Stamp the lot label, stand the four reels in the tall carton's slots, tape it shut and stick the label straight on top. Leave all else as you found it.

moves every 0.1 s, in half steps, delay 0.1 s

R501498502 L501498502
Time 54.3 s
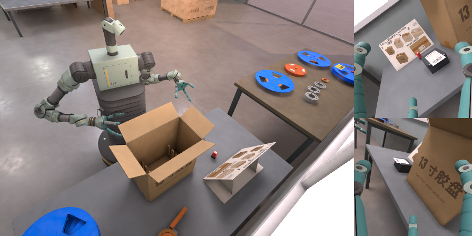C547 R434739442600507501500513401142t500418647i571541647m429541647e308739462 L543734523538507408408504462142t500582647i571459647m429459647e456755590

B503504494
B512514481
R503498501 B523525465
B529531457
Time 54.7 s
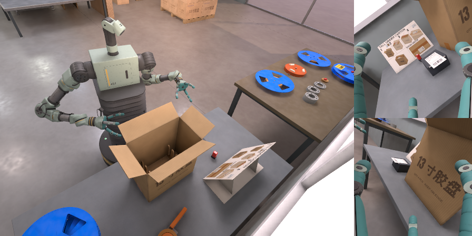C547 R435739441600506496495513401142t500418647i571541647m429541647e312740466 L547733516534507406406504467142t500582647i571459647m429459647e466755586

B528531458
B520522470
hold
L485490506
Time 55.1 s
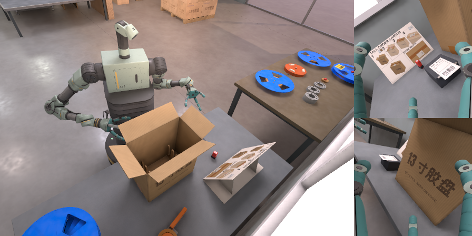C547 R443739434599508487486513402142t500418647i571541647m429541647e319739472 L562735499525508403403503475142t500582647i571459647m429459647e483755578

hold
hold
hold
hold
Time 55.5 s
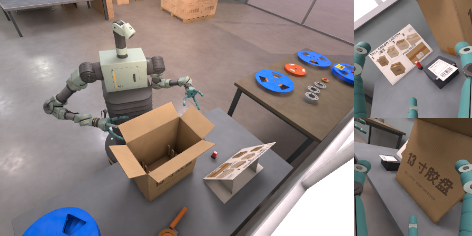C547 R440739435599507487487513402142t500418647i571541647m429541647e319739471 L559734500525507404403504475142t500582647i571459647m429459647e482755578

hold
hold
L508482486505508492500t500498500i498501500m502501500
L522470468511518483500t500490500i491505500m509505500
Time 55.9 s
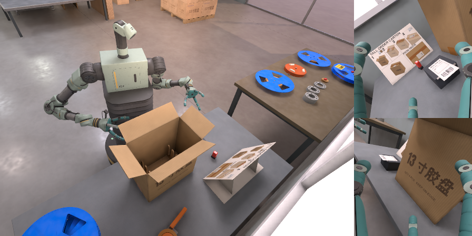C547 R441739435599507487487513402142t500418647i571541647m429541647e319739471 L559734500525507403403504475142t500581647i570459647m430459647e483755578

L535456451517528477500t500488500i490506500m510506500
L543448444520532473500t500490500i490506500m510506500
L546444439521534471500t500493500i491505500m509505500e665456508
L545440437521536469500t500494500i490506500m510506500e667448496
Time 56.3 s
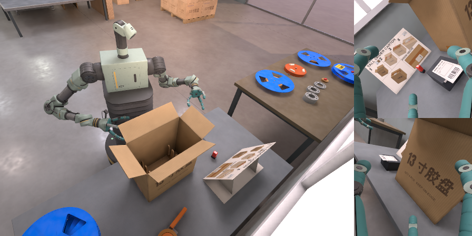C547 R441739435599507487487513402142t500418647i571541647m429541647e319739471 L565727491510515402402520493118t500568647i558467647m442467647e506750582

L542442435521536469500t500495500i490506500m510506500e663440487
L540444436521536469500t500494500i490505500m510506500e657430481
L539450437521536469500t500493500i490506500m510506500
L535458438520536467500t500492500i490506500m510506500
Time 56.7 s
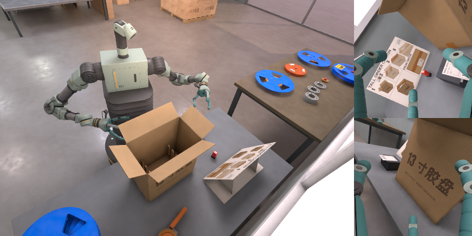C547 R441739435599507487487513402142t500418647i571541647m429541647e319739471 L572718480493526404408536516094t500560647i546474647m455474647e532739579

L530468438518536468500t500492500i490506500m510506500
L526476437518536468500t500491500i490506500m510506500
L521484437518536468500t500491500i495503500m505502500
L518492438518536468500t500491500i495503500m504502500
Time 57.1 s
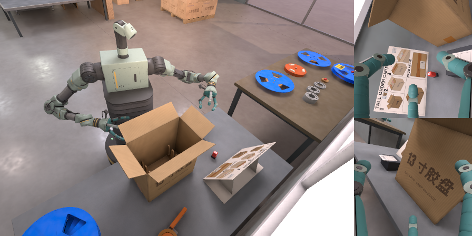C547 R441739435599507487487513402142t500418647i571541647m429541647e319739471 L576715470480538410421548538070t500549647i535480647m465480647e551727572

L513502438518536468500t500488500
L510510439515536467500t500497499i494503498m506504498
L504520437515538467500t500490497i485508495m515509495
L501528438514538467500t500497499i498501499m503502499
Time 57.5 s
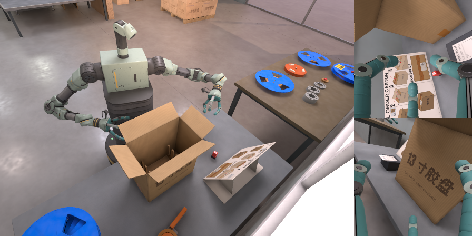C547 R441739435599507487486513402142t500418647i571541647m429541647e319739472 L578717460470550419441557557053t500539646i527484645m472484645e563715563

L496534437514538467500t500491499i494504499m506504499e552438438
L494540438514536467500t500501502i508496503m492495503e546440439
L491542441514536467500t500502501i507496502m493496502
L493542445512534470500
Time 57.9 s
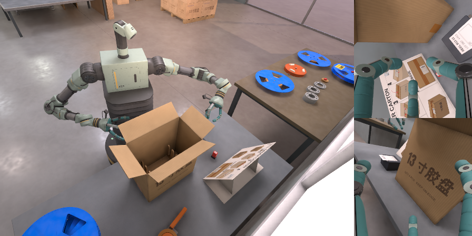C547 R441739435599507487486513402142t500418647i571541647m429541647e319739472 L577724450464562431465560572053t500536646i529483646m471483646e571705553

L495540451512532470500
L497540452513532472500
L497542452513532472500
L501544451512534470500
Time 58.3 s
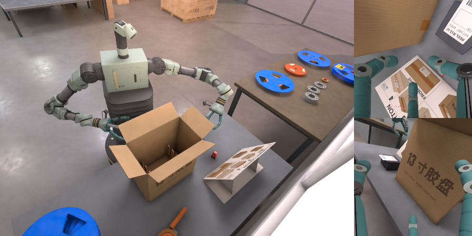C547 R441739435599507487486513402142t500418647i571541647m429541647e319739472 L577731442463573442489558580058t500537646i532482647m468482647e574703541

L503544450514536469500
L509544454515538467500
L512544457518540468500
L516544462518538468500
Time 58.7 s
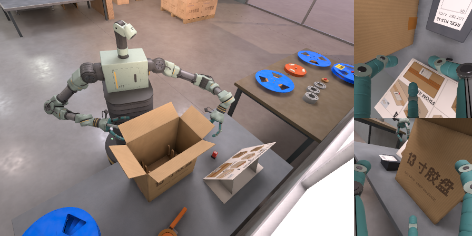C547 R441739435599507487486513402142t500418647i571541647m429541647e319739472 L578739435465583456516551584058t500537646i532482647m468482647e574708524

L522546466519538470500
L526546471519538470500
L532548476519538470500
L535548479519538470500
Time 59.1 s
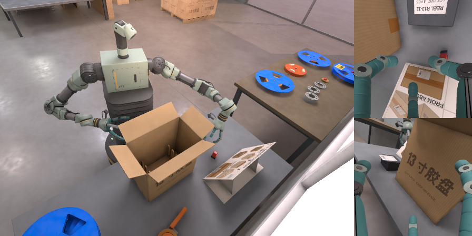C547 R441739435599507487486513402142t500418647i571541647m429541647e319739472 L582748430472592472542538583058t500537646i532482647m468482647e572709509

L538548482519538470500
L539546484519538470500
L539546486519538470500
L539546486519536470500
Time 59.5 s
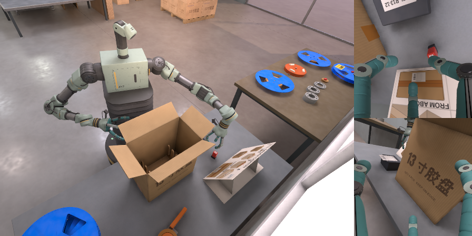C547 R441739435599507487486513402142t500418647i571541647m429541647e318739472 L589756427483598487564521574058t500537646i532482647m468482647e568710497

L536542489518534472500
L530534489515528477500
L521524494511520483500
hold
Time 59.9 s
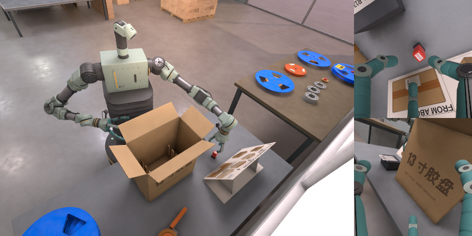C547 R441739435599507487487513402142t500418647i571541647m429541647e318739472 L595763425494600498577506563058t500537646i532482647m468482647e564710488

hold
hold
hold
hold
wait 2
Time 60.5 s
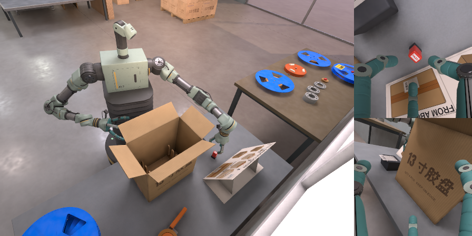C547 R441739435599507487487513402142t500418647i571541647m429541647e318739472 L596764425497600499579503562058t500537646i532482647m468482647e564710487

L497494503
hold
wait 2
L497524503500494500500t500498500i498501500m502501500
L498550505500488500500t500497500i495503499m505503499
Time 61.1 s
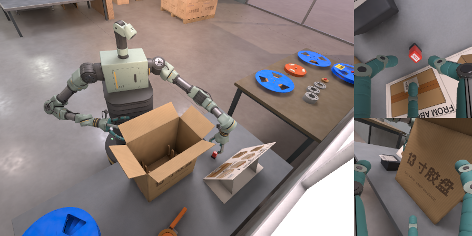C547 R441739435599507487487513402142t500418647i571541647m429541647e318739472 L596763426497600499578504562058t500537646i532482647m468482647e564710488

L498570505500486500500t500498500i499501500m501501500
L500572504
L499564503499494498500
L496556501
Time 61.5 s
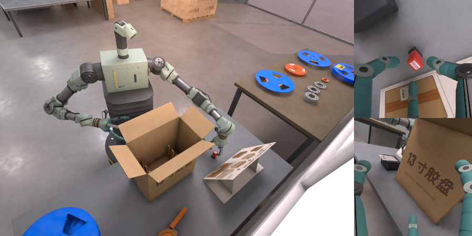C547 R441739435599507487487513402142t500418647i571541647m429541647e318739472 L596774426496600499574504567053t500535646i530483646m470483646e561715487

L496536501
hold
hold
Lt500496500i496502500m504502500
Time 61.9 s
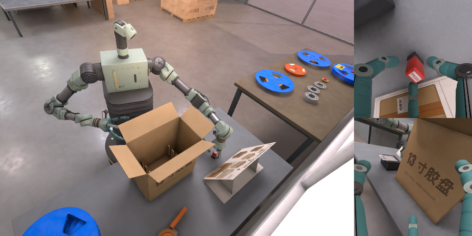C547 R441739435599507487487513402142t500418647i571541647m429541647e318739472 L596780426497600499574503567054t500535646i530483647m470483647e560717487

hold
Lt500496500i496502500m504502500
Lt500496500i496502500m504502500
Lt500496500i496502500m504502500
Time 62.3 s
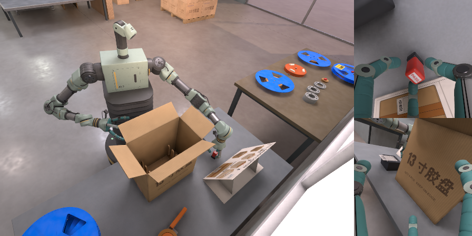C547 R441739435599507487487513402142t500418647i571541647m429541647e318739472 L596781426497600499574503567045t500530646i526485647m474485647e560717487

Lt500496500i496502500m504502500
Lt500496500i496502500m504502500
Lt500496500i496502500m504502500
Lt500496500i496503500m504502500
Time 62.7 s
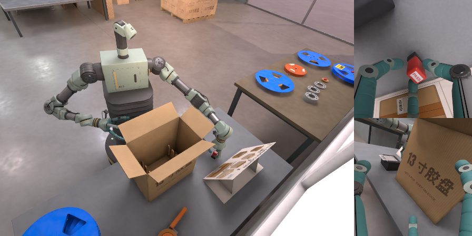C547 R441739435599507487487513402142t500418647i571541647m429541647e318739472 L596781426497600499574503567034t500525646i522487647m478487647e560717487

Lt500496500i496503500m504503500
Lt500501500i496503500m500501500
Li496502500
Lt500501500i495502500
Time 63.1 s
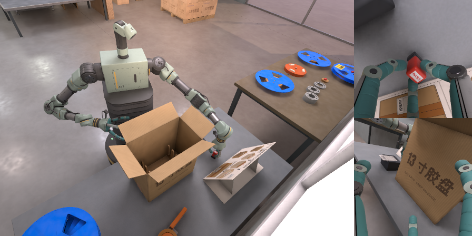C547 R441739435599507487487513402142t500418647i571541647m429541647e318739472 L596780426497600499574503567029t500524647i517490647m480488647e560717487

Li495502500
Li495503500
Li495503500
Li495503500
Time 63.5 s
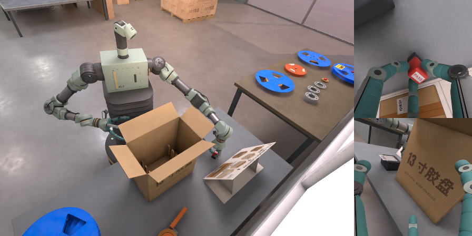C547 R441739435599507487487513402142t500418647i571541647m429541647e318739472 L596780426497600499574503567025t500524647i512493647m479489647e560717487

Li495503500
Li495503500
Li496502499m501500500
Lt500496499i495503497m506503498
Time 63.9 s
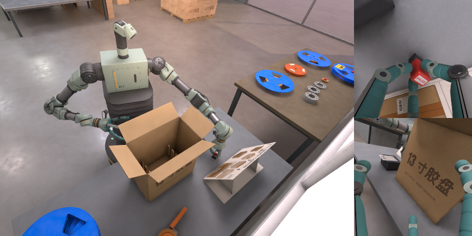C547 R441739435599507487487513402142t500418647i571541647m429541647e318739472 L596780426497600499574503567021t500524647i507496647m479489647e560717487

hold
Lt500496499
hold
hold
Lt500493497i493504495m508505496
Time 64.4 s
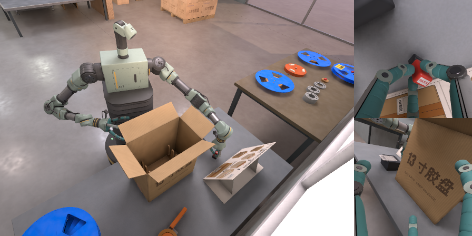C547 R441739435599507487487513402142t500418647i571541647m429541647e318739472 L596781426497600499574503567016t500522646i504497646m482489646e560717487

Lt500487495i487508491m516510492
Lt500482492i481511486m521513488
Lt500483492i482511486m521513487
Lt500483492m521513487
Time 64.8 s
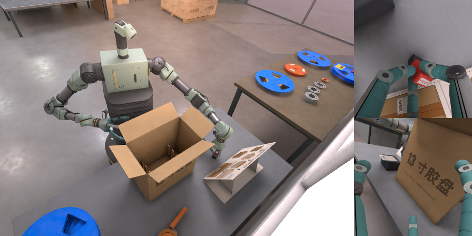C547 R441739435599507487487513402142t500418647i571541647m429541647e318739472 L596781426497600499574503567012t500520646i502498644m483490646e560717487

Lt500482491i483511486m522514486
hold
hold
L498464501i482511485m522514485
L499438503498504501500t500481490m523515485
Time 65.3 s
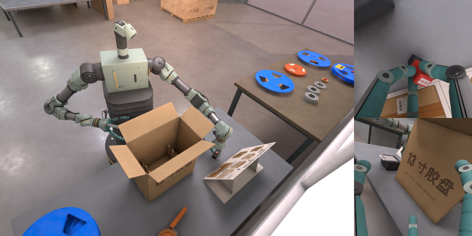C547 R441739435599507487487513402142t500418647i571541647m429541647e318739472 L596780426497600499574503567012t500520646i502498644m484490645e560716487

L498428507497516499500i481512484
L499446513495530498500t500480490m524516484
L497474516492540495500t500480489i480512483
L498494518492546495500m525516483
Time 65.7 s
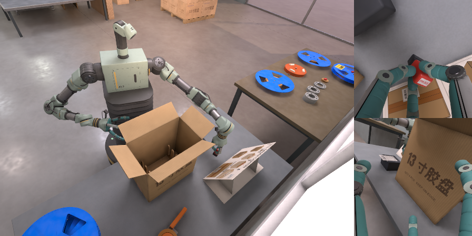C547 R441739435599507487487513402142t500418647i571541647m429541647e318739472 L596771427498600496582504558012t500520646i502498644m484490645e563715491

L496506518491550493500t500479489i480513483m525517483
L496508518492550495500i479513482m526517482
L495508517489552493500
L494504517492552495500
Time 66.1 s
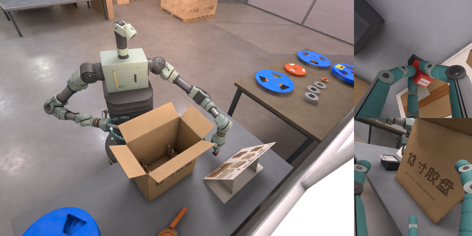C547 R441739435599507487487513402142t500418647i571541647m429541647e318739472 L595772430500600492594503533011t500520645i502498644m484490645e565717498

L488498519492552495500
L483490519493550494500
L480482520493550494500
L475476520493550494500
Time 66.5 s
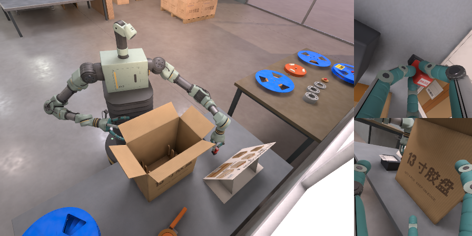C547 R441739435599507487487513402142t500418647i571541647m429541647e318739472 L593772432500599487600500504011t500520645i502498644m484490645e566719505

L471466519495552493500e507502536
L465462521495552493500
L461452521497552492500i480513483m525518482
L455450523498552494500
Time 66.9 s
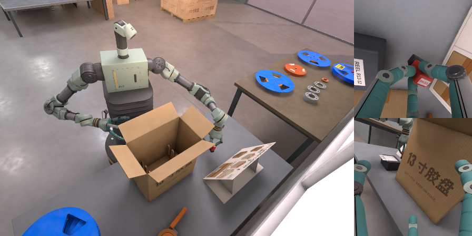C547 R441739435599507487487513402142t500418647i571541647m429541647e319739472 L589767435500599485597496476006t500512642i490506635m494493641e568718511

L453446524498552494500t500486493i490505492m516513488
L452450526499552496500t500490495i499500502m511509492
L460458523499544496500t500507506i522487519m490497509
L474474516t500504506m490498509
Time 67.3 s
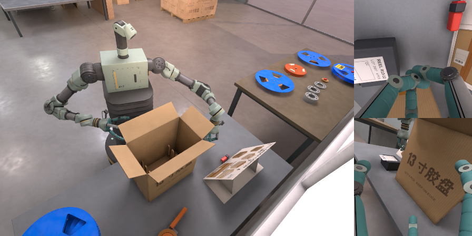C547 R441739435599507487487513402142t500418647i571541647m429541647e319739472 L581759439499599484586493449005t500508642i485509632m500496640e571715517

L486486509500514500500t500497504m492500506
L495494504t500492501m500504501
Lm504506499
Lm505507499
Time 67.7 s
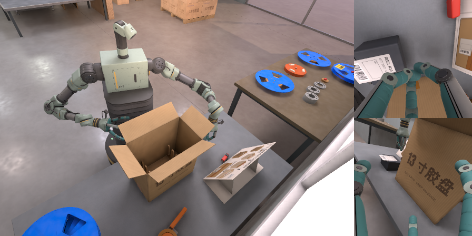C547 R441739435599507487487513402142t500418647i571541647m429541647e319739472 L580758440498599484583493444004t500509649i493501640m491490648e571714518

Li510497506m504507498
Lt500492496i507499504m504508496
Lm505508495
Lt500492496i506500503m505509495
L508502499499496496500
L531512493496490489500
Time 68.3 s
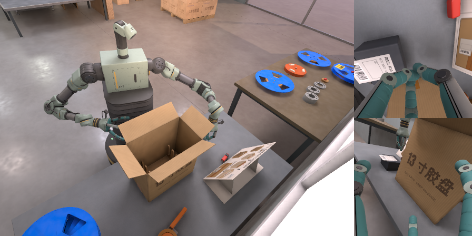C547 R441739435599507487487513402142t500418647i571541647m429541647e319739472 L580758440498599484583493444004t500508648i493500641m491489648e571714518

L558522485495480481500
L579532477493474475500
L587536475493470470500
L583536476493468469500
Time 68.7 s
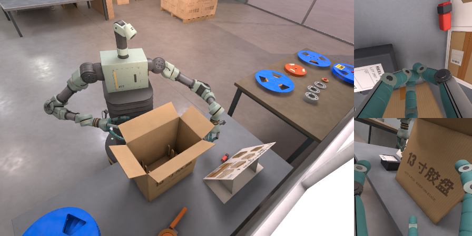C547 R441739435599507487487513402142t500418647i571541647m429541647e319739472 L590761437509598481587483453004t500508648i493500640m491489648e569717515

L573530479492466467500
L560522484490466467500
L547518489490466467500i507499504
L535512491491468469500
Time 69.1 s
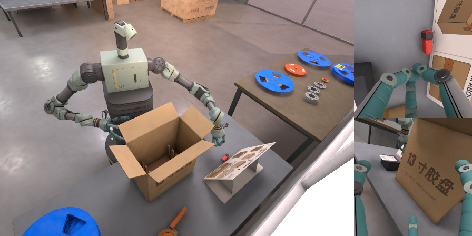C547 R441739435599507487487513402142t500418647i571541647m429541647e319739472 L602767433529594481590466471004t500508648i493500640m491489648e567721512

L525510493492472473500
L517506494494478477500m506509496
L512502498496484482500
Lt500493497
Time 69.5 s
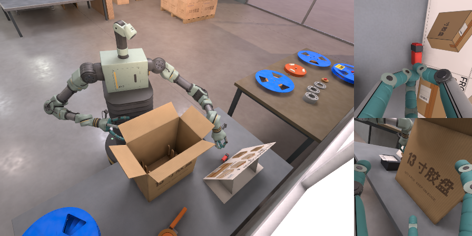C547 R441739435599507487487513402142t500418647i571541647m429541647e319739472 L607769432545588483587453486004t500508648i493500641m491489648e565724511

hold
L498498501499498498500
L498498501
hold
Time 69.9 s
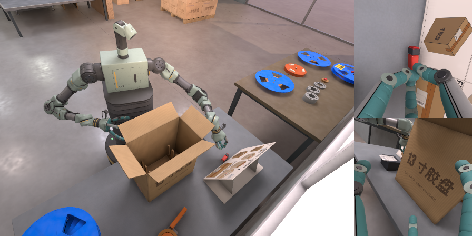C547 R441739435599507487487513402142t500418647i571541647m429541647e319739472 L608769432548586483586450489004t500508648i493500641m491489648e565724510

hold
R498506501e501510497 L499506503e497514497
R498522501e501526497 L499522503e497530497
R498542501e502544499 L499542503e497548497
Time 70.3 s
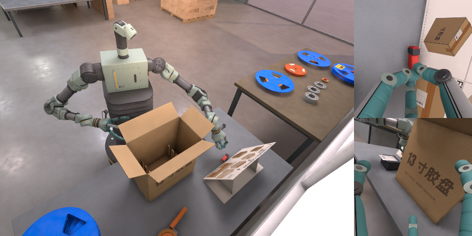C547 R441740435599507487487513402142t500418647i571541647m429541647e319740472 L608770432548586484586450489004t500508648i493500641m491489648e564726510

R499558503e502554499 L498554501e497556497
R499562503e502558499 L500558500e497558497
R499556503e501556497 L498554501e499556496
R498540501e500550496 L498540501e501548497
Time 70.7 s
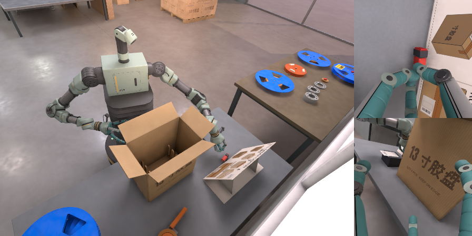C547 R441750435599507487487513402142t500418647i571541647m429541647e319749472 L608780432548586484586450489004t500508648i493500641m491489648e564735510

Le501530497
R498506501
L501496502
hold
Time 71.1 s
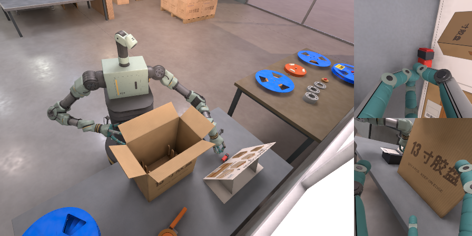C547 R441753435599507487487513402142t500418647i571541647m429541647e318753471 L608782432548586483586450489004t500508648i493500641m491489648e564739510

Lt500494497
hold
Li507498504m506508496
L497492497499492498500t500498498i511496505m503506497
L495486493497480497500t500510499i521490506m494501498
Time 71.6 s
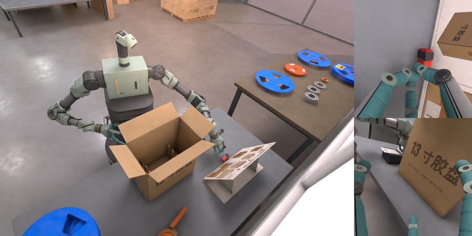C547 R441753435599507487487513402142t500418647i571541647m429541647e319753472 L608782432549586484586450490004t500509648i494500640m491489648e564739510

L493480488496466495500t500518499i529485506m487496498
L494478483495458493500t500514499i524487505m486496499
L498476477495454491500t500511499i515492501m489497500
L503478473494454489500
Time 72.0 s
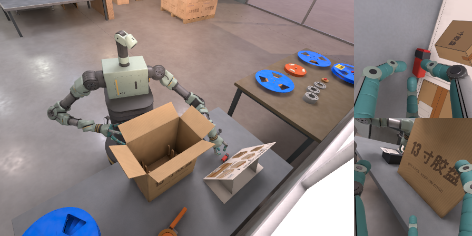C547 R441753435599507487487513402142t500418647i571541647m429541647e319753472 L607780430553584492584447509034t500526647i520487646m478486647e562740503

L510480471491454488500t500503500m498500500
L514482469491454488500
L518482472493454488500i501501501
L520484478493454488500
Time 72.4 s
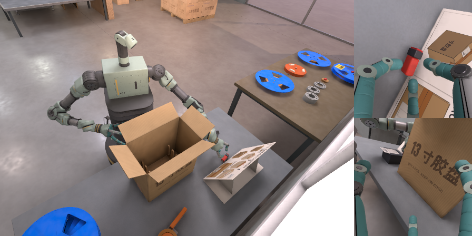C547 R441753435599507487487513402142t500418647i571541647m429541647e319753472 L610777425559581503576443532040t500529647i524485646m476486647e557739491

L522484484493454488500t500499500
L523486492493456488500
L521488494496462489500
L518490498497470491500
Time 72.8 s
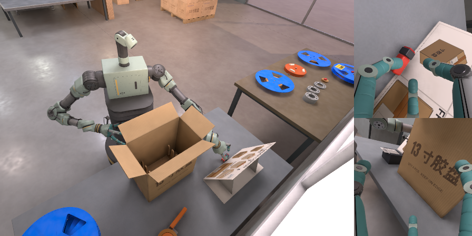C547 R441753435599507487487513402142t500418647i571541647m429541647e318753472 L614775423562577516562440551040t500528647i524486647m476486647e553735480

hold
L504494500499490496500
hold
hold
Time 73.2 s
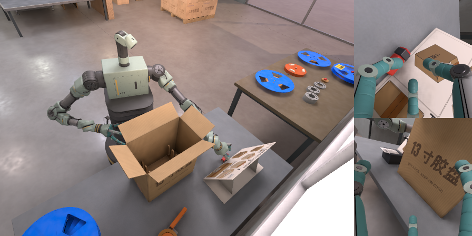C547 R441753435599507487487513402142t500418647i571541647m429541647e318753472 L615774423562576521555439557040t500528647i524486647m476486647e552733476

hold
L499516503501504502500
L498534505504506505500
L498548507505506507500
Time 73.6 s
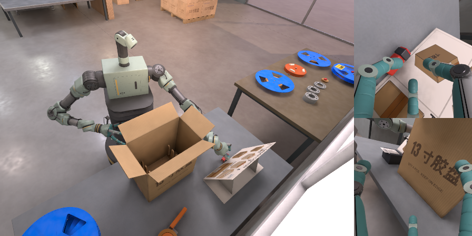C547 R441753435599507487487513402142t500418647i571541647m429541647e318753472 L615777423562576520557439556040t500528647i524486647m476486647e551734476

L498546505
L499540503501504504500
L499534503
L499530503
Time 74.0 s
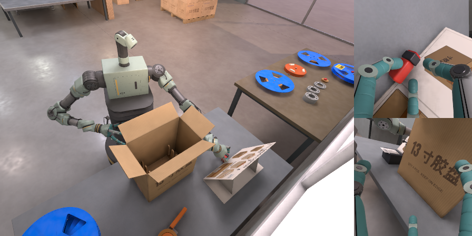C547 R441753435599507487487513402142t500418647i571541647m429541647e318753472 L615784423560577520559439553040t500528647i524486647m476486647e550734476

L499526503
L498518501
hold
hold
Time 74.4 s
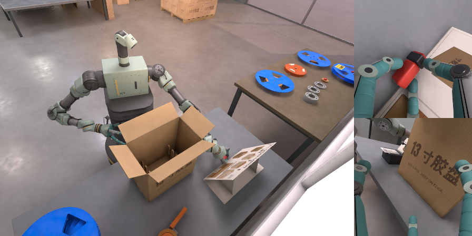C547 R441753435599507487487513402142t500418647i571541647m429541647e318753472 L615788423560577520560440553039t500528647i524486647m477487646e550735475

L499498503t500496500i496502500m503501501
Lt500492500i493504500m506503501
Lt500496499i494503498m504502499
Lt500495498i493504497m507504497
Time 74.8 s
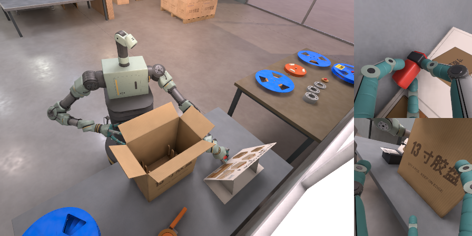C547 R441753435599507487487513402142t500418647i571541647m429541647e318753472 L615788423560577520560440553030t500523647i520489647m480489647e550735475

hold
Lt500494498i493504497m507504497
Li493503498
Lm506503498
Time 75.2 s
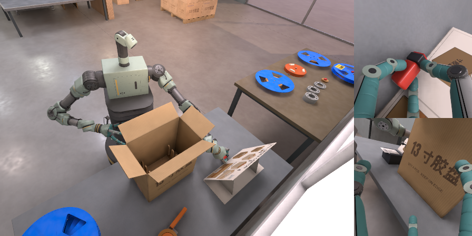C547 R441753435599507487487513402142t500418647i571541647m429541647e318753472 L615788423560577520559440553027t500522646i519490646m481490646e550735475

hold
hold
L496476506t500491496i487506494m512506494
L492452514t500489496i485507493m515507493
L495436534494502507500t500490496i484507492m515507492
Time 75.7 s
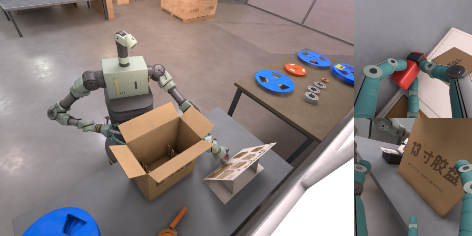C547 R441753435599507487487513402142t500418647i571541647m429541647e318753472 L615785424560577520560440553020t500515643i518491646m482493645e550736476

L502434559487504511500t500494498i483508492m516506493
L515452588477510519500i482508490m517506492
L523472609471514526500t500495497i481508489m518506491
L528486622466516530500t500493497i479508489m519506491
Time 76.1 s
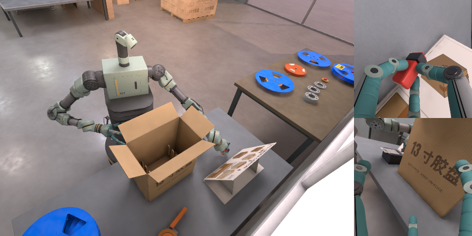C547 R441753435599507487487513402142t500418647i571541647m429541647e318753472 L616778435554584510567451556018t500514643i518493646m483494645e558740494

L526490623465516532500t500493496i479508488m520506490
L510484614464514535500t500492496i478508488m521506489
L490476602466512536500t500491496i476509487m522506489
L463462586467508538500i475509486m523507488
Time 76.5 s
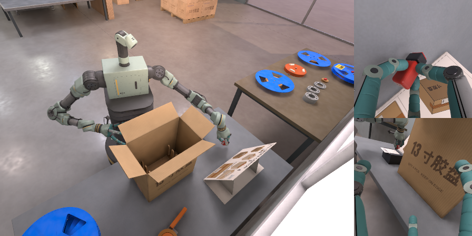C547 R441753435599507487487513402142t500418647i571541647m429541647e318753472 L618777453538592488578475557018t500513643i518493646m483494645e566739521

L439452571470504539500t500491495i474510484m524507486
L411442554471500543500t500490495m525508486
L391436540474498546500t500490494i472511483m526508485
L377434526477498547500t500489494i471511482m527508484
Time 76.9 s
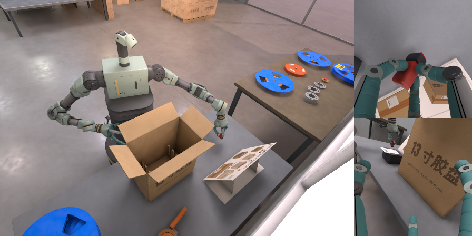C547 R441753435599507487487513402142t500418647i571541647m429541647e319753471 L606769462517595472582502558017t500512643i518492646m483494645e568734540

L371438513480498550500
L365446498484498550500e504468541
L362454489487498552500t500490495m527507484e504478522
L364462478491500550500e504488505
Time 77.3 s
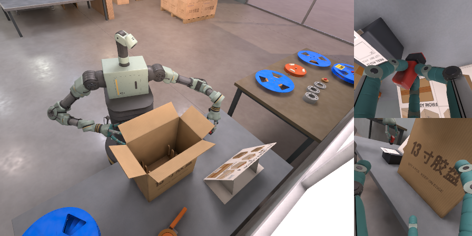C547 R441753435599507487487513402142t500418647i571541647m429541647e319753471 L584760463492593463577529557016t500512642i518492646m483494645e569728548

L369468474493500550500t500491495
L389476475494502543500m527507484
L413482479495502534500i471511482m527506484
L446488488498500522500
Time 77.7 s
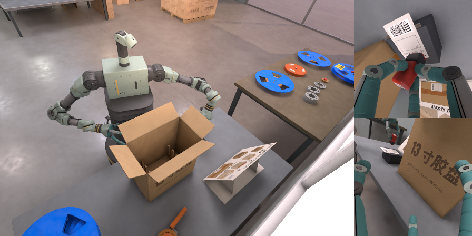C547 R441753435599507487487513402142t500418647i571541647m429541647e319753471 L565756459471587460568548556016t500512643i518492646m484494645e569727548

L472492493498500511500t500494497i474509484m525504487
Lt500498499i477506488m521502491
Lm521502490
hold
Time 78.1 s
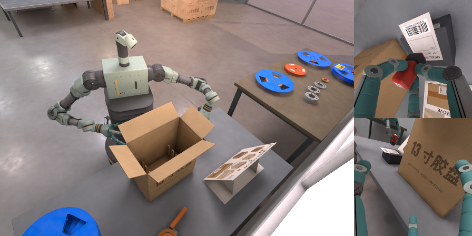C547 R441753435599507487487513402142t500418647i571541647m429541647e319753471 L562755458466585459565552555017t500512643i518492646m483493645e569727547

hold
L499516503494504507500t500498499
L498536505487506511500i477506487
L498552507484506514500e460578506
L498552507485506512500t500498499i476506487
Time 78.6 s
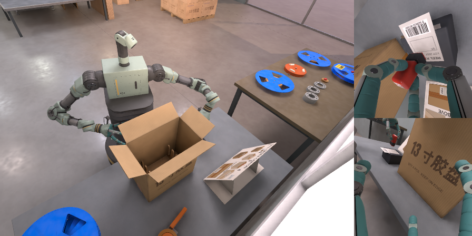C547 R441753435599507487487513402142t500418647i571541647m429541647e319753471 L562759458462582457564557552017t500512643i518492646m483493645e566733548

L498546505490504508500
L497538503m522502489
L498530501
L498526501
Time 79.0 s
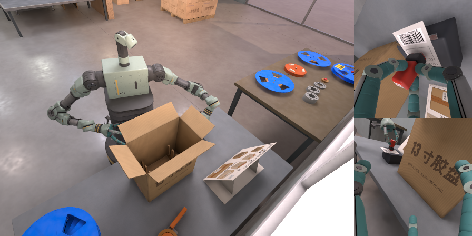C547 R441753435599507487487513402142t500418647i571541647m429541647e319753471 L561766458458578453562562547017t500513643i518492646m484493645e562741549

Li474508485m523503488
Lt500495498i470510482m526505486
Lt500494497i468512479m529508483
Lt500489494i473515482m525514484
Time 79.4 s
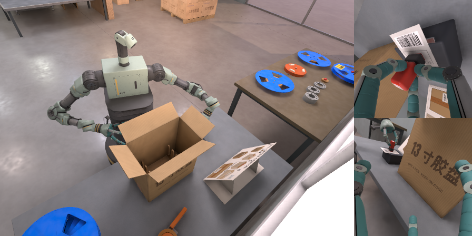C547 R441753435599507487487513402142t500418647i571541647m429541647e319753471 L562767459457577453562563546017t500510642i518490646m484492644e561742549

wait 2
L496484500
L497454499502498499500e517472500
L499422492502492499500m526512484
L503404484502484499500t500494496i480510488m520506490
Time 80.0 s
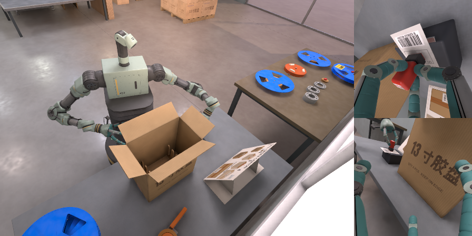C547 R441753435599507487486513402142t500418647i571541647m429541647e319753471 L561764458457578453562563547016t500511642i517492645m483495644e563738548

L505416473504470499500t500495497i481509490m518505491
L507440461504460500500i481508490
L511460453506452500500e518476479
L513468448504450500500
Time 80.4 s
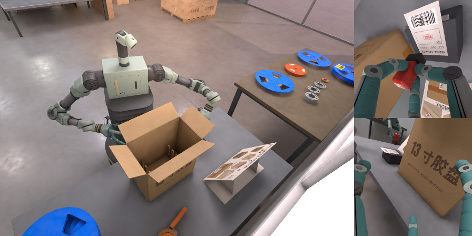C547 R441753435599507487486513402142t500418647i571541647m429541647e319753471 L563752453466579449554561558017t500512642i518492645m483495644e568730547

L513472448504448500500
L512474451504448500500
L512476453504448499500
L512478453504448499500t500493497e515482458
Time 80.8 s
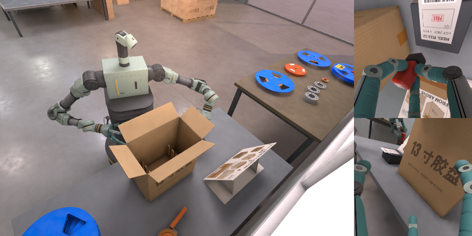C547 R441753435599507487487513402142t500418647i571541647m429541647e319753471 L566748445481581444535559573017t500512642i518492645m483495644e571726542

L511482455503448497500m518504492e511490453
L511484455503448497500e508496446
L512488457503448497500e505502445
L513490459503448497500m519505491e503504437
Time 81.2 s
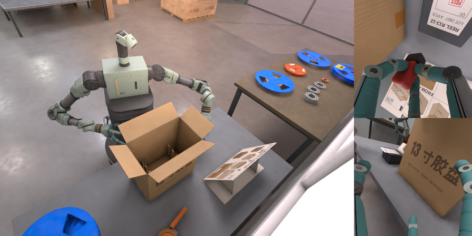C547 R441753435599507487487513402142t500418647i571541647m429541647e319753471 L568746437499582443513556581017t500511642i518492646m483494645e572725534

L515496460503448497500
L516500462500448496500m518505491
L522510466500448496500
L525520470499448496500t500494496
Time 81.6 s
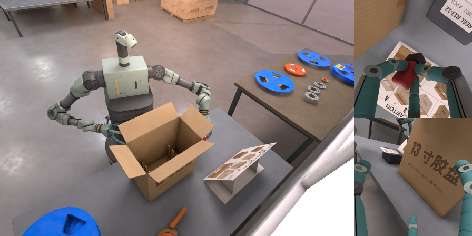C547 R441753435599507487487513402142t500418647i571541647m429541647e319753472 L571746431516583447490555583017t500511642i518492646m483494645e572726524

L533532475499448496500
L537544478499448496500i481507490
L545556483496450495500
L550568486496450495500e471552468
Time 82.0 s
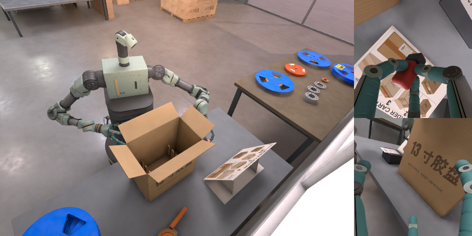C547 R441753435599507487486513402142t500418647i571541647m429541647e319753472 L578752427532582454468556577017t500511642i518492646m483494645e570731517

L556580490493450494500t500493496i479509489m520506490
L557590494493448494500
L561592497493450494500t500491495i476510487m523507488
L557590498493452494500t500489493i474512484m525509485
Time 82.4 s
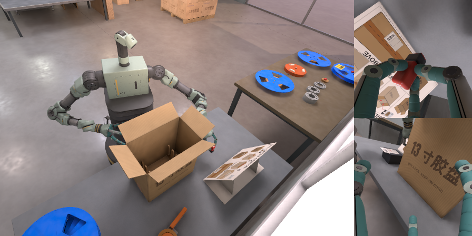C547 R441753435599507487487513402142t500418647i571541647m429541647e319753472 L587765425547580462449559563016t500511642i518492646m483494645e564740513

L551576498494460496500t500488493i473512483m526509484
L539560501496468495500
L523534500497480497500i472512483
hold
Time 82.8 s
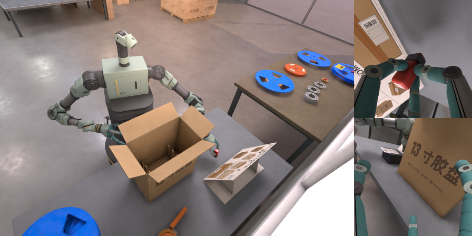C547 R441753435599507487487513402142t500418647i571541647m429541647e319753472 L595777424556578472438562549015t500510641i518492646m484494644e560745510

L503502501t500494497i479509488m520505490
Lt500496498i480508490m519504491
hold
hold
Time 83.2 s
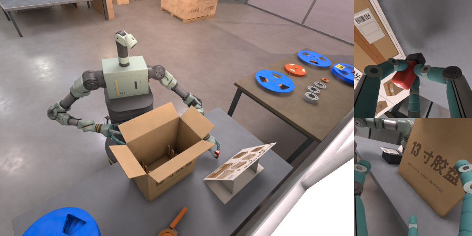C547 R441753435599507487487513402142t500418647i571541647m429541647e319753472 L596779424557578473437562547016t500511641i518492646m484494645e560745510

L500508504500504506500i479508489
L499518509500508511500
L498524511500510513500
L497526510500510511500i479507489
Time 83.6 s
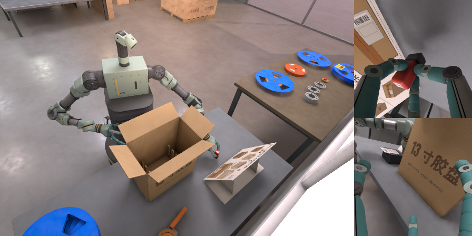C547 R441753435599507487487513402142t500418647i571541647m429541647e319753472 L596781425554580472436560548016t500511641i518492646m484494645e561745512

L498522505
L499520503
hold
Lt500496498i484506492m514504493
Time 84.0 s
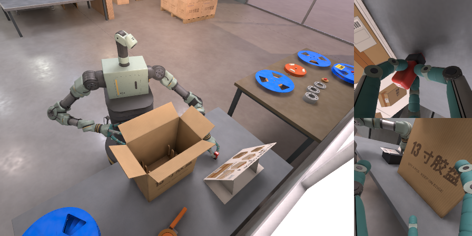C547 R441753435599507487487513402142t500418647i571541647m429541647e319753472 L596785426550581470436558551016t500511641i518492646m484494645e561745513

Lt500499499i494502498m505501498
Lt500501500i501500500m499500500
Lt500502500i502499500m499499500
Lt500503501i502498500m498498500
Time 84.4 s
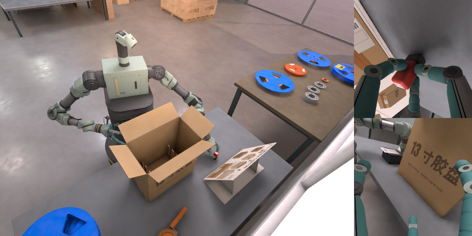C547 R441753435599507487487513402142t500418647i571541647m429541647e319753472 L596785426550581470436558551019t500512642i520491647m482493645e561745513

Lt500504501i503498500m497498500
Lt500516503i510493500m490492501
Lt500517503i508493500m490492501
Lt500514503
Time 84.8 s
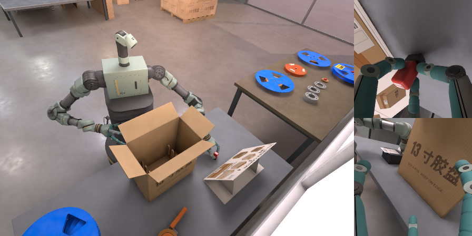C547 R441753435599507487487513402142t500418647i571541647m429541647e319753472 L596786426550581470436558551036t500522644i526487647m476489646e561745513

Lt500507502m496496501
Lt500504501
hold
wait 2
L495464504
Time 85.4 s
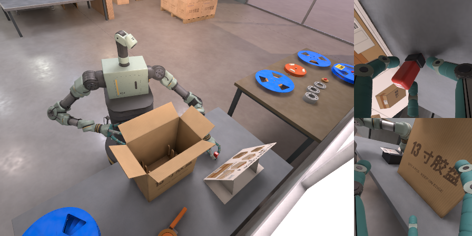C547 R441753435599507487487513402142t500418647i571541647m429541647e319753472 L596785426550581470436558551052t500534646i529483647m471483647e561745513

L489430506
L489396506497500503500
L491390505496500508500
L502410495490500521500
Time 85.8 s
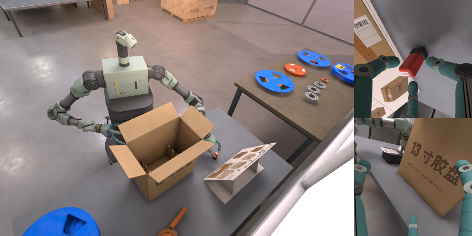C547 R441753435599507487487513402142t500418647i571541647m429541647e319753472 L595775426549582469436558550052t500534646i529483647m471483647e563741513

L515442484486500531500
L528464479481500541500
L536472476478498544500
L542468480479498546500
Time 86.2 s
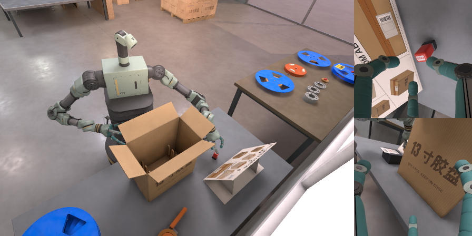C547 R441753435599507487487513402142t500418647i571541647m429541647e319753472 L597766424535586463426549546052t500534646i529483647m471483647e566737511

L545466483478500544500
L541466489481500537500
L531472493484500527500
L518482496491500516500
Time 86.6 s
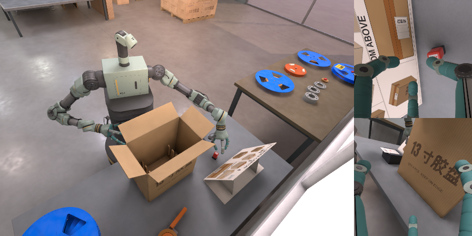C547 R441753435599507487487513402142t500418647i571541647m429541647e319753472 L603761421514587454416535541052t500534646i529483647m471483647e567732508

L508488499495500508500
hold
hold
hold
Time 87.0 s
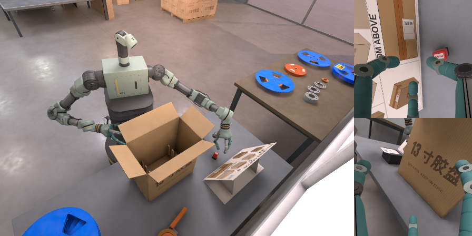C547 R441753435599507487487513402142t500418647i571541647m429541647e319753472 L605760420509587451414532540052t500534646i529483647m471483647e568731508

hold
R498496501 L498494501
R498488501e501492497 L498488501e499490496
R498478501e501482497 L498476501e499480496
R498464501e502468499 L498464501e499466498
R499452503e502456499 L499450503e499454496
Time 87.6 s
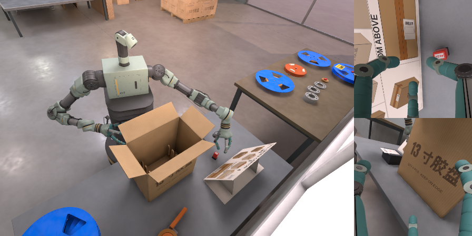C547 R441751435599507487487513402142t500418647i571541647m429541647e318751471 L605758420509587451414532540052t500534646i529483647m471483647e568729508

R499440503e501448497 L499440503e500444496
R499430503e500444496 L499428503e500438496
R498434501e500444496 L498432501e500440496
R498438501e500444496 L498436501e500442496
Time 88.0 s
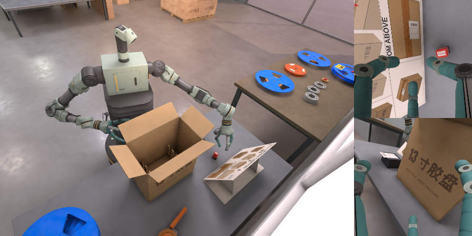C547 R441742435599507487487513402142t500418647i571541647m429541647e318742471 L605749420509587451414532540052t500534646i529483647m471483647e568720508

R498444501e501446497 L498442501e499446496
R499444503e501446497 L498442501e499446496
R499444503e501448497 L499444503e499446496
R499444503e501448497 L498442501e499446496
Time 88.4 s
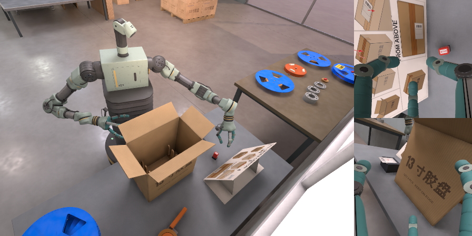C547 R441733435599507487487513402142t500418647i571541647m429541647e318733471 L605739420509587451414532540052t500534646i529483647m471483647e568711507

R498444501e501448497 L499444503e499448496
R498446501e501448497 L498446501e499448496
R498448501e502448499 L499446503e499448496
R498446501e502448499 L496446501e499448496
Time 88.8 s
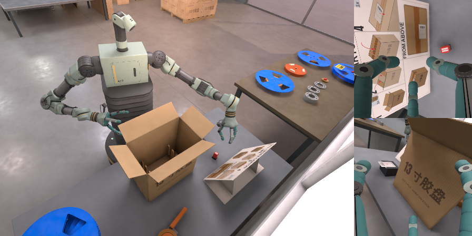C547 R441724435599507487487513402142t500418647i571541647m429541647e318724471 L605731420509587451414532540052t500534646i529483647m471483647e568702507

R499444503e503448497 L497442503e499446496
R499444503e503448497 L496444501e499446496
R499444503e501448497 L498442501e499446496
R498444501e501448497 L498444501e499446496
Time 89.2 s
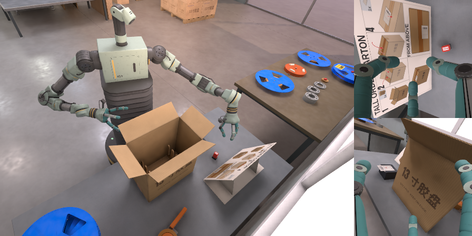C547 R441715435599507487487513402142t500418647i571541647m429541647e318716471 L605722420509587451414532540052t500534646i529483647m471483647e568694508

R498446501e501448497 L499444503e499446496
R498446501e501448497 L499444503e499448496
R498446501e502448499 L499444503e499448496
R499444503e502446499 L498442501e499446496
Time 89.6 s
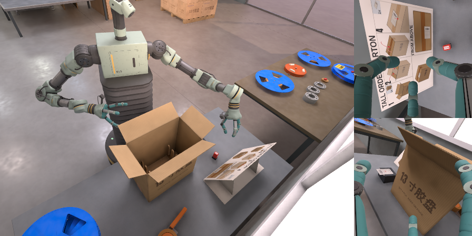C547 R441707435599507487487513402142t500418647i571541647m429541647e318707471 L605714420509587451414532540052t500534646i529483647m471483647e568685508

R499444503e502446499 L498444501e499446496
R499450503e502446499 L496448501e497448497
R498460501e503452501 L496458501e497456497
R498472501e503466501 L496472501e497470497
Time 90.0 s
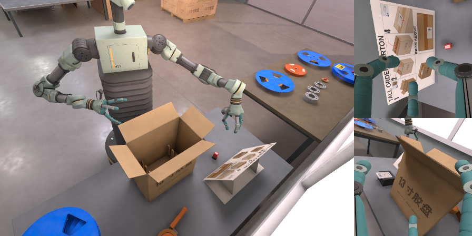C547 R441699435599507487487513402142t500418647i571541647m429541647e318699471 L605705420509587451414532540052t500534646i529483647m471483647e568676508

hold
hold
hold
L499494503
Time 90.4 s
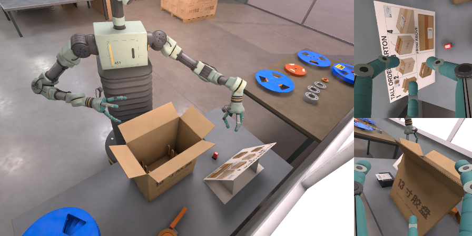C547 R441696435599507487486513402142t500418647i571541647m429541647e319696472 L605703420509587451414532540052t500534646i529483647m471483647e568675508

hold
hold
hold
B504495505
B513486514
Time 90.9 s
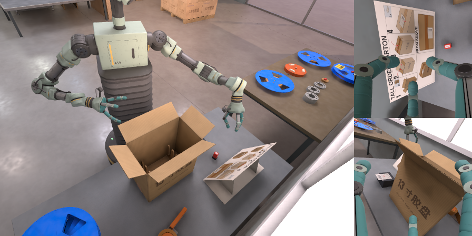C547 R441696435599507488487513402142t500418647i571541647m429541647e318696471 L605703421509587451414532540052t500534646i529483647m471483647e567674508

B525475525
B534466534
B540459540
B542457542
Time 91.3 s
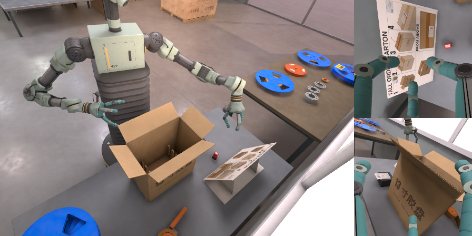C547 R441696419600507496495513401142t500418647i571541647m429541647e315696444 L605703420514587452411532532052t500534646i529483647m471483647e560674503

B541460540
B534466535
B525475526
B513486514
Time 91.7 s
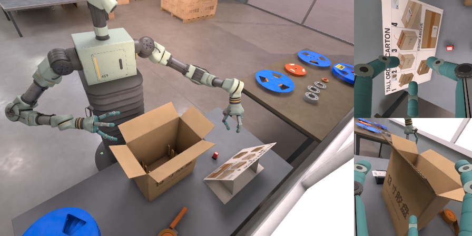C547 R442697401600507507506514401142t500418647i571541647m429541647e315696415 L606703418519587454408532523052t500534646i529483647m471483647e553674498

hold
hold
R500496506
hold
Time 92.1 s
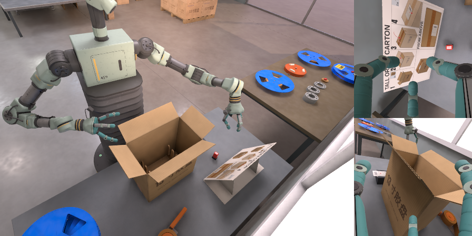C547 R442696402599507507506513401142t500418647i571541647m429541647e315696413 L606703420519586453408532522052t500534646i529483647m471483647e552674498

hold
hold
hold
hold
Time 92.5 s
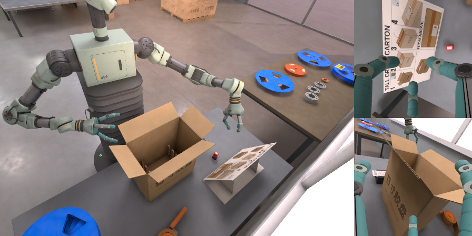C547 R442696400599507507506513401142t500418647i571541647m429541647e315696413 L606703419519587454408532522052t500534646i529483647m471483647e552674497

hold
hold
hold
hold
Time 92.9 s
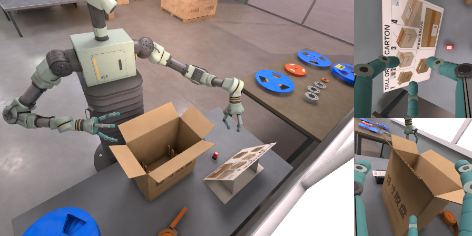C547 R442696401599507507506513401142t500418647i571541647m429541647e315696413 L606703419519587454408532522052t500534646i529483647m471483647e552674498

R487514475495504510500t500505500i496498500m504498500
R473530450489508523500t500512500i490494500m510494500
R462546425485512535500t500511500i490494500m510494500
R456554410483514540500t500509499i491495499m509495499
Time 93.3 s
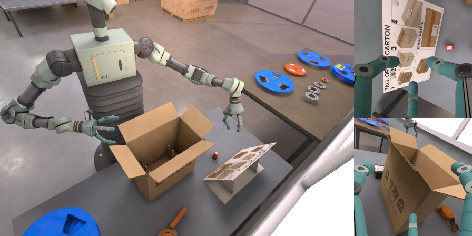C547 R439700395598517504502509400126t500429647i562536647m438536647e313693410 L606703419519587454408532522052t500534646i529483647m471483647e552674498

R455556400482516545500t500506500i491495500m509495500
R458556396481516546500t500505500i490494500m510495500
R461554395481516547500t500506500i491495500m509495500
R465552393481516546500t500507500i496498500m504498500
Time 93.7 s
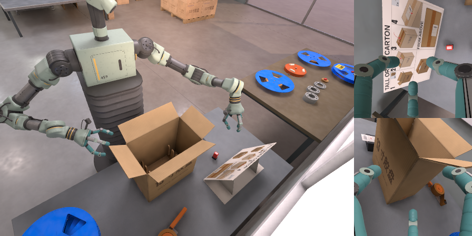C547 R433711378591541493493499400104t500436647i550529647m449530647e312688405 L606703419519587454408532522052t500534646i529483647m471483647e552674498

R471550391481518546500t500508500i497498500m503498500e534506460
R477548391481518546500t500499500i496498500m504497500e544516458
R483544389481518546500t500506501i484491499m516491499
R485542388481518546500t500503500i500500499m500499500
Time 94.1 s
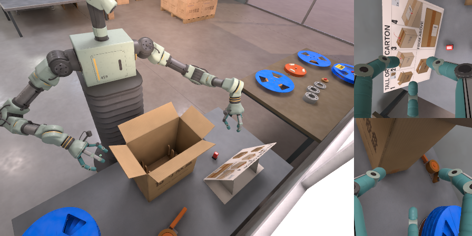C547 R428720360577561480486486402090t500441647i544525647m456525647e317689398 L606703419519587454408532522052t500534646i529483647m471483647e552674498

R487540390479518546500t500509500i495497500m505497500
R486542392481518547500t500500499i507504500m493504500
R487542394481518547500
R485542395481520546500
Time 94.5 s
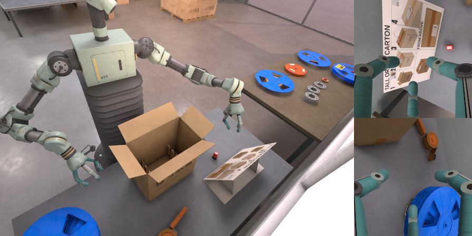C547 R425727342557575466482471406089t500446647i545526647m455526647e328692390 L606703419519587454408532522052t500534646i529483647m471483647e552674498

R484542397481518546500t500499500
R482542400481518546500
R482542404481518546500
R482540411482518543500
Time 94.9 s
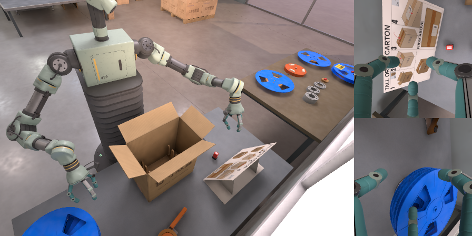C547 R422735325532582453482457412093t500445647i547527646m453527647e340694384 L606703419519587454408532522052t500534646i529483647m471483647e552674498

R485534425483516536500i501500500
R487526441487512528500
R491516463
hold
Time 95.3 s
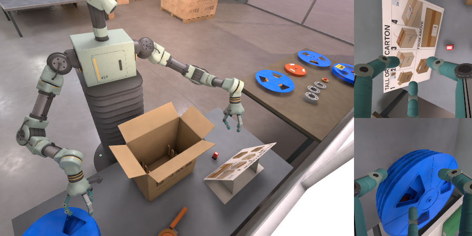C547 R420740314514583445484447416093t500445647i547527646m453527647e350696381 L606703419519587454408532522052t500534646i529483647m471483647e552674498

hold
hold
R499498503500500500500
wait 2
R499526492
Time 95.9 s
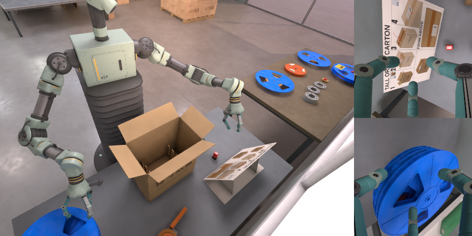C547 R420741313513582445485447417093t500445647i547527646m453527647e351697381 L606703419519587454408532522052t500534646i529483647m471483647e552674498

R501552485
R501570485
R499564492
R497542499
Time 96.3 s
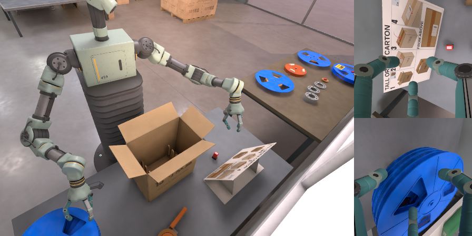C547 R420748311513583445485447417093t500445647i547527646m453527647e353699382 L606703419519587454408532522052t500534646i529483647m471483647e552674498

R498522505
R499506522
R504500541
R506496557
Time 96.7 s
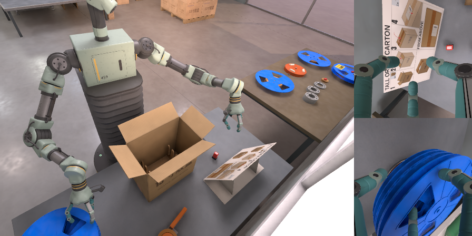C547 R420753312513582445485447417093t500445647i547527646m453527647e353701384 L606703419519587454408532522052t500534646i529483647m471483647e552674498

R508496563
R508498563
R507498555m499500500
R504498539
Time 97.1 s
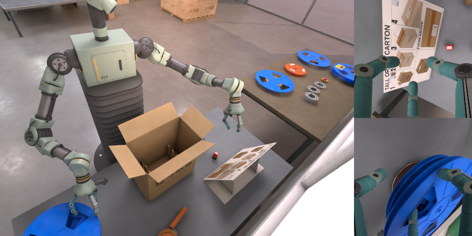C547 R422753322513582445485447417093t500445647i547527646m453528647e351704388 L606703419519587454408532522052t500534646i529483647m471483647e552674498

hold
hold
R499498503
hold
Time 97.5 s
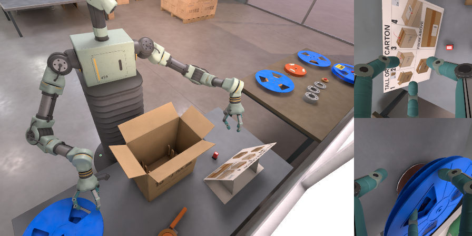C547 R422753325513582445485447417094t500445647i547527646m452528647e351704389 L606703419519587454408532522052t500534646i529483647m471483647e552674498

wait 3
R497496503
hold
Rm501499500
R496496501
hold
hold
R496478500496502501500t500508500i492496500
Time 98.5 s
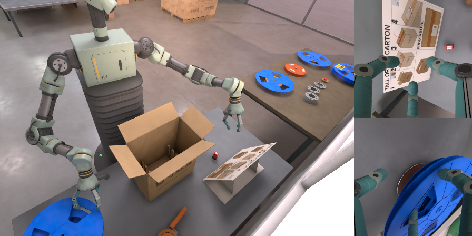C547 R422752326513582445485447417094t500445647i547527646m452528647e351704389 L606703419519587454408532522052t500534646i529483647m471483647e552674498

R493462498491502503500t500512500i489494500m499500500
R489464504479504506500t500511500i489494500
R483482511467504508500t500511500i490494500e490512521
R478500516459506511500t500512500i490494500
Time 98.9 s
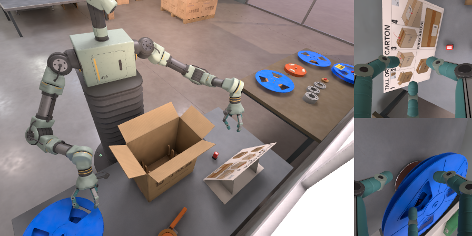C547 R421748325511579440485441421078t500457647i537521646m452527647e350705390 L606703419519587454408532522052t500534646i529483647m471483647e552674498

R477504519455506510500t500505500i497498500m501499500
R477506519453506511500t500506498i492495498m513493499
R479506518453504511500t500503500i497499500m503499500
R478508515453504511500t500504500i497498500m507496500
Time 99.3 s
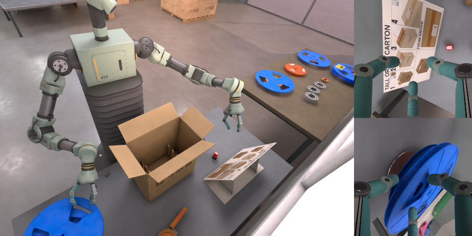C547 R418749328504562422487423438061t500466646i529516646m458524646e348709397 L606703419519587454408532522052t500534646i529483647m471483647e552674498

R475510513453504511500t500502501m510494500
R474510510453506511500
R473510508453506511500m510494500
R472510504453506511500t500505499i493497499m505497499
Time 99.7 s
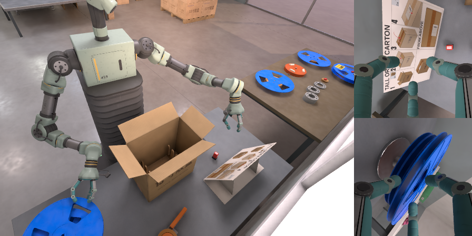C547 R414750329498541409491409460051t500469647i527515646m467519646e349713404 L606703419519587454408532522052t500534646i529483647m471483647e552674498

R470510500453506511500t500513495i483491494m514492495e517514517
R472510500455504510500t500499500i500501500m501500500
R473508497457504511500i506503502m500500502
R478506498465504509500t500491503
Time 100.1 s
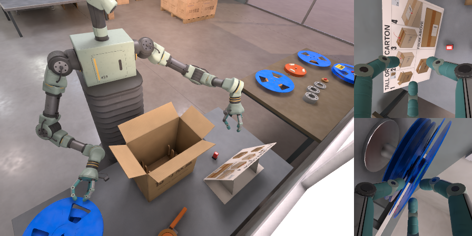C547 R409751329493516401496401485036t500474645i520512644m475515645e351715406 L606703419519587454408532522052t500534646i529483647m471483647e552674498

R483506500473502508500t500497501
R487502500482502504500
hold
hold
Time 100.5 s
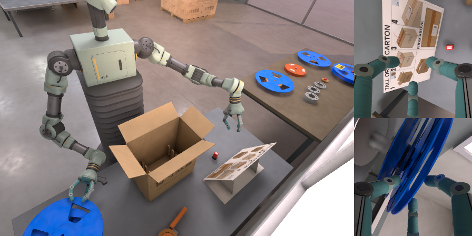C547 R407752328492500400500400500046t500468647i526515647m473516647e354717408 L606703419519587454408532522052t500534646i529483647m471483647e552674498

Rt500505500i496498500m504497500
Rm505497500
Rt500505500i496498500m505497500
Rt500505500i496497500m505497500
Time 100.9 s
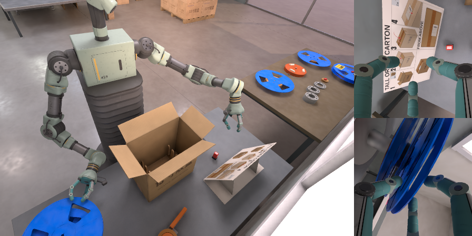C547 R407752328491500400500400500038t500473647i523514647m476513647e354717408 L606703419519587454408532522052t500534646i529483647m471483647e552674498

Rt500505500i496497500m505497500
Rt500505500i496497500m506497500
Rt500505500i495498500m506497500
Rt500505500i495498500m506497500
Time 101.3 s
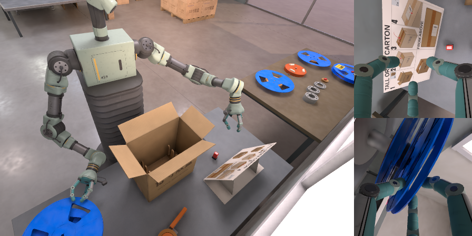C547 R407752328491500400500400500026t500479647i519511647m482510647e354717408 L606703419519587454408532522052t500534646i529483647m471483647e552674498

Rt500500499i495498500m501499499
Ri495497500
Rt500500499i495496499
Ri495496500
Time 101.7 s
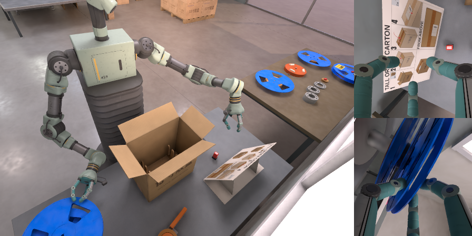C547 R407752328491500400500400500022t500478647i514509647m484509647e354717408 L606703419519587454408532522052t500534646i529483647m471483647e552674498

Ri495496499
Rt500501500i494496499
Ri494495499
Ri494495499
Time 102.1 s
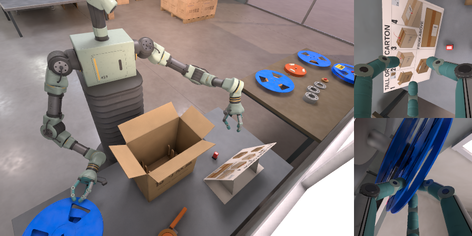C547 R407751328491500400500400500020t500477647i510507648m484509646e354717408 L606703419519587454408532522052t500534646i529483647m471483647e552674498

Ri494495498
Rt500510496i488492492m510494495
Rt500519491i479486483m520488488
Rt500526486i472482475m526485481
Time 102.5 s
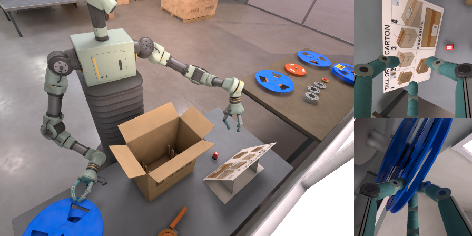C547 R407752328491500400500400500011t500479647i504506646m490507644e354717408 L606703419519587454408532522052t500534646i529483647m471483647e552674498

Ri477482479m520487485
Ri478481479m518487486
Rm518486486
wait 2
R498468501
R498438501
R499404498502496499500i479480480m517486487
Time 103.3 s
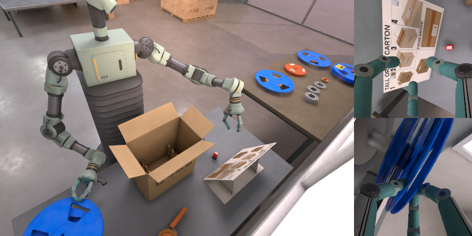C547 R407750328491500400501400500009t500480646i503506645m492507643e352716408 L606703419519587454408532522052t500534646i529483647m471483647e552674498

R505386496504492500500e450468469
R511370494507484502500e445456454
R517362489510478505500t500523488i479478479m518484485e444444442
R523356487512474504500e447436436
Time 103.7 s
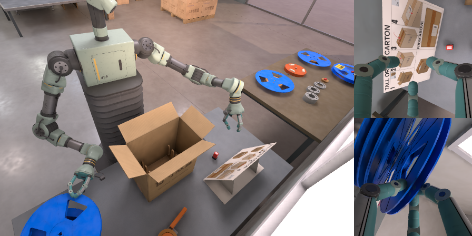C547 R408732328497504400501400496010t500481645i503508646m491507644e343710402 L606703419519587454408532522052t500534646i529483647m471483647e552674498

R526352484515470505500e454430432
R529350485515470505500e461426429
R528350483517470505500e467422429
R526350484517470505500i480476478e476418428
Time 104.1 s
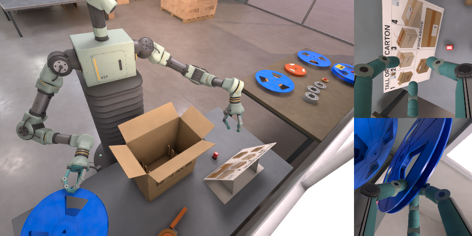C547 R413710325512514402505401486010t500481645i502508646m491507644e336699391 L606703419519587454408532522052t500534646i529483647m471483647e552674498

R526352484517470505500e482414428
R527352486515468505500e488410428
R527352486515468505500e493404428
R527350488515468505500e498400430
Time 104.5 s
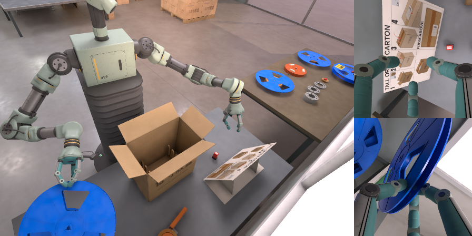C547 R418687322527525407511403478010t500481645i503508646m491507644e333684380 L606703419519587454408532522052t500534646i529483647m471483647e552675498

R527350488517470505500e506396434
R531352493518472504500e517398436
R533354498518474504500
R540356511520476503500t500522489i481475478m517484485
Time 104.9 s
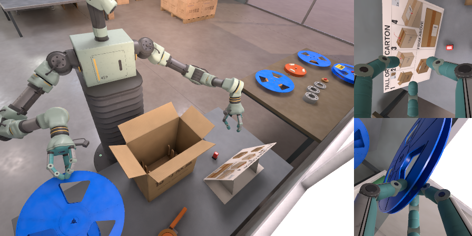C547 R423664320541535416518406470010t500481645i503508646m491507644e335668369 L606703419519587454408532522052t500534646i529483647m471483647e552674498

R548358525523480504500
R556366541525488504500
R561374556525494504500
R567386573525500504500
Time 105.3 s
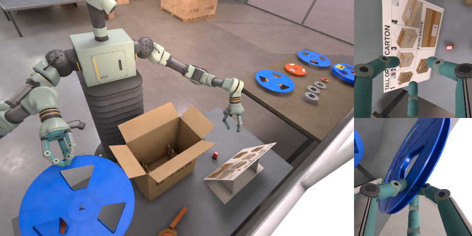C547 R431643324548547426524412460010t500480645i503507646m491507644e347651359 L606703419519587454408532522052t500534646i529483647m471483647e552674498

R572394585525506506500
R574406596525510506500
R574414603525514506500
R575424607527514505500
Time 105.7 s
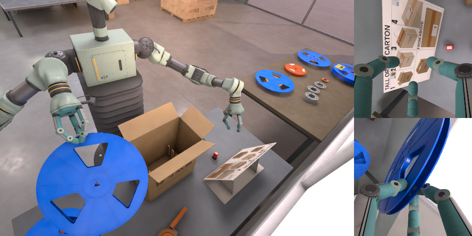C547 R444627337544559432525420446010t500480645i503507646m491507644e364624354 L606703419519587454408532522052t500534646i529483647m471483647e552674498

R576434608528512507500i482474478m516484486
R581444609531506508500e603376537
R583456610531498508500e606406538
R587468609532490507500e607436535
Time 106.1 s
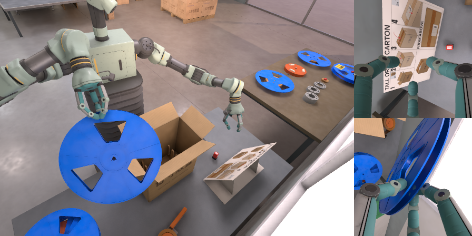C547 R457618354537571440525431432009t500479646i503506646m491506644e379601360 L606703419519587454408532522052t500534646i529483647m471483647e552675498

R591478607533482509500e603456532
R592490605535476508500i483475479m515486487e604480528
R591498603535470508500e604502523
R590506599534468507500e603520520
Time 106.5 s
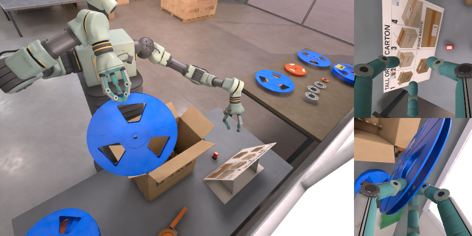C547 R472615371538583459535446423009t500479646i503506646m491505643e396595365 L606703419519587454408532522052t500534646i529483647m471483647e552674498

R590512593534466507500e606530521
R588524578536466510500m514486488e606542521
R588536559535470515500e604552523
R581556530535478519500t500525487i484475480m514487489
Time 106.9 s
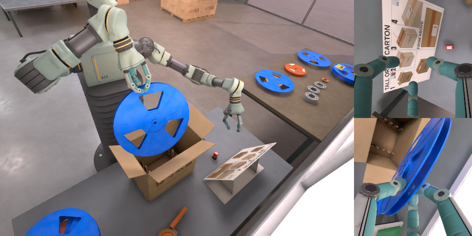C547 R487618386538591483552464422009t500478646i503505645m491505643e412599368 L606703419519587454408532522052t500534646i529483647m471483647e552674498

R573570501534486522500
R560578478530494523500 L496496501
R549576465525498523500
R539568462520500520500
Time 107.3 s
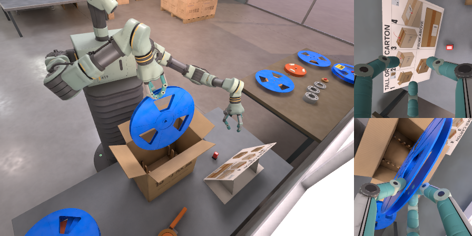C547 R500630387526596504561487422009t500478646i503505645m491505643e425608372 L606703419519587454408532522052t500534646i529483647m471483647e552674498

R531556467517500517500i485475480m513487490
R518536479
hold
hold
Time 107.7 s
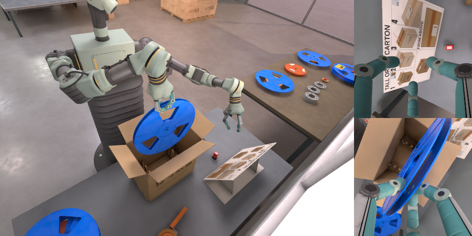C547 R505639382517598513562500421009t500478647i503505645m491504643e430612375 L606703419519587454408532522052t500534646i529483647m471483647e552674498

hold
hold
hold
hold
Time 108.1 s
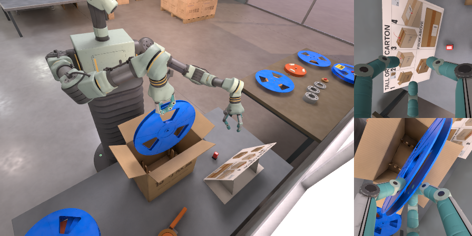C547 R505640382517598513561500421009t500478647i503505645m491504643e430612375 L606703419519587454408532522052t500534646i529483647m471483647e552674498

Rt500526486i485476481m512487490
R494496502
hold
hold
hold
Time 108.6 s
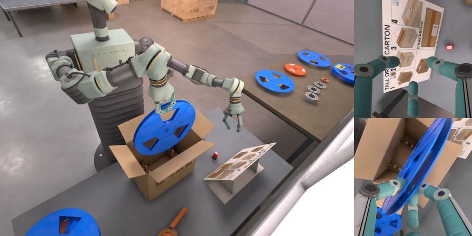C547 R505640382517598513561500421009t500478647i503505645m491504643e430612374 L606703419519587454408532522052t500534646i529483647m471483647e552674498

Ri486476482m511487491
hold
R506510493500498500500
R525536482499496503500
R544566469497492503500
R558592462495490504500
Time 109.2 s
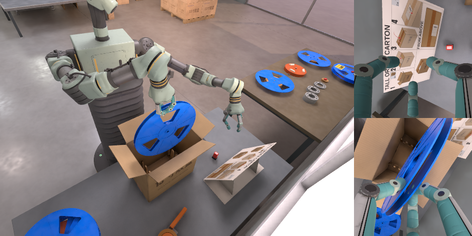C547 R507643380516598513562500422009t500478647i503505645m491504643e434615377 L606703419519587454408532522052t500534646i529483647m471483647e552674498

R555606463494490502500e569574547
R539616473496492501500t500527485m510487491e553584534
R520620484e528588513
R504620494497498499500
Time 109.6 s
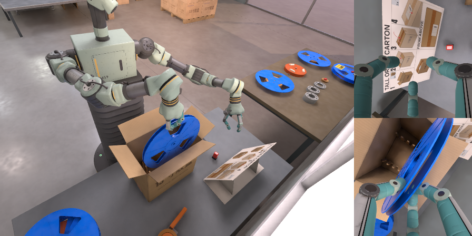C547 R516660374513598512566500425009t500478647i503505645m491504643e442627381 L607703419519587454408532522052t500534646i529483647m471483647e552674498

R496618501
R492616503
R493616505
R495616504499500498500
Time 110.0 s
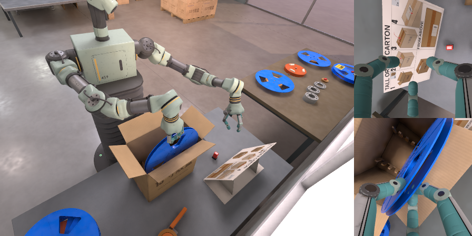C547 R516680374514598511567499426009t500478647i503505645m491504643e440642379 L606703419519587454408532522052t500534646i529483647m471483647e552674498

R496616506
R493616505i486477483m509486492
R493608505497500499500
R492594503
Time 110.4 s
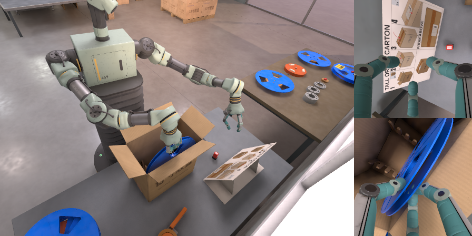C547 R516700374514598511567499426009t500478647i503505645m491504643e439655380 L606703419519587454408532522052t500534646i529483647m471483647e552674498

R494572502
R494550502
R495530504
R495514504
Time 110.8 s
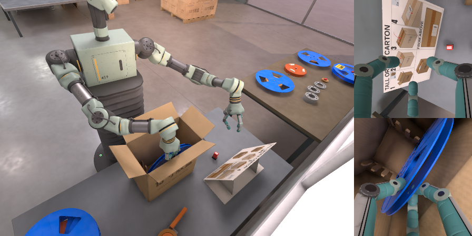C547 R516712374514599510567498426009t500478647i503505645m491504643e438661381 L606703419519587454408532522052t500534646i529483647m471483647e552674498

hold
hold
hold
Rt500515493i491489492m505494496
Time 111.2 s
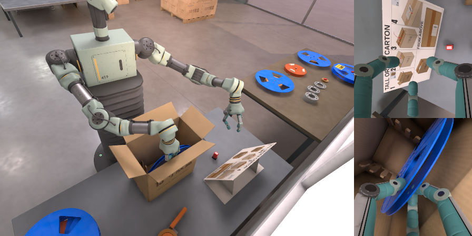C547 R516713375514599509567498426009t500478647i503505645m491504643e438661382 L606703419519587454408532522052t500534646i529483647m471483647e552674498

R494492502t500500501i499500500m501500500
R494462502t500499500i501501500m499501500
R492426501i501500500
R483388495501500497500t500500499i501500499m499500500
R465376487500500496500t500498499i502500499m498501500
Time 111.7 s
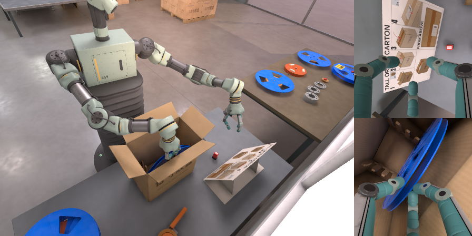C547 R516705375515598510567497426013t500476647i504506646m489505644e437657379 L606703419519587454408532522052t500534646i529483647m471483647e552674498

R434390471498502490500t500489500i517508501m488507502
R405416456497504486500t500481500i527513501m480512502
R383442443498504484500t500476500i530515501m474515502
R372458436498504482500t500475499i530516500m473516501
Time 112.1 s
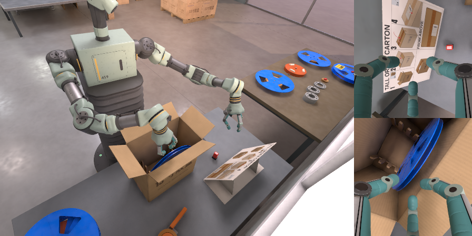C547 R504690368521597508565492425056t500457647i527517647m471516646e423652367 L606703419519587454408532522052t500534646i529483647m471483647e552674498

R368466436498504482500t500485500e362522438
R368468436498504482500t500495500e358524450
R368468436498504482500t500502500e360524462
R368468436498504482500e359520471
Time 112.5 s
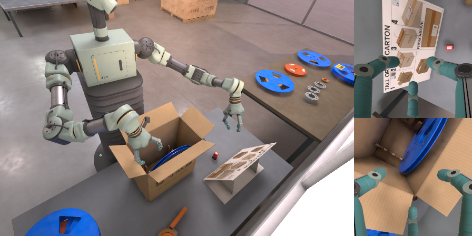C547 R483684358532595505562483424093t500444647i547528646m453527647e399656358 L606703419519587454408532522052t500534646i529483647m471483647e552674498

R367470434498506482500i501500500e363518480
R367472434498506482500e360518490
R367478434496508482500e363518499
R369486433494510483500e367520508
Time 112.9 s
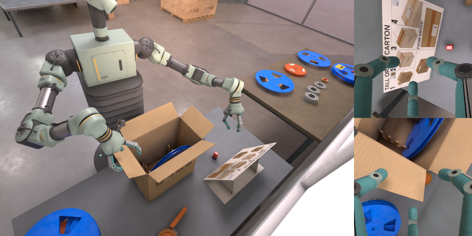C547 R463680347542591503557476422093t500445647i547527646m453527646e376658356 L606703419519587454408532522052t500534646i529483647m471483647e552674498

R369502433493514486500e373530519
R373518432491518486500e379538530
R378542436490522489500e389546539
R387562437487528494500e398552546
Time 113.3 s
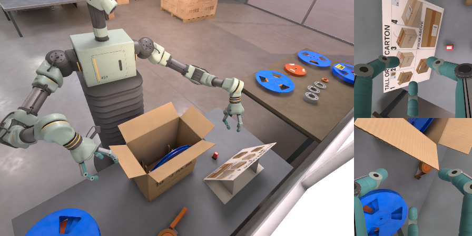C547 R443682336549587494548468418093t500445647i547527646m453527646e355664360 L606703419519587454408532522052t500534646i529483647m471483647e552674498

R400582443486532497500
R412598447485536501500
R428612454486538503500
R441622460485540506500
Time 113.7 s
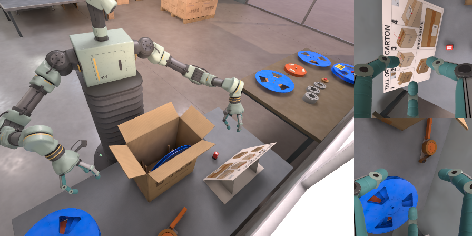C547 R428697326547586479532461414093t500445647i547527646m453527646e341673368 L606703419519587454408532522052t500534646i529483647m471483647e552674498

R453630466486542507500e484574549
R459634470484542508500e499580549
R464636473484542510500
R464634473484544510500
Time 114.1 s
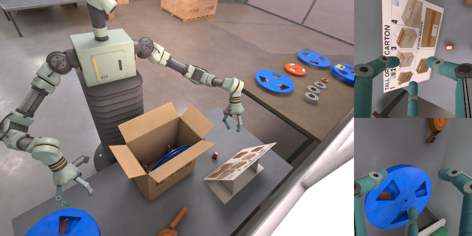C547 R420718320537585462513455412093t500445647i547527646m453527646e339684376 L606703419519587454408532522052t500534646i529483647m471483647e552674498

R467632474486542509500
R467626474486540509500
R473606478488534507500
R479582484489526506500
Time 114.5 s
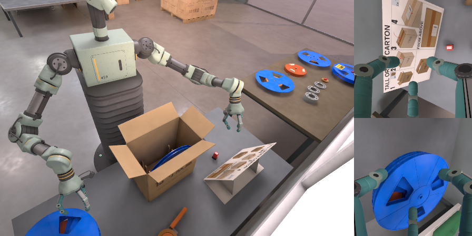C547 R415739315522584450496449414093t500445647i547527646m453527646e342695383 L606703419519587454408532522052t500534646i529483647m471483647e552674498

R488550491
R492524496496508501500
hold
hold
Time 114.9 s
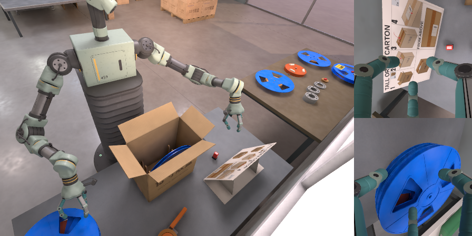C547 R413746314517582446491447416093t500445647i547527646m453527646e344699386 L606703419519587454408532522052t500534646i529483647m471483647e552674498

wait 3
R501498502
R503498501
hold
hold
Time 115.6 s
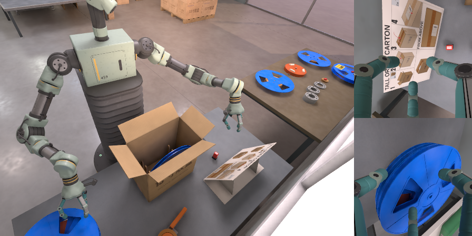C547 R414746314517582446491447416093t500445647i547527646m453527646e345699386 L606703419519587454408532522052t500534646i529483647m471483647e552674498

hold
R496524495
R496548489501500502500
R497564491
R495560493
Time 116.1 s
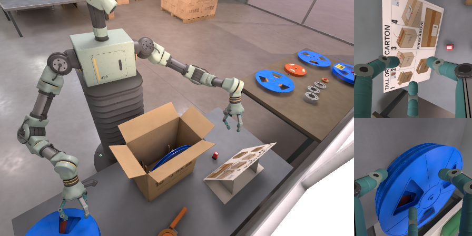C547 R413750313517583446491447416093t500445647i547527646m453527646e347700386 L606703419519587454408532522052t500534646i529483647m471483647e552674498

R497540499
R498520505
R498504522
R496498542
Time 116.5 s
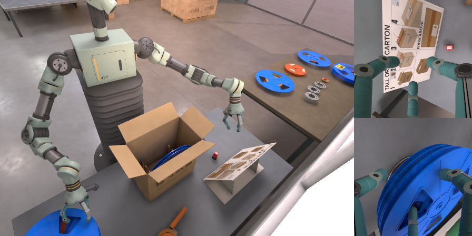C547 R413757313517583446492447416093t500445647i547527646m453527646e348702388 L606703419519587454408532522052t500534646i529483647m471483647e552674498

R495496557
R496498563
R496498563
R497498556
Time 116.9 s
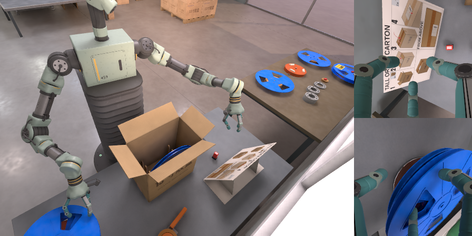C547 R413757321517583446492447416093t500445647i547527646m453528646e344704392 L606703419519587454408532522052t500534646i529483647m471483647e552674498

R498498541
hold
hold
hold
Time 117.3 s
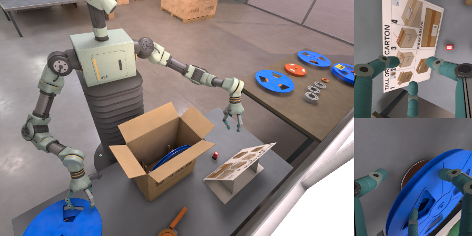C547 R413757327517583446492447416093t500445647i547527646m453528646e342705395 L606703419519587454408532522052t500534646i529483647m471483647e552674498

Rm499500500
hold
R498486501497500499500t500508500i492496500m507495500
R496468500494500500500t500512500i489494500m510494500
R492462501484502502500t500511500i489494500m510494500
R487474505472504504500t500511500i490494500m510494500
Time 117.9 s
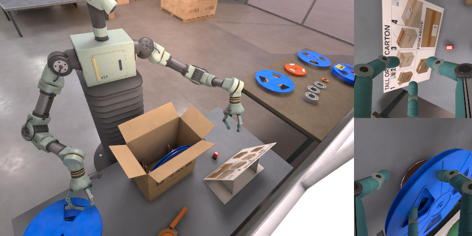C547 R413755327517582445492445417076t500454647i540523646m459524647e341705395 L606703419519587454408532522052t500534646i529483647m471483647e552674498

R483492511462504506500t500512500i490494500m510494500e490520538
R482502515455504506500t500511500i491495500m510494500e489524547
R481506518453504506500t500506498i492495498m508495498
R481508518453504506500t500502500i498499500m502499500
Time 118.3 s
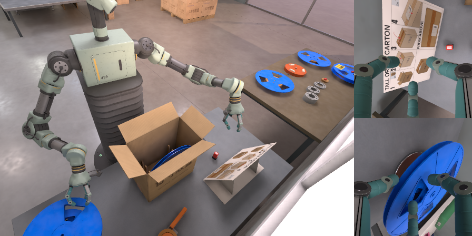C547 R410753328513569429492429430050t500468647i529517646m471517647e339708402 L606703419519587454408532522052t500534646i529483647m471483647e552674498

R480508516453504506500t500505499i495497499m505497499
R480510514453504506500t500509498i490494497m510494497
R478508510451504507500t500505499i495497499m505497499
R477508506451504507500t500496502i504502502m497502502
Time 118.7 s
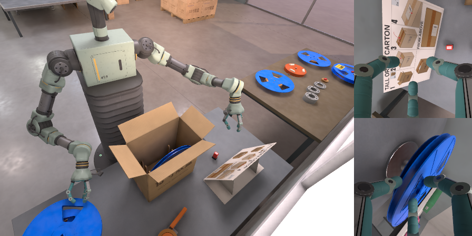C547 R407754330509550414493414450034t500474645i521512644m478512644e339713411 L606703419519587454408532522052t500534646i529483647m471483647e552674498

R477508502451504507500
R477510500451504507500t500494502e522520526
R478510498451504507500t500498500i502501500m498501500e528518518
R478510498453504506500
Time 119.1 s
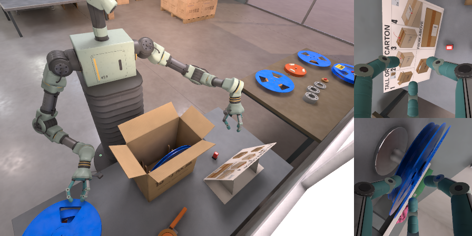C547 R404755330504525403496403475045t500469647i526515647m474515647e342716416 L606703419519587454408532522052t500534646i529483647m471483647e552674498

R482508498460504506500
R484506497468502505500
R489504500478502504500
hold
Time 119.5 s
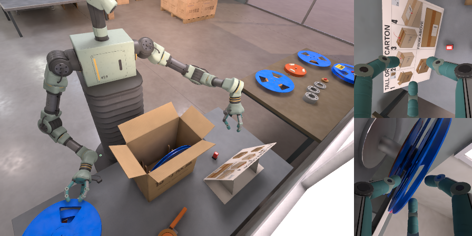C547 R401756329502504400500400496046t500468647i527515646m473515647e346719418 L606703419519587454408532522052t500534646i529483647m471483647e552674498

hold
hold
Rt500505500i496498500m504498500
hold
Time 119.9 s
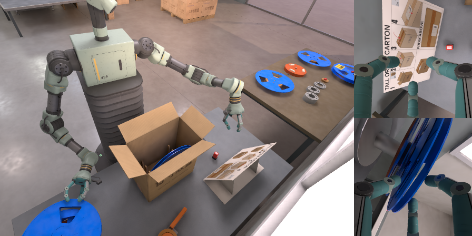C547 R400756329502500400500400500046t500469647i527515646m473515647e347719418 L606703419519587454408532522052t500534646i529483647m471483647e552674498

Rt500505500i496498500m504498500
Rt500505500i496498500m504498500
Rt500505500i496498500m504498500
Rt500505500i496498500m504498500
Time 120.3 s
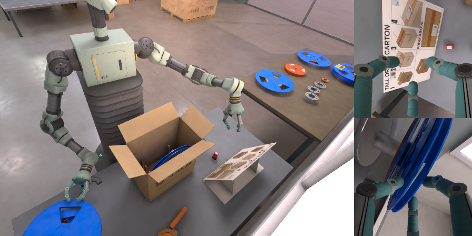C547 R400756329502501400500400500034t500476647i522513646m478513647e347719418 L606703419519587454408532522052t500534646i529483647m471483647e552674498

Rt500505500i496497500m504497500
Rt500505500i496497500m504497500
Rt500501500i496497500m504497500
Ri495497500m500500499
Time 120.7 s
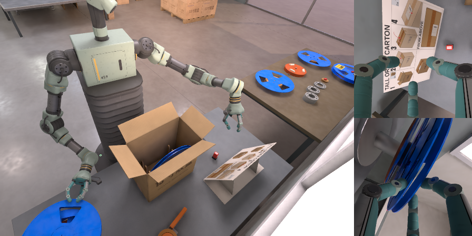C547 R400756329502501400500400499025t500480647i518510647m482510647e347719418 L606703419519587454408532522052t500534646i529483647m471483647e552674498

Rt500500499i495497499m500500499
Ri494496499
Ri494496499
hold
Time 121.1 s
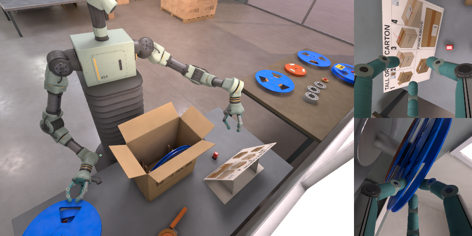C547 R400756329502501400500400499022t500478647i513509647m482510646e347719418 L606703419519587454408532522052t500534646i529483647m471483647e552674498

Ri494496499
Ri494495499
Ri494495499
Ri494494499
Ri497496498
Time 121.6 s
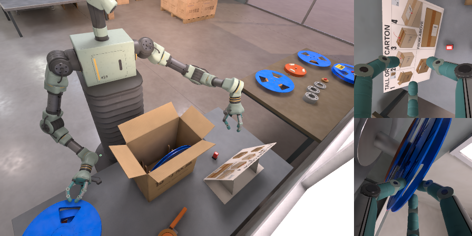C547 R400756329502500400500400500020t500478647i509508648m482510646e347719418 L606703419519587454408532522052t500534646i529483647m471483647e552674498

Rt500511496i487490491m511493495
Rt500520490i477484481m521488487
Rt500525486i472481475m526485482
Ri477481479m518487487
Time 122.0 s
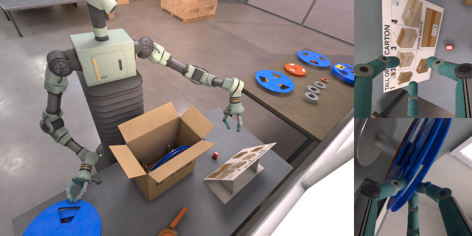C547 R400756329502501400500400499010t500480646i503507645m491507642e347719418 L606703419519587454408532522052t500534646i529483647m471483647e552674498

Rt500524487i478480479
Rm515487489
Rm515486489
hold
Ri479479479
R498492501
R498468501
R498438501i479478479m514485488
R502408499500496500500
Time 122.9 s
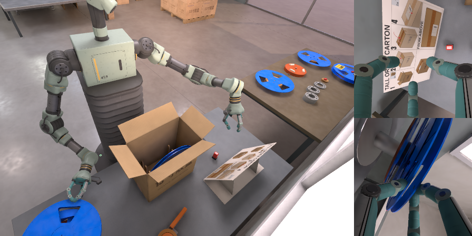C547 R400754329502501400501400499009t500480646i503507645m492507643e345718418 L606703419519587454408532522052t500534646i529483647m471483647e552674498

R508390497503492501500e450472480
R517376494508486504500e445462465
R529366492512480504500i480477479m514485488e445454450
R537358491515476505500e450448440
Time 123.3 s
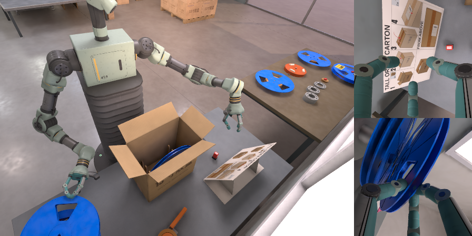C547 R402738329506505400502400495010t500481646i502508646m491507643e336713414 L606703419519587454408532522052t500534646i529483647m471483647e552674498

R541356491515472507500e457442430
R543354490515472507500e468440424
R543356490517470506500i481476479m514485488e479436418
R544356492517470506500e487432413
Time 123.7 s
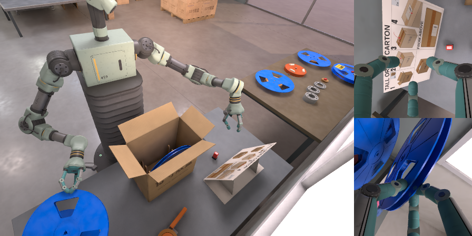C547 R409715327520516403507401486010t500481646i502508646m491507643e330703403 L606703419519587454408532522052t500534646i529483647m471483647e552674498

R543356490517470506500e497428410
R544356492517470506500e506424406
R543356490517472506500i482475478e514420405
R542358493517472506500e522414404
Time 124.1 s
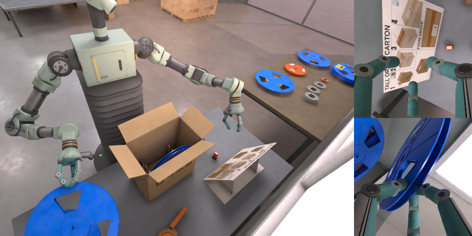C547 R417693325534527410513404476010t500481646i502507646m491507643e330691388 L606703419519587454408532522052t500534646i529483647m471483647e552674498

R543358495518472508500
R545358501520472508500m513485489
R550358507520472508500
R554362519521476505500i483474478
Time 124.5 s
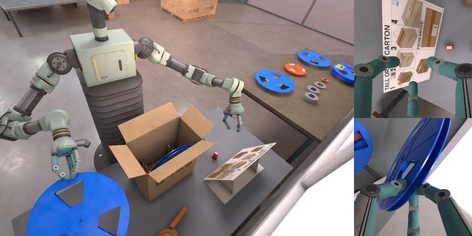C547 R425671324545538420522408468010t500481646i502507646m491507644e336677373 L606703419519587454408532522052t500534646i529483647m471483647e552675498

R558364530521478505500
R561370544521482505500
R563376556521484505500
R566384569522488507500m512485489
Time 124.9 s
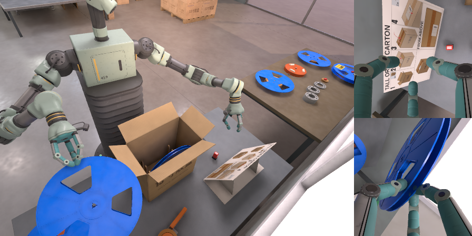C547 R435651328553550431529413460010t500480646i502507646m491507644e349660360 L606703419519587454408532522052t500534646i529483647m471483647e552675498

R568392580522492507500
R569398590521496505500i484473479m511485490
R569406594521498505500
R571414600522500507500
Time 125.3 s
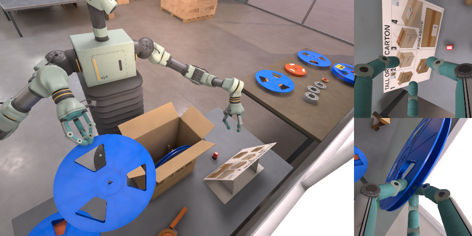C547 R446635341553560440534420451010t500480646i502507646m490507644e363636354 L606703419519587454408532522052t500534646i529483647m471483647e552675498

R574422603522498509500e598362507
R579434605527498509500e602378516
R584448606529494510500e607398525
R589466604535492513500e608418528
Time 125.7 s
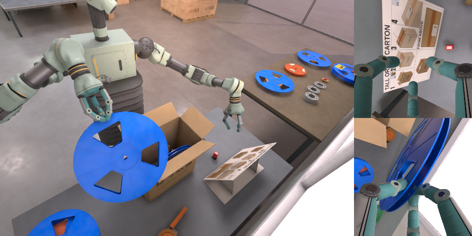C547 R459624357550570450539430440010t500480646i502507646m490507643e379613356 L606703419519587454408532522052t500534646i529483647m471483647e552675498

R593480602537490514500e614442531
R596496599540488515500e616464532
R597508596540486517500e619484533
R598518594541486519500i485473480m510486491e619500535
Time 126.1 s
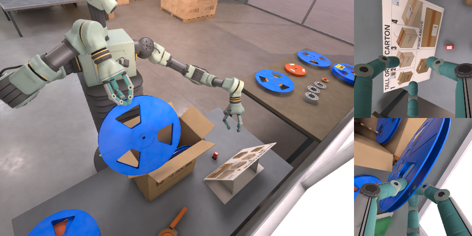C547 R475622374546583469547447429009t500480646i502506646m490506643e397604361 L606703419519587454408532522052t500534646i529483647m471483647e552675498

R596524586541486519500
R590536571542488521500
R580546549541490523500
R565558521538494527500
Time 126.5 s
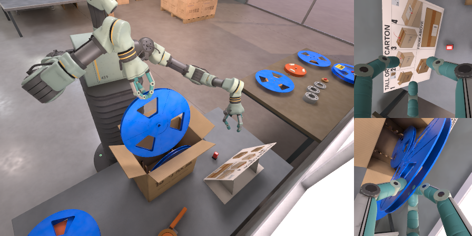C547 R491627387536593493558471424009t500479646i502506645m490505643e414606367 L606703419519587454408532522052t500534646i529483647m471483647e552674498

R552562498532498529500
R537558484525500527500
R524546485518500521500t500526486i486475481m509487492e549530523
R511528490
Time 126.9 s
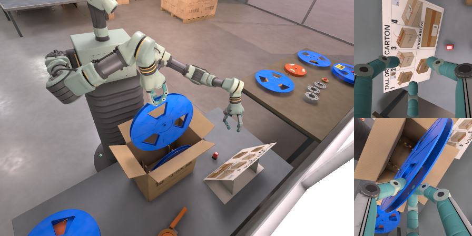C547 R499637388521597510562495421009t500478647i502505645m490505643e425610371 L606703419519587454408532522052t500534646i529483647m471483647e552674498

R503512497506500504500
hold
hold
hold
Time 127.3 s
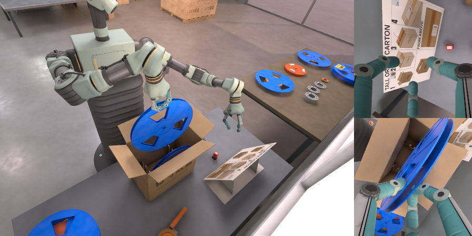C547 R501640387517598514562500421009t500478647i502505645m490505643e426612372 L606703419519587454408532522052t500534646i529483647m471483647e552674498

hold
hold
Rt500527485i487475482m508487492
R494496500
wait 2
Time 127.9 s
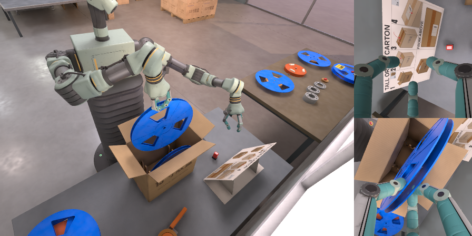C547 R501640387517598514562500421009t500478647i502505645m490505643e426612372 L606703419519587454408532522052t500534646i529483647m471483647e552674498

hold
hold
R512524493498494501500
R532556484497488503500
R547590476495484504500
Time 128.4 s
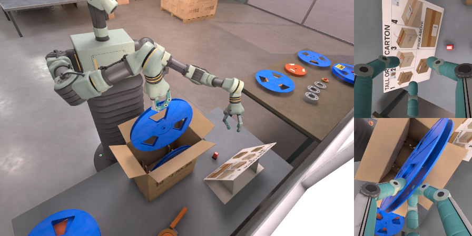C547 R501641386517598514563500422009t500478647i502505645m490504643e428614372 L606703419519587454408532522052t500534646i529483647m471483647e552674498

R550608475495482504500e559588527
R540614481496486501500t500528484i488476483m507487493
R524616489498490501500
R507616495
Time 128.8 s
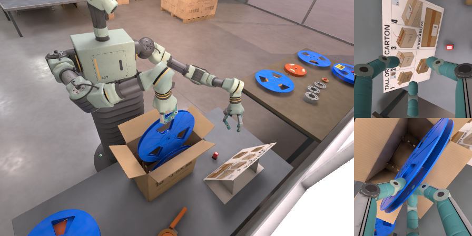C547 R510659382513598513570500428009t500478647i502505645m490504643e435628375 L607703419519587454408532522052t500534646i529483647m471483647e552675498

R497614499
R496614501
R496614501e503596508
R497614503
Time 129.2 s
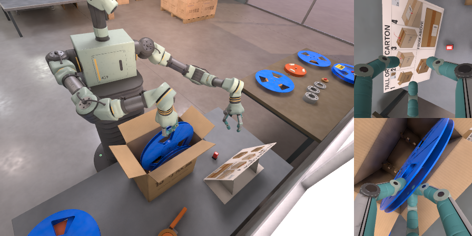C547 R510678382513598513571500429009t500478647i502505645m490504643e435642374 L606703419519587454408532522052t500534646i529483647m471483647e552674498

R496614501
R496612501499500498500
R494610502
R494598502
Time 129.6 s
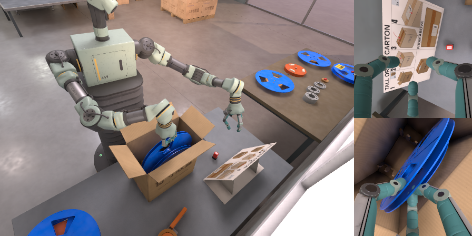C547 R511697382513598513571500429009t500478647i502505645m490504643e433657376 L606703419519587454408532522052t500534646i529483647m471483647e552674498

R494580502i489476484m506486494
R496558501
R496540501
R496522501
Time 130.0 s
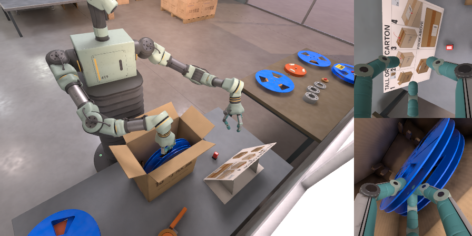C547 R510711382513598513571500429009t500478647i502505645m490504643e432664378 L606703419519587454408532522052t500534646i529483647m471483647e552674498

hold
hold
hold
hold
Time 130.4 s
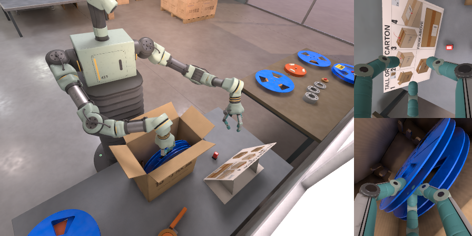C547 R510712382514598512571499429009t500478647i501505645m489504643e432665378 L606703419519587454408532522052t500534646i529483647m471483647e552674498

R498496501
hold
hold
Rt500529483i490477485
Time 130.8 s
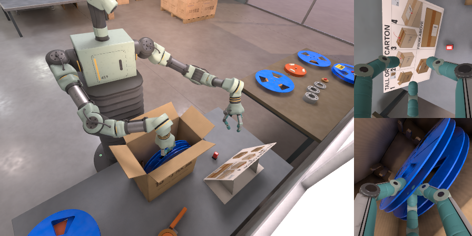C547 R510712382513598513571500429009t500478646i501505645m489504643e432665378 L606703419519587454408532522052t500534646i529483647m471483647e552674498

R496496501
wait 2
R496496501
hold
Ri491477485m506486494
Ri492477485m505486494
Ri491477486m506486493
Rt500524487i491482489m506491495
Rt500510496i497494497m501496498
Rt500499500i502500500m498500500
Rt500498500i503500500m497500500
Rt500497500i504501500m496501501
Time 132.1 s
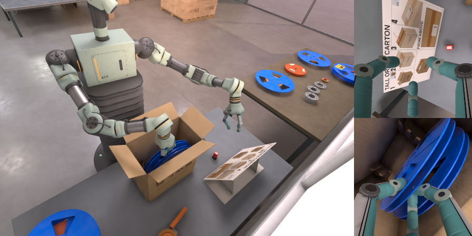C547 R510712382513598513571499429013t500477647i502507645m488505643e432665378 L606703419519587454408532522052t500534646i529483647m471483647e552674498

Rm497501500
R496498501m498501500
Rm500501500
R496494501m501500500
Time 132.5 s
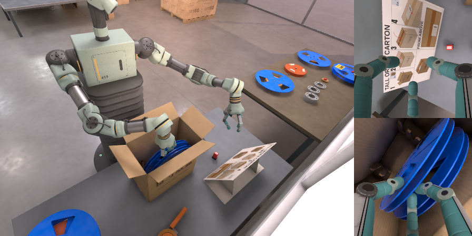C547 R510712382513598513571499429018t500474647i506508645m485506643e432665378 L606703419519587454408532522052t500534646i529483647m471483647e552674498

R496468501i500499500
R494436502t500497500i504502500m498501501
R486402497t500488500i520509501m488508502
R471384491499498498500t500480500i528513502m480513503
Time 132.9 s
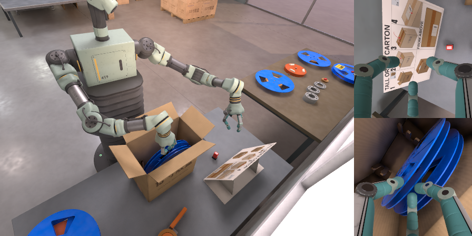C547 R510705382514598513571499429026t500470647i511510645m483508644e432660376 L606703419519587454408532522052t500534646i529483647m471483647e552674498

R442392475498498494500t500476500i531515501m475516502
R413414460497496491500t500478500i526513500m477514501
R388440445496496489500t500488499e392490431
R375456439498496488500t500498500m491505500e378504436
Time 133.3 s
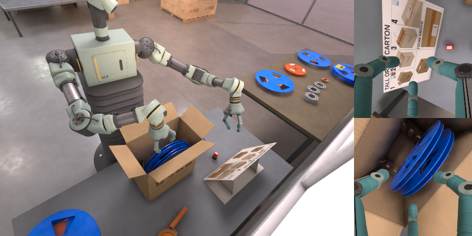C547 R499690376518598511572495430089t500443647i544526647m456525647e421652366 L606703419519587454408532522052t500534646i529483647m471483647e552674498

R370466437498496488500t500502500e373510444
R370470435498496488500e369508452
R370470437498494488500i501500500e368506461
R372470436498496488500e372506470
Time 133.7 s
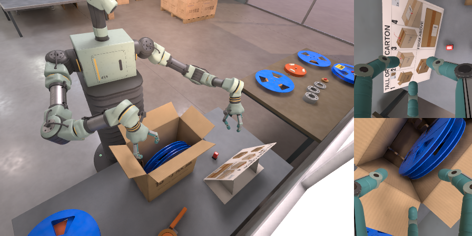C547 R479685366525596510572488432093t500445647i547527646m452527647e399654357 L606703419519587454408532522052t500534646i529483647m471483647e552674498

R370470437498496488500e371506479
R370470437496496489500e372506487
R370472435496496489500e373506496
R370478435494496489500e375508503
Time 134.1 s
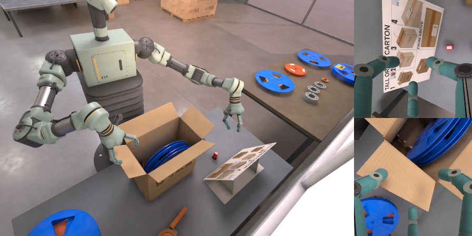C547 R459680355531595508573482434093t500445647i547527647m452527647e377655355 L606703419519587454408532522052t500534646i529483647m471483647e552674498

R370486435494500489500e376512511
R370496435493504492500e379514519
R372510436489508493500e386520527
R374524435488512496500e391526534
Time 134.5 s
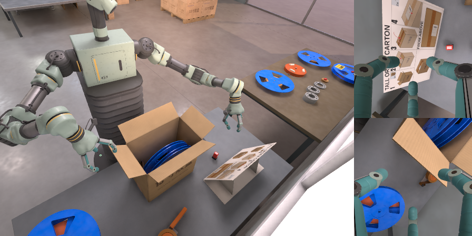C547 R438679345536593504571475434093t500445647i547527647m452527647e356657357 L606703419519587454408532522052t500534646i529483647m471483647e552674498

R379542438485516499500e399532539
R384556440484520502500e408538545
R394570443481526505500
R402582447479530508500
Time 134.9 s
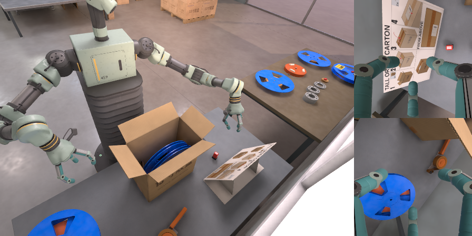C547 R420687334536593492564469430093t500445647i547527647m452527647e340662365 L606703419519587454408532522052t500534646i529483647m471483647e552674498

R412596451478534510500
R420606457476534511500
R430614462477536513500e466558547
R436620466475538513500e479566546
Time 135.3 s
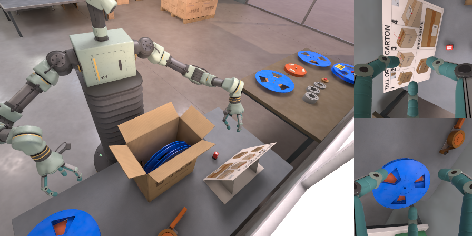C547 R406704326528593475552464423093t500445647i547527647m452527647e330669373 L606703419519587454408532522052t500534646i529483647m471483647e552674498

R443624468476540515500
R446626469476542515500
R447626471476542515500
R448626470476542515500
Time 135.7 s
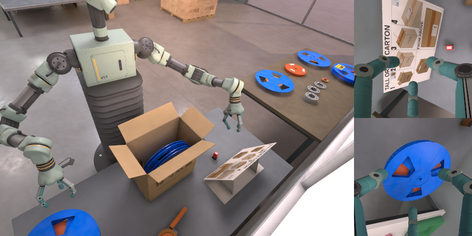C547 R397724320512590459537457418093t500445647i547527647m452527647e329680380 L606703419519587454408532522052t500534646i529483647m471483647e552674498

R448624470478540515500
R453618470478538515500
R459602477481532511500
R468580482484526510500
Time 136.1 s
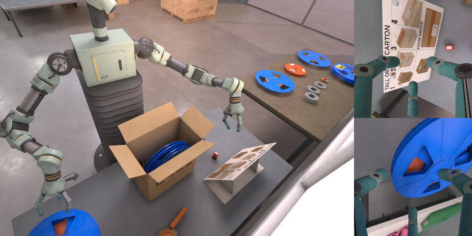C547 R388744315495585448523450417093t500445647i547527647m452527647e332690385 L606703419519587454408532522052t500534646i529483647m471483647e552674498

R479550490489516506500
R490524495
hold
hold
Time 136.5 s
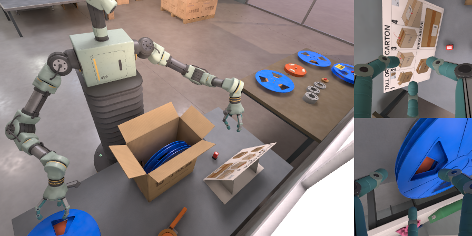C547 R386750313489582444519447417093t500445647i547527647m452527647e335694387 L606703419519587454408532522052t500534646i529483647m471483647e552674498

hold
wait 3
R501498502500502500500
hold
hold
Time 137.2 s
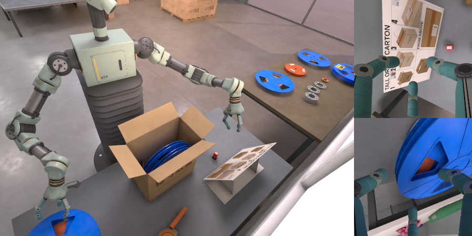C547 R386750313489582445518447417093t500445647i547527647m452527647e335694387 L606703419519587454408532522052t500534646i529483647m471483647e552674498

hold
R499524492500498500500
R497548486499498498500
R497564486
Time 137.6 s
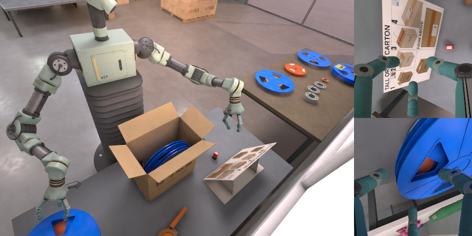C547 R386753312489582445519447417093t500445647i547527647m452527647e336695387 L606703419519587454408532522052t500534646i529483647m471483647e552674498

R497560492
R499540498
R498520505
R496504523
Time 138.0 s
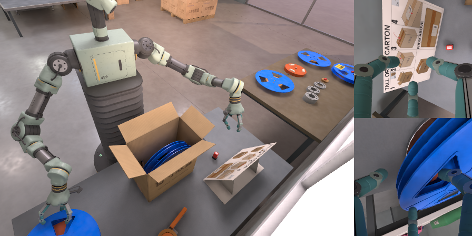C547 R386761311490582444519447418093t500445647i547527647m452527647e339698388 L606703419519587454408532522052t500534646i529483647m471483647e552674498

R494500543
R491498557
R491498563
R490498561
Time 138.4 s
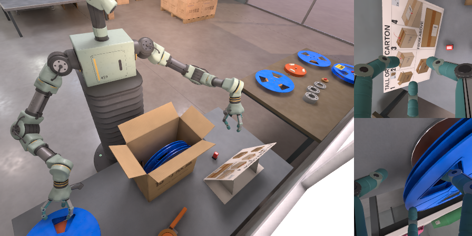C547 R385762319490582444518446418093t500445647i547528647m452527647e335699392 L606703419519587454408532522052t500534646i529483647m471483647e552674498

R491498557
R493498539
hold
hold
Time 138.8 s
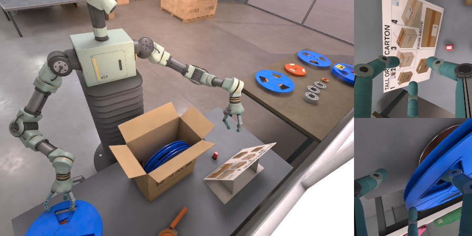C547 R384762326490582444518446418093t500445647i547528647m452527647e331699395 L606703419519587454408532522052t500534646i529483647m471483647e552674498

hold
R499498503
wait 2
R500478500496498500500t500504500m504498500
R503462501490498497500t500512500m510494500e490488495
R506464504479498495500m510494500
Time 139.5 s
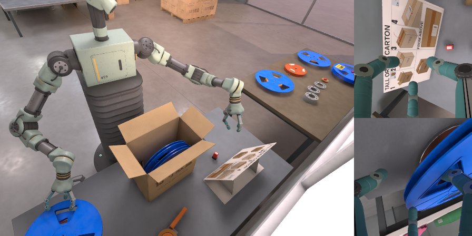C547 R384760326490582443519446418091t500448647i547528647m454526647e330699395 L606703419519587454408532522052t500534646i529483647m471483647e552674498

R510482511467498491500t500511500m510494500
R513500517460496489500t500512500m511494500
R515506518455496487500t500512500m511494500
R515506518455494487500t500506498i490494499m508496498
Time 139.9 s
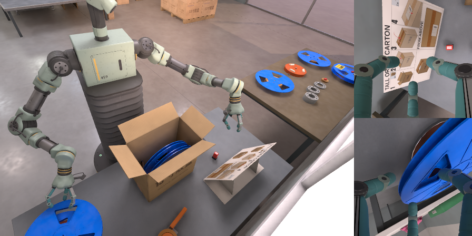C547 R386757327494571430517432429070t500464647i547527647m467519647e328701401 L606703419519587454408532522052t500534646i529483647m471483647e552674498

R517508517454494485500t500503500i497498500m503499500
R516508515454494485500t500501500i492495500m501499500
R516508513452494486500i489494501e515534546
R517508511453494488500m501499500e521534541
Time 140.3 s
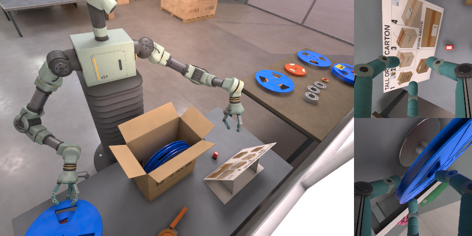C547 R389758329501552414513415449057t500469647i541523646m472516646e329706409 L606703419519587454408532522052t500534646i529483647m471483647e552674498

R520508508453494488500i489494500e530536536
R521510505455494487500t500506498i494496498m508496498e539538530
R522510502455496487500t500514495i486492494m517490493e548538525
R522510501455496487500t500501500i498499500m501499500
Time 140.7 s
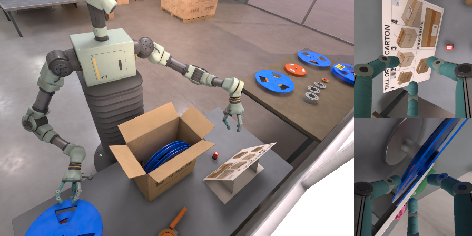C547 R392759329506528404507404472042t500472645i528516646m477513645e334712415 L606703419519587454408532522052t500534646i529483647m471483647e552674498

R521508499457494488500t500494502m493504502
R516506498464494490500t500490503
R515504499473496491500t500495501
R509502501483498495500t500499501
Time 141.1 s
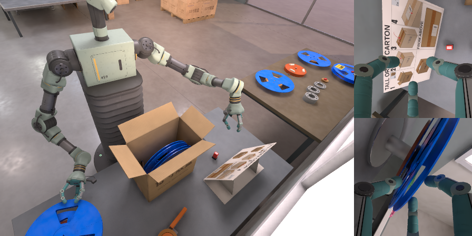C547 R396760329510505401502400495045t500469646i527515646m474514646e342716417 L606703419519587454408532522052t500534646i529483647m471483647e552674498

Rt500501500
hold
Rt500505499i497498500m503499500
Rt500505500i496498500m503498500
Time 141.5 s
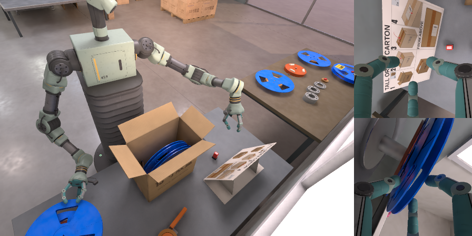C547 R397761329510500401500400500045t500469647i527516646m473515646e344717417 L606703419519587454408532522052t500534646i529483647m471483647e552674498

Rt500505500i496498500m503498500
Rt500504500i496498500m503498500
Rt500505500i496498500m503498500
Rt500505500i496498500m503498500
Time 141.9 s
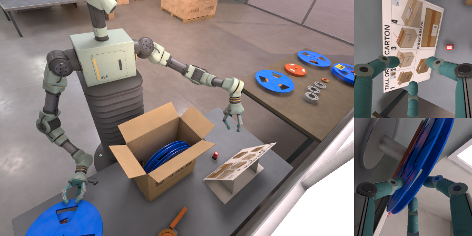C547 R397761329510500401500400500035t500476646i522513646m477513646e344717417 L606703419519587454408532522052t500534646i529483647m471483647e552674498

Rt500504500i496498500m503498500
Rt500505500i496498500m503498500
Rt500499500i496497500m503498500
Rt500499500i496497500m504498500
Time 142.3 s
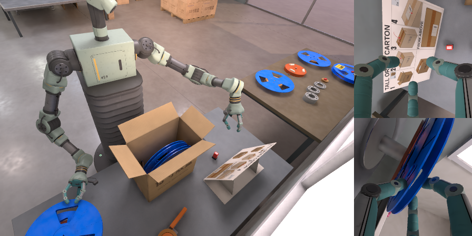C547 R397761329510500401500400500026t500480647i518511647m480511646e344717417 L606703419519587454408532522052t500534646i529483647m471483647e552674498

Ri496497500m499501500
Ri495497500
Ri495497499
Ri494496499
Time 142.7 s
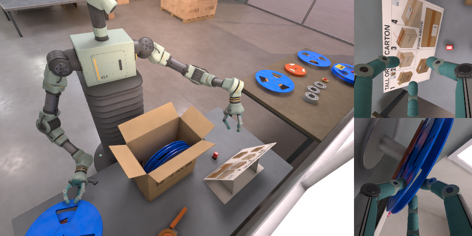C547 R397761329510500401500400500025t500478647i514509647m480511646e344717417 L606703419519587454408532522052t500534646i529483647m471483647e552674498

hold
Ri495496499
Ri495495499
Ri494495499
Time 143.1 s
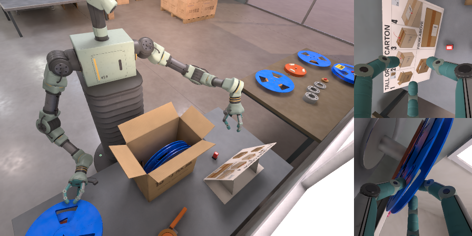C547 R397761329510500401500400500023t500478647i511508648m480512646e344717417 L606703419519587454408532522052t500534646i529483647m471483647e552674498

Ri494495499
Rt500502499
Rt500511495i488491491m511494495
Rt500520491i479485483m521488489
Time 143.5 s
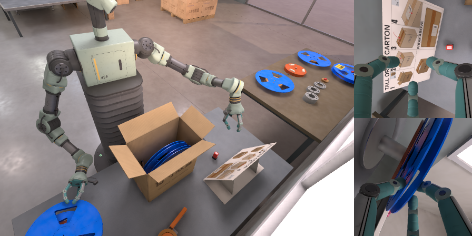C547 R397761329510500401500400500019t500478647i506507648m482511645e344717417 L606703419519587454408532522052t500534646i529483647m471483647e552674498

Rt500525487i473481475m526485483
Ri477481478m518488488
R498498501499500498500t500524487i477480478m514488489
Rm514488490
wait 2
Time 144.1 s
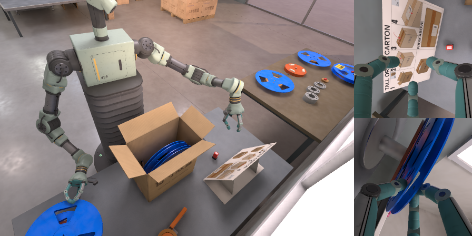C547 R397761329510500401500400500010t500480646i502507645m491507642e344717417 L606703419519587454408532522052t500534646i529483647m471483647e552674498

R498466501i478479478m513488490
R498434501
R504400500500496500500
R512382498503492501500e440464482
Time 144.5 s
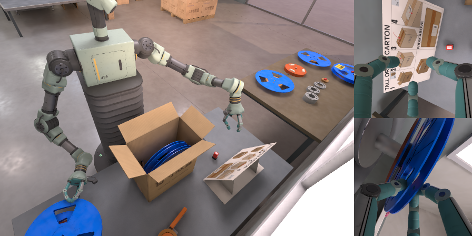C547 R397753329511501401500400499010t500481646i502507645m491507642e339715417 L606703419519587454408532522052t500534646i529483647m471483647e552674498

R526368495505486502500i479478479m513487490e441454466
R538362493506480504500e444448452
R546356492508476504500i480476478m514486489e451442441
R552354490508474504500e461440433
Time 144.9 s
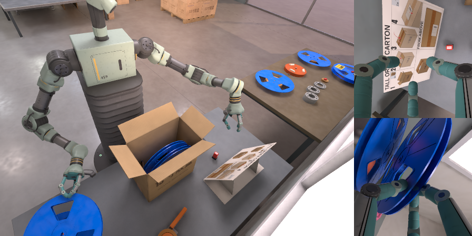C547 R402733328519506402502400495010t500481645i501508646m490508643e329707411 L606703419519587454408532522052t500534646i529483647m471483647e552674498

R552354491508474504500e469436428
R554352491508474504500e479434425
R552354491508474504500e486432420
R552354490510472505500i481475477
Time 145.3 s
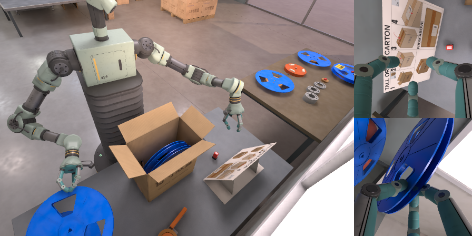C547 R412710326533512406506401489010t500481645i501508646m490508643e324697399 L606703419519587454408532522052t500534646i529483647m471483647e552674498

R552354490510472505500
R552354491510472505500
R553354493510474505500e516420417
R552354498510474505500e525418418
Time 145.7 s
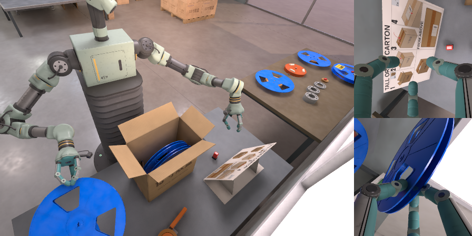C547 R421687324546520413511402483010t500481645i501508646m490508643e325684386 L606703419519587454408532522052t500534646i529483647m471483647e552674498

R555354503513476506500e534416417
R555356512515476505500i481474477m514486489e545416420
R558358524520478508500e561418418
R558360536522480509500
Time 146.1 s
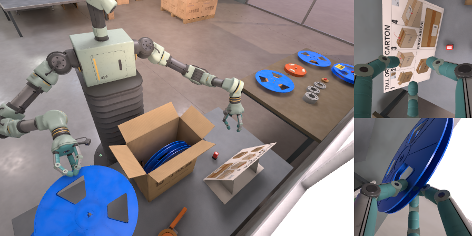C547 R430665325555529422517404476010t500481645i501508646m490508643e331671373 L606703419519587454408532522052t500534646i529483647m471483647e552674498

R560362548526480512500
R560366559526482514500
R560370570530484517500i482473477m513487490
R559376579532486518500
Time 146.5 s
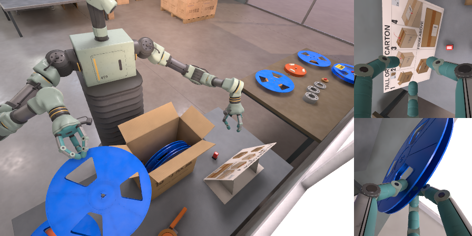C547 R440645333560545433527411464010t500481645i501508646m490508643e346654360 L606703419519587454408532522052t500534646i529483647m471483647e552674498

R561380586535488519500
R564388592535490519500
R570400598537490520500
R578414601540490522500
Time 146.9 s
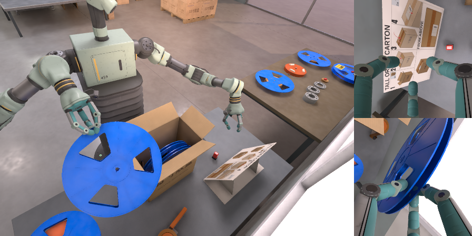C547 R451628347557563448539423449010t500481645i501508646m490508643e363627354 L606703419519587454408532522052t500534646i529483647m471483647e552674498

R587434604542492523500e618366519
R594452604543492525500t500522489i482472477m512487491e627392526
R599474602545494524500
R602492599545494524500
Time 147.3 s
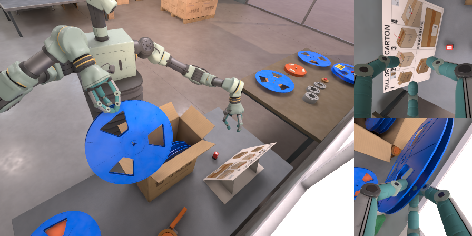C547 R466620364549581468551444434010t500480646i501507646m490507643e382607358 L606703419519587454408532522052t500534646i529483647m471483647e552674498

R604508598545496524500e631462537
R605518596544496522500t500524487i483473477m511489491e634480540
R605526596542496523500e635494544
R601534591542496523500i484473478m510490492e632504547
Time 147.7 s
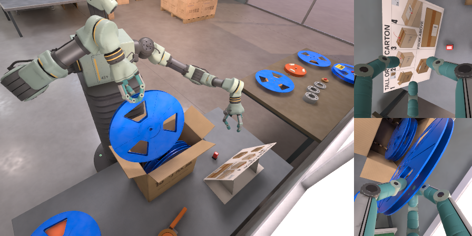C547 R484623380537593491558470425009t500479646i501506645m490505642e403601364 L606703419519587454408532522052t500534646i529483647m471483647e552675498

R582552578537498525500e615520541
R560572559531500527500
R533578537522500524500
R514572520516500520500
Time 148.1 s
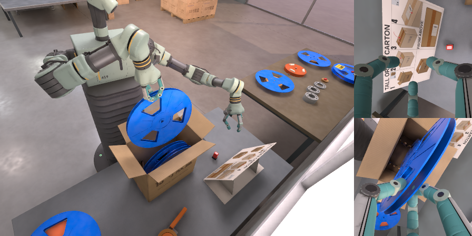C547 R496634391522597510561494421009t500479646i501505645m490505642e419604370 L607703419519587454408532522052t500534646i529483647m471483647e552674498

R502546512i485473479m509491494
Ri484474479m518491488
R497504503
hold
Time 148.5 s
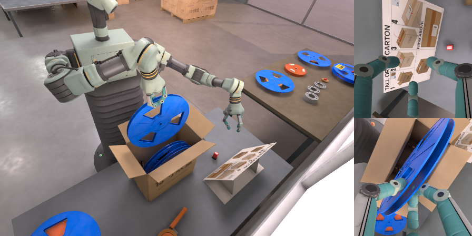C547 R496640392518598513562500421009t500479646i501505645m491505642e421607370 L606703419519587454408532522052t500534646i529483647m471483647e552674498

hold
hold
hold
hold
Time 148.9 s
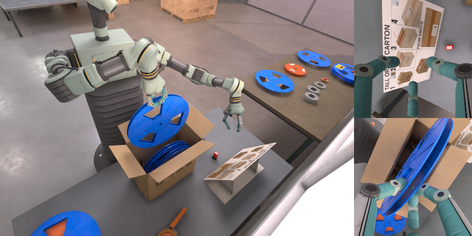C547 R496640392518598513562500421009t500479646i502505645m491505642e421607370 L606703419519587454408532522052t500534646i529483647m471483647e552674498

R494496500
hold
hold
hold
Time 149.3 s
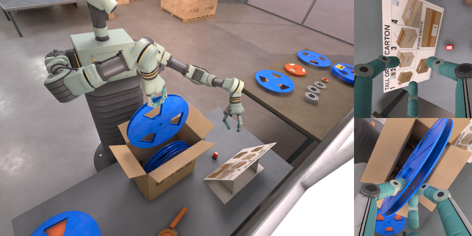C547 R496640392518598513562499421009t500479646i502505645m491505642e421607370 L606703419519587454408532522052t500534646i529483647m471483647e552674498

R508528499499496503500
R520562497499490503500
R532598495497486503500
R534614494497484503500t500526486i484474479e544598503
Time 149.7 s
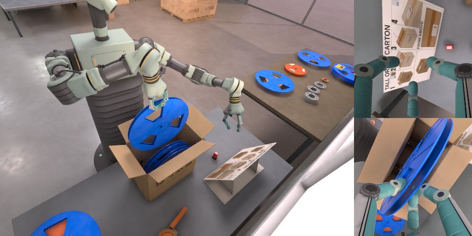C547 R499648391516598513565500424009t500479646i502505645m491505642e424613370 L606703419519587454408532522052t500534646i529483647m471483647e552674498

R524620495
R514618497498492501500
R503616501
R498614501
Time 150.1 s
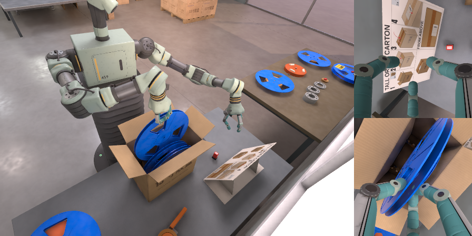C547 R503668391514598513569500428009t500479646i502505645m491505642e428628369 L606703419519587454408532522052t500534646i529483647m471483647e552674498

R496614501i485474480e502598499
R496612501e501600504
R496612501
R496612501
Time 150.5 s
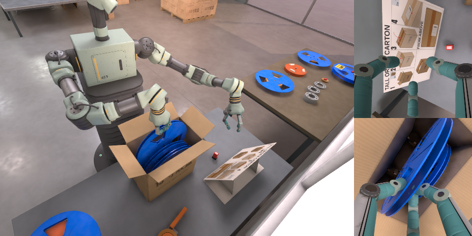C547 R503687391514598513569500428009t500479646i502505645m491505642e427644369 L606703419519587454408532522052t500534646i529483647m471483647e552674498

R496612501
R496610501
R496596501
R496580501
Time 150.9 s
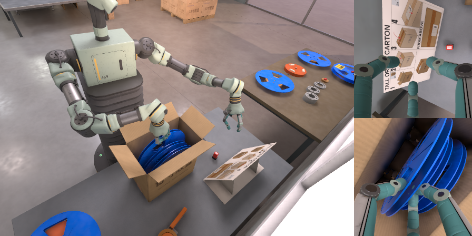C547 R503705391514598513569500428009t500479646i502505645m491505642e426657370 L606703419519587454408532522052t500534646i529483647m471483647e552674498

R496556501e502550516
R496538501
R496520501
Rt500527485i486474481
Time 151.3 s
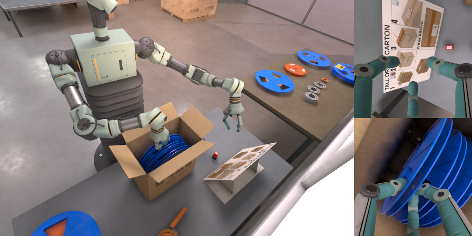C547 R503713391514598513569500428009t500479646i502505645m491505642e425664372 L606703419519587454408532522052t500534646i529483647m471483647e552674498

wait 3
R498496501
hold
R496496501
hold
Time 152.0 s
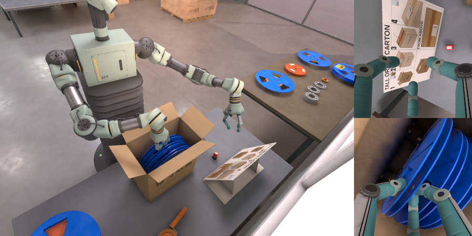C547 R503713391514598513569500428009t500479646i502506645m492506642e425664372 L606703419519587454408532522052t500534646i529483647m471483647e552674498

R496496501
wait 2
Ri487474481m516490488
Rt500520490i487484487m510493492
Rt500506498i498494498m502498498
Rt500499500i502500500m498500500
Rt500498500i504500500m497501500
Rt500497500i504501500m496501500
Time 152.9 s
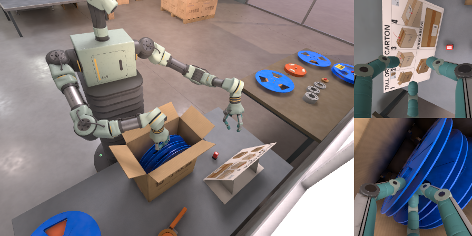C547 R503713391514598513569500428013t500476647i504507646m489507642e425664372 L606703419519587454408532522052t500534646i529483647m471483647e552674498

Rm499500500
Rt500499499
hold
R496490501t500501500m501500500
R496460501t500503500i499500500
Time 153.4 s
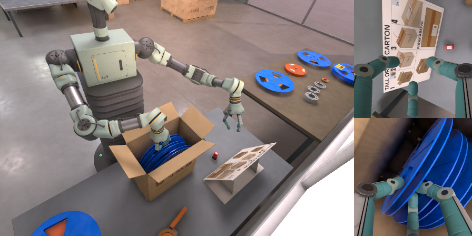C547 R503713391514598513569500428017t500474646i507508646m488507642e425664372 L606703419519587454408532522052t500534646i529483647m471483647e552674498

R493424498t500498500i508504500m494504502
R484390491499500496500t500489500i522510500m485509503
R466376478497500492500t500488500i522509501m484509504
R437390455494500485500t500493500m488507503e432448448
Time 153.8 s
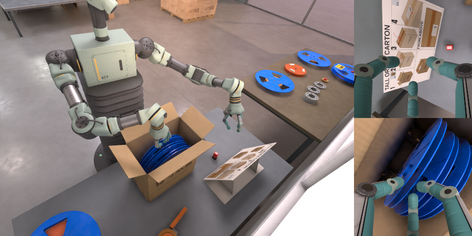C547 R502702390515598512569499428036t500469647i519513646m480512644e424654368 L606703419519587454408532522052t500534646i529483647m471483647e552674498

R410414435492498479500
R392438420490498474500i503501500m496502501
R383452413490498472500
R382458411491498469500e347526460
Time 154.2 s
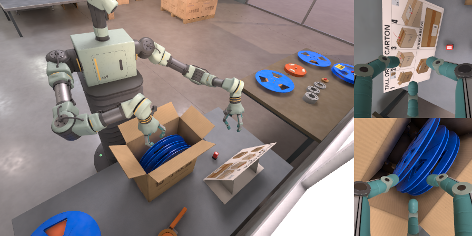C547 R489688380526596508569487429053t500465646i530518647m471517647e404651358 L606703419519587454408532522052t500534646i529483647m471483647e552674498

R382460411489498470500e345534474
R380462412489498470500
R380466412488500473500
R376476411486502473500
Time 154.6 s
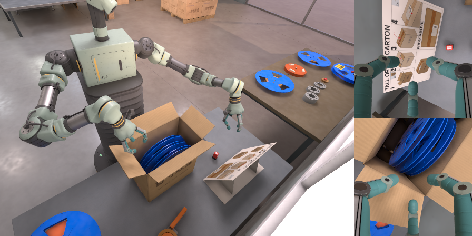C547 R471682365542591503566471430054t500465646i530518647m470518647e378656355 L606703419519587454408532522052t500534646i529483647m471483647e552674498

R377488413484506474500e346538522
R373504417483510476500e349548536
R375520420480516480500
R377540426477522483500
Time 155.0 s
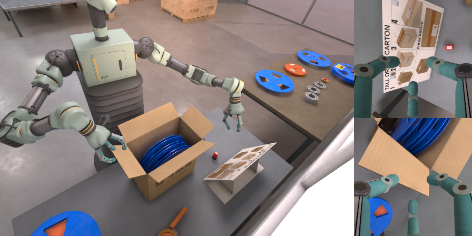C547 R451680351555583494558457431054t500465646i530518647m470518647e353662360 L606703419519587454408532522052t500534646i529483647m471483647e552674498

R382558435474526488500
R390578444474532493500
R400594454473536497500e404548574
R410608465475538501500e424554573
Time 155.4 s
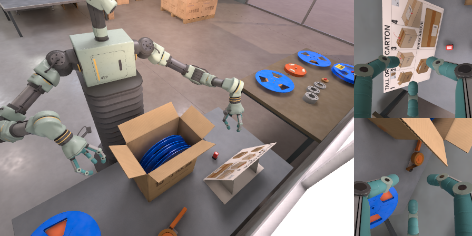C547 R433690340558577474545444431054t500465646i530518647m470518647e332669371 L606703419519587454408532522052t500534646i529483647m471483647e552674498

R419618472474542503500
R427626480474544505500
R432630484473546508500
R438632489476546509500
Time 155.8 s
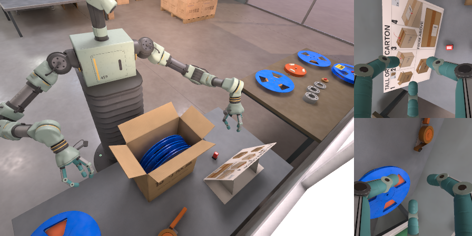C547 R420709334548573451530435431054t500465646i530518647m470518647e324679383 L606703419519587454408532522052t500534646i529483647m471483647e552674498

R438632489476546509500
R440634488476546509500
R440634488474546510500
R443630489476544509500
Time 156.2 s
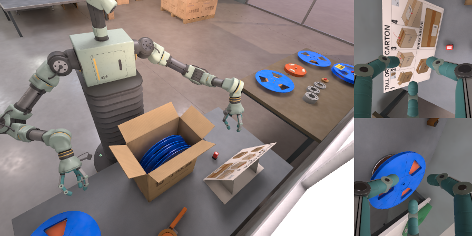C547 R410731331530567432516427434054t500465646i530518647m470518647e326694395 L606703419519587454408532522052t500534646i529483647m471483647e552674498

R445622490478542510500e544586573
R454604491482536509500e544568556
R464580494485528506500e539550541
R480548497491518503500
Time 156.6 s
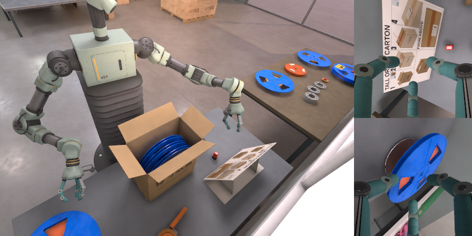C547 R401750329510560421506420440054t500465646i530518647m470518647e332706405 L606703419519587454408532522052t500534646i529483647m471483647e552674498

hold
hold
hold
hold
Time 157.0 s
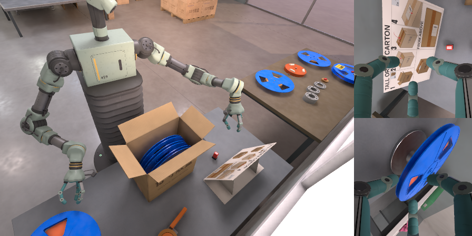C547 R399754329505558418504418443054t500465646i530518647m470518647e333708407 L606703419519587454408532522052t500534646i529483647m471483647e552674498

hold
hold
hold
R499498498
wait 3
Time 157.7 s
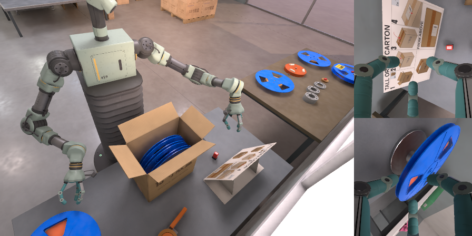C547 R399754328505558418504418443054t500465646i530518647m470518647e334708407 L606703419519587454408532522052t500534646i529483647m471483647e552674498

R498500501497500499500i499499500m501499500
R498506501489500500500t500502500i497498499m503498499
R498516501478500499500t500508498i490494497m510494497
R499526498469500497500t500502499i497498499m503498499
R499532498461500497500t500507498i491495497m509495497
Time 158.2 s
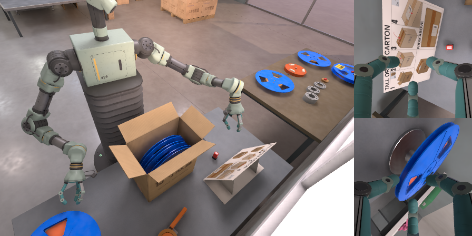C547 R399756328505552415504415448042t500469645i525514645m475514645e335710409 L606703419519587454408532522052t500534646i529483647m471483647e552674498

R499534496458500496500t500498501i504502501m496502501
R499534498456500497500e539532526
R500534494456500497500i506503502m494503502
R501532487456500497500i501501501m499501501
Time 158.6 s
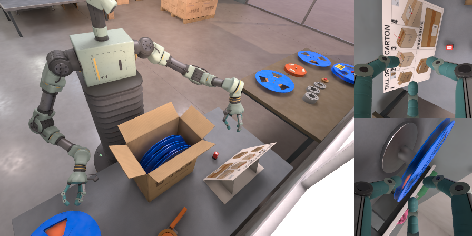C547 R399761327505531405502405469045t500468646i526515646m474515646e340715414 L606703419519587454408532522052t500534646i529483647m471483647e552675498

R502526471458498496500t500503499i495497499m505498499
R504520458461498497500t500501500i499500500m501500500
R502512454468498499500t500503500i497498499m503498499
R502506459476498498500t500499501i502501501m498501501
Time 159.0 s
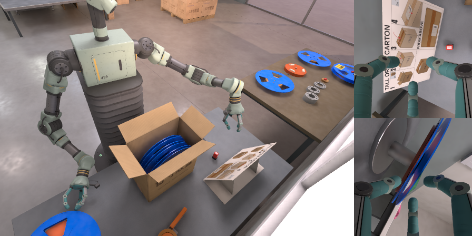C547 R399765322505508400501400492042t500469646i525514646m475515646e351719413 L606703419519587454408532522052t500534646i529483647m471483647e552675498

R500502472i502501501
R500500487493500498500
hold
Rt500504500i496498500m504498500
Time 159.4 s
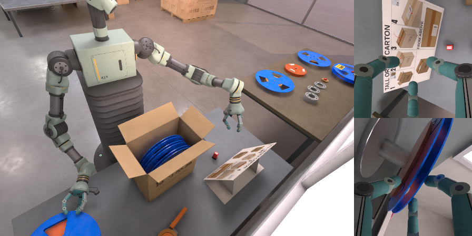C547 R400765317506500400500400500045t500469647i526515647m474515647e356719411 L606703419519587454408532522052t500534646i529483647m471483647e552675498

Rt500505500
Rt500505500i495497500m504497500
Rt500505500i496497500m504497500
Rt500505500i496497500m504497500
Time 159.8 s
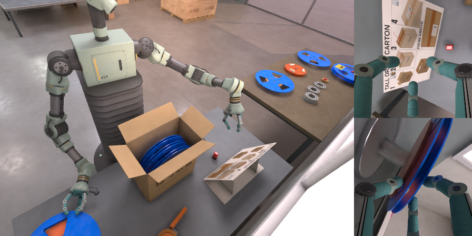C547 R400765317506500400500400500035t500474647i522513647m478513647e356719411 L606703419519587454408532522052t500534646i529483647m471483647e552675498

Rt500505500i495497500m505498500
R498498501t500505500i495498500m505498500
Rt500505500i499500500m505497500
Rt500501500m505497500
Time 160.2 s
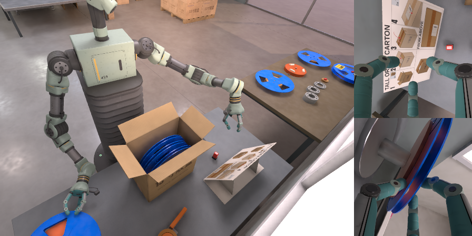C547 R400765317506500400500400500024t500480647i518511647m483511647e356719411 L606703419519587454408532522052t500534646i529483647m471483647e552675498

Rm505496499
Rt500499499m506495499
Rt500506498i494496498m506495497
Rt500516493i483490491m515490490
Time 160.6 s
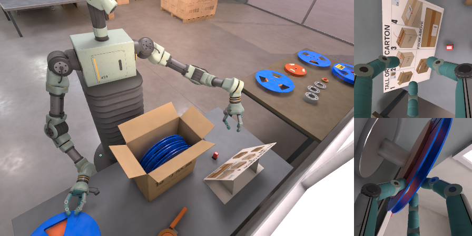C547 R400765317506500400500400500022t500480647i517511647m487509647e356719411 L606703419519587454408532522052t500534646i529483647m471483647e552675498

Rt500523488i475485483m523484482
Rt500524486i476484482m525482480
Rt500524486i485484487m518482484
Rt500523487i488484489m516481485
Rt500523488i488483490m515481486
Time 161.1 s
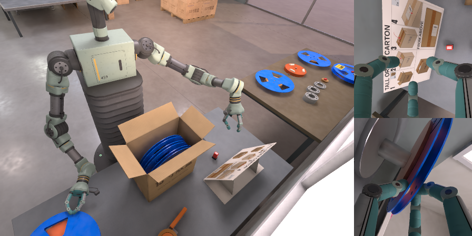C547 R400765317506500400500400500010t500482646i507509643m494509644e356719411 L606703419519587454408532522052t500534646i529483647m471483647e552675498

Rm515480486
hold
Rt500524487i489482489m514480486
R498482501
R498452501
R500420500500498500500t500525486i490482489m513479486
R503394501503496501500
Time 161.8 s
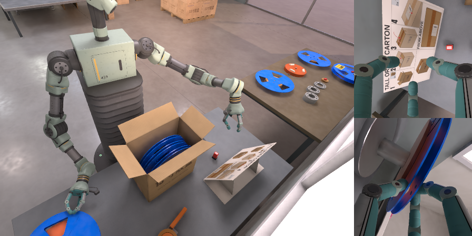C547 R400762317506500400500400500010t500481646i507508643m494508644e352718411 L606703419519587454408532522052t500534646i529483647m471483647e552675498

R512376504505492502500i491482490e426468489
R522362507508488504500t500524487i482485485m520484482e426460478
R532354507512484504500e433454467
R538352510515482505500e441450460
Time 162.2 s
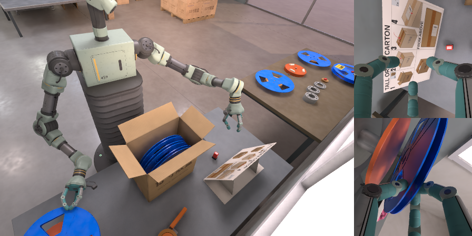C547 R402743318510505401501400495011t500482646i507509644m494509644e339712409 L606703419519587454408532522052t500534646i529483647m471483647e552674498

R540350511515480505500e452448451
R540350511515480505500e463446445
R540350511515480505500t500521489i483483484m519481482e473446439
R540350511515480505500e486444433
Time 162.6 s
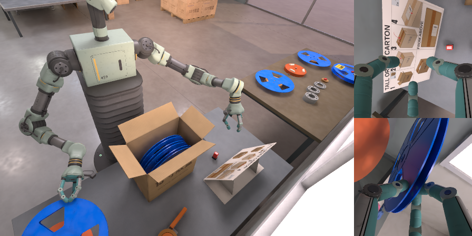C547 R409720319520516403505401485011t500483645i507510644m495510644e332703401 L606703419519587454408532522052t500534646i529483647m471483647e552674498

R540350511515478507500e497444429
R539352513515478507500e508444424
R539352513517478506500e520442420
R539352513517480505500e531440416
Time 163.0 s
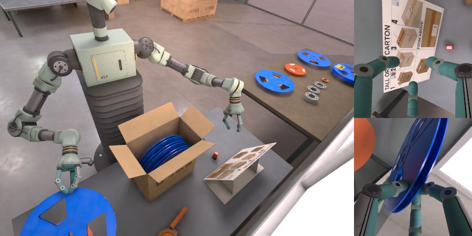C547 R416697321529526408511404476011t500483645i507510644m494510644e332694389 L606703419519587454408532522052t500534646i529483647m471483647e552675498

R538352511517480505500e545436413
R538352511517480505500e554430410
R539352513517478506500e562420409
R541354519517478506500e567408409
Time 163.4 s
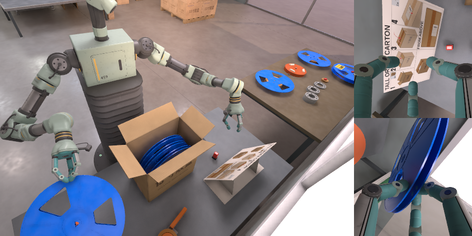C547 R423674322538536415517407468011t500483645i507510644m495510644e339683375 L606703419519587454408532522052t500534646i529483647m471483647e552675498

R544354527520476508500
R547358536520476508500
R550362548520472508500
R554366559522470509500i483482484m519480482
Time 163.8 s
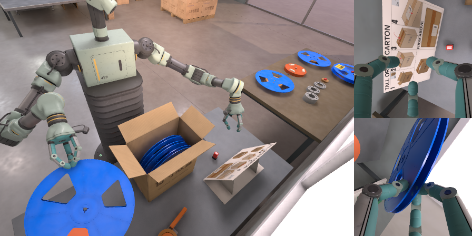C547 R430652326546547425526412460011t500483645i507510644m495510644e350664361 L606703419519587454408532522052t500534646i529483647m471483647e552675498

R555372567522470509500
R556380577523468511500
R557388586523468511500e565368474
R560396595525468510500
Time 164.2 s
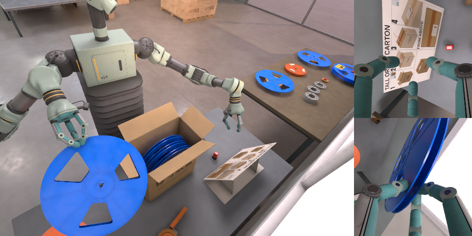C547 R440633337554559441538420454011t500483645i507510644m495510644e358640355 L606703419519587454408532522052t500534646i529483647m471483647e552674498

R563406601528470511500
R569420607530474512500
R573434612531478514500e589392510
R576448615533484515500
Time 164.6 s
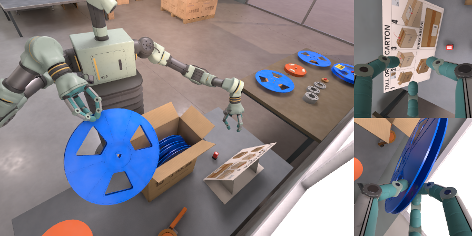C547 R451619353558571460551431449011t500483645i507510644m495510644e370619354 L606703419519587454408532522052t500534646i529483647m471483647e552674498

R580464618534490517500
R582480619537498519500
R584496618537504520500e609430535
R584510618538508522500e614446539
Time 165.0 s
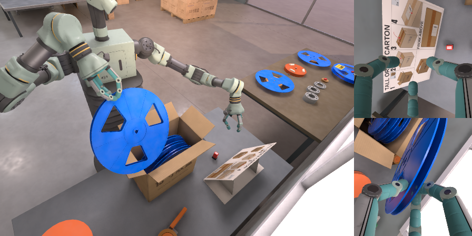C547 R465614372551583478560447440010t500482646i507509643m495509644e386604359 L606703419519587454408532522052t500534646i529483647m471483647e552674498

R583518616538510522500e618460542
R583526615536512523500m517480482e615470545
R579538599535512526500e610488543
R573556578533510526500
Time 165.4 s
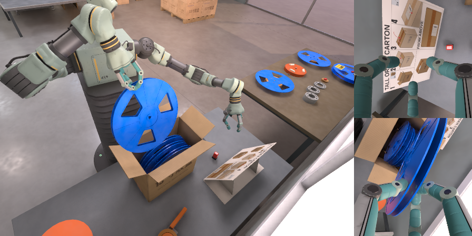C547 R479618391538592495562470427010t500482646i507508643m495508644e404597366 L606703419519587454408532522052t500534646i529483647m471483647e552674498

R563574545529508526500t500523488i483484485m517482484
R550586516523504523500
R536586493518502521500
R525578487514502516500e542560497
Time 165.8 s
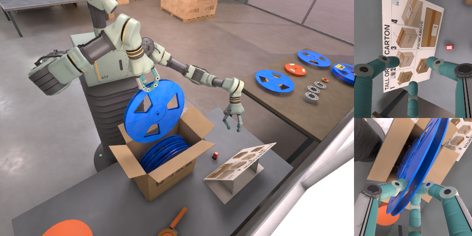C547 R489631399524597508562491422010t500481646i507508643m495508643e416603369 L606703419519587454408532522052t500534646i529483647m471483647e552674498

R515558488509502512500e533552498
R506532493505500507500e521534499
Re511516500
Rt500524487i484485486m516482485
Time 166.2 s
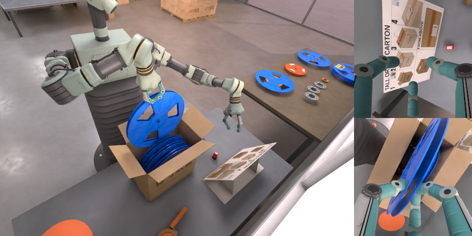C547 R492640397517598513561500421010t500481647i507508643m495508643e420609368 L606703419519587454408532522052t500534646i529483647m471483647e552674498

R496496501499500498500
R496496501
hold
R498502501
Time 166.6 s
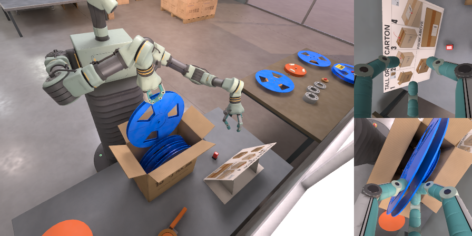C547 R492640397517598513562500421010t500481647i507508643m495508643e420609368 L606703419519587454408532522052t500534646i529483647m471483647e552674498

R505530507501502502500
R512562510502502506500i484484486m515481485
R518596515501502508500
R520612514501502508500e537588501
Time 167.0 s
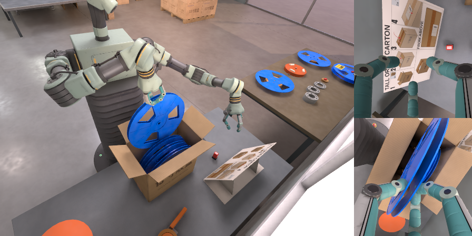C547 R494646398516598513561501421010t500481647i507508643m495508643e422614368 L606703419519587454408532522052t500534646i529483647m471483647e552674498

R514620510500502506500
R509618507501502504500
R503614503
R498612501t500525486i485484486
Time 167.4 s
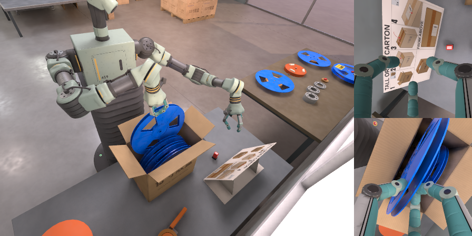C547 R497666399512598514560504420010t500481647i507508643m495508643e426629368 L606703419519587454408532522052t500534646i529483647m471483647e552674498

R496612500e502598499
R497612499502500499500e501602504
R498612501e501602508
R500612500e499602513
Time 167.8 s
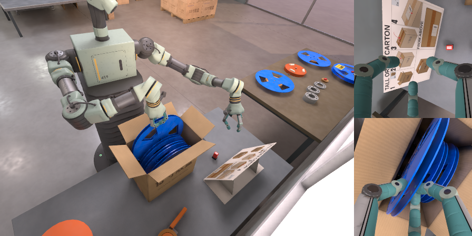C547 R497685399512598514560504420010t500481647i507508643m495508643e425644367 L606703419519587454408532522052t500534646i529483647m471483647e552675498

R498610501500500500500
R497608499
R497594499500500500500m514481486
R496578501
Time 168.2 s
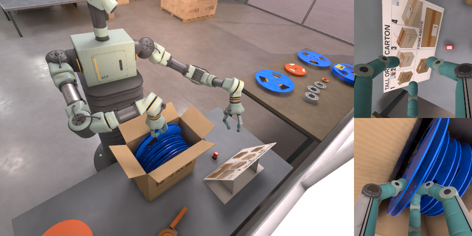C547 R497703399511598515560505420010t500481647i507508643m495508643e424659370 L606703419519587454408532522052t500534646i529483647m471483647e552674498

R498556501
R496538501
R496520501
R496508501
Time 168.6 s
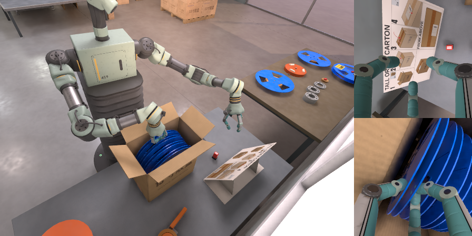C547 R497713398511598515560505420010t500481647i507508643m495508643e423664371 L606703419519587454408532522052t500534646i529483647m471483647e552674498

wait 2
R496504501t500520490i488489491m513488490
R498500501t500507497i496496497m504495497
R498474501t500499500i501500500m499500500e506490500
R496446501t500498500i502501500m498501500e511468494
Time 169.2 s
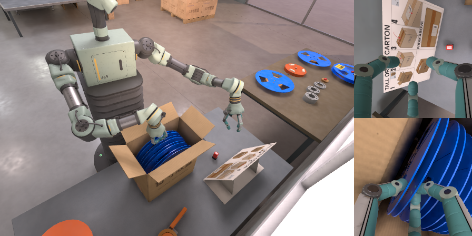C547 R498713398511598515560506420011t500480647i507508643m495509644e423664371 L606703419519587454408532522052t500534646i529483647m471483647e552674498

R496414501t500497500i502501500m497501500e510444488
R496400500e514428486
R496410500t500500499i504501501m494502501e511434490
R496428501t500502500i506501502m492501502e511448494
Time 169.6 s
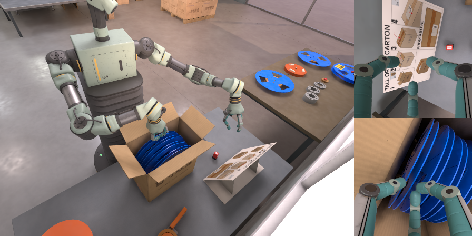C547 R498701398512598515560505420017t500477647i510510643m492510644e424655369 L606703419519587454408532522052t500534646i529483647m471483647e552674498

R496454501i507501503m492501502
Rt500501500
Ri504501501m496500501
hold
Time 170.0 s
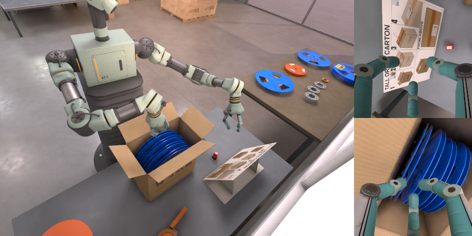C547 R498694398512598515560505420024t500479647i516510646m484511646e425650368 L606703419519587454408532522052t500534646i529483647m471483647e552675498

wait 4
R496498501
hold
hold
Lt500504501i504498501m496498501
Lt500524503i520488503m480488503
Lt500549497i542476497m457475497
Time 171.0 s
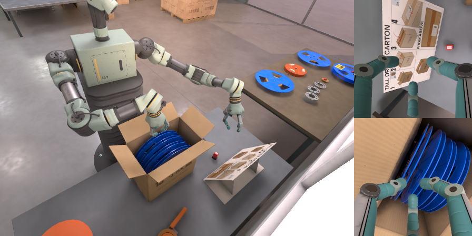C547 R497694398512598515560505420026t500479646i518511646m482510646e425650368 L606703419519587454408532522066t500541648i535480648m465480648e552675498

Lt500556488i556468484m444468484
R496496501 Lt500547480i544475481m456475480
Lt500528484i527484483m473485483
Lt500514490
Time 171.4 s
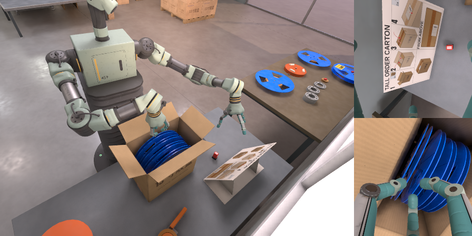C547 R497694398512598515560505420026t500479646i518511646m482510646e425650368 L606703419519587454408532522142t500599635i591448633m409448633e552675498

hold
R496498501 Lt500505495m499499499
Lt500501498
R496498500
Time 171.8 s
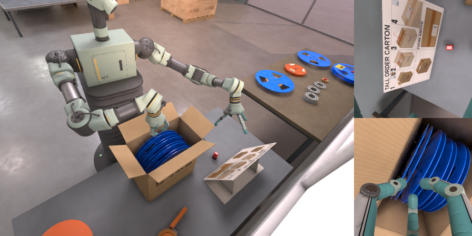C547 R497694398512598515560505420026t500479646i518511646m482510646e425650368 L606703419519587454408532522142t500609628i595445629m404445629e552675498

R480498480497498492500
R460500455495496481500
R440498428491496469500
R426494414488494462500e375560456
R423480413487494460500e367560464
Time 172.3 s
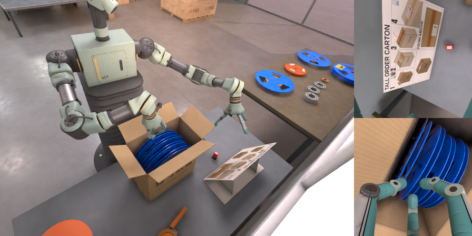C547 R492694391522597512561496421026t500479646i518511646m482510646e411656362 L606703419519587454408532522142t500609627i595445629m404445629e552675498

R424466419487494458500e371554473
R430450430487494460500e380540480
R434440441488494462500e393528486
R445442454491494469500
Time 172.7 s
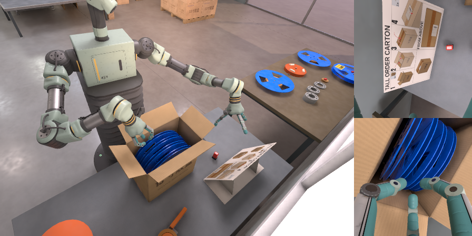C547 R481689378543590507561477424026t500479646i518511646m482510646e391663358 L606703419519587454408532522142t500609627i595445629m404445629e552675498

R458450466493496475500
R473468480
R486482490
R493492498499500496500
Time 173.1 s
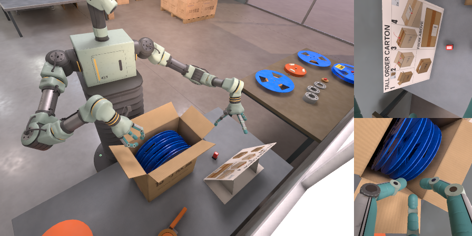C547 R475681372554584504559466427026t500479646i518511646m482510646e382664357 L606703419519587454408532522142t500609627i595445629m404445629e552675498

hold
R496498501
hold
B500497503
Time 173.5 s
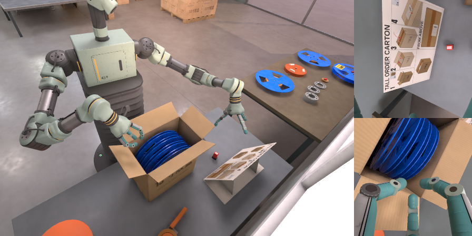C547 R475681372555583504558465427026t500479646i518511646m482510646e381664357 L606703419519587454408532522142t500609627i595445629m404445629e552675498

B499489513
B498476528
B498462543
B498450555
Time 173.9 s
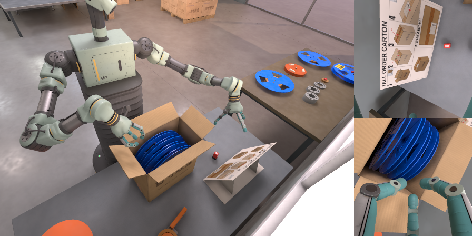C547 R476681373554584507562465430026t500479646i518511646m482510646e381665351 L605704427521587455407531517142t500609627i595445629m404445629e543675504

B497441565
B497436571
B498435574
B498437572
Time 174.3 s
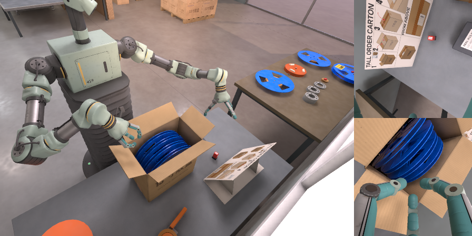C547 R472681372553583517574465443026t500479646i518511646m482510646e386665334 L589702449530587460405532500142t500609627i595445629m404445629e514675514

B498442566
B498450557
B498460545
B498473530
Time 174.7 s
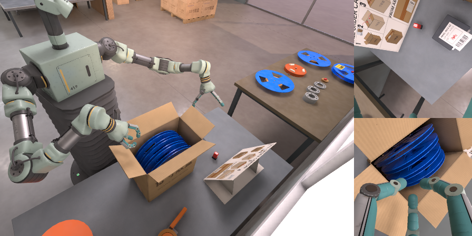C547 R472681372549583526583465457026t500479646i518511646m482510646e393665320 L572703469536587466407532483142t500609627i595445629m404445629e489675519

B499488514
hold
hold
hold
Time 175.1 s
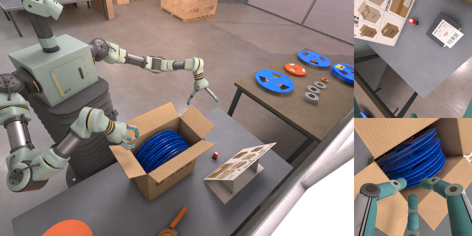C547 R471681373548583528585465460026t500479646i518511646m482510646e395664318 L569703473538587467408532479142t500609627i595445629m404445629e485675520

hold
hold
hold
hold
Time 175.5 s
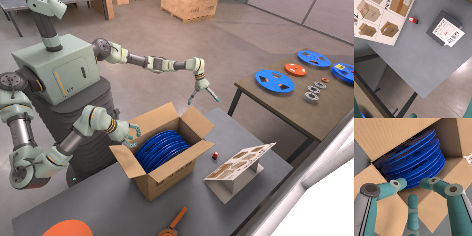C547 R471681373548583528585465460026t500479646i518511646m482510646e394665318 L569703473538587467408532479142t500609627i595445629m404445629e485675520

hold
hold
hold
hold
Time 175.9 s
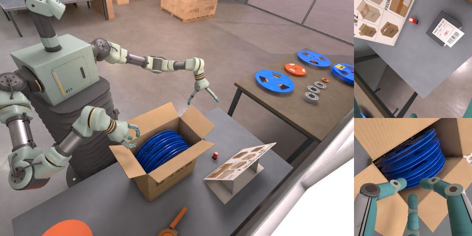C547 R472681373548583528585465460026t500479646i518511646m482510646e395665318 L569703474537587467408532479142t500609627i595445629m404445629e485675520

hold
R505496502490492497500t500496500i504501500m496502500 L474480475493508498500
R515494507479484495500t500487500i511506500m489506500 L457464452485516499500
R527494509470476494500t500480500i517510500m483510500 L439450422480518499500
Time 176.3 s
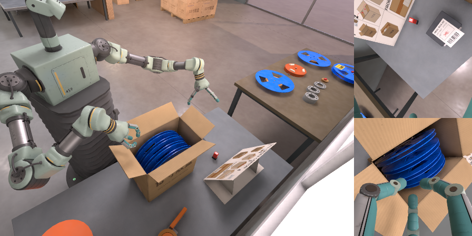C547 R472681373548584527585464463030t500477646i520512646m480511646e396664319 L567702472537586465407532480142t500609627i595445629m404445629e485675521

R532492512463472492500t500476500i522513500m478513500 L434446403481514501500
R533492509461472493500t500475500i523513500m477514500 L436450385488506502500
R533492509460470491500t500475500i524514500m476514500 L442454372492498503500e522504445
R529492504460470491500t500476500i524514500m476514500 L447458366496494501500e526506426
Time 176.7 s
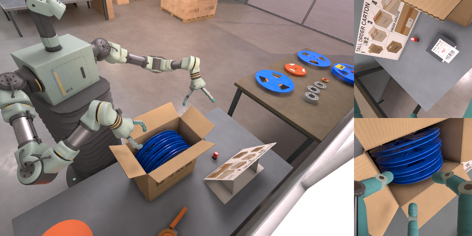C547 R478680375547586517588455484089t500447647i545526647m455526647e404660322 L558694456534582455406530484142t500609627i595445629m404445629e486675519

R523492500460468491500t500475500i518510501m482510501 L450464365496496500500e525510418
R514490491461468493500t500485500i514508499m486508499 L452478369490502495500
R506490481459468494500 L456492375484508491500
R495488468460468496500t500497499 L463500394483510489500
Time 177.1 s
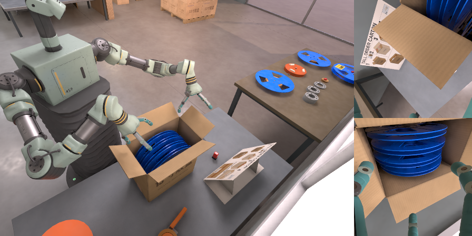C547 R482680374549587507586451510142t500420647i569540647m431540647e408657325 L550690435535581453406530481142t500609627i595445629m404445629e488678507

R485488459460468496500t500498499e490496491 L472504419486510490500
R474488446461468497500 L481502449491508493500
R463486435461468497500
R452486422461468499500
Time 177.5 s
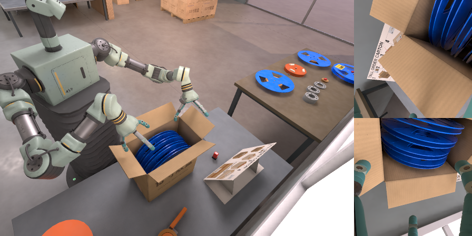C547 R480678367550586496581454536142t500418646i570541646m430541647e405656322 L546691422537575445407533484142t500609627i595445629m404445629e487682502

R443484410462466501500
R436484402462466501500e421506452
R432484395462466501500e413510455
R433486399463466503500e413516460
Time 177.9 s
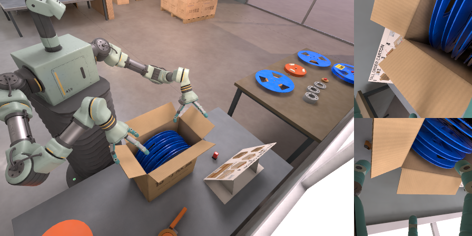C547 R471676352552585488572464560142t500418646i570541646m430541647e393655314 L546691421536575444407533484142t500609627i595445629m404445629e487682502

R439490403463466503500
R449494414462466506500
R462498425462466506500
R477502438462466507500
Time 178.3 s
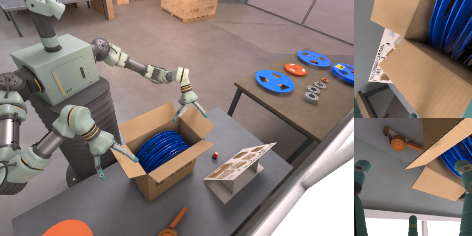C547 R462674337553582481559480578142t500418646i570541646m430541647e380657309 L546690421536575444407534484142t500609627i595445629m404445629e487682502

R490508448464466507500
R503514463462466507500
R516518473463466509500e509538514
R527522486463466509500
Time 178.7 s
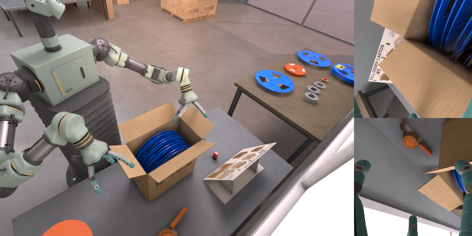C547 R461676328554580474543500590142t500418646i570541646m430541647e376661309 L546691421536575444407534484142t500609627i595445629m404445629e487682502

R536524493466466511500
R540526498466466511500
R540524500467468510500
R532522501471472508500
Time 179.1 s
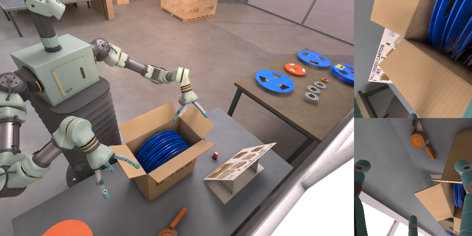C547 R467680326555578469524520595142t500418646i570541646m430541647e381667313 L546691421536575444407534484142t500609627i595445629m404445629e487682502

R523516500477478506500
R513508501
hold
hold
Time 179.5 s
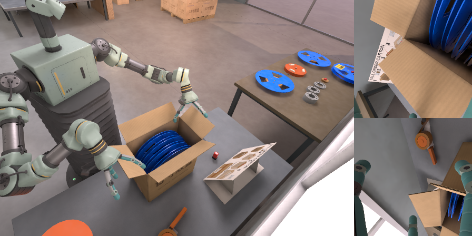C547 R471683326556576467512532594142t500418646i570541646m430541647e383669314 L546691421536575444407534484142t500609627i595445629m404445629e487682502

R498498501
hold
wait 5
R517490524
R537482544500502500500
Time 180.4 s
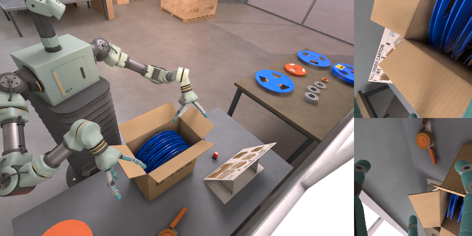C547 R472683327556576467512532594142t500418646i570541646m430541647e384669315 L546691421536575444407534484142t500609627i595445629m404445629e487682502

R557468558
R564456558
R566454559e591470543
R569460560 L493494498
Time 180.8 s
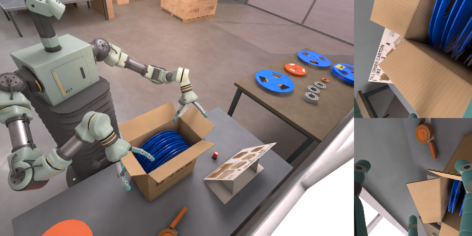C547 R481678335555576466513533594142t500418646i573539646m430541647e397664319 L546691421536575444407534484142t500609627i595445629m404445629e487682502

R572476563i498503501 L477488485497500499500
R577492563 L462478471
R576508562i497503501 L448466462
R571526559 L442454457e512488470
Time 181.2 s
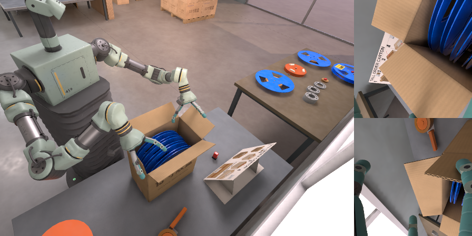C547 R494676345555576466512533594142t500418646i573540646m430541647e410661328 L542688417537574444407534484142t500609627i595445629m404445629e488682501

R562546552 L437454455500502500500e515486465
R550564543i497502501 L435458449e513488459
R535570532i497502501 L429472445m502503502
R522568520 L425482442m503505504
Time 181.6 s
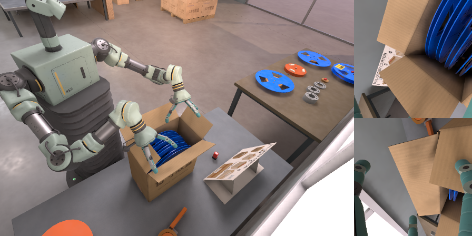C547 R503684353554577466512533594142t500418646i571540647m430541647e417666337 L532681411537574444408535485142t500609627i595445629m402439625e490680496

R510548509i497503500 L423496441m504507505
L424506438m502506504
R500510500 L427518440m501506502
L429528441m499506501e485534452
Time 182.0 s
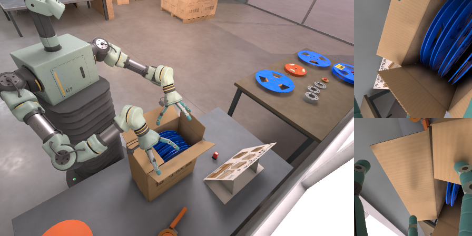C547 R505690354555576466512533594142t500418646i569541647m430541647e417669339 L521680402538574445408536485142t500609627i595445629m408444630e491679489

Ri500502500 L434536448m497506500
L436542453m495503498
Ri500501500 L442554459m495502497
L451562465m496502498
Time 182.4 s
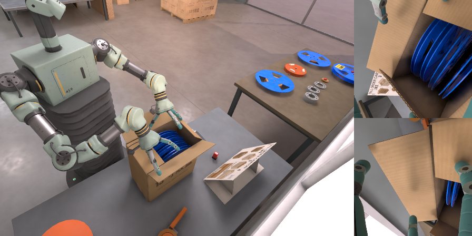C547 R505690354555576466512532594142t500418646i570542647m430541647e417669339 L511687394537574444407534485142t500609627i595445629m406446630e487685483

Ri501501499 L460564472m496502498
R496496495 L469560479m496502498
R509476478 L481542488m497502498
R525450457500498500500i502501499 L489524493
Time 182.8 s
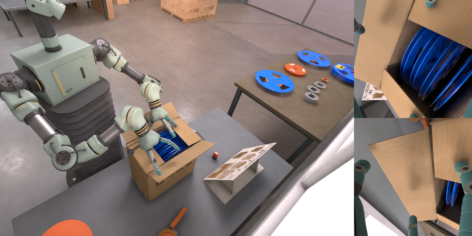C547 R506689353555576466512532594142t500418646i570542647m430541647e417669339 L506697390537574444407534485142t500609627i595445629m404446628e482692482

R540424434
R548408423500496500500i501499500 Lm498500498
R553406412500496500500
R555412405503494501500
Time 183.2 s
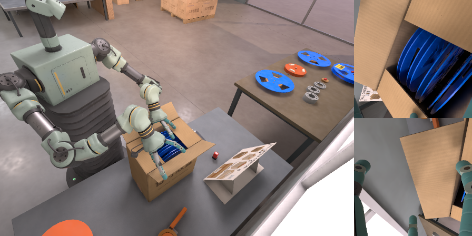C547 R513677342555577467511532594142t500418646i571542646m430541647e420658337 L506698390536574444407534485142t500609627i595445629m404447629e482693481

R558438396503492501500i500499500 Lm498499498
R556470386503490501500
R550514388501492502500 Lt500501500m498499498
R539546403501492502500 Lm498499498
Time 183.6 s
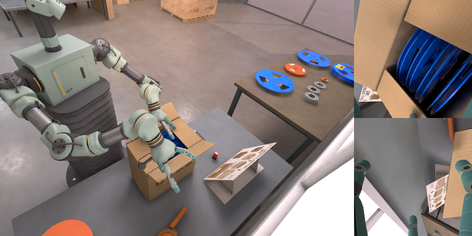C547 R523671325555578471506531595142t500418646i571541646m430541646e424648339 L506698390536574444407534485142t500609627i595445629m404446629e482693481

R515566448
R488562491 Lm498499498
R465528532
R454490553 Lt500499499
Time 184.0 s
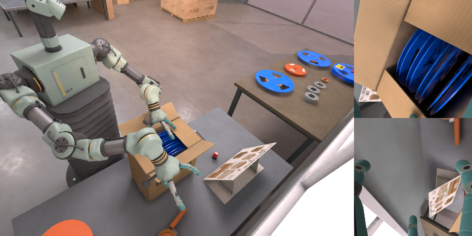C547 R524680320555579472504531595142t500418646i571541646m430541646e423652338 L506698390536574443407533485142t500610627i595445629m404445628e482693481

R445464565
R446460567 Lm499500499
R458474554i505506497
Ri509510496
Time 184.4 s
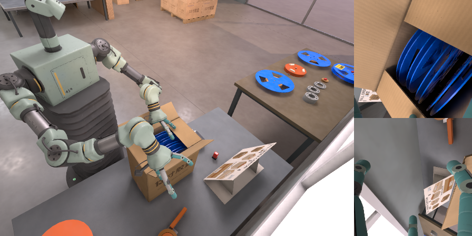C547 R516674329556578472504532595140t500418646i563531650m430541646e419654334 L505698390536574443407533485142t500608628i595445629m403444628e482693481

Ri512513494 Lt500502499
Ri514515493 Lm500501500
R497506510i516517492
Ri517518491 Lt500502499
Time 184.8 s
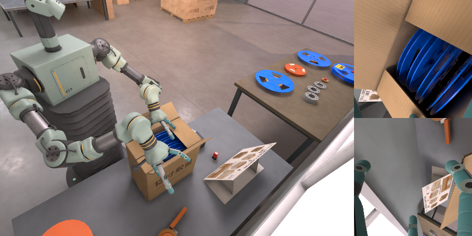C547 R515673330555578472503532595140t500418646i564531650m430541646e418654334 L506698390536574444407533485142t500609627i595445629m404445628e482693481

Ri518519490
Ri518520489 Lt500501499
R484506527i518521488
R465504551i518521487
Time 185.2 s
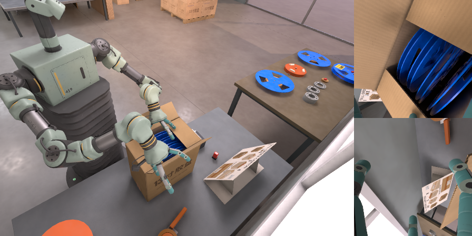C547 R515673330555578472503532595142t500418646i569534649m430541646e418654334 L505698390536574444407533485142t500610627i595445629m404445629e482693481

R450508574i517521486 Lt500500499m500499499
R440514582i514519487
R439520578i507510493
R438528576i502505498
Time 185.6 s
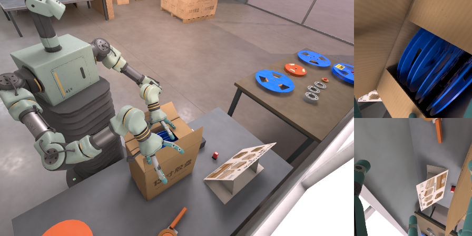C547 R507674342556578472503532595142t500418646i581552639m430541646e415658332 L505698390536574444407533485142t500608627i595445629m406445629e482693481

R443542572i499503500 Lm498500498
R448554566i499502500 Lm497500498
R459562556i500502499 L501476508498496505500
R470564545i501503498 L501442519493494515500t500502498
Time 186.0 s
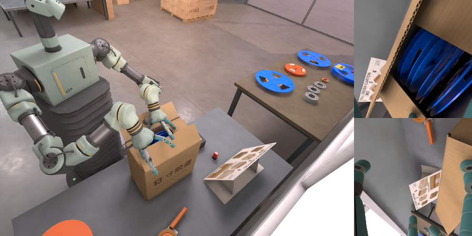C547 R498682351556578472503532595142t500418646i573544646m430541646e413664332 L505698390535574444407533485142t500608628i595445629m405444629e482692481

R481552530i503505497 L499404532488490526500
R490532519 L497380544486488531500t500502499e551420524
Re499520509 L494374560483488536500m501500500e552412543
L490378576483486540500t500501499e545412564
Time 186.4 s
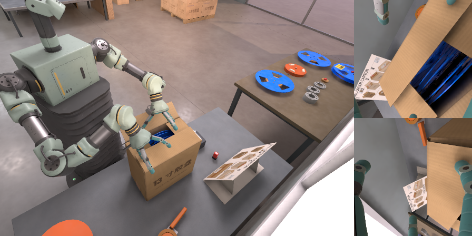C547 R496688355555578472503531595142t500418646i570541647m430541646e411668332 L505681395527575440404517477142t500609627i595445629m404445629e490681485

Ri506507496 L487390592484486542500e534418588
L483398604484486542500e521424603
L483406611482486543500e507432612
L482410613482486545500e496440617
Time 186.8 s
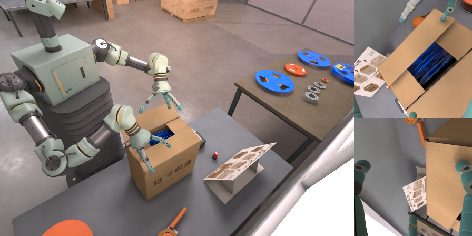C547 R496688355555579472503531595142t500418646i570542646m430541646e412668333 L503665411515574435405492469142t500608627i595445629m407446630e494668501

Ri506506496 L481436609482486543500e479464616
L483472604483488540500e462492612
L486530578488490530500e449534593
Ri506505497 L492580548494494519500e444570563
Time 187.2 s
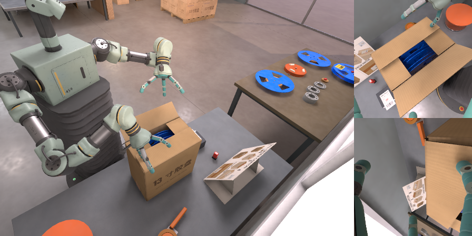C547 R496688355555579472503531595142t500418646i571542646m430541646e411668333 L500659428504570428412468464142t500608627i595445629m407446630e489665520

Ri506504497 L499610513e449590523
L507618491e456596495
L521582469500500500500e479570467
Ri505503497 L533532452e509532443
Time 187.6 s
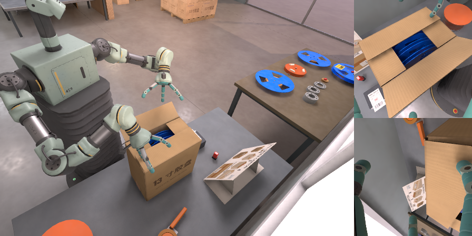C547 R496688355555579473503531595142t500418646i572543646m430541646e411669333 L502676428502569428414464463142t500608627i595445629m407446630e482679522

Ri505503498 L542484440e534496426
L546458434e547476414
Ri505502498 L551454430m498498498e546472411
Ri504502498 L555464424m498497498e540478406
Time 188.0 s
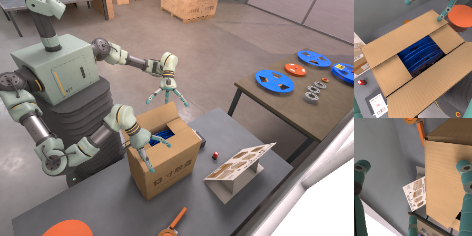C547 R496688356555579472504531595142t500418646i572542646m430541646e412669333 L509672419502570428414464463142t500608627i595445629m405447629e488676511

L558480419m499497498e531488404
L557496417e522498403
L558512419m502498501e510512405
L555524424e503516409
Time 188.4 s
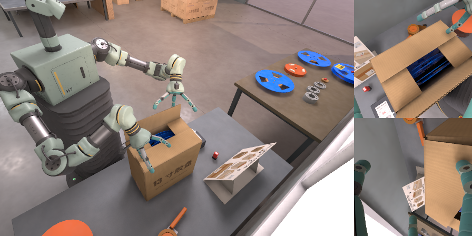C547 R496688355555579473504531595142t500418646i572542646m430541646e412669333 L518671406501570429415464463142t500608627i595445629m402445627e493674496

Ri504502498 L550542433m503498501e495526417
L546558439
Ri504501498 L537566450m505499503
L527566462m504498502
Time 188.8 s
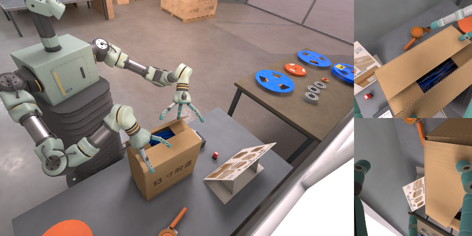C547 R496688355555579473504531595142t500418646i571542646m430541646e412669333 L526678396501570429415464462142t500608627i595445629m402445627e492677485

L516550475m505498502
L508532486
Ri504501498 Lm505498503
hold
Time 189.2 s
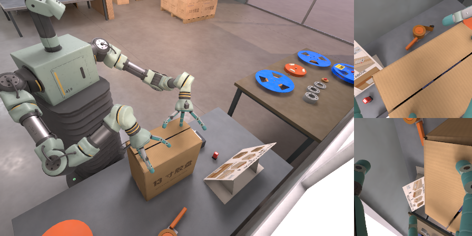C547 R496688355555579473504530595142t500418646i571542646m430541646e412669333 L529684393502571429415464462142t500608627i595445629m406444629e490680481

Lm502499501
Ri504500499
R497492499 L499492503m502500501
R494468500 L498468507
R492438501 L498438511
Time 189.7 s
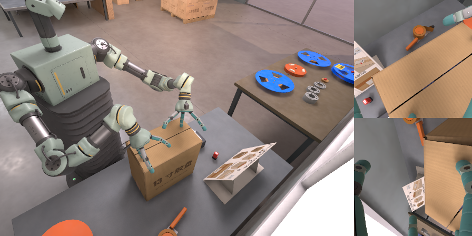C547 R496688356555579473504530595142t500418646i571541647m430541646e412668333 L529684393502570429415464462142t500608627i595445629m405444629e490680482

R486408503 L497410514m501500501e524450502
R485390506 L495392517e528438500
R483386506 L494390519m501501501e527434499
R483396506i501502499 L496398518m501501501
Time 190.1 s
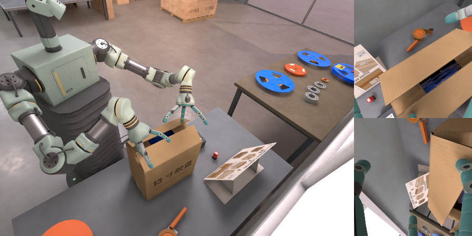C547 R495674356555579472504531595142t500418646i574541646m430541646e414656330 L529671395502570428414464463142t500608627i595445629m406444629e495671483

R485414506i498500500 L495416515m499501500
R489436504i497500501 L497436510m498500499
R492460501 L496460506
R496480500i498500501
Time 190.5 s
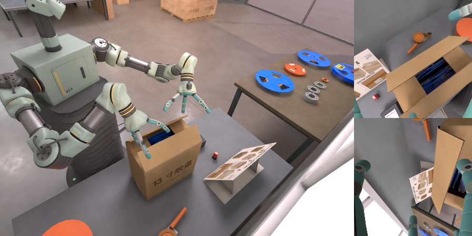C547 R493661357555578472504531595142t500418646i572541646m430541646e416645329 L529658398502569428414464463142t500608627i595445629m405445629e497663484

hold
hold
hold
hold
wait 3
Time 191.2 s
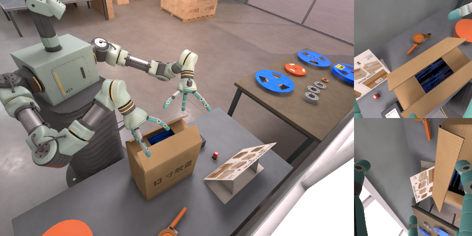C547 R493660357555579472504531595142t500418646i571541647m430541646e416645329 L529657398502569428414464463142t500608627i595445629m405445629e498662484

B500500501
B500500507
B500500516
B500500527
B500499538
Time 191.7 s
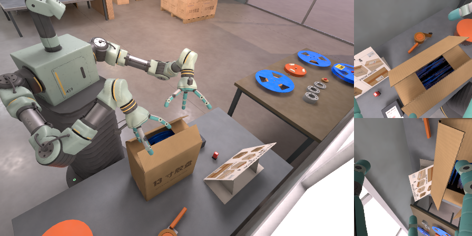C547 R496660362556579475500531595142t500418646i571541647m430541646e420645331 L530657404505569428416464460142t500608627i595445629m405445629e496662489

B501499548
R496496501 B501499556
B501499564
B500499571
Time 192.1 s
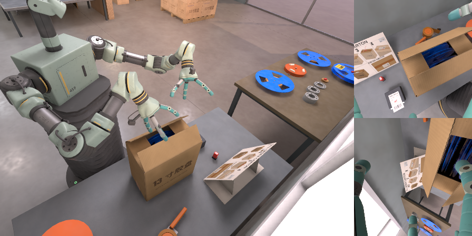C547 R508660381560579484485531594142t500418646i571541647m430541646e437645339 L535657428516569430423464447142t500608627i595445629m405445629e488662507

B500499577
B501499580
B501499583
B501499585
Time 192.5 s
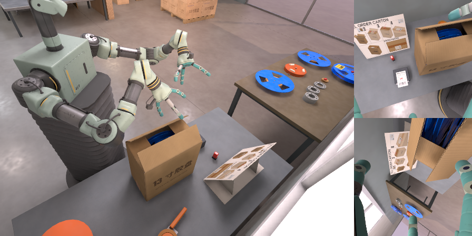C547 R519660413562579497464531588142t500418646i571541647m430541646e460645356 L534657465532569435437464431142t500608627i595445629m405445629e471662531

B501499585
B501499583
B500499580
B500499576
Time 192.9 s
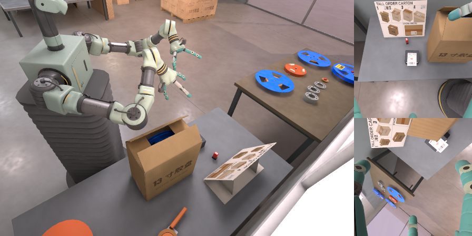C547 R522660449561579512444531577142t500418646i571541647m430541646e478645379 L525657503546569444455464418142t500608627i595445629m405445629e447662552

B501499570
B501499563
B501499555
B500500546
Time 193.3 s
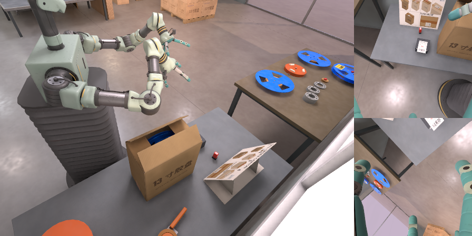C547 R519660476557579523431531565142t500418646i571541647m430541646e488645399 L512657529556569454471464411142t500608627i595445629m405445629e426662563

B500500536
B500500526
B500500515
hold
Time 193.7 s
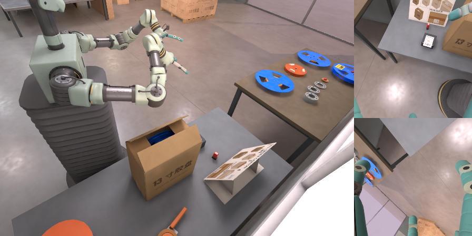C547 R515660488555579528426531560142t500418646i571541647m430541646e492645409 L504657541559569458478464409142t500608627i595445629m405445629e416662567

hold
hold
hold
hold
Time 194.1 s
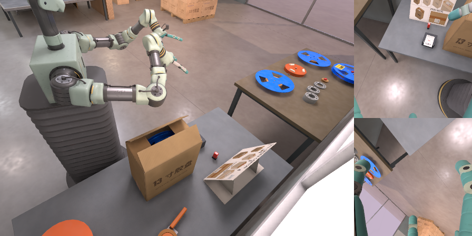C547 R516660487555579528426531560142t500418646i571541647m430541646e492645409 L504657540559569458478464409142t500608627i595445629m405445629e416662567

hold
R501502461506512500500
R504506424515524499500
R510512383521536499500
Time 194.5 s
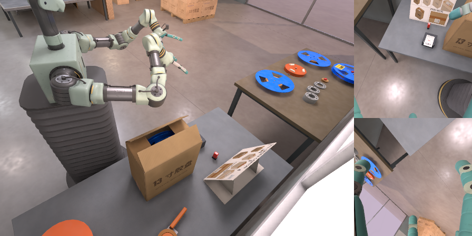C547 R516661483557578527429530564142t500418646i571541647m430541646e492645404 L504657541559569458478464409142t500608627i595445629m405445629e416662567

R512514364525540499500e499524377
R513516355527544499500e492522373
R510516354527546499500e484526370
R510514354527548499500e477520372
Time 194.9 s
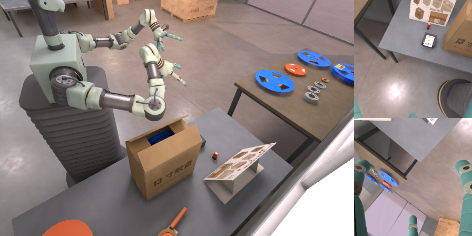C547 R518663461564573524447519582142t500418646i571541647m430541646e491647384 L504657540559569458478464409142t500608627i595445629m405445629e416662567

R510514354527548499500e468520373
R511514355529550498500e461520376
R511516357531552497500e454518381
R511512362531554497500e451514390
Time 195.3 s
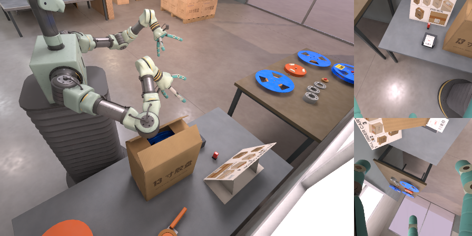C547 R521666438570569517472505596142t500418646i571541647m430541646e485650363 L504657540559569458478464409142t500608627i595445629m405445629e416662567

R509512369533556496500
R508510378532556495500
R508508388532556495500
R507506397531556493500
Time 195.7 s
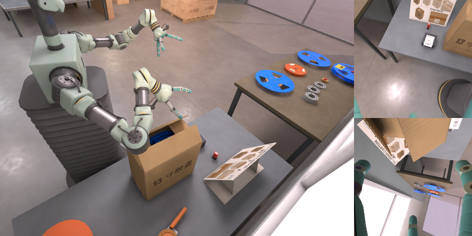C547 R523668417576565507502487599142t500418646i571541647m430541646e477651346 L504657540559569458478464409142t500608627i595445629m405445629e416662567

R508504405531556493500
R507502410531556493500
R506502417531556493500
R506502419533556492500
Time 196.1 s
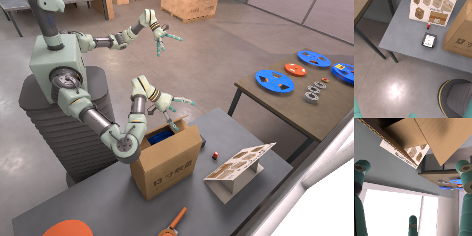C547 R524669402578562494531469590142t500418646i571541647m430541646e471650338 L504657540559569458478464409142t500608627i595445629m405445629e417662567

R505502421533558492500
R507502421533558492500
R505500421531556493500
R505500421531556491500
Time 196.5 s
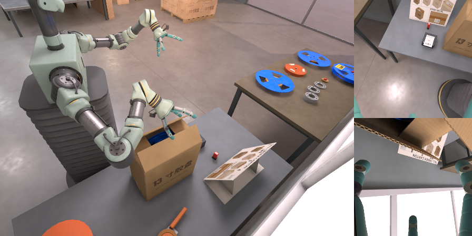C547 R526670388577561480555452568142t500418646i571541647m430541646e466649333 L504657540559569458478464409142t500608627i595445629m405445629e417662567

R505500421531556491500
R506502423531556491500
R507502425533556492500
R507504427533556492500
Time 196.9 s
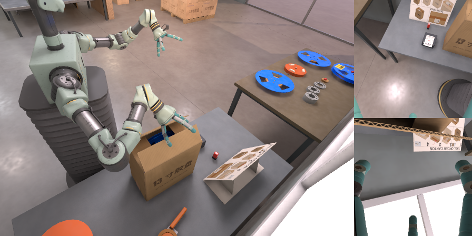C547 R527670376572562468569440539142t500418646i571541647m430541646e463647329 L504657540559569458478464409142t500608627i595445629m405445629e417662567

R507506433531554493500
R504504452521540494500
hold
hold
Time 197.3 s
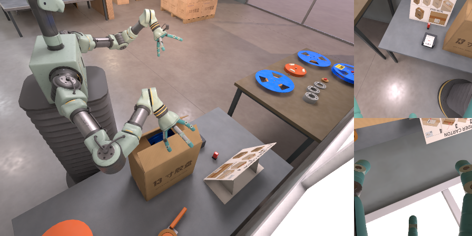C547 R528672366565564460574434513142t500418646i571541647m430541646e461646327 L504657540559569459478464409142t500608627i595445629m405445629e417662567

hold
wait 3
R497496503
hold
hold
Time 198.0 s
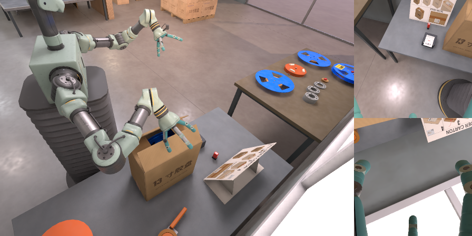C547 R528672366565564459574433512142t500418646i571541647m430541646e461646327 L504657540559569458478464409142t500608627i595445629m405445629e417662567

hold
R500502483510518498500
R503508463520536497500
R504516447528550494500
R505520443531554493500
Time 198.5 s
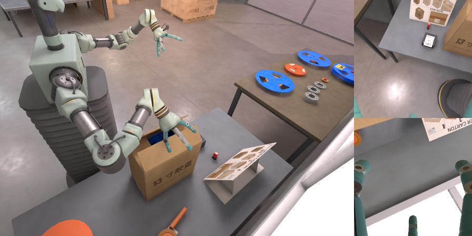C547 R528672363561566457574432500142t500418646i571541647m430541646e460645327 L504657540559569458478464409142t500608627i595445629m405445629e417662567

R503522445531556493500
R504524447532556495500
R505526451532558495500
R504530454532558495500
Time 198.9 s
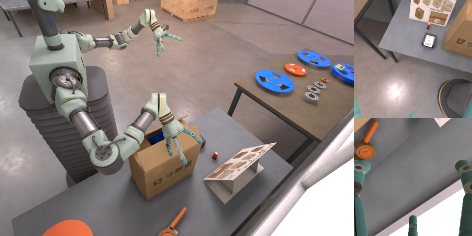C547 R529677354549573452566433466142t500418646i571541647m430541646e459645326 L504657540559569459478464409142t500608627i595445629m405445629e417662567

R504532458532558495500
R504536458532556495500
R503536461530556495500
R503536461530556495500
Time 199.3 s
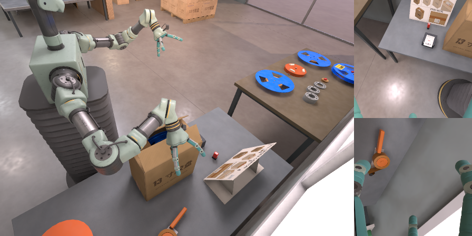C547 R530683347535580452548440435142t500418646i571541647m430541646e459645325 L504657540559569459478464409142t500608627i595445629m405445629e417662567

R503536461530556495500
R504536460532556495500
R504536460532556495500
R504536458532556495500
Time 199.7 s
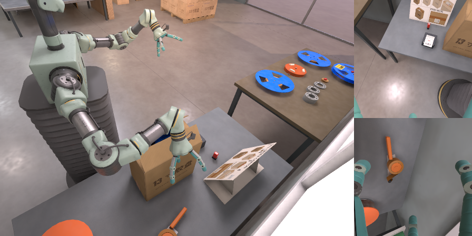C547 R530690340523588457522453415142t500418646i571541647m430541646e459645325 L504657540559569459478464409142t500608627i595445629m405445629e417662567

R502536459532556495500
R502536459532558495500
R503534461532558495500
R502536459530556495500
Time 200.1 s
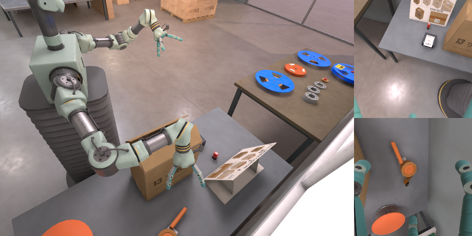C547 R531696334513594468492469405142t500418646i571541647m430541646e458646325 L504657540559569459478464409142t500608627i595445629m405445629e417662567

R502536459530556495500
R502536459530556495500
R503534461530556493500
R501534463530552493500
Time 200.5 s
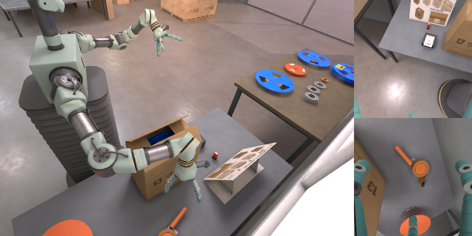C547 R532703327507598482461486409142t500418646i571541647m430541646e457647324 L504657540559569459478464409142t500608627i595445629m405445629e417662567

R499528468524544495500
R499522475520534497500
R499510485512520498500
R498502494506510498500
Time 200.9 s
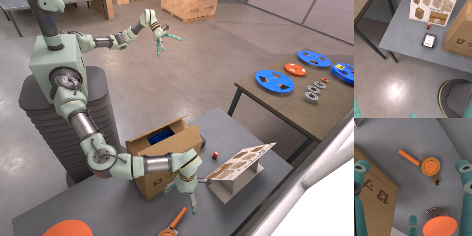C547 R532708322506600493440499420142t500418646i571541647m430541646e457648324 L504657540559569459478464409142t500608627i595445629m405445629e417662567

hold
hold
hold
R496500501 L496500500
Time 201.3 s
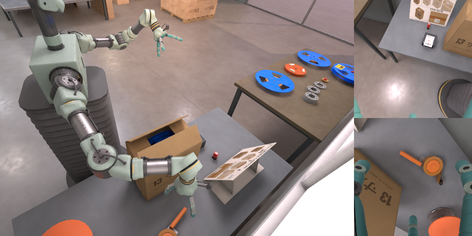C547 R532708322507600495438500422142t500418646i571541647m430541646e457648324 L504657540559569459478464409142t500608627i595445629m405445629e416662567

R496506501e507516506 L497506499e505510496
R496518501e507526506 L498518501e505520496
R496530501e507540506 L496532501e505534496
R498542501e507548506 L496544501e505546496
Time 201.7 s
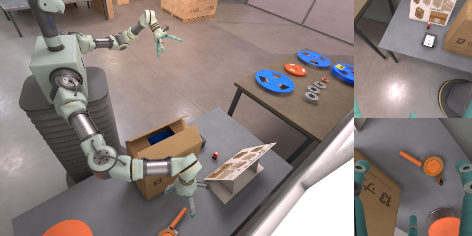C547 R532711322507600495438500421142t500418646i571541647m430541646e457650324 L504659540559569459478464409142t500608627i595445629m405445629e416665567

R498552501e507558506 L496554501e503556497
R498562501e507564506 L496564501e503564497
R496564501e507566506 L498564501e503564497
R496562501e507564506 L496562501e503564497
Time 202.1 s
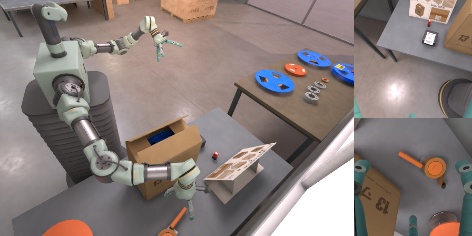C547 R532721322507600495438500421142t500418646i571541647m430541646e457660324 L504670540559569458478464409142t500608627i595445629m405445629e416675567

R496556501e506562504 L496556501e503560497
R496554501e506562504 L496556501e503558497
R496550501e506560504 L496552501e505554496
R496548501e506556504 L498550501e505552496
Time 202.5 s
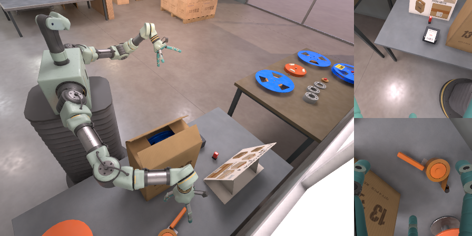C547 R532731322507600495438500421142t500418646i571541647m430541646e457669324 L504679540559569459478464409142t500608627i595445629m405445629e416684567

R498550501e507556506 L498550501e505552496
R498548501e507556506 L498550501e505552496
R498548501e507556506 L496548501e503552497
R496546501e506554504 L496548501e503550497
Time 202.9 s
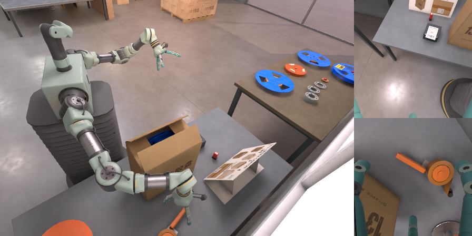C547 R532739322507600495438500421142t500418646i571541647m430541646e457678324 L504688540559569459478464409142t500608627i595445629m405445629e416693567

R496542501e506550504 L496544501e506548498
R496548501e506554504 L496550501e504552499
R498550501e506558504 L496552501e506554498
R498556501e506562504 L496556501e503558497
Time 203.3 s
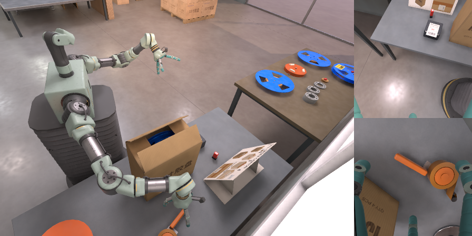C547 R532748322507600495438500421142t500418646i571541647m430541646e457686324 L504696540559569459478464409142t500608627i595445629m405445629e416701567

R499552503e506562504 L498554501e505556496
R497552503e506560504 L498552501e505556496
R496552501e504560505 L498554501e505556496
R496550501e506558504 L496550501e505554496
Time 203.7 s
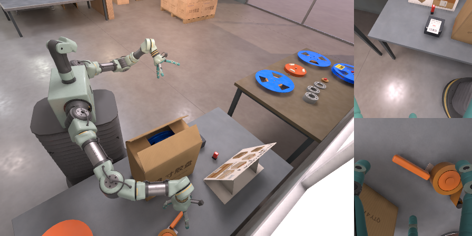C547 R532757322507600495438500421142t500418646i571541647m430541646e457695324 L504705540559569459478464409142t500608627i595445629m405445629e416710567

R497550499e506556504 L496552501e503554497
R498548501e506556504 L496548501e504552499
R498542501e506556504 L498542501e506548498
R496530501e505546502 L498532501e508538497
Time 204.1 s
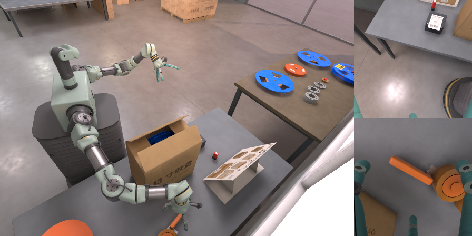C547 R532765322507600495438500421142t500418646i571541647m430541646e457704324 L504713540559569459478464409142t500608627i595445629m405445629e416719567

R496516501 L498518501
hold
hold
hold
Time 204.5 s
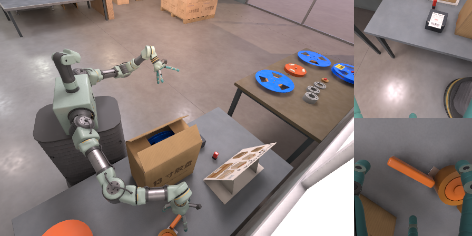C547 R532767322507600495438500421142t500418646i571541647m430541646e457707324 L504716540559569459478464409142t500608627i595445629m405445629e417721567

hold
R500532500500502500500
R500566500
R500590500500502500500
R501592497500502500500
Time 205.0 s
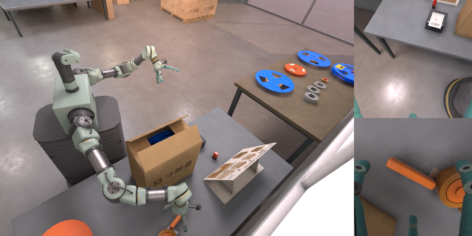C547 R532774322507600495437500422142t500418646i571541647m430541646e458710325 L504716540559569459478464409142t500608627i595445629m405445629e417721567

R501580497
R501564497
R500540500
hold
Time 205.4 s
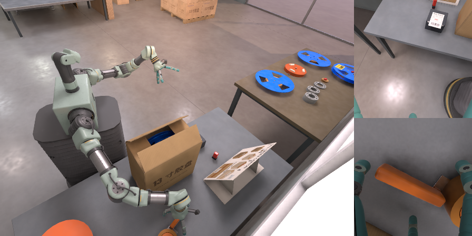C547 R533787322506600495437500422142t500418646i571541647m430541646e459715328 L504716540559569459478464409142t500608627i595445629m405445629e417721567

R498504501
hold
hold
Rt500505500i496498500m504498500
Rt500506500i496497500m505497500
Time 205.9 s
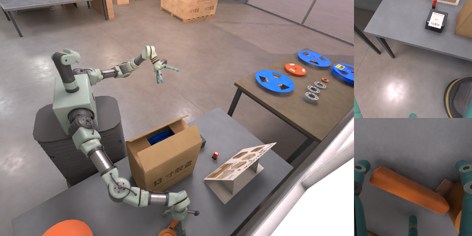C547 R533789321506600495437500422138t500423646i567539647m434538647e460716328 L504716540559569459478464409142t500608627i595445629m405445629e417721567

Rt500505500i496497500
Rt500504500i496498500m504498500
Rt500504500i496498500m504498500
Ri496498500m504498500
Rt500503500i497498500m504498500
Rt500503500i497498500m504498500
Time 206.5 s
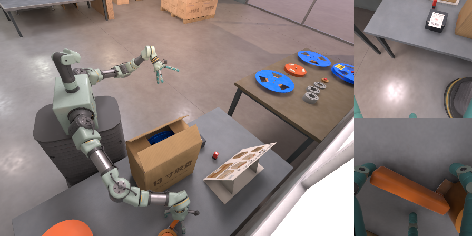C547 R533789321506600495437500422125t500428646i561535647m440535647e460716328 L504716540559569459478464409142t500608627i595445629m405445629e417721567

Rt500503500i497498500m504498500
Rt500498501i497498500m504498500
Ri497498500m504497500
Rt500498500i497498500m504497500
Ri497498500m504497500
Ri497498500m504498500
Ri496498500m504498500
Ri496498500m504498500
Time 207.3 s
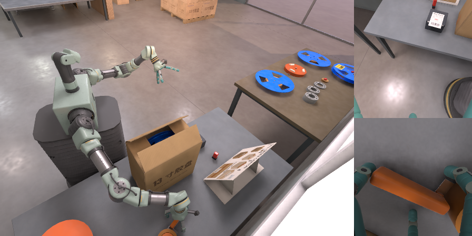C547 R533789321506600495437500422114t500426646i554531647m449530647e460716328 L504716540559569459478464409142t500608627i595445629m405445629e417721567

Ri496498500m504498500
Ri496498500m504498500
Ri496498500m504497500
Ri496498500m504497500
Ri496498500m504497500
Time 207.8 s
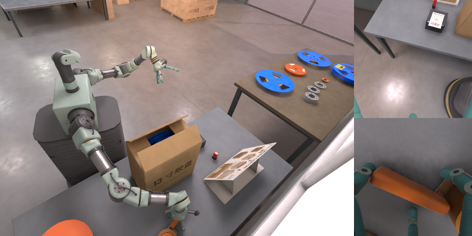C547 R533789321506600495437500422107t500426646i549529647m454526647e460716328 L504716540559569459478464409142t500608627i595445629m405445629e417721567

Ri496497500m504498500
Ri496497500m505498500
Ri496497500m505498500
Ri496498500m504498500
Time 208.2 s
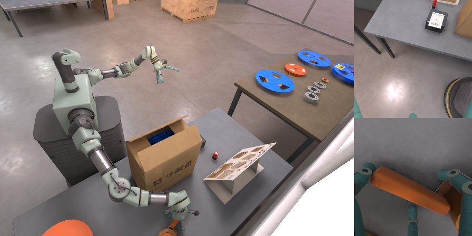C547 R533789322506600495437500422099t500425646i544526647m459524647e460716328 L504716540559569459478464409142t500608627i595445629m405445629e417721567

Ri496498500m504497500
Ri496498500m504497500
Ri496498500m504497500
Ri496497500m504498500
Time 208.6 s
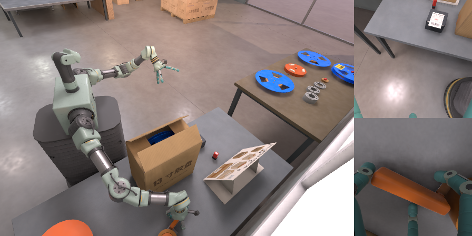C547 R533789321506600495437500422092t500425646i540523647m464521647e460716328 L504716540559569459478464409142t500608627i595445629m405445629e417721567

Ri496497500m505498500
Ri495497500m505498500
Ri495498500m505497500
Ri495498500m504497500
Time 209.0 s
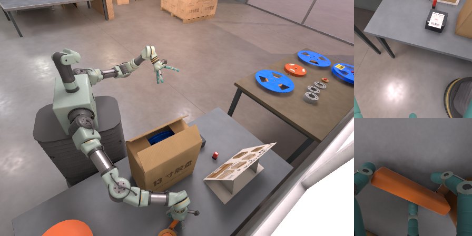C547 R533789321506600495437500422085t500425646i535520647m469518647e460716328 L504716540559569459478464409142t500608627i595445629m405445629e417721567

Ri495497500m504497500
Ri495497500m504497500
Ri495497500m505498500
Ri495497500m505498500
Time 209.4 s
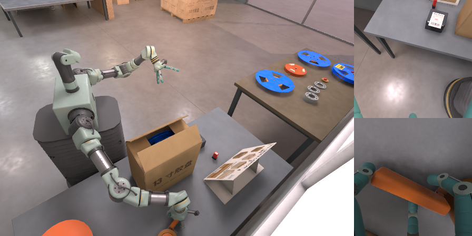C547 R533789321506600495437500422076t500425646i529517647m474515647e460716328 L504716540559569459478464409142t500608627i595445629m405445629e417721567

Ri495497500m505498500
Ri495497500m504497500
Ri495497500m504497500
Ri495497500m504497500
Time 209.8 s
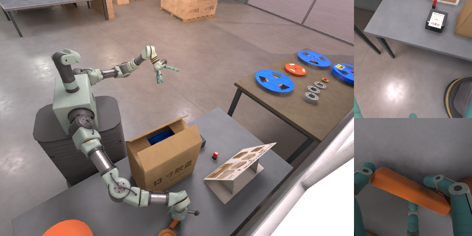C547 R533789321506600495437500422068t500425646i523514647m479512647e460716328 L504716540559569459478464409142t500608627i595445629m405445629e417722567

Ri495497500m505497500
Ri495497500m505497500
Ri495497500m500500499
Ri495497499
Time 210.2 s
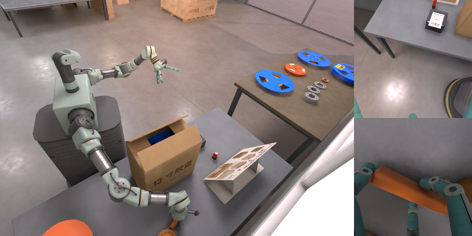C547 R533789321506600495437500422061t500425646i518510647m482510648e460716328 L504716540559569459478464409142t500608627i595445629m405445629e417722567

Rt500514500i497499498m505498498
Rt500514501i498499499m506497499
Rt500510501i498499499
Ri497499499m505498499
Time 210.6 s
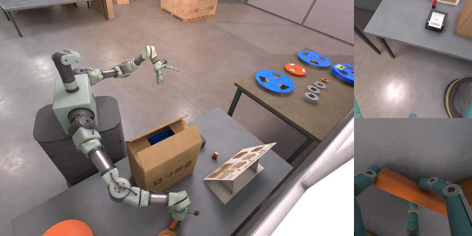C547 R533789321506600494437500422055t500435647i517510647m482511648e460716328 L504716540559569459478464409142t500608627i595445629m405445629e417722567

hold
hold
Rt500505500i490496495m512494494
Rt500511500i485493492m517491491
Rt500515500i480491489m522489488
hold
Ri480491489m521491489
Ri481492490m519492491
Ri481493491
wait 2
Rt500515500i476491486m526489485
Rt500523499i468486479m533485478
Rt500524499i467486478m534484477
Ri467486477m534484476
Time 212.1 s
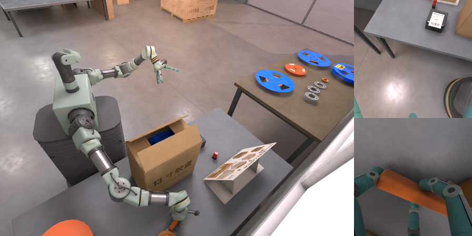C547 R533789321506600494437500422050t500440646i516512646m484512647e460716329 L504716540559569459478464409142t500608627i595445629m405445629e417722567

Ri467487478m532485478
Ri468487479m532486479
hold
Rt500521499i469488479
R496482501
R494458502
R492432503
R491414505t500520499i467488479m533486478
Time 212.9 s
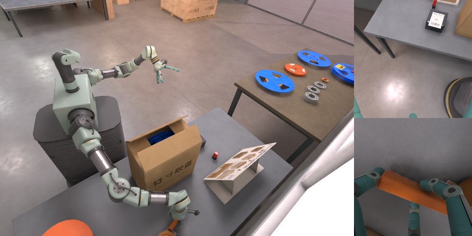C547 R533785322507600495437501422050t500441646i516513647m484513647e459714327 L505716540559569459478464409142t500608627i595445629m405445629e417722567

R491412503t500519499i466487477
R491422505497500499500i467487478
R495442504 L496498501
R494464502
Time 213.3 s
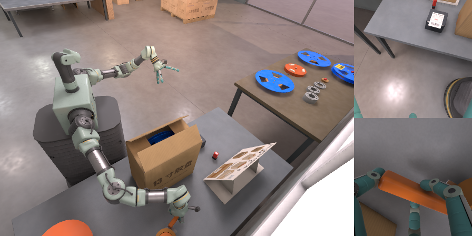C547 R532773322508600496437502422050t500442646i516514647m484514647e456709324 L504716540559569459478464409142t500608627i595445629m405445629e417722567

Rt500517500i466488478m533486478
hold
hold
R500466487497490503500
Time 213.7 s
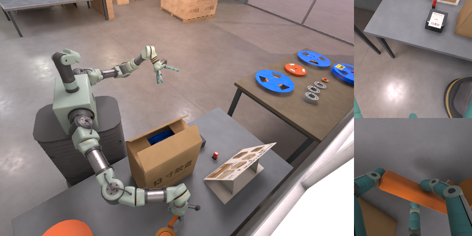C547 R532771322508600496437502423051t500442646i516514647m484514647e456708323 L504716540559569459478464409142t500608627i595445629m405445629e417722567

R502436471495480504500
R507404455494468502500t500515500i466488477m533487479
R509388448494462502500
R507384450496458501500m534488478
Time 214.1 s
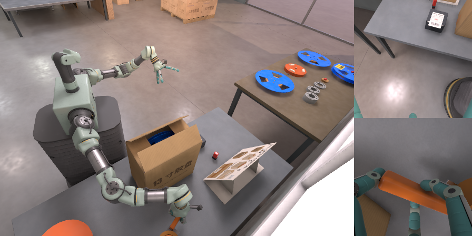C547 R533760316508600496448501414051t500442646i516514647m484514648e457705324 L504716540559569459478464409142t500608627i595445629m405445629e417722567

R506388459497456503500
R504398475497454503500i467488478
R502412493496454501500
R499430515496454501500
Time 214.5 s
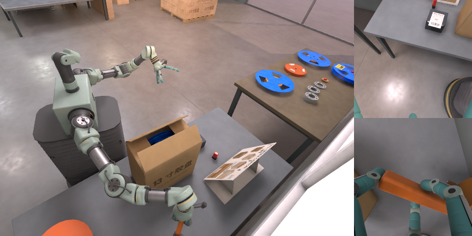C547 R534743311508600499471501404051t500442646i516514647m484514647e462700328 L504716540559569459478464409142t500608627i595445629m405445629e417722567

R497446531496456501500
R496460546496456501500
R493468551496460501500
R494476547496466501500
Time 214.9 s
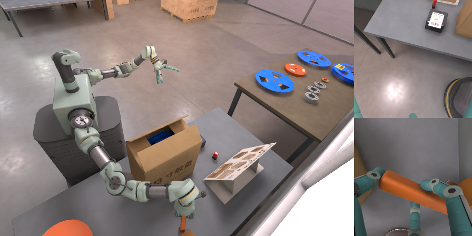C547 R534737317507600501496501400051t500442646i516514647m484514647e463698328 L504716540559569459478464409142t500608627i595445629m405445629e417722567

R494480536497474499500
R496484523497484499500
hold
hold
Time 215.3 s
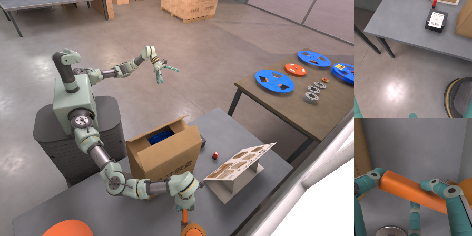C547 R534735322507600502507501400051t500442646i516514647m484514647e463698328 L504716540559569459478464409142t500608627i595445629m405445629e417722567

hold
R496494501
hold
R496494501495500498500 B501501498
B503506493
B506513485
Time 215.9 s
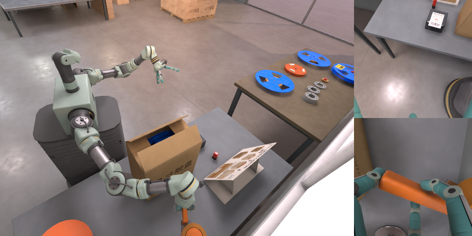C547 R533735321507600502507501400051t500442646i516514647m484514647e462698328 L505716539559569458478464409142t500608627i595445629m405445629e418722568

B510520476
B513526467
B517533459
B520539451
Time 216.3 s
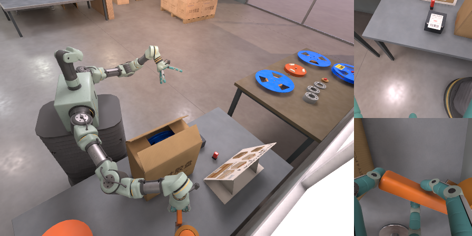C547 R525735319508600501500501400051t500442646i516514647m484514647e453698332 L513716539556569454471464411142t500608627i595445629m405445629e430722574

B523544444
B526548438
B529553433
B532557428
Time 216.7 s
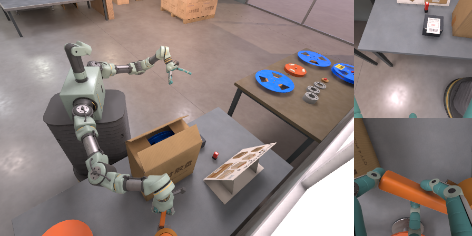C547 R506735317508600499483501401051t500442646i516514647m484514647e436698342 L530716536547569446457464417142t500608627i595445629m405445629e455722584

B534560423
B535562419
B536564417
R498494501497500499500 B537566416
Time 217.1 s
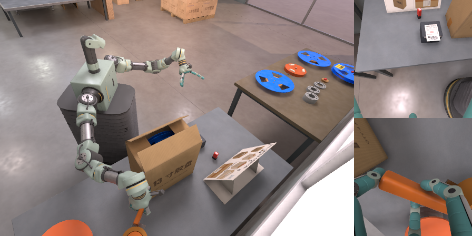C547 R480735319507600498462501408051t500442646i516514647m484514647e417698359 L552716527534569436440464429142t500608627i595445629m405445629e491722591

B538566415
R500494504496500500500 B538566415
B537565416
B536564418
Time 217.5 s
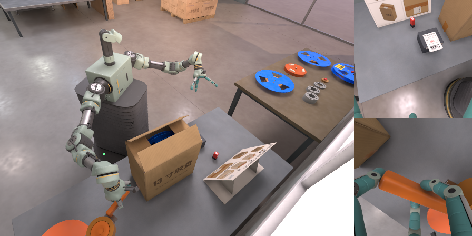C547 R453735327507600496441501419051t500442646i516514647m484514647e401698381 L573716512518569430424464445142t500608627i595445629m405445629e529722588

B535562421
B533559424
B531555429
R498494501 B528551434
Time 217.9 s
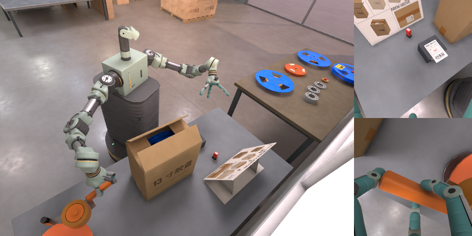C547 R431735341506600494424501435051t500442646i516514647m484514647e392698404 L589716493501569428414464464142t500608627i595445629m405445629e562721578

B525547440
B522542447
B519536454
B516530462
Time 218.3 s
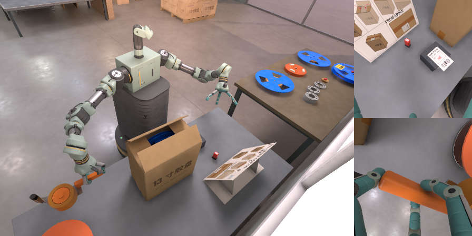C547 R416735353505600493414501448051t500442646i516514647m484514647e389698421 L598716478490569429409464479142t500608627i595445629m405445629e584721567

B512524470
B509517479
B505510487
hold
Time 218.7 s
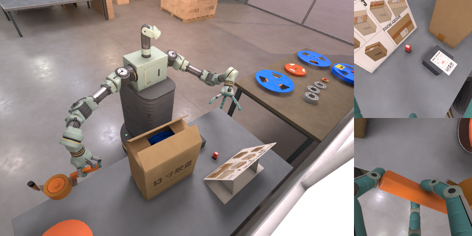C547 R411735360504600493411501455051t500442646i516514647m484514647e388698429 L601716470484569430408464486142t500608627i595445629m405445629e593721561

hold
hold
hold
hold
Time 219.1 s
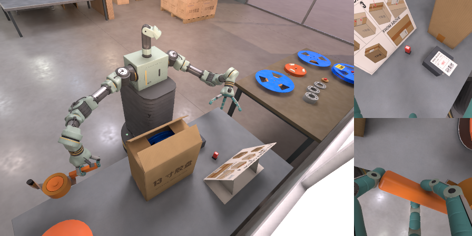C547 R409735360505600493410501456051t500442646i516514647m484514647e388698429 L601716469484569430408464486142t500608627i595445629m405445629e593722561

hold
hold
hold
R502490499494488500500 L478480480499504496500t500498502i499501501m502501501
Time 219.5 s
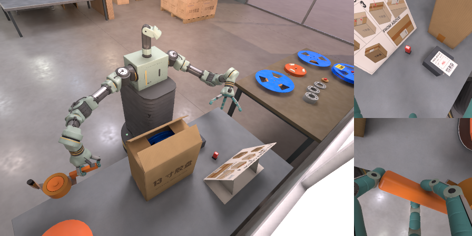C547 R410735360504600493410501456051t500442646i516514647m484514647e388698429 L601716469484569430408464486142t500608627i595445629m405445629e593722561

R506486493489476500500 L457460454499506492500t500490509i490506507m510506507
R510480486484464497500 L434440426498510488500t500497502i497502502m503502502
R510480481482458496500 L423430413499510485500t500490506i488507509m512507509e477446402
R510478481479454495500 L416426410499512485500t500496504i497502502m504502503e468444395
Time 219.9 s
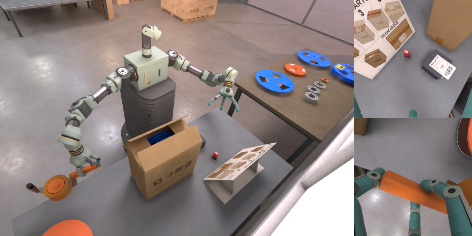C547 R411734359508599489417500444051t500442646i516514647m484514647e388699429 L594710461484570430406468490142t500603632i589448633m411448633e592716551

R510478481479454495500 L415424408498512484500t500497503m503502501
R511476483477454496500 L413424408498512482500t500501499i497502501m503502501
R510476481479454495500 L413424408495512481500t500499501i499500500m500500499
R512476481479454495500i466488477 L410426407494514479500t500499501m499500500e439434399
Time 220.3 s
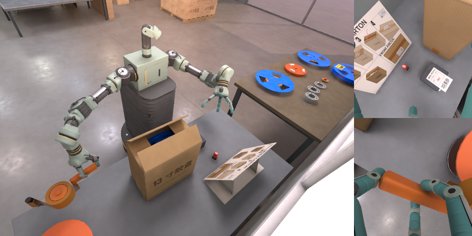C547 R413731355515597482434497425051t500442646i516514647m484514647e387699429 L581699446486571431403477496142t500599635i584452637m417452637e585705535

R510478481479452495500 L410428407491516476500i501499499e431438400
R512478481476452494500 L408432406490516472500e424444402
R512478481476452494500 L408434406488518468500
R510478481476454494500 L406436407485518465500
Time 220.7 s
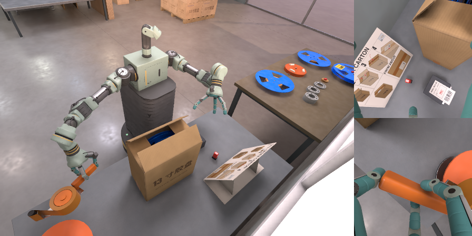C547 R415729351525594478455491411051t500442646i516514647m484514647e389700429 L566688430489570429401490506142t500598636i584451636m415451636e574695520

R510478481475454496500 L406436407484520461500
R509478484473456497500 L405438409481520460500
R509480484471456498500 L405442409480520458500
R507480485470456498500 L402446412479522459500
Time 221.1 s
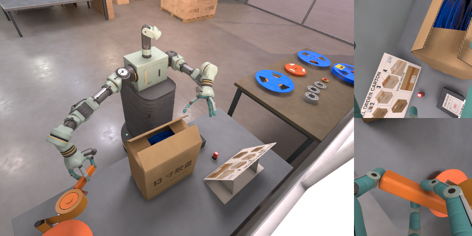C547 R417726347534591474479481404051t500442646i516514647m484514648e391700428 L551678414495565424402512517142t500598636i584451636m415451636e560686509

R507482485470456500500 L399450418477524461500
R506484487468458501500 L396462432473526467500
R507486489467460504500 L397474446473528474500
R505486490463460505500 L412484462474526482500
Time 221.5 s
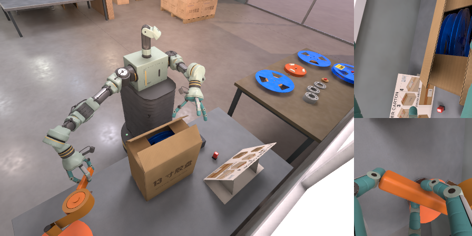C547 R418725344541587470502467406051t500442646i516514647m484514647e392700427 L535671400497556417410534527142t500598636i584451636m415451636e548682502

R503488490462462506500 L430488477478522487500
R502488493461464504500 L455492489e489506493
R502490493461466504500 Le495502498
R500492496460466506500
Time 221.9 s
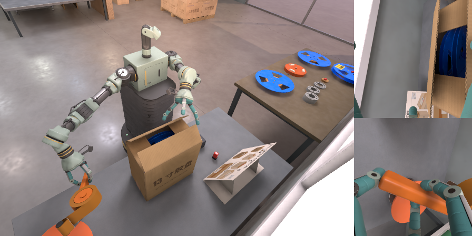C547 R418724342545582463523450416051t500442646i516514647m484514647e388702429 L524669395491547412416544532142t500598636i584451636m415451636e545684501

R500492496460470506500
R499494498470478505500i467488478
hold
hold
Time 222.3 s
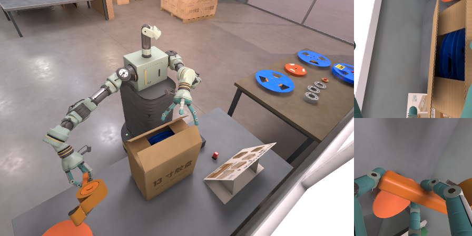C547 R419724340548576456537437432051t500442646i516514647m484514647e384705432 L523669395491547412416544532142t500598636i584451636m415451636e546684501

hold
hold
hold
R500492504499500496500
L500496506
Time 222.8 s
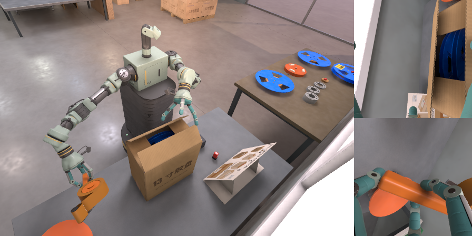C547 R419724340548576456538436433051t500442646i516514647m484514647e384705432 L523669395491547412416544532142t500598636i584451636m415451636e546684501

L503498509
hold
hold
hold
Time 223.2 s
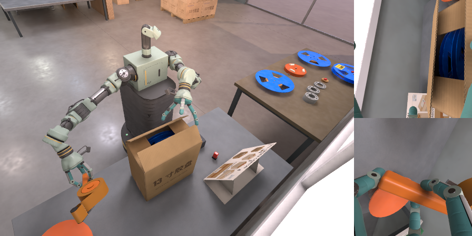C547 R419723340549575456537436432051t500442646i516514647m484514647e384705432 L524669396491547412416544532142t500598636i584451636m415451636e546684501

hold
R499494503485490501500
R500494500472480504500
R499494498462472506500
R499494496458470507500
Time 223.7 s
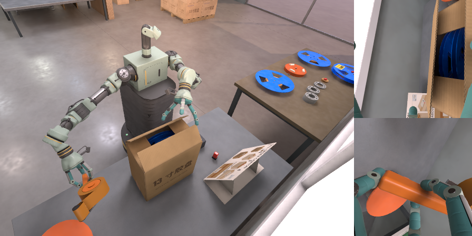C547 R419724340550573453543432440051t500442646i516514647m484514647e381706433 L524669396491547412416544532142t500598636i584451636m415451636e546684501

R496494495458470507500
R496496495458472507500
R498496494458472507500m535487477
R498498494457474510500
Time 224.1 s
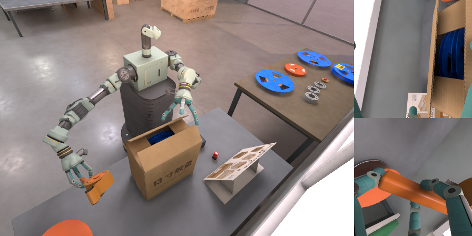C547 R418724338555564447554424464051t500442646i516514647m485514647e378708436 L524669396491547412416544532142t500598636i584451636m415451636e546684501

R495498493457474511500
R495502493457476511500
R495502493455478512500
R495504491455480512500m534486476
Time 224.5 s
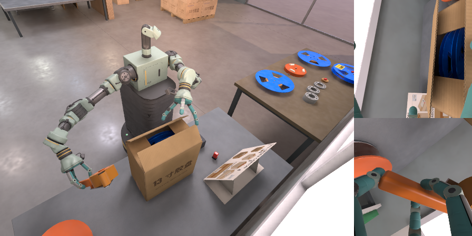C547 R418724336559555441563423491051t500442646i517513647m486514647e376713438 L524669396491547412416544532142t500598636i584451636m415451636e546684501

R493504492456482514500
R492504490456484514500
R492506490455488517500
R492508490455488517500
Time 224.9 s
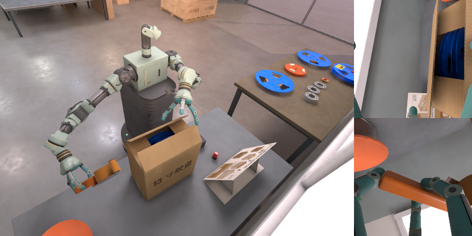C547 R417725333561546435570430517051t500442646i519513648m488515646e377720440 L524669396491547412416544532142t500598636i584451636m415451636e546684501

R490508489455490517500i462490477m532484476
R490510489455492517500
R490510489455494517500
R491512488456494518500
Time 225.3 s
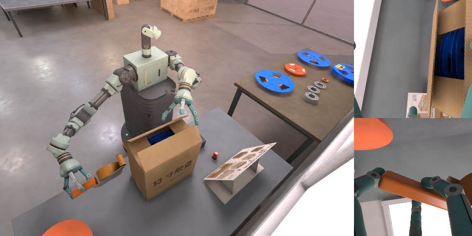C547 R416727331560535428575446537051t500442646i520512648m489515646e380728441 L524669396491547412416544532142t500598636i584451636m415451636e546684501

R489512487456496518500
R489510487455496517500
R491512486455496517500
R491510488459496515500
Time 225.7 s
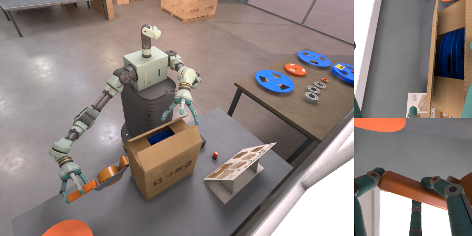C547 R414730328559522423579466551051t500442646i521512648m489515646e385735441 L524669396491547412416544532142t500598636i584451636m415451636e546684501

R492508490464496513500t501515500i460491476m530484478
R493504492474496510500
hold
hold
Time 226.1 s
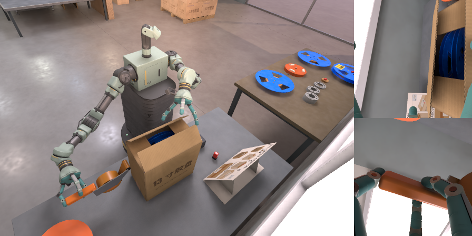C547 R412732325560512421580484558051t500442646i521512648m489515646e390738440 L524669396491547412416544532142t500598636i584451636m415451636e546684501

hold
Rt501515500m529483479
Rt501515500
Rt501515500m528484479
Rt501515500
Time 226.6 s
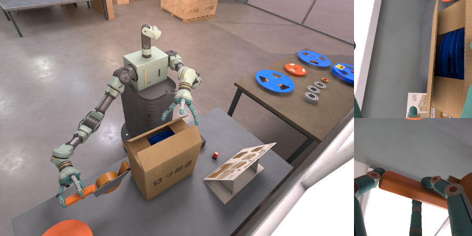C547 R412732325560511421580486559051t500442646i521513648m489515646e390738440 L524669396491547412416544532142t500598636i584451636m415451636e546684501

Rt502515500m528484480
R500492506t502515500
Rt502515500
Rt502515500i460491475m527484480
Rt502515500
Rt502515500m527484481
Rt502515500
Rt502515500
Rt502515500m526484481 L500514504
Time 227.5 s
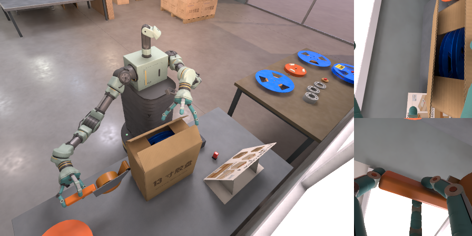C547 R412732325560511421580486559051t500442646i521513648m489515646e390738440 L524669396491547412416544532142t500598636i584451636m415451636e546684501

Rt502515500 L497546503
Rt502515500 L499572503500502500500
Rt502515500 L499584503
Rt502515500 L499582503
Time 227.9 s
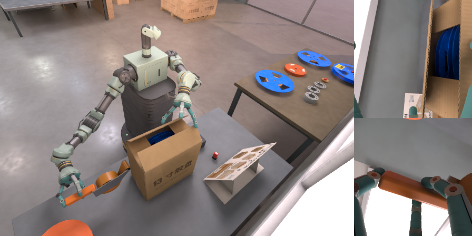C547 R412732325560511421580486559051t500442646i521512648m489515646e390738440 L523679396490547412416544533142t500598636i584451636m415451636e548692501

Rt502515500 L498580505
Rt502515500 L500578504
Rt502515500 L501576504
Rt502515500 L503564501
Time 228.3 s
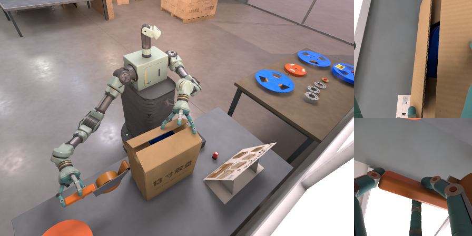C547 R412731325560511421580486559051t500442646i521512648m489515646e390738440 L523690396490547412416544533142t500597637i584451636m418448637e550702502

Rt502515500m526484482 L502548499m497503499
Rt502515500 Lt500503498
Rt502515500
Rt502515500 L504518499t500505497m495504499
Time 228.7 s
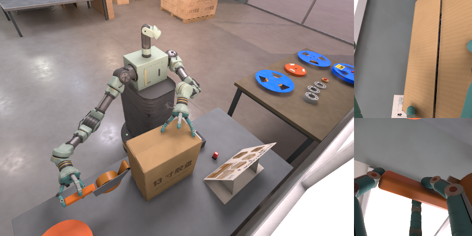C547 R412731325560511421580486559051t500442646i520512648m489515646e390738440 L523694396490547412416543533142t500595638i584451636m419448637e550705503

Rt502515500
Rt502515500 Lt500506497m494505499
Rt502515500
Rt502515500 Lt500507496m493505498
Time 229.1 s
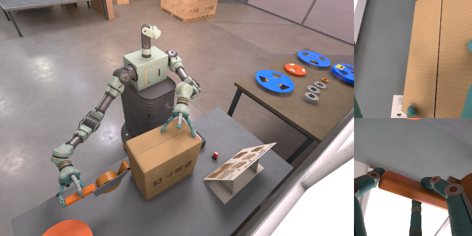C547 R412731325560511421580486559051t500442646i520512648m489515646e390738440 L523694396490547412416543533142t500595638i584451636m418449637e550705503

Rt502516500 Lt500507496m493506498
R512496504506500498500t502516500 Lt500508495m492506497
R531498508511498500500t502516500 Lm492506497
R545500513513498501500t502515500 Lt500508495m491506497
R546500519t502515500 Lt500508495m491506497
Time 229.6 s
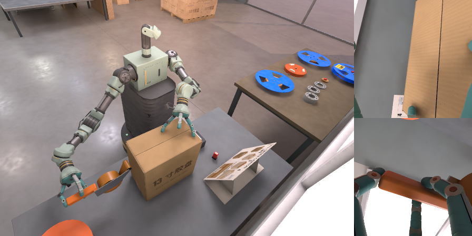C547 R416732326560515422580485559051t500442646i520512648m489515646e390738440 L523693396490547412416543533142t500596637i584451636m417450637e550705503

R535492521t502516500 Lt500508495m491506497
R523480517t502516500 Lt500509495
R512468510t502516500 Lm490506497
R507460506t502516500m526484482
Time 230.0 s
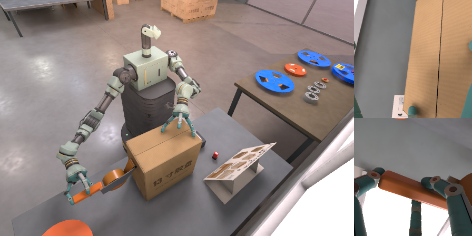C547 R420730328560516422580484558051t500441646i520512647m488514646e388740442 L523693396490547412416544533142t500597637i584451636m417451637e550705503

R504458505t502516500 Lt500509494
R503456503t502516500 Lm490506496
R503456503t502516500 Lt500510493
R503454503t502516500 Lm490505495
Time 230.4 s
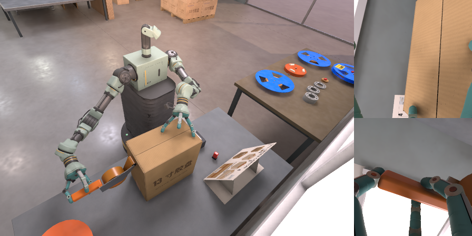C547 R420724328560517422580484558051t500441646i520512647m488514646e387737441 L523693396490547412416544533142t500597637i584451636m416451637e550705503

R501438502495500504500t502516500
R495410498487500516500t502516500
R490384495480498527500t502516500 Lt500510493m489505495
R490368497476498534500t502516500
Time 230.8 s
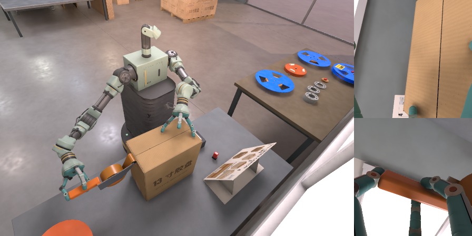C547 R420713327559516421581493559051t500441646i520512647m488514646e385731439 L523693396490547412416544533142t500597637i584451636m416451637e550705503

R494366500475500537500t502516500
R502374506473500538500t502516499 Lt500510493
R510382511473500538500t502516499
R519388517473500538500t502516500 Lm488504494
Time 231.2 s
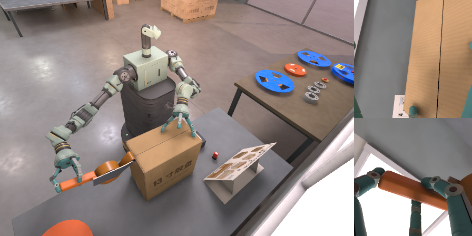C547 R420693327556517419579520558051t500442646i520513647m488514646e382718436 L523693396490546412416544532142t500597636i584451636m416452637e550705503

R525390521473500536500t502516500i461491476 Lt500510493
R530394525473500536500t502515500
R534396530471498536500t502515500 Lt500507495m494503497
R540400532469498537500t502515500 Lt500500501i496503503m503503502
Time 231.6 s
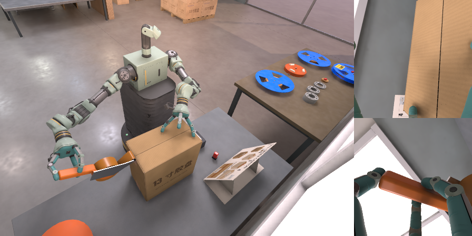C547 R424676330552516416571546553051t500442646i520513647m488515647e382710434 L523693396490546412416544533142t500598636i584451636m416451637e550705503

R545404535469496537500t502515500 Lt500495503i492505505m508505505
R551408539468496535500t502515499e527478481 Lt500493504i489507506m511508507
R556414541468496535500t502515500m527483481 Lt500495503i493504504m508508506
R561420544468496535500t502515500 Lt500498502i499501501m501505502
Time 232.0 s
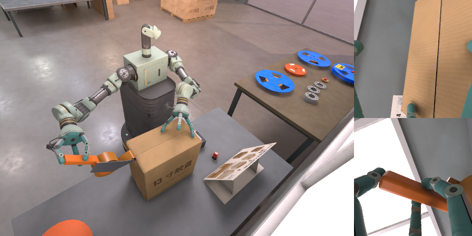C547 R431662336551512415558569544051t500442646i519514647m488515647e384705432 L523694396489547412416542533142t500594638i575457642m426452641e550705503

R566424546469494537500t502515500 Lt500499501i503498499m496503499
R569430549469494537500t502515499 Lt500501500i505497497m494502498
R572434552470494539500t502515499 Li505497497m493501497
R575440553468494540500t502515500 Lt500502499i505497497m492501497
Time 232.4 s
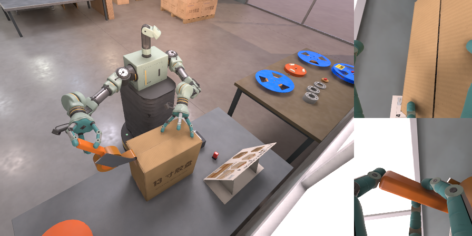C547 R442651343551508415540586532051t500443646i518515647m487515647e390702429 L523694396489547413416542534142t500594639i579454640m426452641e550705503

R576446555468494540500t502514500 Lm491500497
R579452558470494539500t502514500m529483481 Lt500503498
R582458560470494539500t502514499i464489477 Li502499499m491500496
R584464561470494539500t502514500m530484480e551490481 Lm491500496
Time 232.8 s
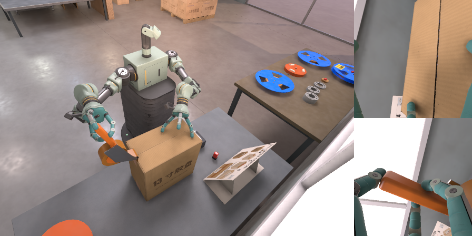C547 R455643352553505415518597517051t500443646i516515646m484515648e395699426 L523694396489547413416542534142t500594638i582452638m425452641e550705503

R587470562470494541500t502514500
R589476563470496541500t502513500i467487479
R573484554474496535500t502513499i467487478 Lt500503499
R547490536t502513500m533484479
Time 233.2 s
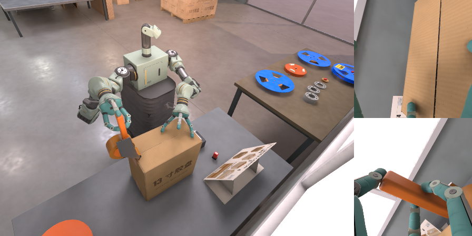C547 R469639361554503416496600501051t500444647i513516646m482515649e403697423 L523694396489547412416542534142t500595638i583452638m425452641e550705503

R521494518493498511500t502513499i468486478m534485478
Rt502513500i469486479m535485478
R501496504499500503500t502513500
R501496502t502513500i470486480
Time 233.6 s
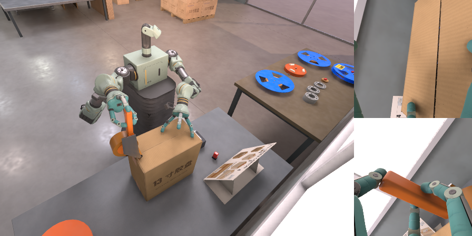C547 R471639363554503416491600498051t500444647i512517645m481515649e404696423 L523694396488547412416542534142t500594638i583452638m425452641e550705503

R503498503t502513499 Li501499499
R516508513494500507500t501513499m536485477
R529518526490500512500t501513499
R537520531490502512500t501512500
R537516531493502509500t501512500
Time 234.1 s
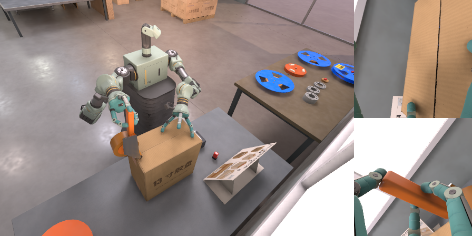C547 R474641365554502416487599495051t500444646i513517645m481515649e405698423 L523694396488547412416542534142t500594638i584451637m425452641e550705503

R538508529t501513500i470486481
R538506527t501513499m536486476
R528504519t501514500i470489482m536486476
Rt501514499m536486476
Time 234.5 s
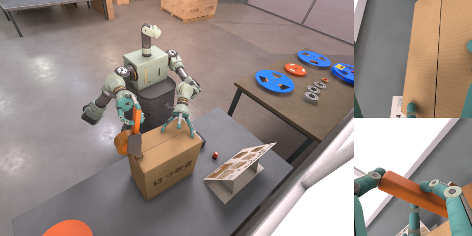C547 R479642370553501416485599492050t500442647i514514646m483514648e408698422 L523694396488547412416542534142t500595638i584451637m424452640e550705503

R508502504t501515500m535486477
Rt501515499
Rt501515499
R503502501t501515500
R514502508t501515500
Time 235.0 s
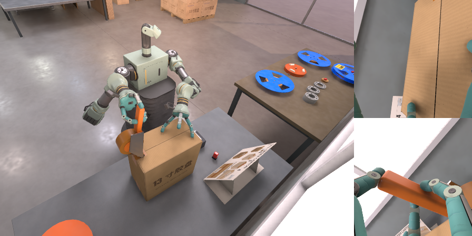C547 R480642370553502415484598492050t500442646i515514646m484513648e409698422 L523694396488547412416542534142t500595638i584451637m424452640e550705503

R534504522
R551504535
R563504543
R566504546
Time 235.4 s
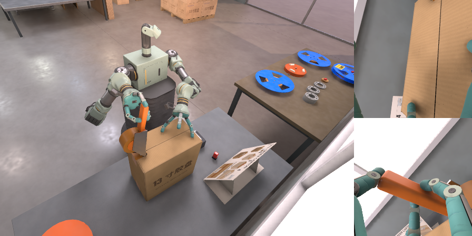C547 R486642374553501415484598492050t500441646i516513646m484513647e414697421 L523694396488547412416542534142t500595638i584451637m424452640e550705503

R568502545e569498492
R568502545t501515500m535486476 L505498509t500503498m492499496
R568502545t501515500m534487477 L510466522t500505497i502499499m490498495
R569502547t501515500m534486477 L524440547500496494500t500507495i504498497m488497494
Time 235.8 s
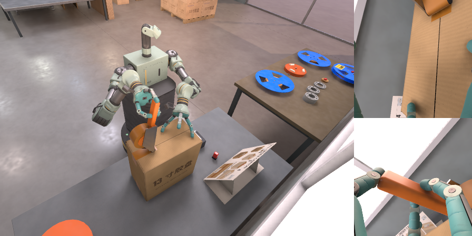C547 R496642381553501415484598492050t500441646i516513647m485513647e424696419 L523694397489548413416543534142t500596637i585451637m420451639e550705503

R567502550t501515500 L542420574500494496500t500506496i504498497m491498495
R566502552t501516500 L563432596501492497500t500504497
R565502551t501516500i466492480m533487478 L583462604504490500500
R567502548t501515500 L595490608506488500500
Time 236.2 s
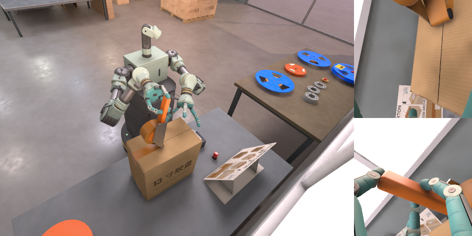C547 R507642389553501415484598492050t500441646i516513647m485513647e435694419 L532683410493548412415544530142t500602633i588449634m411449634e560701508

R566502546t501515499 L601506608509486501500
R566504546t501515500 L604510609509486501500t500490508i493504506m507504505
R566504546t501515500e573498514 L604510609509486501500t500487510i490506508m510506507
R567504548t501515500e576498517 L604510609509488501500t500487509m509505507
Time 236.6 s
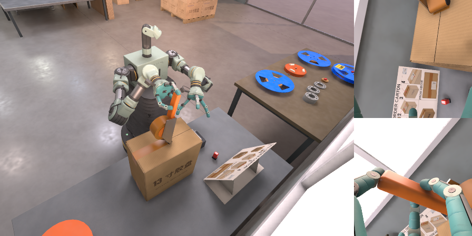C547 R517642395553501415484598492050t500441646i516513647m485513647e445692421 L549685426500551414413542526142t500595639i583452638m416452637e574703521

R567504548t501516500e577502519 L603512607509488501500t500487508i489506508m511506508
R567504548t501516500m533486477 L603510607509488501500t500489505i489506506m509505507
R566504546t501515500m532487479 L603512607509486501500t500492503i489507505m510506505
R566504546t501515500m532487478 L604512609509486501500t500494501i489506502m511506503
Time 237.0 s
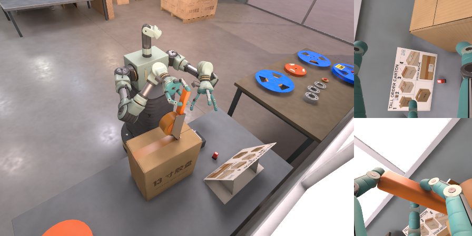C547 R527642402553501415484598492050t500441646i517512647m485513647e457692424 L566687443505555417411541521142t500580647i571459646m428458646e586704536

R566504546t501516500m533486477 L601512608509486501500t500496500i490506501m510506501
R569502549501500502500t501516500m533487478 L603510607508488499500t500496500i490506500m510506500e547506604
R573496554498500507500t501515500 L601510608508488499500t500495500i490506500m509506500e537512601
R582492560491500516500t501515500 L601510608509488501500t500491500i491505500m509506500e531508597
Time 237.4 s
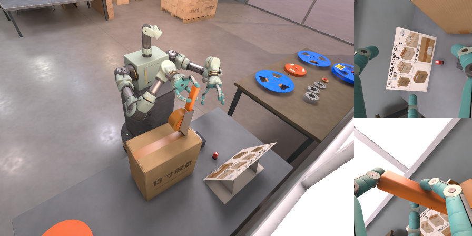C547 R538642410553502415483598491050t500441646i517513647m485513647e468690428 L583689461512559420410540516123t500574647i557467647m441466647e595704553

R592486566482498528500t501515500 L601510608509486501500t500491500i490506500m510506500e527508603
R596490571473498538500t501515500m533487479 L601510608509486501500t500491500i490506500m510505500e522506601
R595498572468500541500t501514499i468489480 L601510608508486499500t500492500i490506500m510505500e516506596
R588508570467500544500t501513499i467486478m535486477 L599508606508486499500t500492500i490506500m510505500
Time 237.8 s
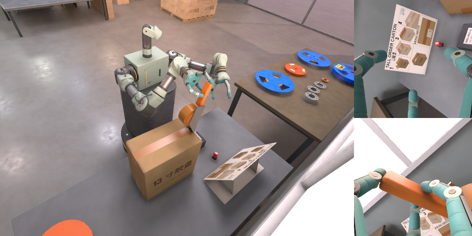C547 R554641420553501415466592480051t500444647i513516646m482515649e480683435 L600691478517562424409539511097t500563647i545474647m453473647e599705570

R584522567468500546500t501512500 L601510606508486499500t500491500i490506500m510506500
R582528561468500546500t501512499i469485479 L598510605509486501500t500491500i490506500m510506500
R582536560468500546500t501512500i471485480m538486476 L595510602507488502500t500491500i489506500m510506500e500502577
R579542558468498546500t501512500 L584508590506488500500t500491500i489506500m511506500e497506563
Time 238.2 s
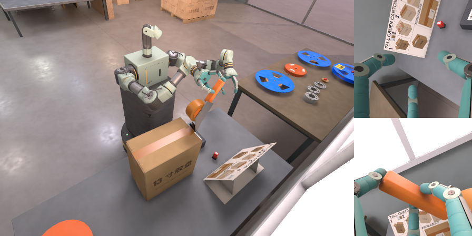C547 R568646430553500415445576466051t500444646i510516645m479514649e488679443 L617694495522566428408538506071t500551647i534481647m465480647e600705586

R575548558468498546500 L570506574504490500500t500489500i489506500m511506500e497508544
R571554555468498546500 L547502553t500488500i490506500m511507500e498502529
R565564551468500546500 L526500529502496499500t500487499i495503499m505503499
R560572546466500547500 L509498512502498499500t500486499i496502499m505503499
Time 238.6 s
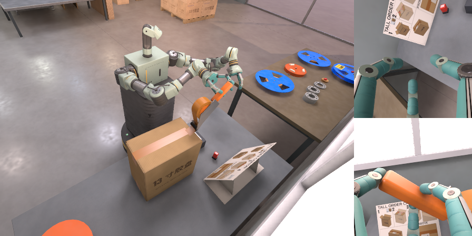C547 R581655439553499416429554454051t500443647i509516645m478513649e495678450 L627695505525567430408538503044t500537647i522487647m477487647e599706593

R554580544466500547500i473484481m541488475 Lt500487500i498501500
R551584539466498547500 Lt500498499i495503499m505503499
R545590537469498548500 Lt500492496i486508494m515509494
R542592534469500548500t500513499i475484482 Lt500497499i498501499m502501499
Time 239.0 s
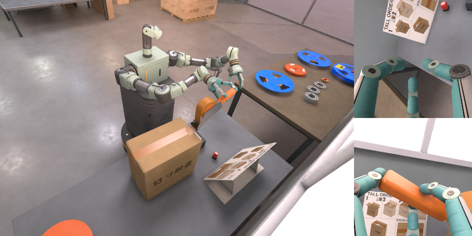C547 R591669446554497416419525447051t500443647i509516645m478513649e501681456 L628695505526567431408538503027t500526645i516491645m483490645e599705593

R537596531470500545500 Lt500490498i493504497m507504497
R531598527469500543500 Lt500502502i507496503m493496503
R525602523471498543500 Lt500501501i502499501m499499501
R520608518471500543500t500514500i474484481m542489474 Lt500503502i507496503m494496503
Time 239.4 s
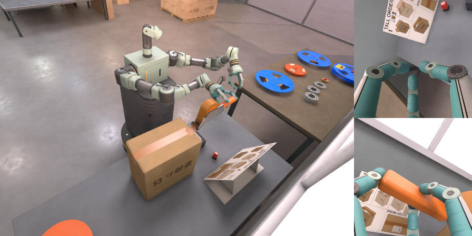C547 R597686450555497416416497445051t500443646i509515645m478512649e505686461 L628695505526567431408538503024t500523646i516491645m484491645e599705593

R514612514471500543500
R508618510471500543500i475484483
R502618506471500543500
R499600503475500537500
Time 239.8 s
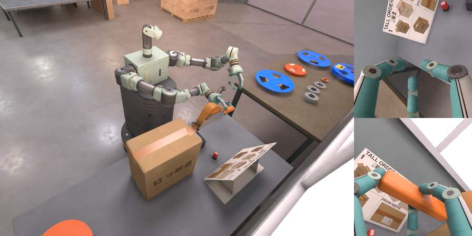C547 R599705452556496417420470448051t500442646i509515645m478512649e508694464 L628695505526567431408538503029t500523647i519489647m481489646e599705593

R496562500
hold
R494504502496498506500
Rt499515499i476485483m543490473
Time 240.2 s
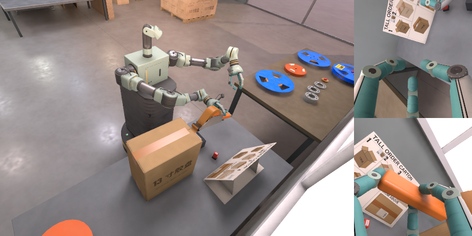C547 R599713452556496417423459450051t500442646i509515645m478512649e508697465 L627695505526567431408538503030t500523647i520489647m481489646e599705593

R496496501
R496494500497500503500t499515500i477485484
hold
hold
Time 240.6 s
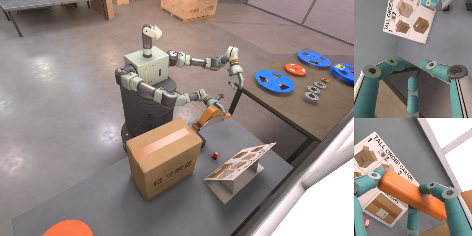C547 R599713452556496418424459450051t500442646i509515645m478512649e508697464 L628695505526567431408538503030t500523647i520489647m481488646e599705593

Rt499516499
R496496500t499516500i478485485m543491474 L496496500
R493496498t499516499 L492496496
R492496496t499516499
Rt499516499
Rt498515499
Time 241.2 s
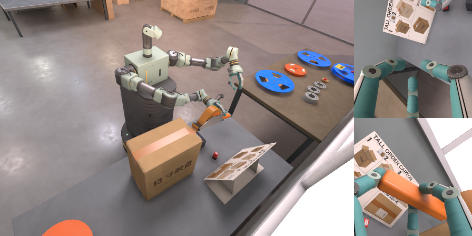C547 R599713451556496418424459450050t500442646i509514645m478512649e508697464 L627695505526567431408538503030t500523647i520489647m481488646e599705592

Rt498515499m543491473
Rt498515500i479485486
Rt498516500
R494496500t498516500
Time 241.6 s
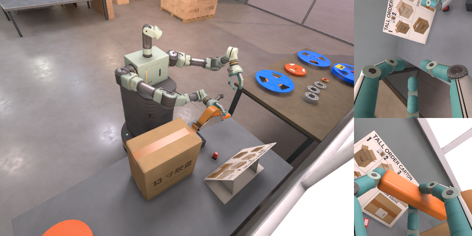C547 R599713451556496418424459450050t500442646i510514645m479512649e508697464 L627695504526567431408538503030t500523647i520489647m481488646e599705592

R489494500503502497500t498516500
R484494497506502493500t498516500
R482494496509500488500t498516500
R479494495509500488500t498516500
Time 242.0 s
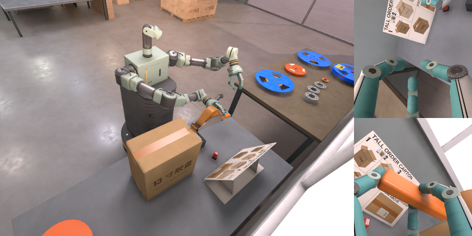C547 R597713451556497417422463449050t500442646i510514645m479512649e507698462 L627695504526567431408538503030t500523647i520489647m481488646e599705592

R479496495509500488500t498516499
R482502496505500492500t498516499
R485516495502502495500t498516499
R487528494t498517500
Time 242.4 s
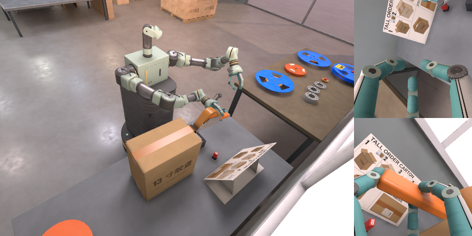C547 R595714451556497417420471447050t500440646i512512646m481511648e505700460 L627695505526567431408538503030t500523647i520489647m481488646e599705592

R492536496t498517500i475487485m540491475
R492538496t498517500i474487484m539491475e503518508
R493538498t498517499e503520509
R492538496t498517500i473487483e503520508
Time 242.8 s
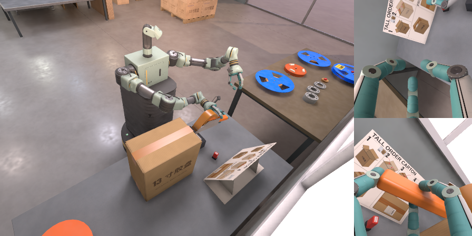C547 R595720450555496417420471448050t500440646i513512646m482511648e506704461 L627695505526567431408538503030t500523647i520489647m481488646e599705592

R494538496t498517500e501522508
R494540496t498517500e504526511
R494540496t498517500e502524510
R498528507t498517500e509516518
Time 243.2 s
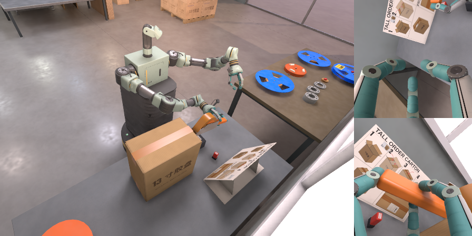C547 R595727450555496417420471448050t500440646i513512646m482511648e506708462 L627695504526567431408538503030t500523647i520489647m481488646e599705592

R510508526t498517500
R515484548t498517500
R510466567t498516500
R497458573t498516500
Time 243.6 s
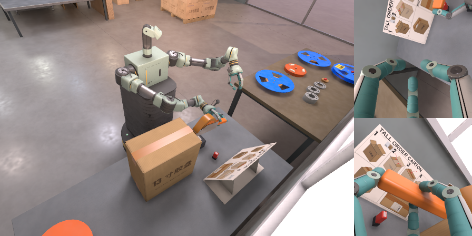C547 R597727456555496417419472448050t500441646i512513646m481512648e508709467 L627695504526567431408538503030t500523647i520489647m481488646e599705592

R485456576t498516500
R481456575t498516500
R480454573t498516500
R482460562t498516500
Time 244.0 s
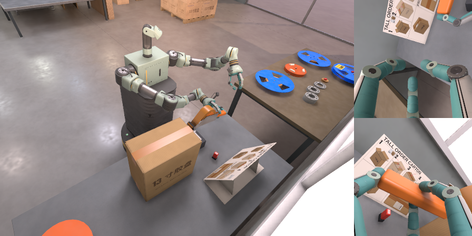C547 R595721468555497417420472448050t500441646i512513646m481512648e510710471 L627695504526567431408538503030t500523647i520489647m481488646e599705592

R488472543t498516499
Rt498516499m539491475
Rt498516499
Rt498516499
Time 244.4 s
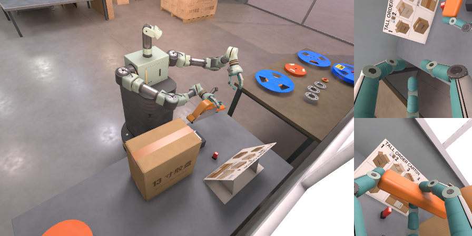C547 R594718473555497417419472448050t500442646i512514646m481512648e511711474 L627695504526567431408538503030t500523647i520489647m481488646e599705592

Rt498515500
R496492500t498515500
R493474492513498495500t498515500i474486482
R492450479530496489500t498515499
R490426467548494480500t498516500
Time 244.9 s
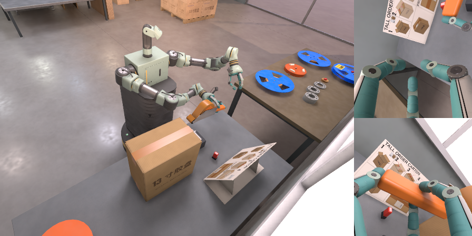C547 R594716472556500417419477446050t500441646i512513646m481512648e511710472 L627695505526567431408538503030t500523647i520489647m481488646e599705592

R489412457558494477500t498516500i474486483
R488406455562492473500t498515500
R487402454564492472500t498515500
R487400454566492471500t498515500i475485483
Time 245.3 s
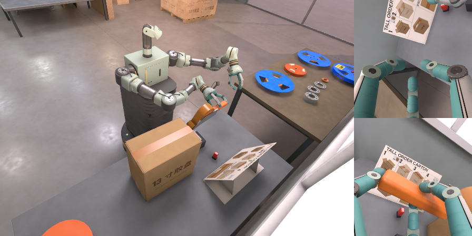C547 R593703465561519423421510440050t500442646i512514646m480512648e507703463 L627695504526567431408538503030t500523647i520489647m481488646e599705592

R487400454566492471500t498515500
R485400454566492471500t498515500
R485400454564494472500t498515500
R483402453564494472500t498515500
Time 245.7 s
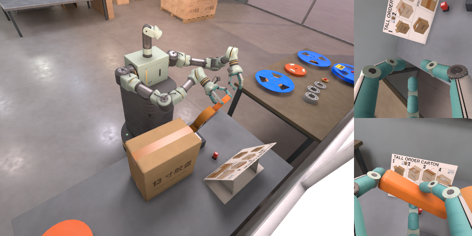C547 R592688458568535436428545447050t500442646i512514646m481513648e502696455 L627695504526567431408538503030t500523647i520489647m481488646e599705592

R481404454564496470500t498515500
R476408451566498470500t498515500
R469410452565500468500t498515500i474485482
R462414450562504466500t498514500
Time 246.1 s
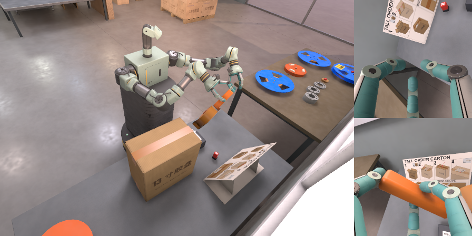C547 R589674450576543452439573469050t500443646i513515646m481514648e496690449 L627695504526567431408538503030t500523647i520489647m481488646e599705592

R455418453562508465500t498514499i473484481
R449424453562514465500t498514499i472484481
R442428453562518465500t498514500
R437432455560520465500t498513500i472484482
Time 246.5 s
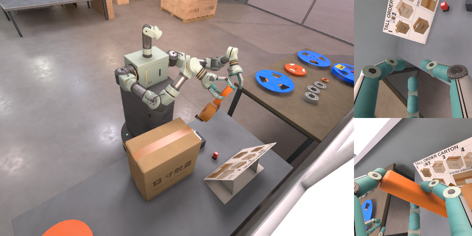C547 R582662443583542463455590501050t500444646i514515647m483515648e491688444 L627695504526567431408538503030t500523647i520489647m481488646e599705592

R430436453560524465500t498513500
R422442456558528466500t498513500i471485481m537488476e466502472
R416446456556532467500t498513500m536487476e467502474
R412452458556536467500t498513500m535486475e470500477
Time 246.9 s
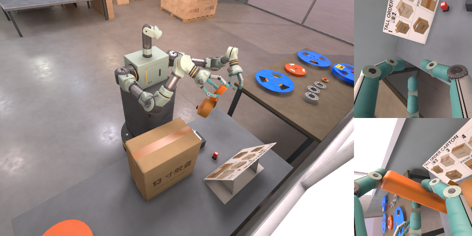C547 R571652436585537463477590536051t500444646i517515648m486516647e485688439 L627695504526567431408538503030t500523647i520489647m481488646e599705593

R408456459555540469500t498512500
R405460461555542469500t498512499i467486479m534484475
R403462461555542469500t498512500i466486479m534484475
R401468462555542469500t498512499
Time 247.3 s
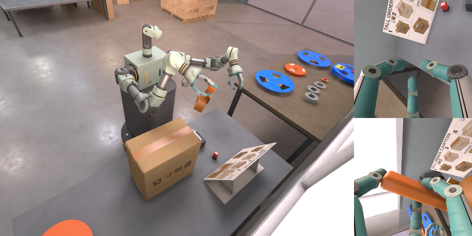C547 R556646429583534455503577564051t500444646i520514649m488516646e479686434 L627695504526567431408538503030t500523647i520489647m481488646e599705593

R399470463554542467500t499512500i464487478
R398476467554542467500t499512500e442482470
R399480469554542467500t499512500m531483476e436478470
R400484471555540465500
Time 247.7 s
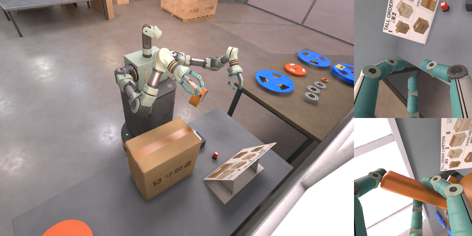C547 R540643423577533446532553579051t500444646i522513649m490516646e469682429 L627695504526567431408538503030t500523647i520489647m481488646e599705593

R400488471555540465500t499512500i461489477
R396490472555540463500
R396496472555542463500
R395500475554542461500
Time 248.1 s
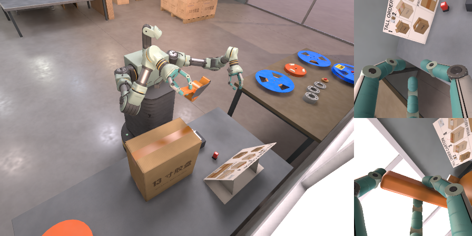C547 R524642418571535439557521579051t500444646i522513649m491516646e453677424 L627695504526567431408538503030t500523647i520489647m481488646e599705593

R396504477553540459500e394478484
R397508480553540459500t499513500i459490476e393486486
R395510481552540457500e395490492
R396514483552540457500m528483478
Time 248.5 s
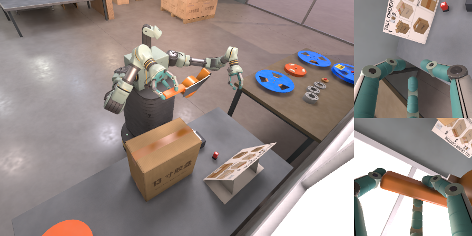C547 R508643414565537434575486565051t500443647i523512649m491516645e435673422 L627695504526567431408538503030t500523647i520489647m481488646e599705593

R396516483552540457500
R396516483552540457500
R396516483552540457500
R396516483552540455500
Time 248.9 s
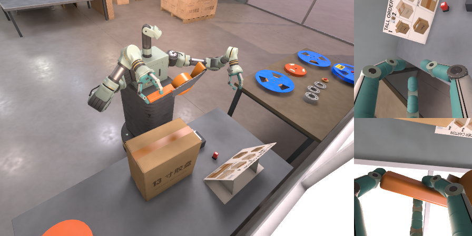C547 R491647411558542431580454539051t500443647i523512649m491515646e416671423 L627695504526567431408538503030t500523647i520489647m481488646e599705592

R396516483552540455500
R398516484550538456500i458491475m528483479
R403514485547536459500e416520520
R417512488540532464500
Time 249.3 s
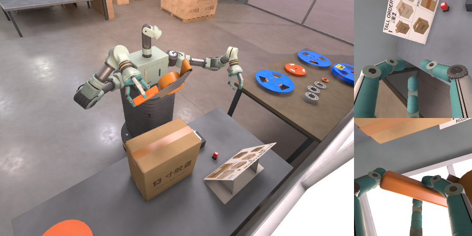C547 R475650408554548430571430507051t500443647i522512649m491515646e400672427 L627695504526567431408538503030t500523647i520489647m481488646e599706592

R435508490532526471500
R460504496521516482500
R478500499i459491475m528484480
R492496503504502494500
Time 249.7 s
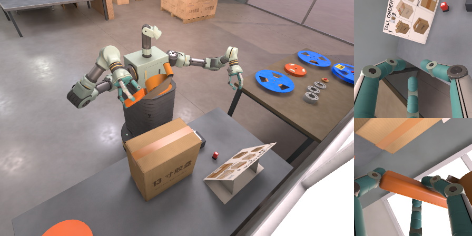C547 R466652406552551432562422488050t500443647i521512648m490515646e393674429 L627695504526567431408538503030t500523647i520489647m481488646e599706592

R497494503502500495500
hold
R497494503502500493500
Rt501515499m528484480
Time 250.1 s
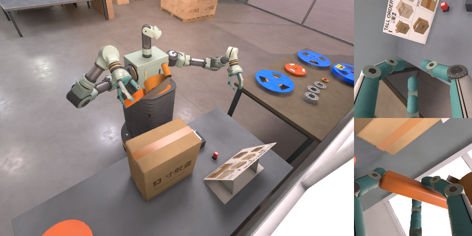C547 R466652406552552432561422487050t500443647i521512648m490514646e393674430 L627695504526567431408538503030t500523647i520489647m481488646e599706592

hold
hold
B500499502
B498494507
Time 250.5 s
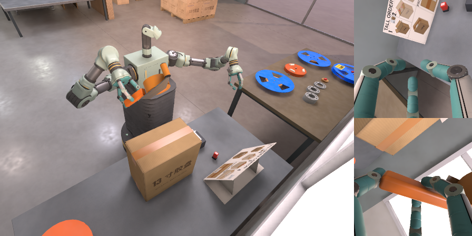C547 R466652406553551432560421487050t500442646i521512648m489514646e393674429 L627695504526567431408538503030t500523647i520489647m481488646e599706592

R499496503t501515500m527485481 B495487514
Rt501515500 B492479523
Rt501515500 B490472532
Rt501515500 B488465540
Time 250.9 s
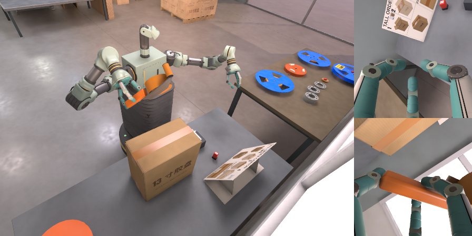C547 R468652404557551435561421491050t500442646i521512648m489514646e393674422 L622695512530567432408538497030t500523647i520489647m481488646e589705598

Rt502515500 B485458547
Rt502515500m527485482 B483452554
Rt502515500m526485482 B482447561
Rt502515500 B482442566
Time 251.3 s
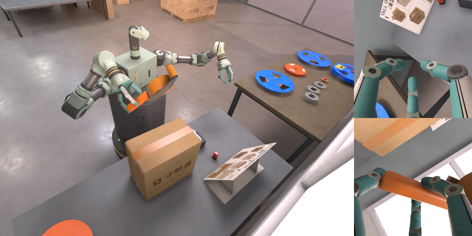C547 R473652398566551445562421500050t500442646i520512648m489514647e395674405 L609695528540567438409538483030t500523647i520489647m481488646e563706608

Rt502515499 B480437571
Rt502515499 B479433575
Rt502515500 B478431578
Rt502515500 B478429579
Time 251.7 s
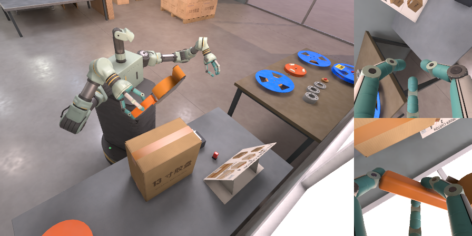C547 R480652391576551460560421513050t500442646i520512648m488513647e403674381 L586695546552567447415538465030t500523647i520489647m481488646e525706615

Rt502515500 B478428581
Rt502515500 B478428581
Rt502515500 B478428581
Rt502515500 B478430579
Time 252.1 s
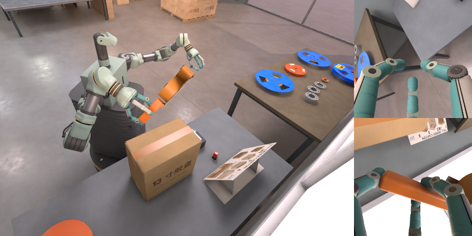C547 R490652384583551478556421527050t500442646i520512648m488513647e418674358 L557695560563567461425538446030t500523647i520489647m481488646e482706613

Rt502515500 B478432577
Rt502515500 B479435573
Rt502515500 B480439569
Rt502515500 B482444563
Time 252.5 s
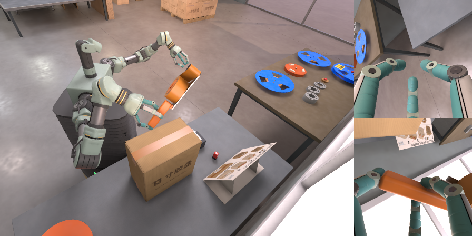C547 R500652381586551497549421538050t500442646i520512648m488513647e435674340 L529695567570567475438538431030t500523647i520489647m481488646e444706603

Rt502515500 B483449557
Rt502515500 B485455551
Rt502515500 B487461544
Rt502515500 B489468537
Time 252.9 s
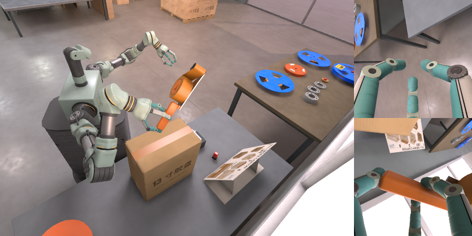C547 R508652380585551510542421544050t500442646i520512648m488513647e450674330 L508695568572567486449538423030t500523647i520489647m481488646e419706591

Rt502515500 B491475529
Rt502515500 B494483520
Rt502515500 B496490511
Rt502515500
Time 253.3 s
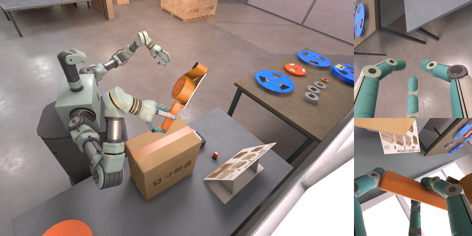C547 R511652380585551515540421547050t500442646i520512648m488513647e456674326 L500695567573567490454538420030t500523647i520489647m481488646e409706585

Rt502515500
Rt502515500i461491475
Rt502515500
Rt502515500
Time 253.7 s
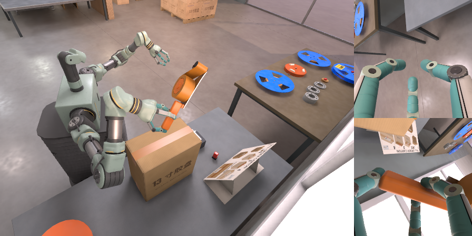C547 R511652381585551515539421547050t500442646i520512648m488513647e456674326 L499695568573567490454538420030t500523647i520489647m481488646e409706585

Rt502515500m527486481
Rt502515500
Rt502515500
Rt502515500
Rt502515500
Rt502515500
Rt502515500
Rt502515500
R498502494506506500500t502515500
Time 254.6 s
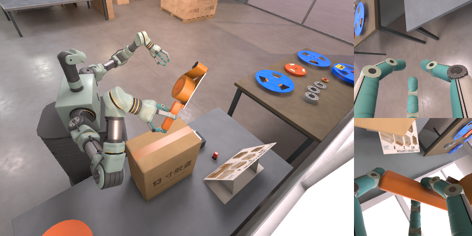C547 R511652380585551515539421547050t500442646i520512648m488513647e456674326 L499695568573567490454538420030t500523647i520489647m481488646e409706585

R504516482514518503500t502515500
R510532469522532509500t502515500
R514544457528544513500t502515500
R516552451533550515500t502515500
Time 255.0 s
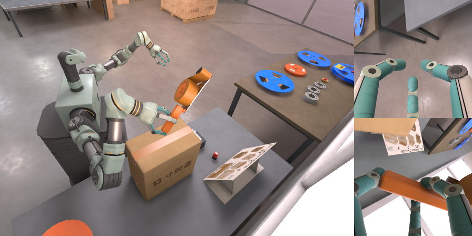C547 R513657376584554508549420534050t500442646i519512648m488513647e454675324 L499695568573567490454538420030t500523647i520489647m481488646e409706585

R517554449533554515500t502515500
R517556447535554515500t502515500m528486481
R519554448533554515500t502515500
R519556446533554515500t502515500
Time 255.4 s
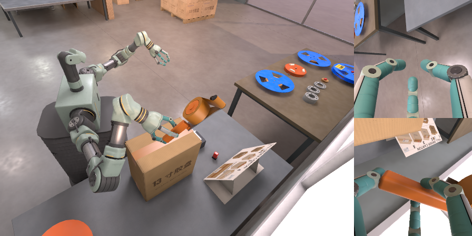C547 R516667367579562494562421503050t500442646i519512647m487513647e452677322 L499695568573567490454538420030t500523647i520489647m481488646e409706585

R519554448533554515500t502515500
R519554448533554515500t502515500
R519554446533554514500t502515500i463491476m529487481
R519554446533554514500t502515500
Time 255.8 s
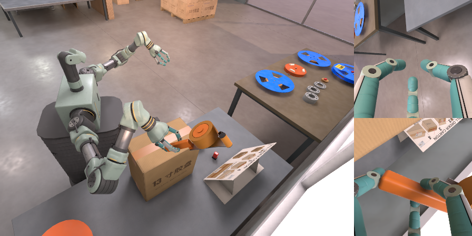C547 R520677358568571484565431469050t500442646i517513647m486513647e451678321 L499695568573567490454538420030t500523647i520489647m481488646e409706585

R519554446533554514500t502515500
R519554446533554514500t502515500i463490475
R519554448531554514500t502515500i464489475
R519554446531554514500t502515500
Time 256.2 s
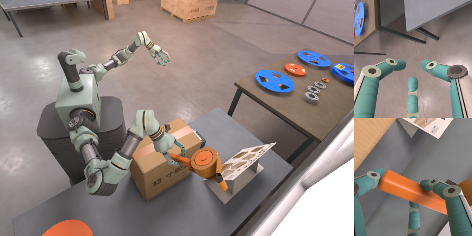C547 R523687349555581479557445439050t500442646i515513647m483512648e450680320 L499695568573567490454538420030t500523647i520489647m481488646e409706585

R520554446531554514500t502515500m533488479
R520554446531554514500t502515500i465488475
R520554446531554514500t502515500
R519558448529554515500t502515500
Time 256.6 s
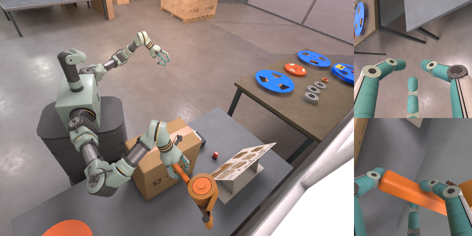C547 R526697340541589481539464415050t500442646i514513647m483512648e451681321 L499695568573567490454538420030t500523647i520489647m481488646e409706585

R517562449529554515500t502515500i466489476
R516572451526554514500t502514500
R512584453526554514500t502514500
R508598459524556513500t502514500i466488476m534488478
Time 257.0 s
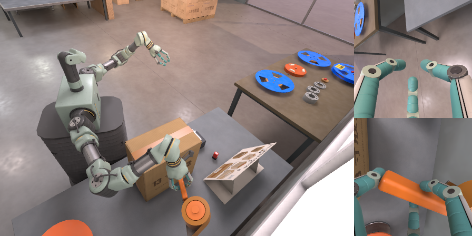C547 R529709332527595487513483402050t500442646i514514647m483512648e453684321 L500695568573567490454538420030t500523647i520489647m481488646e409706585

R504612464519556512500t502514500
R500624470517556511500t502514500
R496632478512552510500t502514500
R492636484510548509500t502514500m535488478
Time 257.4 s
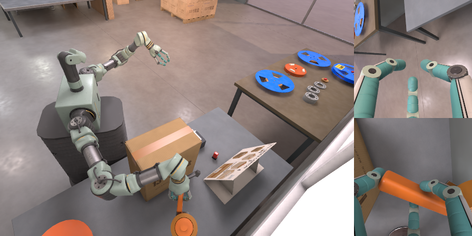C547 R530729327516598492483495402050t500442646i514514647m483512648e453689320 L500695568573567490454538420030t500523647i520489647m481488646e409706585

R490636489507546508500t502514500
R487634494505542507500t501514500i467489477
R488630496505542507500t501514500
R488618496503536508500t501514500i467488477
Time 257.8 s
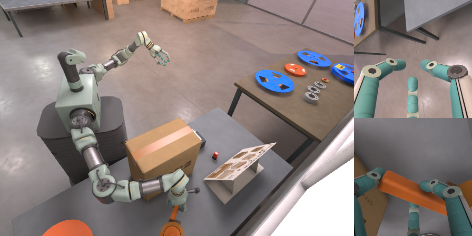C547 R528752326510599495460499408050t500442646i514514647m483513648e452695320 L499695568573567490454538420030t500523647i520489647m481488646e409706585

R490596497502530506500t501514501i467489478
R493566498501520504500t501514500i467489477m535488477
R494534500499512503500t501514500i467488477
Rt501514500
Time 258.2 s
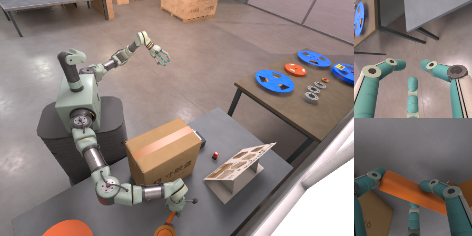C547 R527766325507600497447501415050t500443646i514514647m483513648e453699321 L500695567573568490454538420030t500523647i520489647m481488646e409706585

Rt501514500i467489478
R498494501494500500500t501514500
Rt501514500
R498494501492500503500t501514500
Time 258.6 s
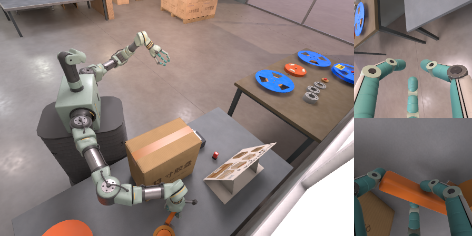C547 R527767325507600496447500416050t500443646i514514647m483513648e453699321 L499695568573567490454538420030t500523647i520489647m481488646e409706585

Rt501514500
Rt501514500
Rt501514500
hold
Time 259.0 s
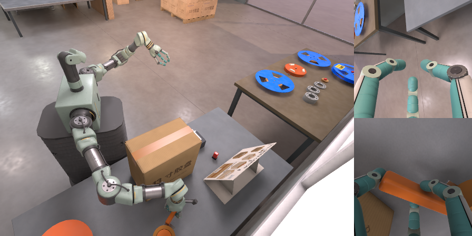C547 R527767325506600494446498416050t500443646i514514647m483513648e453699321 L499695568573567490454538420030t500523647i520489647m481488646e409706585

hold
R497494503
R498494505
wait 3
R500518500
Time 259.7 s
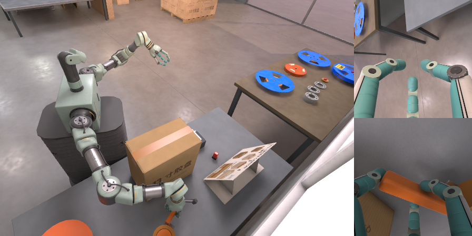C547 R527767325506600494446498416050t500443646i514514647m483513648e454699321 L500695568573567490454538420030t500523647i520489647m481488646e409706585

R502542499
R503562497
R502570495
R502570495
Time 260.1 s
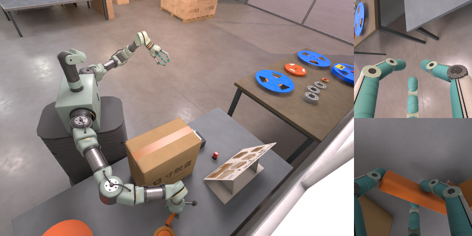C547 R528775325505600495447498416050t500443646i514514647m483513648e455702322 L500695568573567490454538420030t500523647i520489647m481488646e409706585

R500566496
R499558498
R500548500497500499500t501510500i474491484m526488484
R498530501t500503500i490497496m510497496
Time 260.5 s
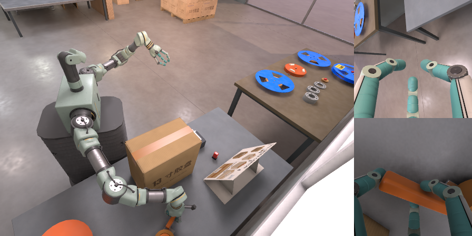C547 R528786324505600495446498416050t500443646i515514647m483513648e457707324 L500695568573567490454538420030t500523647i520489647m481488646e409706585

Rt500499500i500501500m499500500
Rt500498500i501502500m498501501
Rt500497500i502502499m497502500
R498496501500500500500t500496500i502502499m497502500
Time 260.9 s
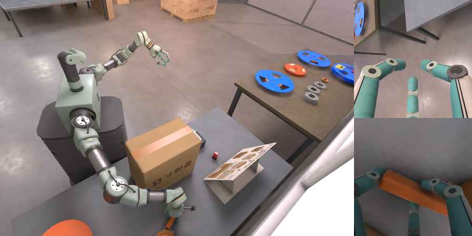C547 R528788324506600494446498416055t500440646i517515648m480514648e457708325 L499695568573567490454538420030t500523647i520489647m481488646e409706585

Rt500490500i518508499m483509498
R498496501t500484500i532515499m471515498
Rt500483500i534516499m468516498
Rt500492500i523510499m478511499
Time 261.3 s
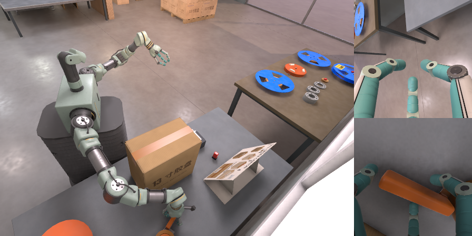C547 R528788324505600494446498416105t500423646i544528647m455527647e457708325 L499695568573567490454538420030t500523647i520489647m481488646e409706585

Rt500497500
Rt500503500
Rt500504500m499500500
Rt500507500
Rt500507500
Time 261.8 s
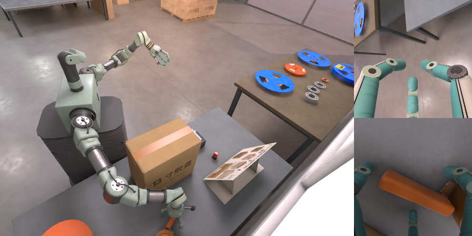C547 R528788324505600494446498416119t500425647i555532646m445532647e457708325 L499695568573567490454538420030t500523647i520489647m481488646e409706585

Rt500507500
Rt500507500
Rt500506500
hold
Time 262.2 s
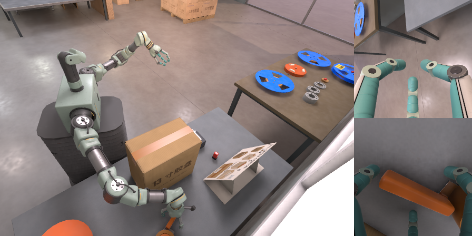C547 R528788324505600494446498416113t500434647i555532646m445532647e457708325 L499695568573567490454538420030t500523647i520489647m481488646e409706585

R496478501
R495442504
R494404507500498500500
R494374507499496498500
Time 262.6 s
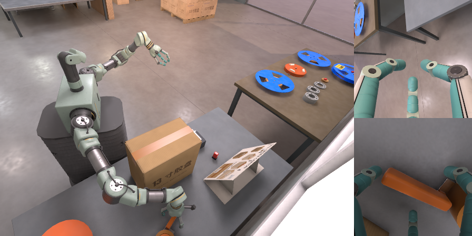C547 R528782325506600494447498415112t500436647i555532646m445532647e456705323 L500695568573567490454538420030t500523647i520489647m481488646e409706585

R495362508499486498500t500507500i492495500m507496500
R500360506498472494500t500510500i489494500m510494500
R507368506495458493500t500509500i489494500m510494500
R512378504494450489500t500507500i489494500m510494500
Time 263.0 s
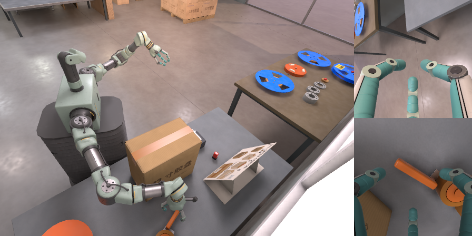C547 R528760326509599494457498410092t500445647i546527646m453527647e452698320 L499695568573567490454538420030t500523647i520489647m481488646e409706585

R515388507491446488500t500505500i489494500m510494500
R519390512491444486500t500505500i490494500m510494500
R523388521489444483500t500506500i490494500m510494500
R527384533485446478500t500511500i490494500m510494500e508470505
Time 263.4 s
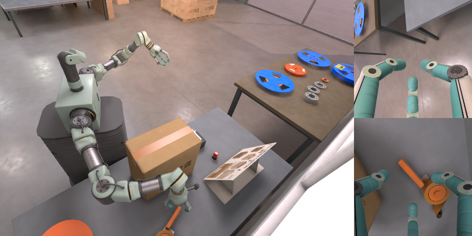C547 R531743327518598493487496401069t500452647i534520646m465520647e451694319 L499695568573567490454538420030t500523647i520489647m481488646e409706585

R532382548484448474500t500512500i490494500m510494500
R537382559482452468500t500512500i490494500m511494500
R542382568483456466500t500512500i491495500m510494500
R544382573482460462500t500512500i496497500m505497500
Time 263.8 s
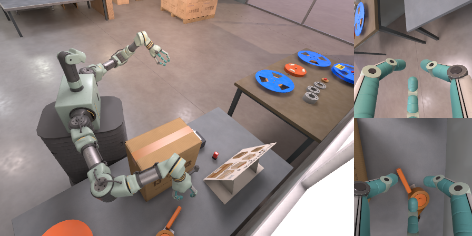C547 R538724336536593492513486402040t500467647i522513647m477513647e452690320 L499695568573567490454538420030t500523647i520489647m481488646e409705585

R545382577482462462500t500506500i499499500
R543384578481464460500t500506498i491494497m510495497
R543384578481464460500t500503500i499499500m502499500
R543386578481464460500t500505499i495497498m505497498
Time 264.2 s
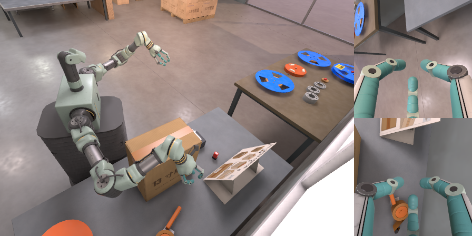C547 R546705348556582492528471408025t500476646i516509645m484509646e456687323 L499695568573567490454538420030t500523647i520489647m481488646e409705585

R545386577482464462500t500511496i489494494m511493494
R544390573482464464500t500501500i500501500m499500500
R539402567486468467500t500498502i506504503m494503503
R531420555488474473500e524482525
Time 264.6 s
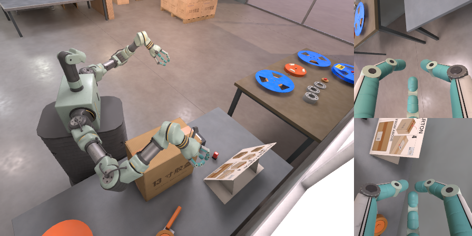C547 R554687360573569497539456419020t500480646i515509645m485508645e462684328 L499695568573567490454538420030t500523647i520489647m481488646e409705585

R520442537492482479500
R509466520495490487500
R503484508
hold
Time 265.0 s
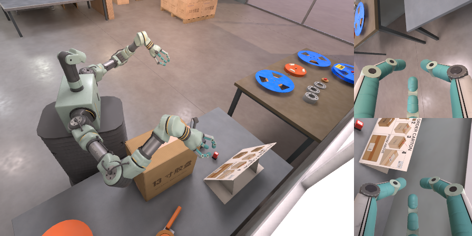C547 R557680365579562501541450424028t500478647i519511647m481511647e463682330 L499695568573567490454538420030t500523647i520489647m481488646e409706585

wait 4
R497498499
R497500497
hold
hold
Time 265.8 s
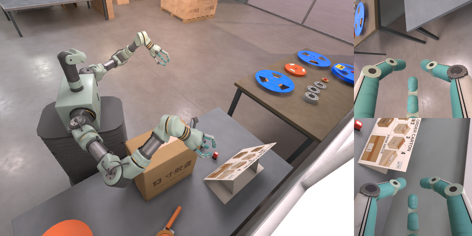C547 R557681365579561501540449424028t500478647i519511647m481511647e463682329 L499695568573567490454538420030t500523647i520489647m481488646e409706585

hold
hold
B500502498
B501506494
B502511490
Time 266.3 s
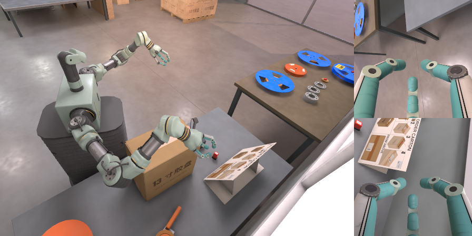C547 R557681364579562501540450423028t500478647i519511647m481511647e462682330 L500695567573567490454538420030t500523647i520489647m481488646e410706586

B502516486
B503521481
B504526477
B505530473
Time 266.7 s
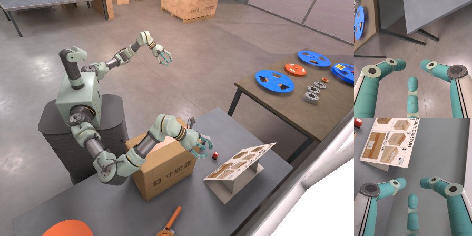C547 R551681363579561497536450421028t500478647i519511647m481511647e455682334 L505695569573567486450538423030t500523647i520489647m481488646e416706592

B506534469
R497496503 B507538464
B507543461
B508547458
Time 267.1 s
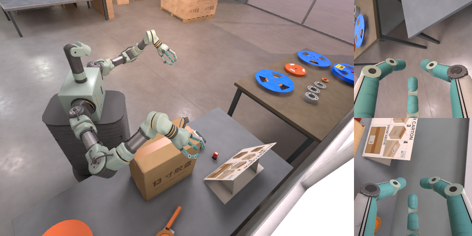C547 R542681362578562489528450418028t500478647i519511647m481511647e443682342 L516695572571568479442538428030t500523647i520489647m481488646e429706603

B509550454
B510553450
B510557447
B511560445
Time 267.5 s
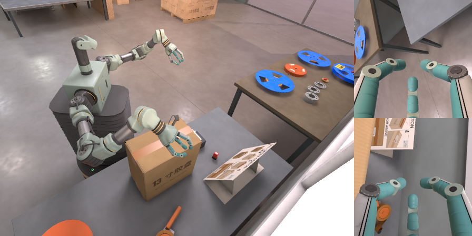C547 R527681362576561478516450415028t500478647i519511647m481511647e426682356 L531695573567567469433538437030t500523647i520489647m481488646e449706616

B512563442
B513566440
B513569437
B513571435
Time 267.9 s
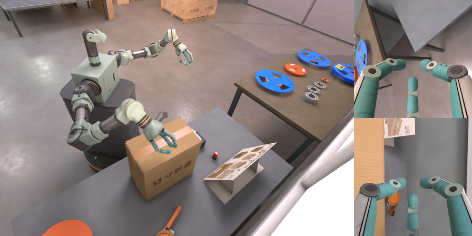C547 R509681366571561465502450414028t500478647i519511647m481511647e409682377 L549695573561567458423538449030t500523647i520489647m481488646e476706629

B514572433
B515574432
B515576431
B515577430
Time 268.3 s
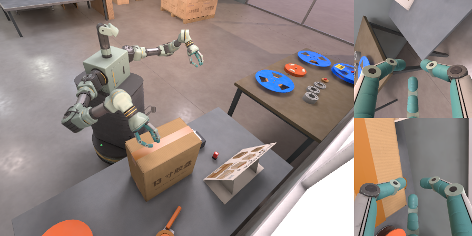C547 R490681372563561452485450415028t500478647i519511647m481511647e394682403 L570695568552567447415538465030t500523647i520489647m481488646e509706637

B516577429
B516578428
B516578428
B516578428
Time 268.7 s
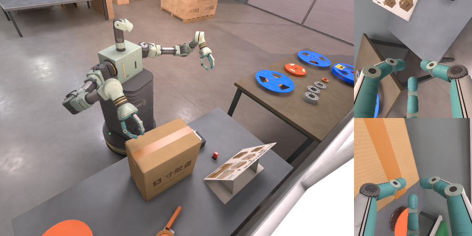C547 R473681384552561440468449420028t500478647i519511647m481511647e385682433 L590695559540567438409538483030t500523647i520489647m481488646e545706639

B516578428
B515577428
B515576430
B515575431
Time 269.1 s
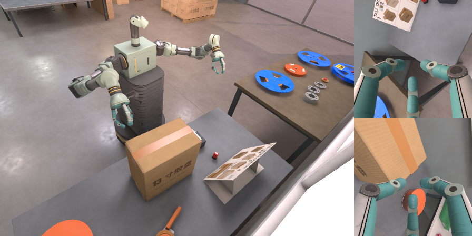C547 R457680398538561431452449428028t500478647i519511647m481511647e381682465 L608695546526567431408538502030t500523647i520489647m481488646e580706633

B515574432
B514572433
B514570436
B513568438
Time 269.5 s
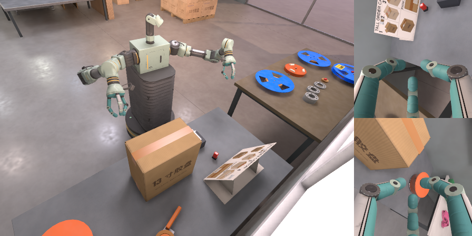C547 R446680415525561425439449439028t500478647i519511647m481511647e384682494 L622695530513567427410538520030t500523647i520489647m481488646e611706622

B513565440
B512562442
B511559446
B510556449
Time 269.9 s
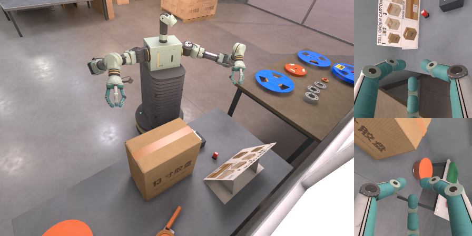C547 R439680430512561422430449450028t500478647i519511647m481511647e391682519 L632695515500567426414538534030t500523647i520489647m481488646e636706607

B509553452
B509550454
B508546458
B507541462
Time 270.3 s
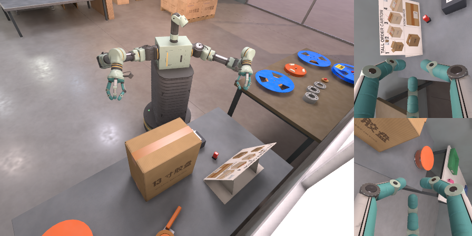C547 R435680443501561421424449459028t500478647i519511647m481511647e399682537 L638695502491567427419538545030t500523647i520489647m481488646e654706592

B506537466
B506533470
B505529474
B504524478
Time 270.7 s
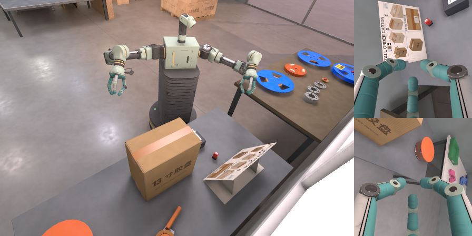C547 R433680452494561421421449466028t500478647i519511647m481511647e406682549 L641695492484567428424538552030t500523647i520489647m481488646e665705581

B503519482
B502514487
B501510491
B500505495
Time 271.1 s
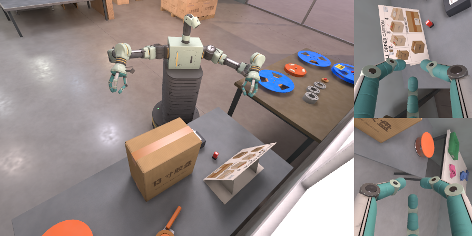C547 R433680456491561422419449470028t500478647i519511647m481511647e409682555 L642695488481567429426538556030t500523647i520489647m481488646e670705576

hold
hold
hold
hold
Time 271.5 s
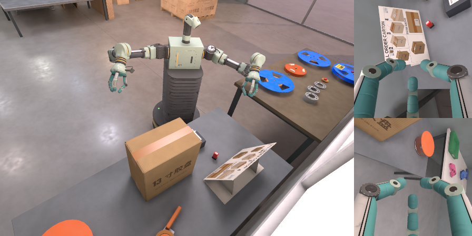C547 R432681457491561422419450470028t500478647i519511647m481511647e410682555 L641695488481567429426538556030t500523647i520489647m481488646e670705575

hold
R526522507497488497500
R550548514495478491500
R576578521491466486500
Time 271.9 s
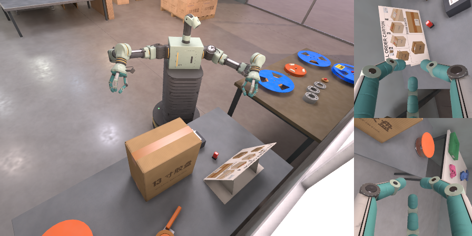C547 R436683457495561421420450467028t500478647i519511647m481511647e408684556 L641695488481567429426538556030t500523647i520489647m481488646e670706575

R589590523490460484500
R596598524489456483500
R601600525489456483500
R601600525490458478500
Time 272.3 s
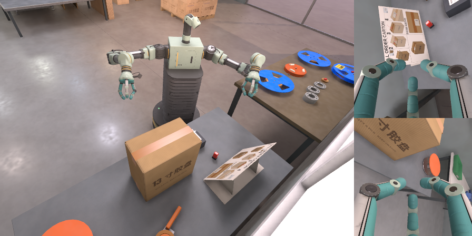C547 R451699460518556419425455452028t500478647i519511647m481511647e404693562 L641695488481567429426538556030t500523647i520489647m481488646e670706575

R603600524493462475500
R601600525496468472500
R603602524498474467500
R603602524501478463500
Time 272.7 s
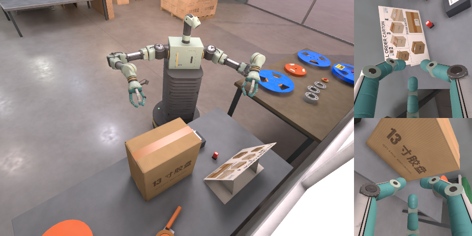C547 R468715464541549423429464440028t500478647i519511647m481511647e403700565 L641695488481567429426538556030t500523647i520489647m481488646e670706575

R603602524503484461500
R603600524506488457500
R603600526509494454500
R606600527511498453500
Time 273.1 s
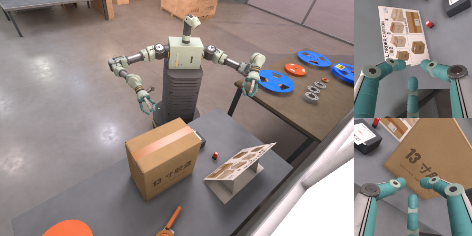C547 R485732467557539428428482434028t500478647i519511647m481511647e405709563 L641695488481567429426538556030t500523647i520489647m481488646e670706575

R608598528513502455500
R612596531514506457500
R614592531515510458500
R614588533515514460500
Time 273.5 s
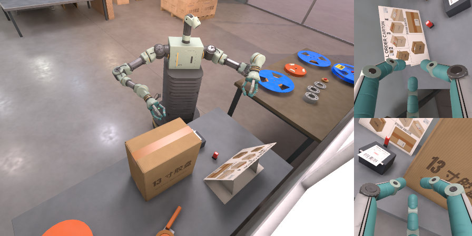C547 R503748471564530429425505434028t500478647i519511647m481511647e413730560 L641695488481567429426538556030t500523647i520489647m481488646e670706575

R614586533517518460500e610674521
R615584534518522461500e628672536
R615582534520526463500e648666550
R613578535519526465500e670662569
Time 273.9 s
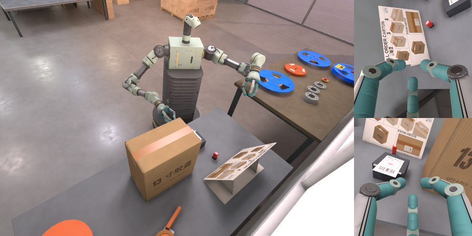C547 R522761476562523425422528444028t500478647i519511647m481511647e432758565 L641695488481567429426538556030t500523647i520489647m481488646e670706575

R608574533520524467500e674640579
R591564528518520472500
R570550523513516478500
R544530516
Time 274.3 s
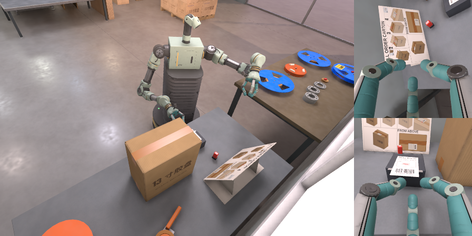C547 R538772480556521420422546457028t500478647i519511647m481511647e457777576 L642695488481567429426538556030t500523647i520489647m481488646e670706575

R521514510504506494500
hold
hold
hold
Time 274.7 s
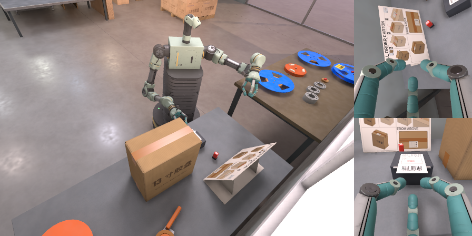C547 R541775481555521419422549460028t500478647i519511647m481511647e462780579 L641695488481567429426538556030t500523647i520489647m481488646e670706575

hold
hold
R498496501
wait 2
R516498479
R534502460500502500500
R546502445
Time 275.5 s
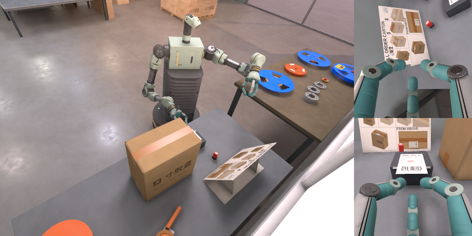C547 R543775479555521419422549460028t500478647i519511647m481511647e465780577 L641695488481567429426538556030t500523647i520489647m481488646e670706575

R545500443
R537498450
R529498457
R518498472
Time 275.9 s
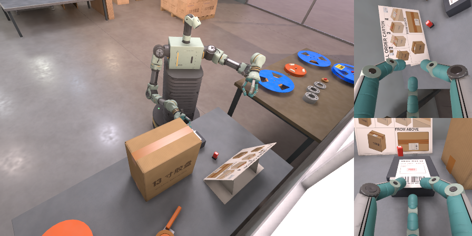C547 R549775470554521419422549461028t500478647i519511647m481511647e473778570 L642695488481567429426538556030t500523647i520489647m481488646e670706575

R510496486
hold
Rt500505500i496498500m505498500
Rt500506500i495497500m505497500
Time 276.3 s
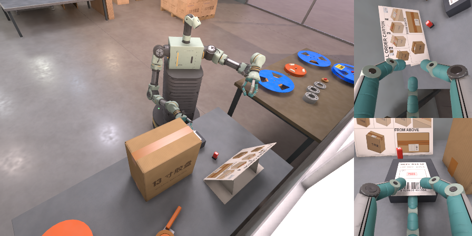C547 R551775468554521419422549461026t500479647i519511647m482510647e474778568 L641695488481567429426538556030t500523647i520489647m481488646e670705575

Rt500506500m505497500
Rt500506500i495497500m505497500
Rt500506500i495497500m505497500
Rt500506500i495497500m506497500
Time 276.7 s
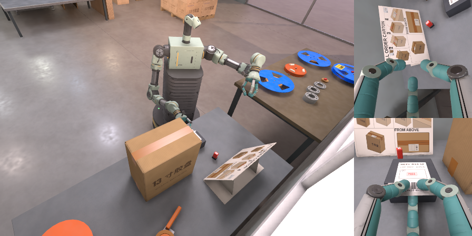C547 R551775468554521419422549461011t500487647i513507647m488507647e474778568 L641695488481567429426538556030t500523647i520489647m481488646e670705575

Rt500506500i495497500m506497500
Rt500506499i495497499m506497499
Rt500505499i495497499m502499499
Rt500502499i498499499m503498498
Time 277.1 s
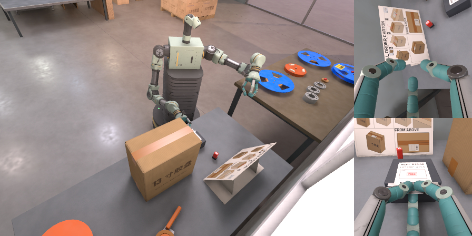C547 R551775468554521419422549461001t500492647i508505647m492505648e474778568 L642695488481567429426538556030t500523647i520489647m481488646e670705575

Rt500510494i489493492m514492491
Rt500518489i479488484m524486483
Rt500523484i473484477m530482475
Rt500520487i476487482m527484479
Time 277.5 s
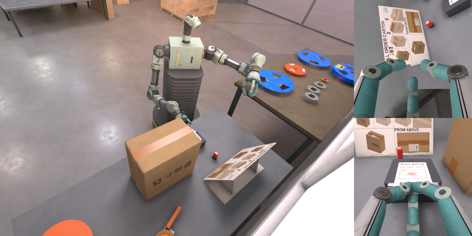C547 R551775468554521419422549461000t500494646i506503645m493504647e474778568 L642695488481567429426538556030t500523647i520489647m481488646e670705575

Rt500516490i482490486m522487484
Rt500517490i480489486m523487483
Rt500518489i479488484m524486481
R495490504t500521486i475486480m528484477
R492476507497500499500t500522485i474486478m529483475
R489458510
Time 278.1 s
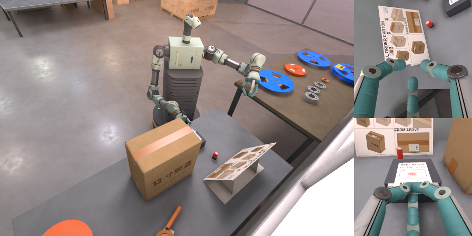C547 R551774468554521419422549461000t500494646i506503645m494504647e474777568 L642695488481567429426538556030t500523647i520489647m481488646e670705575

R488442515
R488426515
R487412517
R487410517m528483476e509494484
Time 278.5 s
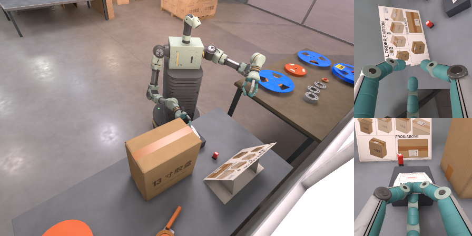C547 R549764470554520418422549461000t500494646i506503645m494504647e473777567 L641695488481567429426538556030t500523647i520489647m481488646e670705575

R489418517e517496487
R492438514e516496490
Re510496492
hold
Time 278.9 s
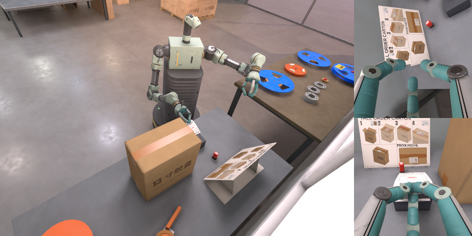C547 R548753472554520418422549460000t500494646i506503645m494504647e475776566 L642695488481567429426538556030t500523647i520489647m481488646e670705575

hold
hold
R506464504500492500500 L483484506500510500500t500502500i502499500m498499500
R513432506500482500500 L467472510500522500500
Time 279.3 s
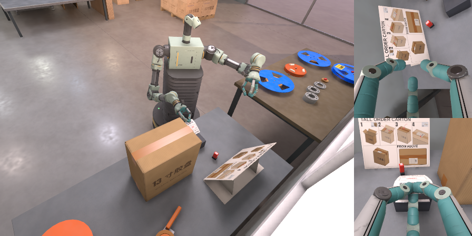C547 R548752472555521419422549460000t500494646i506503645m494504647e475776565 L641695488480567429427538556031t500524647i520488647m480488647e670705575

R520396508500472500500e464442413 L452460515502532499500
R523382511500466500500e456424399 L442452517502538499500
R526370512500462500500 L439450518502542499500
R528368511500460500500 L437448519502544499500
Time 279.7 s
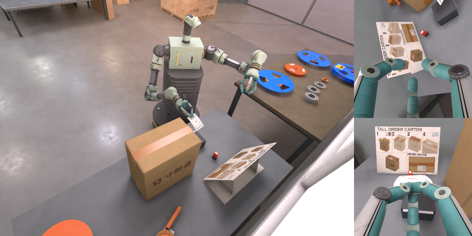C547 R552735474567520429430549448000t500494646i506503645m494504647e469766551 L633688490467568435439538570034t500525647i521488647m479487647e668701572

R528366511500460500500 L439450518502542499500
R528366511500460500500 L442452517502540499500
R528366511500460500500 L452460513503532501500
R528366511500460500500 L462468512503526501500
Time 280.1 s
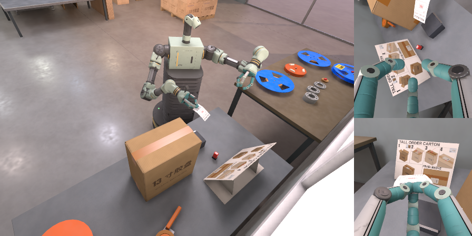C547 R557714476581521445443548434000t500494646i506503645m494504647e465748535 L623681493454569444456537582034t500525647i521488647m479487647e665695567

R528366511502460499500 L475480507
R528366511502462499500 L487488505500508500500
R528370511500462500500
R526378512499464498500
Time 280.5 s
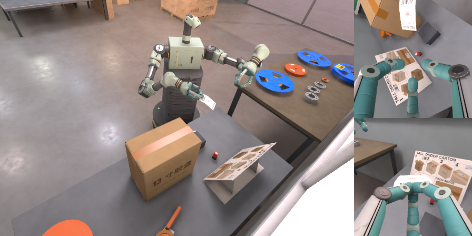C547 R562693477591521464458549423000t500494646i506503645m494504647e465729524 L620679494450569448462536585034t500525647i521488647m479487647e664693566

R523398511499470498500e534418466
R516420509499478498500e532438476
R509448507500486500500e525464487
Re514480493
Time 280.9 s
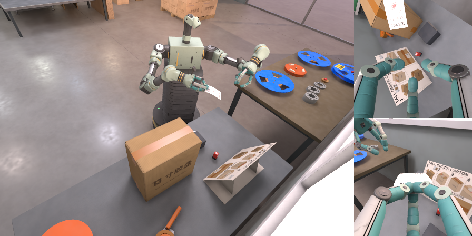C547 R566679479595521477470549418000t500494646i506503645m494504647e469717520 L620679494450569448462536585034t500525647i521488647m479487647e664693566

hold
hold
hold
hold
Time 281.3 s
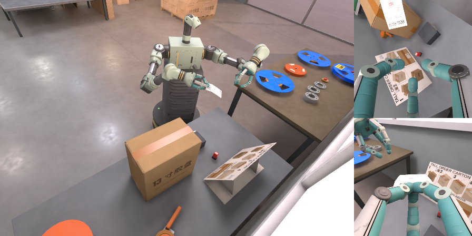C547 R566678479595521479471549418000t500494646i506503645m494504647e470716519 L620679494450569448462536585034t500525647i521488647m479487647e664693566

hold
R496498501
R496500501
hold
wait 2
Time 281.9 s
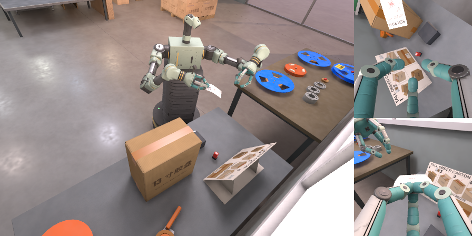C547 R566679479595521479471549418000t500494646i506503645m494504647e469716519 L620679494450569448462536585034t500525647i521488647m479487647e664693566

hold
B501497501
B503492503
B506486506
B509479508
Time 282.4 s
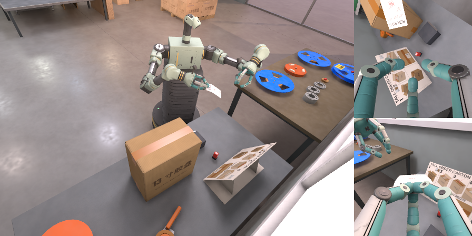C547 R566678479596521479471549418000t500494646i506503645m494504647e467716517 L620679494450569448461536585034t500525647i521488647m479487647e662693565

B512473510
B515467512
B517462514
B519457516
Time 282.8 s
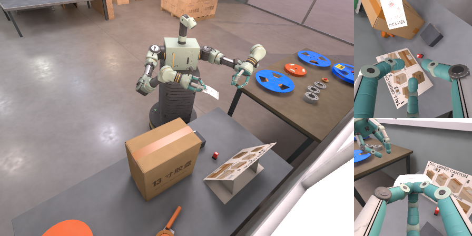C547 R559679472596521482474549417000t500494646i506503645m494504647e459716508 L612679489452569446459536584034t500525647i521488647m479487647e652693562

B521453518
B524448520
B526444521
B527440523
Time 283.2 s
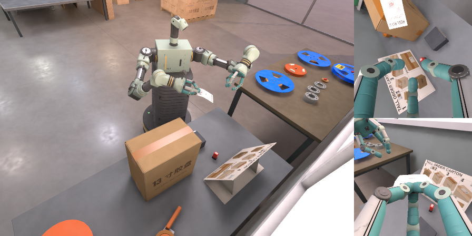C547 R548678462597521487478549415000t500494646i506503645m494504647e446716491 L601679482455569444454536581034t500525647i521488647m479487647e636693556

B528438524
L497496503 B530435525
B531433525
B532431526
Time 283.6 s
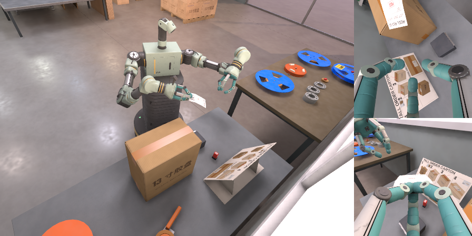C547 R535678448598521494484549414000t500494646i506503645m494504647e431716470 L587679471459569441449536578034t500525647i521488647m479487647e616693548

B532430527
B532429527
B532430527
R497496503 B532431526
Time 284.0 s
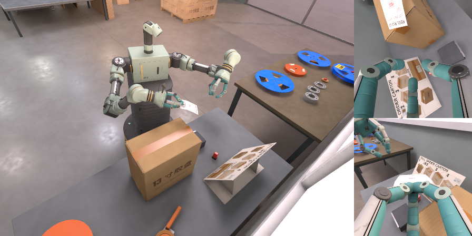C547 R522679431598521501491549413000t500494646i506503645m494504647e417716445 L571679458463569438443536574034t500525647i521488647m479487647e595693537

B532432526
B531433525
B529435525
B528438524
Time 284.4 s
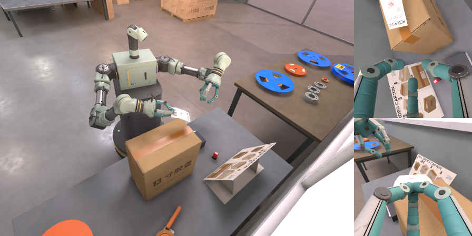C547 R511679414597521509497549413000t500494646i506503645m494504647e405716420 L558679444468569435438536569034t500525647i521488647m479487647e575693525

B527441522
B525445520
B523449519
B521454518
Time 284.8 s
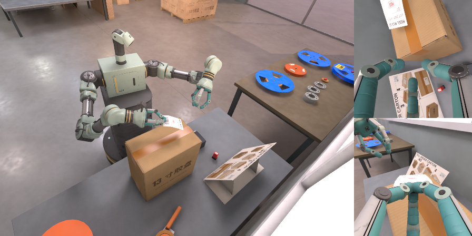C547 R501679398597521515503549413000t500494646i506503645m494504647e396716399 L547679432472569433434536565034t500525647i521488647m479487647e560693514

B518459516
B516464514
B514469512
B511475510
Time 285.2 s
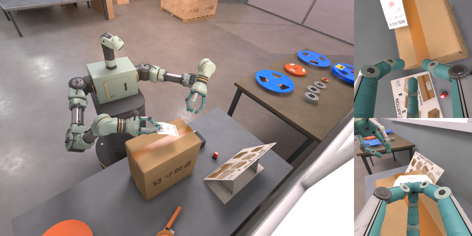C547 R496678388596521519507549413000t500494646i506503645m494504647e391716384 L540679423475569432431536562034t500525647i521488647m479487647e550693507

B508481507
B506487505
B503493502
hold
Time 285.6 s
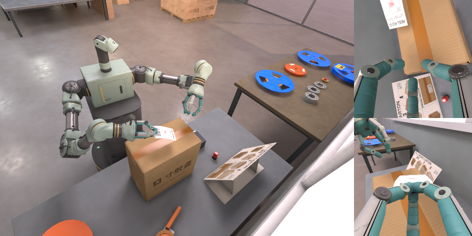C547 R494679383596521521508549413000t500494646i506503645m494504647e389716379 L537679419477569432430536561034t500525647i521488647m479487647e546693503

hold
hold
hold
hold
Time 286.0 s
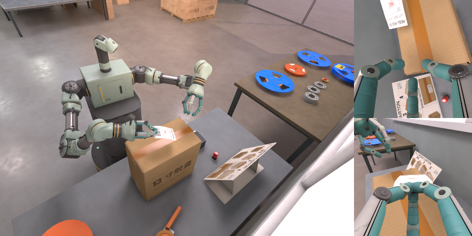C547 R494678383596521521508549413000t500494646i506503645m494504647e389716379 L537679420476569432429536561034t500525647i521488647m479487647e546693503

hold
hold
hold
R494504513500488500500 L478494498500502500500
R491512527500476500500 L459492494500504500500
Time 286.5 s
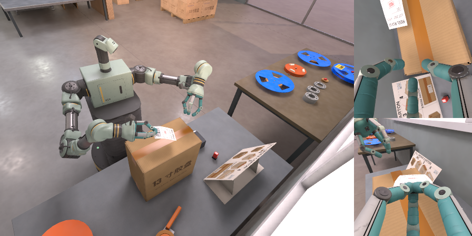C547 R494679383596521521508549413000t500494646i506503645m494504647e389716379 L537679419476569432430536561034t500525647i521488647m479487647e546693503

R487518539500462500500 L443490491500508500500
R485522546500456500500 L437490491500508500500
R485524546500454500500 L437488491500508500500
R486528543500458500500 L435488492500508500500
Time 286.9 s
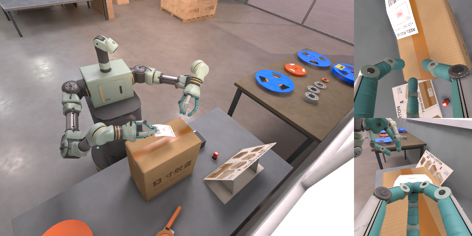C547 R492682389590521539525549416000t500494646i506503645m494504647e391718380 L529678418474569433432536564034t500525647i521488647m479487647e546692501

R488538530497470503500 L437488491500508500500
R488550515493484509500 L435490492500508500500e492494471
R491552503489494517500 L436490489500508500500e492496467
R491548499485498523500 L436490489500508500500e490496467
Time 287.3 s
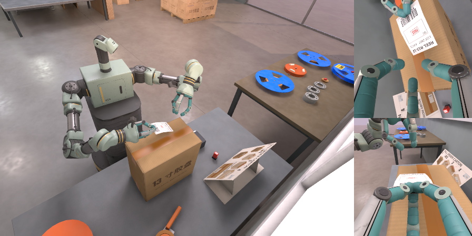C547 R491689394582524552537548420000t500494646i506503645m494504647e391720380 L519677417471569434435536566034t500525647i521488647m479487647e545690498

R494534500479498529500 L439486490500508500500e490492467
R494530500474498535500 L447490494500506500500
R496522500473500538500 L463492497
R496520500473500538500
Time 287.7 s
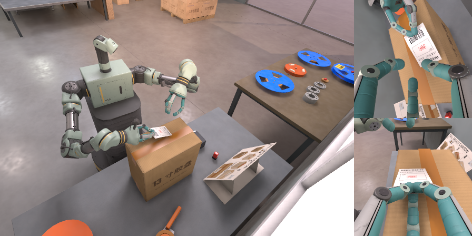C547 R490696394576543549530544416000t500494646i506503645m494504647e391711378 L510675415468569435437536569034t500525647i521488647m479487647e543689494

R496516500478502532500
R496512500481500524500
R496506500488500515500
hold
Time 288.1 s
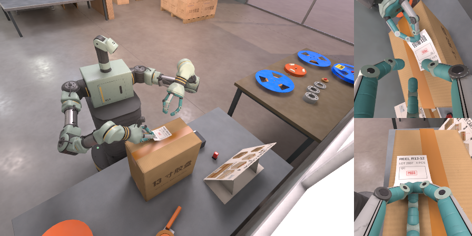C547 R490700394567561543523538410000t500494646i506503645m494504647e393703378 L508675415468569435437536569034t500525647i521488647m479487647e543689494

hold
hold
hold
hold
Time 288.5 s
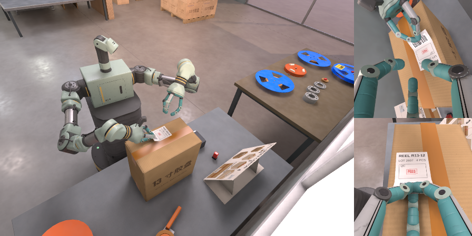C547 R489700394565563542522537410000t500494646i506503645m494504647e393702378 L509675415468569435437536569034t500525647i521488647m479487647e543689494

L487526481
L480556463
L470588443
L468598435e479586450
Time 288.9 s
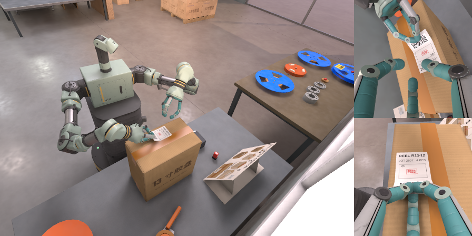C547 R489700394565563542522537410000t500494646i506503645m494504647e393702378 L507683410468569435437536569034t500525647i521488647m479487647e543694491

L470596443e477588455
Re508508504 L476586458
L485568478
L490552491
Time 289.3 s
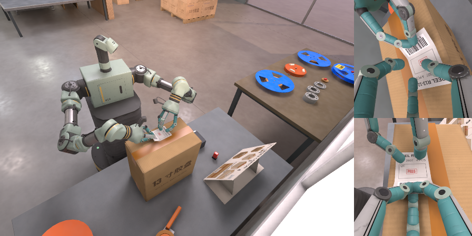C547 R489700394565563542522538410000t500494646i506503645m494504647e393703378 L503697402468569435437536569034t500525647i521488647m479487647e540707486

L495532498
Rt500517490i480489485m522487483
R496494500t500506497i493496496m508495495
Rt500499500i501500500m499500500
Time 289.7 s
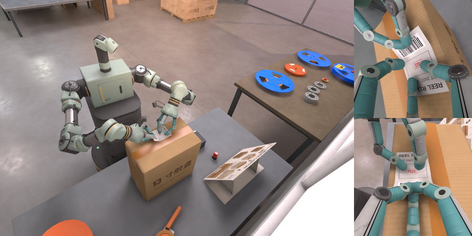C547 R489700394565563542522537410000t500494646i506503645m494505647e394703378 L502700402468569435437536569032t500522645i521488647m480486646e539709486

R496490500t500498500i502501500m498501500 Lt500504502m498502501
R497488499t500497500i503501500m498501500 Lt500505503
R497486499t500496499i503501499m497501499 Lm497502501
R497486497t500488500i510506500m490504498 Lt500506503
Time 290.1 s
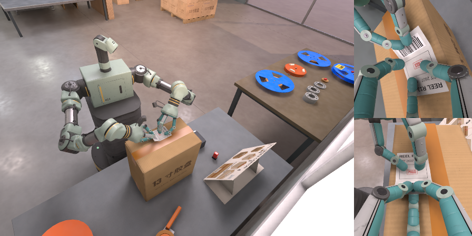C547 R489699394565563542522537410006t500490646i509504645m489507648e394702378 L502700402467569435437536569031t500522646i521488647m480487647e539709486

Rt500487500i510507501m488505497
Rm489504497 Lt500507503m496502501
Ri505503501m491503497
Lt500508502m496502500
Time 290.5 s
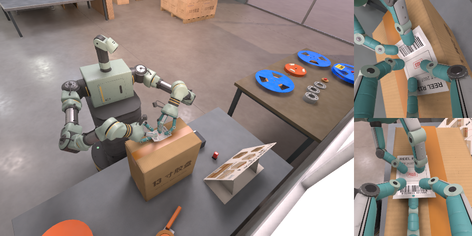C547 R490698394565563542522537410028t500478646i519511646m481512645e395701378 L502700402467568435437536569032t500523646i521488647m480487647e539709486

Rm493502499 Lt500508502
Rm493502500 Lt500509502m495502500
R491498493m493502501 Lt500509503
R488494491m493502502 Lm495501501
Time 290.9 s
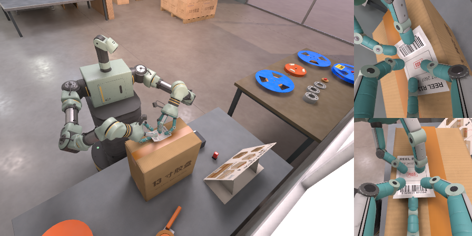C547 R490698394565563542522537410030t500477646i520512647m480512644e394701378 L502700402467568435437536569032t500523646i521488647m479488646e539709486

R486492490 Lt500509503
R484490491m495501502
R483490489 Lt500510504
R485488493m499500501 Lm495500502
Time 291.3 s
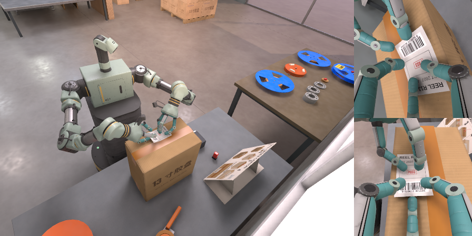C547 R488697392566563542522537410033t500477646i520512647m475513647e393700377 L502700402468569435437536569032t500523646i521488647m479488646e539709486

R489488493m504499500
R489488493m505499500 Lt500511503
R490490495
Lt500512503
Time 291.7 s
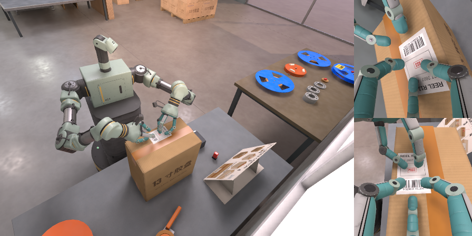C547 R486695391565563542522537410031t500477646i520512647m479512647e392699377 L502700402468569435437536569032t500524646i521488647m479488646e539709486

hold
Lm494499502
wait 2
R478478487 Lt500512503m494498502
R455458472 L497508499
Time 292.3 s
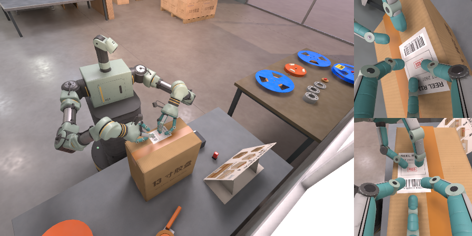C547 R485694391565563542522537410030t500477646i520512647m479512647e391699377 L503700402468569435437536569033t500524646i521488647m479489646e539709486

R428442456500502500500 L492490495t500513504
R410442448500504500500 L483474489
R396458444503508501500 L461470476m495498502
R387478441504512500500e405498486 L445478465t500506501m501500500
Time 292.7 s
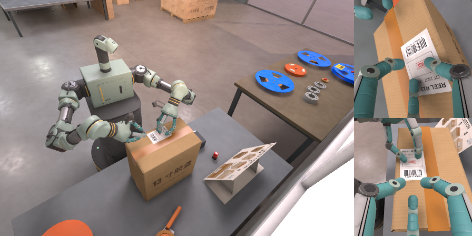C547 R473686383566563541520538409030t500477646i520512647m479512647e381692374 L501698400468569435437536569044t500535650i521488647m474487648e539706484

R381496442504514500500e398514489 L439494463t500493498m504501499
R381506442504516500500e399522492 L445512467t500490497
R386510444504516500500 L465524479t500491498m503501499
R394512449505516502500 L481530490t500495499m502500499
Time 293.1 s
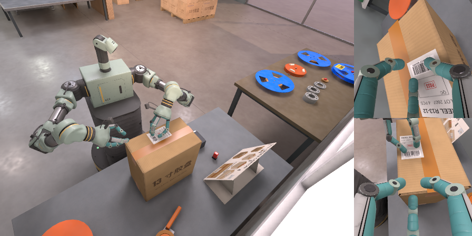C547 R454686373570562537512540409030t500477646i520512647m479512647e364695373 L492699395468569435438536569036t500527647i521488647m477488647e535706477

R412508458503512501500 L495522498t500498499
R433504469503510501500
R459504481 L503510501
L504504500
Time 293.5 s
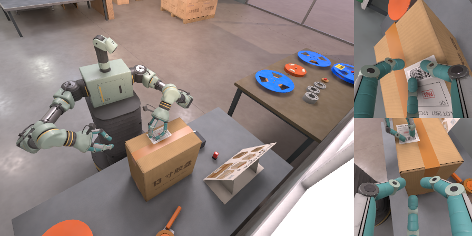C547 R441687367572561533506542409030t500477646i520512647m479512647e352696374 L491700394468569435437536569032t500523645i521488647m479487646e535708477

L504478500t500504502e496486489
R500498500 L507448506m498501500e497464486
L510416522t500504502
L518398542t500501500m499500500
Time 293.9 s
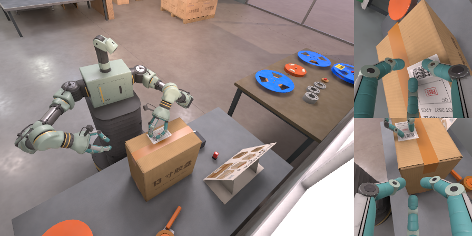C547 R441688366572562533506542409030t500477646i520512647m479512647e351696374 L492695395468569436437536569035t500526647i521488647m478488646e535704476

L525394561t500499499
L532396569m501500500
L532402569
L530410564e511432536
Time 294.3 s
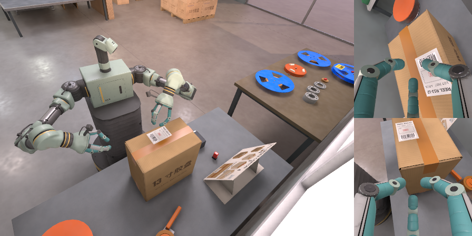C547 R441688367572562533506542409030t500477646i520512647m479512647e351696374 L496679404468569435437536569034t500525646i521488647m478488646e539690483

L524426553
L517442541
L512462526
hold
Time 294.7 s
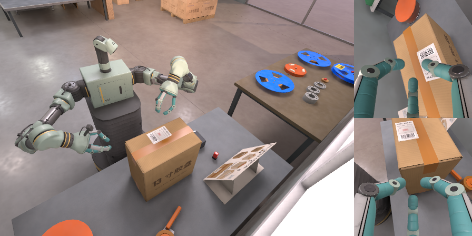C547 R441688367572562533506542409030t500477646i520512647m479512647e352696374 L500668411468569435437536569034t500525646i521488647m479488646e540682488

hold
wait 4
R501498504 L500498504
hold
hold
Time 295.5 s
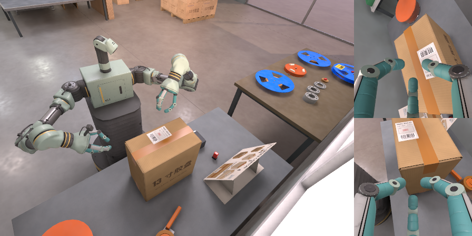C547 R441688367572562533506542409030t500477646i520512647m479512647e352696374 L500668412468569435437536569034t500525646i521488647m479488646e540681488

hold
hold
hold
R499496503
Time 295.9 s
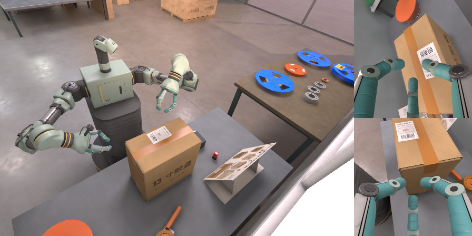C547 R441688367572562533506542409030t500477646i520512647m479512647e352696374 L500668412468569435437536569034t500525646i521488647m479488646e540681488

hold
hold
hold
hold
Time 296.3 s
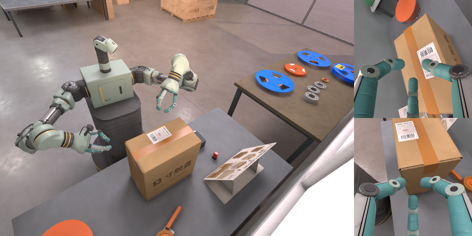C547 R441688367572562533506542409030t500477646i520512647m479512647e352696374 L500668412468569435437536569034t500525646i521488647m479488646e540681488

hold
hold
hold
R499498503
done
